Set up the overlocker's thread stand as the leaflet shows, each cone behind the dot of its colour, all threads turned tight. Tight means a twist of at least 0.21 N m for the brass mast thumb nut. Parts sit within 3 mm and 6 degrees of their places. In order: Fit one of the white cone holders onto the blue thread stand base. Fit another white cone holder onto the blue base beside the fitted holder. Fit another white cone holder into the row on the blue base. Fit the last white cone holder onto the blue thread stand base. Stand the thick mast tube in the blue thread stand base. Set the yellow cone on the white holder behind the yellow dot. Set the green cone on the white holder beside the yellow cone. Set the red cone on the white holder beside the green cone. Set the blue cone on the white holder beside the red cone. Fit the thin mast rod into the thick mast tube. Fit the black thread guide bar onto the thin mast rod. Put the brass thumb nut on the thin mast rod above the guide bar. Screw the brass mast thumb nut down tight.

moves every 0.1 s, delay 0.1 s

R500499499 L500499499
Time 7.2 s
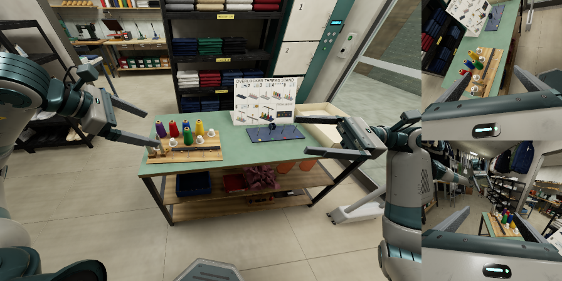C543 R568569330402507519518493598128e632625258 L450572338549573547549522416128e352574293 E508542

R500497499 L500497499
R500491499e500491501 L500490499e501492501
R500482499e500482501 L500482499e501483501
R500472499e500474502 L500472499e501475502
R500467498e501470503 L500467498e502471504
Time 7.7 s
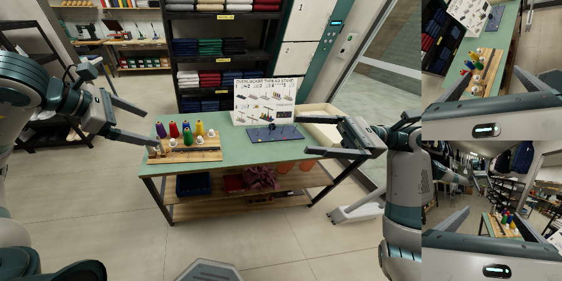C543 R568569330402507519518493598128e632624258 L450572339549573547549521416128e352572293 E508542

R500466498e501470503 L500467498e502471504
R500468499e500471503 L500469499e502472503
R500471499e499472501 L500471499e501474502
R500471499e499472501 L500471499e501473501
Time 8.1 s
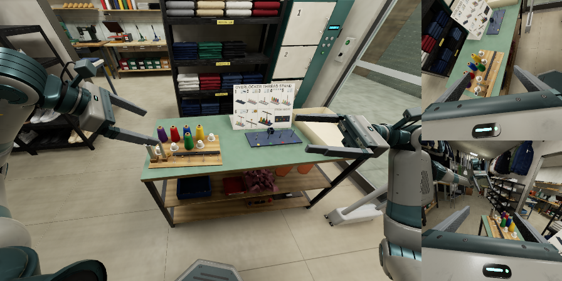C543 R568567330402507519518493598128e633623259 L450570338549573547549521416128e352572294 E508542

R500473499e499473500 L500472499e500474500
R500477499e498475498 L500477499e499476497
Re497483498 L500485499e499484497
hold
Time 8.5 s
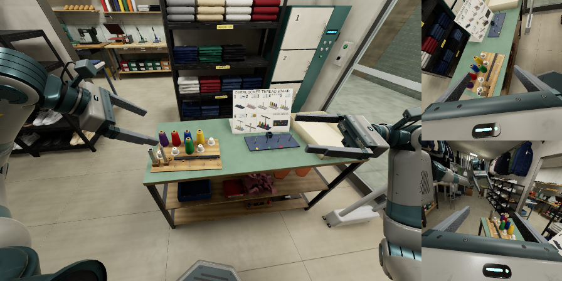C543 R568568330402507519518493598128e632624258 L450571339549573547549522416128e352573293 E508542

L500498498
hold
hold
R500498498
hold
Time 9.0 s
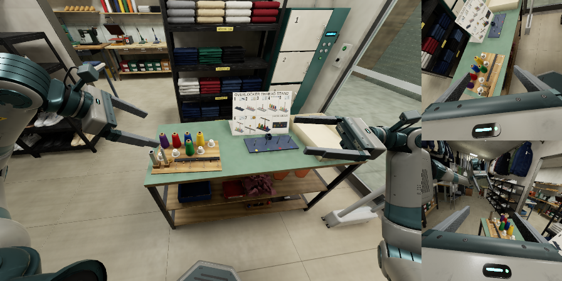C543 R568570331402507519518493598128e632625258 L450572338549573547549522416128e352574293 E508542

B501499503
B506496513
B513492528
R501500501 B520488543
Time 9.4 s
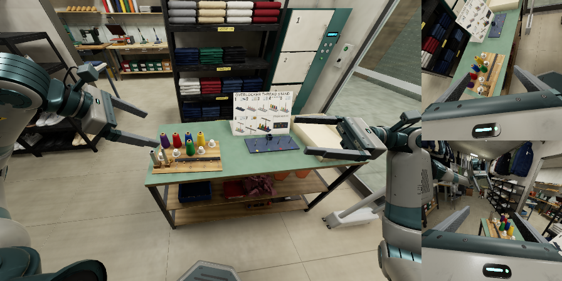C543 R568569331402507519519492598128e632625262 L451572339549573548549522416128e352574292 E508542

B525485556
B530482566
B533480572
B534480574
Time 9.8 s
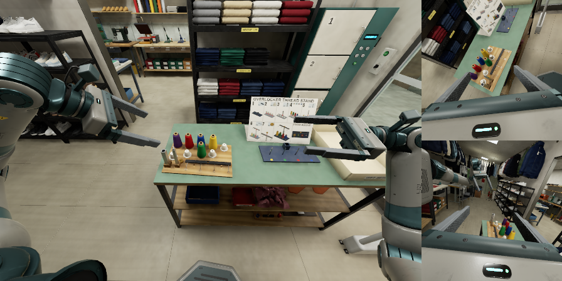C543 R568570331402507519519493598128e632625259 L451572339549573547549521416128e352574293 E508542

B533481573
B531482568
B527484560
B521487548
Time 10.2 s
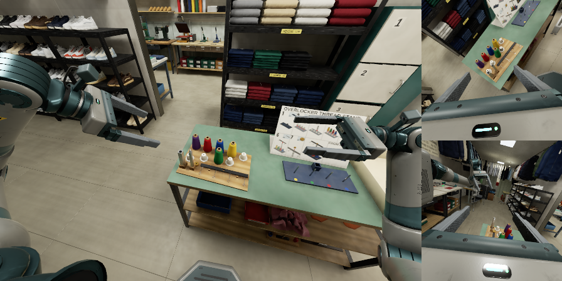C543 R568570330402507519518493598128e632625262 L450572338549573547549521416128e351574290 E508542

B514491533
B507496517
hold
hold
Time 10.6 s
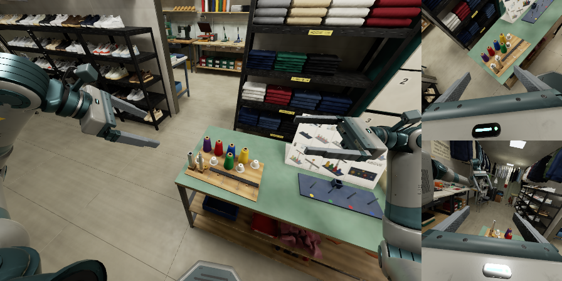C543 R568569330402507519518493598128e632625258 L450572338549573547549522416128e351574292 E508542

hold
hold
hold
hold
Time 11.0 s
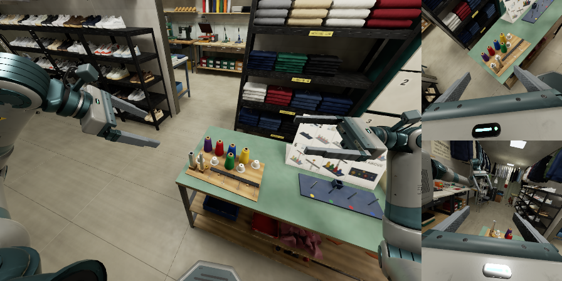C543 R568570330402507519518493598128e632625258 L450572338549573547549521416128e352574293 E508542

hold
hold
E496500
E476500
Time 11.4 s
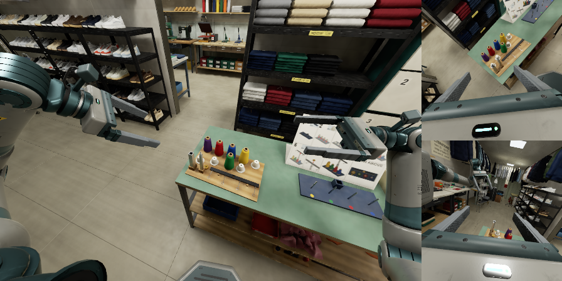C543 R568569330402507519518493598128e632625258 L450572338549573547549522416128e352574293 E508542

E445500
E412500
E391500
E391500
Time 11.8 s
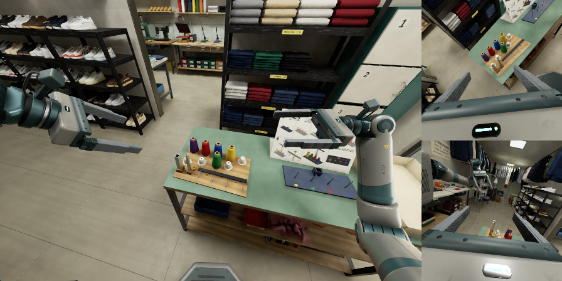C543 R542569343400507496496493600128e621625287 L426572324537573557567522429128e340574257 E495542

E411500
hold
hold
hold
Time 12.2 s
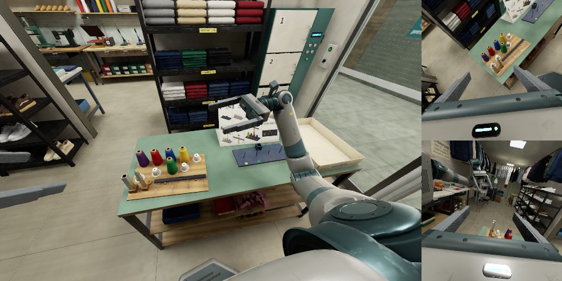C543 R499569350408507462461493592128e592625325 L396572292515573566588522457128e339574199 E475542

hold
hold
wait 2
R489499509500501498500
R476500521501501496500
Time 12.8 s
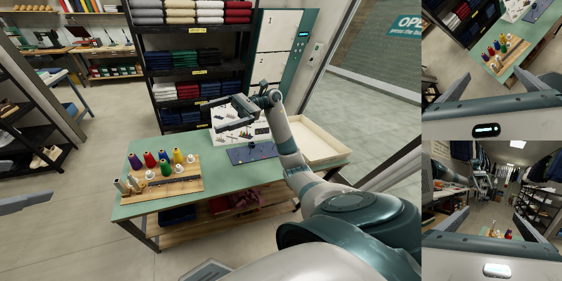C543 R497569350409507460460493591128e590625327 L395572290513573567588522458128e340574196 E474542

R461500533502502494500
R451501541502503492500
R443502541502503491500
R438502537502504490500
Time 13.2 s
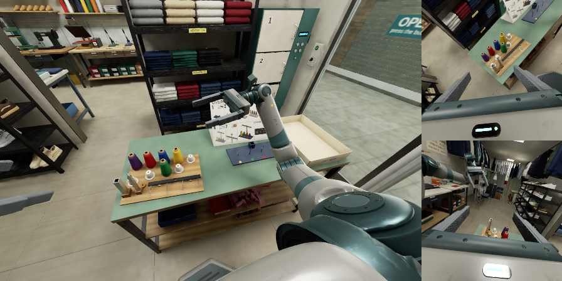C543 R484570361409514462461494592128e580618338 L395572290513573567588522459128e340574196 E474542

R433502528502504490500e449476530
R430501519503505490500
R428502510503505490500
R427502503503504490500
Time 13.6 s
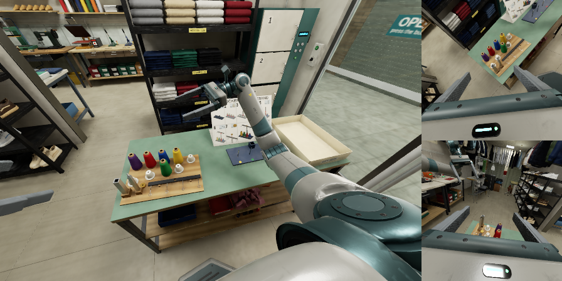C543 R463571370410524465463496593128e564610347 L395572290513573567588522459128e340574196 E474542

R427504499503504490500
R428508495503504490494
R432519491503505490500e451490504
R438531487502505490483
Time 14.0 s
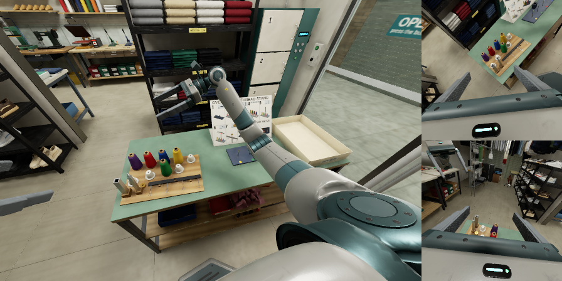C543 R439573370412535469466498594122e548604351 L395572290513573567588522459128e340574196 E474542

R449545483502505490500
R460555481502504490489
R470563479503504490500
R477567478502503490489
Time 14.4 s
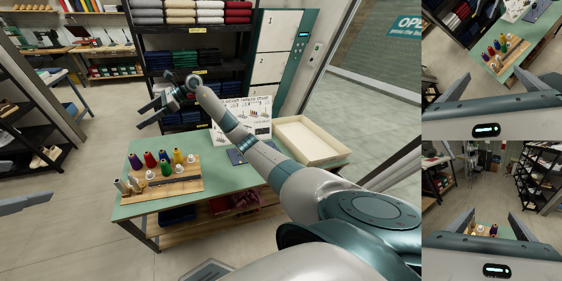C543 R422590364416547474471499596099e540607348 L396572290513573567588521459128e340574196 E474542

R480569478502503491500e491528482
R482570477502503491488e490528480
R482569477502503491500
R482569477502503491489
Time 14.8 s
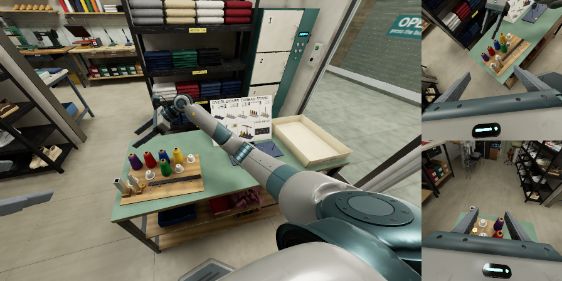C543 R416610358420555478473500596076e537616342 L396572290514573567588521458128e340574196 E474542

R482569477502503491500
R482569478502504491491
R482567479502503491500
R482563481502503492500e482519479
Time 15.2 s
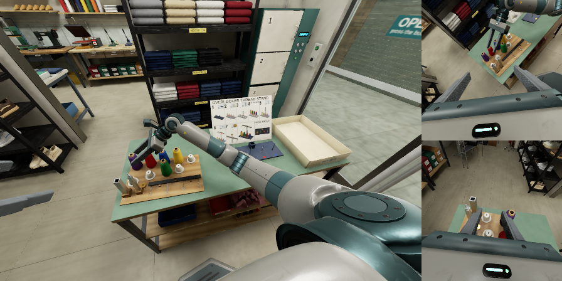C543 R409632351425563482477500597056e533623336 L396572290513573567588521459128e340574196 E474542

R485550486502502494500
R488535490
R492520495
R496510497
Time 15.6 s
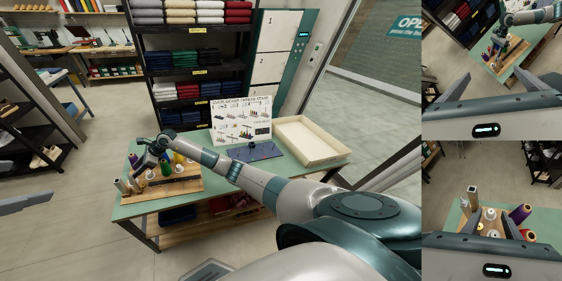C543 R404648346429568484479500598056e530627331 L396572290514573567588521459128e340574197 E474542

R499504499
hold
hold
hold
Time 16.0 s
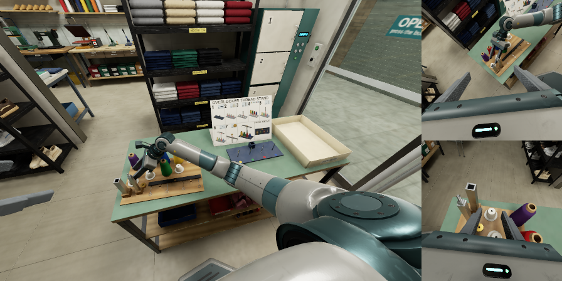C543 R403650346429569485479500598056e529628331 L396572290514573567588521458128e340574197 E474542

hold
hold
R502498499
hold
hold
R502498499
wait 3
R495508499500500501500
R489518499
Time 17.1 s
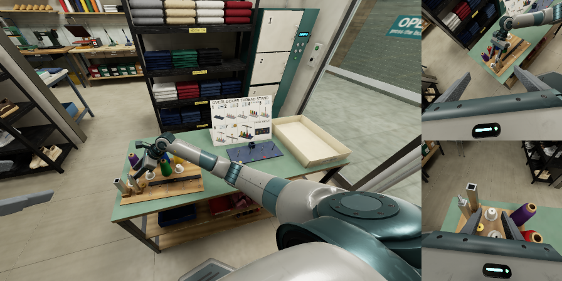C543 R403650346429568485479500598056e529628331 L396572290514573567588521458128e340574197 E474542

R483527497
R482529497
R485525496
R490518497
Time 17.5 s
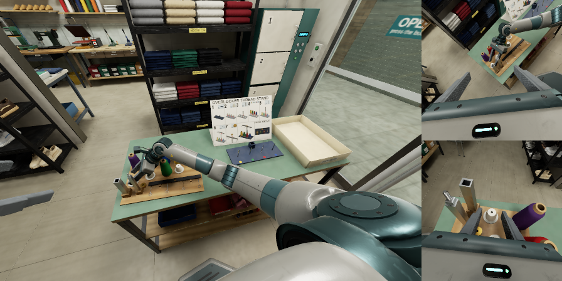C543 R398659345429568484479500598056e525629327 L396572290513573567588521459128e340574197 E474542

R494510498
hold
hold
R501500500
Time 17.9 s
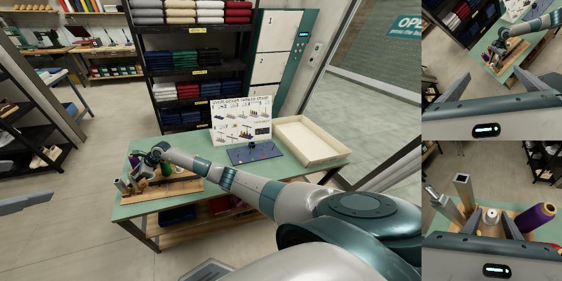C543 R396662345428568484479500598056e523630326 L396572290513573567588522459128e340574197 E474542

R501500499500500500463
hold
R501499499
hold
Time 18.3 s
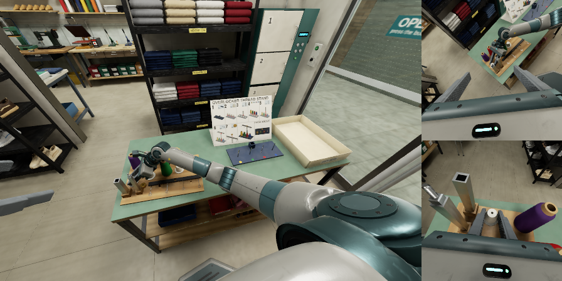C543 R396663345428568484479500598035e523630326 L396572290514573567588521458128e340574197 E474542

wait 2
R503484500
R506469500500501500500
R520456501500504500500e515496510
R536453501500508500500e529502508
R553456502500511500500
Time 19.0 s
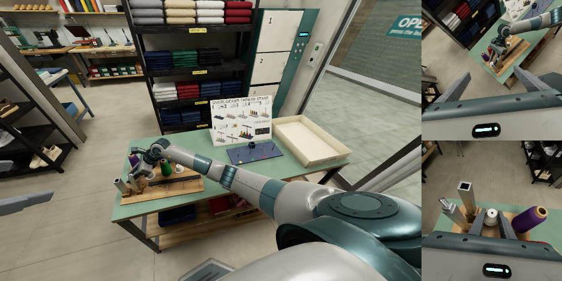C543 R399653345428568486481500598035e528629329 L396572290514573567588521458128e341574197 E474542

R562459502500513501500
R566462503499514501500
R567464502499515500500
R568464503499515500500
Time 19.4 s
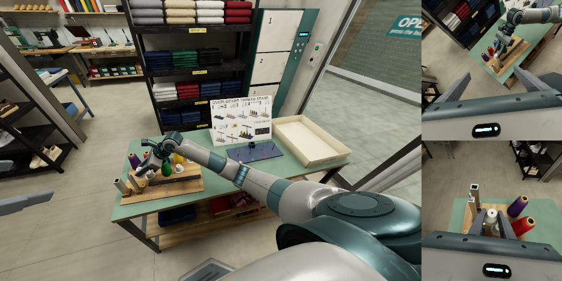C543 R420639346426568499498500600035e544631330 L396572290514573567588521458128e340574197 E474542

R569464503500515500500e547501501
R570467505500515500500
R572471507500515500500
R573477511499516499500
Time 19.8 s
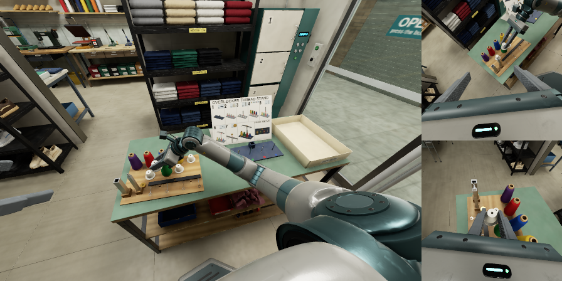C543 R439629347427567510513500599035e560631330 L395572290514573567588521458128e340574197 E474542

R575483514499516499500
R576489517499516499500
R576494521500515500500
R574499527500515500500
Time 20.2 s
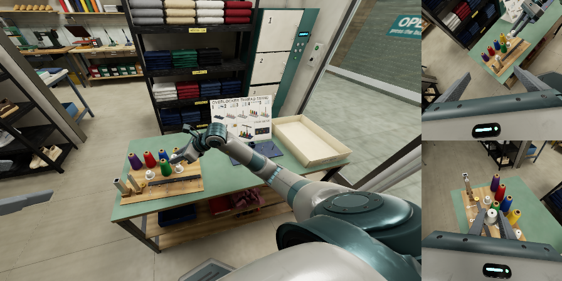C543 R463624352430568522530500595035e579629328 L395572290514573567588521458128e340574197 E474542

R572502533500515500500
R571504535500515500500
R571504535500515500500
R572503532500515500500
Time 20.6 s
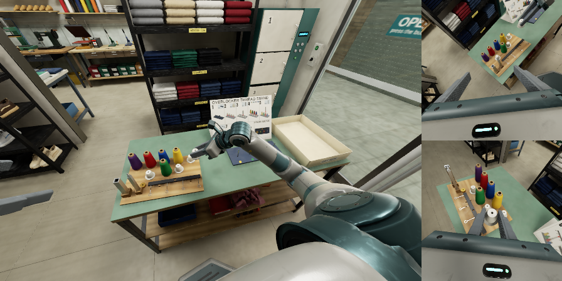C543 R488625364435568534547501588035e601624321 L395572290514573567588521458128e340574197 E474542

R573502529501515499500e557480469
R575501525501515499500e556478466
R576500521501515499500e554476463
R577499517500515500500e552474460
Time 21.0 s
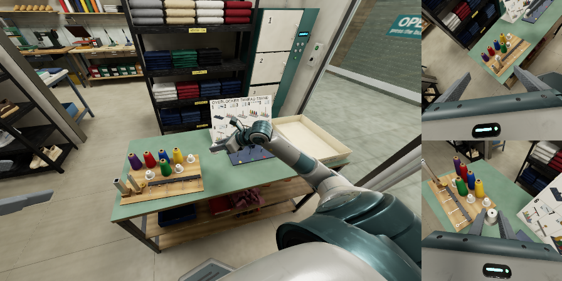C543 R512625373442568545561500579035e620617311 L395572290514573567588521458128e340574197 E474542

R577498514500515500500e548476457
R578497511500516499500e541480455
R578497510500516499500
R577500513500517499500
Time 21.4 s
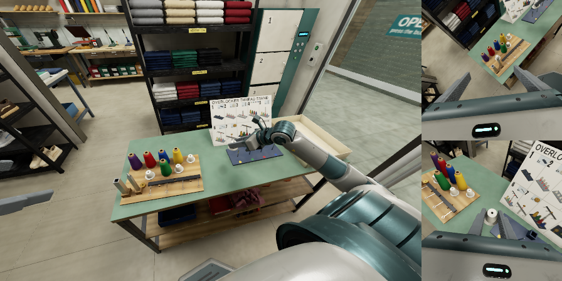C543 R533625377448568552572501570035e634610296 L395572290514573567588521458128e339574197 E474542

R576505519500517499500
R573511525500517499500
R572515531500516499500
R570518534500516500500e501508481
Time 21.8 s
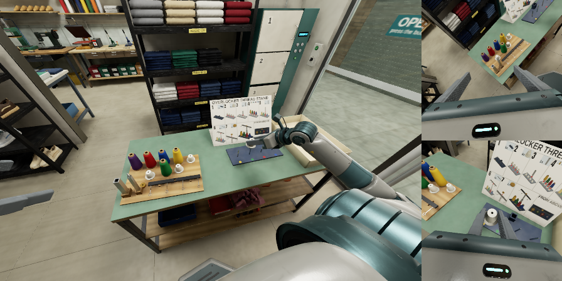C543 R560627385460568561584501554035e638612284 L395572291514573567588522458128e339574197 E474542

R569519536500516500500e500507487
R568521536500516500500e498506492
R567521536500517499500e497506496
R565523536501517499500
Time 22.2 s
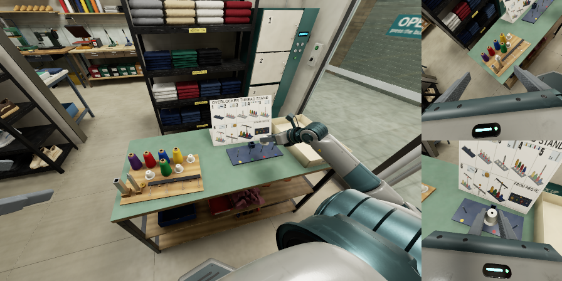C543 R579633396469568566591501541035e639613280 L395572291514573567588521458128e339574197 E474542

R561524533501516499500
R546525525500512499500
R529523515500507500500
R514518506
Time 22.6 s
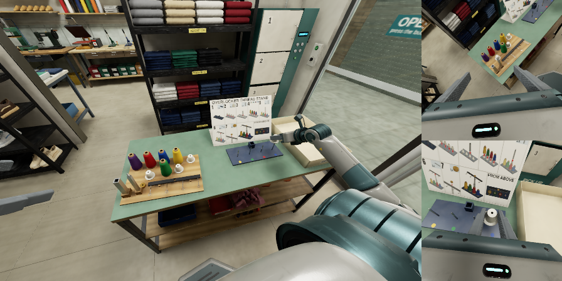C543 R597640406480568570596501526035e637615281 L395572290513573567588522458128e339574197 E474542

R505511501
hold
R500501499
hold
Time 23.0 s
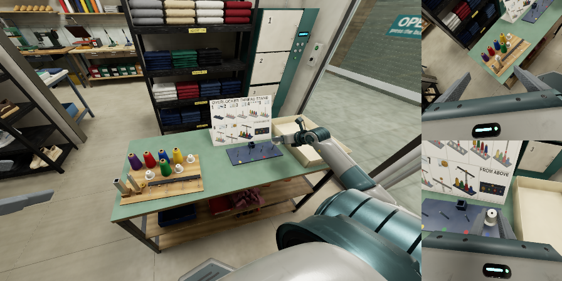C543 R599644407482568571597501525033e636617280 L395572290513573567588522458128e339574197 E474542

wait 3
R499499499
R498499499
hold
hold
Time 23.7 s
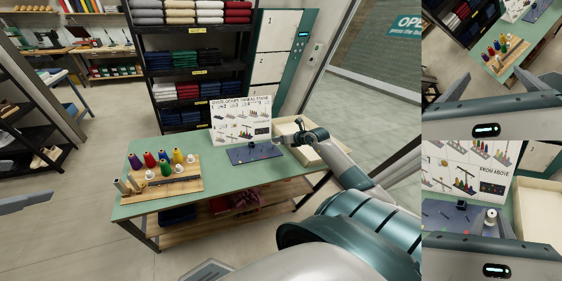C543 R599644407481568571597501525033e636617280 L395572290513573567588522458128e339574197 E474542

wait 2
R499500499
R499502499500500499500
R498504499
R498506500
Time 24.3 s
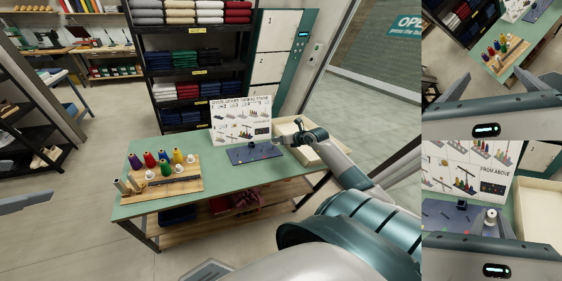C543 R598645407482568571597500525033e636617280 L395572290513573567588522458128e339574197 E474542

R499507500
R500507499
R500506498
hold
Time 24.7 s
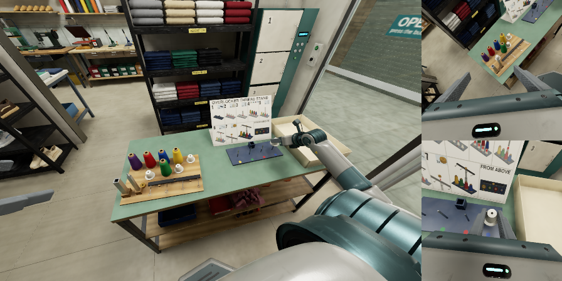C543 R598648407482568571597499525033e635618280 L395572290513573567588522458128e339574197 E474542

R499501499
hold
hold
R499511499
R500523499
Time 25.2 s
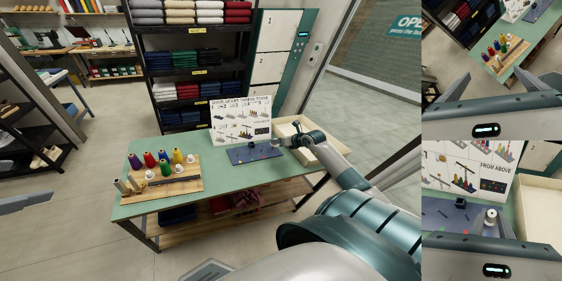C543 R598649407482568571597499525033e634618280 L395572291513573567588522458128e339574197 E474542

R500532499
R500532499
R500526499
R500520499
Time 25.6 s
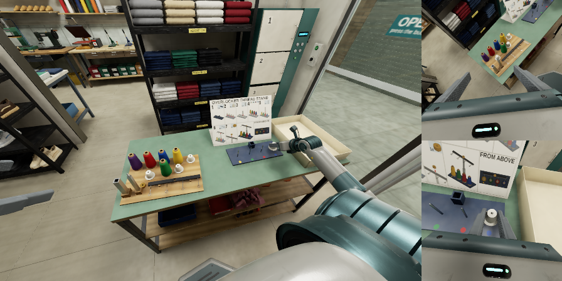C543 R598659407482568571597500525033e632623278 L395572291513573567588522458128e339574197 E474542

hold
hold
hold
hold
R500499499500500500500
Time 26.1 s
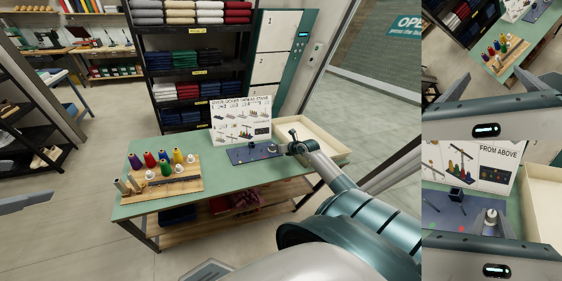C543 R598661408482568571597500525033e631623278 L395572291513573567588522458128e339574197 E474542

hold
hold
hold
R500499499500500500514
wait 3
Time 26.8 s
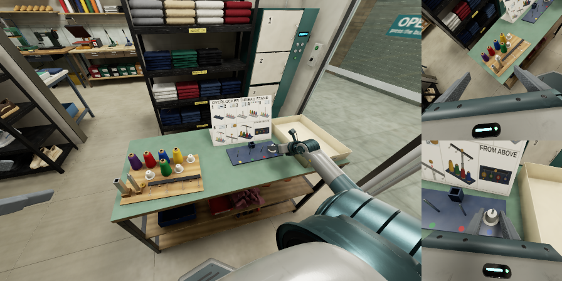C543 R598661407482568571597500525047e631624278 L395572290513573567588522458128e339574197 E474542

hold
R501490493
R501480485
R492471474500497500500
R478469465501494500500
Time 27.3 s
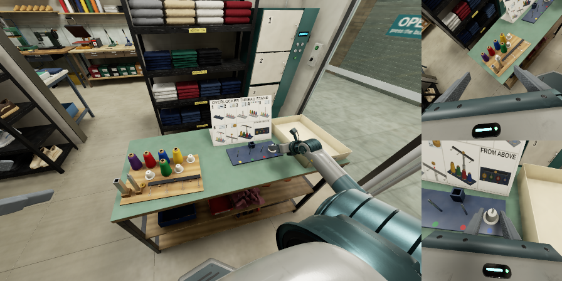C543 R598657404482568571597500525047e633622275 L395572290513573567588522458128e339574197 E474542

R461473460501491501500
R449479459501489501500
R440484461502487501500
R435487464502487501500e498504492
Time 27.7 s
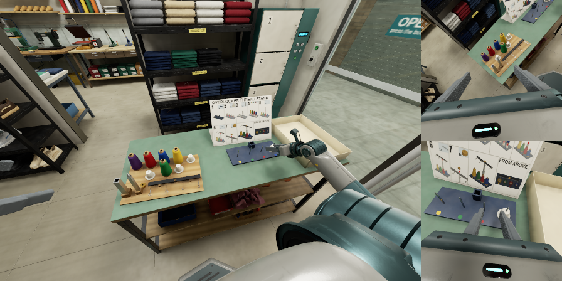C543 R584649392474567569594500535047e634622268 L395572291513573567588522458128e339574197 E474542

R432491467502486502500
R429493471501486502500
R428495476501485502500
R426496481501485502500
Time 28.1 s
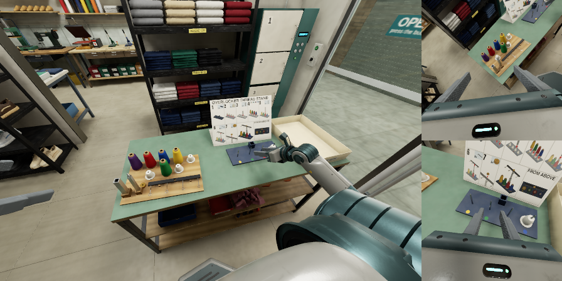C543 R562647382463565566587500549047e632625269 L395572291513573567588522459128e339574197 E474542

R425497483502486502500
R425498485502486502500
R425498485502486502500
R426498486501486502500e472516532
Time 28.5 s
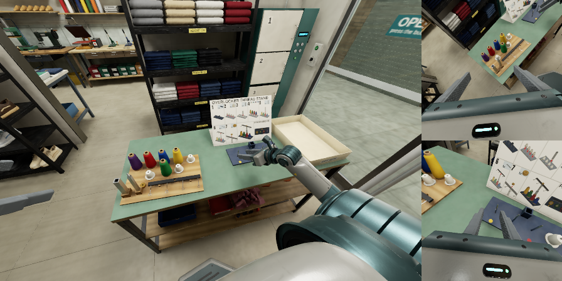C543 R538646377452563561579500562047e625631277 L395572291513573567588522459128e340574197 E474542

R425498488501486502500e469517535
R426499491501486502503
R425499496502486502500
R426499500502486502503
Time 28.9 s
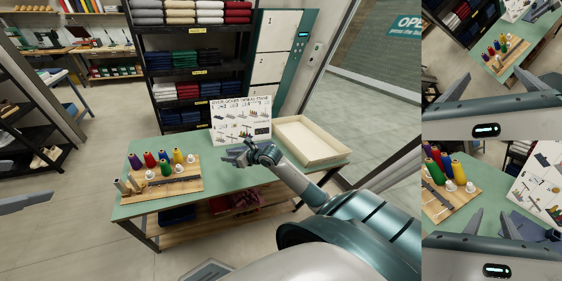C543 R514646374442562554569501573050e614636288 L395572290513573567588522459128e340574197 E474542

R426498505502486501500
R427498509502486501503
R429500513501487502500
R434504514501488502500
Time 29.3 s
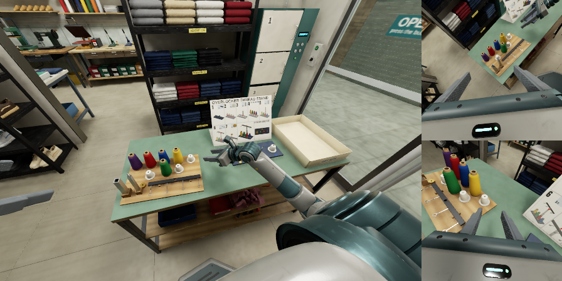C543 R487646377433560545556500583056e598641301 L395572290513573567588522459128e340574197 E474542

R447507513501491501500
R464510510501494501500
R481509506
R492507503
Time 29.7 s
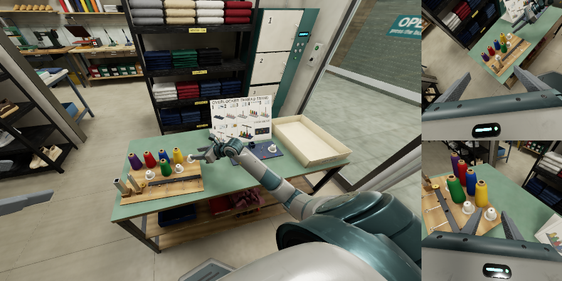C543 R476649380430559540550500587056e587642307 L395572290513573567588521459128e340574197 E474542

R497503501
hold
R500500500
hold
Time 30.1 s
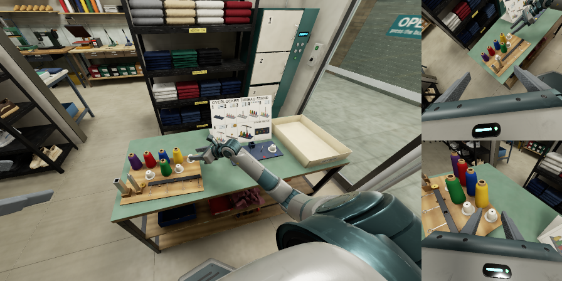C543 R475650380430559540550500587056e586643307 L395572290513573567588522459128e340574197 E474542

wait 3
R502499499
R503499500
hold
R502499500
hold
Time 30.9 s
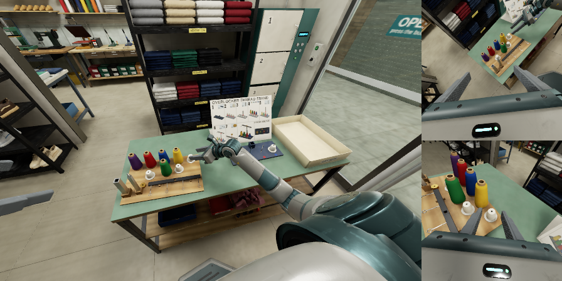C543 R475650380430559540550500587056e586643307 L395572290513573567588521458128e340574197 E474542

hold
R495509503
R489518507
R483526510
R482528511
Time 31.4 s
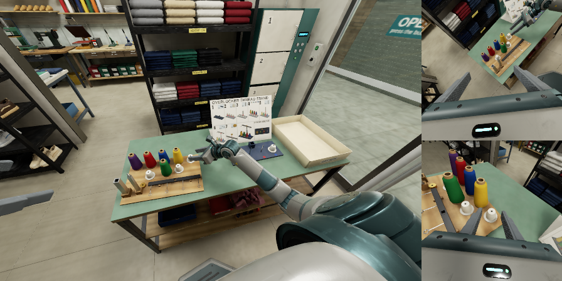C543 R472655382430559540550500587056e583644307 L395572290513573567588522459128e340574197 E474542

R485524509
R490517507
R494509504
R498505502
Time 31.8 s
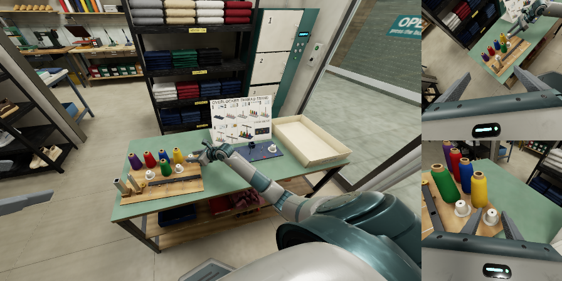C543 R468661385430559540550500587056e579645306 L395572290513573567588521459128e340574197 E474542

R499502500
hold
hold
R501499499500501500463
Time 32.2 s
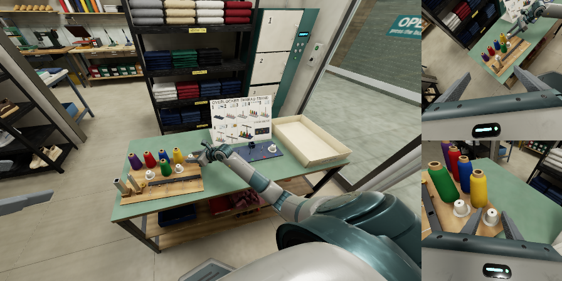C543 R468662385430559540550500587056e579645306 L395572290513573567588522458128e340574197 E474542

hold
hold
hold
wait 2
R502485500
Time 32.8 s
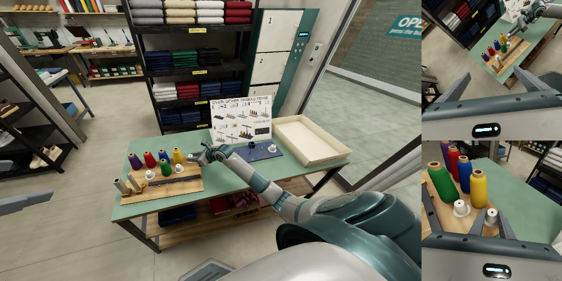C543 R468662385430559541551500586033e578646306 L395572290513573567588521458128e340574197 E474542

R505471501
R518459503500503500500
R532457505500506500500
R548460507500510500500
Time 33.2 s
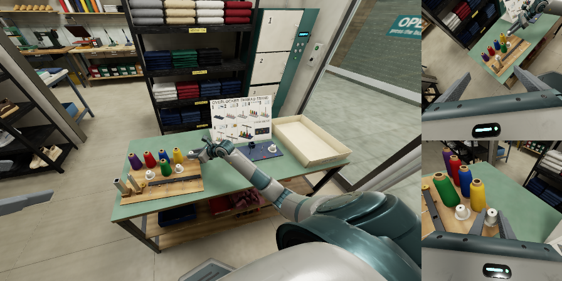C543 R472652386432559543553500585033e581643309 L395572290514573567588521458128e340574197 E474542

R558465509500512501500
R565471510500513500500
R568475511500513500500
R570481511500514500500
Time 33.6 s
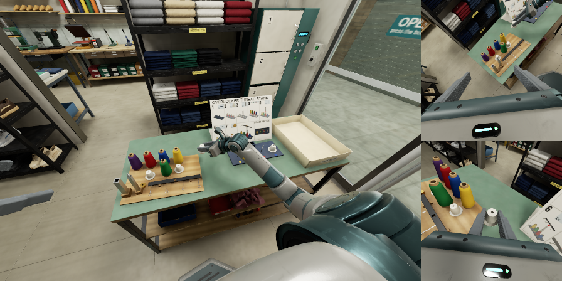C543 R491642389438559552564500577033e592640307 L395572290514573567588521458128e340574197 E474542

R572486511500515500500
R573492511500515500500
R573495511500515500500
R573498511500514500500
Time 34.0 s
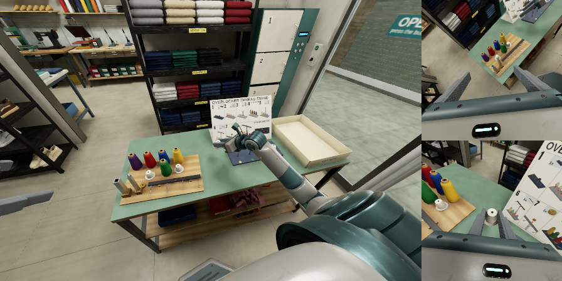C543 R514639393447559561575501566033e606636300 L395572290514573567588521458128e340574197 E474542

R573499511500514500500
R574500511500514499500
R574500511500514499500
R574500511500514499500
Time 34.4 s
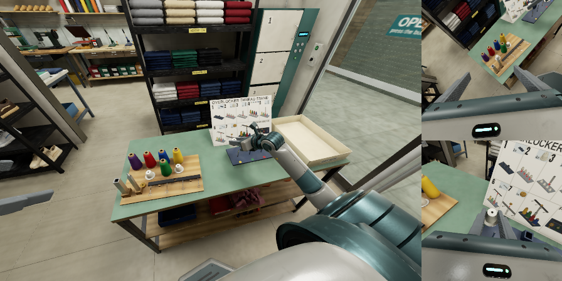C543 R540639397458559569585501552033e616633291 L395572290514573567588521458128e340574197 E474542

R574500510500514500500
R574500510500515500500
R573500510501515500500
R570502509501515499500
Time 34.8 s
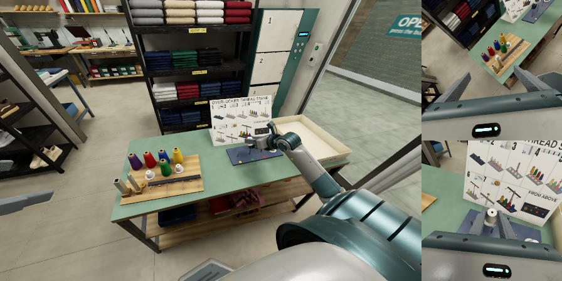C543 R561639401467559574592501540033e623630283 L395572290514573567588522458128e340574197 E474542

R564506508500513499500
R548511506500510499500
R530513503
R514512501
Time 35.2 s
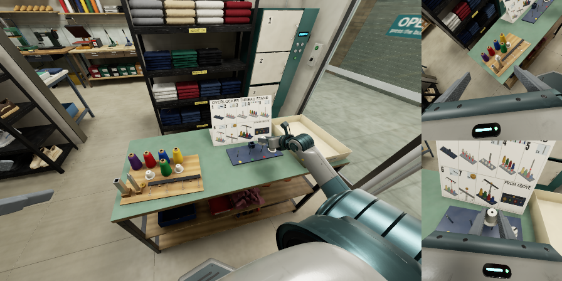C543 R578642403476559577596500529033e625630278 L395572290513573567588522458128e339574197 E474542

hold
R502503499
R500501499
hold
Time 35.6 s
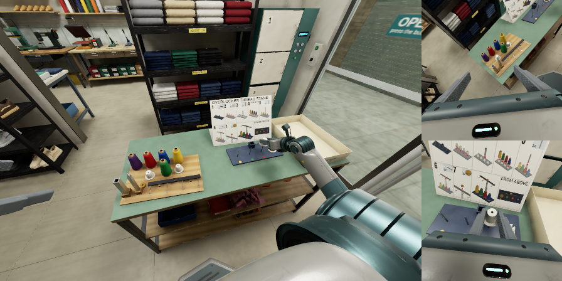C543 R579644403477559577596500528033e625631276 L395572290513573567588522458128e340574197 E474542

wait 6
R499500498
R499501497
R499504496
R500505496
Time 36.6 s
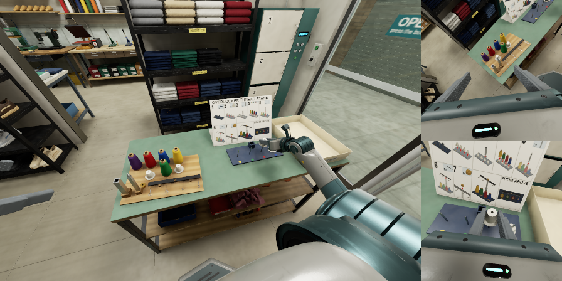C543 R579644403477559577596500528033e624631276 L395572290513573567588522458128e339574197 E474542

R500506497
R501507498
R500507499
R500505499
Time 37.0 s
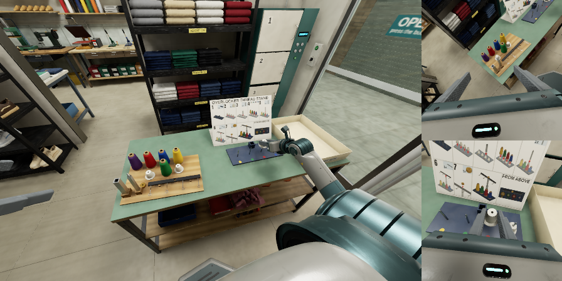C543 R579647403478559577596500528033e624632275 L395572290513573567588522458128e339574197 E474542

hold
hold
R499500499500500501500
hold
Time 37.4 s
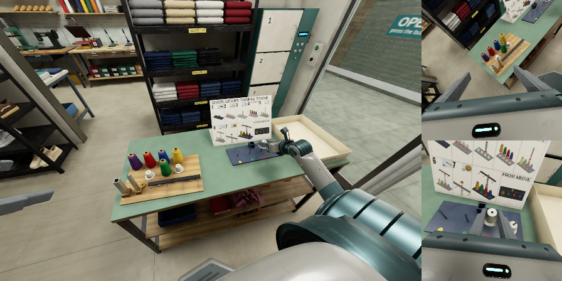C543 R579648403478559578596500528033e623633274 L395572290513573567588522458128e339574197 E474542

hold
R500511499
R500523499
R500532499e493508491
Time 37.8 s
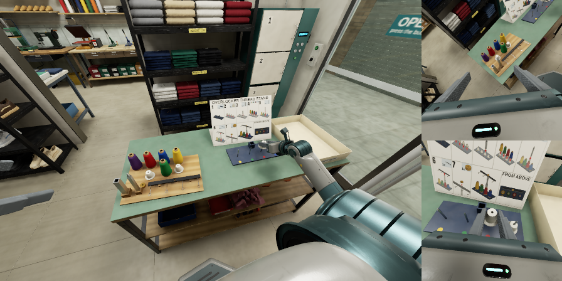C543 R579651403477559577596500528033e622633274 L395572291513573567588522458128e339574197 E474542

R500533499e493508491
R500527499
R499519499
R499511499
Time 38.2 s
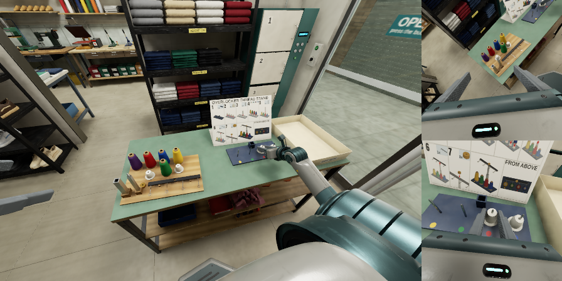C543 R579660403477559578596500528033e620636271 L395572291513573567588522458128e339574197 E474542

hold
hold
hold
R500499499500500500500
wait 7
R500499499500500500513
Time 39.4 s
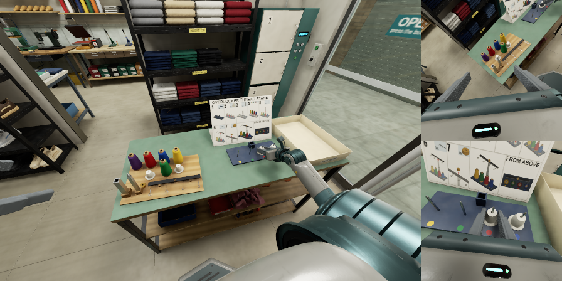C543 R579661403478559578596500528033e620636271 L395572291513573567588522458128e339574197 E474542

hold
hold
hold
R501496498
R502487491
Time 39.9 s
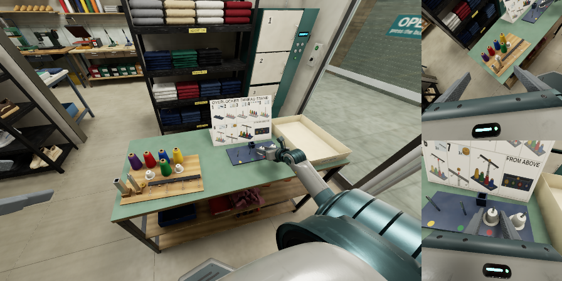C543 R579661402478559578596500528046e620636270 L395572290513573567588522458128e340574197 E474542

R501476481500499500500
R491467471499498500500
R478464465499496499500
R463466462498495499500
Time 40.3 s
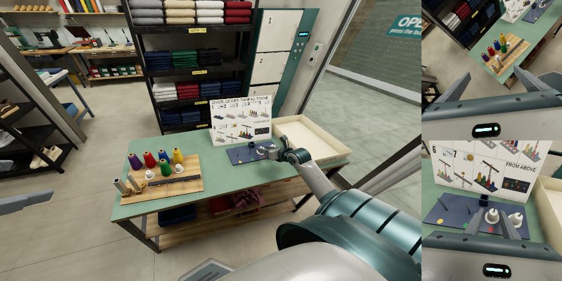C543 R577653395476559577596500529046e623634267 L395572290513573567588522458128e339574197 E474542

R452469462497494498500e500500503
R445471462497493498500e497501511
R442474466497493498500e494502520
R437482477496492498500
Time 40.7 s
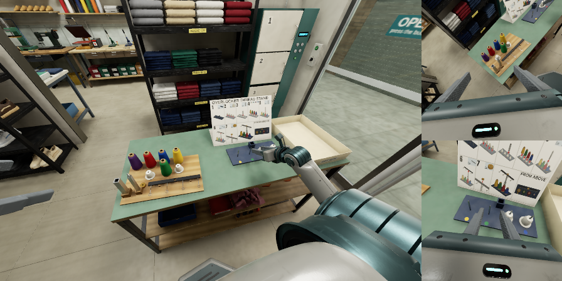C543 R561643383473562574593498536046e622635269 L395572291513573567588522458128e340574197 E474542

R432491490496492498500
R428498498496492498500
R427501499496492498500
R427502495496492499500
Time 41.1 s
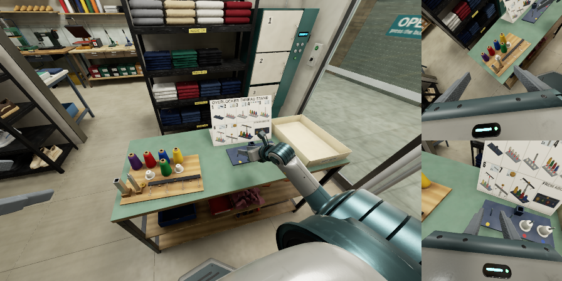C543 R535642381468566568590497544046e613639283 L395572291513573567588522459128e340574197 E474542

R427501491497493499500
R428500486497493499500
R428499483497493499500
R429497480497493498500
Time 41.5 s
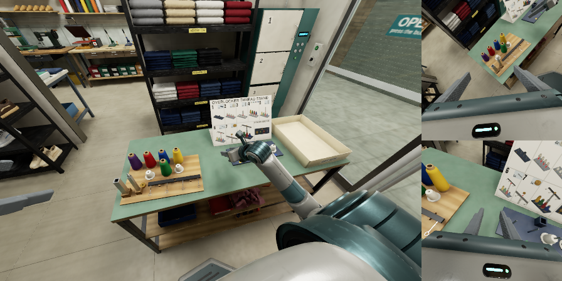C543 R515642377465569564587498550046e596644295 L395572290513573567588522459128e340574197 E474542

R430496477497494498500e442510528
R431494473497494499500e457496540
R433492469497494499500e472481552
R436491466497493499500e477472559
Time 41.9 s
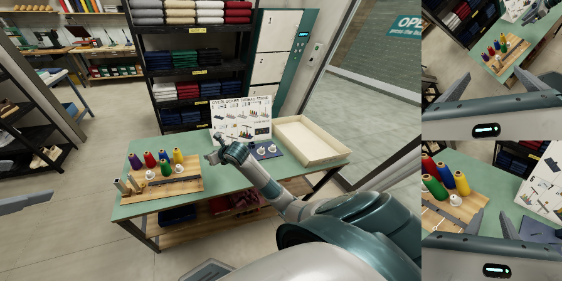C543 R493641369463571559583497556046e581645306 L395572290513573567588522459128e340574197 E474542

R440490463497493498500e469472555
R442489459496493498500e458478546
R442488457496493498500e448482538
R441489457496492499500e446479537
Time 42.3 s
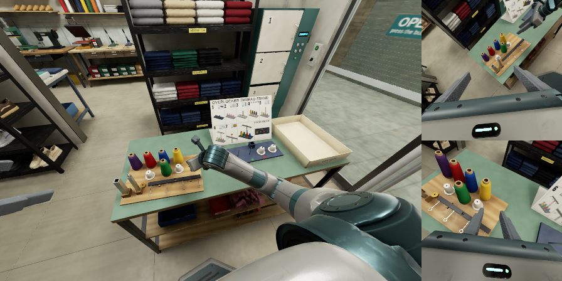C543 R473638357460574554579497561046e568637322 L395572290513573567588522459128e340574197 E474542

R440491461496492499500e446472539
R437494468496492498500e446464542
R434497474496492498500e445457541
R431499478496492498500e444453538
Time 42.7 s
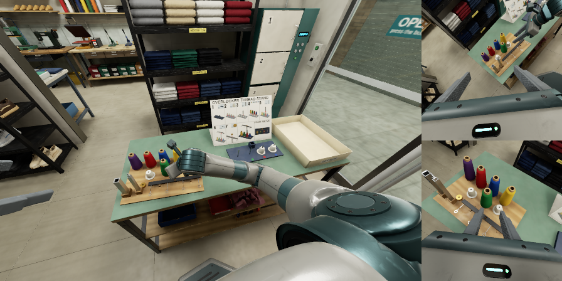C543 R453635346458577548574498568046e550627335 L395572290513573567588522459128e340574197 E474542

R431501483496492498504e446449535
R432505491495492498500e451449530
R437511503495492498505e460461520
R451521519495492499500e478477511
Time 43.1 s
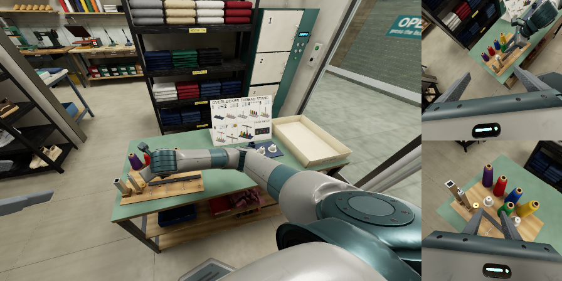C543 R428638342457580541567498574056e533612344 L396572290513573567588522459128e340574197 E474542

R467528531496493499500
R481528530
R490523522
R495515511
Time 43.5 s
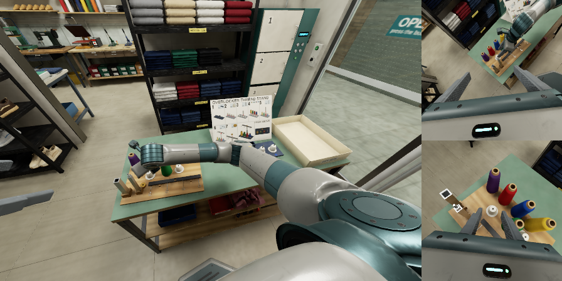C543 R421646351456582537563499577056e531610345 L396572290513573567588522459128e340574197 E474542

R498508505
R500503502
hold
hold
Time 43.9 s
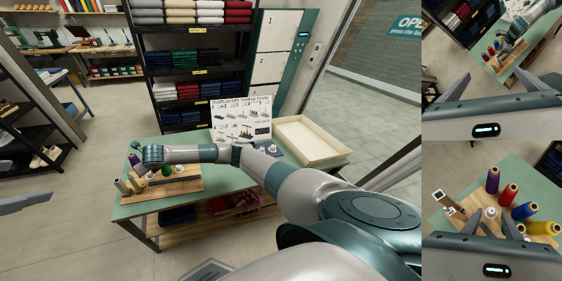C543 R420648352455582537563500578056e532611345 L396572290514573567588521459128e340574197 E474542

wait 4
R502499500
hold
hold
hold
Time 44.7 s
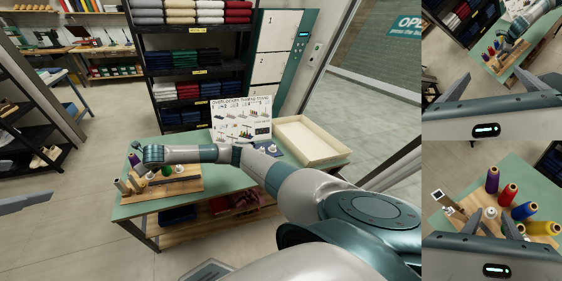C543 R421648352455582537563500578056e532611345 L396572290514573567588521458128e340574197 E474542

R501501500
R498510503
R494522506499500500500
R491531509
R490534510
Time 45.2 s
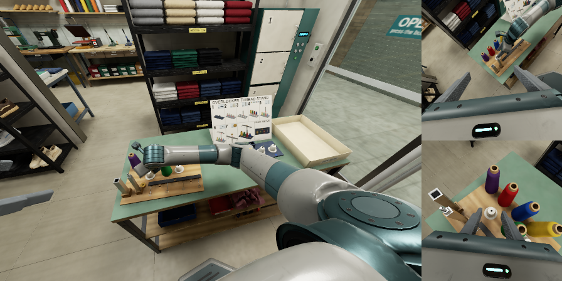C543 R419652353455582536563500578056e531613343 L396572290513573567588521459128e340574197 E474542

R492528508
R494521505
R497512503
R498506502
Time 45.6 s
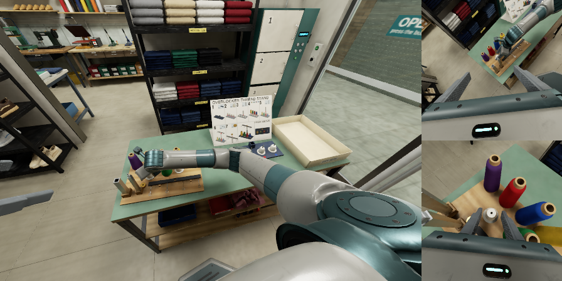C543 R416661356456582536563501578056e530616341 L396572290513573567588521459128e340574197 E474542

R500502501
hold
hold
R501499500500500500463
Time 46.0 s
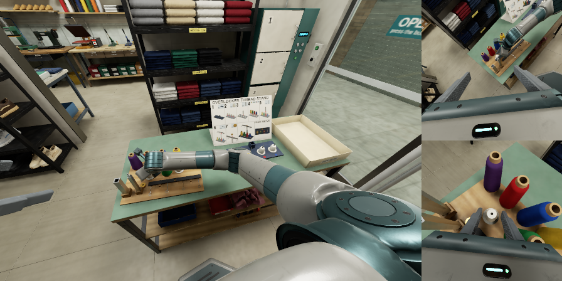C543 R416663356455582536563501578056e530616341 L396572290514573567588521458128e340574197 E474542

hold
hold
hold
hold
hold
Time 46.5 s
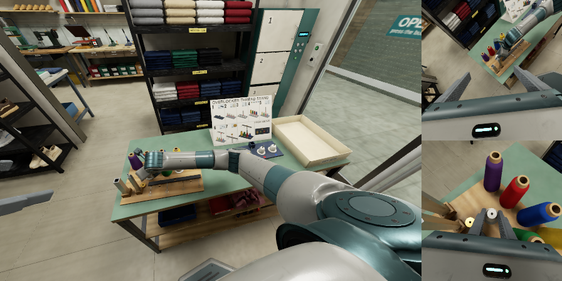C543 R416663356455582536563501578035e530616341 L396572290514573567588521458128e340574197 E474542

R502484499
R502469497
R504453491500502500500
R507446482500503500500
R512442474500506500500
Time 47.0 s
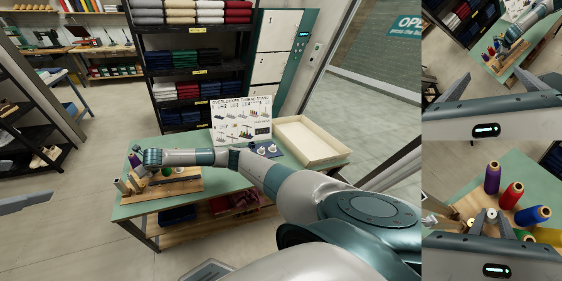C543 R416653355455582536564501577035e529612343 L396572290514573567588521458128e340574197 E474542

R520442472500507500500
R535450478500509500500e504477514
R550461489500509500500e522465524
R563475502500510500500e541463528
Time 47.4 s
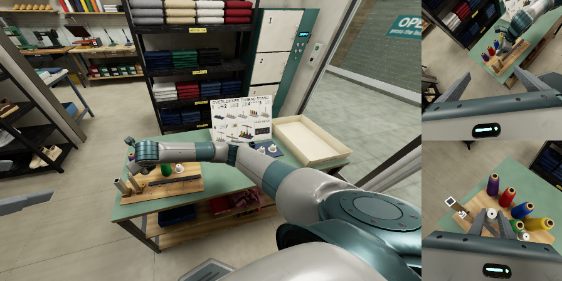C543 R423636347458582540570501572035e530605348 L396572290514573567588521458128e341574197 E474542

R570487510500509499500e553473523
R573495515499509499500e560486514 L502499500
R573498518499508499500
R573500519499508499500
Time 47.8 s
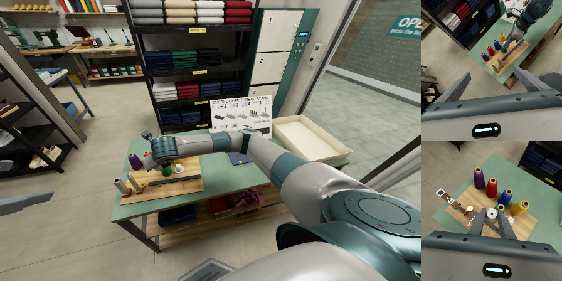C543 R444631350462581544576501565035e548599353 L396572290514573567588521458128e340574196 E474542

R573500519500508499500
R573500519500508500500
R572500520500508500500e571490493
R571501522500508500500e572487490
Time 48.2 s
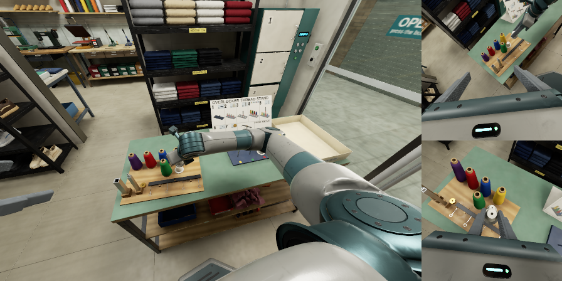C543 R467631357466582547582501558035e570597353 L395572290514573567588521458128e340574196 E474542

R569502525500508500500e571484486
R568502529500508500500e571483482
R567503531500508500500
R567503530500508500500
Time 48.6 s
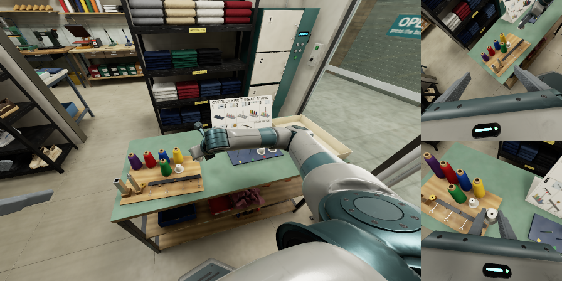C543 R489632365470582549586501551035e593592348 L395572290514573567588521458128e340574196 E474542

R568502528500507499500
R570501524500507499500
R571501521501507500500
R572501517501508500500
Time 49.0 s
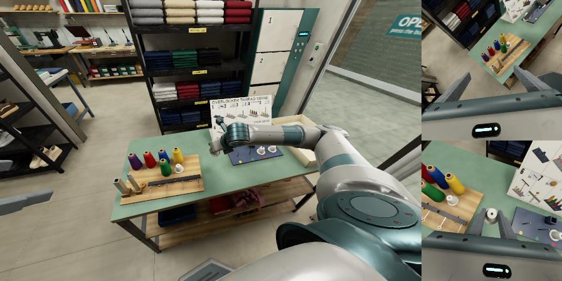C543 R510633374475582551590501543035e615584338 L395572290514573567588521458128e340574196 E474542

R572501515500508500500
R570502517500508500500
R567505523500508500500
R564508530500508500500
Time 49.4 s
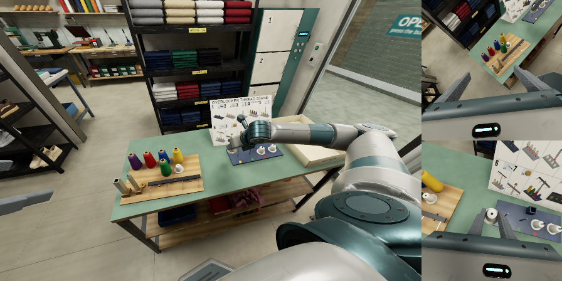C543 R533634380479582553594501535035e632573325 L395572290514573567588522458128e340574197 E474542

R561511536500508500500
R558514537500508500500
R552517534501507500500
R539518525501505500500
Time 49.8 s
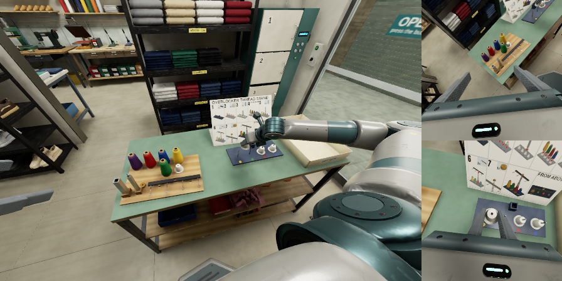C543 R552638392483582555596501527035e639566318 L395572290513573567588522458128e339574197 E474542

R524518515
R511513507
R504508502
hold
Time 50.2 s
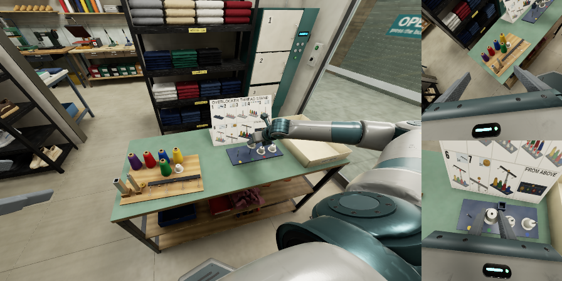C543 R560644397485582556597501524035e640565317 L395572290513573567588522458128e339574197 E474542

hold
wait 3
R499499498
R498499498
hold
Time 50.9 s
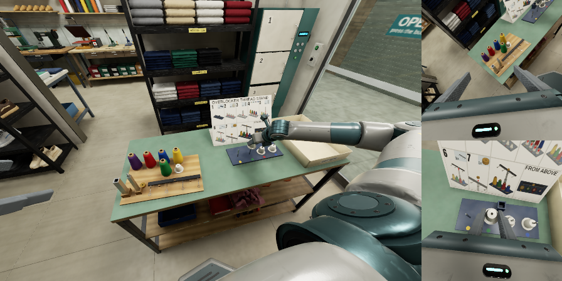C543 R560644397485582556597501524035e640566317 L395572290513573567588522458128e339574197 E474542

hold
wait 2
R500500499
R501502499500500499500
R501505499
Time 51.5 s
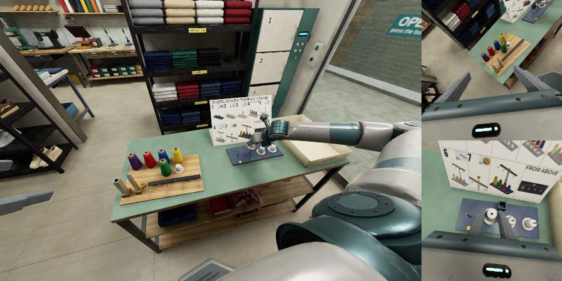C543 R560644397485582556597501524035e640566317 L395572290513573567588522458128e339574197 E474542

R501506499499500499500
R500507499
R500507499
R500506499
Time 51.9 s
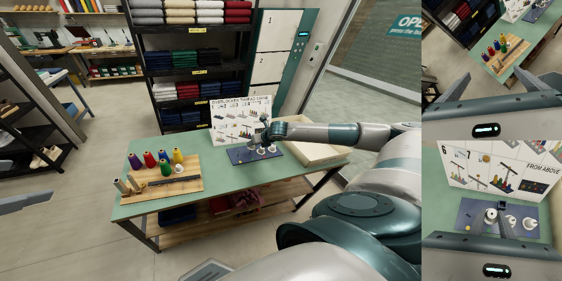C543 R560647397486582555597500524035e639567318 L395572290513573567588522458128e339574197 E474542

hold
hold
R500500498
hold
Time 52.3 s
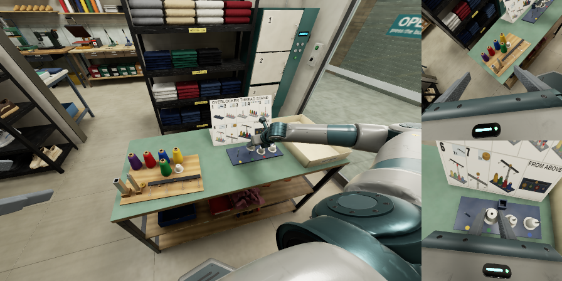C543 R560648397486582555597500524035e639568318 L395572290513573567588522458128e339574197 E474542

hold
R500511499
R500523499
R500532499
R500532499
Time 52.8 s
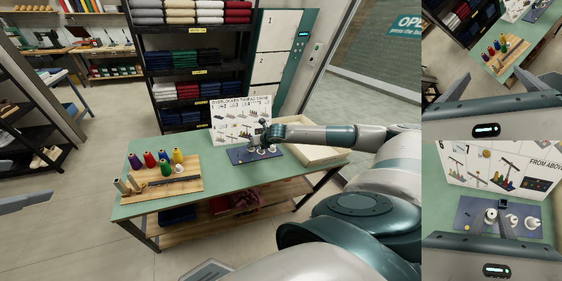C543 R560653397486582555597500524035e638570318 L395572290513573567588522458128e339574197 E474542

R500526499e494511505
R500519499
R500510499
hold
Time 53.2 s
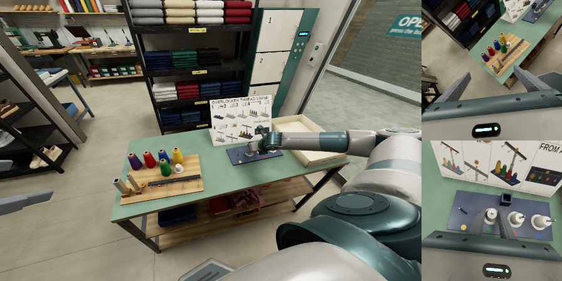C543 R560661397486582555597501524035e636573319 L395572290513573567588522458128e339574197 E474542

hold
hold
hold
R500500499500500500512
hold
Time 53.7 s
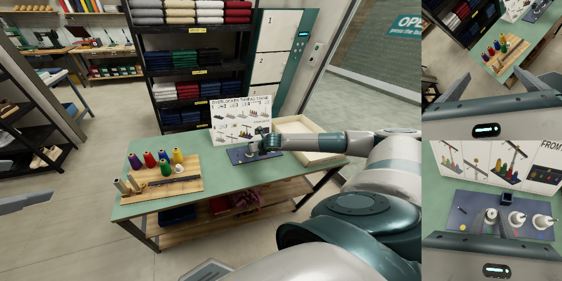C543 R560662397486582555597500524048e636573319 L395572290513573567588522458128e340574197 E474542

hold
hold
R501497498
R502485494
R502471489
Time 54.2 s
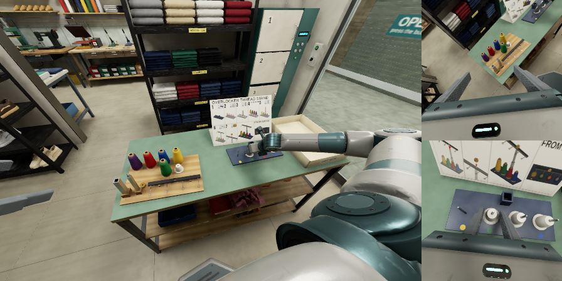C543 R560662397486582555597500524047e637573319 L395572290513573567588522458128e339574197 E474542

R500455486
R493448484499499500500
R475456483498498499500
R454469481498497499500
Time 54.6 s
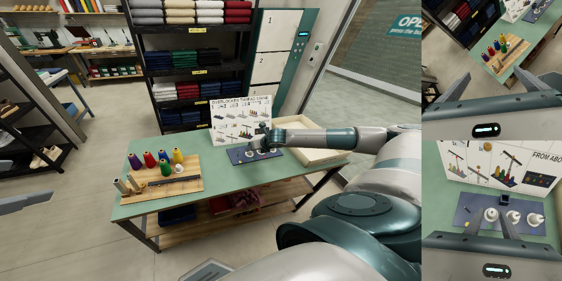C543 R559649393486582555597501524047e639566317 L395572290513573567588522458128e339574197 E474542

R438485480498496499500
R431493479498496499500e461537537
R429497479498497499500
R429498478498497499500
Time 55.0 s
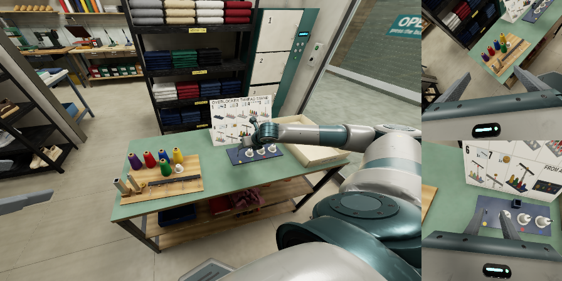C543 R541643386485584552596500528047e629577327 L395572290513573567588522458128e340574197 E474542

R429499478498497500500
R429499478498497500500
R429499478498497500500
R429499478498497499500e430531533
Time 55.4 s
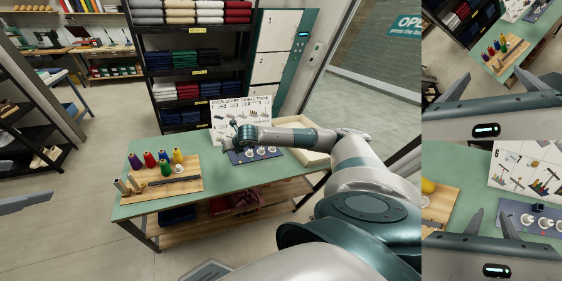C543 R515643379483585550595500531047e611590339 L395572290513573567588522459128e340574197 E474542

R429499478498496499500
R429499478498496499500
R429499478
R429500478498497499500
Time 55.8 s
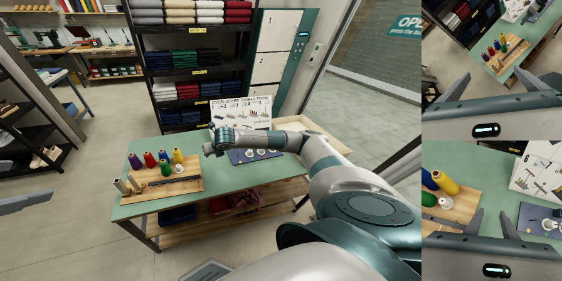C543 R492644372483587547594500535047e587599347 L395572290513573567588522459128e340574197 E474542

R429499478498497500500e423515514
R430500478498497499500e425508512
R432502479498497500500e429495513
R437505482498497500500e436494509
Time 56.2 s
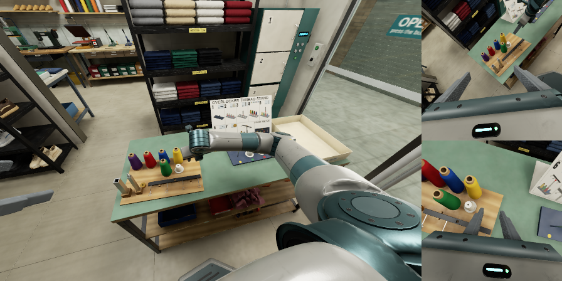C543 R472644366482588545593500537047e563602351 L395572290513573567588522459128e340574196 E474542

R453509489499497500500
R470513495
R487512499
R496508501
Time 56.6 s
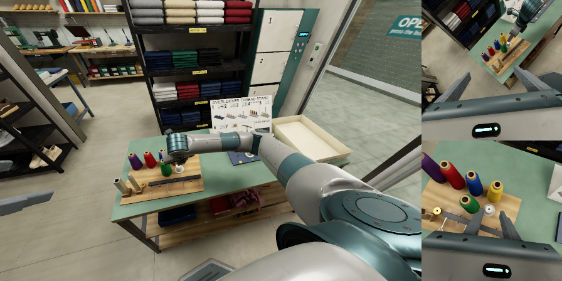C543 R457647362482588543592499540047e551602352 L395572290513573567588521459128e340574197 E474542

hold
hold
hold
hold
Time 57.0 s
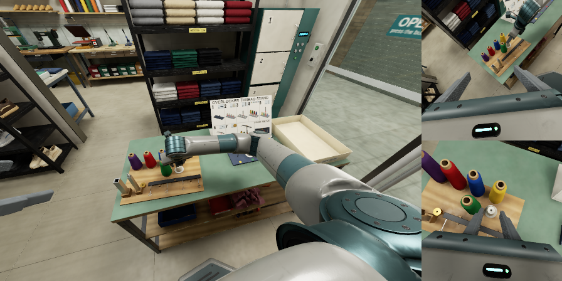C543 R456649363481588543592500540047e551602352 L395572290514573567588521458128e340574196 E474542

hold
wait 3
R502500500
hold
hold
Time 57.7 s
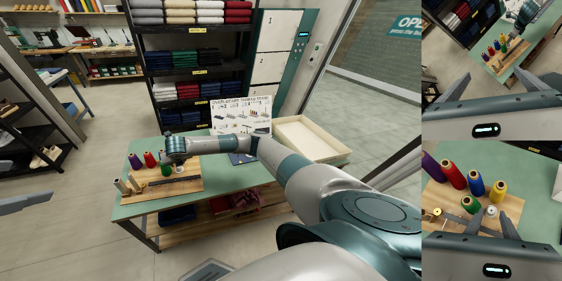C543 R456649363481588543592500540047e551602352 L395572290514573567588521458128e340574196 E474542

R501510503
R499521507
R498532510
R497534511
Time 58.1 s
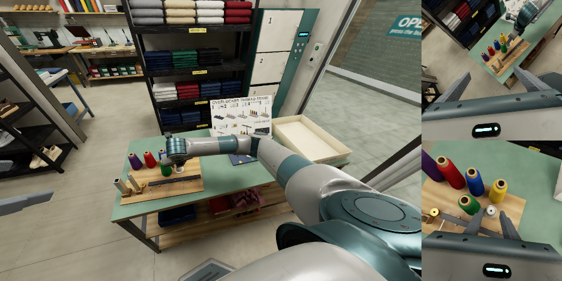C543 R456654364481588543591500540047e551605351 L395572290514573567588521459128e340574196 E474542

R497528509
R498521506
R499512503
hold
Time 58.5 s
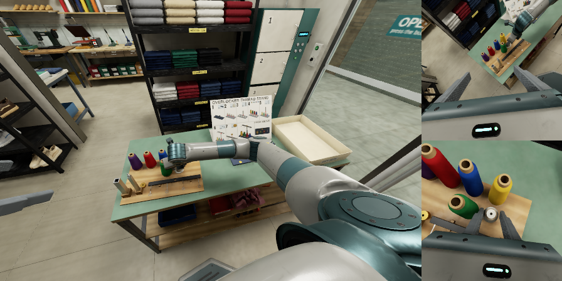C543 R455662367481588543592500540047e552608349 L395572290514573567588521459128e340574196 E474542

R501502501
hold
hold
R501499499500501500472
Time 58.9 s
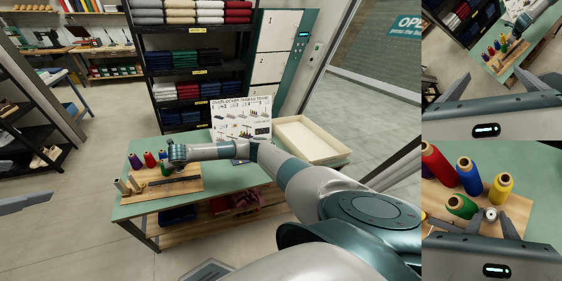C543 R455663367481588543591500540047e552608349 L395572290514573567588521459128e340574196 E474542

R501499499
hold
hold
hold
hold
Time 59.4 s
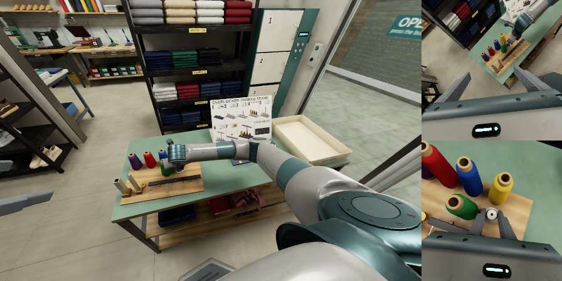C543 R455663367482588543592500540035e551608349 L395572290514573567588521459128e340574196 E474542

R503486500
R506473501
R521465505
R537467510500501500500e534479510
R554474515500502501500
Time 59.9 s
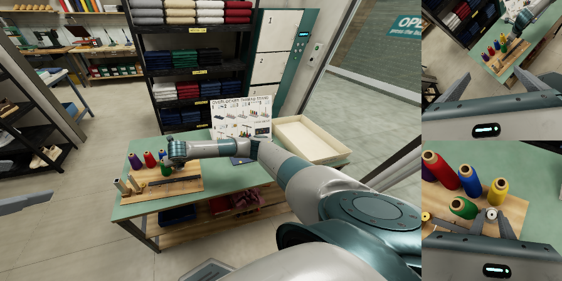C543 R458656368481588543592500540035e556604351 L396572290514573567588521458128e340574196 E474542

R563482517
R568486518500503500500
R569488518
R569489518500503499500
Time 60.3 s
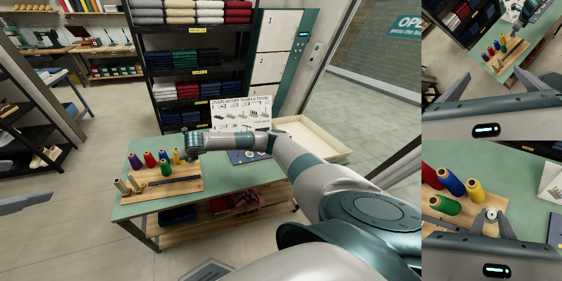C543 R480649374482588544593501537035e576598351 L395572290514573567588521458128e340574196 E474542

R569489518500503500500e565478487
R569489519500503500500e564474485
R569488519500503500500
R569488519
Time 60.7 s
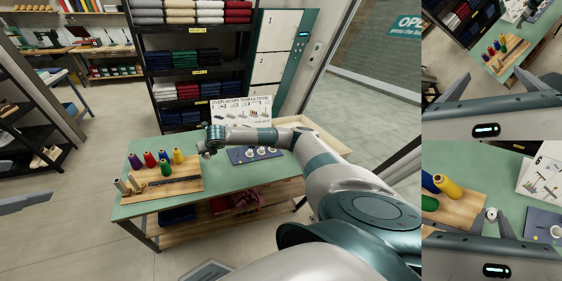C543 R499646380483588544594500535035e597591346 L395572290514573567588521458128e340574196 E474542

R569488518500503500500
R569489518
R569489518500503500500
R566492518
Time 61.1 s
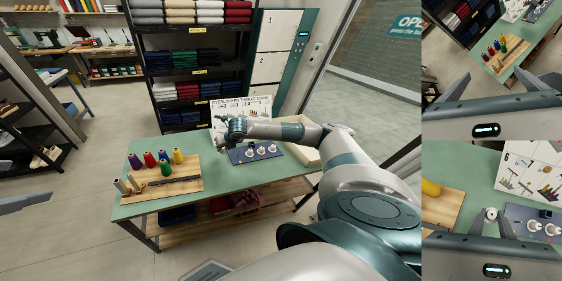C543 R521643386484588545595500532035e616581337 L395572290514573567588521458128e340574196 E474542

R561495517500503499500
R546503512
R529508507
R513509503e507494495
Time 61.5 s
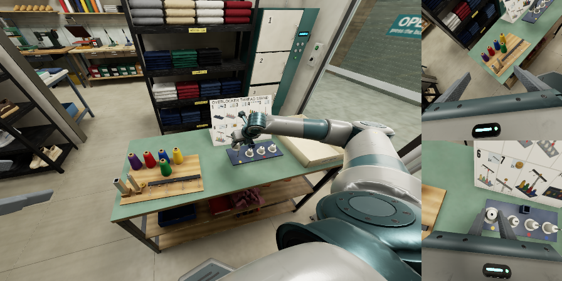C543 R538642392486588545596500529035e627575330 L395572290513573567588522458128e339574197 E474542

R506507500e502496499
Re499498501
R500501499
R500500499
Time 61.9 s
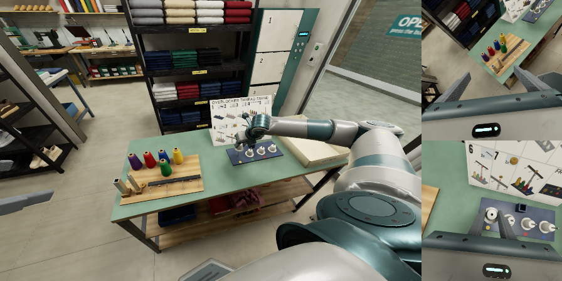C543 R541645392487588545596500529035e628574329 L395572290513573567588522458128e340574196 E474542

hold
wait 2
R500499499500500501500
hold
R499501498
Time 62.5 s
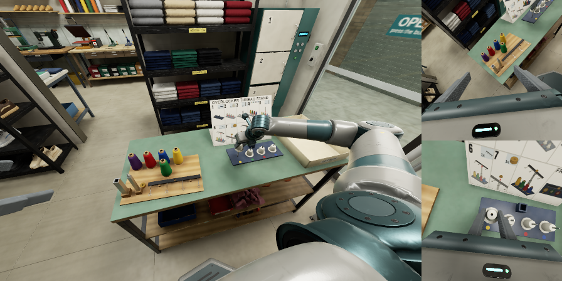C543 R541645392486588545596500529035e628574329 L395572290513573567588522458128e340574197 E474542

R499503497
R499505496
R499506497
R500506498
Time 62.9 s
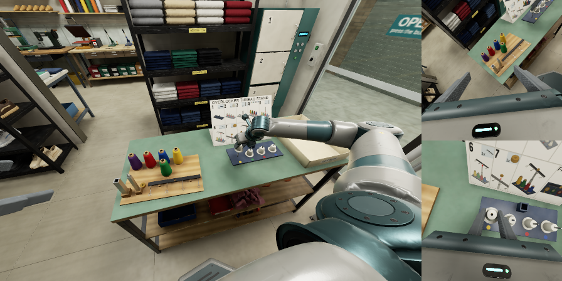C543 R540647392486588545596501529035e628575329 L395572290513573567588522458128e340574196 E474542

R500507499
R500505499
R500503499
hold
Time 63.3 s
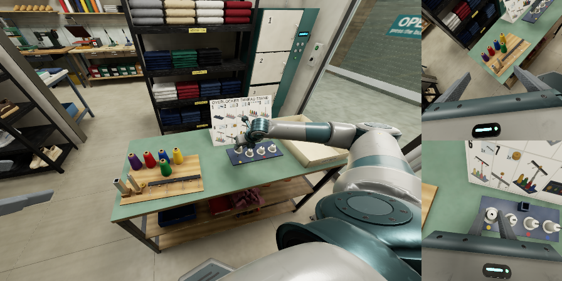C543 R540649392486588545596500529035e627576329 L395572290513573567588522458128e340574196 E474542

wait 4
R498499498
hold
hold
hold
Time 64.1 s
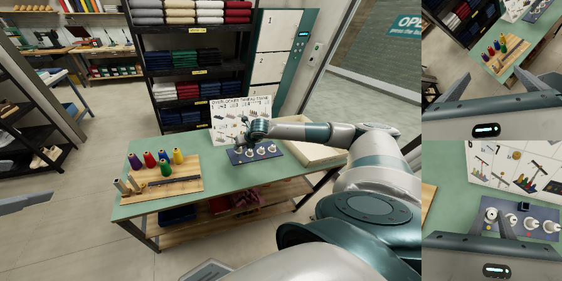C543 R540649392486588545596500529035e627576329 L395572290513573567588522458128e339574196 E474542

R498511499
R498523499
R499532499
R499533499
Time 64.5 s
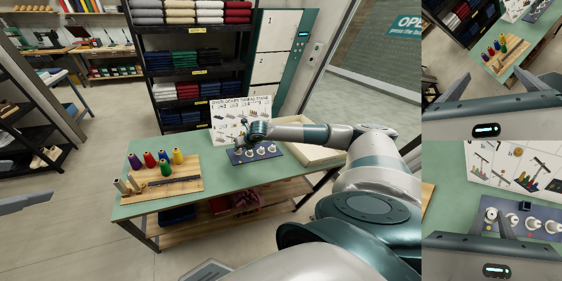C543 R540654392486588545596500529035e626578330 L395572290513573567588522458128e339574197 E474542

R499527499
R499520499500500500500
R499511499
hold
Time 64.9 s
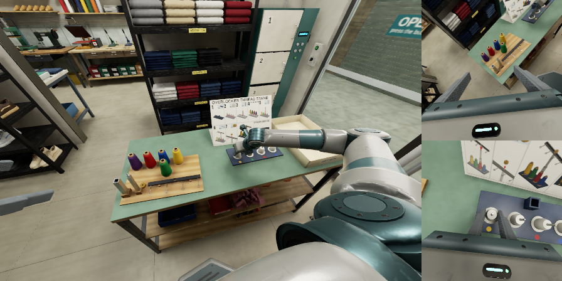C543 R540662392487588545596500529035e625582329 L395572290513573567588522458128e339574197 E474542

hold
hold
R500499499500500500500
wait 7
R500499499500500500512
hold
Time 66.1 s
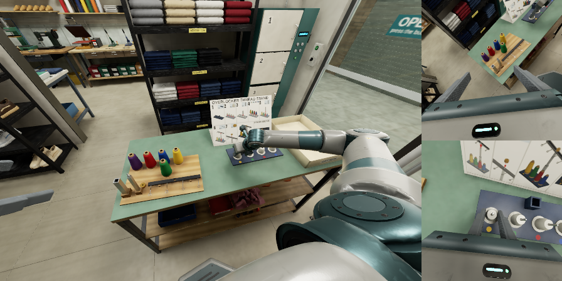C543 R540662392487588545596500529035e625582329 L395572290513573567588522458128e340574197 E474542

hold
hold
R501496498
R501484494500500501500
R498471489
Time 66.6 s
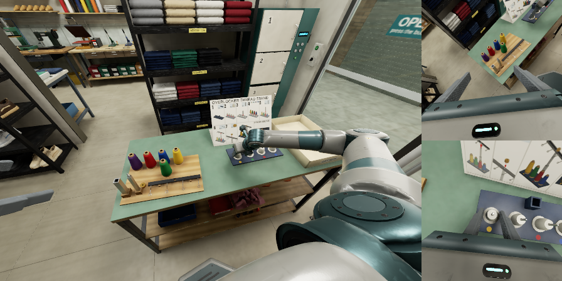C543 R540662391487588545596500529047e626581329 L395572290513573567588522458128e340574196 E474542

R490458484
R479451480499500500500
R466449478498501500500
R456449477
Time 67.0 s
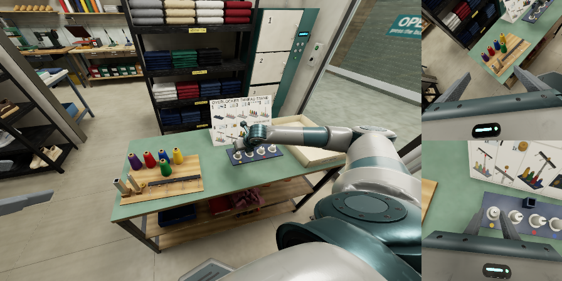C543 R537649387486588545596501529047e625578331 L395572290513573567588522459128e339574197 E474542

R451450477498502499500e460505534
R449451477
R448453477498502499500
R446456475
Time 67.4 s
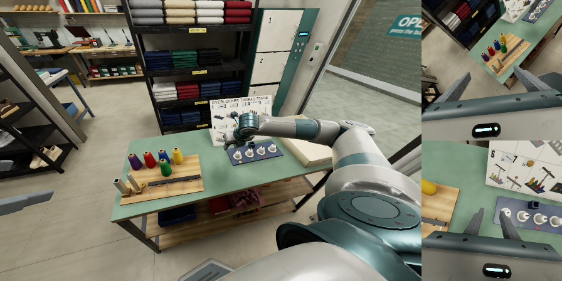C543 R521633379487589543596501527047e612580341 L395572290513573567588522459128e340574197 E474542

R443461474498501500500
R440468473498501500500e427500536
R437476472498501499500e424487536
R435483471498502499500e423473534
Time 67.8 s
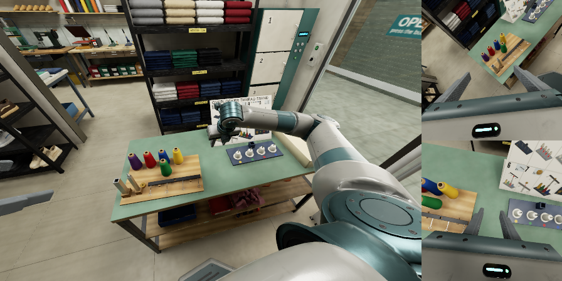C543 R503621371488590541597501526047e590580353 L395572290513573567588522459128e340574197 E474542

R434490470e423462530
R434494470499502500500e425460524
R434497469498501500500e422461517
R434498470498501500500e422468511
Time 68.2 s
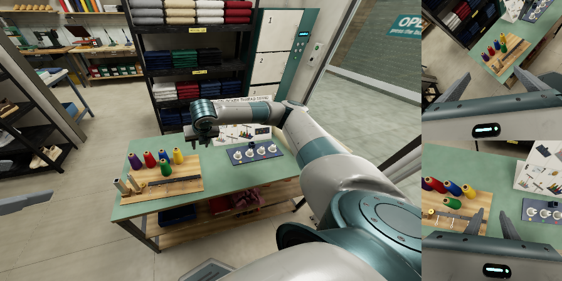C543 R479618361490591540597500523047e565568362 L395572290513573567588522459128e340574197 E474542

R434498470498501500500e421471505
R434499470498501500500e423474500
R433498470e422482494
R434499470498501500500e426491490
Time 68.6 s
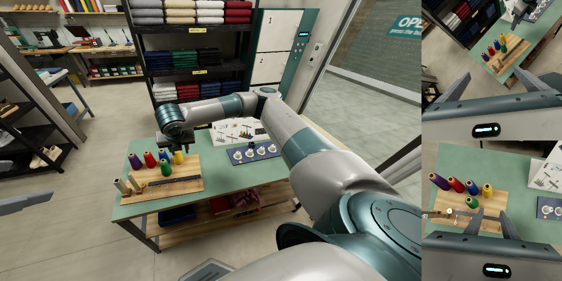C543 R457618351491592538598500522047e540559362 L395572290513573567588522459128e340574196 E474542

R434499469
R434498470498502501500e428496481
R434498470e429485477
R433498470499502501500e432484474
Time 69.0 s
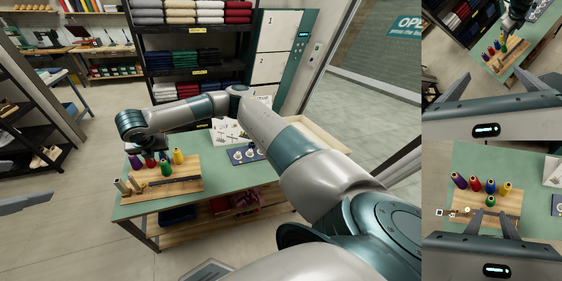C543 R439618343492593537598500520047e516557357 L396572290513573567588522459128e340574197 E474542

R434498470499501501500
R434499470498501501500
R434501470498501501500
R437506471498501501489
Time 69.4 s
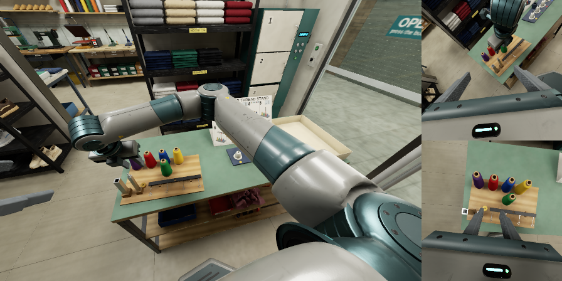C543 R414618332493593535598500518047e495554346 L396572290513573567588522459128e340574197 E474542

R447518476
R461529483499501500500
R478533492
R490528499
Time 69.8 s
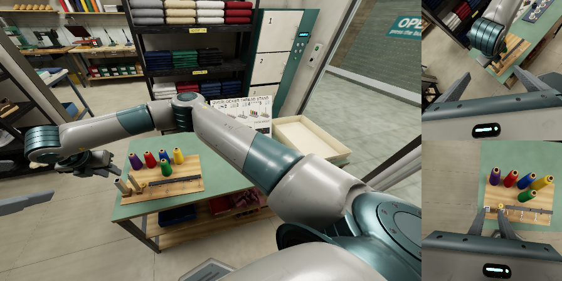C543 R400624326494594534599500517036e482559336 L396572290513573567588522459128e341574197 E474542

R498519502
R501510502
R501504501
hold
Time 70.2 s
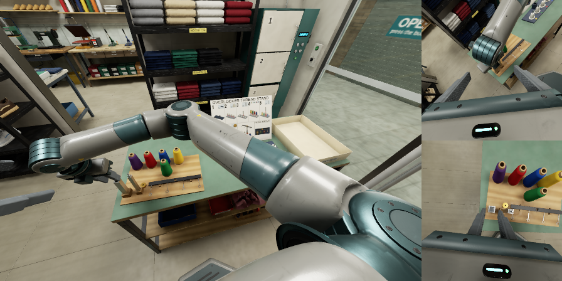C543 R398630326494594534599500517036e481562335 L396572290513573567588522458128e341574197 E474542

hold
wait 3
R502499499
R503499500
hold
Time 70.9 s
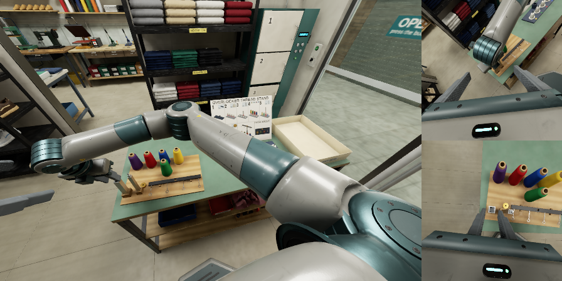C543 R398631326494594534599500517036e481562336 L396572290514573567588521458128e341574197 E474542

R503499500
hold
hold
R501511503500499501500
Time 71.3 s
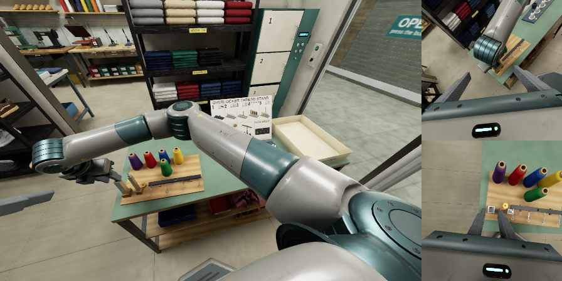C543 R399631327494594534599500517036e482562336 L396572290514573567588521458128e341574197 E474542

R500523506500498501500
R500535509
R499537509
R500532508
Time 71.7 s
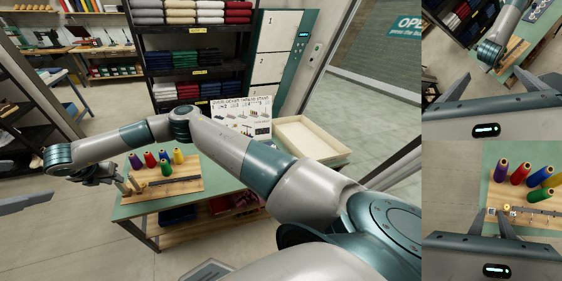C543 R398640329493594533598501518036e482567336 L396572290513573567588521459128e341574197 E474542

R500523505
R501514503
R501507501
hold
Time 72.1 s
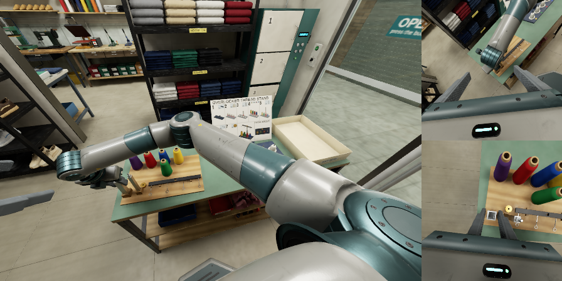C543 R398646330493594533598501519036e483571335 L396572290514573567588521459128e341574197 E474542

hold
hold
R501499500500500500473
hold
hold
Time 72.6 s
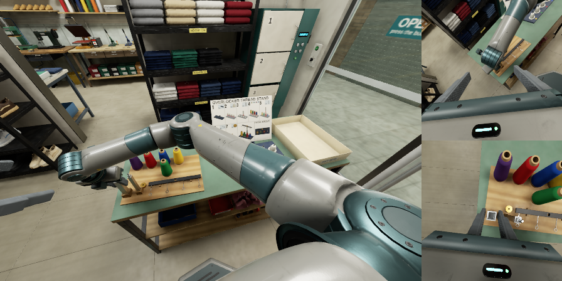C543 R398647331493594533598501519021e483571335 L396572290514573567588521458128e341574197 E474542

hold
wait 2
R502484499
R502469500
R505454503
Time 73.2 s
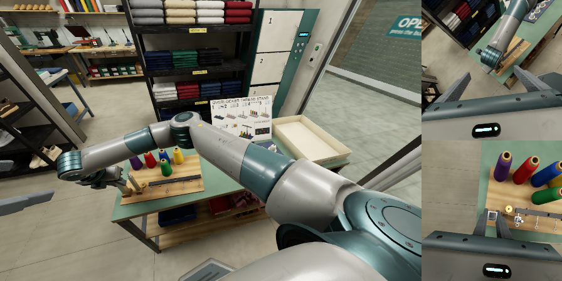C543 R398641331493594533598501519022e483569336 L396572290514573567588521458128e341574197 E474542

R509448509
R519450521
R529456534500499500500
R538465545
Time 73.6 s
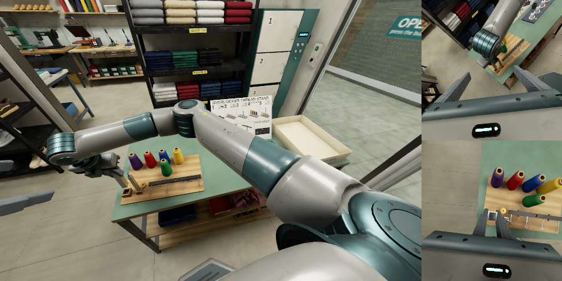C543 R402628336492594534598501519022e488560341 L396572290514573567588521458128e341574197 E474542

R543472551
R545476553
R545478553
R546479553
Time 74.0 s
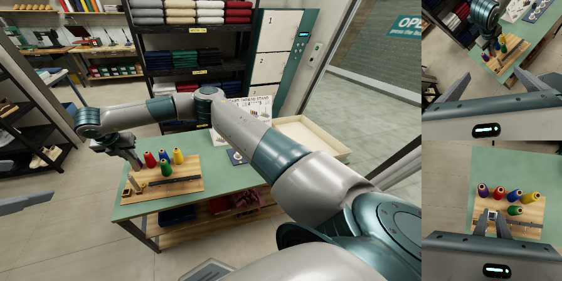C543 R415620353492594533598501520022e503555351 L396572290514573567588521458128e340574197 E474542

R549480552501499499500
R553483549
R556487546e555492518
R560490543e558492516
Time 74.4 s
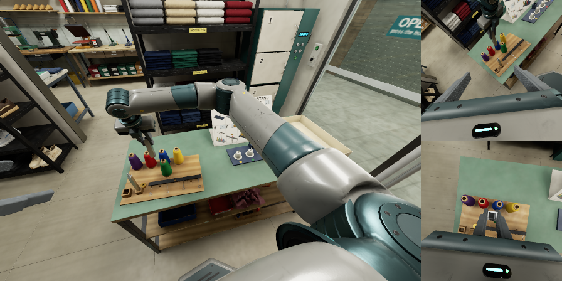C543 R431614369492594534598501521022e521552358 L396572290514573567588521458128e340574196 E474542

R562493539500499500500
R565495535
R566497533
R567498532
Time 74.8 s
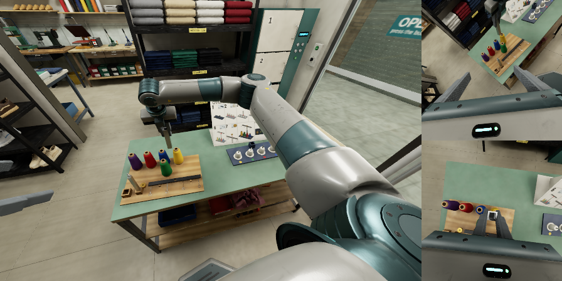C543 R451613381492594534598501522022e542551362 L396572290514573567588521458128e340574196 E474542

R567499531
R567499531
R568499531500499500500
R568499531e560501493
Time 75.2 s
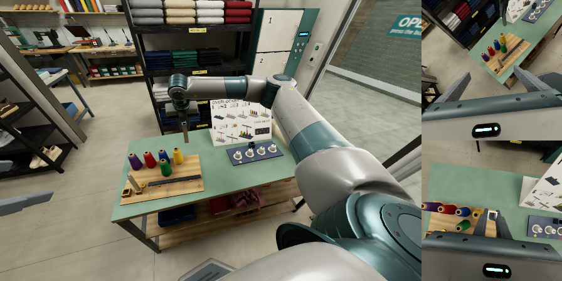C543 R474613393491594534597501522022e562552363 L395572290514573567588521458128e340574196 E474542

R568499531e559500490 Le500502503
R567499531e555499488
R568500531
R568500529
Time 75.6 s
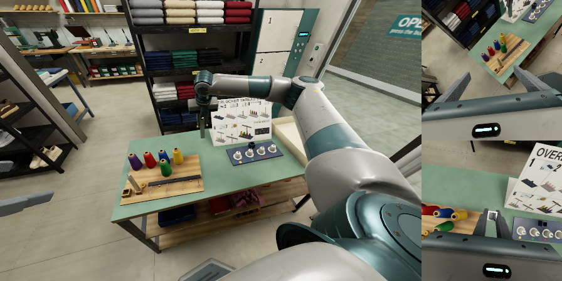C543 R493613402491594534597501523022e581551359 L395572290514573567588521458128e340574196 E474542

R569502527501499499500
R570506522
R571509518
R571513512e550506475
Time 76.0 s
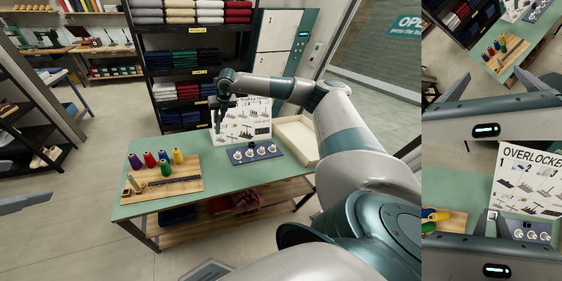C543 R515614411491594534597500524022e598553353 L395572290514573567588521458128e340574196 E474542

R571516508e549506472
R570519504500499500500e548505470
R570520501
R570521500
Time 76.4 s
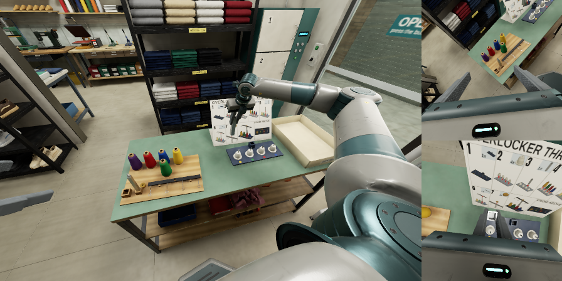C543 R540621413491594534597500525022e614555343 L395572290514573567588522458128e340574196 E474542

R570522499
R567524499
R561524499
R545524499
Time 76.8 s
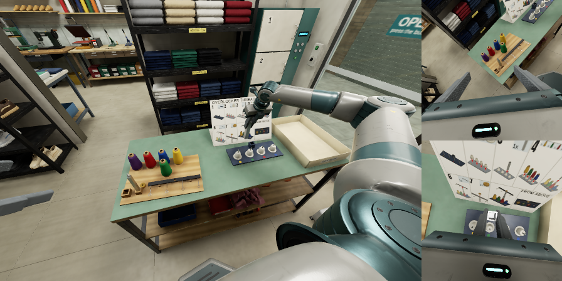C543 R559628414491594534597501525022e627557333 L395572290513573567588522458128e339574196 E474542

R528521499
R513515499
R505509499
hold
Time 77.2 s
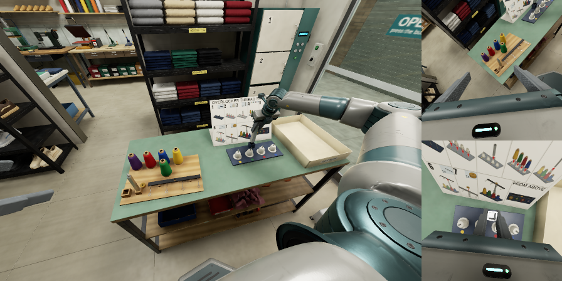C543 R566634414491594534597500525022e630559329 L395572290513573567588522458128e340574196 E474542

R500500499500499500500
hold
hold
hold
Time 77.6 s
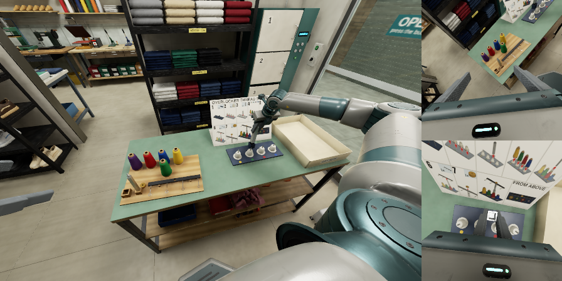C543 R566635414491594534597500525022e630559329 L395572290513573567588522458128e340574196 E474542

hold
hold
R499498498
R498498498
R498498498
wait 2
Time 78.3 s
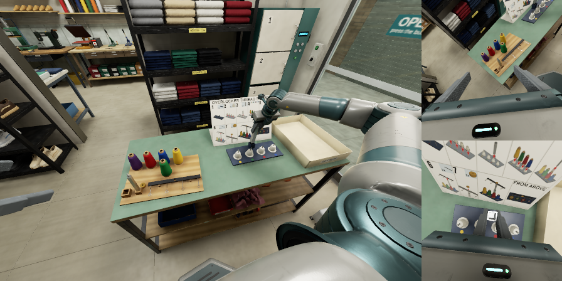C543 R566635413491594534597500525022e630559330 L395572290513573567588522458128e340574196 E474542

hold
R500500498
R500502498
R501504497500501501500
R501506497
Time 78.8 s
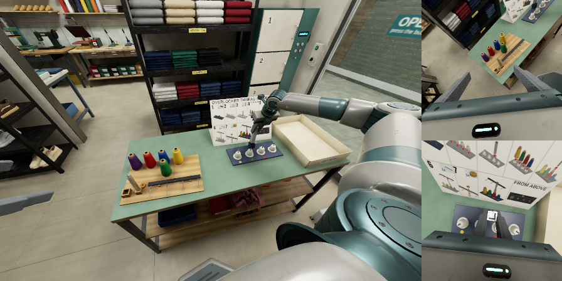C543 R566636413491594534597501525022e630559330 L395572290513573567588522458128e340574196 E474542

R501506498
R500507498
R500506499
R500509499
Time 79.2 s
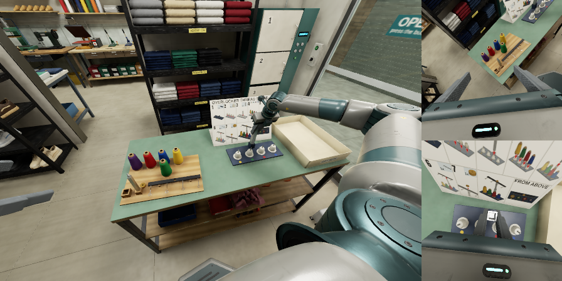C543 R566637413490594534597501525022e630559330 L395572290513573567588522459128e340574197 E474542

R500499499
hold
hold
hold
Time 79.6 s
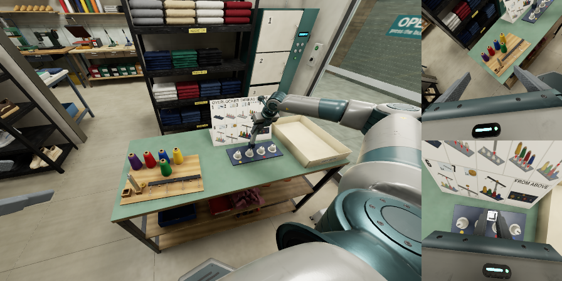C543 R566637413490594533597501525022e630559329 L395572290513573567588521458128e340574196 E474542

hold
hold
R500498499
R500496499
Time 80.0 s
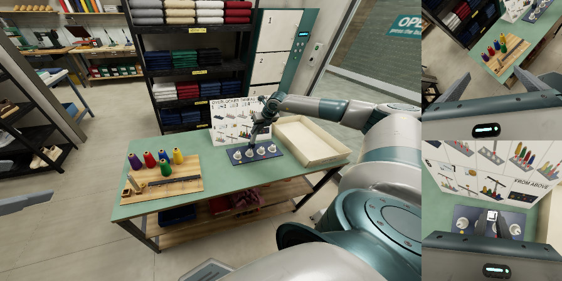C543 R566637413490594534597501525022e630559329 L395572290513573567588522458128e340574197 E474542

R501495499
R502495499
hold
R502499499
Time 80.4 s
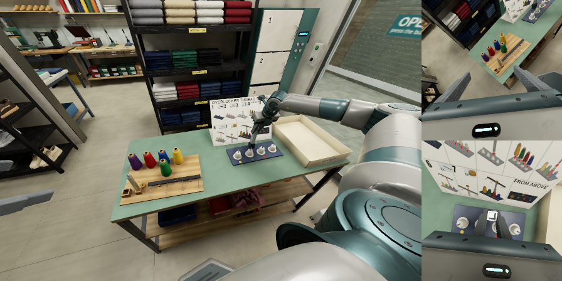C543 R566636413490594534597501525022e630559329 L395572290513573567588522458128e340574196 E474542

R501501499
R501503499
R501505499
R500506499
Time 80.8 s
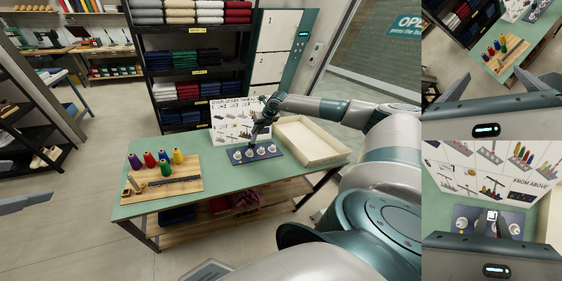C543 R566637413490594534597501525022e630559329 L395572290513573567588522458128e340574196 E474542

R500506499
R500506499
R500506499
R500507499
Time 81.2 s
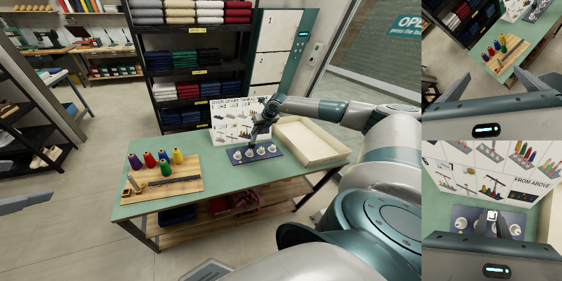C543 R566639413490594534597501525022e630560329 L395572290513573567588522458128e340574196 E474542

R500507499
R500507499
R500506499
R500506499
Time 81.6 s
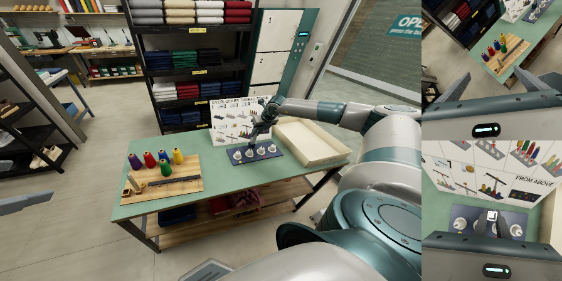C543 R566642413490594534597501525022e630561329 L395572290513573567588522458128e340574196 E474542

R500506499
R500506499
R500506499
R501506499
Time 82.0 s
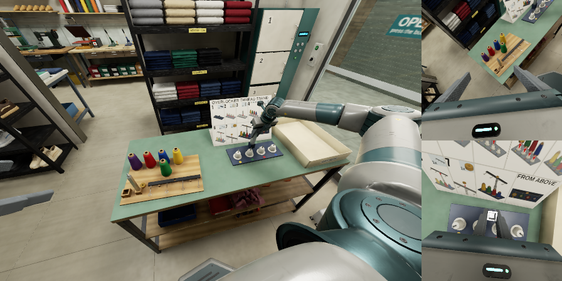C543 R566644413490594534597501525022e630561330 L395572290513573567588522458128e340574196 E474542

R501506499
R501504499
hold
R501503499
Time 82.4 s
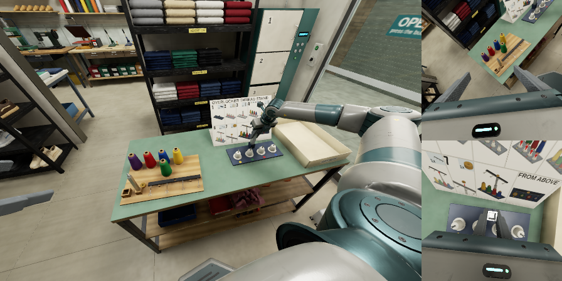C543 R566646413490594534597501525022e630562330 L395572290513573567588522459128e340574197 E474542

hold
R500499500
R501499499
hold
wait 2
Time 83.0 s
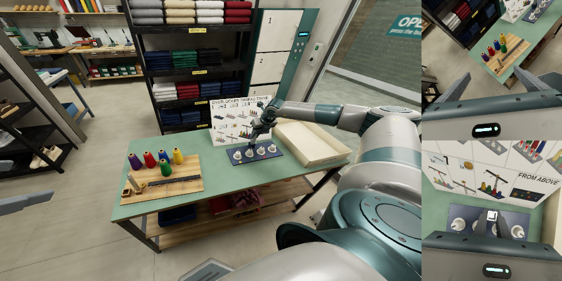C543 R566645413490594533597501525022e630562330 L395572290513573567588521458128e340574196 E474542

hold
R500500499500500499514
hold
hold
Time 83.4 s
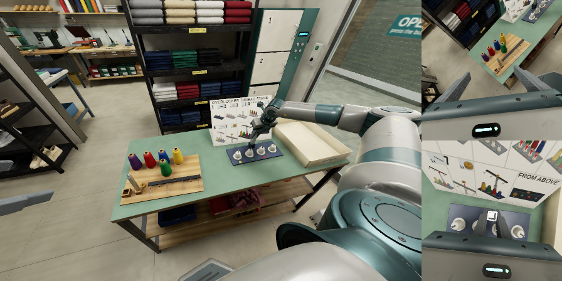C543 R566646413490594534597501525036e629562330 L395572290513573567588522458128e340574196 E474542

hold
R500498499
R501490497
R502476494
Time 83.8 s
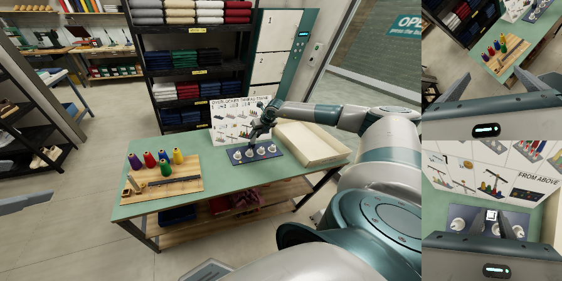C543 R566645413491594533597501525036e629562330 L395572290513573567588522458128e340574196 E474542

R500463488501500501500
R497454481501499501500
R490453471502496502500
R481455461504492503500
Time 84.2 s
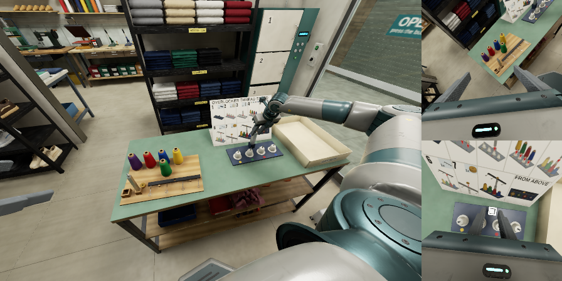C543 R566633408489593535597501526036e633559326 L395572290513573567588522458128e339574196 E474542

R472461453506488505500
R465466448507487506500
R459470447507486506500
R454474448507485506500
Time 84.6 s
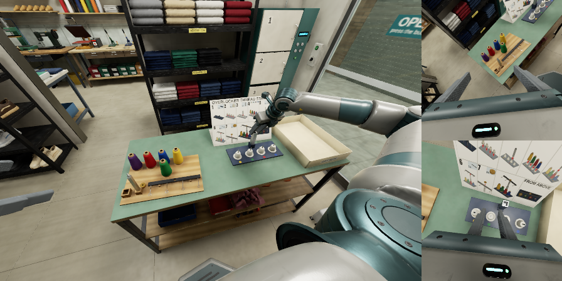C543 R556621393480590540592504538036e639556318 L395572290513573567588522458128e339574197 E474542

R448478452507485507500
R442483457507485507500
R436488465507485507500
R432492474508485507500e480503528
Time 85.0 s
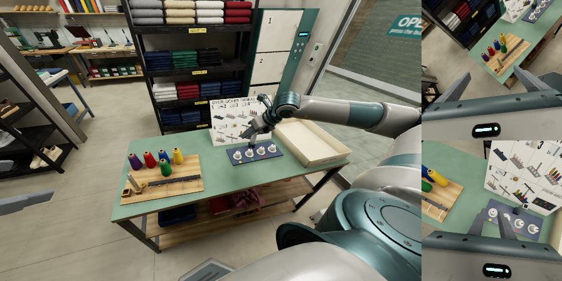C543 R538615379467584543584506553036e639556319 L395572290513573567588522458128e339574197 E474542

R429495483508485507500
R427497489508485507500
R426500491507485506500
R426502490507486506506
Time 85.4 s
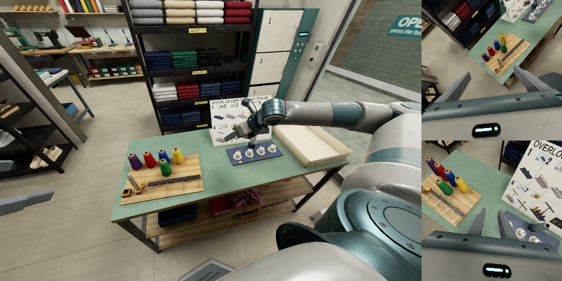C543 R515614375454578543574506567036e630558330 L395572290513573567588522458128e340574197 E474542

R428506487507486507500
R429510483508485507515e459520534
R431515485508485507500e458523531
R434520491509485507509e459526527
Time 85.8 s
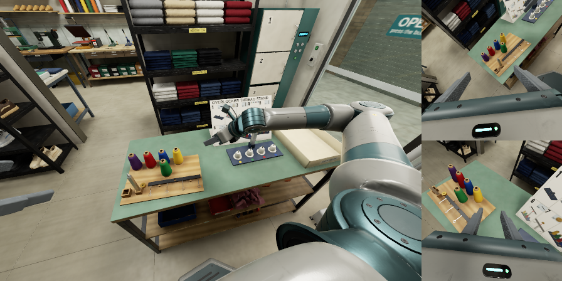C543 R492617370442571541562505578052e616564342 L395572290513573567588522459128e340574196 E474542

R436525501508485507500e458527524
R439529511508485507507
R442531517507486506500
R446533519507488506500
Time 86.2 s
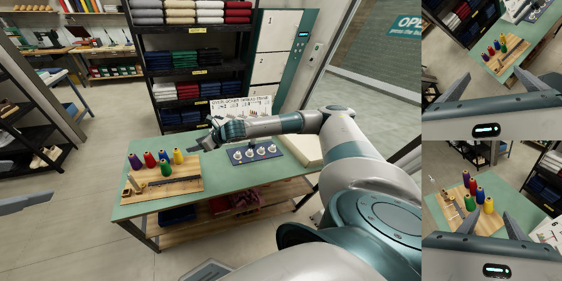C543 R472626372431563536548502588068e603573349 L395572290513573567588522459128e340574196 E474542

R457529516506491505500
R470524512
R483516507
R492509504
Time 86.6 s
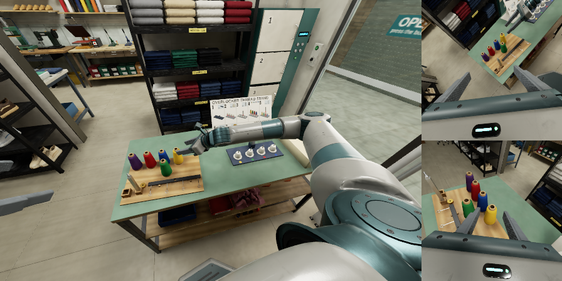C543 R460635377426559533541500591068e594581351 L395572290513573567588522459128e340574196 E474542

hold
R500501501500500500500
hold
hold
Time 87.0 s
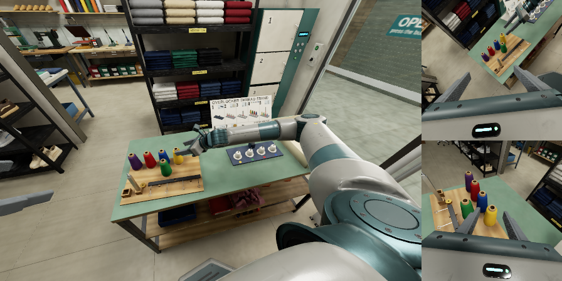C543 R459636377426559533541500591068e593582352 L395572290513573567588522459128e340574196 E474542

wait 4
R502500500
hold
hold
hold
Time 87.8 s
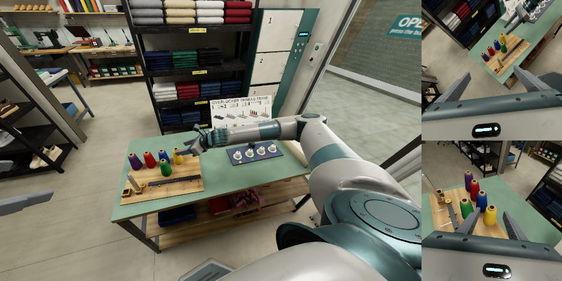C543 R459636377426559533541500591068e593582351 L395572290513573567588522458128e340574196 E474542

R499501499
R492509502e489505503
R484520506e479511505
R478530509e474517505
R476533510500500501500
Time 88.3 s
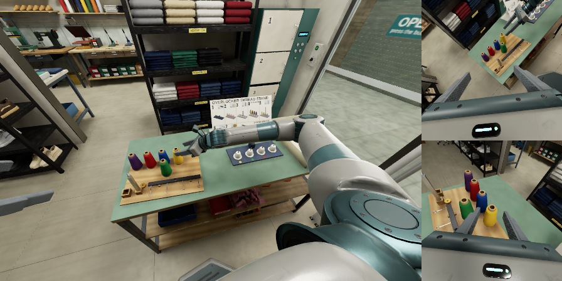C543 R456640379426559533541500591068e588584353 L395572290513573567588522459128e340574196 E474542

R479530509
R484523506
R490514504
R495507502
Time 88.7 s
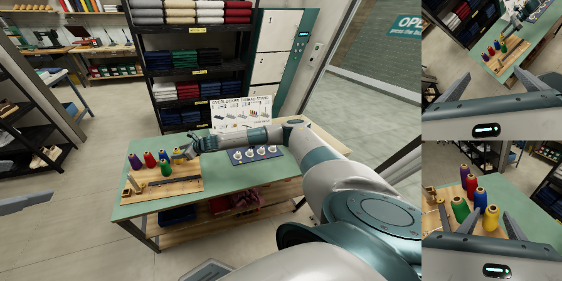C543 R450650381426558533540500591068e582590352 L395572290513573567588521459128e340574196 E474542

hold
hold
hold
R501500499500500500465
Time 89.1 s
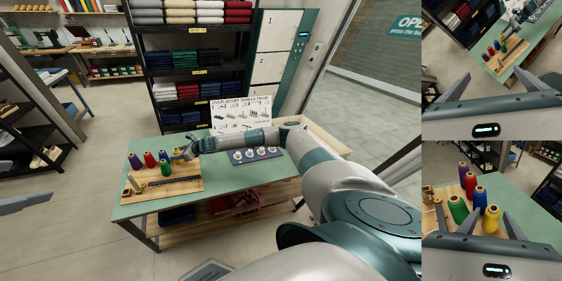C543 R448651382426558533541500591068e581591353 L395572290513573567588522458128e340574196 E474542

hold
hold
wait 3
R502486500
R506472500e505481505
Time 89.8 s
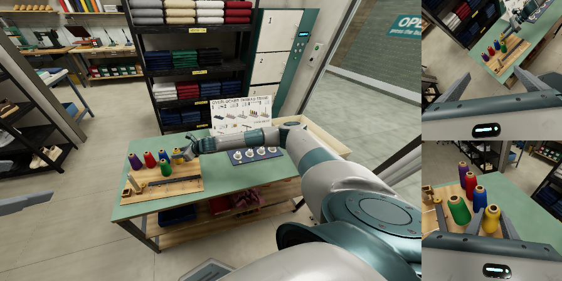C543 R448651382426558533541500591045e581591353 L395572290513573567588522458128e340574196 E474542

R521463502500502500500e519473503
R538465503500504500500e534473497
R556474505500506500500e547479488
R565481506500507500500e555481482
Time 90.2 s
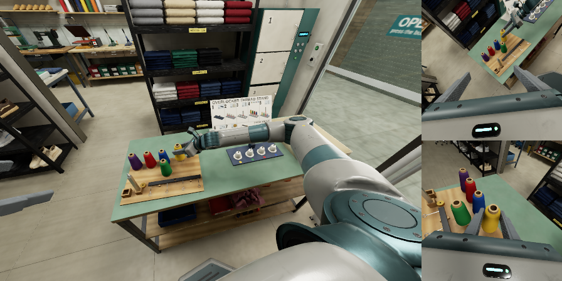C543 R458640383427558536544500590045e591583352 L395572290514573567588521458128e340574196 E474542

R570486507500507500500
R571488507500507500500
R571488507500508500500
R571488507500508500500e554480468
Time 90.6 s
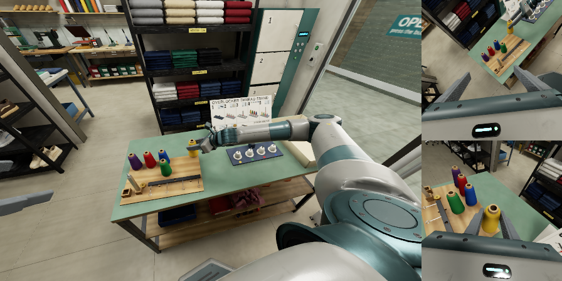C543 R480636386430559541551500586045e609578344 L395572290514573567588521458128e340574196 E474542

R571488507500508500500e551476467
R572488507500507500500
R572488507500507500500
R572488507500507500500
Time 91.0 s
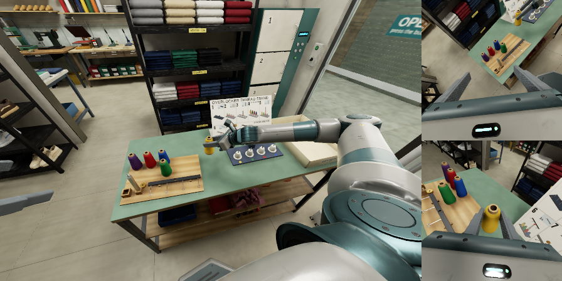C543 R500633388434558547557500582045e626570332 L395572290514573567588522458128e340574196 E474542

R571488507500508500500
R571489507500508500500
R569491506500508500500
R563495505500507500500
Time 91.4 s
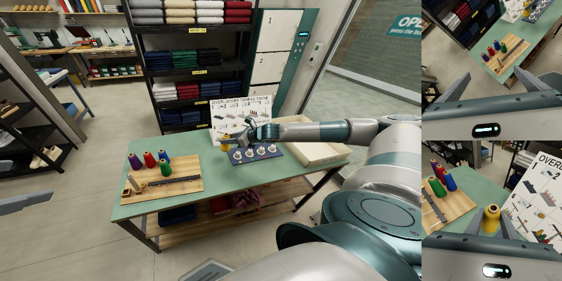C543 R523629391438559552564500577045e639562319 L395572290514573567588522458128e340574197 E474542

R547502504500505500500
R530508502
R514510501
R505507500
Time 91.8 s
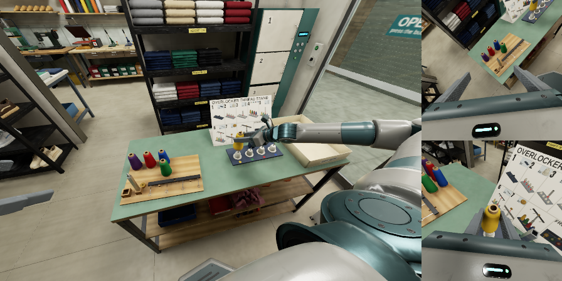C543 R538630393440558555568500573045e643559312 L395572290513573567588522458128e339574197 E474542

hold
hold
hold
hold
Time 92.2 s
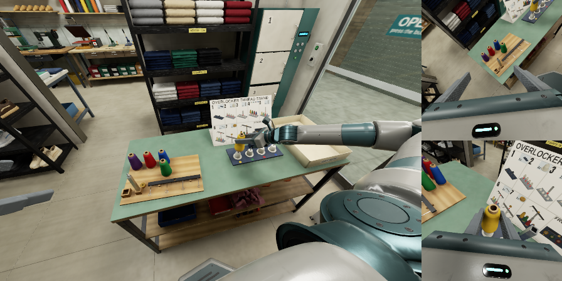C543 R538632393441559555568500573045e643559312 L395572290513573567588522458128e339574197 E474542

hold
hold
R499499499
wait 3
R500508498500501500500
R500518498
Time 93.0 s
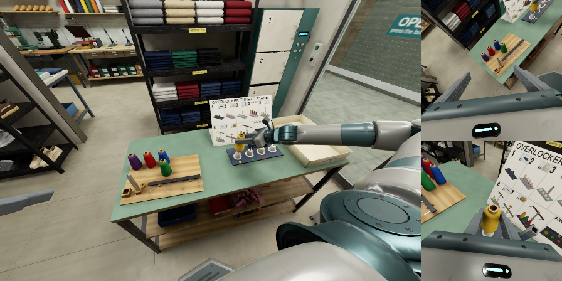C543 R538632393441559555568500573045e643559312 L395572290513573567588522458128e339574197 E474542

R500522498
R500521498
R499517498
R500516498
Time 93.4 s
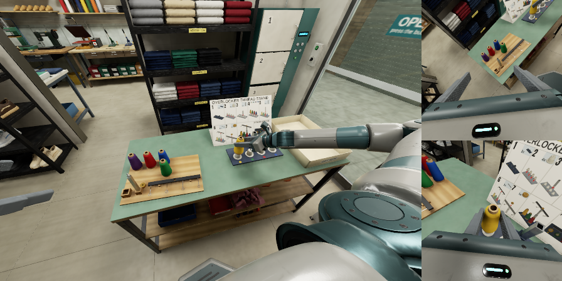C543 R538639392441559556569500573045e642561314 L395572290513573567588522458128e339574197 E474542

R500515499
R500514499e497511502
R500513499e497516500
R500512498e499516498
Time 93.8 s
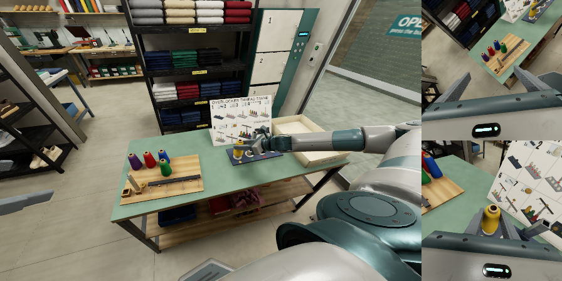C543 R538644392441559556569500573045e641564315 L395572290513573567588522458128e339574197 E474542

R500512498e499516498
R500512499e499516498
R500510499
hold
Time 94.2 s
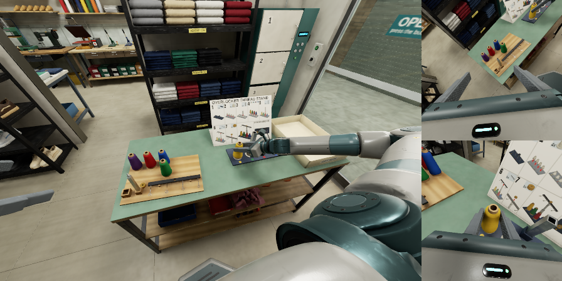C543 R538649392441559556569500573045e641569314 L395572290513573567588522458128e339574197 E474542

hold
hold
hold
R500501499500500500516
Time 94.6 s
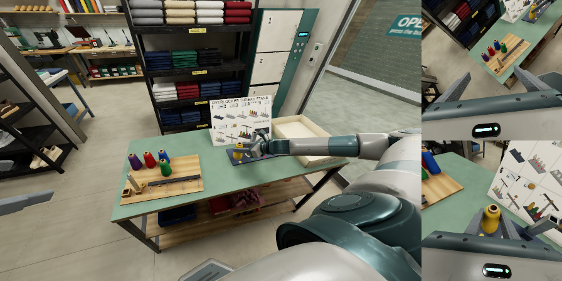C543 R538649393441558556569500573047e641570314 L395572291513573567588522458128e340574197 E474542

hold
hold
hold
R503495496
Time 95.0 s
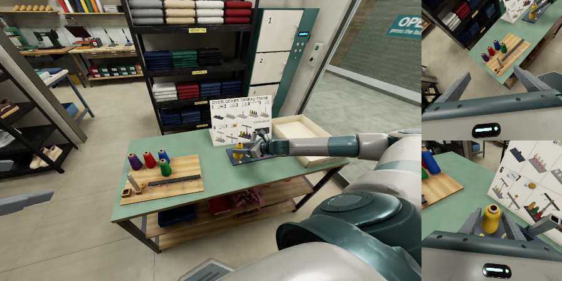C543 R538649392441558556569500573061e641570314 L395572290513573567588522458128e340574197 E474542

R509484491
R514471486
R517458482500499500500
R509452481500498500500
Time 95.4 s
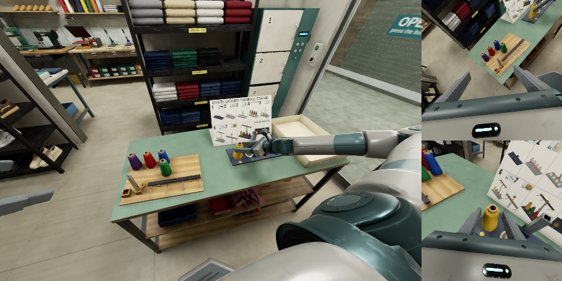C543 R541642389441558556569500573061e644562311 L395572290513573567588522458128e339574196 E474542

R487456481499496499500
R464466481499495498500
R445479479498494498500
R436490478498493498503e481553522
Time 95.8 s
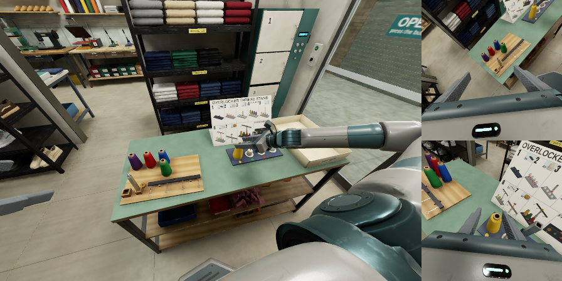C543 R534630384440560553566500575061e644559311 L395572291513573567588522459128e339574197 E474542

R432495477499493498500
R431499476499493498500
R431499476499494498500
R431498477499494499500
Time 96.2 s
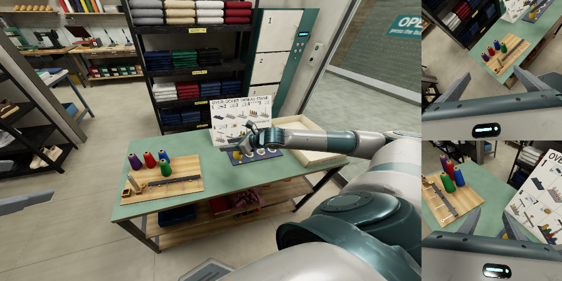C543 R512630376437562547560499580064e635580319 L395572290513573567588522458128e339574197 E474542

R431498478499494499500e445558534
R431499478499494498500e439552535
R430499477499494498500e434546535
R430499477499494498503e430542533
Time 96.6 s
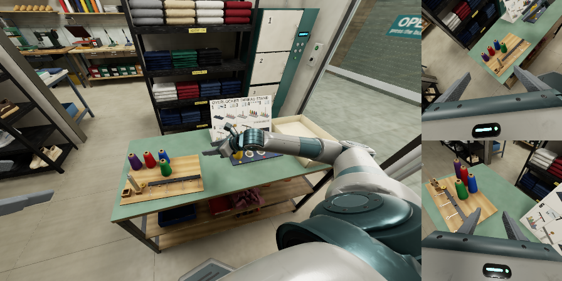C543 R490630370436564542554499584064e616598330 L395572290513573567588522459128e340574197 E474542

R431499477499494498500e428536530
R432499477499494498500e426531527
R432499477498494498500e425526524
R433500478498494498500e425522520
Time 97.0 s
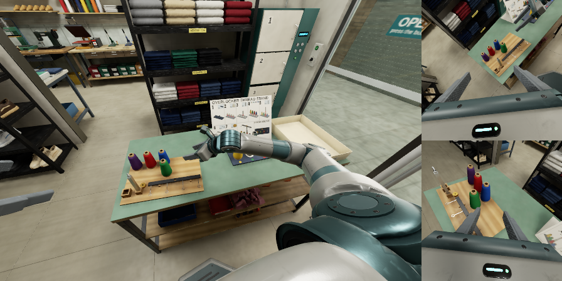C543 R468630362435566537549499587067e593609339 L395572290513573567588522459128e340574197 E474542

R435503480499494499500e429519514
R443507484499495499500e439516509
R458511490e456512504
R474511496
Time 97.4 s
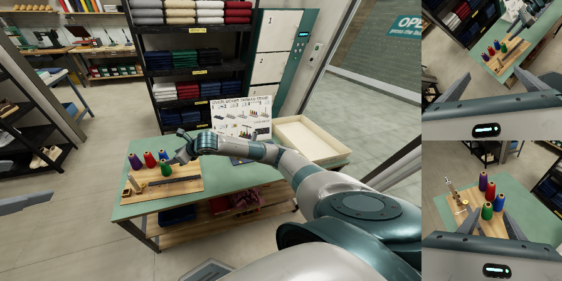C543 R449632357434568532544500590067e573614343 L395572290513573567588521459128e340574197 E474542

R488508500
R496504501
hold
hold
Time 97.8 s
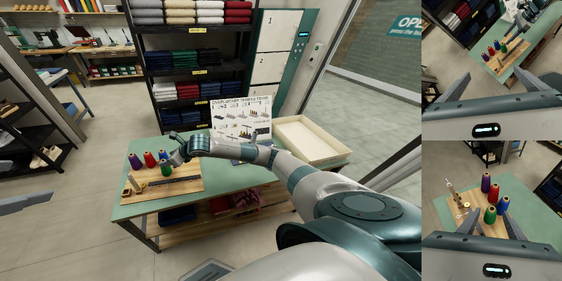C543 R445634357434568532543500590067e570615342 L395572290513573567588522458128e340574196 E474542

hold
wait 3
R503500500
hold
hold
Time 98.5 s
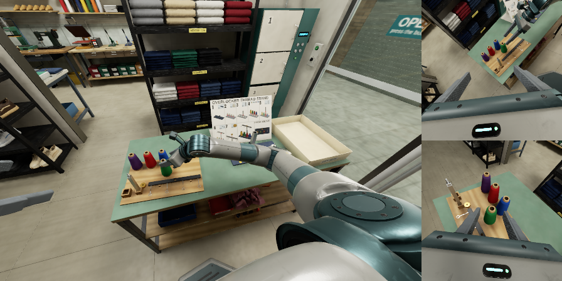C543 R445635357434568532543500590067e570616342 L395572290514573567588521458128e340574196 E474542

hold
hold
R494511503
R487524506
R481535508
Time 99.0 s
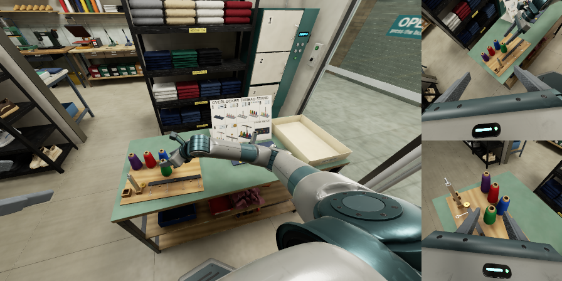C543 R443639358434568531543500590067e569617342 L395572290513573567588522459128e340574197 E474542

R480538509
R483533508
R487525507501500500500
R492516504
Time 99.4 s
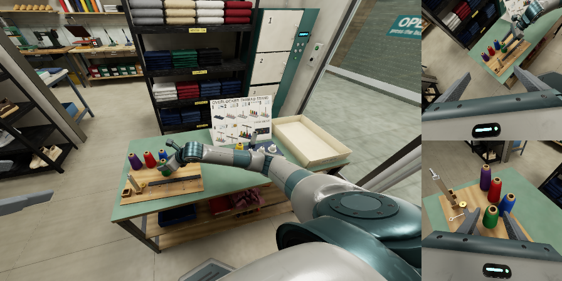C543 R437649361434568532543500590067e565622338 L395572290514573567588521459128e340574196 E474542

R495508502
hold
hold
R501500500
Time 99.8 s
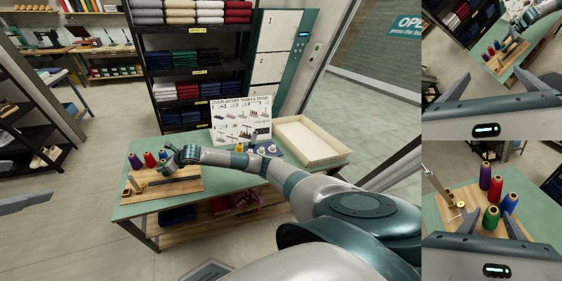C543 R436651361434568532543500590067e564623338 L395572290514573567588521458128e340574196 E474542

R502500500500500500466
hold
hold
hold
hold
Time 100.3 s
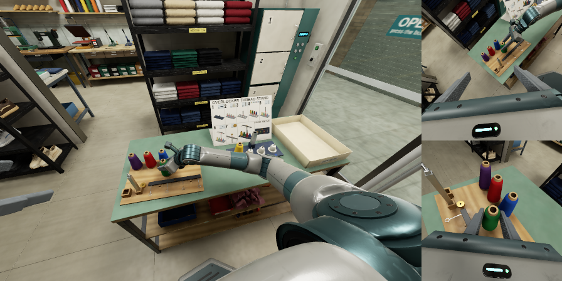C543 R436651361434568532543500590046e564623338 L395572290514573567588521459128e340574196 E474542

hold
R502485499
R505471497
R515459488500502501500e505486510
R527458477500504500500e513489507
R540463466500506500500e520494501
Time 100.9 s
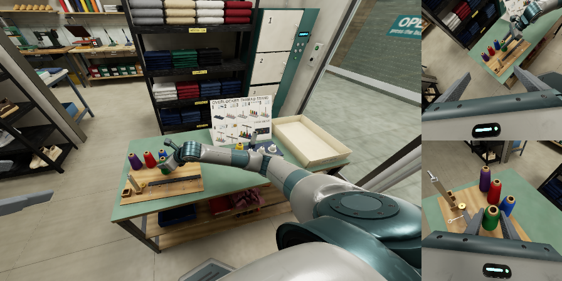C543 R439643360434568532544500590045e566620340 L395572290514573567588521458128e340574196 E474542

R546469463500508500500e522499496
R546477471500511500500
R542485485499514500500
R544495508499515500500
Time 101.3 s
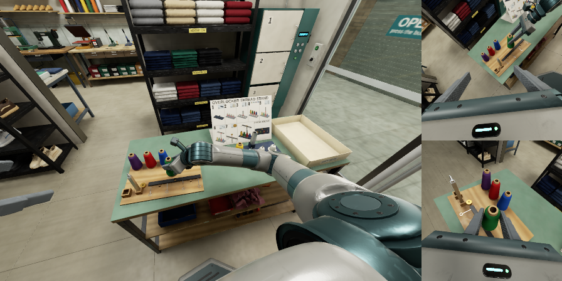C543 R454633349438568540554500584045e572620339 L395572290514573567588522458128e340574196 E474542

R549503526500515500500
R557508536500512500500
R562508538500510500500e564481489
R565507536500507500500e570474487
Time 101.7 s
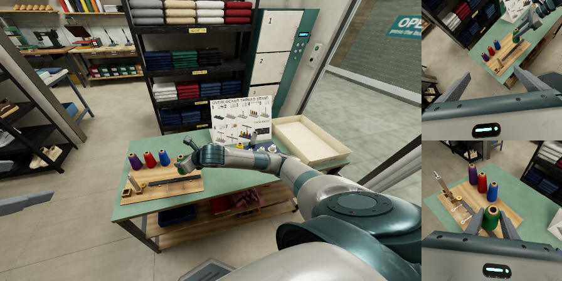C543 R468635357444568547565500576045e587618335 L395573290514573567588521458128e340574196 E474542

R566507533500506500500e571469485
R567505529501505500500e571465481
R569504526501505500500e569460478
R570501522500505500500
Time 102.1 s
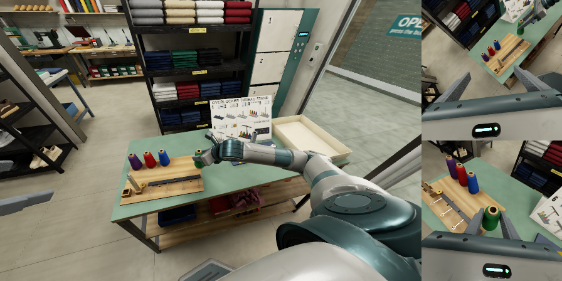C543 R488637368447568551570500572045e610607330 L395572290514573567588521458128e340574196 E474542

R571500519500505500500
R572498515500505500500
R573497512500505500500
R573495508500505500500
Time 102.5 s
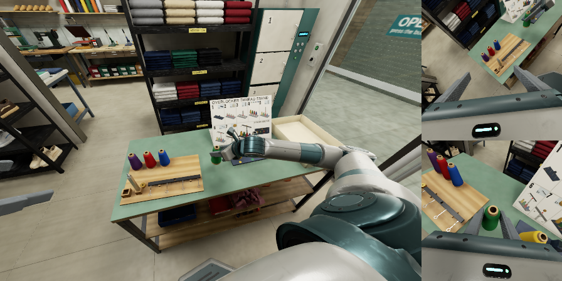C543 R511637375450568554573501568046e630590320 L395572290514573567588521458128e340574196 E474542

R573493504500505499500
R572490502500506499500
R571486501500507499500
R567480505500510500500
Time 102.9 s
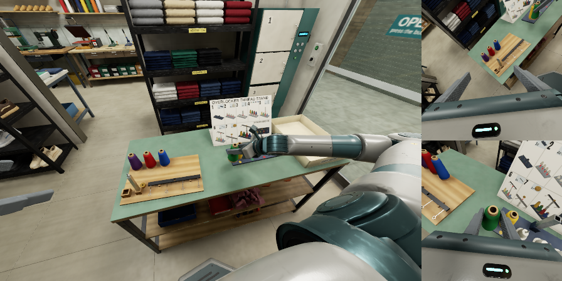C543 R537635377454568557578500562046e644562311 L395572290514573567588522458128e339574197 E474542

R560475511500513499500
R546476523500515500500
R533481536500517499500
R525493547500515500500
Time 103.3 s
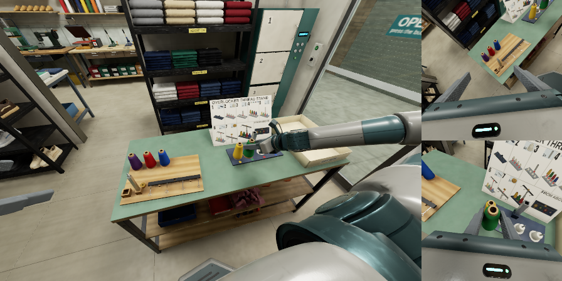C543 R552628382462568562585500552046e646543307 L395572291513573567588522458128e340574197 E474542

R521505551500512500500
R516513541500507500500
R510515526
R505512511
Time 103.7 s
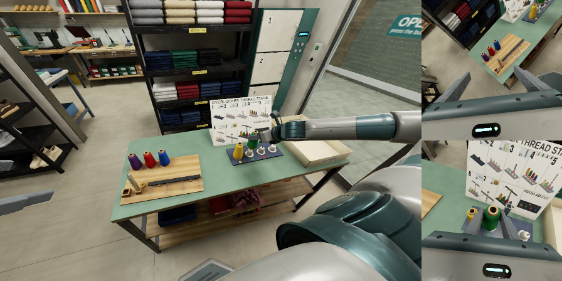C543 R558630396470569566591501541046e645552309 L395572290513573567588521458128e339574197 E474542

R501508503
hold
hold
hold
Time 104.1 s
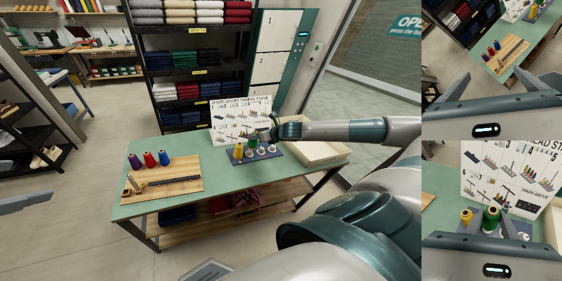C543 R559633399470569567591500540046e645555310 L395572290513573567588522458128e339574197 E474542

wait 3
R500498498
R499498498
hold
hold
R500499498
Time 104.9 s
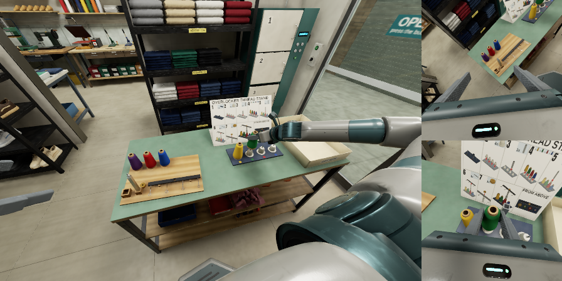C543 R559633398470569566591500540046e645555310 L395572290513573567588522458128e339574197 E474542

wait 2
R500508498
R500518498
R500529498
R501532499
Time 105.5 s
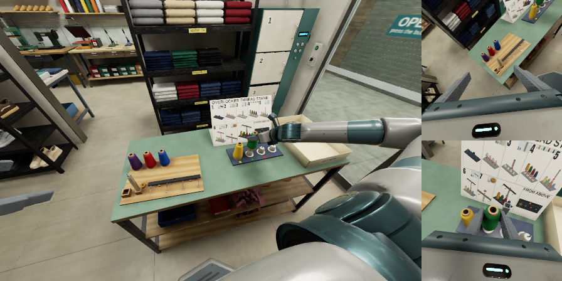C543 R559636398470569566591500540046e644558311 L395572290513573567588522458128e340574197 E474542

R501532499
R500528498
R500521498
R500514498
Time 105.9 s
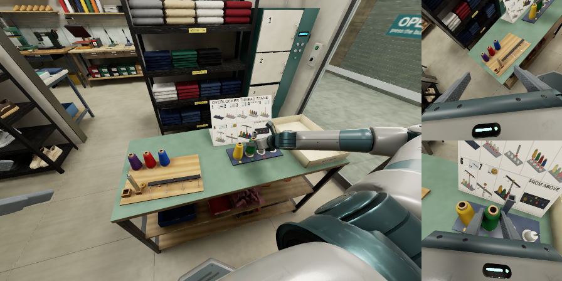C543 R559647398470569566591500540046e643565311 L395572290513573567588522458128e339574197 E474542

R500508499
hold
hold
hold
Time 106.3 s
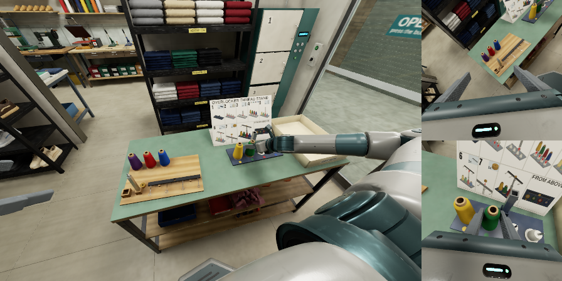C543 R559649398470568567591500540046e643567311 L395572290513573567588522458128e340574197 E474542

hold
R500499499
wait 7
R500499499500500500515
hold
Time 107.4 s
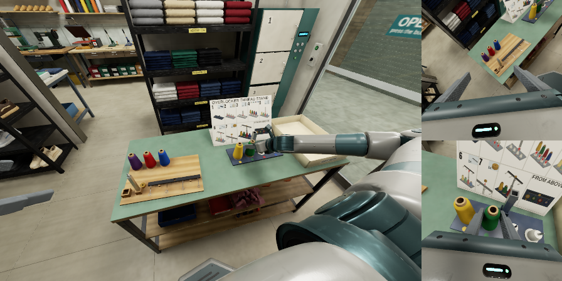C543 R559649398471569567591500540056e643567311 L395572290513573567588522458128e339574197 E474542

hold
hold
R501496497
R504486491
R507473485
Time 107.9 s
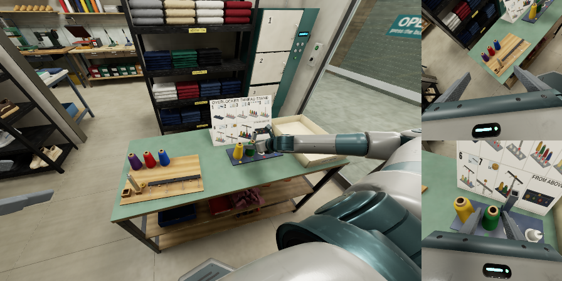C543 R559647397471569567592500540061e643566311 L395572290513573567588522458128e339574197 E474542

R508458481501498501500
R504448480501495501500
R490446484501490501500
R473450488501486501500
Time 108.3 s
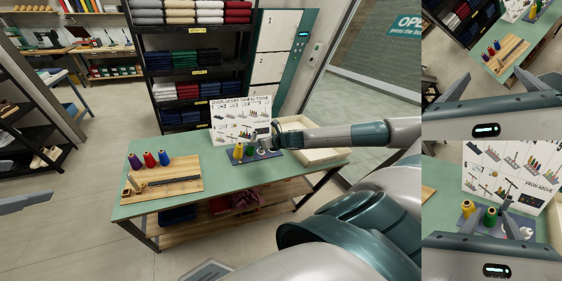C543 R560634392467568566590500544061e645546309 L395572290513573567588522459128e339574197 E474542

R453463491501482502500
R439477492501479502500
R433489492501480502500
R433495492501482502500
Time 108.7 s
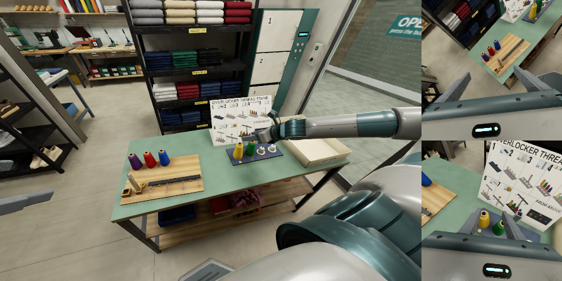C543 R543625390454567558579501562061e645552311 L395572291513573567588522458128e340574197 E474542

R431497491501482503500
R428497491501482503500
R423497490501481502500
R421497490502481502500
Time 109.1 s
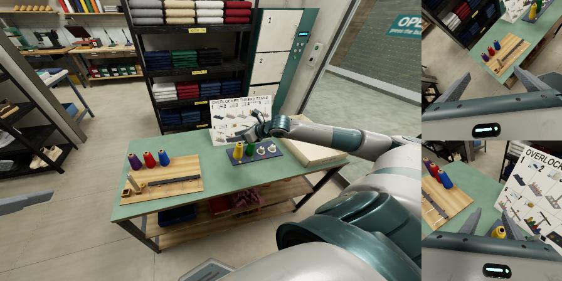C543 R521624387441565549565502576061e636583316 L395572290513573567588522459128e339574197 E474542

R422497490502481502500
R423497490502481502500
R424497490501481502500
R425498490501481502500
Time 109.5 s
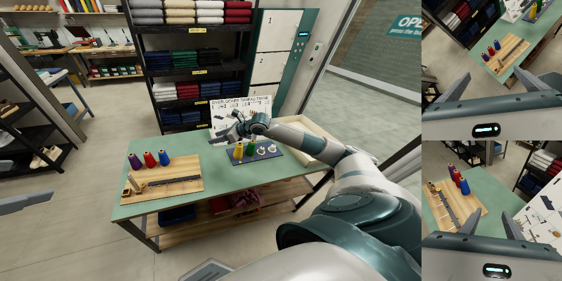C543 R496624384431563536548502588061e618600327 L395572290513573567588522459128e340574197 E474542

R425498490501482502500
R425498489501482502500e438519531
R425499489502482502500
R426501489502481502503
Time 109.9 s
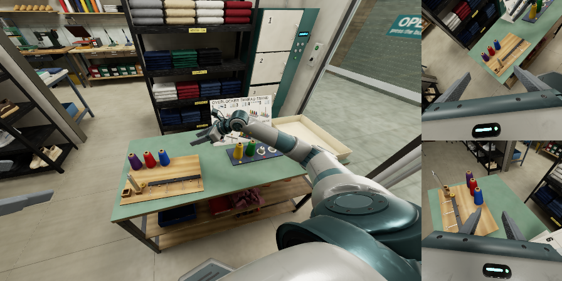C543 R472624381424561522529502596061e599608337 L395572290513573567588522459128e340574197 E474542

R427504489502482502500
R428506490501482502503
R428509490501482502500
R429511490501482502500
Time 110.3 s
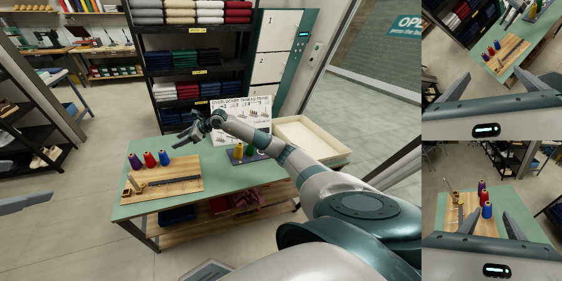C543 R448626378420560506509501600066e577611343 L395572290513573567588522459128e340574196 E474542

R431514490501483502500
R435516490501484502500
R449517492501489501500
R465516494501494501503
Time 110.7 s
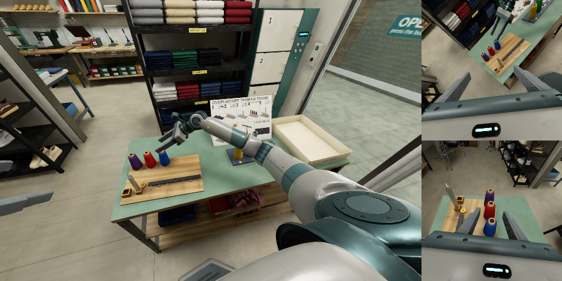C543 R427631375419558492490500599066e557612346 L395572290513573567588522459128e340574196 E474542

R481512497
R492508499
hold
hold
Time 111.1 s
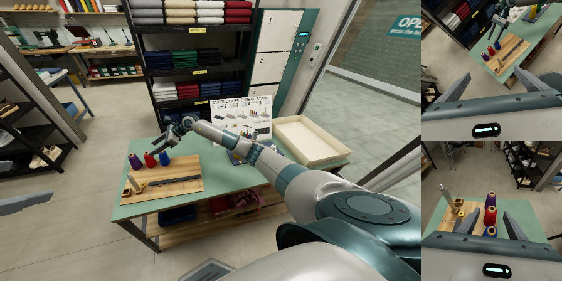C543 R422635374419558491488500599069e552614345 L395572290513573567588522459128e340574196 E474542

R500500499
hold
R501499499
hold
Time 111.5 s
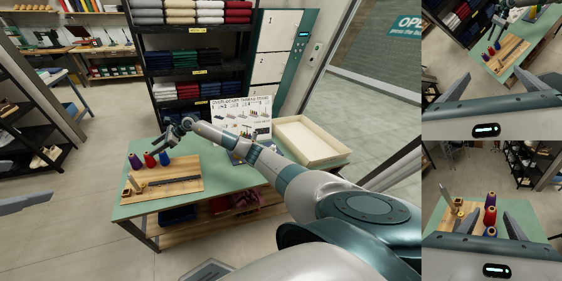C543 R421635374419558491489500599069e552614345 L395572290514573567588521458128e340574196 E474542

hold
hold
R503499500
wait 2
R502499500
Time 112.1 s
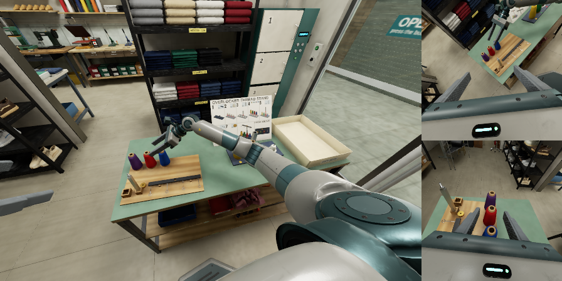C543 R422635374419558491489500599069e552614345 L395572290514573567588521458128e340574196 E474542

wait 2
R493511499500499500500
R484523497
R476533496
R474536496
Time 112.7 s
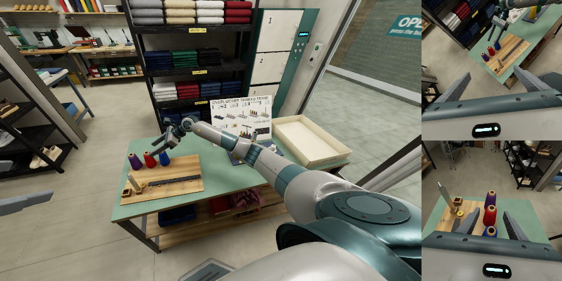C543 R419639374419558490488500599069e548616344 L395572290513573567588522459128e340574196 E474542

R477531497
R482525497
R489515498
R494509498
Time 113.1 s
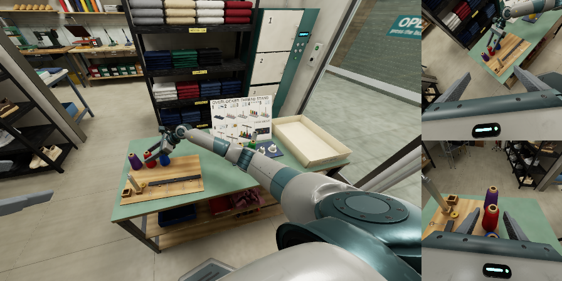C543 R411649373419558490487500599069e541618341 L395572290513573567588521459128e340574196 E474542

hold
hold
hold
R501499499500500500464
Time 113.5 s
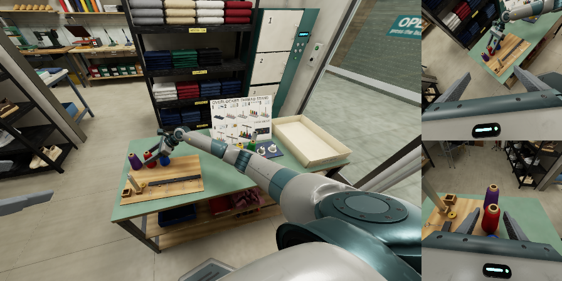C543 R410651373419558490488500599069e540619341 L396572290514573567588521458128e340574196 E474542

hold
hold
hold
hold
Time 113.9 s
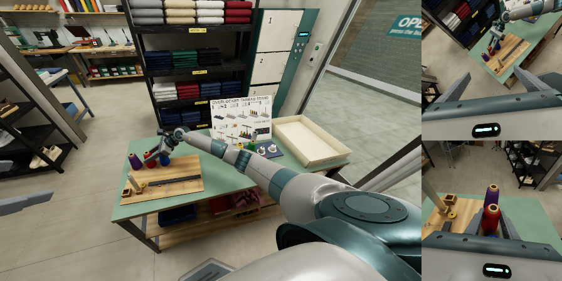C543 R410651373419558490488500599046e540619341 L396572290514573567588521458128e340574196 E474542

hold
R502484499
R503469495500501500500
R506457483500503500500
R510455468500506500500
R516458454500509500500e524507497
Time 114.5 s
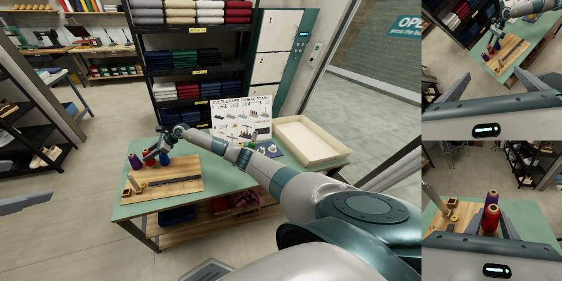C543 R411641369419559493491500600046e544616343 L396572290514573567588521458128e340574196 E474542

R521461447500512501500
R534467451499514501500
R546473460499515501500
R560481477499515501500
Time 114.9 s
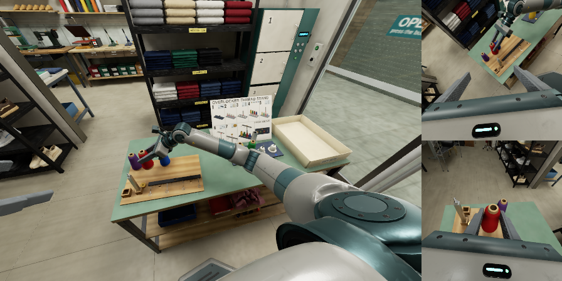C543 R418631355419558503503499600046e554621340 L396572290514573567588521458128e340574196 E474542

R569488491500514500500
R574494503500513500500
R575498509500513500500
R575500511500512500500
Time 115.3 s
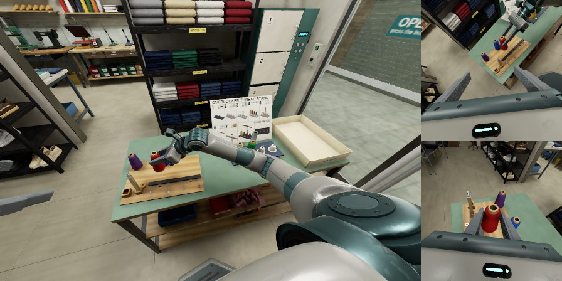C543 R439627352420558516519500598046e573623336 L395572290514573567588521458128e340574196 E474542

R575500512500512500500
R576500513500512500500
R576500514500513500500e572481477
R575502517500513500500
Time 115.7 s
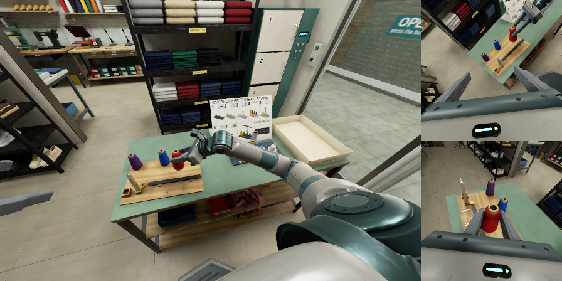C543 R466627357423558528534500594046e596620329 L395572290514573567588521458128e340574196 E474542

R573504520500513500500
R572505524500512499500
R572505525500512499500
R573505524500512499500e562453471
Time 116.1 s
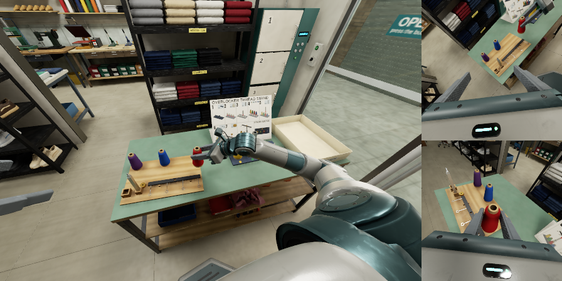C543 R486628363427558537545500589046e618610320 L395572290514573567588521458128e340574197 E474542

R573504521500512500500
R570503517500511500500
R566501513500510500500e548434475
R555500509500509500500e537436482
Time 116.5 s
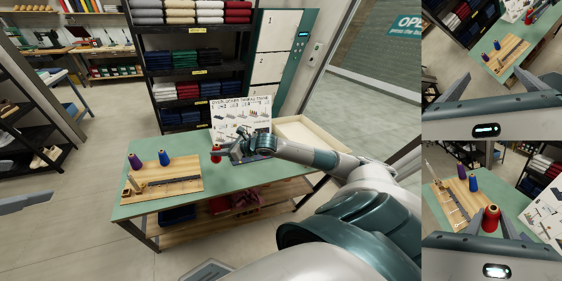C543 R512630371433558546558501582046e637592310 L395572290514573567588522458128e339574197 E474542

R541499505500507500500e525446489
R529499502500505500500
R522498501500504499500
R521498501500503499500
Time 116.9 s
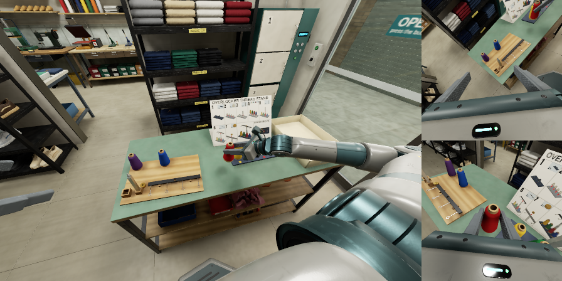C543 R523630372436558551563501578046e644576307 L395572290514573567588522458128e340574197 E474542

R520498500500503500500e508475494
R519498500501503500500e508483491
R519499500501503500500e508493487
R526498500501504500500e511509473
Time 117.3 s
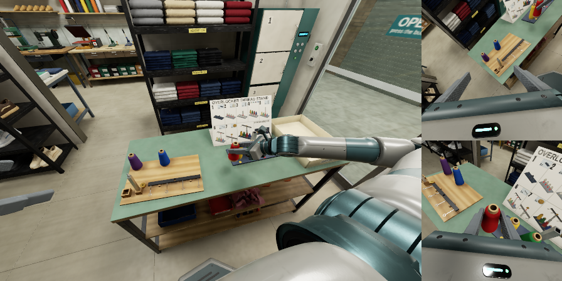C543 R529630373438558553565501576046e647569304 L395572290514573567588522458128e340574197 E474542

R534497500500506500500e514525458
R542496499500507500500e515534446
R550494498500509500500e512539438
R560493497500511499500e509545428
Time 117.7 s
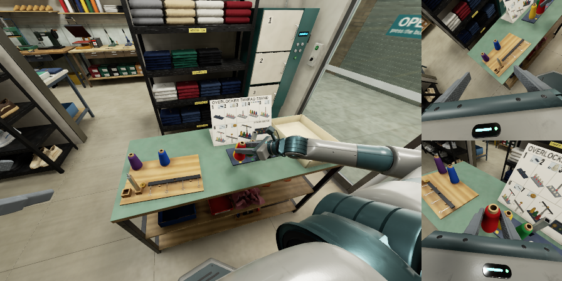C543 R539629373441558556569501572046e651578289 L395572290514573567588521458128e340574197 E474542

R569493498500512499500e503550422
R574495501500513499500e496550427
R575497509501514500500e491546439
R573499518501515500500e487540459
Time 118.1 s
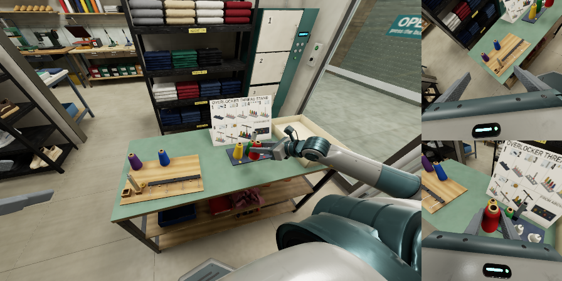C543 R564627374451559564579500561046e651593266 L395572291514573567588522458128e339574197 E474542

R563499532500516500500
R545499548500516500500
R524500561500516500500
R506503567500515500500
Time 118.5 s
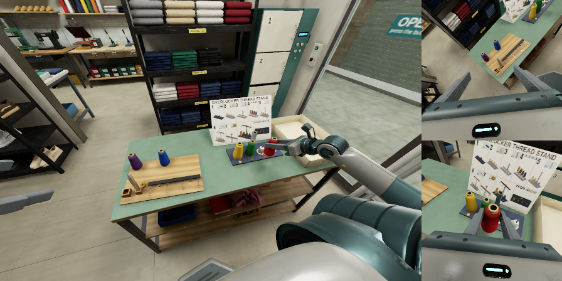C543 R579627384460559571587501549046e648600266 L395572291513573567588522458128e339574198 E474542

R496506560500513500500e487505558
R494509542e489503542
R495510524e493503524
R497508510e496503511
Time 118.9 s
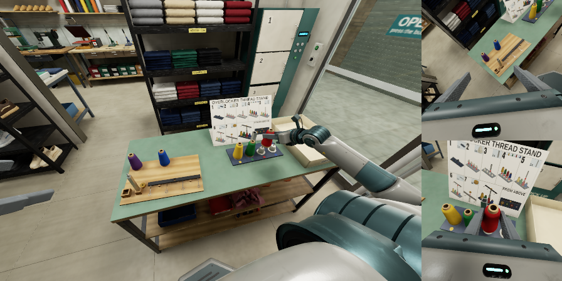C543 R579630402470559575593501537046e645602280 L395572290513573567588522458128e340574196 E474542

R498505503e498503505
Re499501502
hold
hold
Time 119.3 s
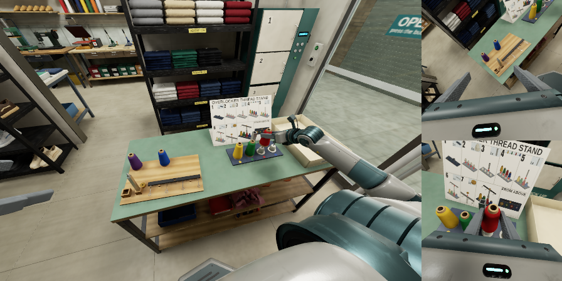C543 R579632404470559575593501536046e644603282 L395572291513573567588522458128e339574197 E474542

hold
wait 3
R499499498
R498499498
hold
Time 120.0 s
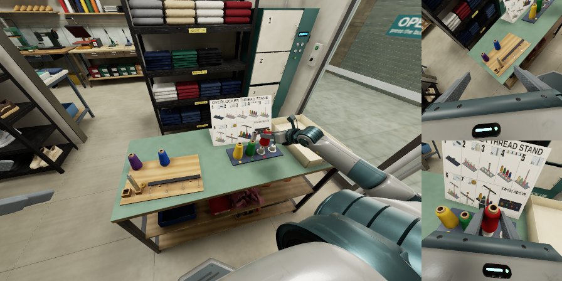C543 R578633404470559575593501536046e644603282 L395572291513573567588522458128e339574197 E474542

hold
hold
R500508499501500499500
R500518498
R500529498
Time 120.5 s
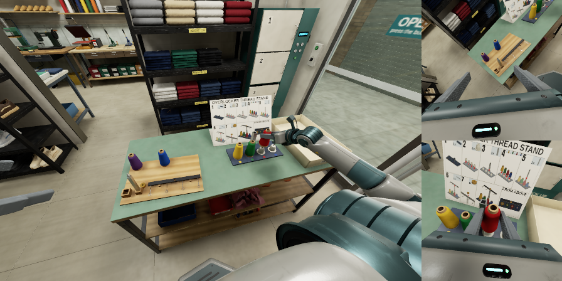C543 R578635404471559575593500536046e643605281 L395572291513573567588522458128e339574197 E474542

R500532499501500500500e493516493
R500532499e493515495
R500527499e494512496
R501521499e495510497
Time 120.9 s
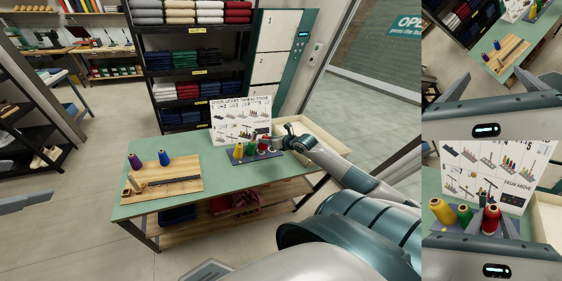C543 R578645404471558576593500536046e641609279 L395572291513573567588522458128e339574197 E474542

R500515498e496507498
R500508499
R500503499
hold
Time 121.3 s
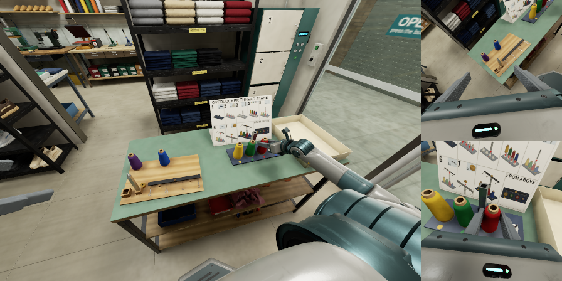C543 R578649404471558576593500536046e640611279 L395572291513573567588522458128e339574197 E474542

hold
R500501499500500500515
hold
hold
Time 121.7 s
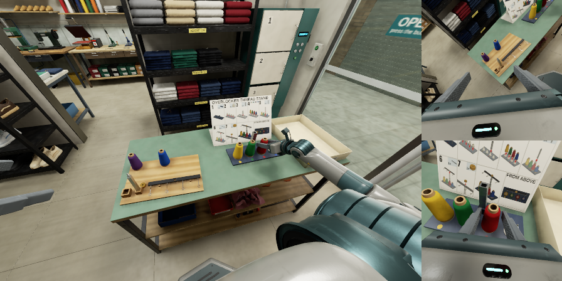C543 R578649404471558576593500536061e640611279 L395572291513573567588522458128e339574197 E474542

hold
R501496497
R503487491
R506475483
R508461478500499500500
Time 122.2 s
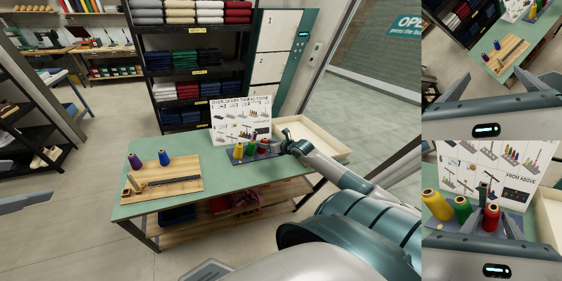C543 R579647402471558576593500536061e641610277 L395572291513573567588522458128e339574197 E474542

R504453476500497500500e518472488
R484457480500494500500e514474501
R460467484500491500500e507480516
R440480488500488500500
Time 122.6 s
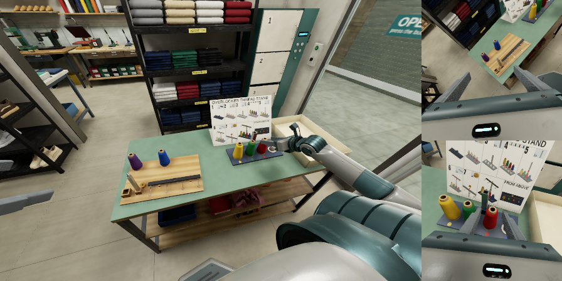C543 R578635396468558575592500540061e646603275 L395572291513573567588522458128e339574197 E474542

R430489489500487500503
R428495488500487500500e489500538
R427498487500488500500e485504540
R427498486500488500500e481507542
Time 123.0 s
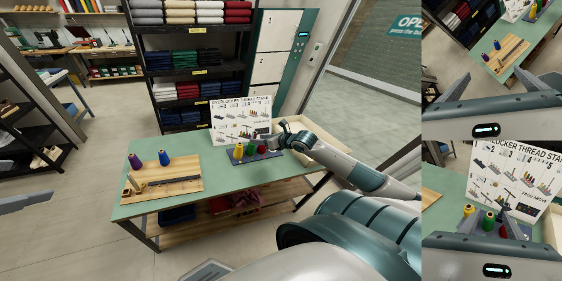C543 R556631392458558570586500552064e643602286 L395572291513573567588522458128e339574197 E474542

R426499486500488500500e476513542
R427499487500488500500e470519542
R426499487500488500500e464525540
R426499487500488501500e458529538
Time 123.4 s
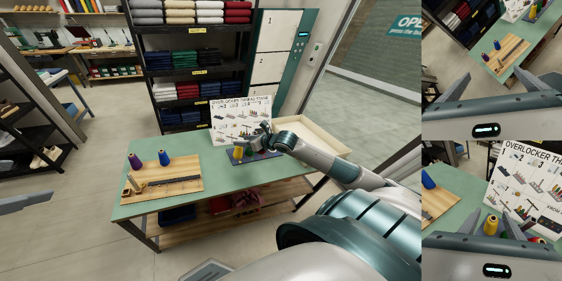C543 R533631388450558564579499562064e634608300 L395572291513573567588522459128e339574197 E474542

R426499487500488501500
R426499487500488501500
R426498487500488500500
R427498487500488500500
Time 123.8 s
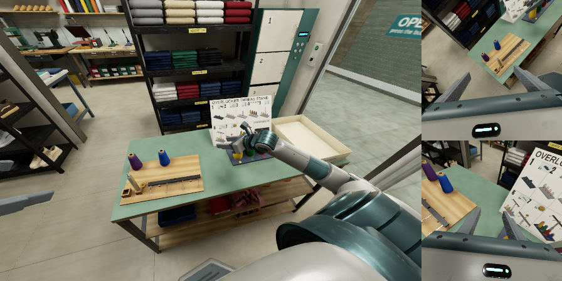C543 R509632384443558558570499571064e618619311 L395572290513573567588522459128e340574197 E474542

R427498487500488500503
R427499486500488500500
R427499486500488500500
R428499486500488500500e441513527
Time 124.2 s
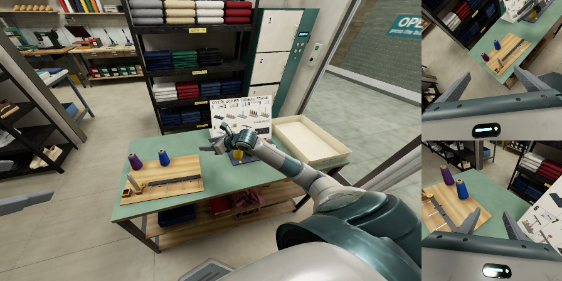C543 R486631380436559550561499580067e599627320 L395572290513573567588522459128e340574197 E474542

R428498486500488501500
R428498487500488501500
R429499487499488500500
R432502489500489500500
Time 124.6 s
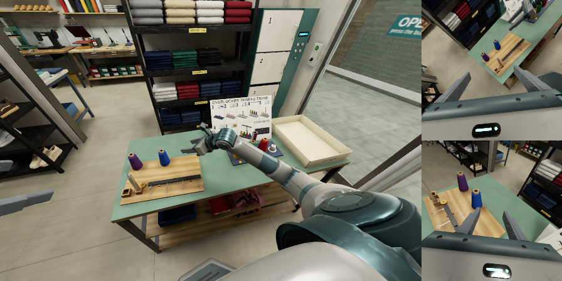C543 R459631376429558539548499588067e580630327 L395572290513573567588522459128e340574197 E474542

R437505491500490500500
R452509494500493500500
R468510498
R484508500
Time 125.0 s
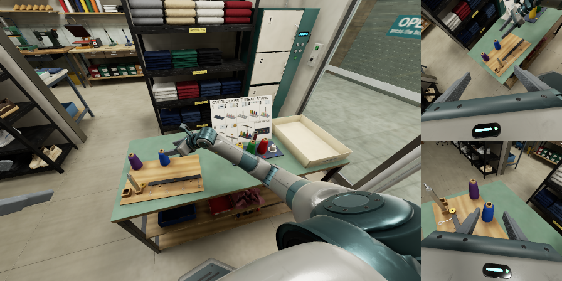C543 R443633373426559533540499592067e565631330 L395572290513573567588521459128e340574197 E474542

R493505501
R498502500
hold
hold
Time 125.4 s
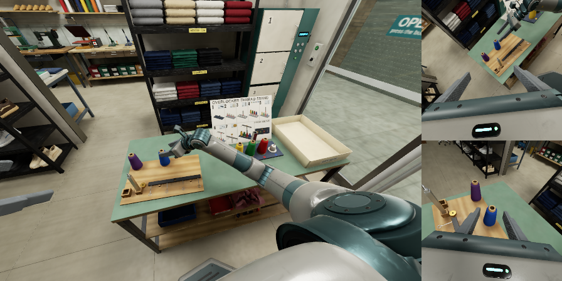C543 R440635374426559533540499592067e563632330 L395572290513573567588522458128e340574196 E474542

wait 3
R502499500
R503500500
hold
R503500500
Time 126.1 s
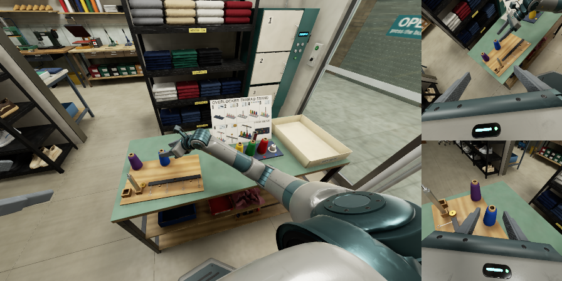C543 R440636374426559533540499592067e564632330 L395572290514573567588521459128e340574196 E474542

R502499500
hold
hold
R493510503500499501500
R485521506
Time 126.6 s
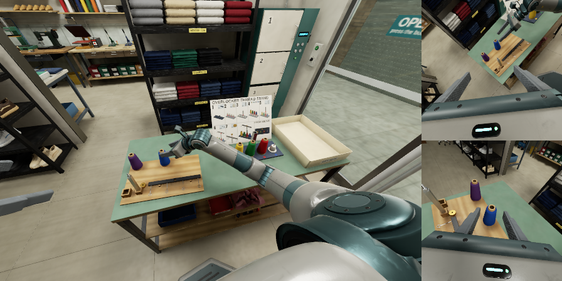C543 R440636374426559532540499592067e564632329 L395572290514573567588521458128e340574197 E474542

R477531509
R476534510500500501500
R479530509
R485523507
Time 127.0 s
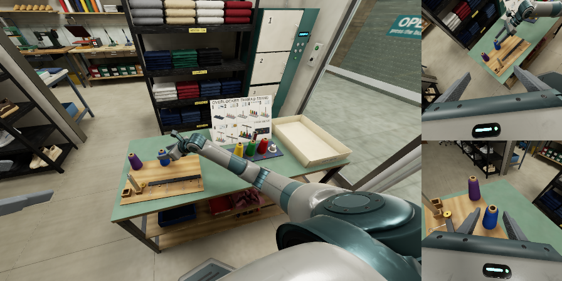C543 R432647377425558532539500592067e558634327 L395572290513573567588521459128e340574197 E474542

R490514504
R495507502
hold
R500500500
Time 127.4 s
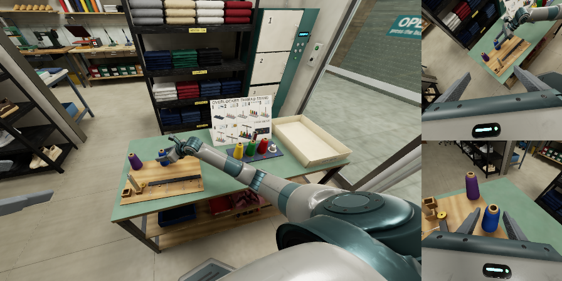C543 R429651378425558532539500592067e556635326 L395572290513573567588521459128e340574197 E474542

hold
R501499500500500500466
hold
hold
hold
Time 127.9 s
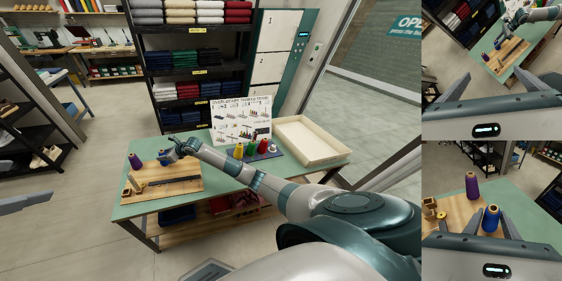C543 R429651379425558532539500592045e556635326 L395572290514573567588521458128e340574197 E474542

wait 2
R502484499
R505470500
R518456503500503500500
R532452505500505500500
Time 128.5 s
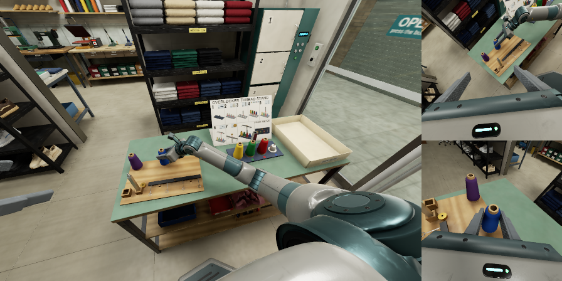C543 R430646379425558532539500592045e556633328 L395572290514573567588521458128e340574196 E474542

R547452508500508501500
R555453510500509501500
R560456510500510500500
R562457511500510500500
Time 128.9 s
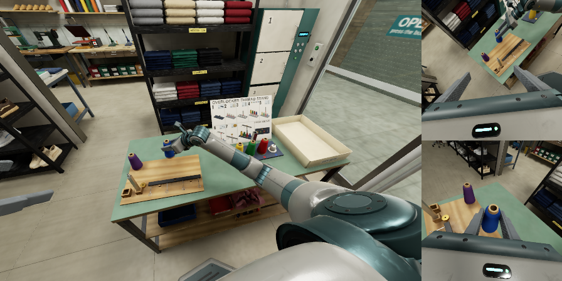C543 R444631381428558538547500588045e566630331 L395572290514573567588521458128e340574196 E474542

R564460511500510500500
R565463511500510500500
R568468511500510500500
R571474512500511500500
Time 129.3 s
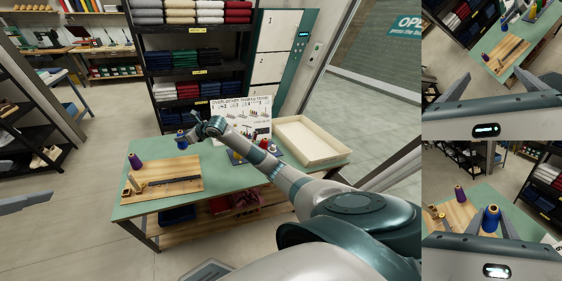C543 R464618385433558546556500583045e579624333 L395572290514573567588521458128e340574196 E474542

R573481512500511500500
R574487513500511500500
R575493512500510500500e562480480
R575497512500510500500
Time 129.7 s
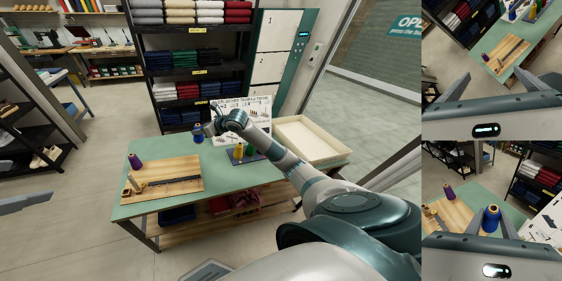C543 R487612389438558554566500575045e598619329 L395572290514573567588521458128e340574196 E474542

R576499512500510500500
R575499512500510500500
R575499512500511500500
R575499512500511499500
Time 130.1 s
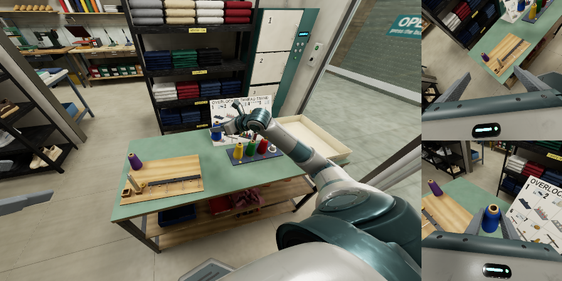C543 R510612394444558560574501568045e618611319 L395572290514573567588521458128e340574196 E474542

R575499512500511499500
R575499512500510499500
R575500512500510500500
R575500511500510500500
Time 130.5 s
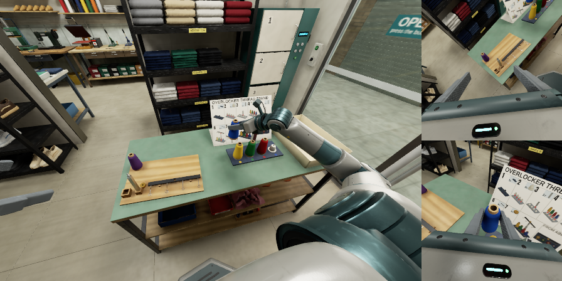C543 R534612398452558565581501559045e633603306 L395572290514573567588521458128e340574196 E474542

R575499511500511499500
R575499511500511499500
R575499511500511499500
R576500512500511500500
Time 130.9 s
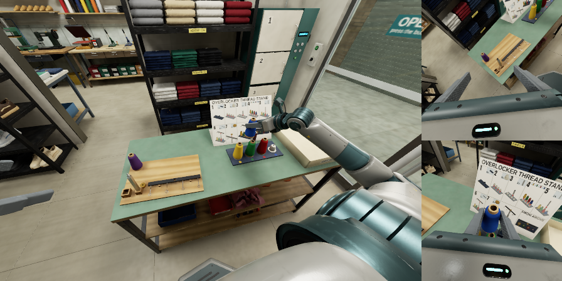C543 R558612402459558570587501550045e640602294 L395572290514573567588521458128e339574197 E474542

R576501511500511500500e507507472
R576503511500512500500e505507475
R573510510500512499500e503509477
R568520510500513499500e498514479
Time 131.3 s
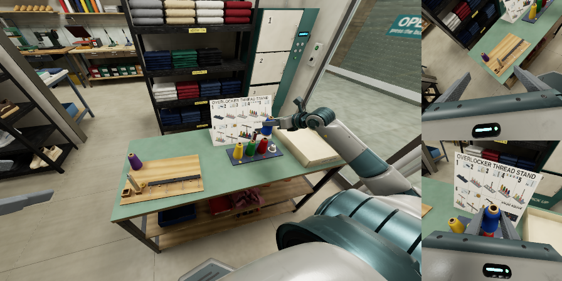C543 R585613407469558575593501538045e642604285 L395572291514573567588522458128e339574197 E474542

R550537507500512499500e493522481
R530549504500511500500e488528483
R512548500
R503537499
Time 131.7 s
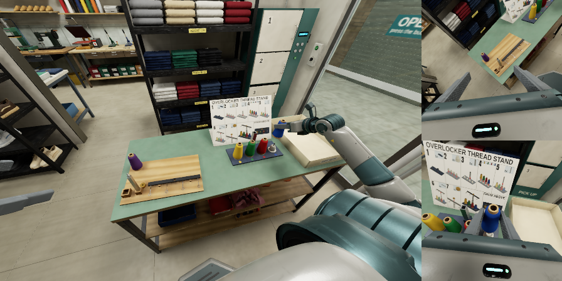C543 R598624409477559578596501527045e640611279 L395572291513573567588522458128e339574197 E474542

R500522499
R499511498
R500505498
hold
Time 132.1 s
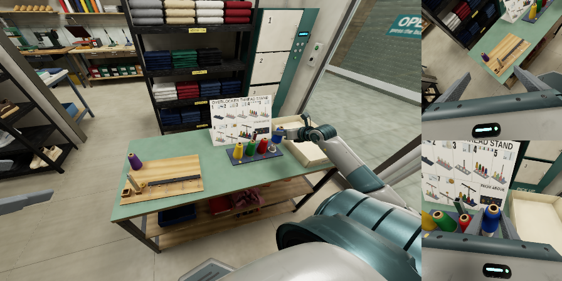C543 R598632409479558578597501525045e638614278 L395572291513573567588522458128e339574197 E474542

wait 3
R500498499
R499498499
R498497499
hold
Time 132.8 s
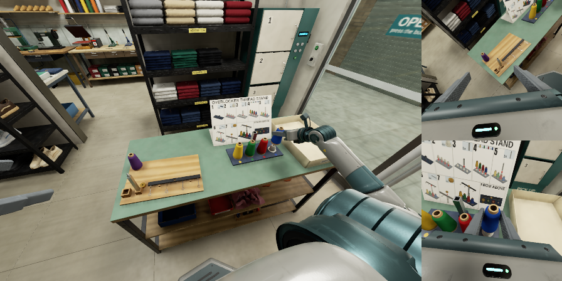C543 R598633409479559578597501525045e638614278 L395572291513573567588522458128e339574197 E474542

hold
hold
hold
R499508498501500499500
R499518498
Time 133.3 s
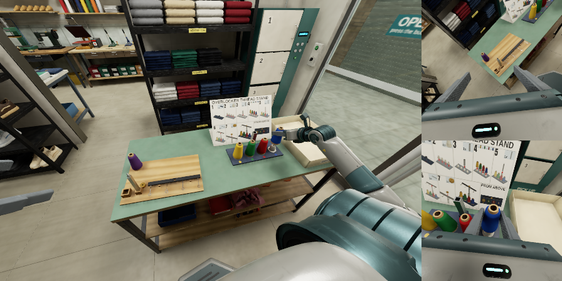C543 R598633409479558578597501525045e638615278 L395572291513573567588522458128e339574197 E474542

R500528498
R500532499
R501531499
R500527499
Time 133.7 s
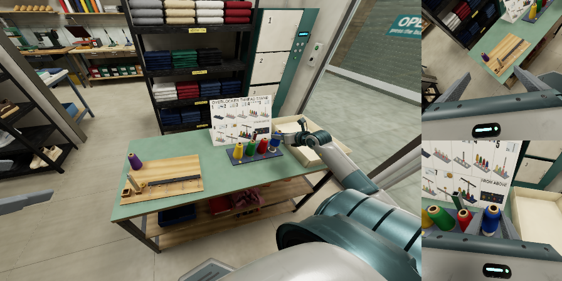C543 R598641409479558579597500525045e635619276 L395572291513573567588522458128e339574197 E474542

R500521498
R500515498
hold
R500503499
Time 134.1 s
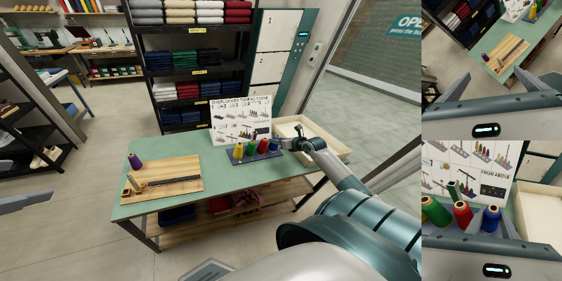C543 R598649409479558579597500525045e633622274 L395572291513573567588522458128e339574197 E474542

hold
hold
R500501499500500500516
hold
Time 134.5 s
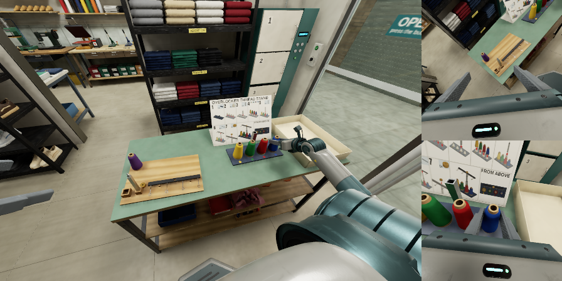C543 R598649409479558579597500525046e633622274 L395572291513573567588522458128e339574197 E474542

hold
hold
R500496498
R502486491e506493495
R504474483e511488489
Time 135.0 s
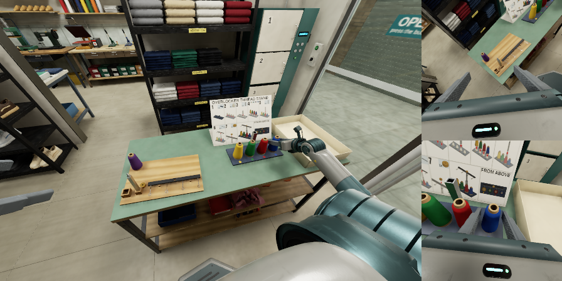C543 R598649408479558579597500525061e634622274 L395572291513573567588522458128e339574197 E474542

R506459477499500500500
R505449476
R503438482497501499500
R497434488496501499500
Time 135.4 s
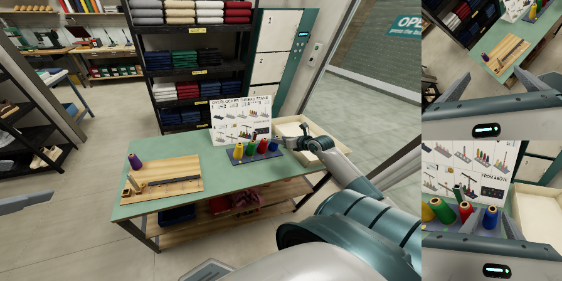C543 R599634401480559578597500525061e639616271 L395572291513573567588522458128e339574197 E474542

R481439488494501498500e517466527
R464450484493501498500e513468532
R447466479493501498500e508473535
R438480476494501499500e503477536
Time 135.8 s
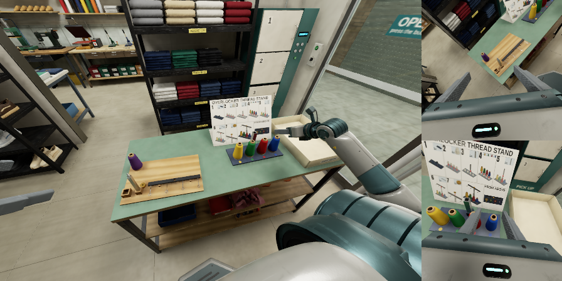C543 R593618398482564575597500524061e643606279 L395572291513573567588522458128e339574197 E474542

R433491474494500499500e500477539
R432497475494500499500e499474544
R438500482495500499500e497470548
R446502491495500500500
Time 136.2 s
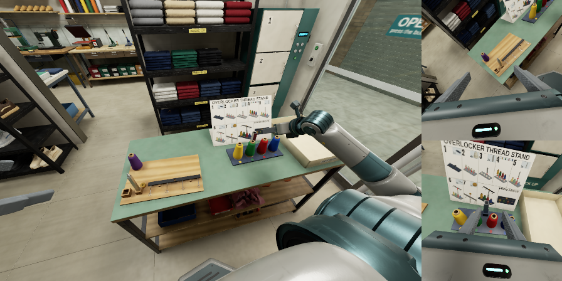C543 R572615390483569571597500523061e643598293 L395572291513573567588522459128e339574197 E474542

R452503498496500500500e493460551
R458503500496500500500e491464547
R462502500e486474542
R466501499497500500500e480496536
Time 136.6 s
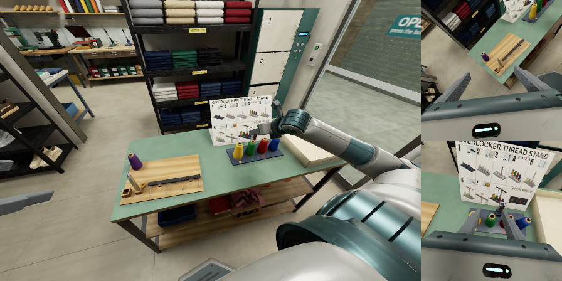C543 R556616389485572568598500522061e640587308 L395572290513573567588522459128e340574197 E474542

R467501499e472515532
R461501498497499500500
R450501496496499500500
R439501492496500500500
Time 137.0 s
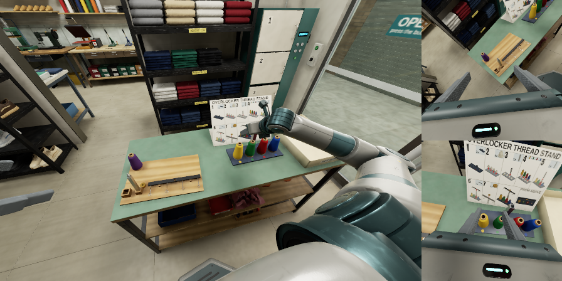C543 R545617389485574566598500522061e629595319 L395572290513573567588522459128e339574197 E474542

R432500487495500499500e426535551
R429499481496500499500e428513553
R429497476496500499500e433495553
R431497471496500499500e435485550
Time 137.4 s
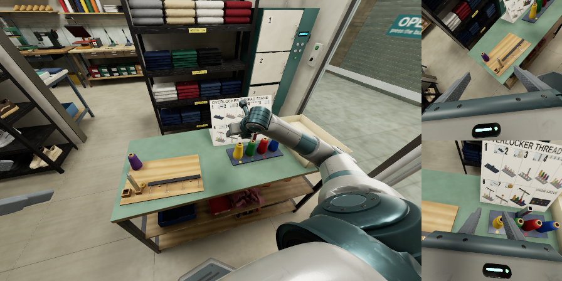C543 R523618384486577562598500522061e606602335 L395572290513573567588522459128e340574197 E474542

R434497467495500499500e434480546
R437498462495500499500e433476542
R439498458495500499500e431473538
R442498454494500499500e431467535
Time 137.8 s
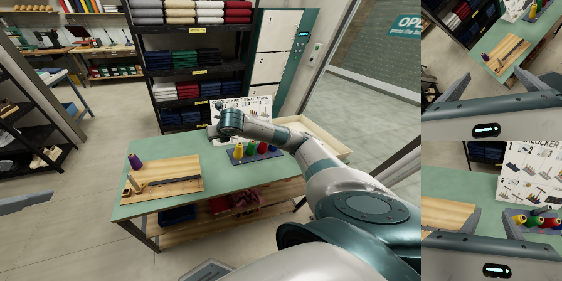C543 R502617374488580558598500521061e584596350 L395572290513573567588522459128e340574197 E474542

R445497451494500499500e431458532
R446498451494501499500e429455528
R444498456494501499500e426453522
R439500462494501499500e424454516
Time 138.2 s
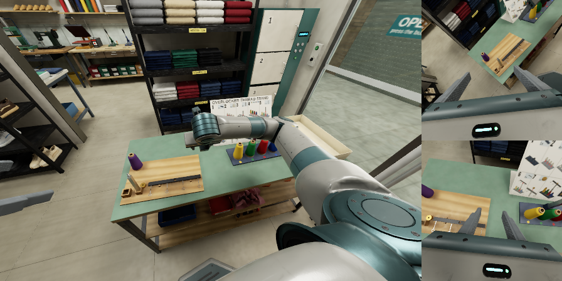C543 R484617359489584554598500520061e561583359 L395572290513573567588522459128e340574196 E474542

R435500468494500499500e426449511
R433500471494500499500e427447505
R432500473494500500500e429443499
R432499473493500500500e431443493
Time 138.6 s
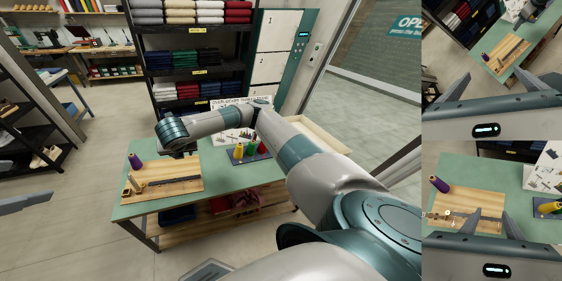C543 R463617348491587549598499520061e536566361 L395572290513573567588522459128e340574197 E474542

R432499473494501500500e432445487
R432499473494501500500e434459482
R432499473494500500500e435476477
R432501473494500500500
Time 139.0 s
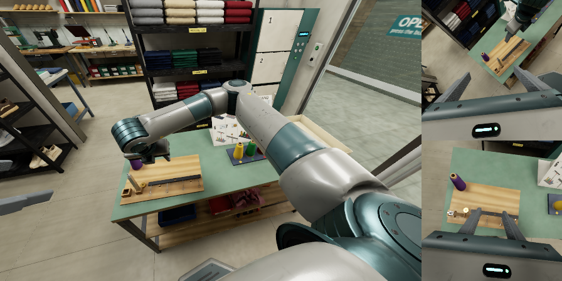C543 R441618340493590544598499518061e514551356 L396573290513573567588522459128e340574196 E474542

R432502473493500500500
R436508475493500500479
R448521480494500500500
R463532486496500500500
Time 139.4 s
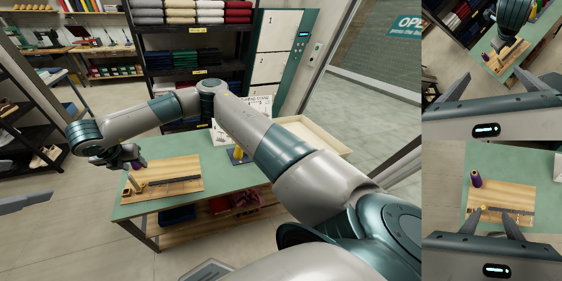C543 R419619332495593537598499518044e496552347 L396572290513573567588521459128e340574197 E474542

R480533494
R491527500
R498517502
R501509501
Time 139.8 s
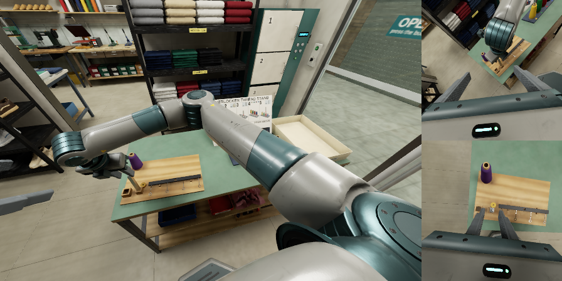C543 R412628330495594535598499517040e492558344 L396572290513573567588522459128e341574197 E474542

R501504500
hold
hold
hold
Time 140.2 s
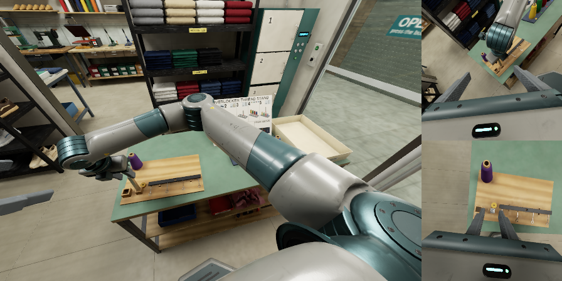C543 R412630330495594535598499518040e492559344 L396572290514573567588521458128e340574197 E474542

hold
hold
hold
R503499500
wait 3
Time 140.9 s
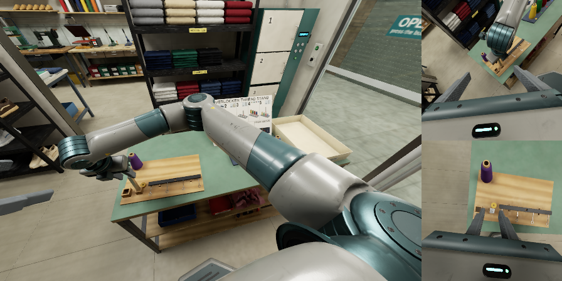C543 R412630330494594535598499518040e492559344 L396572290514573567588521458128e340574197 E474542

hold
R501510502499499501500
R501521505
R501531508499499501500
R500533508
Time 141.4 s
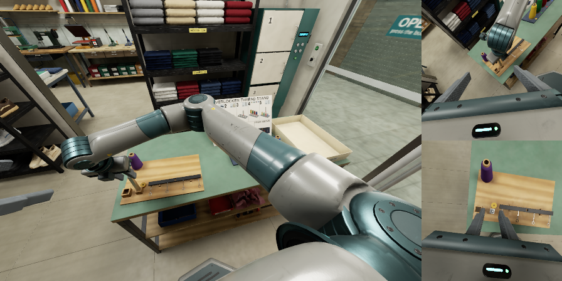C543 R412636331494594534598500518040e493563345 L396572290514573567588521459128e340574197 E474542

R500527507
R500519504
R500511503
R501506501
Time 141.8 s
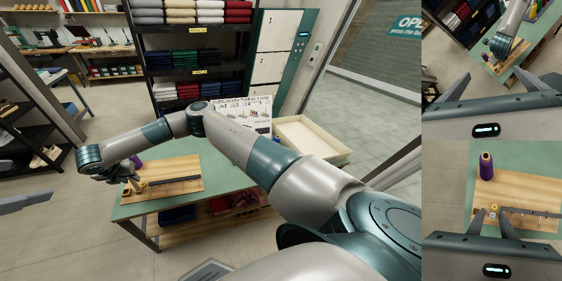C543 R412643333493594533598500519040e493568344 L396572290514573567588521459128e340574197 E474542

hold
hold
hold
R501499500500500500460
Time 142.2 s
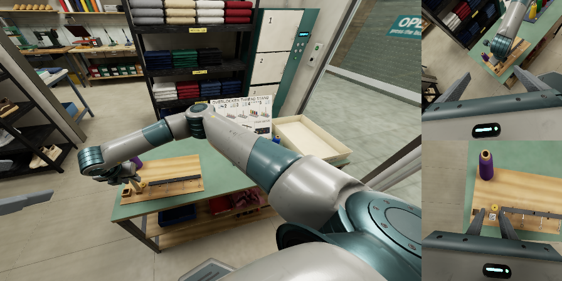C543 R412644334493594533598500519040e493568344 L396572290514573567588521459128e340574197 E474542

hold
hold
hold
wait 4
R502484499
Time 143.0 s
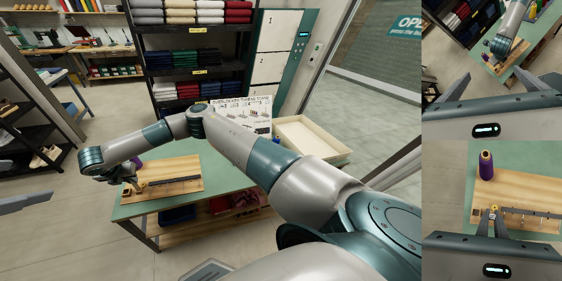C543 R411644334494594533598500519013e493568344 L396572290514573567588521458128e340574197 E474542

R503468500
R508452503
R516447507
R532454515500499500500
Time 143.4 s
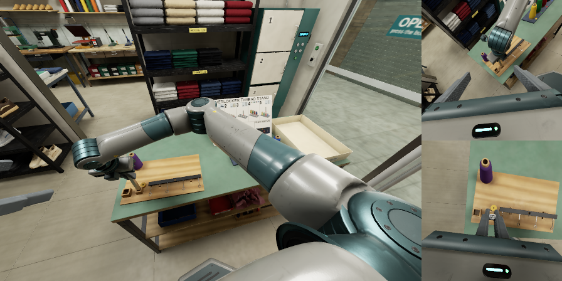C543 R414631335493594534598501519013e496561346 L396572290514573567588521458128e341574197 E474542

R548465523
R560477530e557482529
R566485533
R568488534
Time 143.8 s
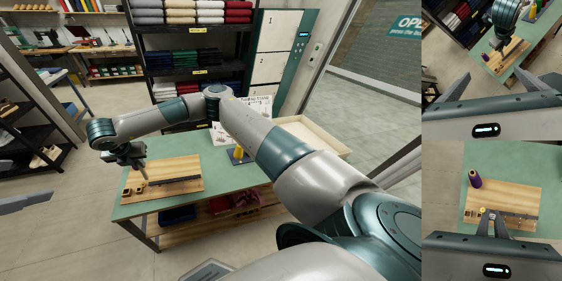C543 R432623344492594534598501520013e512555355 L396572290514573567588521458128e340574197 E474542

R569490533499499499500
R569490533
R569491533
R569491534e576494510
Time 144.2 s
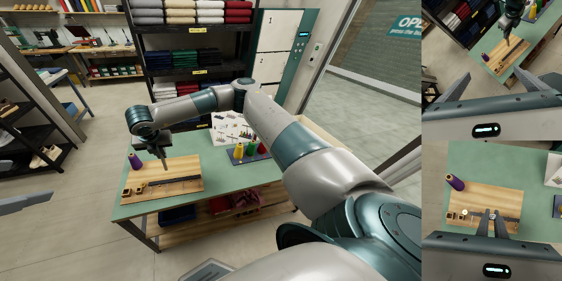C543 R451621354492594533598501521013e535553362 L396572290514573567588521458128e340574197 E474542

R569491534500500500500e577492505
R569490534
R569491533500499500500
R569490533
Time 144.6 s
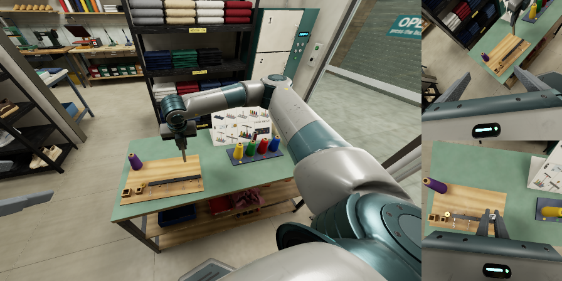C543 R472618365492594533598501521013e560551363 L395572290514573567588521458128e340574196 E474542

R569490534
R569490534e572495483
R569491534 Le500501501
R569491533500499499500
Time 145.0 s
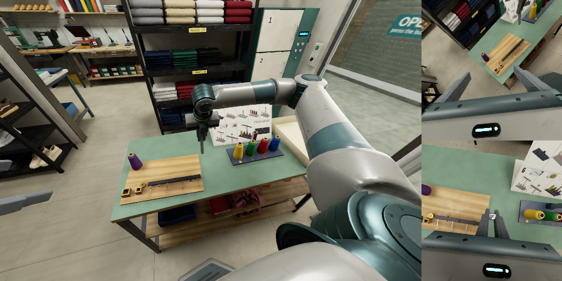C543 R494614376492594533598501522013e584549358 L395571290514573567588521458128e340574197 E474542

R568490533
R568490533
R568490534
R568490534501500500500
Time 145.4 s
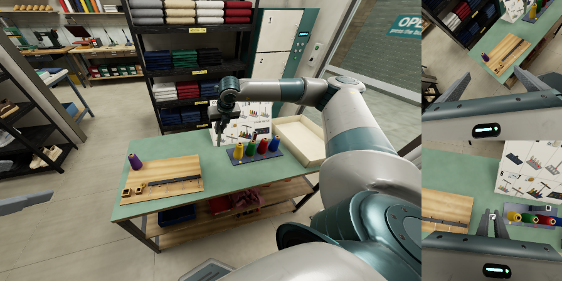C543 R518612389492594532597501523013e604549350 L395572290513573567588522458128e340574196 E474542

R568491534501499500500
R568491533
R568490533
R568490533
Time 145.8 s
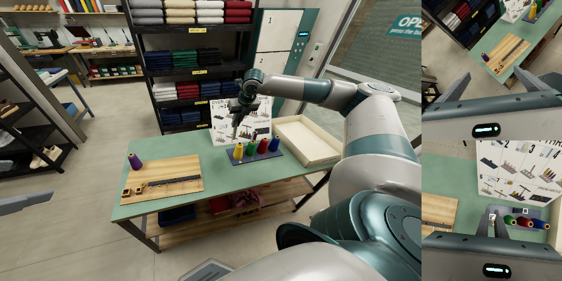C543 R537610399491594532597501524013e619551340 L395572290514573567588522458128e340574196 E474542

R568490533e528500475
R566492532500499500500e523498478
R563495531
R548503523
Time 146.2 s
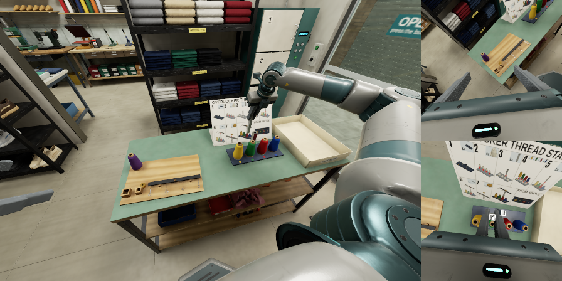C543 R558607410490594532597501525013e628550332 L395572290513573567588522458128e340574197 E474542

R532508515501500499500
R516510507
R506507502
hold
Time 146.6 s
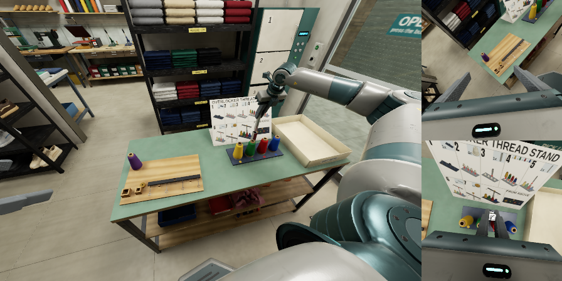C543 R566610414491594532597500525013e630551330 L395572290513573567588522458128e339574197 E474542

R500501498
hold
hold
hold
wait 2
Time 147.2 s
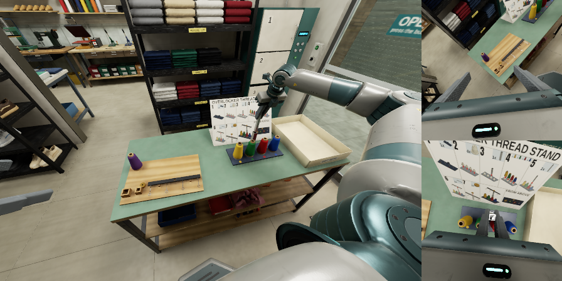C543 R566611414491594533597500525013e630551330 L395572290513573567588522458128e339574197 E474542

R499498499
R498498498
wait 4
R500500498
R500502498
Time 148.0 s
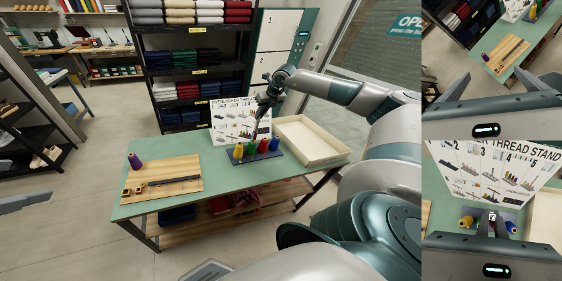C543 R565611414491594533597500525013e630551330 L395572290513573567588522458128e339574197 E474542

R500504497501500501500
R500505498
R501506498
R501506498
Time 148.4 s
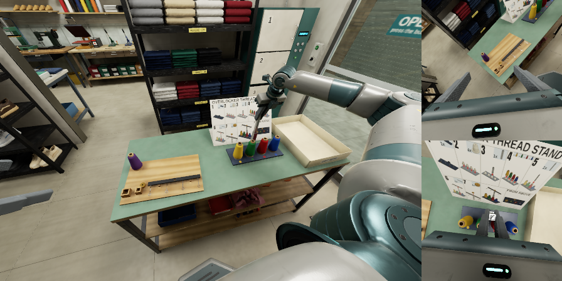C543 R565613414491594533597501525013e630552329 L395572290513573567588522458128e339574197 E474542

R500507498
R500506499
R500506499
R500506499
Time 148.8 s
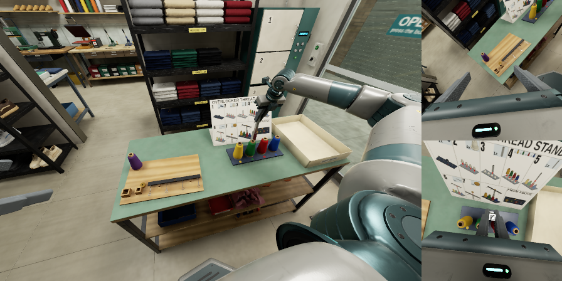C543 R566615414490594533597501525013e631553329 L395572290513573567588522458128e339574197 E474542

R500506499
R500506499
R500506499
R500506499
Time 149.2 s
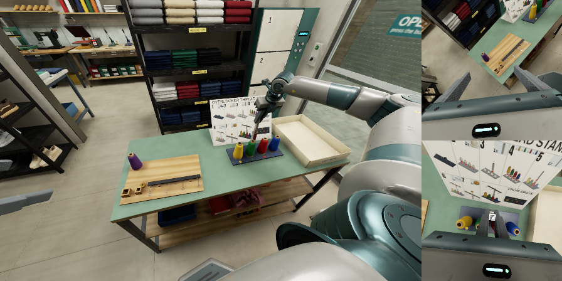C543 R566618414491594533597501525013e630553329 L395572290513573567588522458128e339574197 E474542

R500506499
R500506498
hold
hold
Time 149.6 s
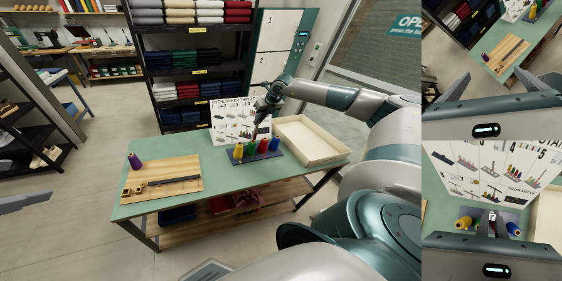C543 R566619414491594533597501525013e630554329 L395572290513573567588522458128e339574197 E474542

hold
R500499499500500500500
hold
hold
hold
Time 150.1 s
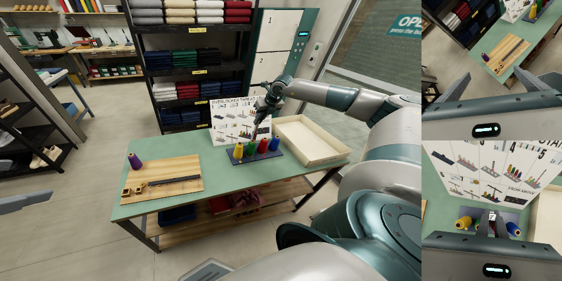C543 R566619414491594534597501525013e630554329 L395572290513573567588522458128e339574197 E474542

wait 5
R500499499500500500514
hold
hold
hold
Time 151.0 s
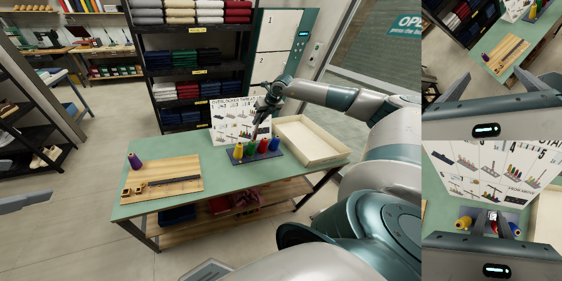C543 R566619414491594533597501525027e630554329 L395572290513573567588522458128e339574197 E474542

R500494498
R501482495
R502468490
R504455485500499501500
R505448477501496502500
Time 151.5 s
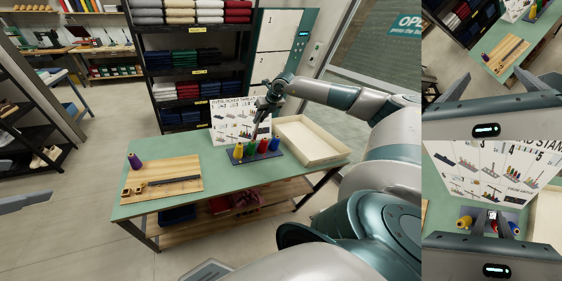C543 R566614412491594534597501525027e632552327 L395572290513573567588522458128e339574197 E474542

R505447468502490504500
R498455460504484506500
R484474459505479507500
R466494461505477508500
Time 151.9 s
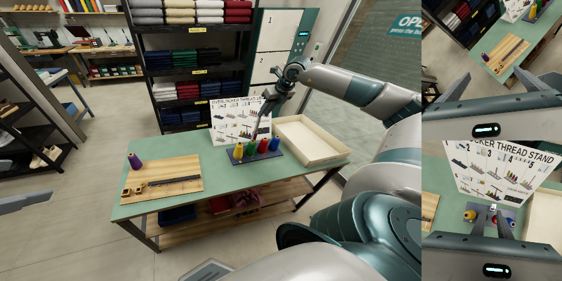C543 R567598402483592535593504536027e639551319 L395572290513573567588522458128e339574197 E474542

R450512464505476508500
R439522465505476508500
R434526465505477509500
R433527465505477509500
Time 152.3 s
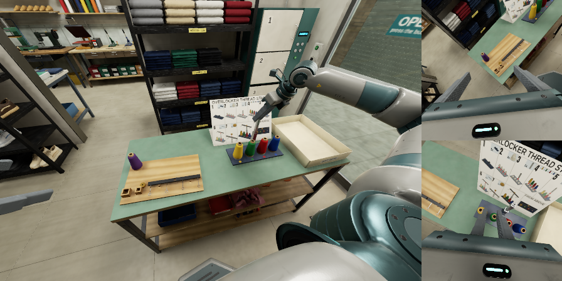C543 R551601391466588534580508559027e641553317 L395572290513573567588522458128e339574197 E474542

R434527464505477509500
R434528464505476509500e489504516
R434528464505476509500e486505520
R433528464505476510500e482506524
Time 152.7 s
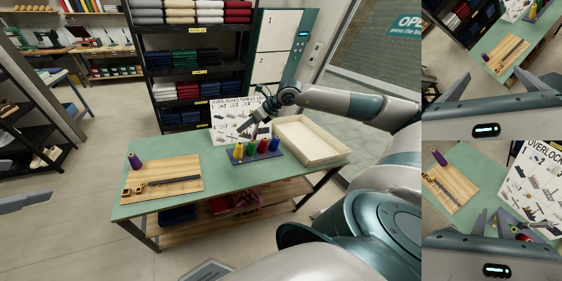C543 R528612379449582527559511580027e637555321 L395572290513573567588522459128e339574197 E474542

R433528463505477509500e479509527
R434528463505477509500e474512530
R434527463506477509500e471513532
R435527463506477509500
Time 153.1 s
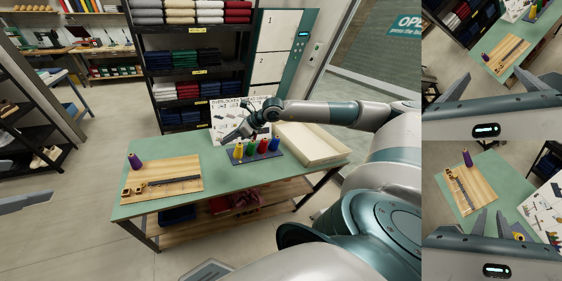C543 R509619369437576518539511591027e630557330 L395572290513573567588522459128e340574197 E474542

R435527463505477509500
R436528462505477509500
R436528463505477509500
R438528463506477509500e451524533
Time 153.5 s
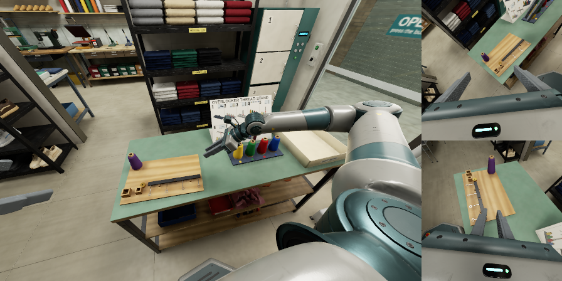C543 R488629357427569504513508599027e617564341 L395572290513573567588522459128e340574197 E474542

R440527465506477509500
R445528471505478508516
R453534485504483506500
R462537499503490504500
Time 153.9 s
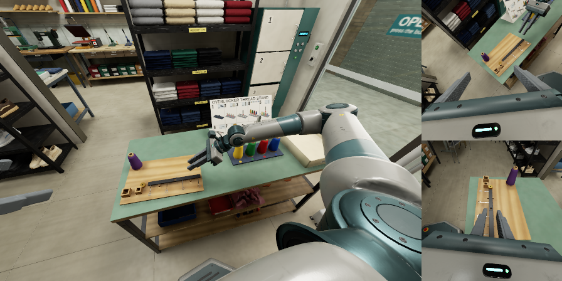C543 R468639346422561487485501599043e601572350 L395572290513573567588522459128e340574197 E474542

R473535505
R482527505
R490516502500500501500
R495508500
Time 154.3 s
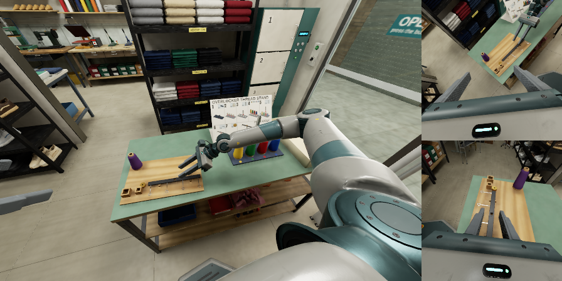C543 R460649348421560485481500598043e593578352 L395572290513573567588522458128e340574197 E474542

R498503499
hold
hold
hold
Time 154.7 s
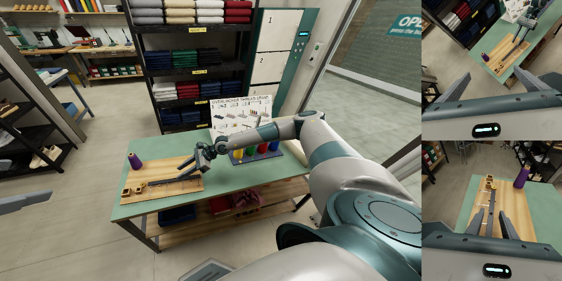C543 R459650348421560485481500598043e592579352 L395572290513573567588522458128e340574197 E474542

hold
hold
R501499499
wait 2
R496510498e490503503
R489520497500499499500e483510504
R483529496e475516505
R480530496
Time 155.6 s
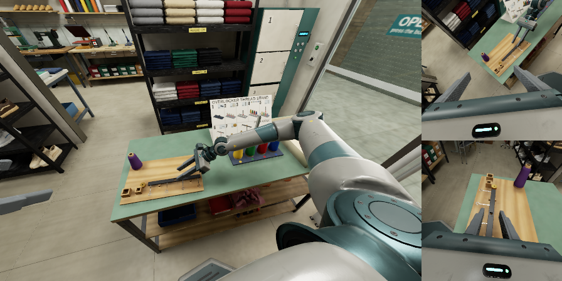C543 R457654347421560485481500598043e588582353 L395572290513573567588522459128e340574197 E474542

R484525496
R488518497
R493510498
R496506498
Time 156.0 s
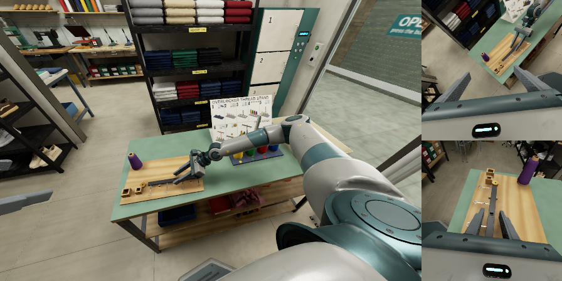C543 R452662346422560484480501598043e582586354 L395572290513573567588521458128e340574197 E474542

hold
hold
hold
R501499499501500500464
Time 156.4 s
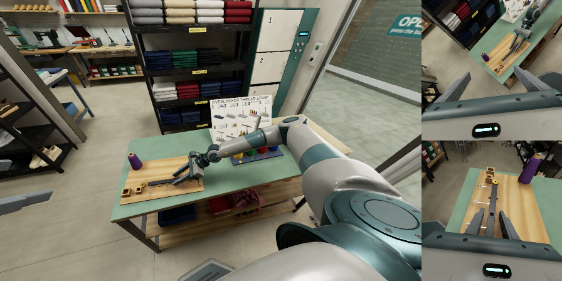C543 R451663346422560484480500598043e581587354 L395572290513573567588522458128e340574197 E474542

hold
hold
hold
hold
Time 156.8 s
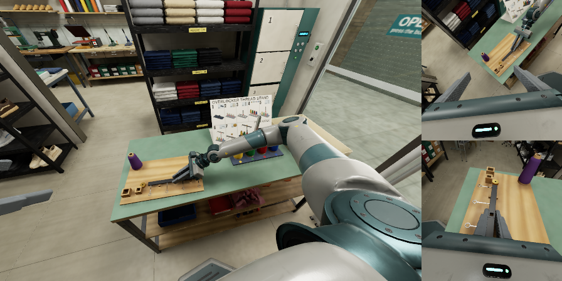C543 R451663346422560485480500598020e582587354 L395572290513573567588521458128e340574197 E474542

hold
R501484499
R502469500
R507451503e513472504
R513442505e520467502
R521436510e528463499
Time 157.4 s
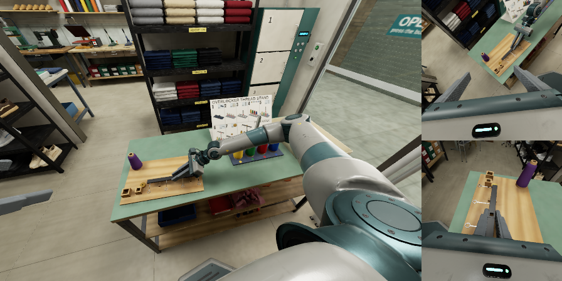C543 R453654347422561485481499598020e585580355 L395572290514573567588521458128e340574197 E474542

R527435513499499501500e532466495
R530434515
R531435516
R531434516
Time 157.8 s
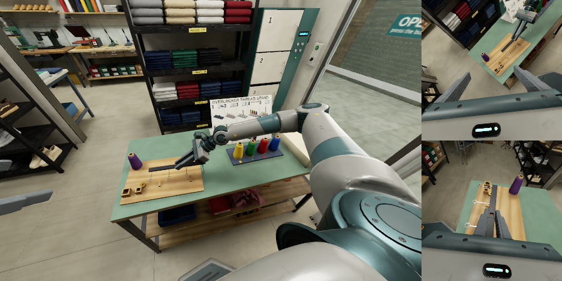C543 R461633352422560484480500598020e596568353 L395572290514573567588522458128e340574197 E474542

R532434516500499500500
R533435516500498500500
R534436517
R538441520
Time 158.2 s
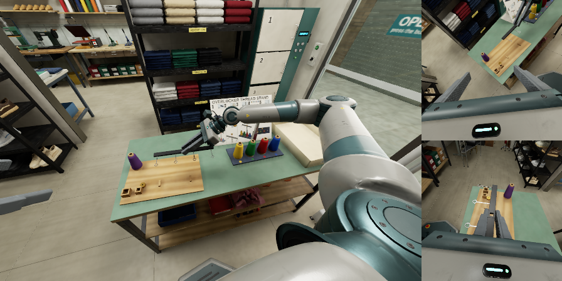C543 R471613357422561484479500598020e607561348 L395571290514573567588521458128e340574197 E474542

R544447523e529482482
R551458527500499500500e530486480
R557468531e529491479
R561481533e527497479
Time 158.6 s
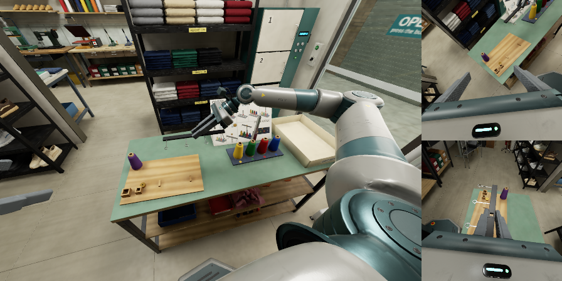C543 R485597365422561483478500598020e617556342 L395572290514573567588521458128e340574197 E474542

R563490535500499501500e524501480
R564496535e521501482
R564499535500499500500
R564499535500499500500
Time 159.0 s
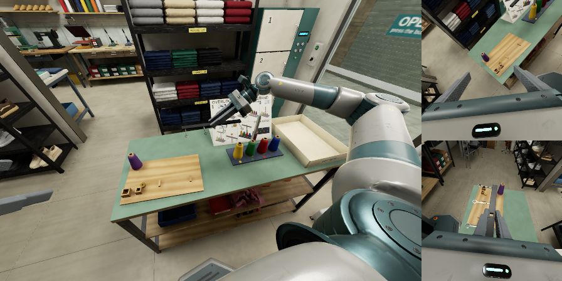C543 R505593377422560482477500597020e625556335 L395572290513573567588522458128e340574197 E474542

R564499535
R564500535
R565500535
R565501535500499499500
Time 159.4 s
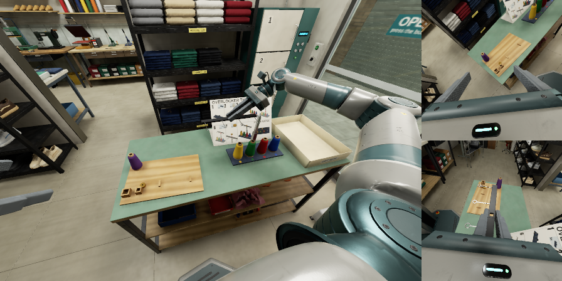C543 R525593388422559481476500597020e628557332 L395572290513573567588522458128e340574197 E474542

R565500535
R564501535e491499509
R563501535e486498514
R561503534e481498519
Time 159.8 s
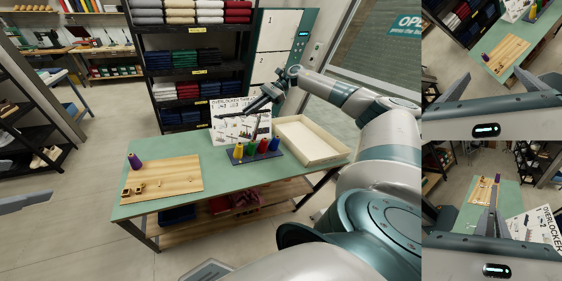C543 R546593400422559480475500597020e626557333 L395572290513573567588522459128e339574197 E474542

R557505531501499499500e476501522
R543511523e478501519
R527514514
R512513506500500499500
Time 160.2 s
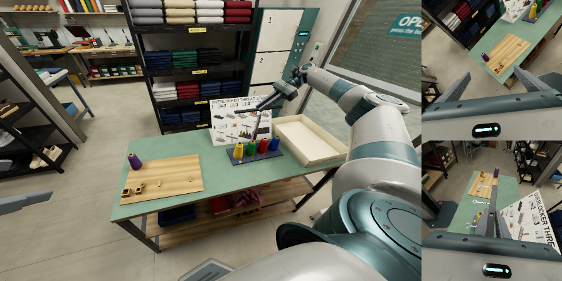C543 R564596410422560480474500597020e620557339 L395572290513573567588522459128e339574196 E474542

R504509502
hold
hold
hold
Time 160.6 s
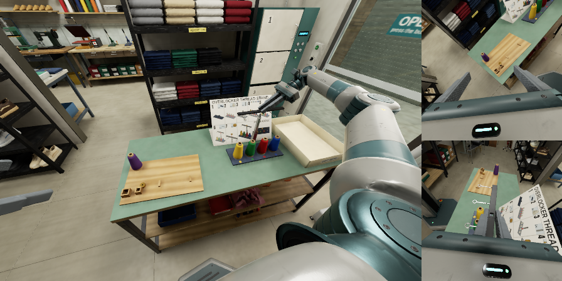C543 R565598411423560480474500597020e619557340 L395572290513573567588522458128e339574197 E474542

hold
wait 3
R498498497
hold
hold
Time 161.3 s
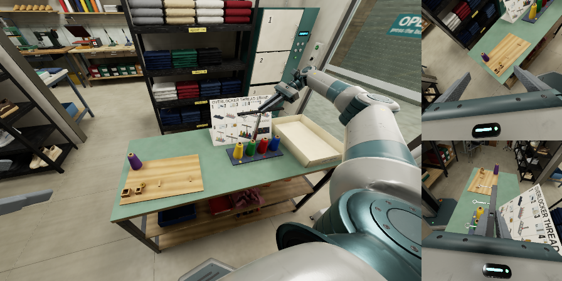C543 R565599411423560479474500597020e619557339 L395572290513573567588522458128e339574197 E474542

hold
hold
R500500499
R499502499
R499504498
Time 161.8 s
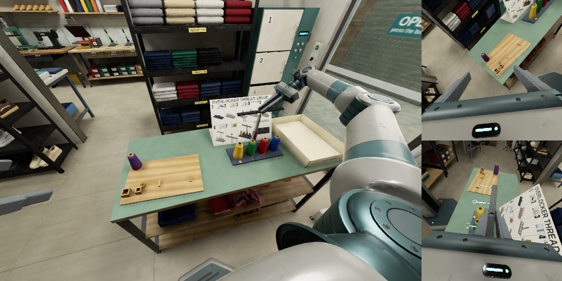C543 R565599411423560479474500597020e619558339 L395572290513573567588522458128e339574197 E474542

R498505498
R499506498
R499506498
R499506499
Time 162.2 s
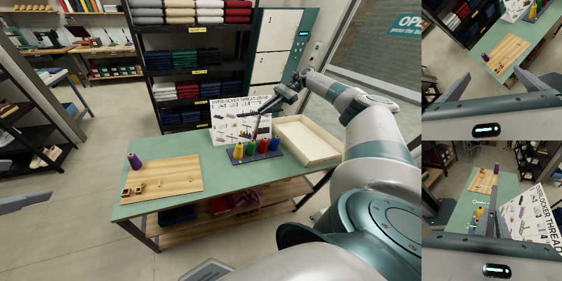C543 R564602411423560480474500597020e619558339 L395572290513573567588522458128e339574197 E474542

R499506499
R500506499
R500506498
R500506498
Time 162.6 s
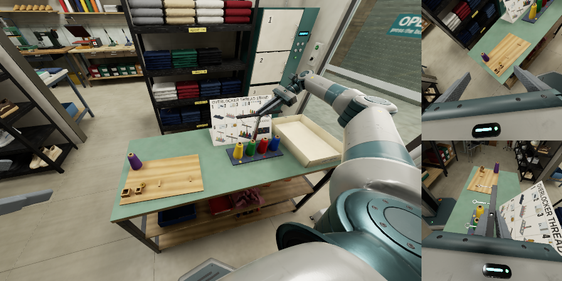C543 R564604411423560479474500597020e619559339 L395572290513573567588522458128e339574197 E474542

R500506498
R500507498
R500499499500500500500
hold
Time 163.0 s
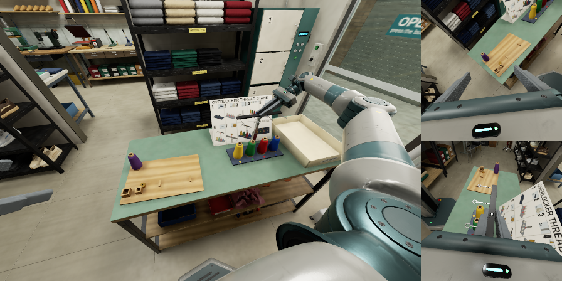C543 R564604411422559480474499597020e619560340 L395572290513573567588522459128e340574197 E474542

hold
hold
hold
hold
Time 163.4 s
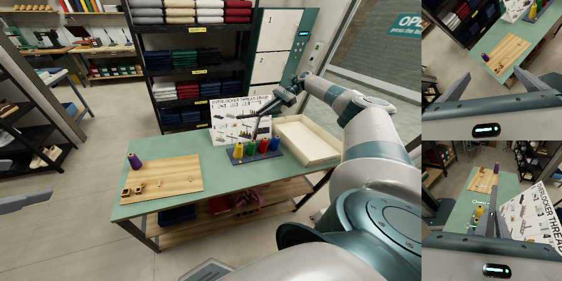C543 R564604411422559480474500597020e619560339 L395572290513573567588522458128e339574197 E474542

hold
R500497498
R500495498
R501494499
R502495499
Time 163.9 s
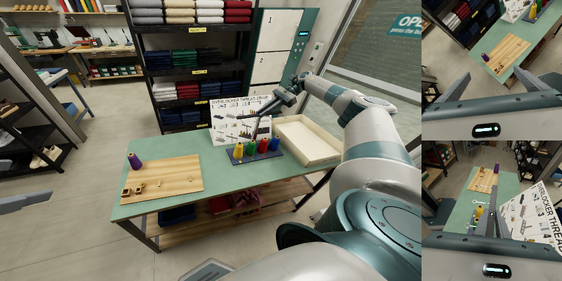C543 R564603411422560480474500597020e619560339 L395572290513573567588522458128e339574197 E474542

R501497499
R500500499
R500502499
R500504499
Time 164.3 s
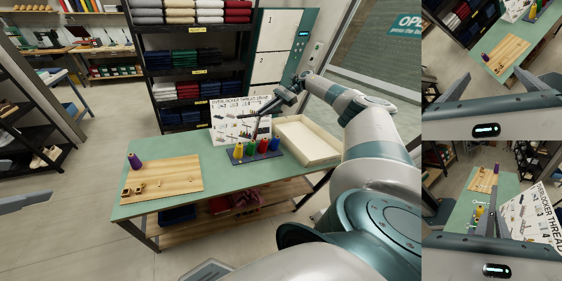C543 R565603411422560480474500597020e619560340 L395572290513573567588522458128e339574197 E474542

R500505499
R500506498
R500506498
hold
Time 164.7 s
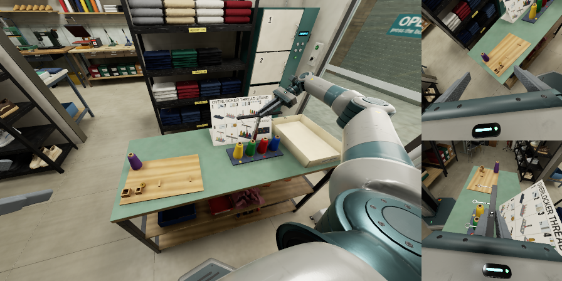C543 R565606411422560480474500597020e619561340 L395572290513573567588522458128e339574197 E474542

hold
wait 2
R500499499500500500500
hold
hold
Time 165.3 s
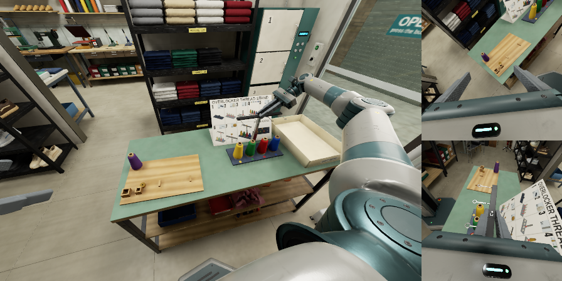C543 R565606411422559480474500597020e619561340 L395572290513573567588522458128e339574197 E474542

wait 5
R500499499500500500514
hold
hold
hold
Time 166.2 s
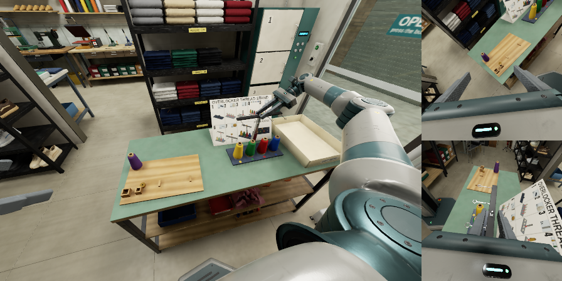C543 R565606411422559479474500597034e618561340 L395572290513573567588522458128e339574197 E474542

R500498498
R505490499500500499500
R511480501
R502475496502499497500
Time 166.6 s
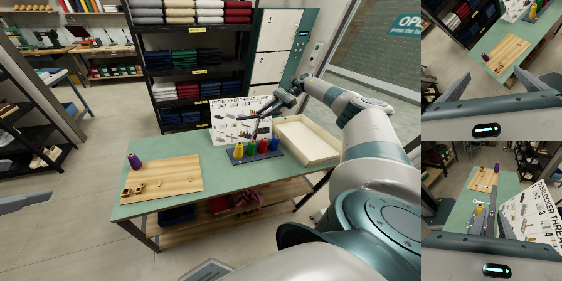C543 R566605411422559479474500597034e618560340 L395572290513573567588522458128e339574197 E474542

R483476487504496495500
R461484478505494493500
R446491472506493493500
R439497469506492493500
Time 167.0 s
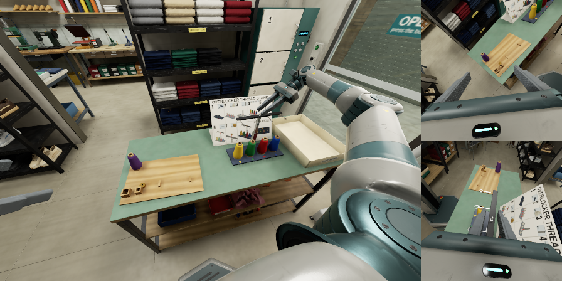C543 R560598408427565479470498595034e622557337 L395572290513573567588522458128e339574197 E474542

R436500468506492493500
R435501468506492492500e495495505
R435501469506493492500e489494510
R435500469506493492500e484494513
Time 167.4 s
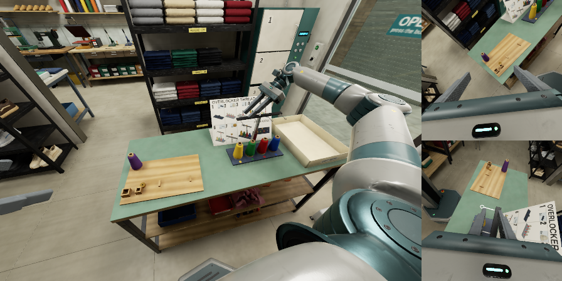C543 R540599398435572477462494592034e622555337 L395572290513573567588522458128e339574197 E474542

R435500469506493493500e479495518
R436500469506492493500e474495520
R436501468505492493500e470494522
R436501469506492492500e464493525
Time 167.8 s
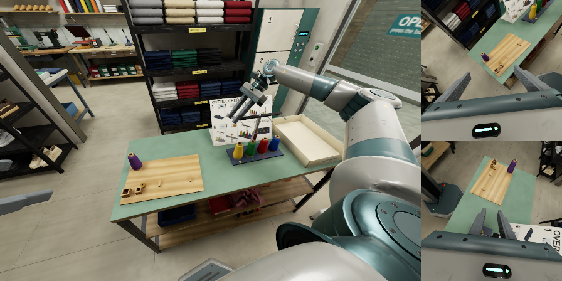C543 R517599387444580477453492588034e615554343 L395572290513573567588522459128e340574197 E474542

R436500469506492492500e461491525
R436501469506492492500
R437500469506493493500
R436501470506493493500
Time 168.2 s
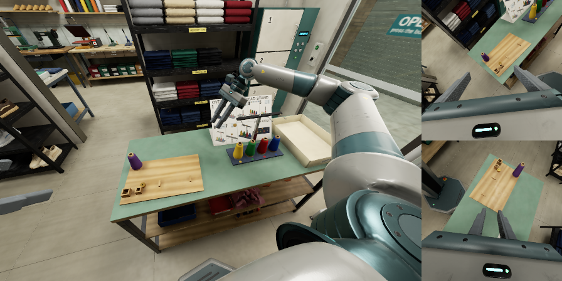C543 R499600379453585478445491583034e602550351 L395571290513573567588522459128e340574197 E474542

R437500470506493493500
R437501470506492492500e435487524
R437501470506492492500e432485521
R437502470506492492500e427484518
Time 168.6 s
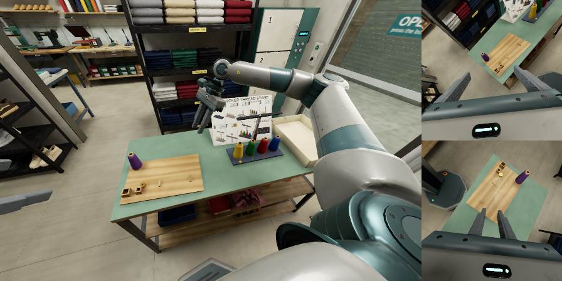C543 R476601368464591481437491577034e582547359 L395572290513573567588522459128e340574197 E474542

R437505470506492492503e426486514
R439511471506492492500e425489510
R440518472507492492500
R444528474507492492500
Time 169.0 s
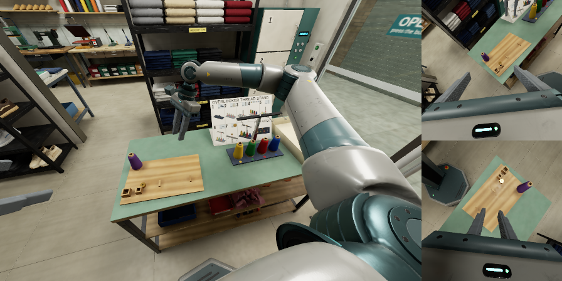C543 R456604359474595484429493570037e558542362 L395572290513573567588522459128e340574197 E474542

R447536475507493492505
R451543477506493493500
R454546478506493493503
R456549479506492493500
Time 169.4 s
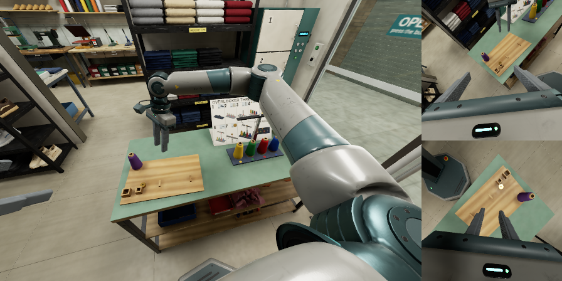C543 R441615352483598488424495565045e535545361 L395572290513573567588522459128e340574197 E474542

R457550479507492493503
R457550480507492493500
R457550480507493493500
R460550482506493493500
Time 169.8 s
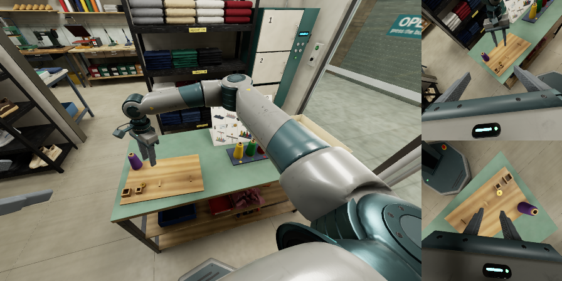C543 R427631346493600494418497557048e513553356 L396572290513573567588522459128e340574197 E474542

R463551483506493493500
R473544487505495495500
R483535491503497498503
R493522496502499500500
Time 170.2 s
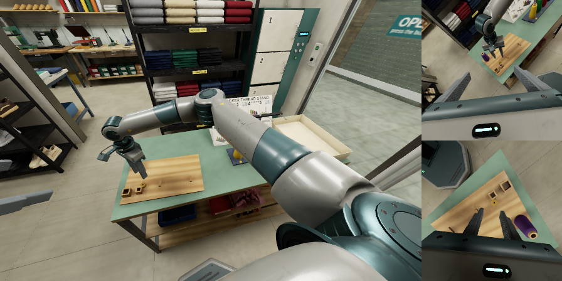C543 R415647341501600499414501551048e498561347 L396572290513573567588521459128e341574197 E474542

R499512499
R501505500
hold
hold
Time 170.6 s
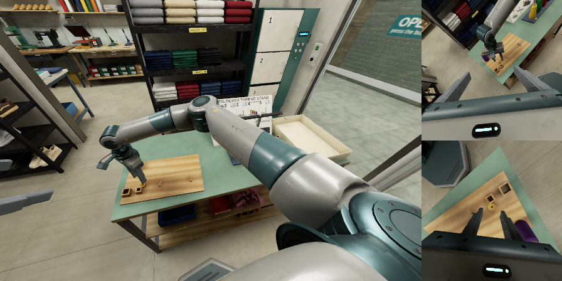C543 R414651340501600500414500551051e496563347 L396572290513573567588522458128e340574197 E474542

hold
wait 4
R502499500
R503499501
hold
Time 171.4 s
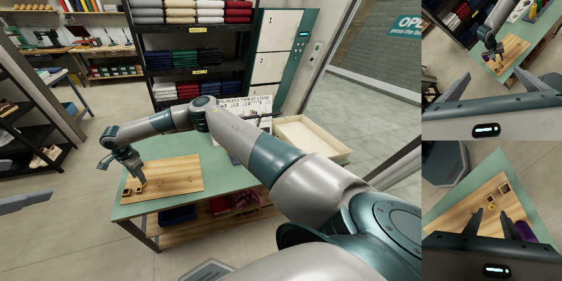C543 R414652340500600500414500551051e497563347 L396572290514573567588521458128e340574197 E474542

hold
hold
hold
R500510497
R500522495
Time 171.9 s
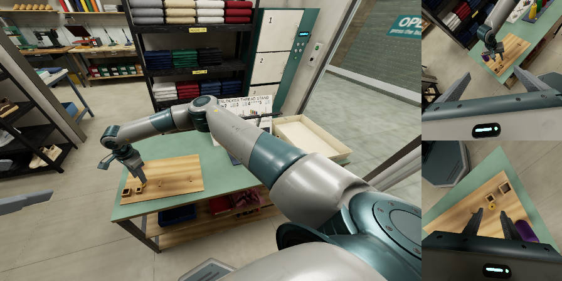C543 R414652340500600500414500551051e497563347 L396572290514573567588521458128e340574197 E474542

R500532495499499500500
R500534496
R501529498
R501521499
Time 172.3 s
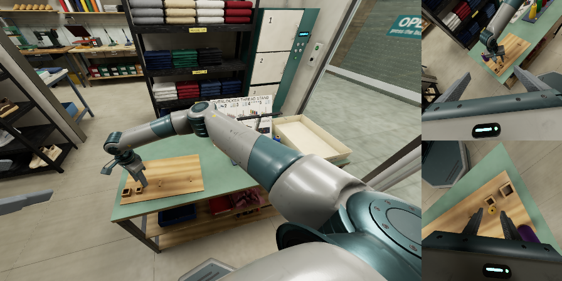C543 R414661339501600499414501550051e495570345 L396572290513573567588521459128e340574197 E474542

R501512499
R501506500
hold
hold
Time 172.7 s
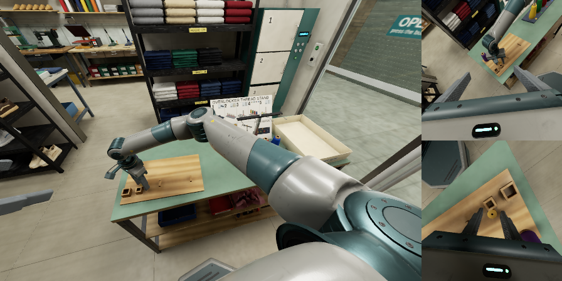C543 R414666339501600499414501550051e495572344 L396572290514573567588521458128e340574197 E474542

hold
R501499499500500501462
hold
hold
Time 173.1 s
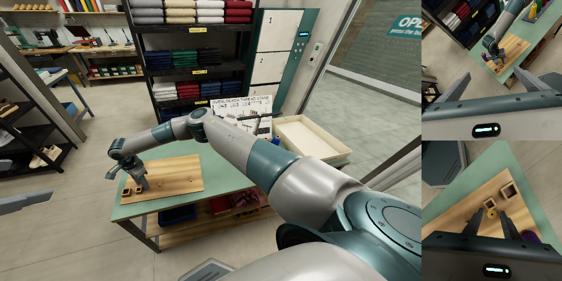C543 R414666339500600499414501550034e495572345 L396572290514573567588521458128e340574197 E474542

hold
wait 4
R502484500
R504469501e501478505
R511452504501499500500e509467511
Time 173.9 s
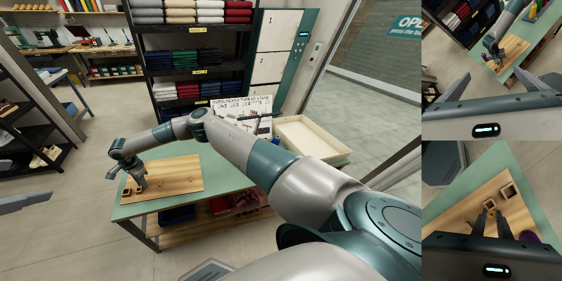C543 R414664339500600499414500550027e496570345 L396572290514573567588521458128e340574197 E474542

R519443507500498500500
R529439511500496500500
R535437514499495499500
R538437516500495499500
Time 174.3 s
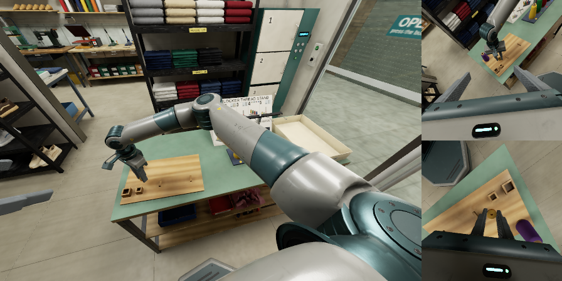C543 R420647342499600500412499548027e504557352 L396572290514573567588521458128e341574197 E474542

R539437517500495499500
R539438517500495499500
R539438516499495499500
R539438516499495499500
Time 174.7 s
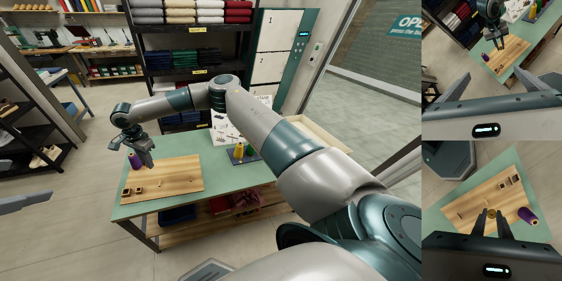C543 R431627347500600500410499543027e517545357 L396572290514573567588521458128e340574197 E474542

R540437517499495499500
R542439518500495500500
R545442519500494500500e543468504
R551450521500494500500e547472503
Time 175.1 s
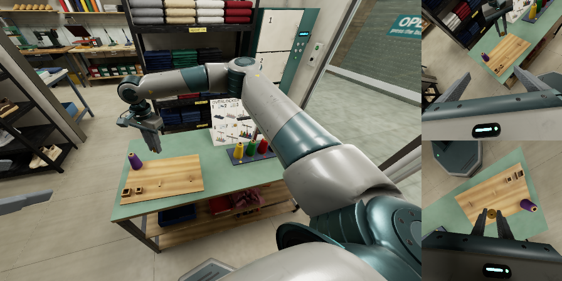C543 R443608353500600500407500538027e531534359 L396572290514573567588521458128e340574197 E474542

R556458524500494499500
R561470527500495499500
R565480529500495499500
R567490530500495499500
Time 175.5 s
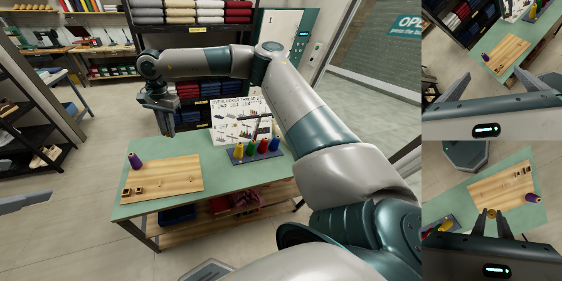C543 R461595361500600500405500532027e549529360 L396572290514573567588521458128e340574197 E474542

R568495530500495500500
R568497530500494500500e560506496
R569498530500494500500
R569499530500495499500
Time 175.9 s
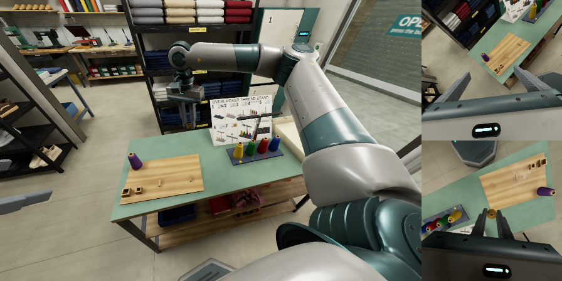C543 R482593371499600500403499526027e569530359 L395572290514573567588521458128e340574196 E474542

R569499530500495499500
R568500530500495499500
R568499530500495499500e548508486
R568499530500495500500e547507484
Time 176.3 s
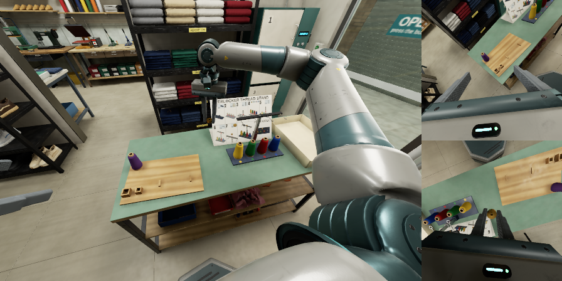C543 R506593382500600500402500519027e587534355 L395572290514573567588521458128e340574197 E474542

R568498530500495500500
R568499529500495500500
R568499529501495499500
R568500530501495499500
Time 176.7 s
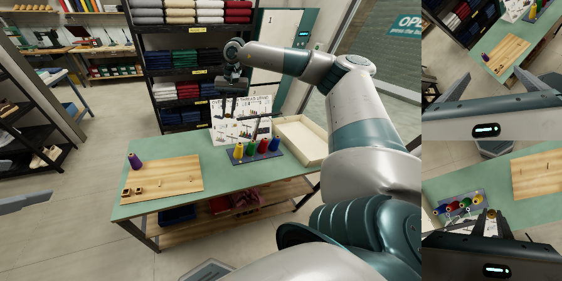C543 R525593391499600500401499514027e601537350 L395572290514573567588522458128e340574196 E474542

R568499530501495499500
R568499530500495499500e525504485
R567499529500495499500
R566501529501495499500
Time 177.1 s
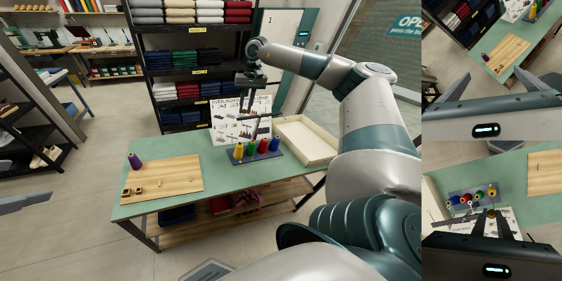C543 R546593401500600500400500509027e610539345 L395572290513573567588522458128e340574197 E474542

R561504526501495500500
R546509520
R529512512
R514511506501499499500
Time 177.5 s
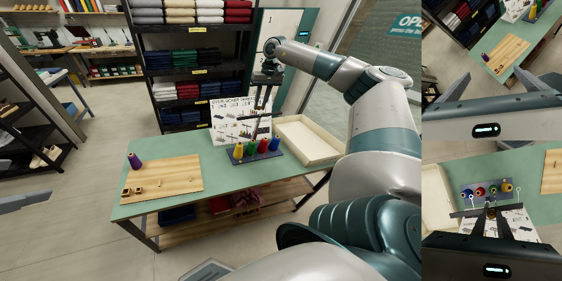C543 R564595410499600500400499504027e615541342 L395571290513573567588522458128e339574197 E474542

R505508501
hold
hold
hold
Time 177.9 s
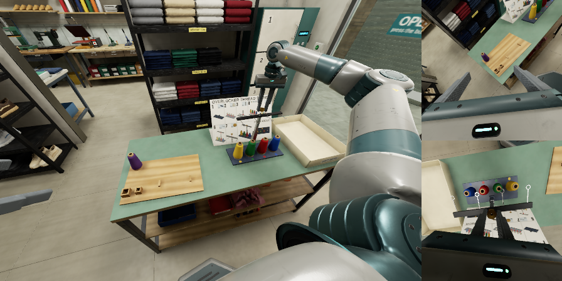C543 R567598411500600500400500503027e616542341 L395571290513573567588522458128e340574197 E474542

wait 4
R498499498
hold
hold
hold
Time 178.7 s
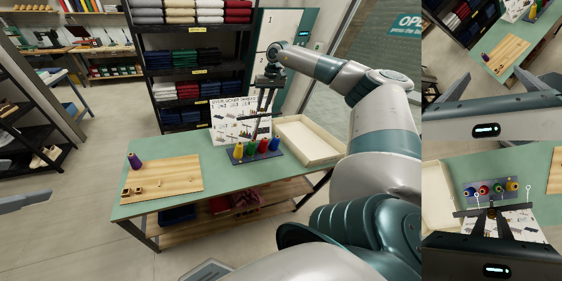C543 R566598411500600500400500503027e615542342 L395571290513573567588522458128e339574197 E474542

hold
R500499499
R500502500
R500504500
R500506500
R500506500
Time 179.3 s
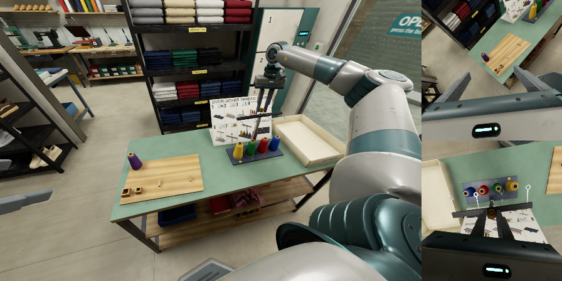C543 R566599411500600500400500503027e615542342 L395571290513573567588522458128e340574197 E474542

R500507499
R500507499
R500507498
R500506499
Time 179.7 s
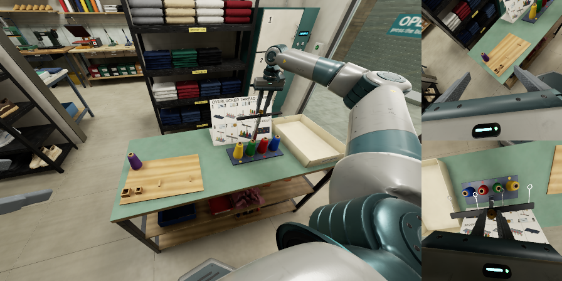C543 R566602411500600500400500503027e615543342 L395571290513573567588522458128e340574197 E474542

R500506499
R500504499
hold
R500499499
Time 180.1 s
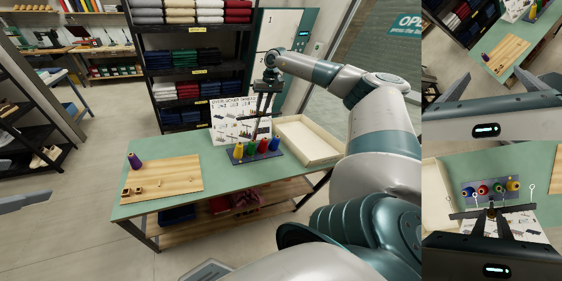C543 R566603411500600500400500503027e615544342 L395571290513573567588522458128e340574197 E474542

hold
hold
hold
hold
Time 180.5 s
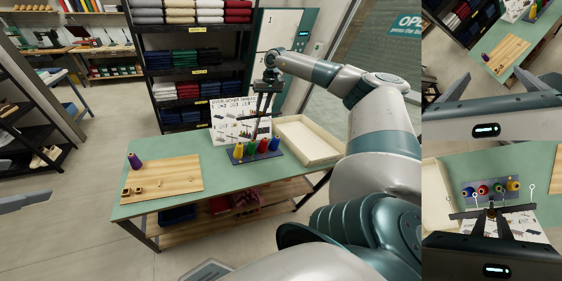C543 R566603411500600500400500503027e615544342 L395571290513573567588522458128e339574197 E474542

hold
R500499498500523500500
R500499498500546500500
R500499498500566500500
R500499499500572500500
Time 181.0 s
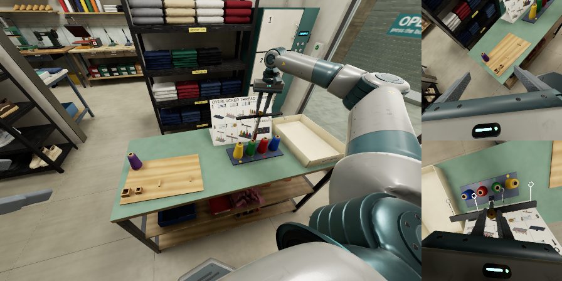C543 R566603411500600500405500531027e615544342 L395571290513573567588522458128e339574197 E474542

R501499499500575501500e498499502
R501499499500575501500
R500499498500575500500
R500499498500575500500e497497502
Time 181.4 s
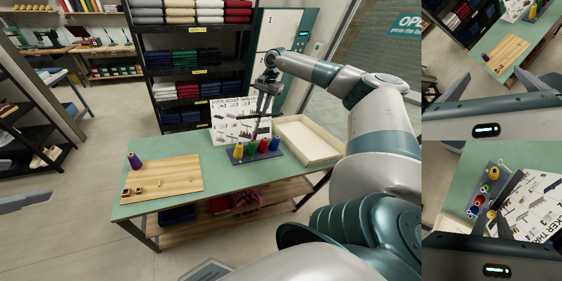C543 R566604411500600500458500591027e616544342 L395572290513573567588522458128e340574197 E474542

R500499498500575500500
R500499498499575500500
R500499498499575500500
R500499499499575500500e497496501
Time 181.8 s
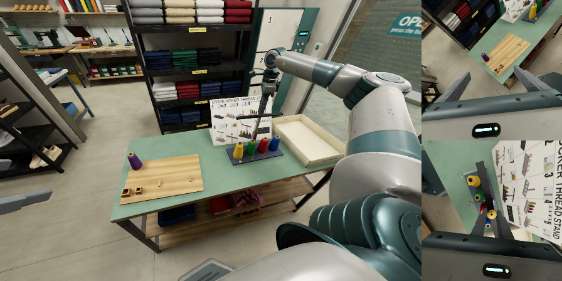C543 R566603411500600500539500592027e615544342 L395571290513573567588522458128e340574197 E474542

R500499499500576500500
R500499498500576500500
R500499498500575500500
R500499498500575500500
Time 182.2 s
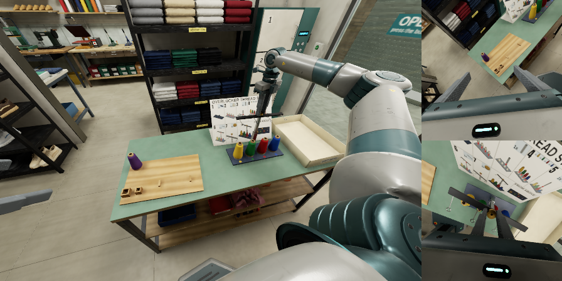C543 R566603411500600500595500532027e615543342 L395571290513573567588522458128e340574197 E474542

R500499499500575500500
R500499499500575500500e497498502
R500499499500575500500
R500499498500575500500
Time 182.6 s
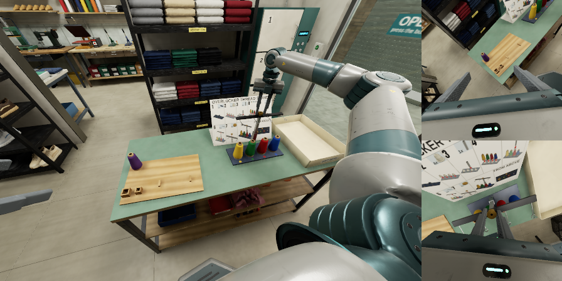C543 R566603411500600500588500452027e615543342 L395571290513573567588522458128e339574197 E474542

R500499498500575500500
R500499498499575500500e496497503
R500499499499576500500
R500499499499574500500
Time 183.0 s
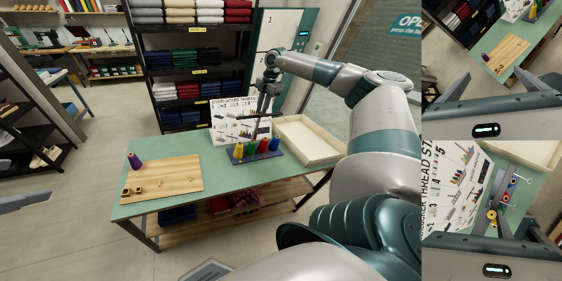C543 R566603411500600500523500403027e616542341 L395571290513573567588522458128e339574197 E474542

R500499498499564500500
R500499498499550500500
R500499498499531500500
R500499498500516500511
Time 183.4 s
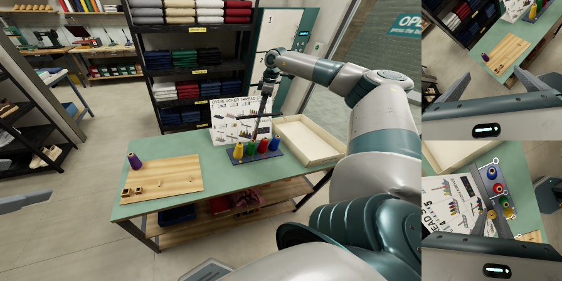C543 R566603411500600500453500412027e615542342 L395571290513573567588522458128e339574197 E474542

hold
hold
hold
R500499499500496500500
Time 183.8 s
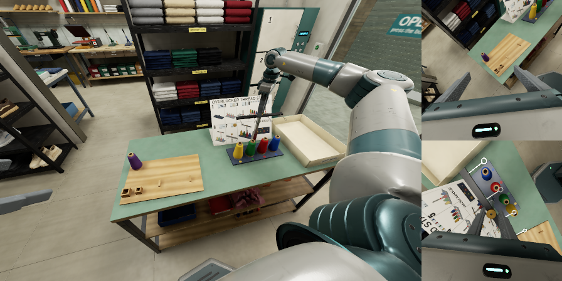C543 R566603411500600500448500414038e616542341 L395571290513573567588522458128e339574197 E474542

R500499499500477500500
R500499499500454500500e497498502
R500499499500436500500
R500498499500428500500
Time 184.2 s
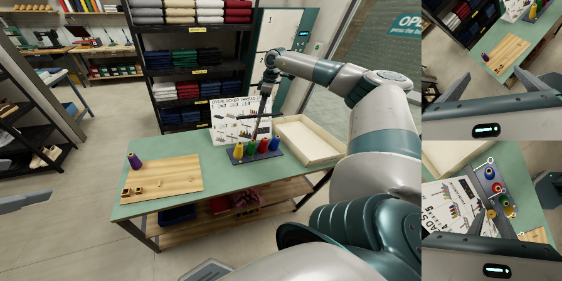C543 R566603411500600500475500403038e615542342 L395571290513573567588522458128e339574197 E474542

R500498499500426500500
R500499499500425500500
R500499499500425500500e497499502
R500499499500425500500
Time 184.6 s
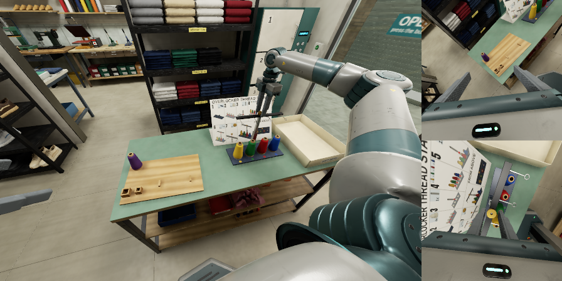C543 R566603411500600499554500416038e615543342 L395571290513573567588522458128e339574197 E474542

R500499498501425500500
R500499498501425500500
R500499498500425500500
R500499499500425500500
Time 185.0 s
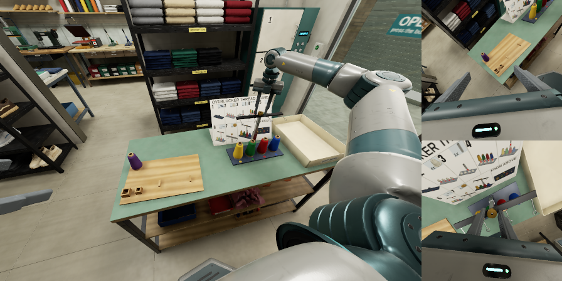C543 R566603411500600500599500483038e615543342 L395571290513573567588522458128e340574197 E474542

R501499499500425500500e497500503
R500499499500425500500
R500498499500425500500
R500498499500424500500
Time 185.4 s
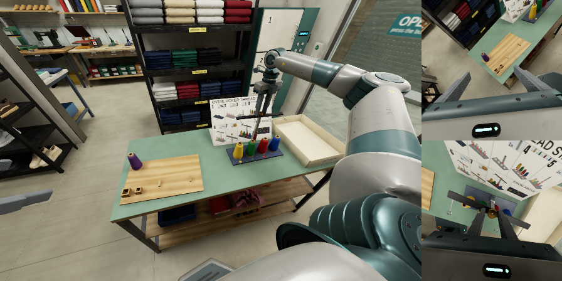C543 R566604411500600500579500562038e615544342 L395572290513573567588522458128e340574197 E474542

R500499499500424500500e499500500
R501499499500425500500
R500499498500425500500
R500498499500425500500
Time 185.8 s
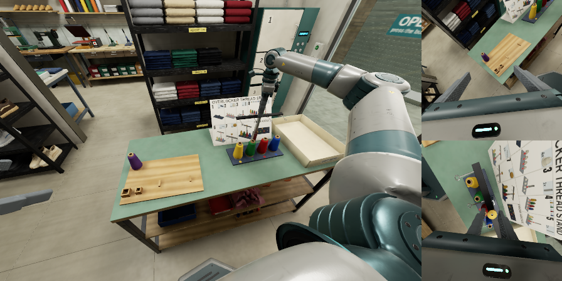C543 R566603411500600500506500600038e615544342 L395571290513573567588522458128e339574197 E474542

R500499498499425500500
R500499499499425500500e497500502
R500499499500425500500
R500499499500425500500
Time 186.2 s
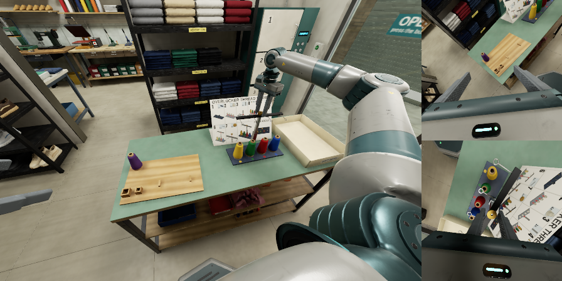C543 R566604411500600500430500572038e615544342 L395572290513573567588522458128e340574197 E474542

R500499498500425500500
R500499498500428500500e498499501
R500499499500448500500
R500499499500470500500
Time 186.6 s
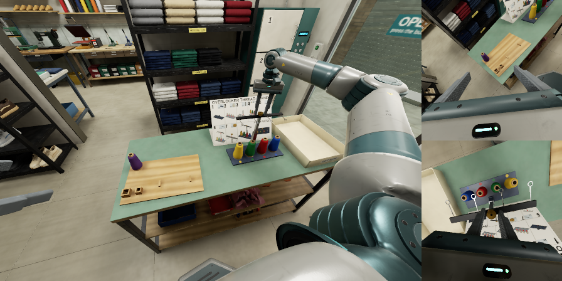C543 R566604411500600500400500491038e615544342 L395572290513573567588522458128e339574197 E474542

hold
hold
hold
hold
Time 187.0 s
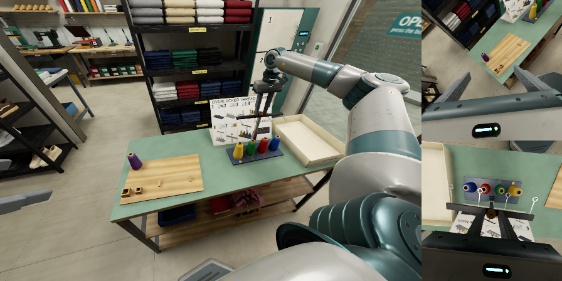C543 R566603411500600500402500481038e615544342 L395571290513573567588522458128e339574197 E474542

R500499499500501500475
hold
hold
hold
R500499499500512500500
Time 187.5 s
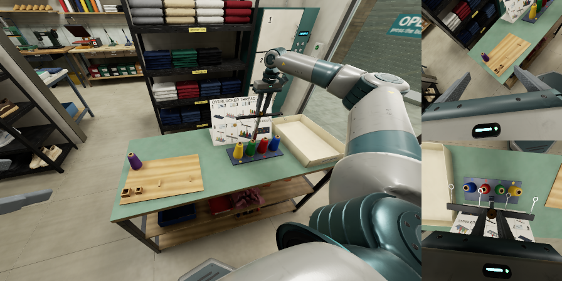C543 R566603411500600500402500482027e615544342 L395571290513573567588522458128e340574197 E474542

R500499499500534500500
R500499499500556500500
R500499499500569500500
R500499498500573500500
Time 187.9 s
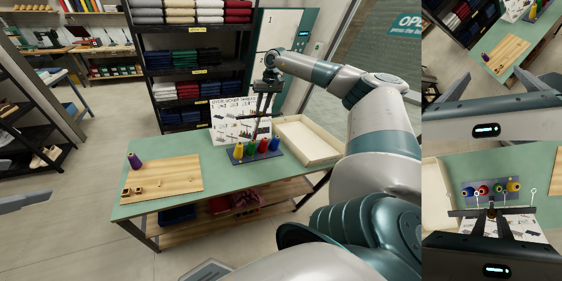C543 R566603411500600500402500520027e615544342 L395571290513573567588522458128e340574197 E474542

R500499498500575500500e499496500
R500499498500575500500
R501499498500575500500
R501499498500575500500
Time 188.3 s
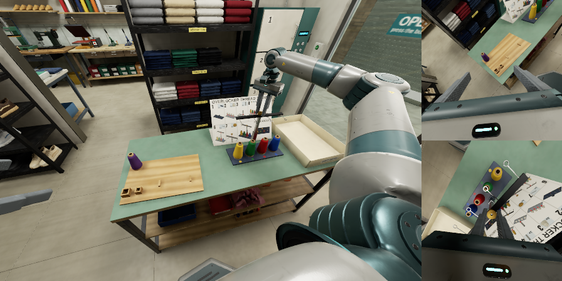C543 R566603411500600500448500586027e616543342 L395571290513573567588522458128e339574197 E474542

R501499499500575500500
R500499499499575500500
R500499499499576500500e495497504
R500499498499576500500
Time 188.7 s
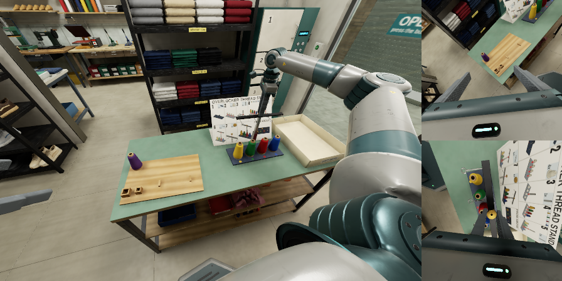C543 R566603411500600500529500596027e615544342 L395571290513573567588522458128e339574197 E474542

R500499498500575500500
R500499498500575500500
R500499498500575500500
R500499499500575500500e496497503
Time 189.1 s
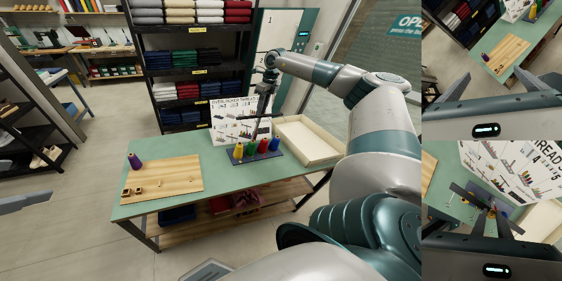C543 R566604411500600500594500533027e616544342 L395572290513573567588522458128e340574197 E474542

R500499499500575500500
R500499499500575500500
R500499498500576500500
R500499498500576500500
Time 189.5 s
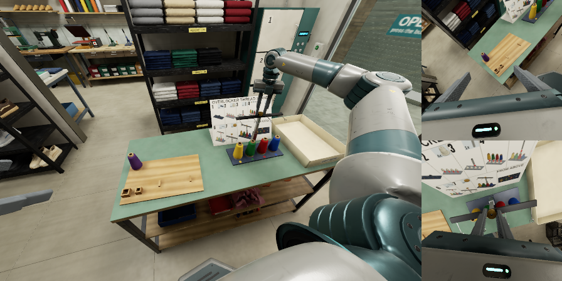C543 R566604411500600500592500462027e616543342 L395572290513573567588522458128e340574197 E474542

R500499498500575500500e497497502
R500499498500575500500
R500499499499575500500
R500499499499575500500
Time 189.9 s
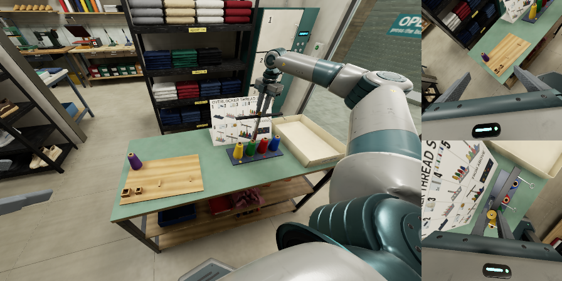C543 R566604411500600501523500403027e616542341 L395571290513573567588522458128e340574197 E474542

R500499499499575500500
R500499498500563500500e497497502
R500499498500541500500
R500499498500520500511
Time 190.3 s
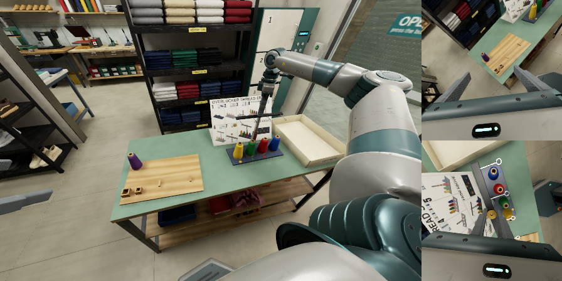C543 R566604411500600500458500409027e615542341 L395571290513573567588522458128e340574197 E474542

hold
hold
hold
R500498499500487500500
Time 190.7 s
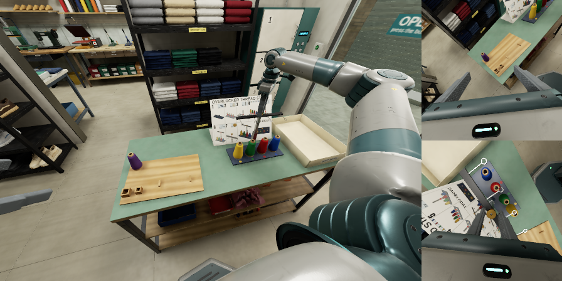C543 R566604411500600500448500415038e615542341 L395571290513573567588522458128e339574197 E474542

R500498499500465500500
R500499499500444500500
R500499498500431500500
R500499498500427500500e497500503
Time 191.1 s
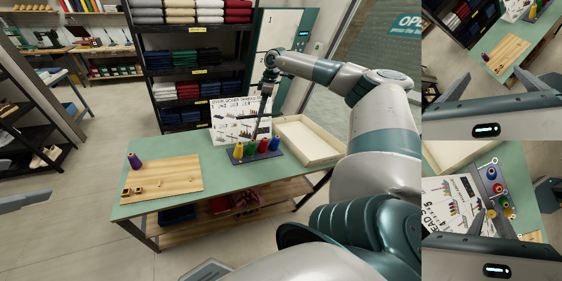C543 R566604411500600500494500400038e615542342 L395571290513573567588522458128e340574197 E474542

R500499499500425500500
R500499499500425500500
R500499499500425500500
R500499499500425500500
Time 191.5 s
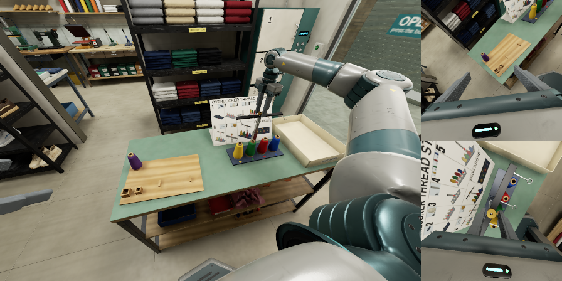C543 R566604411500600500562500422038e615543342 L395571290513573567588522458128e340574197 E474542

R500499499500425501500e498499501
R500499499500425500500
R500498499500425500500
R500498498500425500500
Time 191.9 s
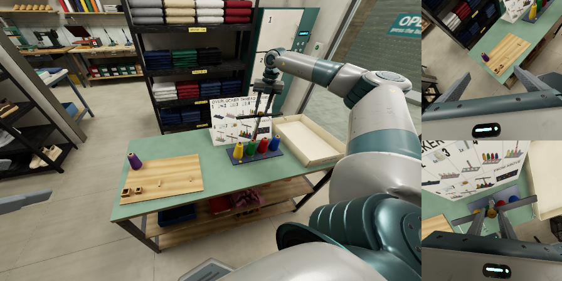C543 R566603411500600500600500504038e615542342 L395571290513573567588522458128e339573197 E474542

R500499498500425500500
R500499498500425501500
R500499499500425501500e498501502
R501499499500425500500
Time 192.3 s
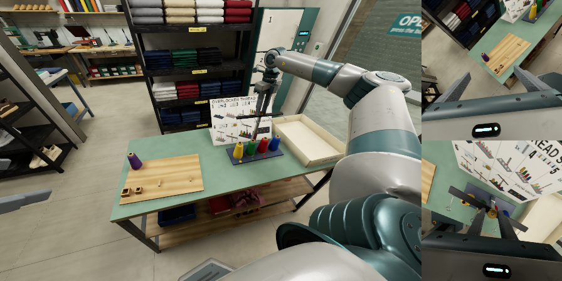C543 R566603411500600500572500570038e615543342 L395571290513573567588522458128e339573197 E474542

R500498499500425500500
R500499499500425500500
R500499499500425500500e498498501
R500499499500425500500
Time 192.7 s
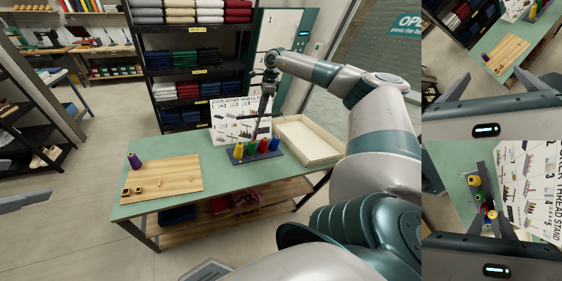C543 R566603411500600500497500600038e615544342 L395571290513573567588522458128e340574197 E474542

R500499499500424500500
R500498498500424500500
R500499499500425500500
R500499499500425500500
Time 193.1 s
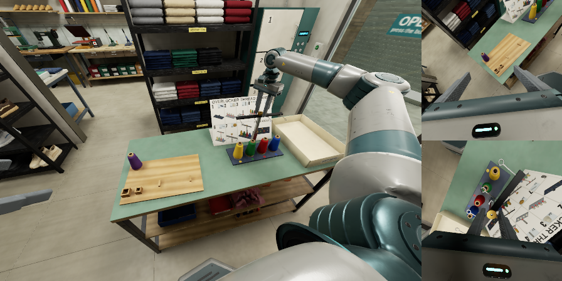C543 R566603411500600500417500556038e615544342 L395571290513573567588522458128e340574197 E474542

R500499499500425500500e498499501
R500499499500437500500
R500499498500460500500
R500499498500481500500
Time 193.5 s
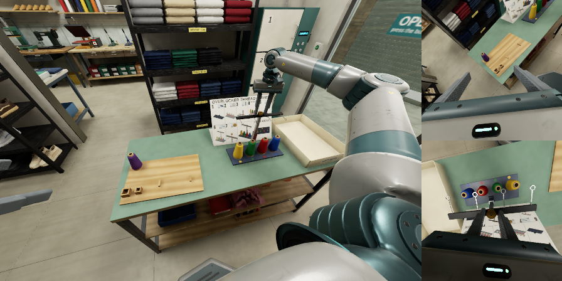C543 R566603411500600500400500492038e615544342 L395571290513573567588522458128e339574197 E474542

hold
hold
hold
R501499499500500500475
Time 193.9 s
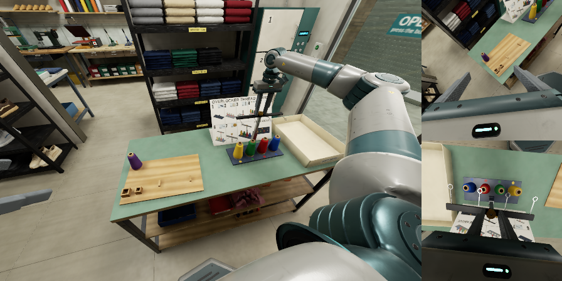C543 R566603411500600500402500482038e615544342 L395571290513573567588522458128e339574197 E474542

hold
hold
R500499499
R500499499500504500500
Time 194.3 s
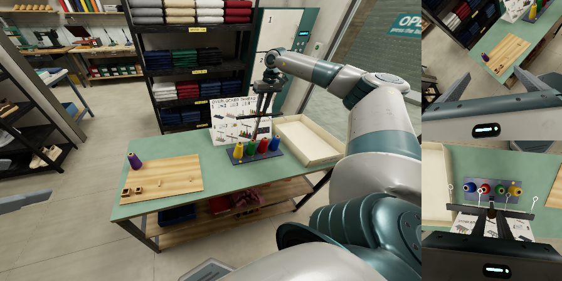C543 R566603411500600500402500482026e615544342 L395571290513573567588522458128e339574197 E474542

R500499499500523500500
R500499499500546500500
R500499499500564500500
R500499498500572500500
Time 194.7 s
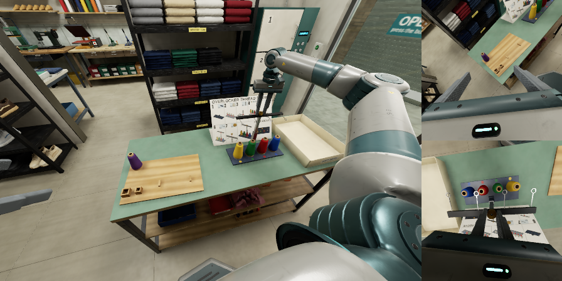C543 R566603411500600500402500520026e615544342 L395571290513573567588522458128e339574197 E474542

R500499498500574499500e498497501
R500499498500575499500
R500499499500575500500
R500499498500575500500
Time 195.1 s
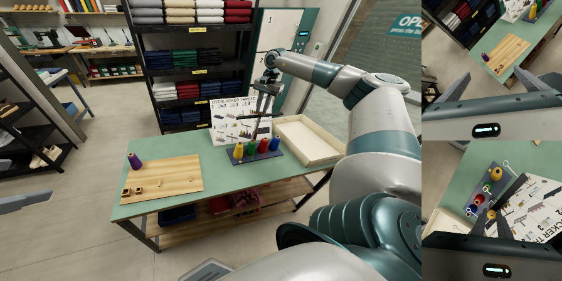C543 R566604411500600500458500591026e616544342 L395572290513573567588522458128e340574197 E474542

R501499498499575500500
R501499498499575500500e496497503
R501499498499576500500
R500499498499576500500
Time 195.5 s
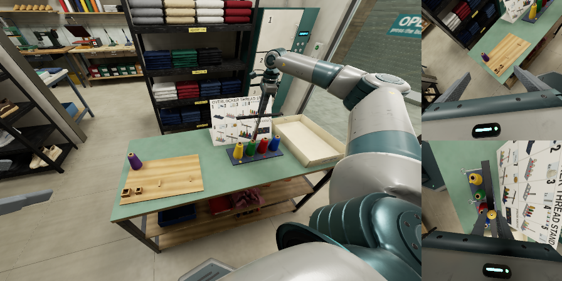C543 R566604411500600500529500596026e616544342 L395572290513573567588522458128e340574197 E474542

R500499498499576500500
R500499499500575500500
R500499499500575500500e496497503
R500499498500575500500
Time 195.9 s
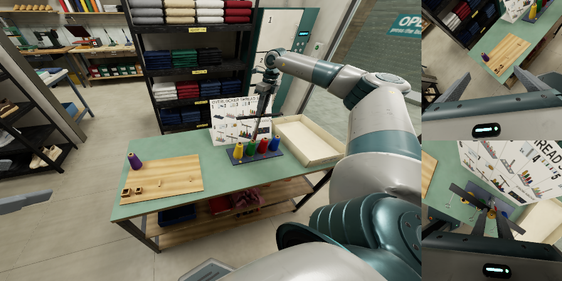C543 R566604411500600500591500542026e615544342 L395572290513573567588522458128e340574197 E474542

R500499498500575500500
R500499498500575500500
R500499499499575500500
R500499499499575500500e497497501
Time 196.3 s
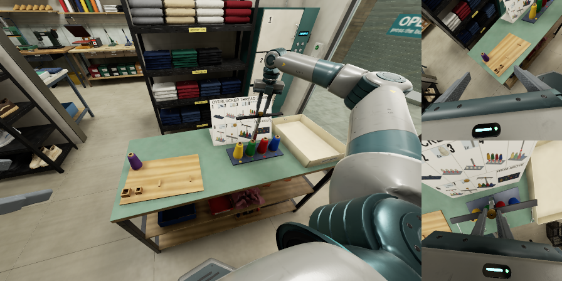C543 R566604411500600500588500452026e616543342 L395571290513573567588522458128e339574197 E474542

R500499499499576500500
R500499498500576500500
R500499498500575500500
R500499498500575500500
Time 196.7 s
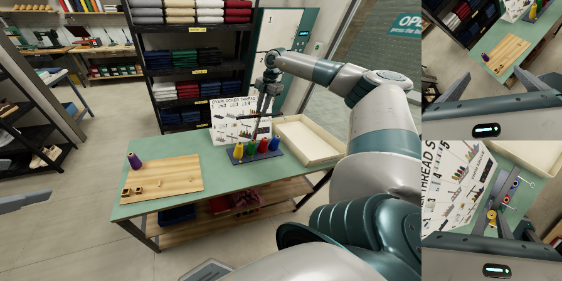C543 R566604411500600500532500405026e616542341 L395571290513573567588522458128e340573197 E474542

R500499498499575500500e496498503
R500499498499571500500
R500499499499552500500
R500499498499529500512
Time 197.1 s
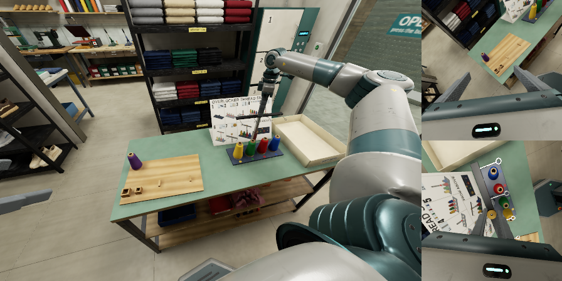C543 R566604411500600500457500410026e616542341 L395571290513573567588522458128e339574197 E474542

hold
hold
hold
R500499499500496500500
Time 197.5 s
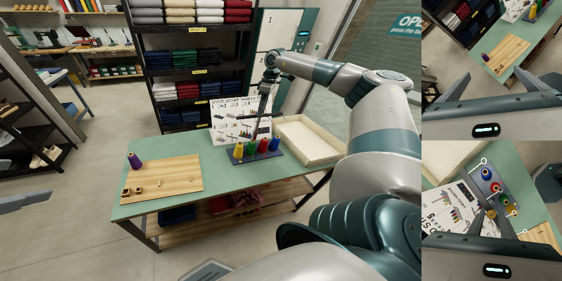C543 R566604411500600500448500414038e615542342 L395571290513573567588522458128e339574197 E474542

R500499499500477500500
R500499499500454500500e497499502
R500498499500436500500
R500498499501428500500
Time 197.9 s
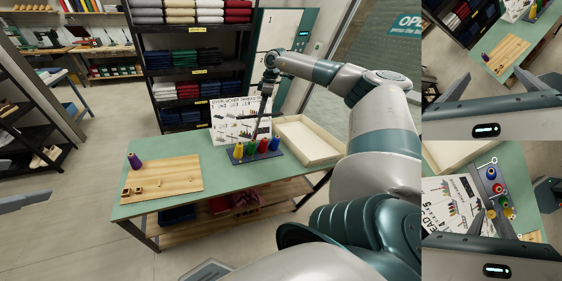C543 R566604411500600499484499401038e615542342 L395571290513573567588522458128e339574197 E474542

R500498499501426500500
R500499499500425500500e498500501
R500499499500425500500
R499499499500425500500
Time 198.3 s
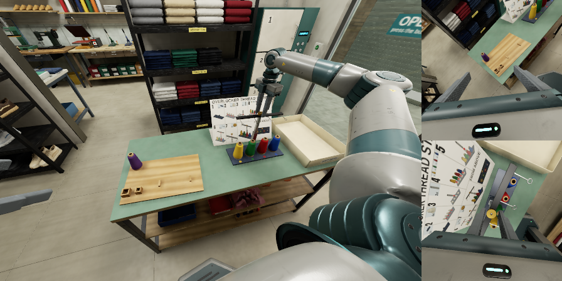C543 R566604411500600500570500429038e615542342 L395571290513573567588522458128e339573197 E474542

R500499499500425501500
R500499498500425500500
R500499499500425500500e499499500
R500499498500425500500
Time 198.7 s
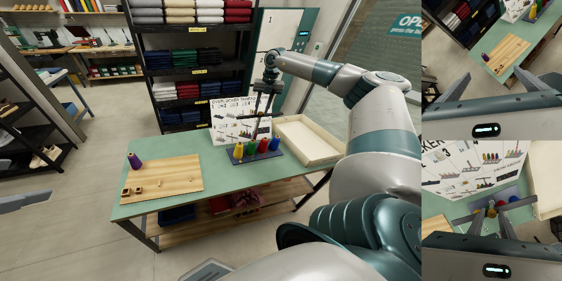C543 R566604411500600500600500494038e615543342 L395571290513573567588522458128e339573197 E474542

R500499499500425500500
R500499499500425501500
R500499499500425501500
R501499499500425500500
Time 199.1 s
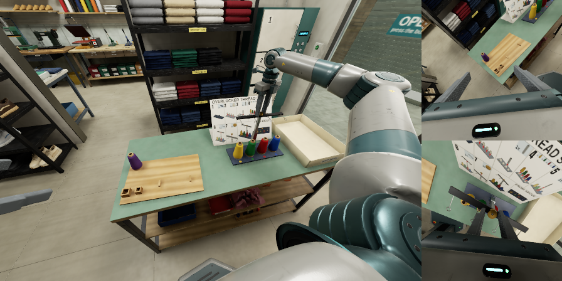C543 R566604411500600500572500570038e615544342 L395571290513573567588522458128e340574197 E474542

R500498499500425500500e498499501
R500498499500425500500
R500499498500425500500
R500499498500425500500
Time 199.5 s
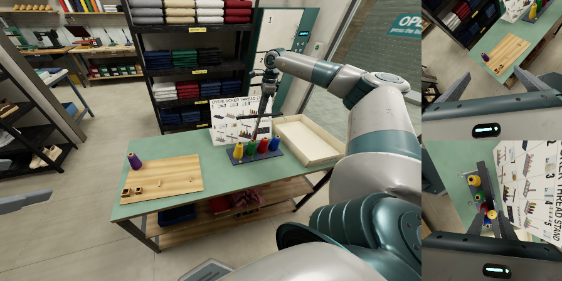C543 R566604411500600500496500600038e615544342 L395571290513573567588522458128e340574197 E474542

R500499498500424500500
R500499499500424500500e498499501
R500499499500425500500
R500498499500425500500
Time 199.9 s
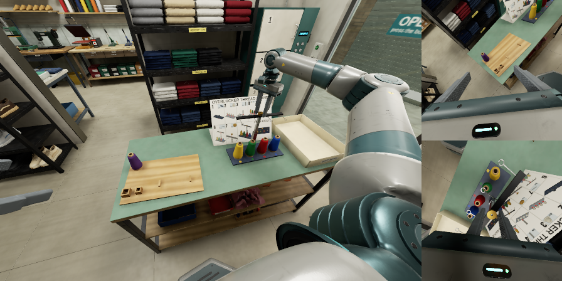C543 R566604411500600500417500556038e615544342 L395571290513573567588522458128e339574197 E474542

R500499499500425500500
R500499499500429500500
R500499499500448500500
hold
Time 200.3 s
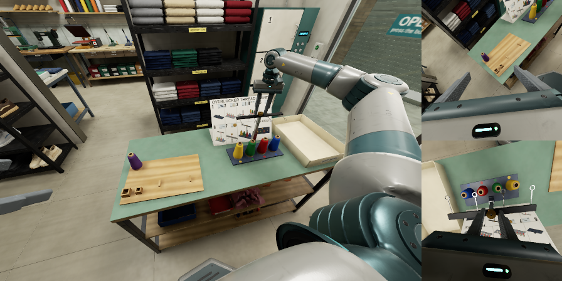C543 R566604411500600500400500492038e615545342 L395571290513573567588522458128e339574197 E474542

R500499499500488500500
hold
hold
hold
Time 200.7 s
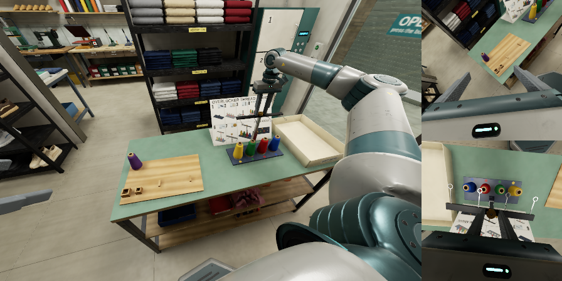C543 R566604411500600500402500481038e615545342 L395571290513573567588522458128e339574197 E474542

hold
R500499498500501500475
hold
hold
hold
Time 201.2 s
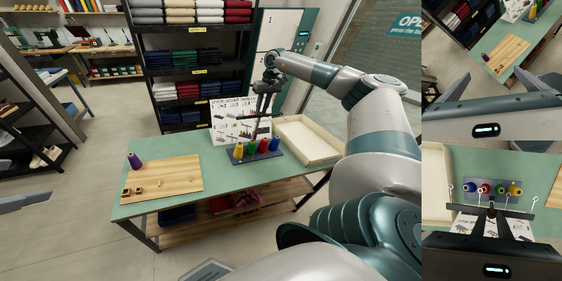C543 R566604411500600500402500482027e615545342 L395571290513573567588522458128e339574197 E474542

R500499499500512500500
R500499499500534500500e498497501
R500499499500556500500
R500499499500569500500
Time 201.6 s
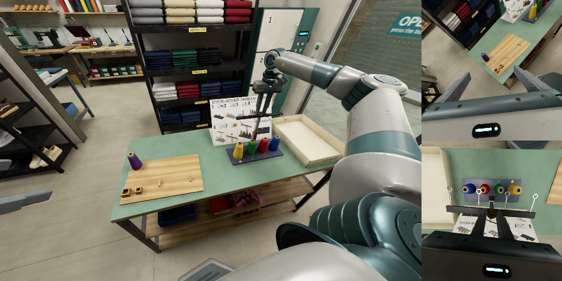C543 R566604411500600500401500510027e615545342 L395571290513573567588522458128e340574197 E474542

R501499498500573500500
R501499498500575500500e499498500
R501499498500575500500
R500499498500575500500
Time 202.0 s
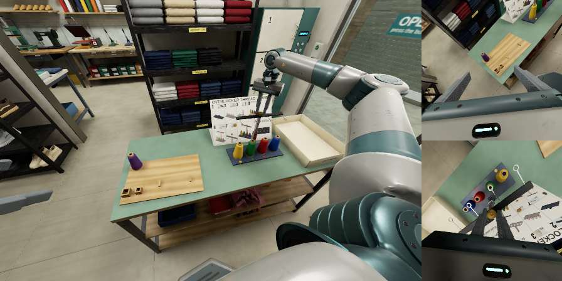C543 R566604411500600500432500573027e616544342 L395571290513573567588522458128e339574197 E474542

R500499499499575500500
R500499499499575500500
R500499499499576500500e496497503
R500499498499576500500
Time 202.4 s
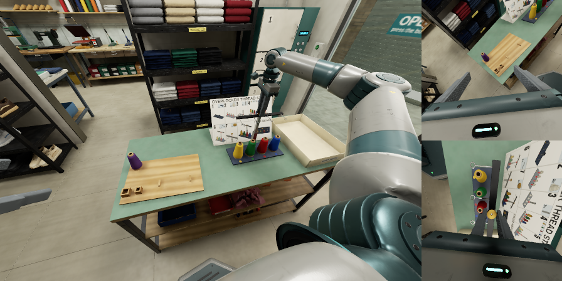C543 R566603411500600500508500600027e616544342 L395571290513573567588522458128e339573197 E474542

R500499498500575500500
R500499498500575500500
R500499498500575500500
R500499499499575500500e497496501
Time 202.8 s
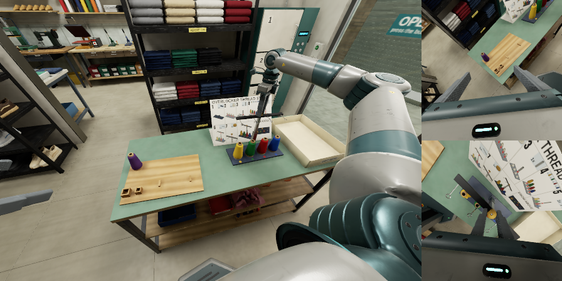C543 R566604411500600500580500560027e616544342 L395572290513573567588522458128e340574197 E474542

R500499499499575500500
R500499498500575500500
R500499498500576500500
R500499498500576500500
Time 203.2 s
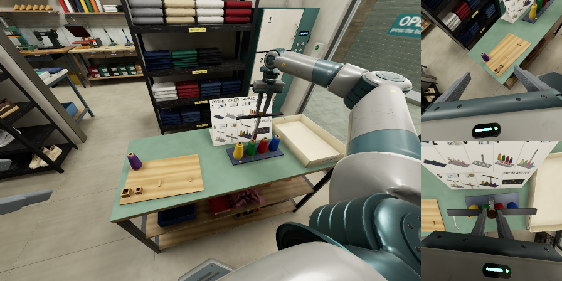C543 R566604411500600500596500471027e616543342 L395571290513573567588522458128e340574197 E474542

R500499499500576500500
R500499499500575500500e497497502
R500499499500575500500
R500499498500575500500
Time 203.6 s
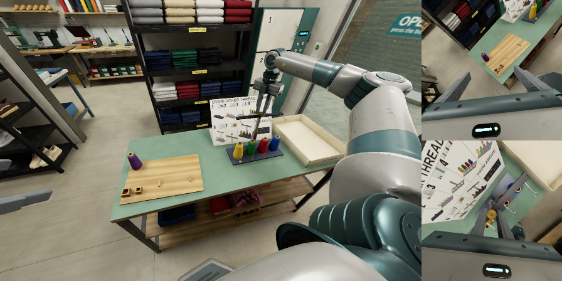C543 R566604411500600500543500410027e616543341 L395571290513573567588522458128e340574197 E474542

R500499498499575500500
R500499498499575500500
R500499498499563500500e496498503
R500499498499541500500
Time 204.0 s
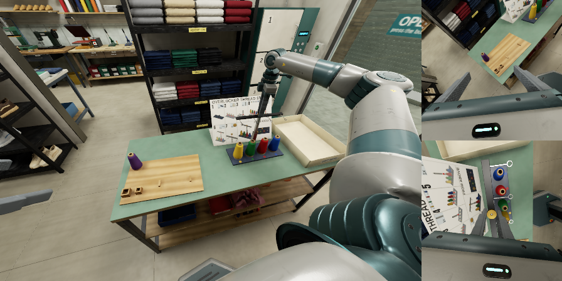C543 R566604411500600500472500404027e616543341 L395571290513573567588522458128e339574197 E474542

R500499498499519500511
hold
hold
R500498499500500500500
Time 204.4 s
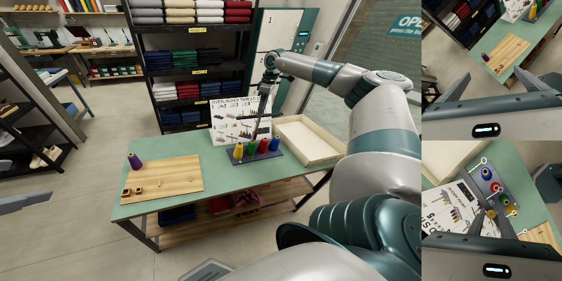C543 R566604411500600500448500414038e615542342 L395572290513573567588522458128e340574197 E474542

R500498499500488500500
R500498499500466500500
R500499499500444500500
R500499499500431500500e498500501
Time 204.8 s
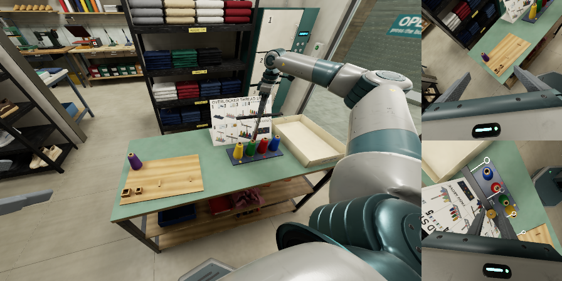C543 R566604411500600499474499403038e615543342 L395572290513573567588522458128e340574197 E474542

R500499499500426500500
R500499499500425501500
R500499499500425501500
R500499499501425501500e499500501
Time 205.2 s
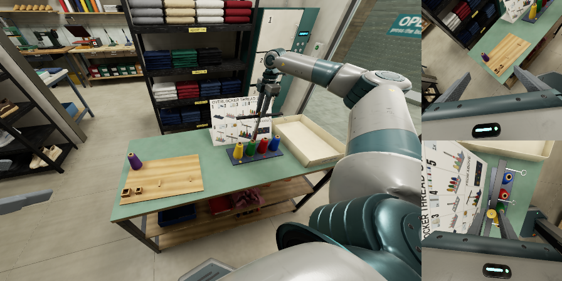C543 R566604411500600499545499411038e615543342 L395572290513573567588522458128e340574197 E474542

R500499499501425500500
R500498498501425500500
R500498498500425500500
R500499499500425500500
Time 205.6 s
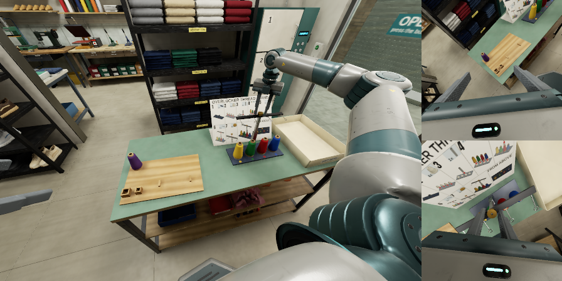C543 R566604411500600500599500483038e615543342 L395571290513573567588522458128e339574197 E474542

R500499499500425500500e498499501
R500499499500425500500
R500498499500425500500
R500499498500425500500
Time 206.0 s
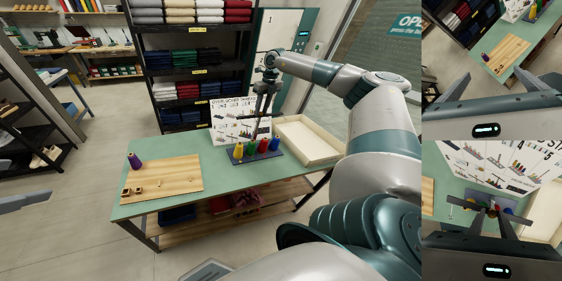C543 R566604411500600500585500553038e615543342 L395571290513573567588522458128e339574197 E474542

R500499499500425500500
R501499499500425500500
R501498499500425500500e498501502
R501499499500425500500
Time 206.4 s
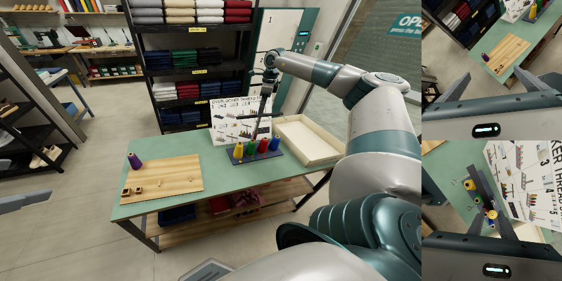C543 R566604411500600500517500598038e615544342 L395571290513573567588522458128e339574197 E474542

R500499498500425500500
R500499498500425500500e498498501
R500499499500425500500
R500498499500425500500
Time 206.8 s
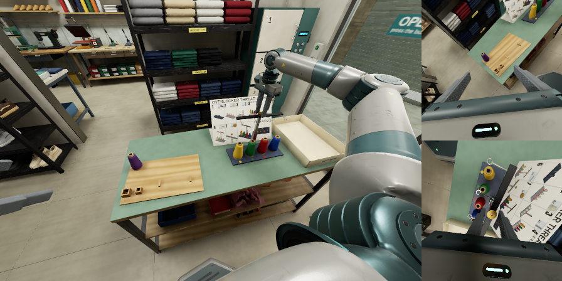C543 R566604411500600500439500579038e616544342 L395571290513573567588522458128e339574197 E474542

R500498499500425500500
R500498499500425500500
R500499499500437500500
R500499499500459500500
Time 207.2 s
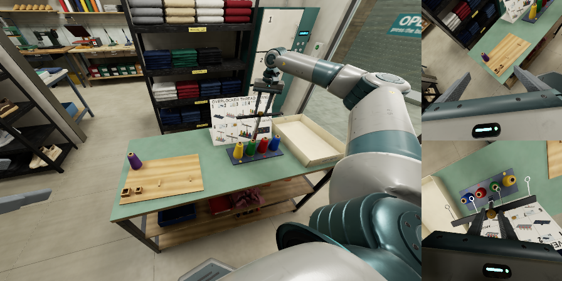C543 R566603411500600500400500508038e616544342 L395571290513573567588522458128e339573197 E474542

hold
R500499498
hold
hold
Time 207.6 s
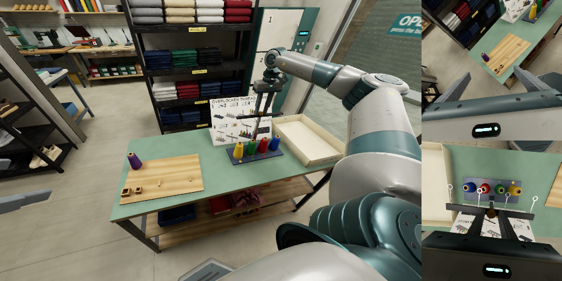C543 R566603411500600500402500482038e616545342 L395571290513573567588522458128e339573197 E474542

hold
R500499499
R500499499500500500475
hold
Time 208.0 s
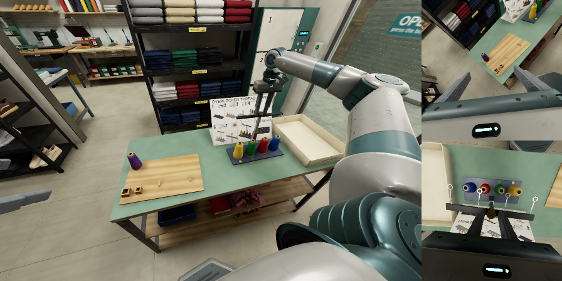C543 R566603411500600500402500482027e616545342 L395571290513573567588522458128e339573197 E474542

hold
hold
R500499499500513500500
R500499499500535500500e498496501
R500499499500556500500
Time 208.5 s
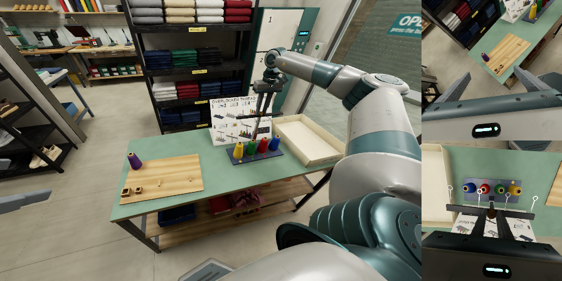C543 R566603411500600500400500502027e615545342 L395571290513573567588522458128e339573197 E474542

R500499499500569500500
R500499499500573500500
R500499499500575500500
R501499498500575500500e497499503
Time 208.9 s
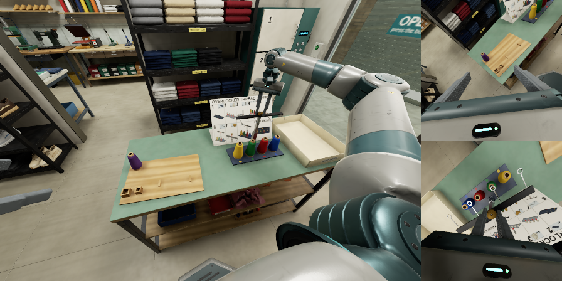C543 R566604411500600500432500574027e615544342 L395571290513573567588522458128e339574197 E474542

R501499498500575500500
R501499498499575500500
R500499498499575500500e496497503
R500499498499575500500
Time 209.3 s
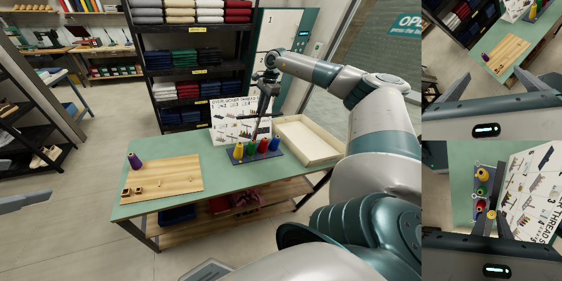C543 R566604411500600500499500600027e616544342 L395571290513573567588522458128e340574197 E474542

R500499498499575500500
R500499498500576500500
R500499498500576500500e497498502
R500499498500576500500
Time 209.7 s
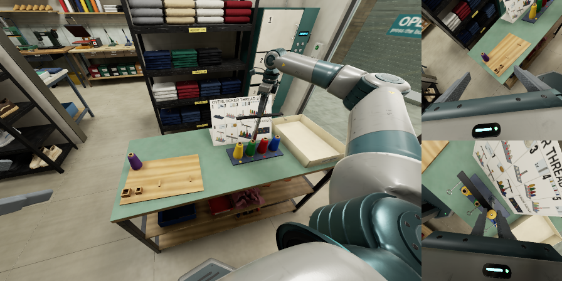C543 R566604411500600500573500568027e616544342 L395572290513573567588522458128e340574197 E474542

R500499499500575500500
R500499499500566500500
R500499499500551500500
R500499499500536500500
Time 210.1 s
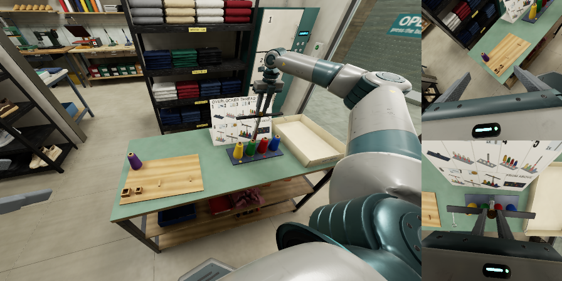C543 R566604411500600500600500499027e615543342 L395571290513573567588522458128e339573197 E474542

R500499498500527500500
R500499498500523500500e497495502
R500499498500523500500
R500499499500522500500
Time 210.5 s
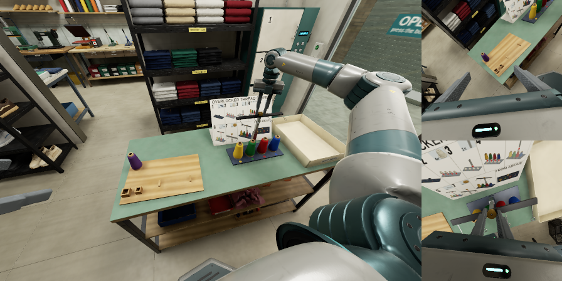C543 R566604411500600500596500471027e616543341 L395571290513573567588522458128e339574197 E474542

R500499499500522500500
R500499499499522500500
R500499499500523500500
R500499498500523500500
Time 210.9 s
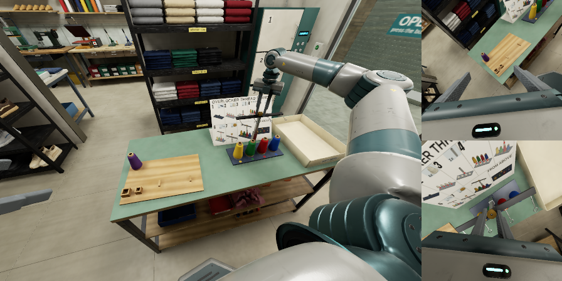C543 R566604411500600500584500445027e615542342 L395571290513573567588522458128e339574197 E474542

R500499498500523500500
R500499498500522500500
R500499499499523500500
R500499499499520500500
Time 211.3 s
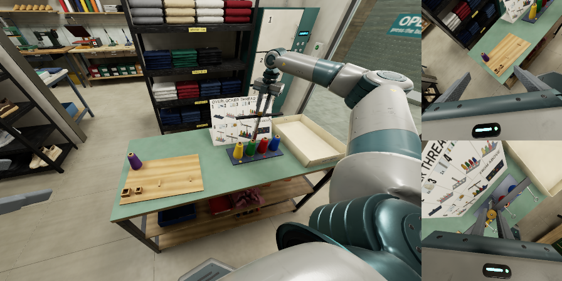C543 R566604411500600500570500429027e616542342 L395571290513573567588522458128e339574197 E474542

R500499499500516500500
R500499499500512500500
R500499498500509500500
R500499499500508500500
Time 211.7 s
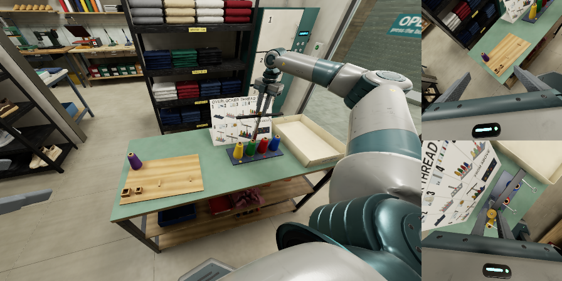C543 R566604411500600500558500419027e615543342 L395571290513573567588522458128e340574197 E474542

R500499499500508500500
R500499499500510500500
R500499499500515500500
R500499498500519500500
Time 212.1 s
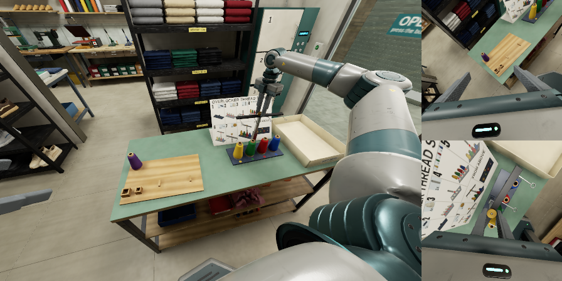C543 R566604411500600500547500412027e615543342 L395571290513573567588522458128e340574197 E474542

R501499499500521500500
R501499498500520500500
R501499499500516500500
R500499498500512499500
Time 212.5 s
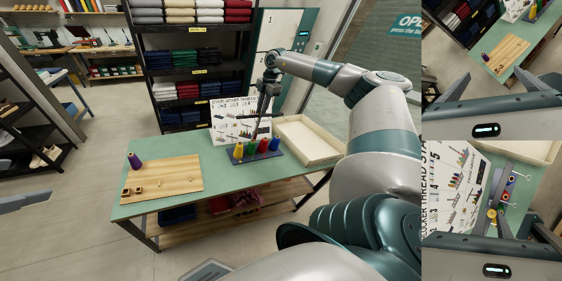C543 R566604411499600500530500405026e616543342 L395571290513573567588522458128e340574197 E474542

R500499499500510499500
R500499499500499500500
hold
hold
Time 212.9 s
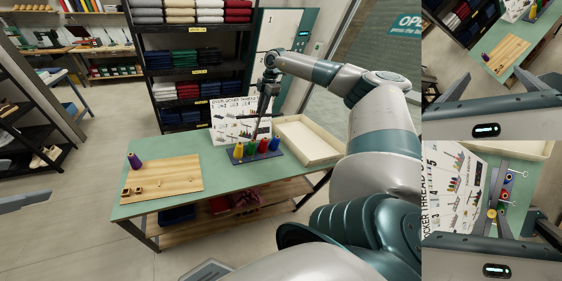C543 R566604411500600500527500404026e615543342 L395571290513573567588522458128e340574197 E474542

hold
hold
R500499498500497500500
R500499498500496500500
R500499498500496500500
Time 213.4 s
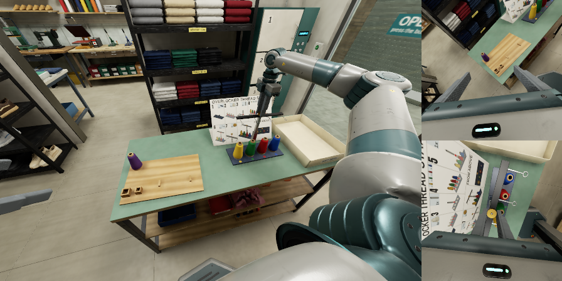C543 R566604411500600500530500404026e615543342 L395571290513573567588522458128e339574197 E474542

hold
R500499499
hold
hold
R500499499500500500524
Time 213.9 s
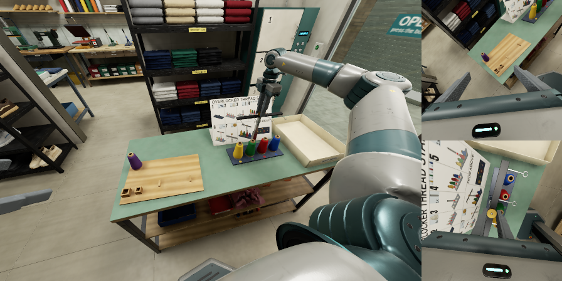C543 R566604411500600500532500405026e615543342 L395571290513573567588522458128e339574197 E474542

hold
hold
hold
R500491498
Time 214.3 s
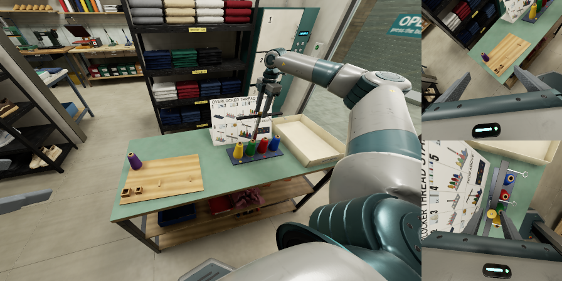C543 R566604411500600500532500405050e615543342 L395571290513573567588522458128e339574197 E474542

R500477497
R500467495502497499500
R500467491505494497500
R501475488508489494500
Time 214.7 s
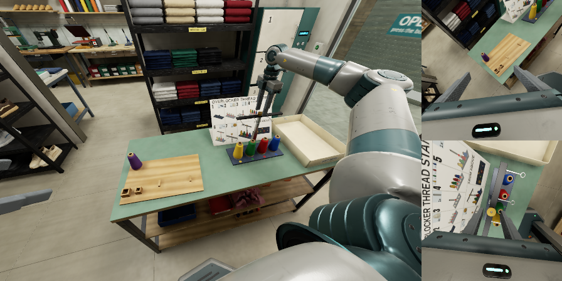C543 R566597411500600501533500406050e616541341 L395571290513573567588522458128e339574197 E474542

R501483487510486492500
R501489487512483490500
R501492487512482490500
R501494486513482489500
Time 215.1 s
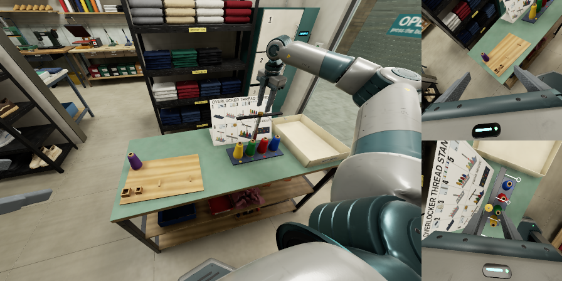C543 R566592407509598515550508414050e620540338 L395571290513573567588522458128e339574197 E474542

R501495485513482490500
R500495485513482490500
R500495484513482490500
R499495484513482490500
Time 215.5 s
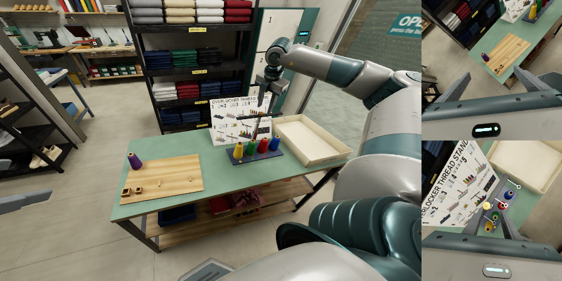C543 R567591403515594529566513426050e625542333 L395571290513573567588522458128e339574197 E474542

R499495484513482489500
R498495485513482489500
R498495485512482489500
R498494484512482490500
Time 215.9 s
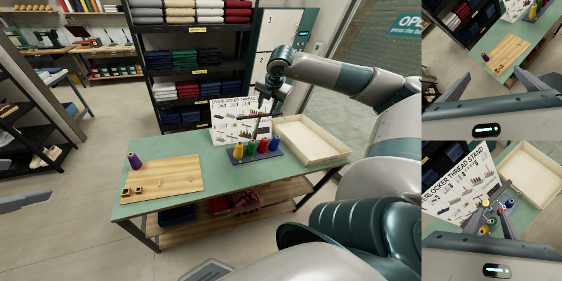C543 R566589398518587547581514443050e630544329 L395571290513573567588522458128e339574197 E474542

R498494484512481490500
R498494484513481490500
R498494484513482489500
R498494484513482490500
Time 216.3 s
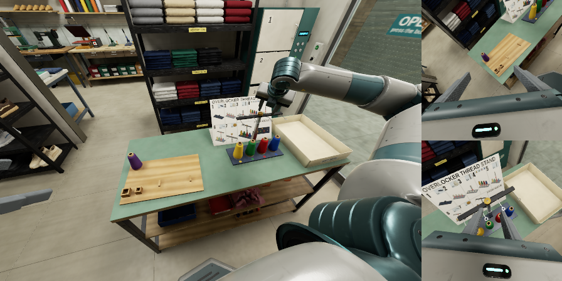C543 R566587393516575564593510465050e635547324 L395571290513573567588522458128e339574197 E474542

R497494484513482490500
R497495485511484491500
R497496487509487492500
R498496490507490494500
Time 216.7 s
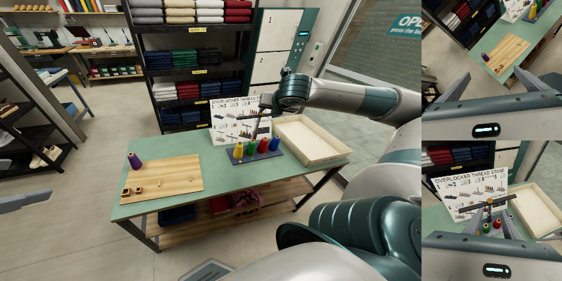C543 R565586389511566574598504482050e640550318 L395571290513573567588522458128e339574197 E474542

hold
R500498496
R500499498501498500500
hold
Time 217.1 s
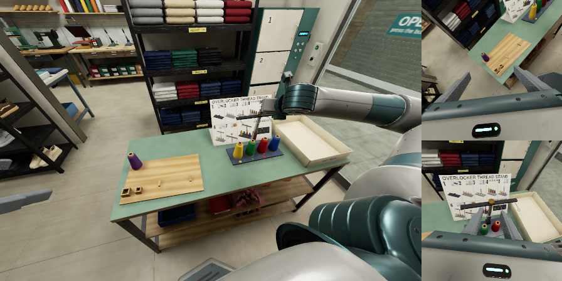C543 R564585387508562578599500489050e641551316 L395571290513573567588522458128e339574197 E474542

R500499499
hold
hold
hold
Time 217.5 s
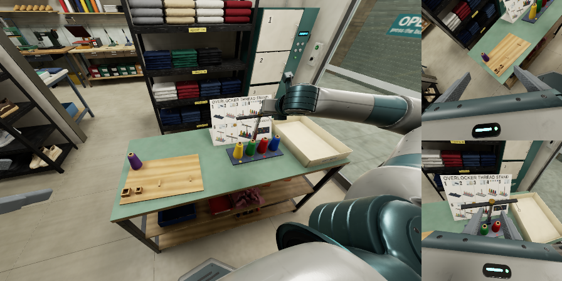C543 R564586387507562578599501490050e642551315 L395571290513573567588522458128e339574197 E474542

hold
hold
hold
hold
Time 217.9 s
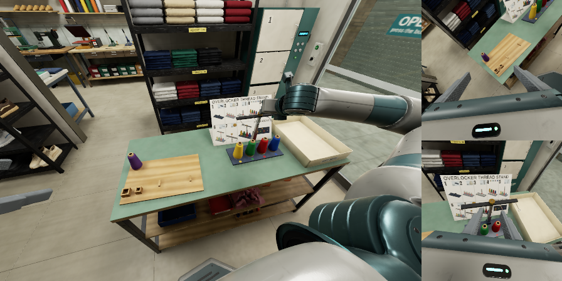C543 R564586387508562578599501490050e642551315 L395571290513573567588522458128e339574197 E474542

hold
hold
hold
hold
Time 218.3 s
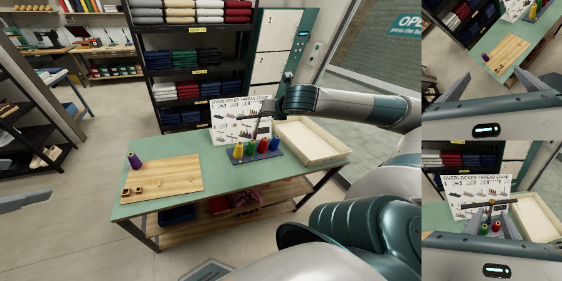C543 R564586387508562578599501490050e642551315 L395571290513573567588522458128e339574197 E474542

done
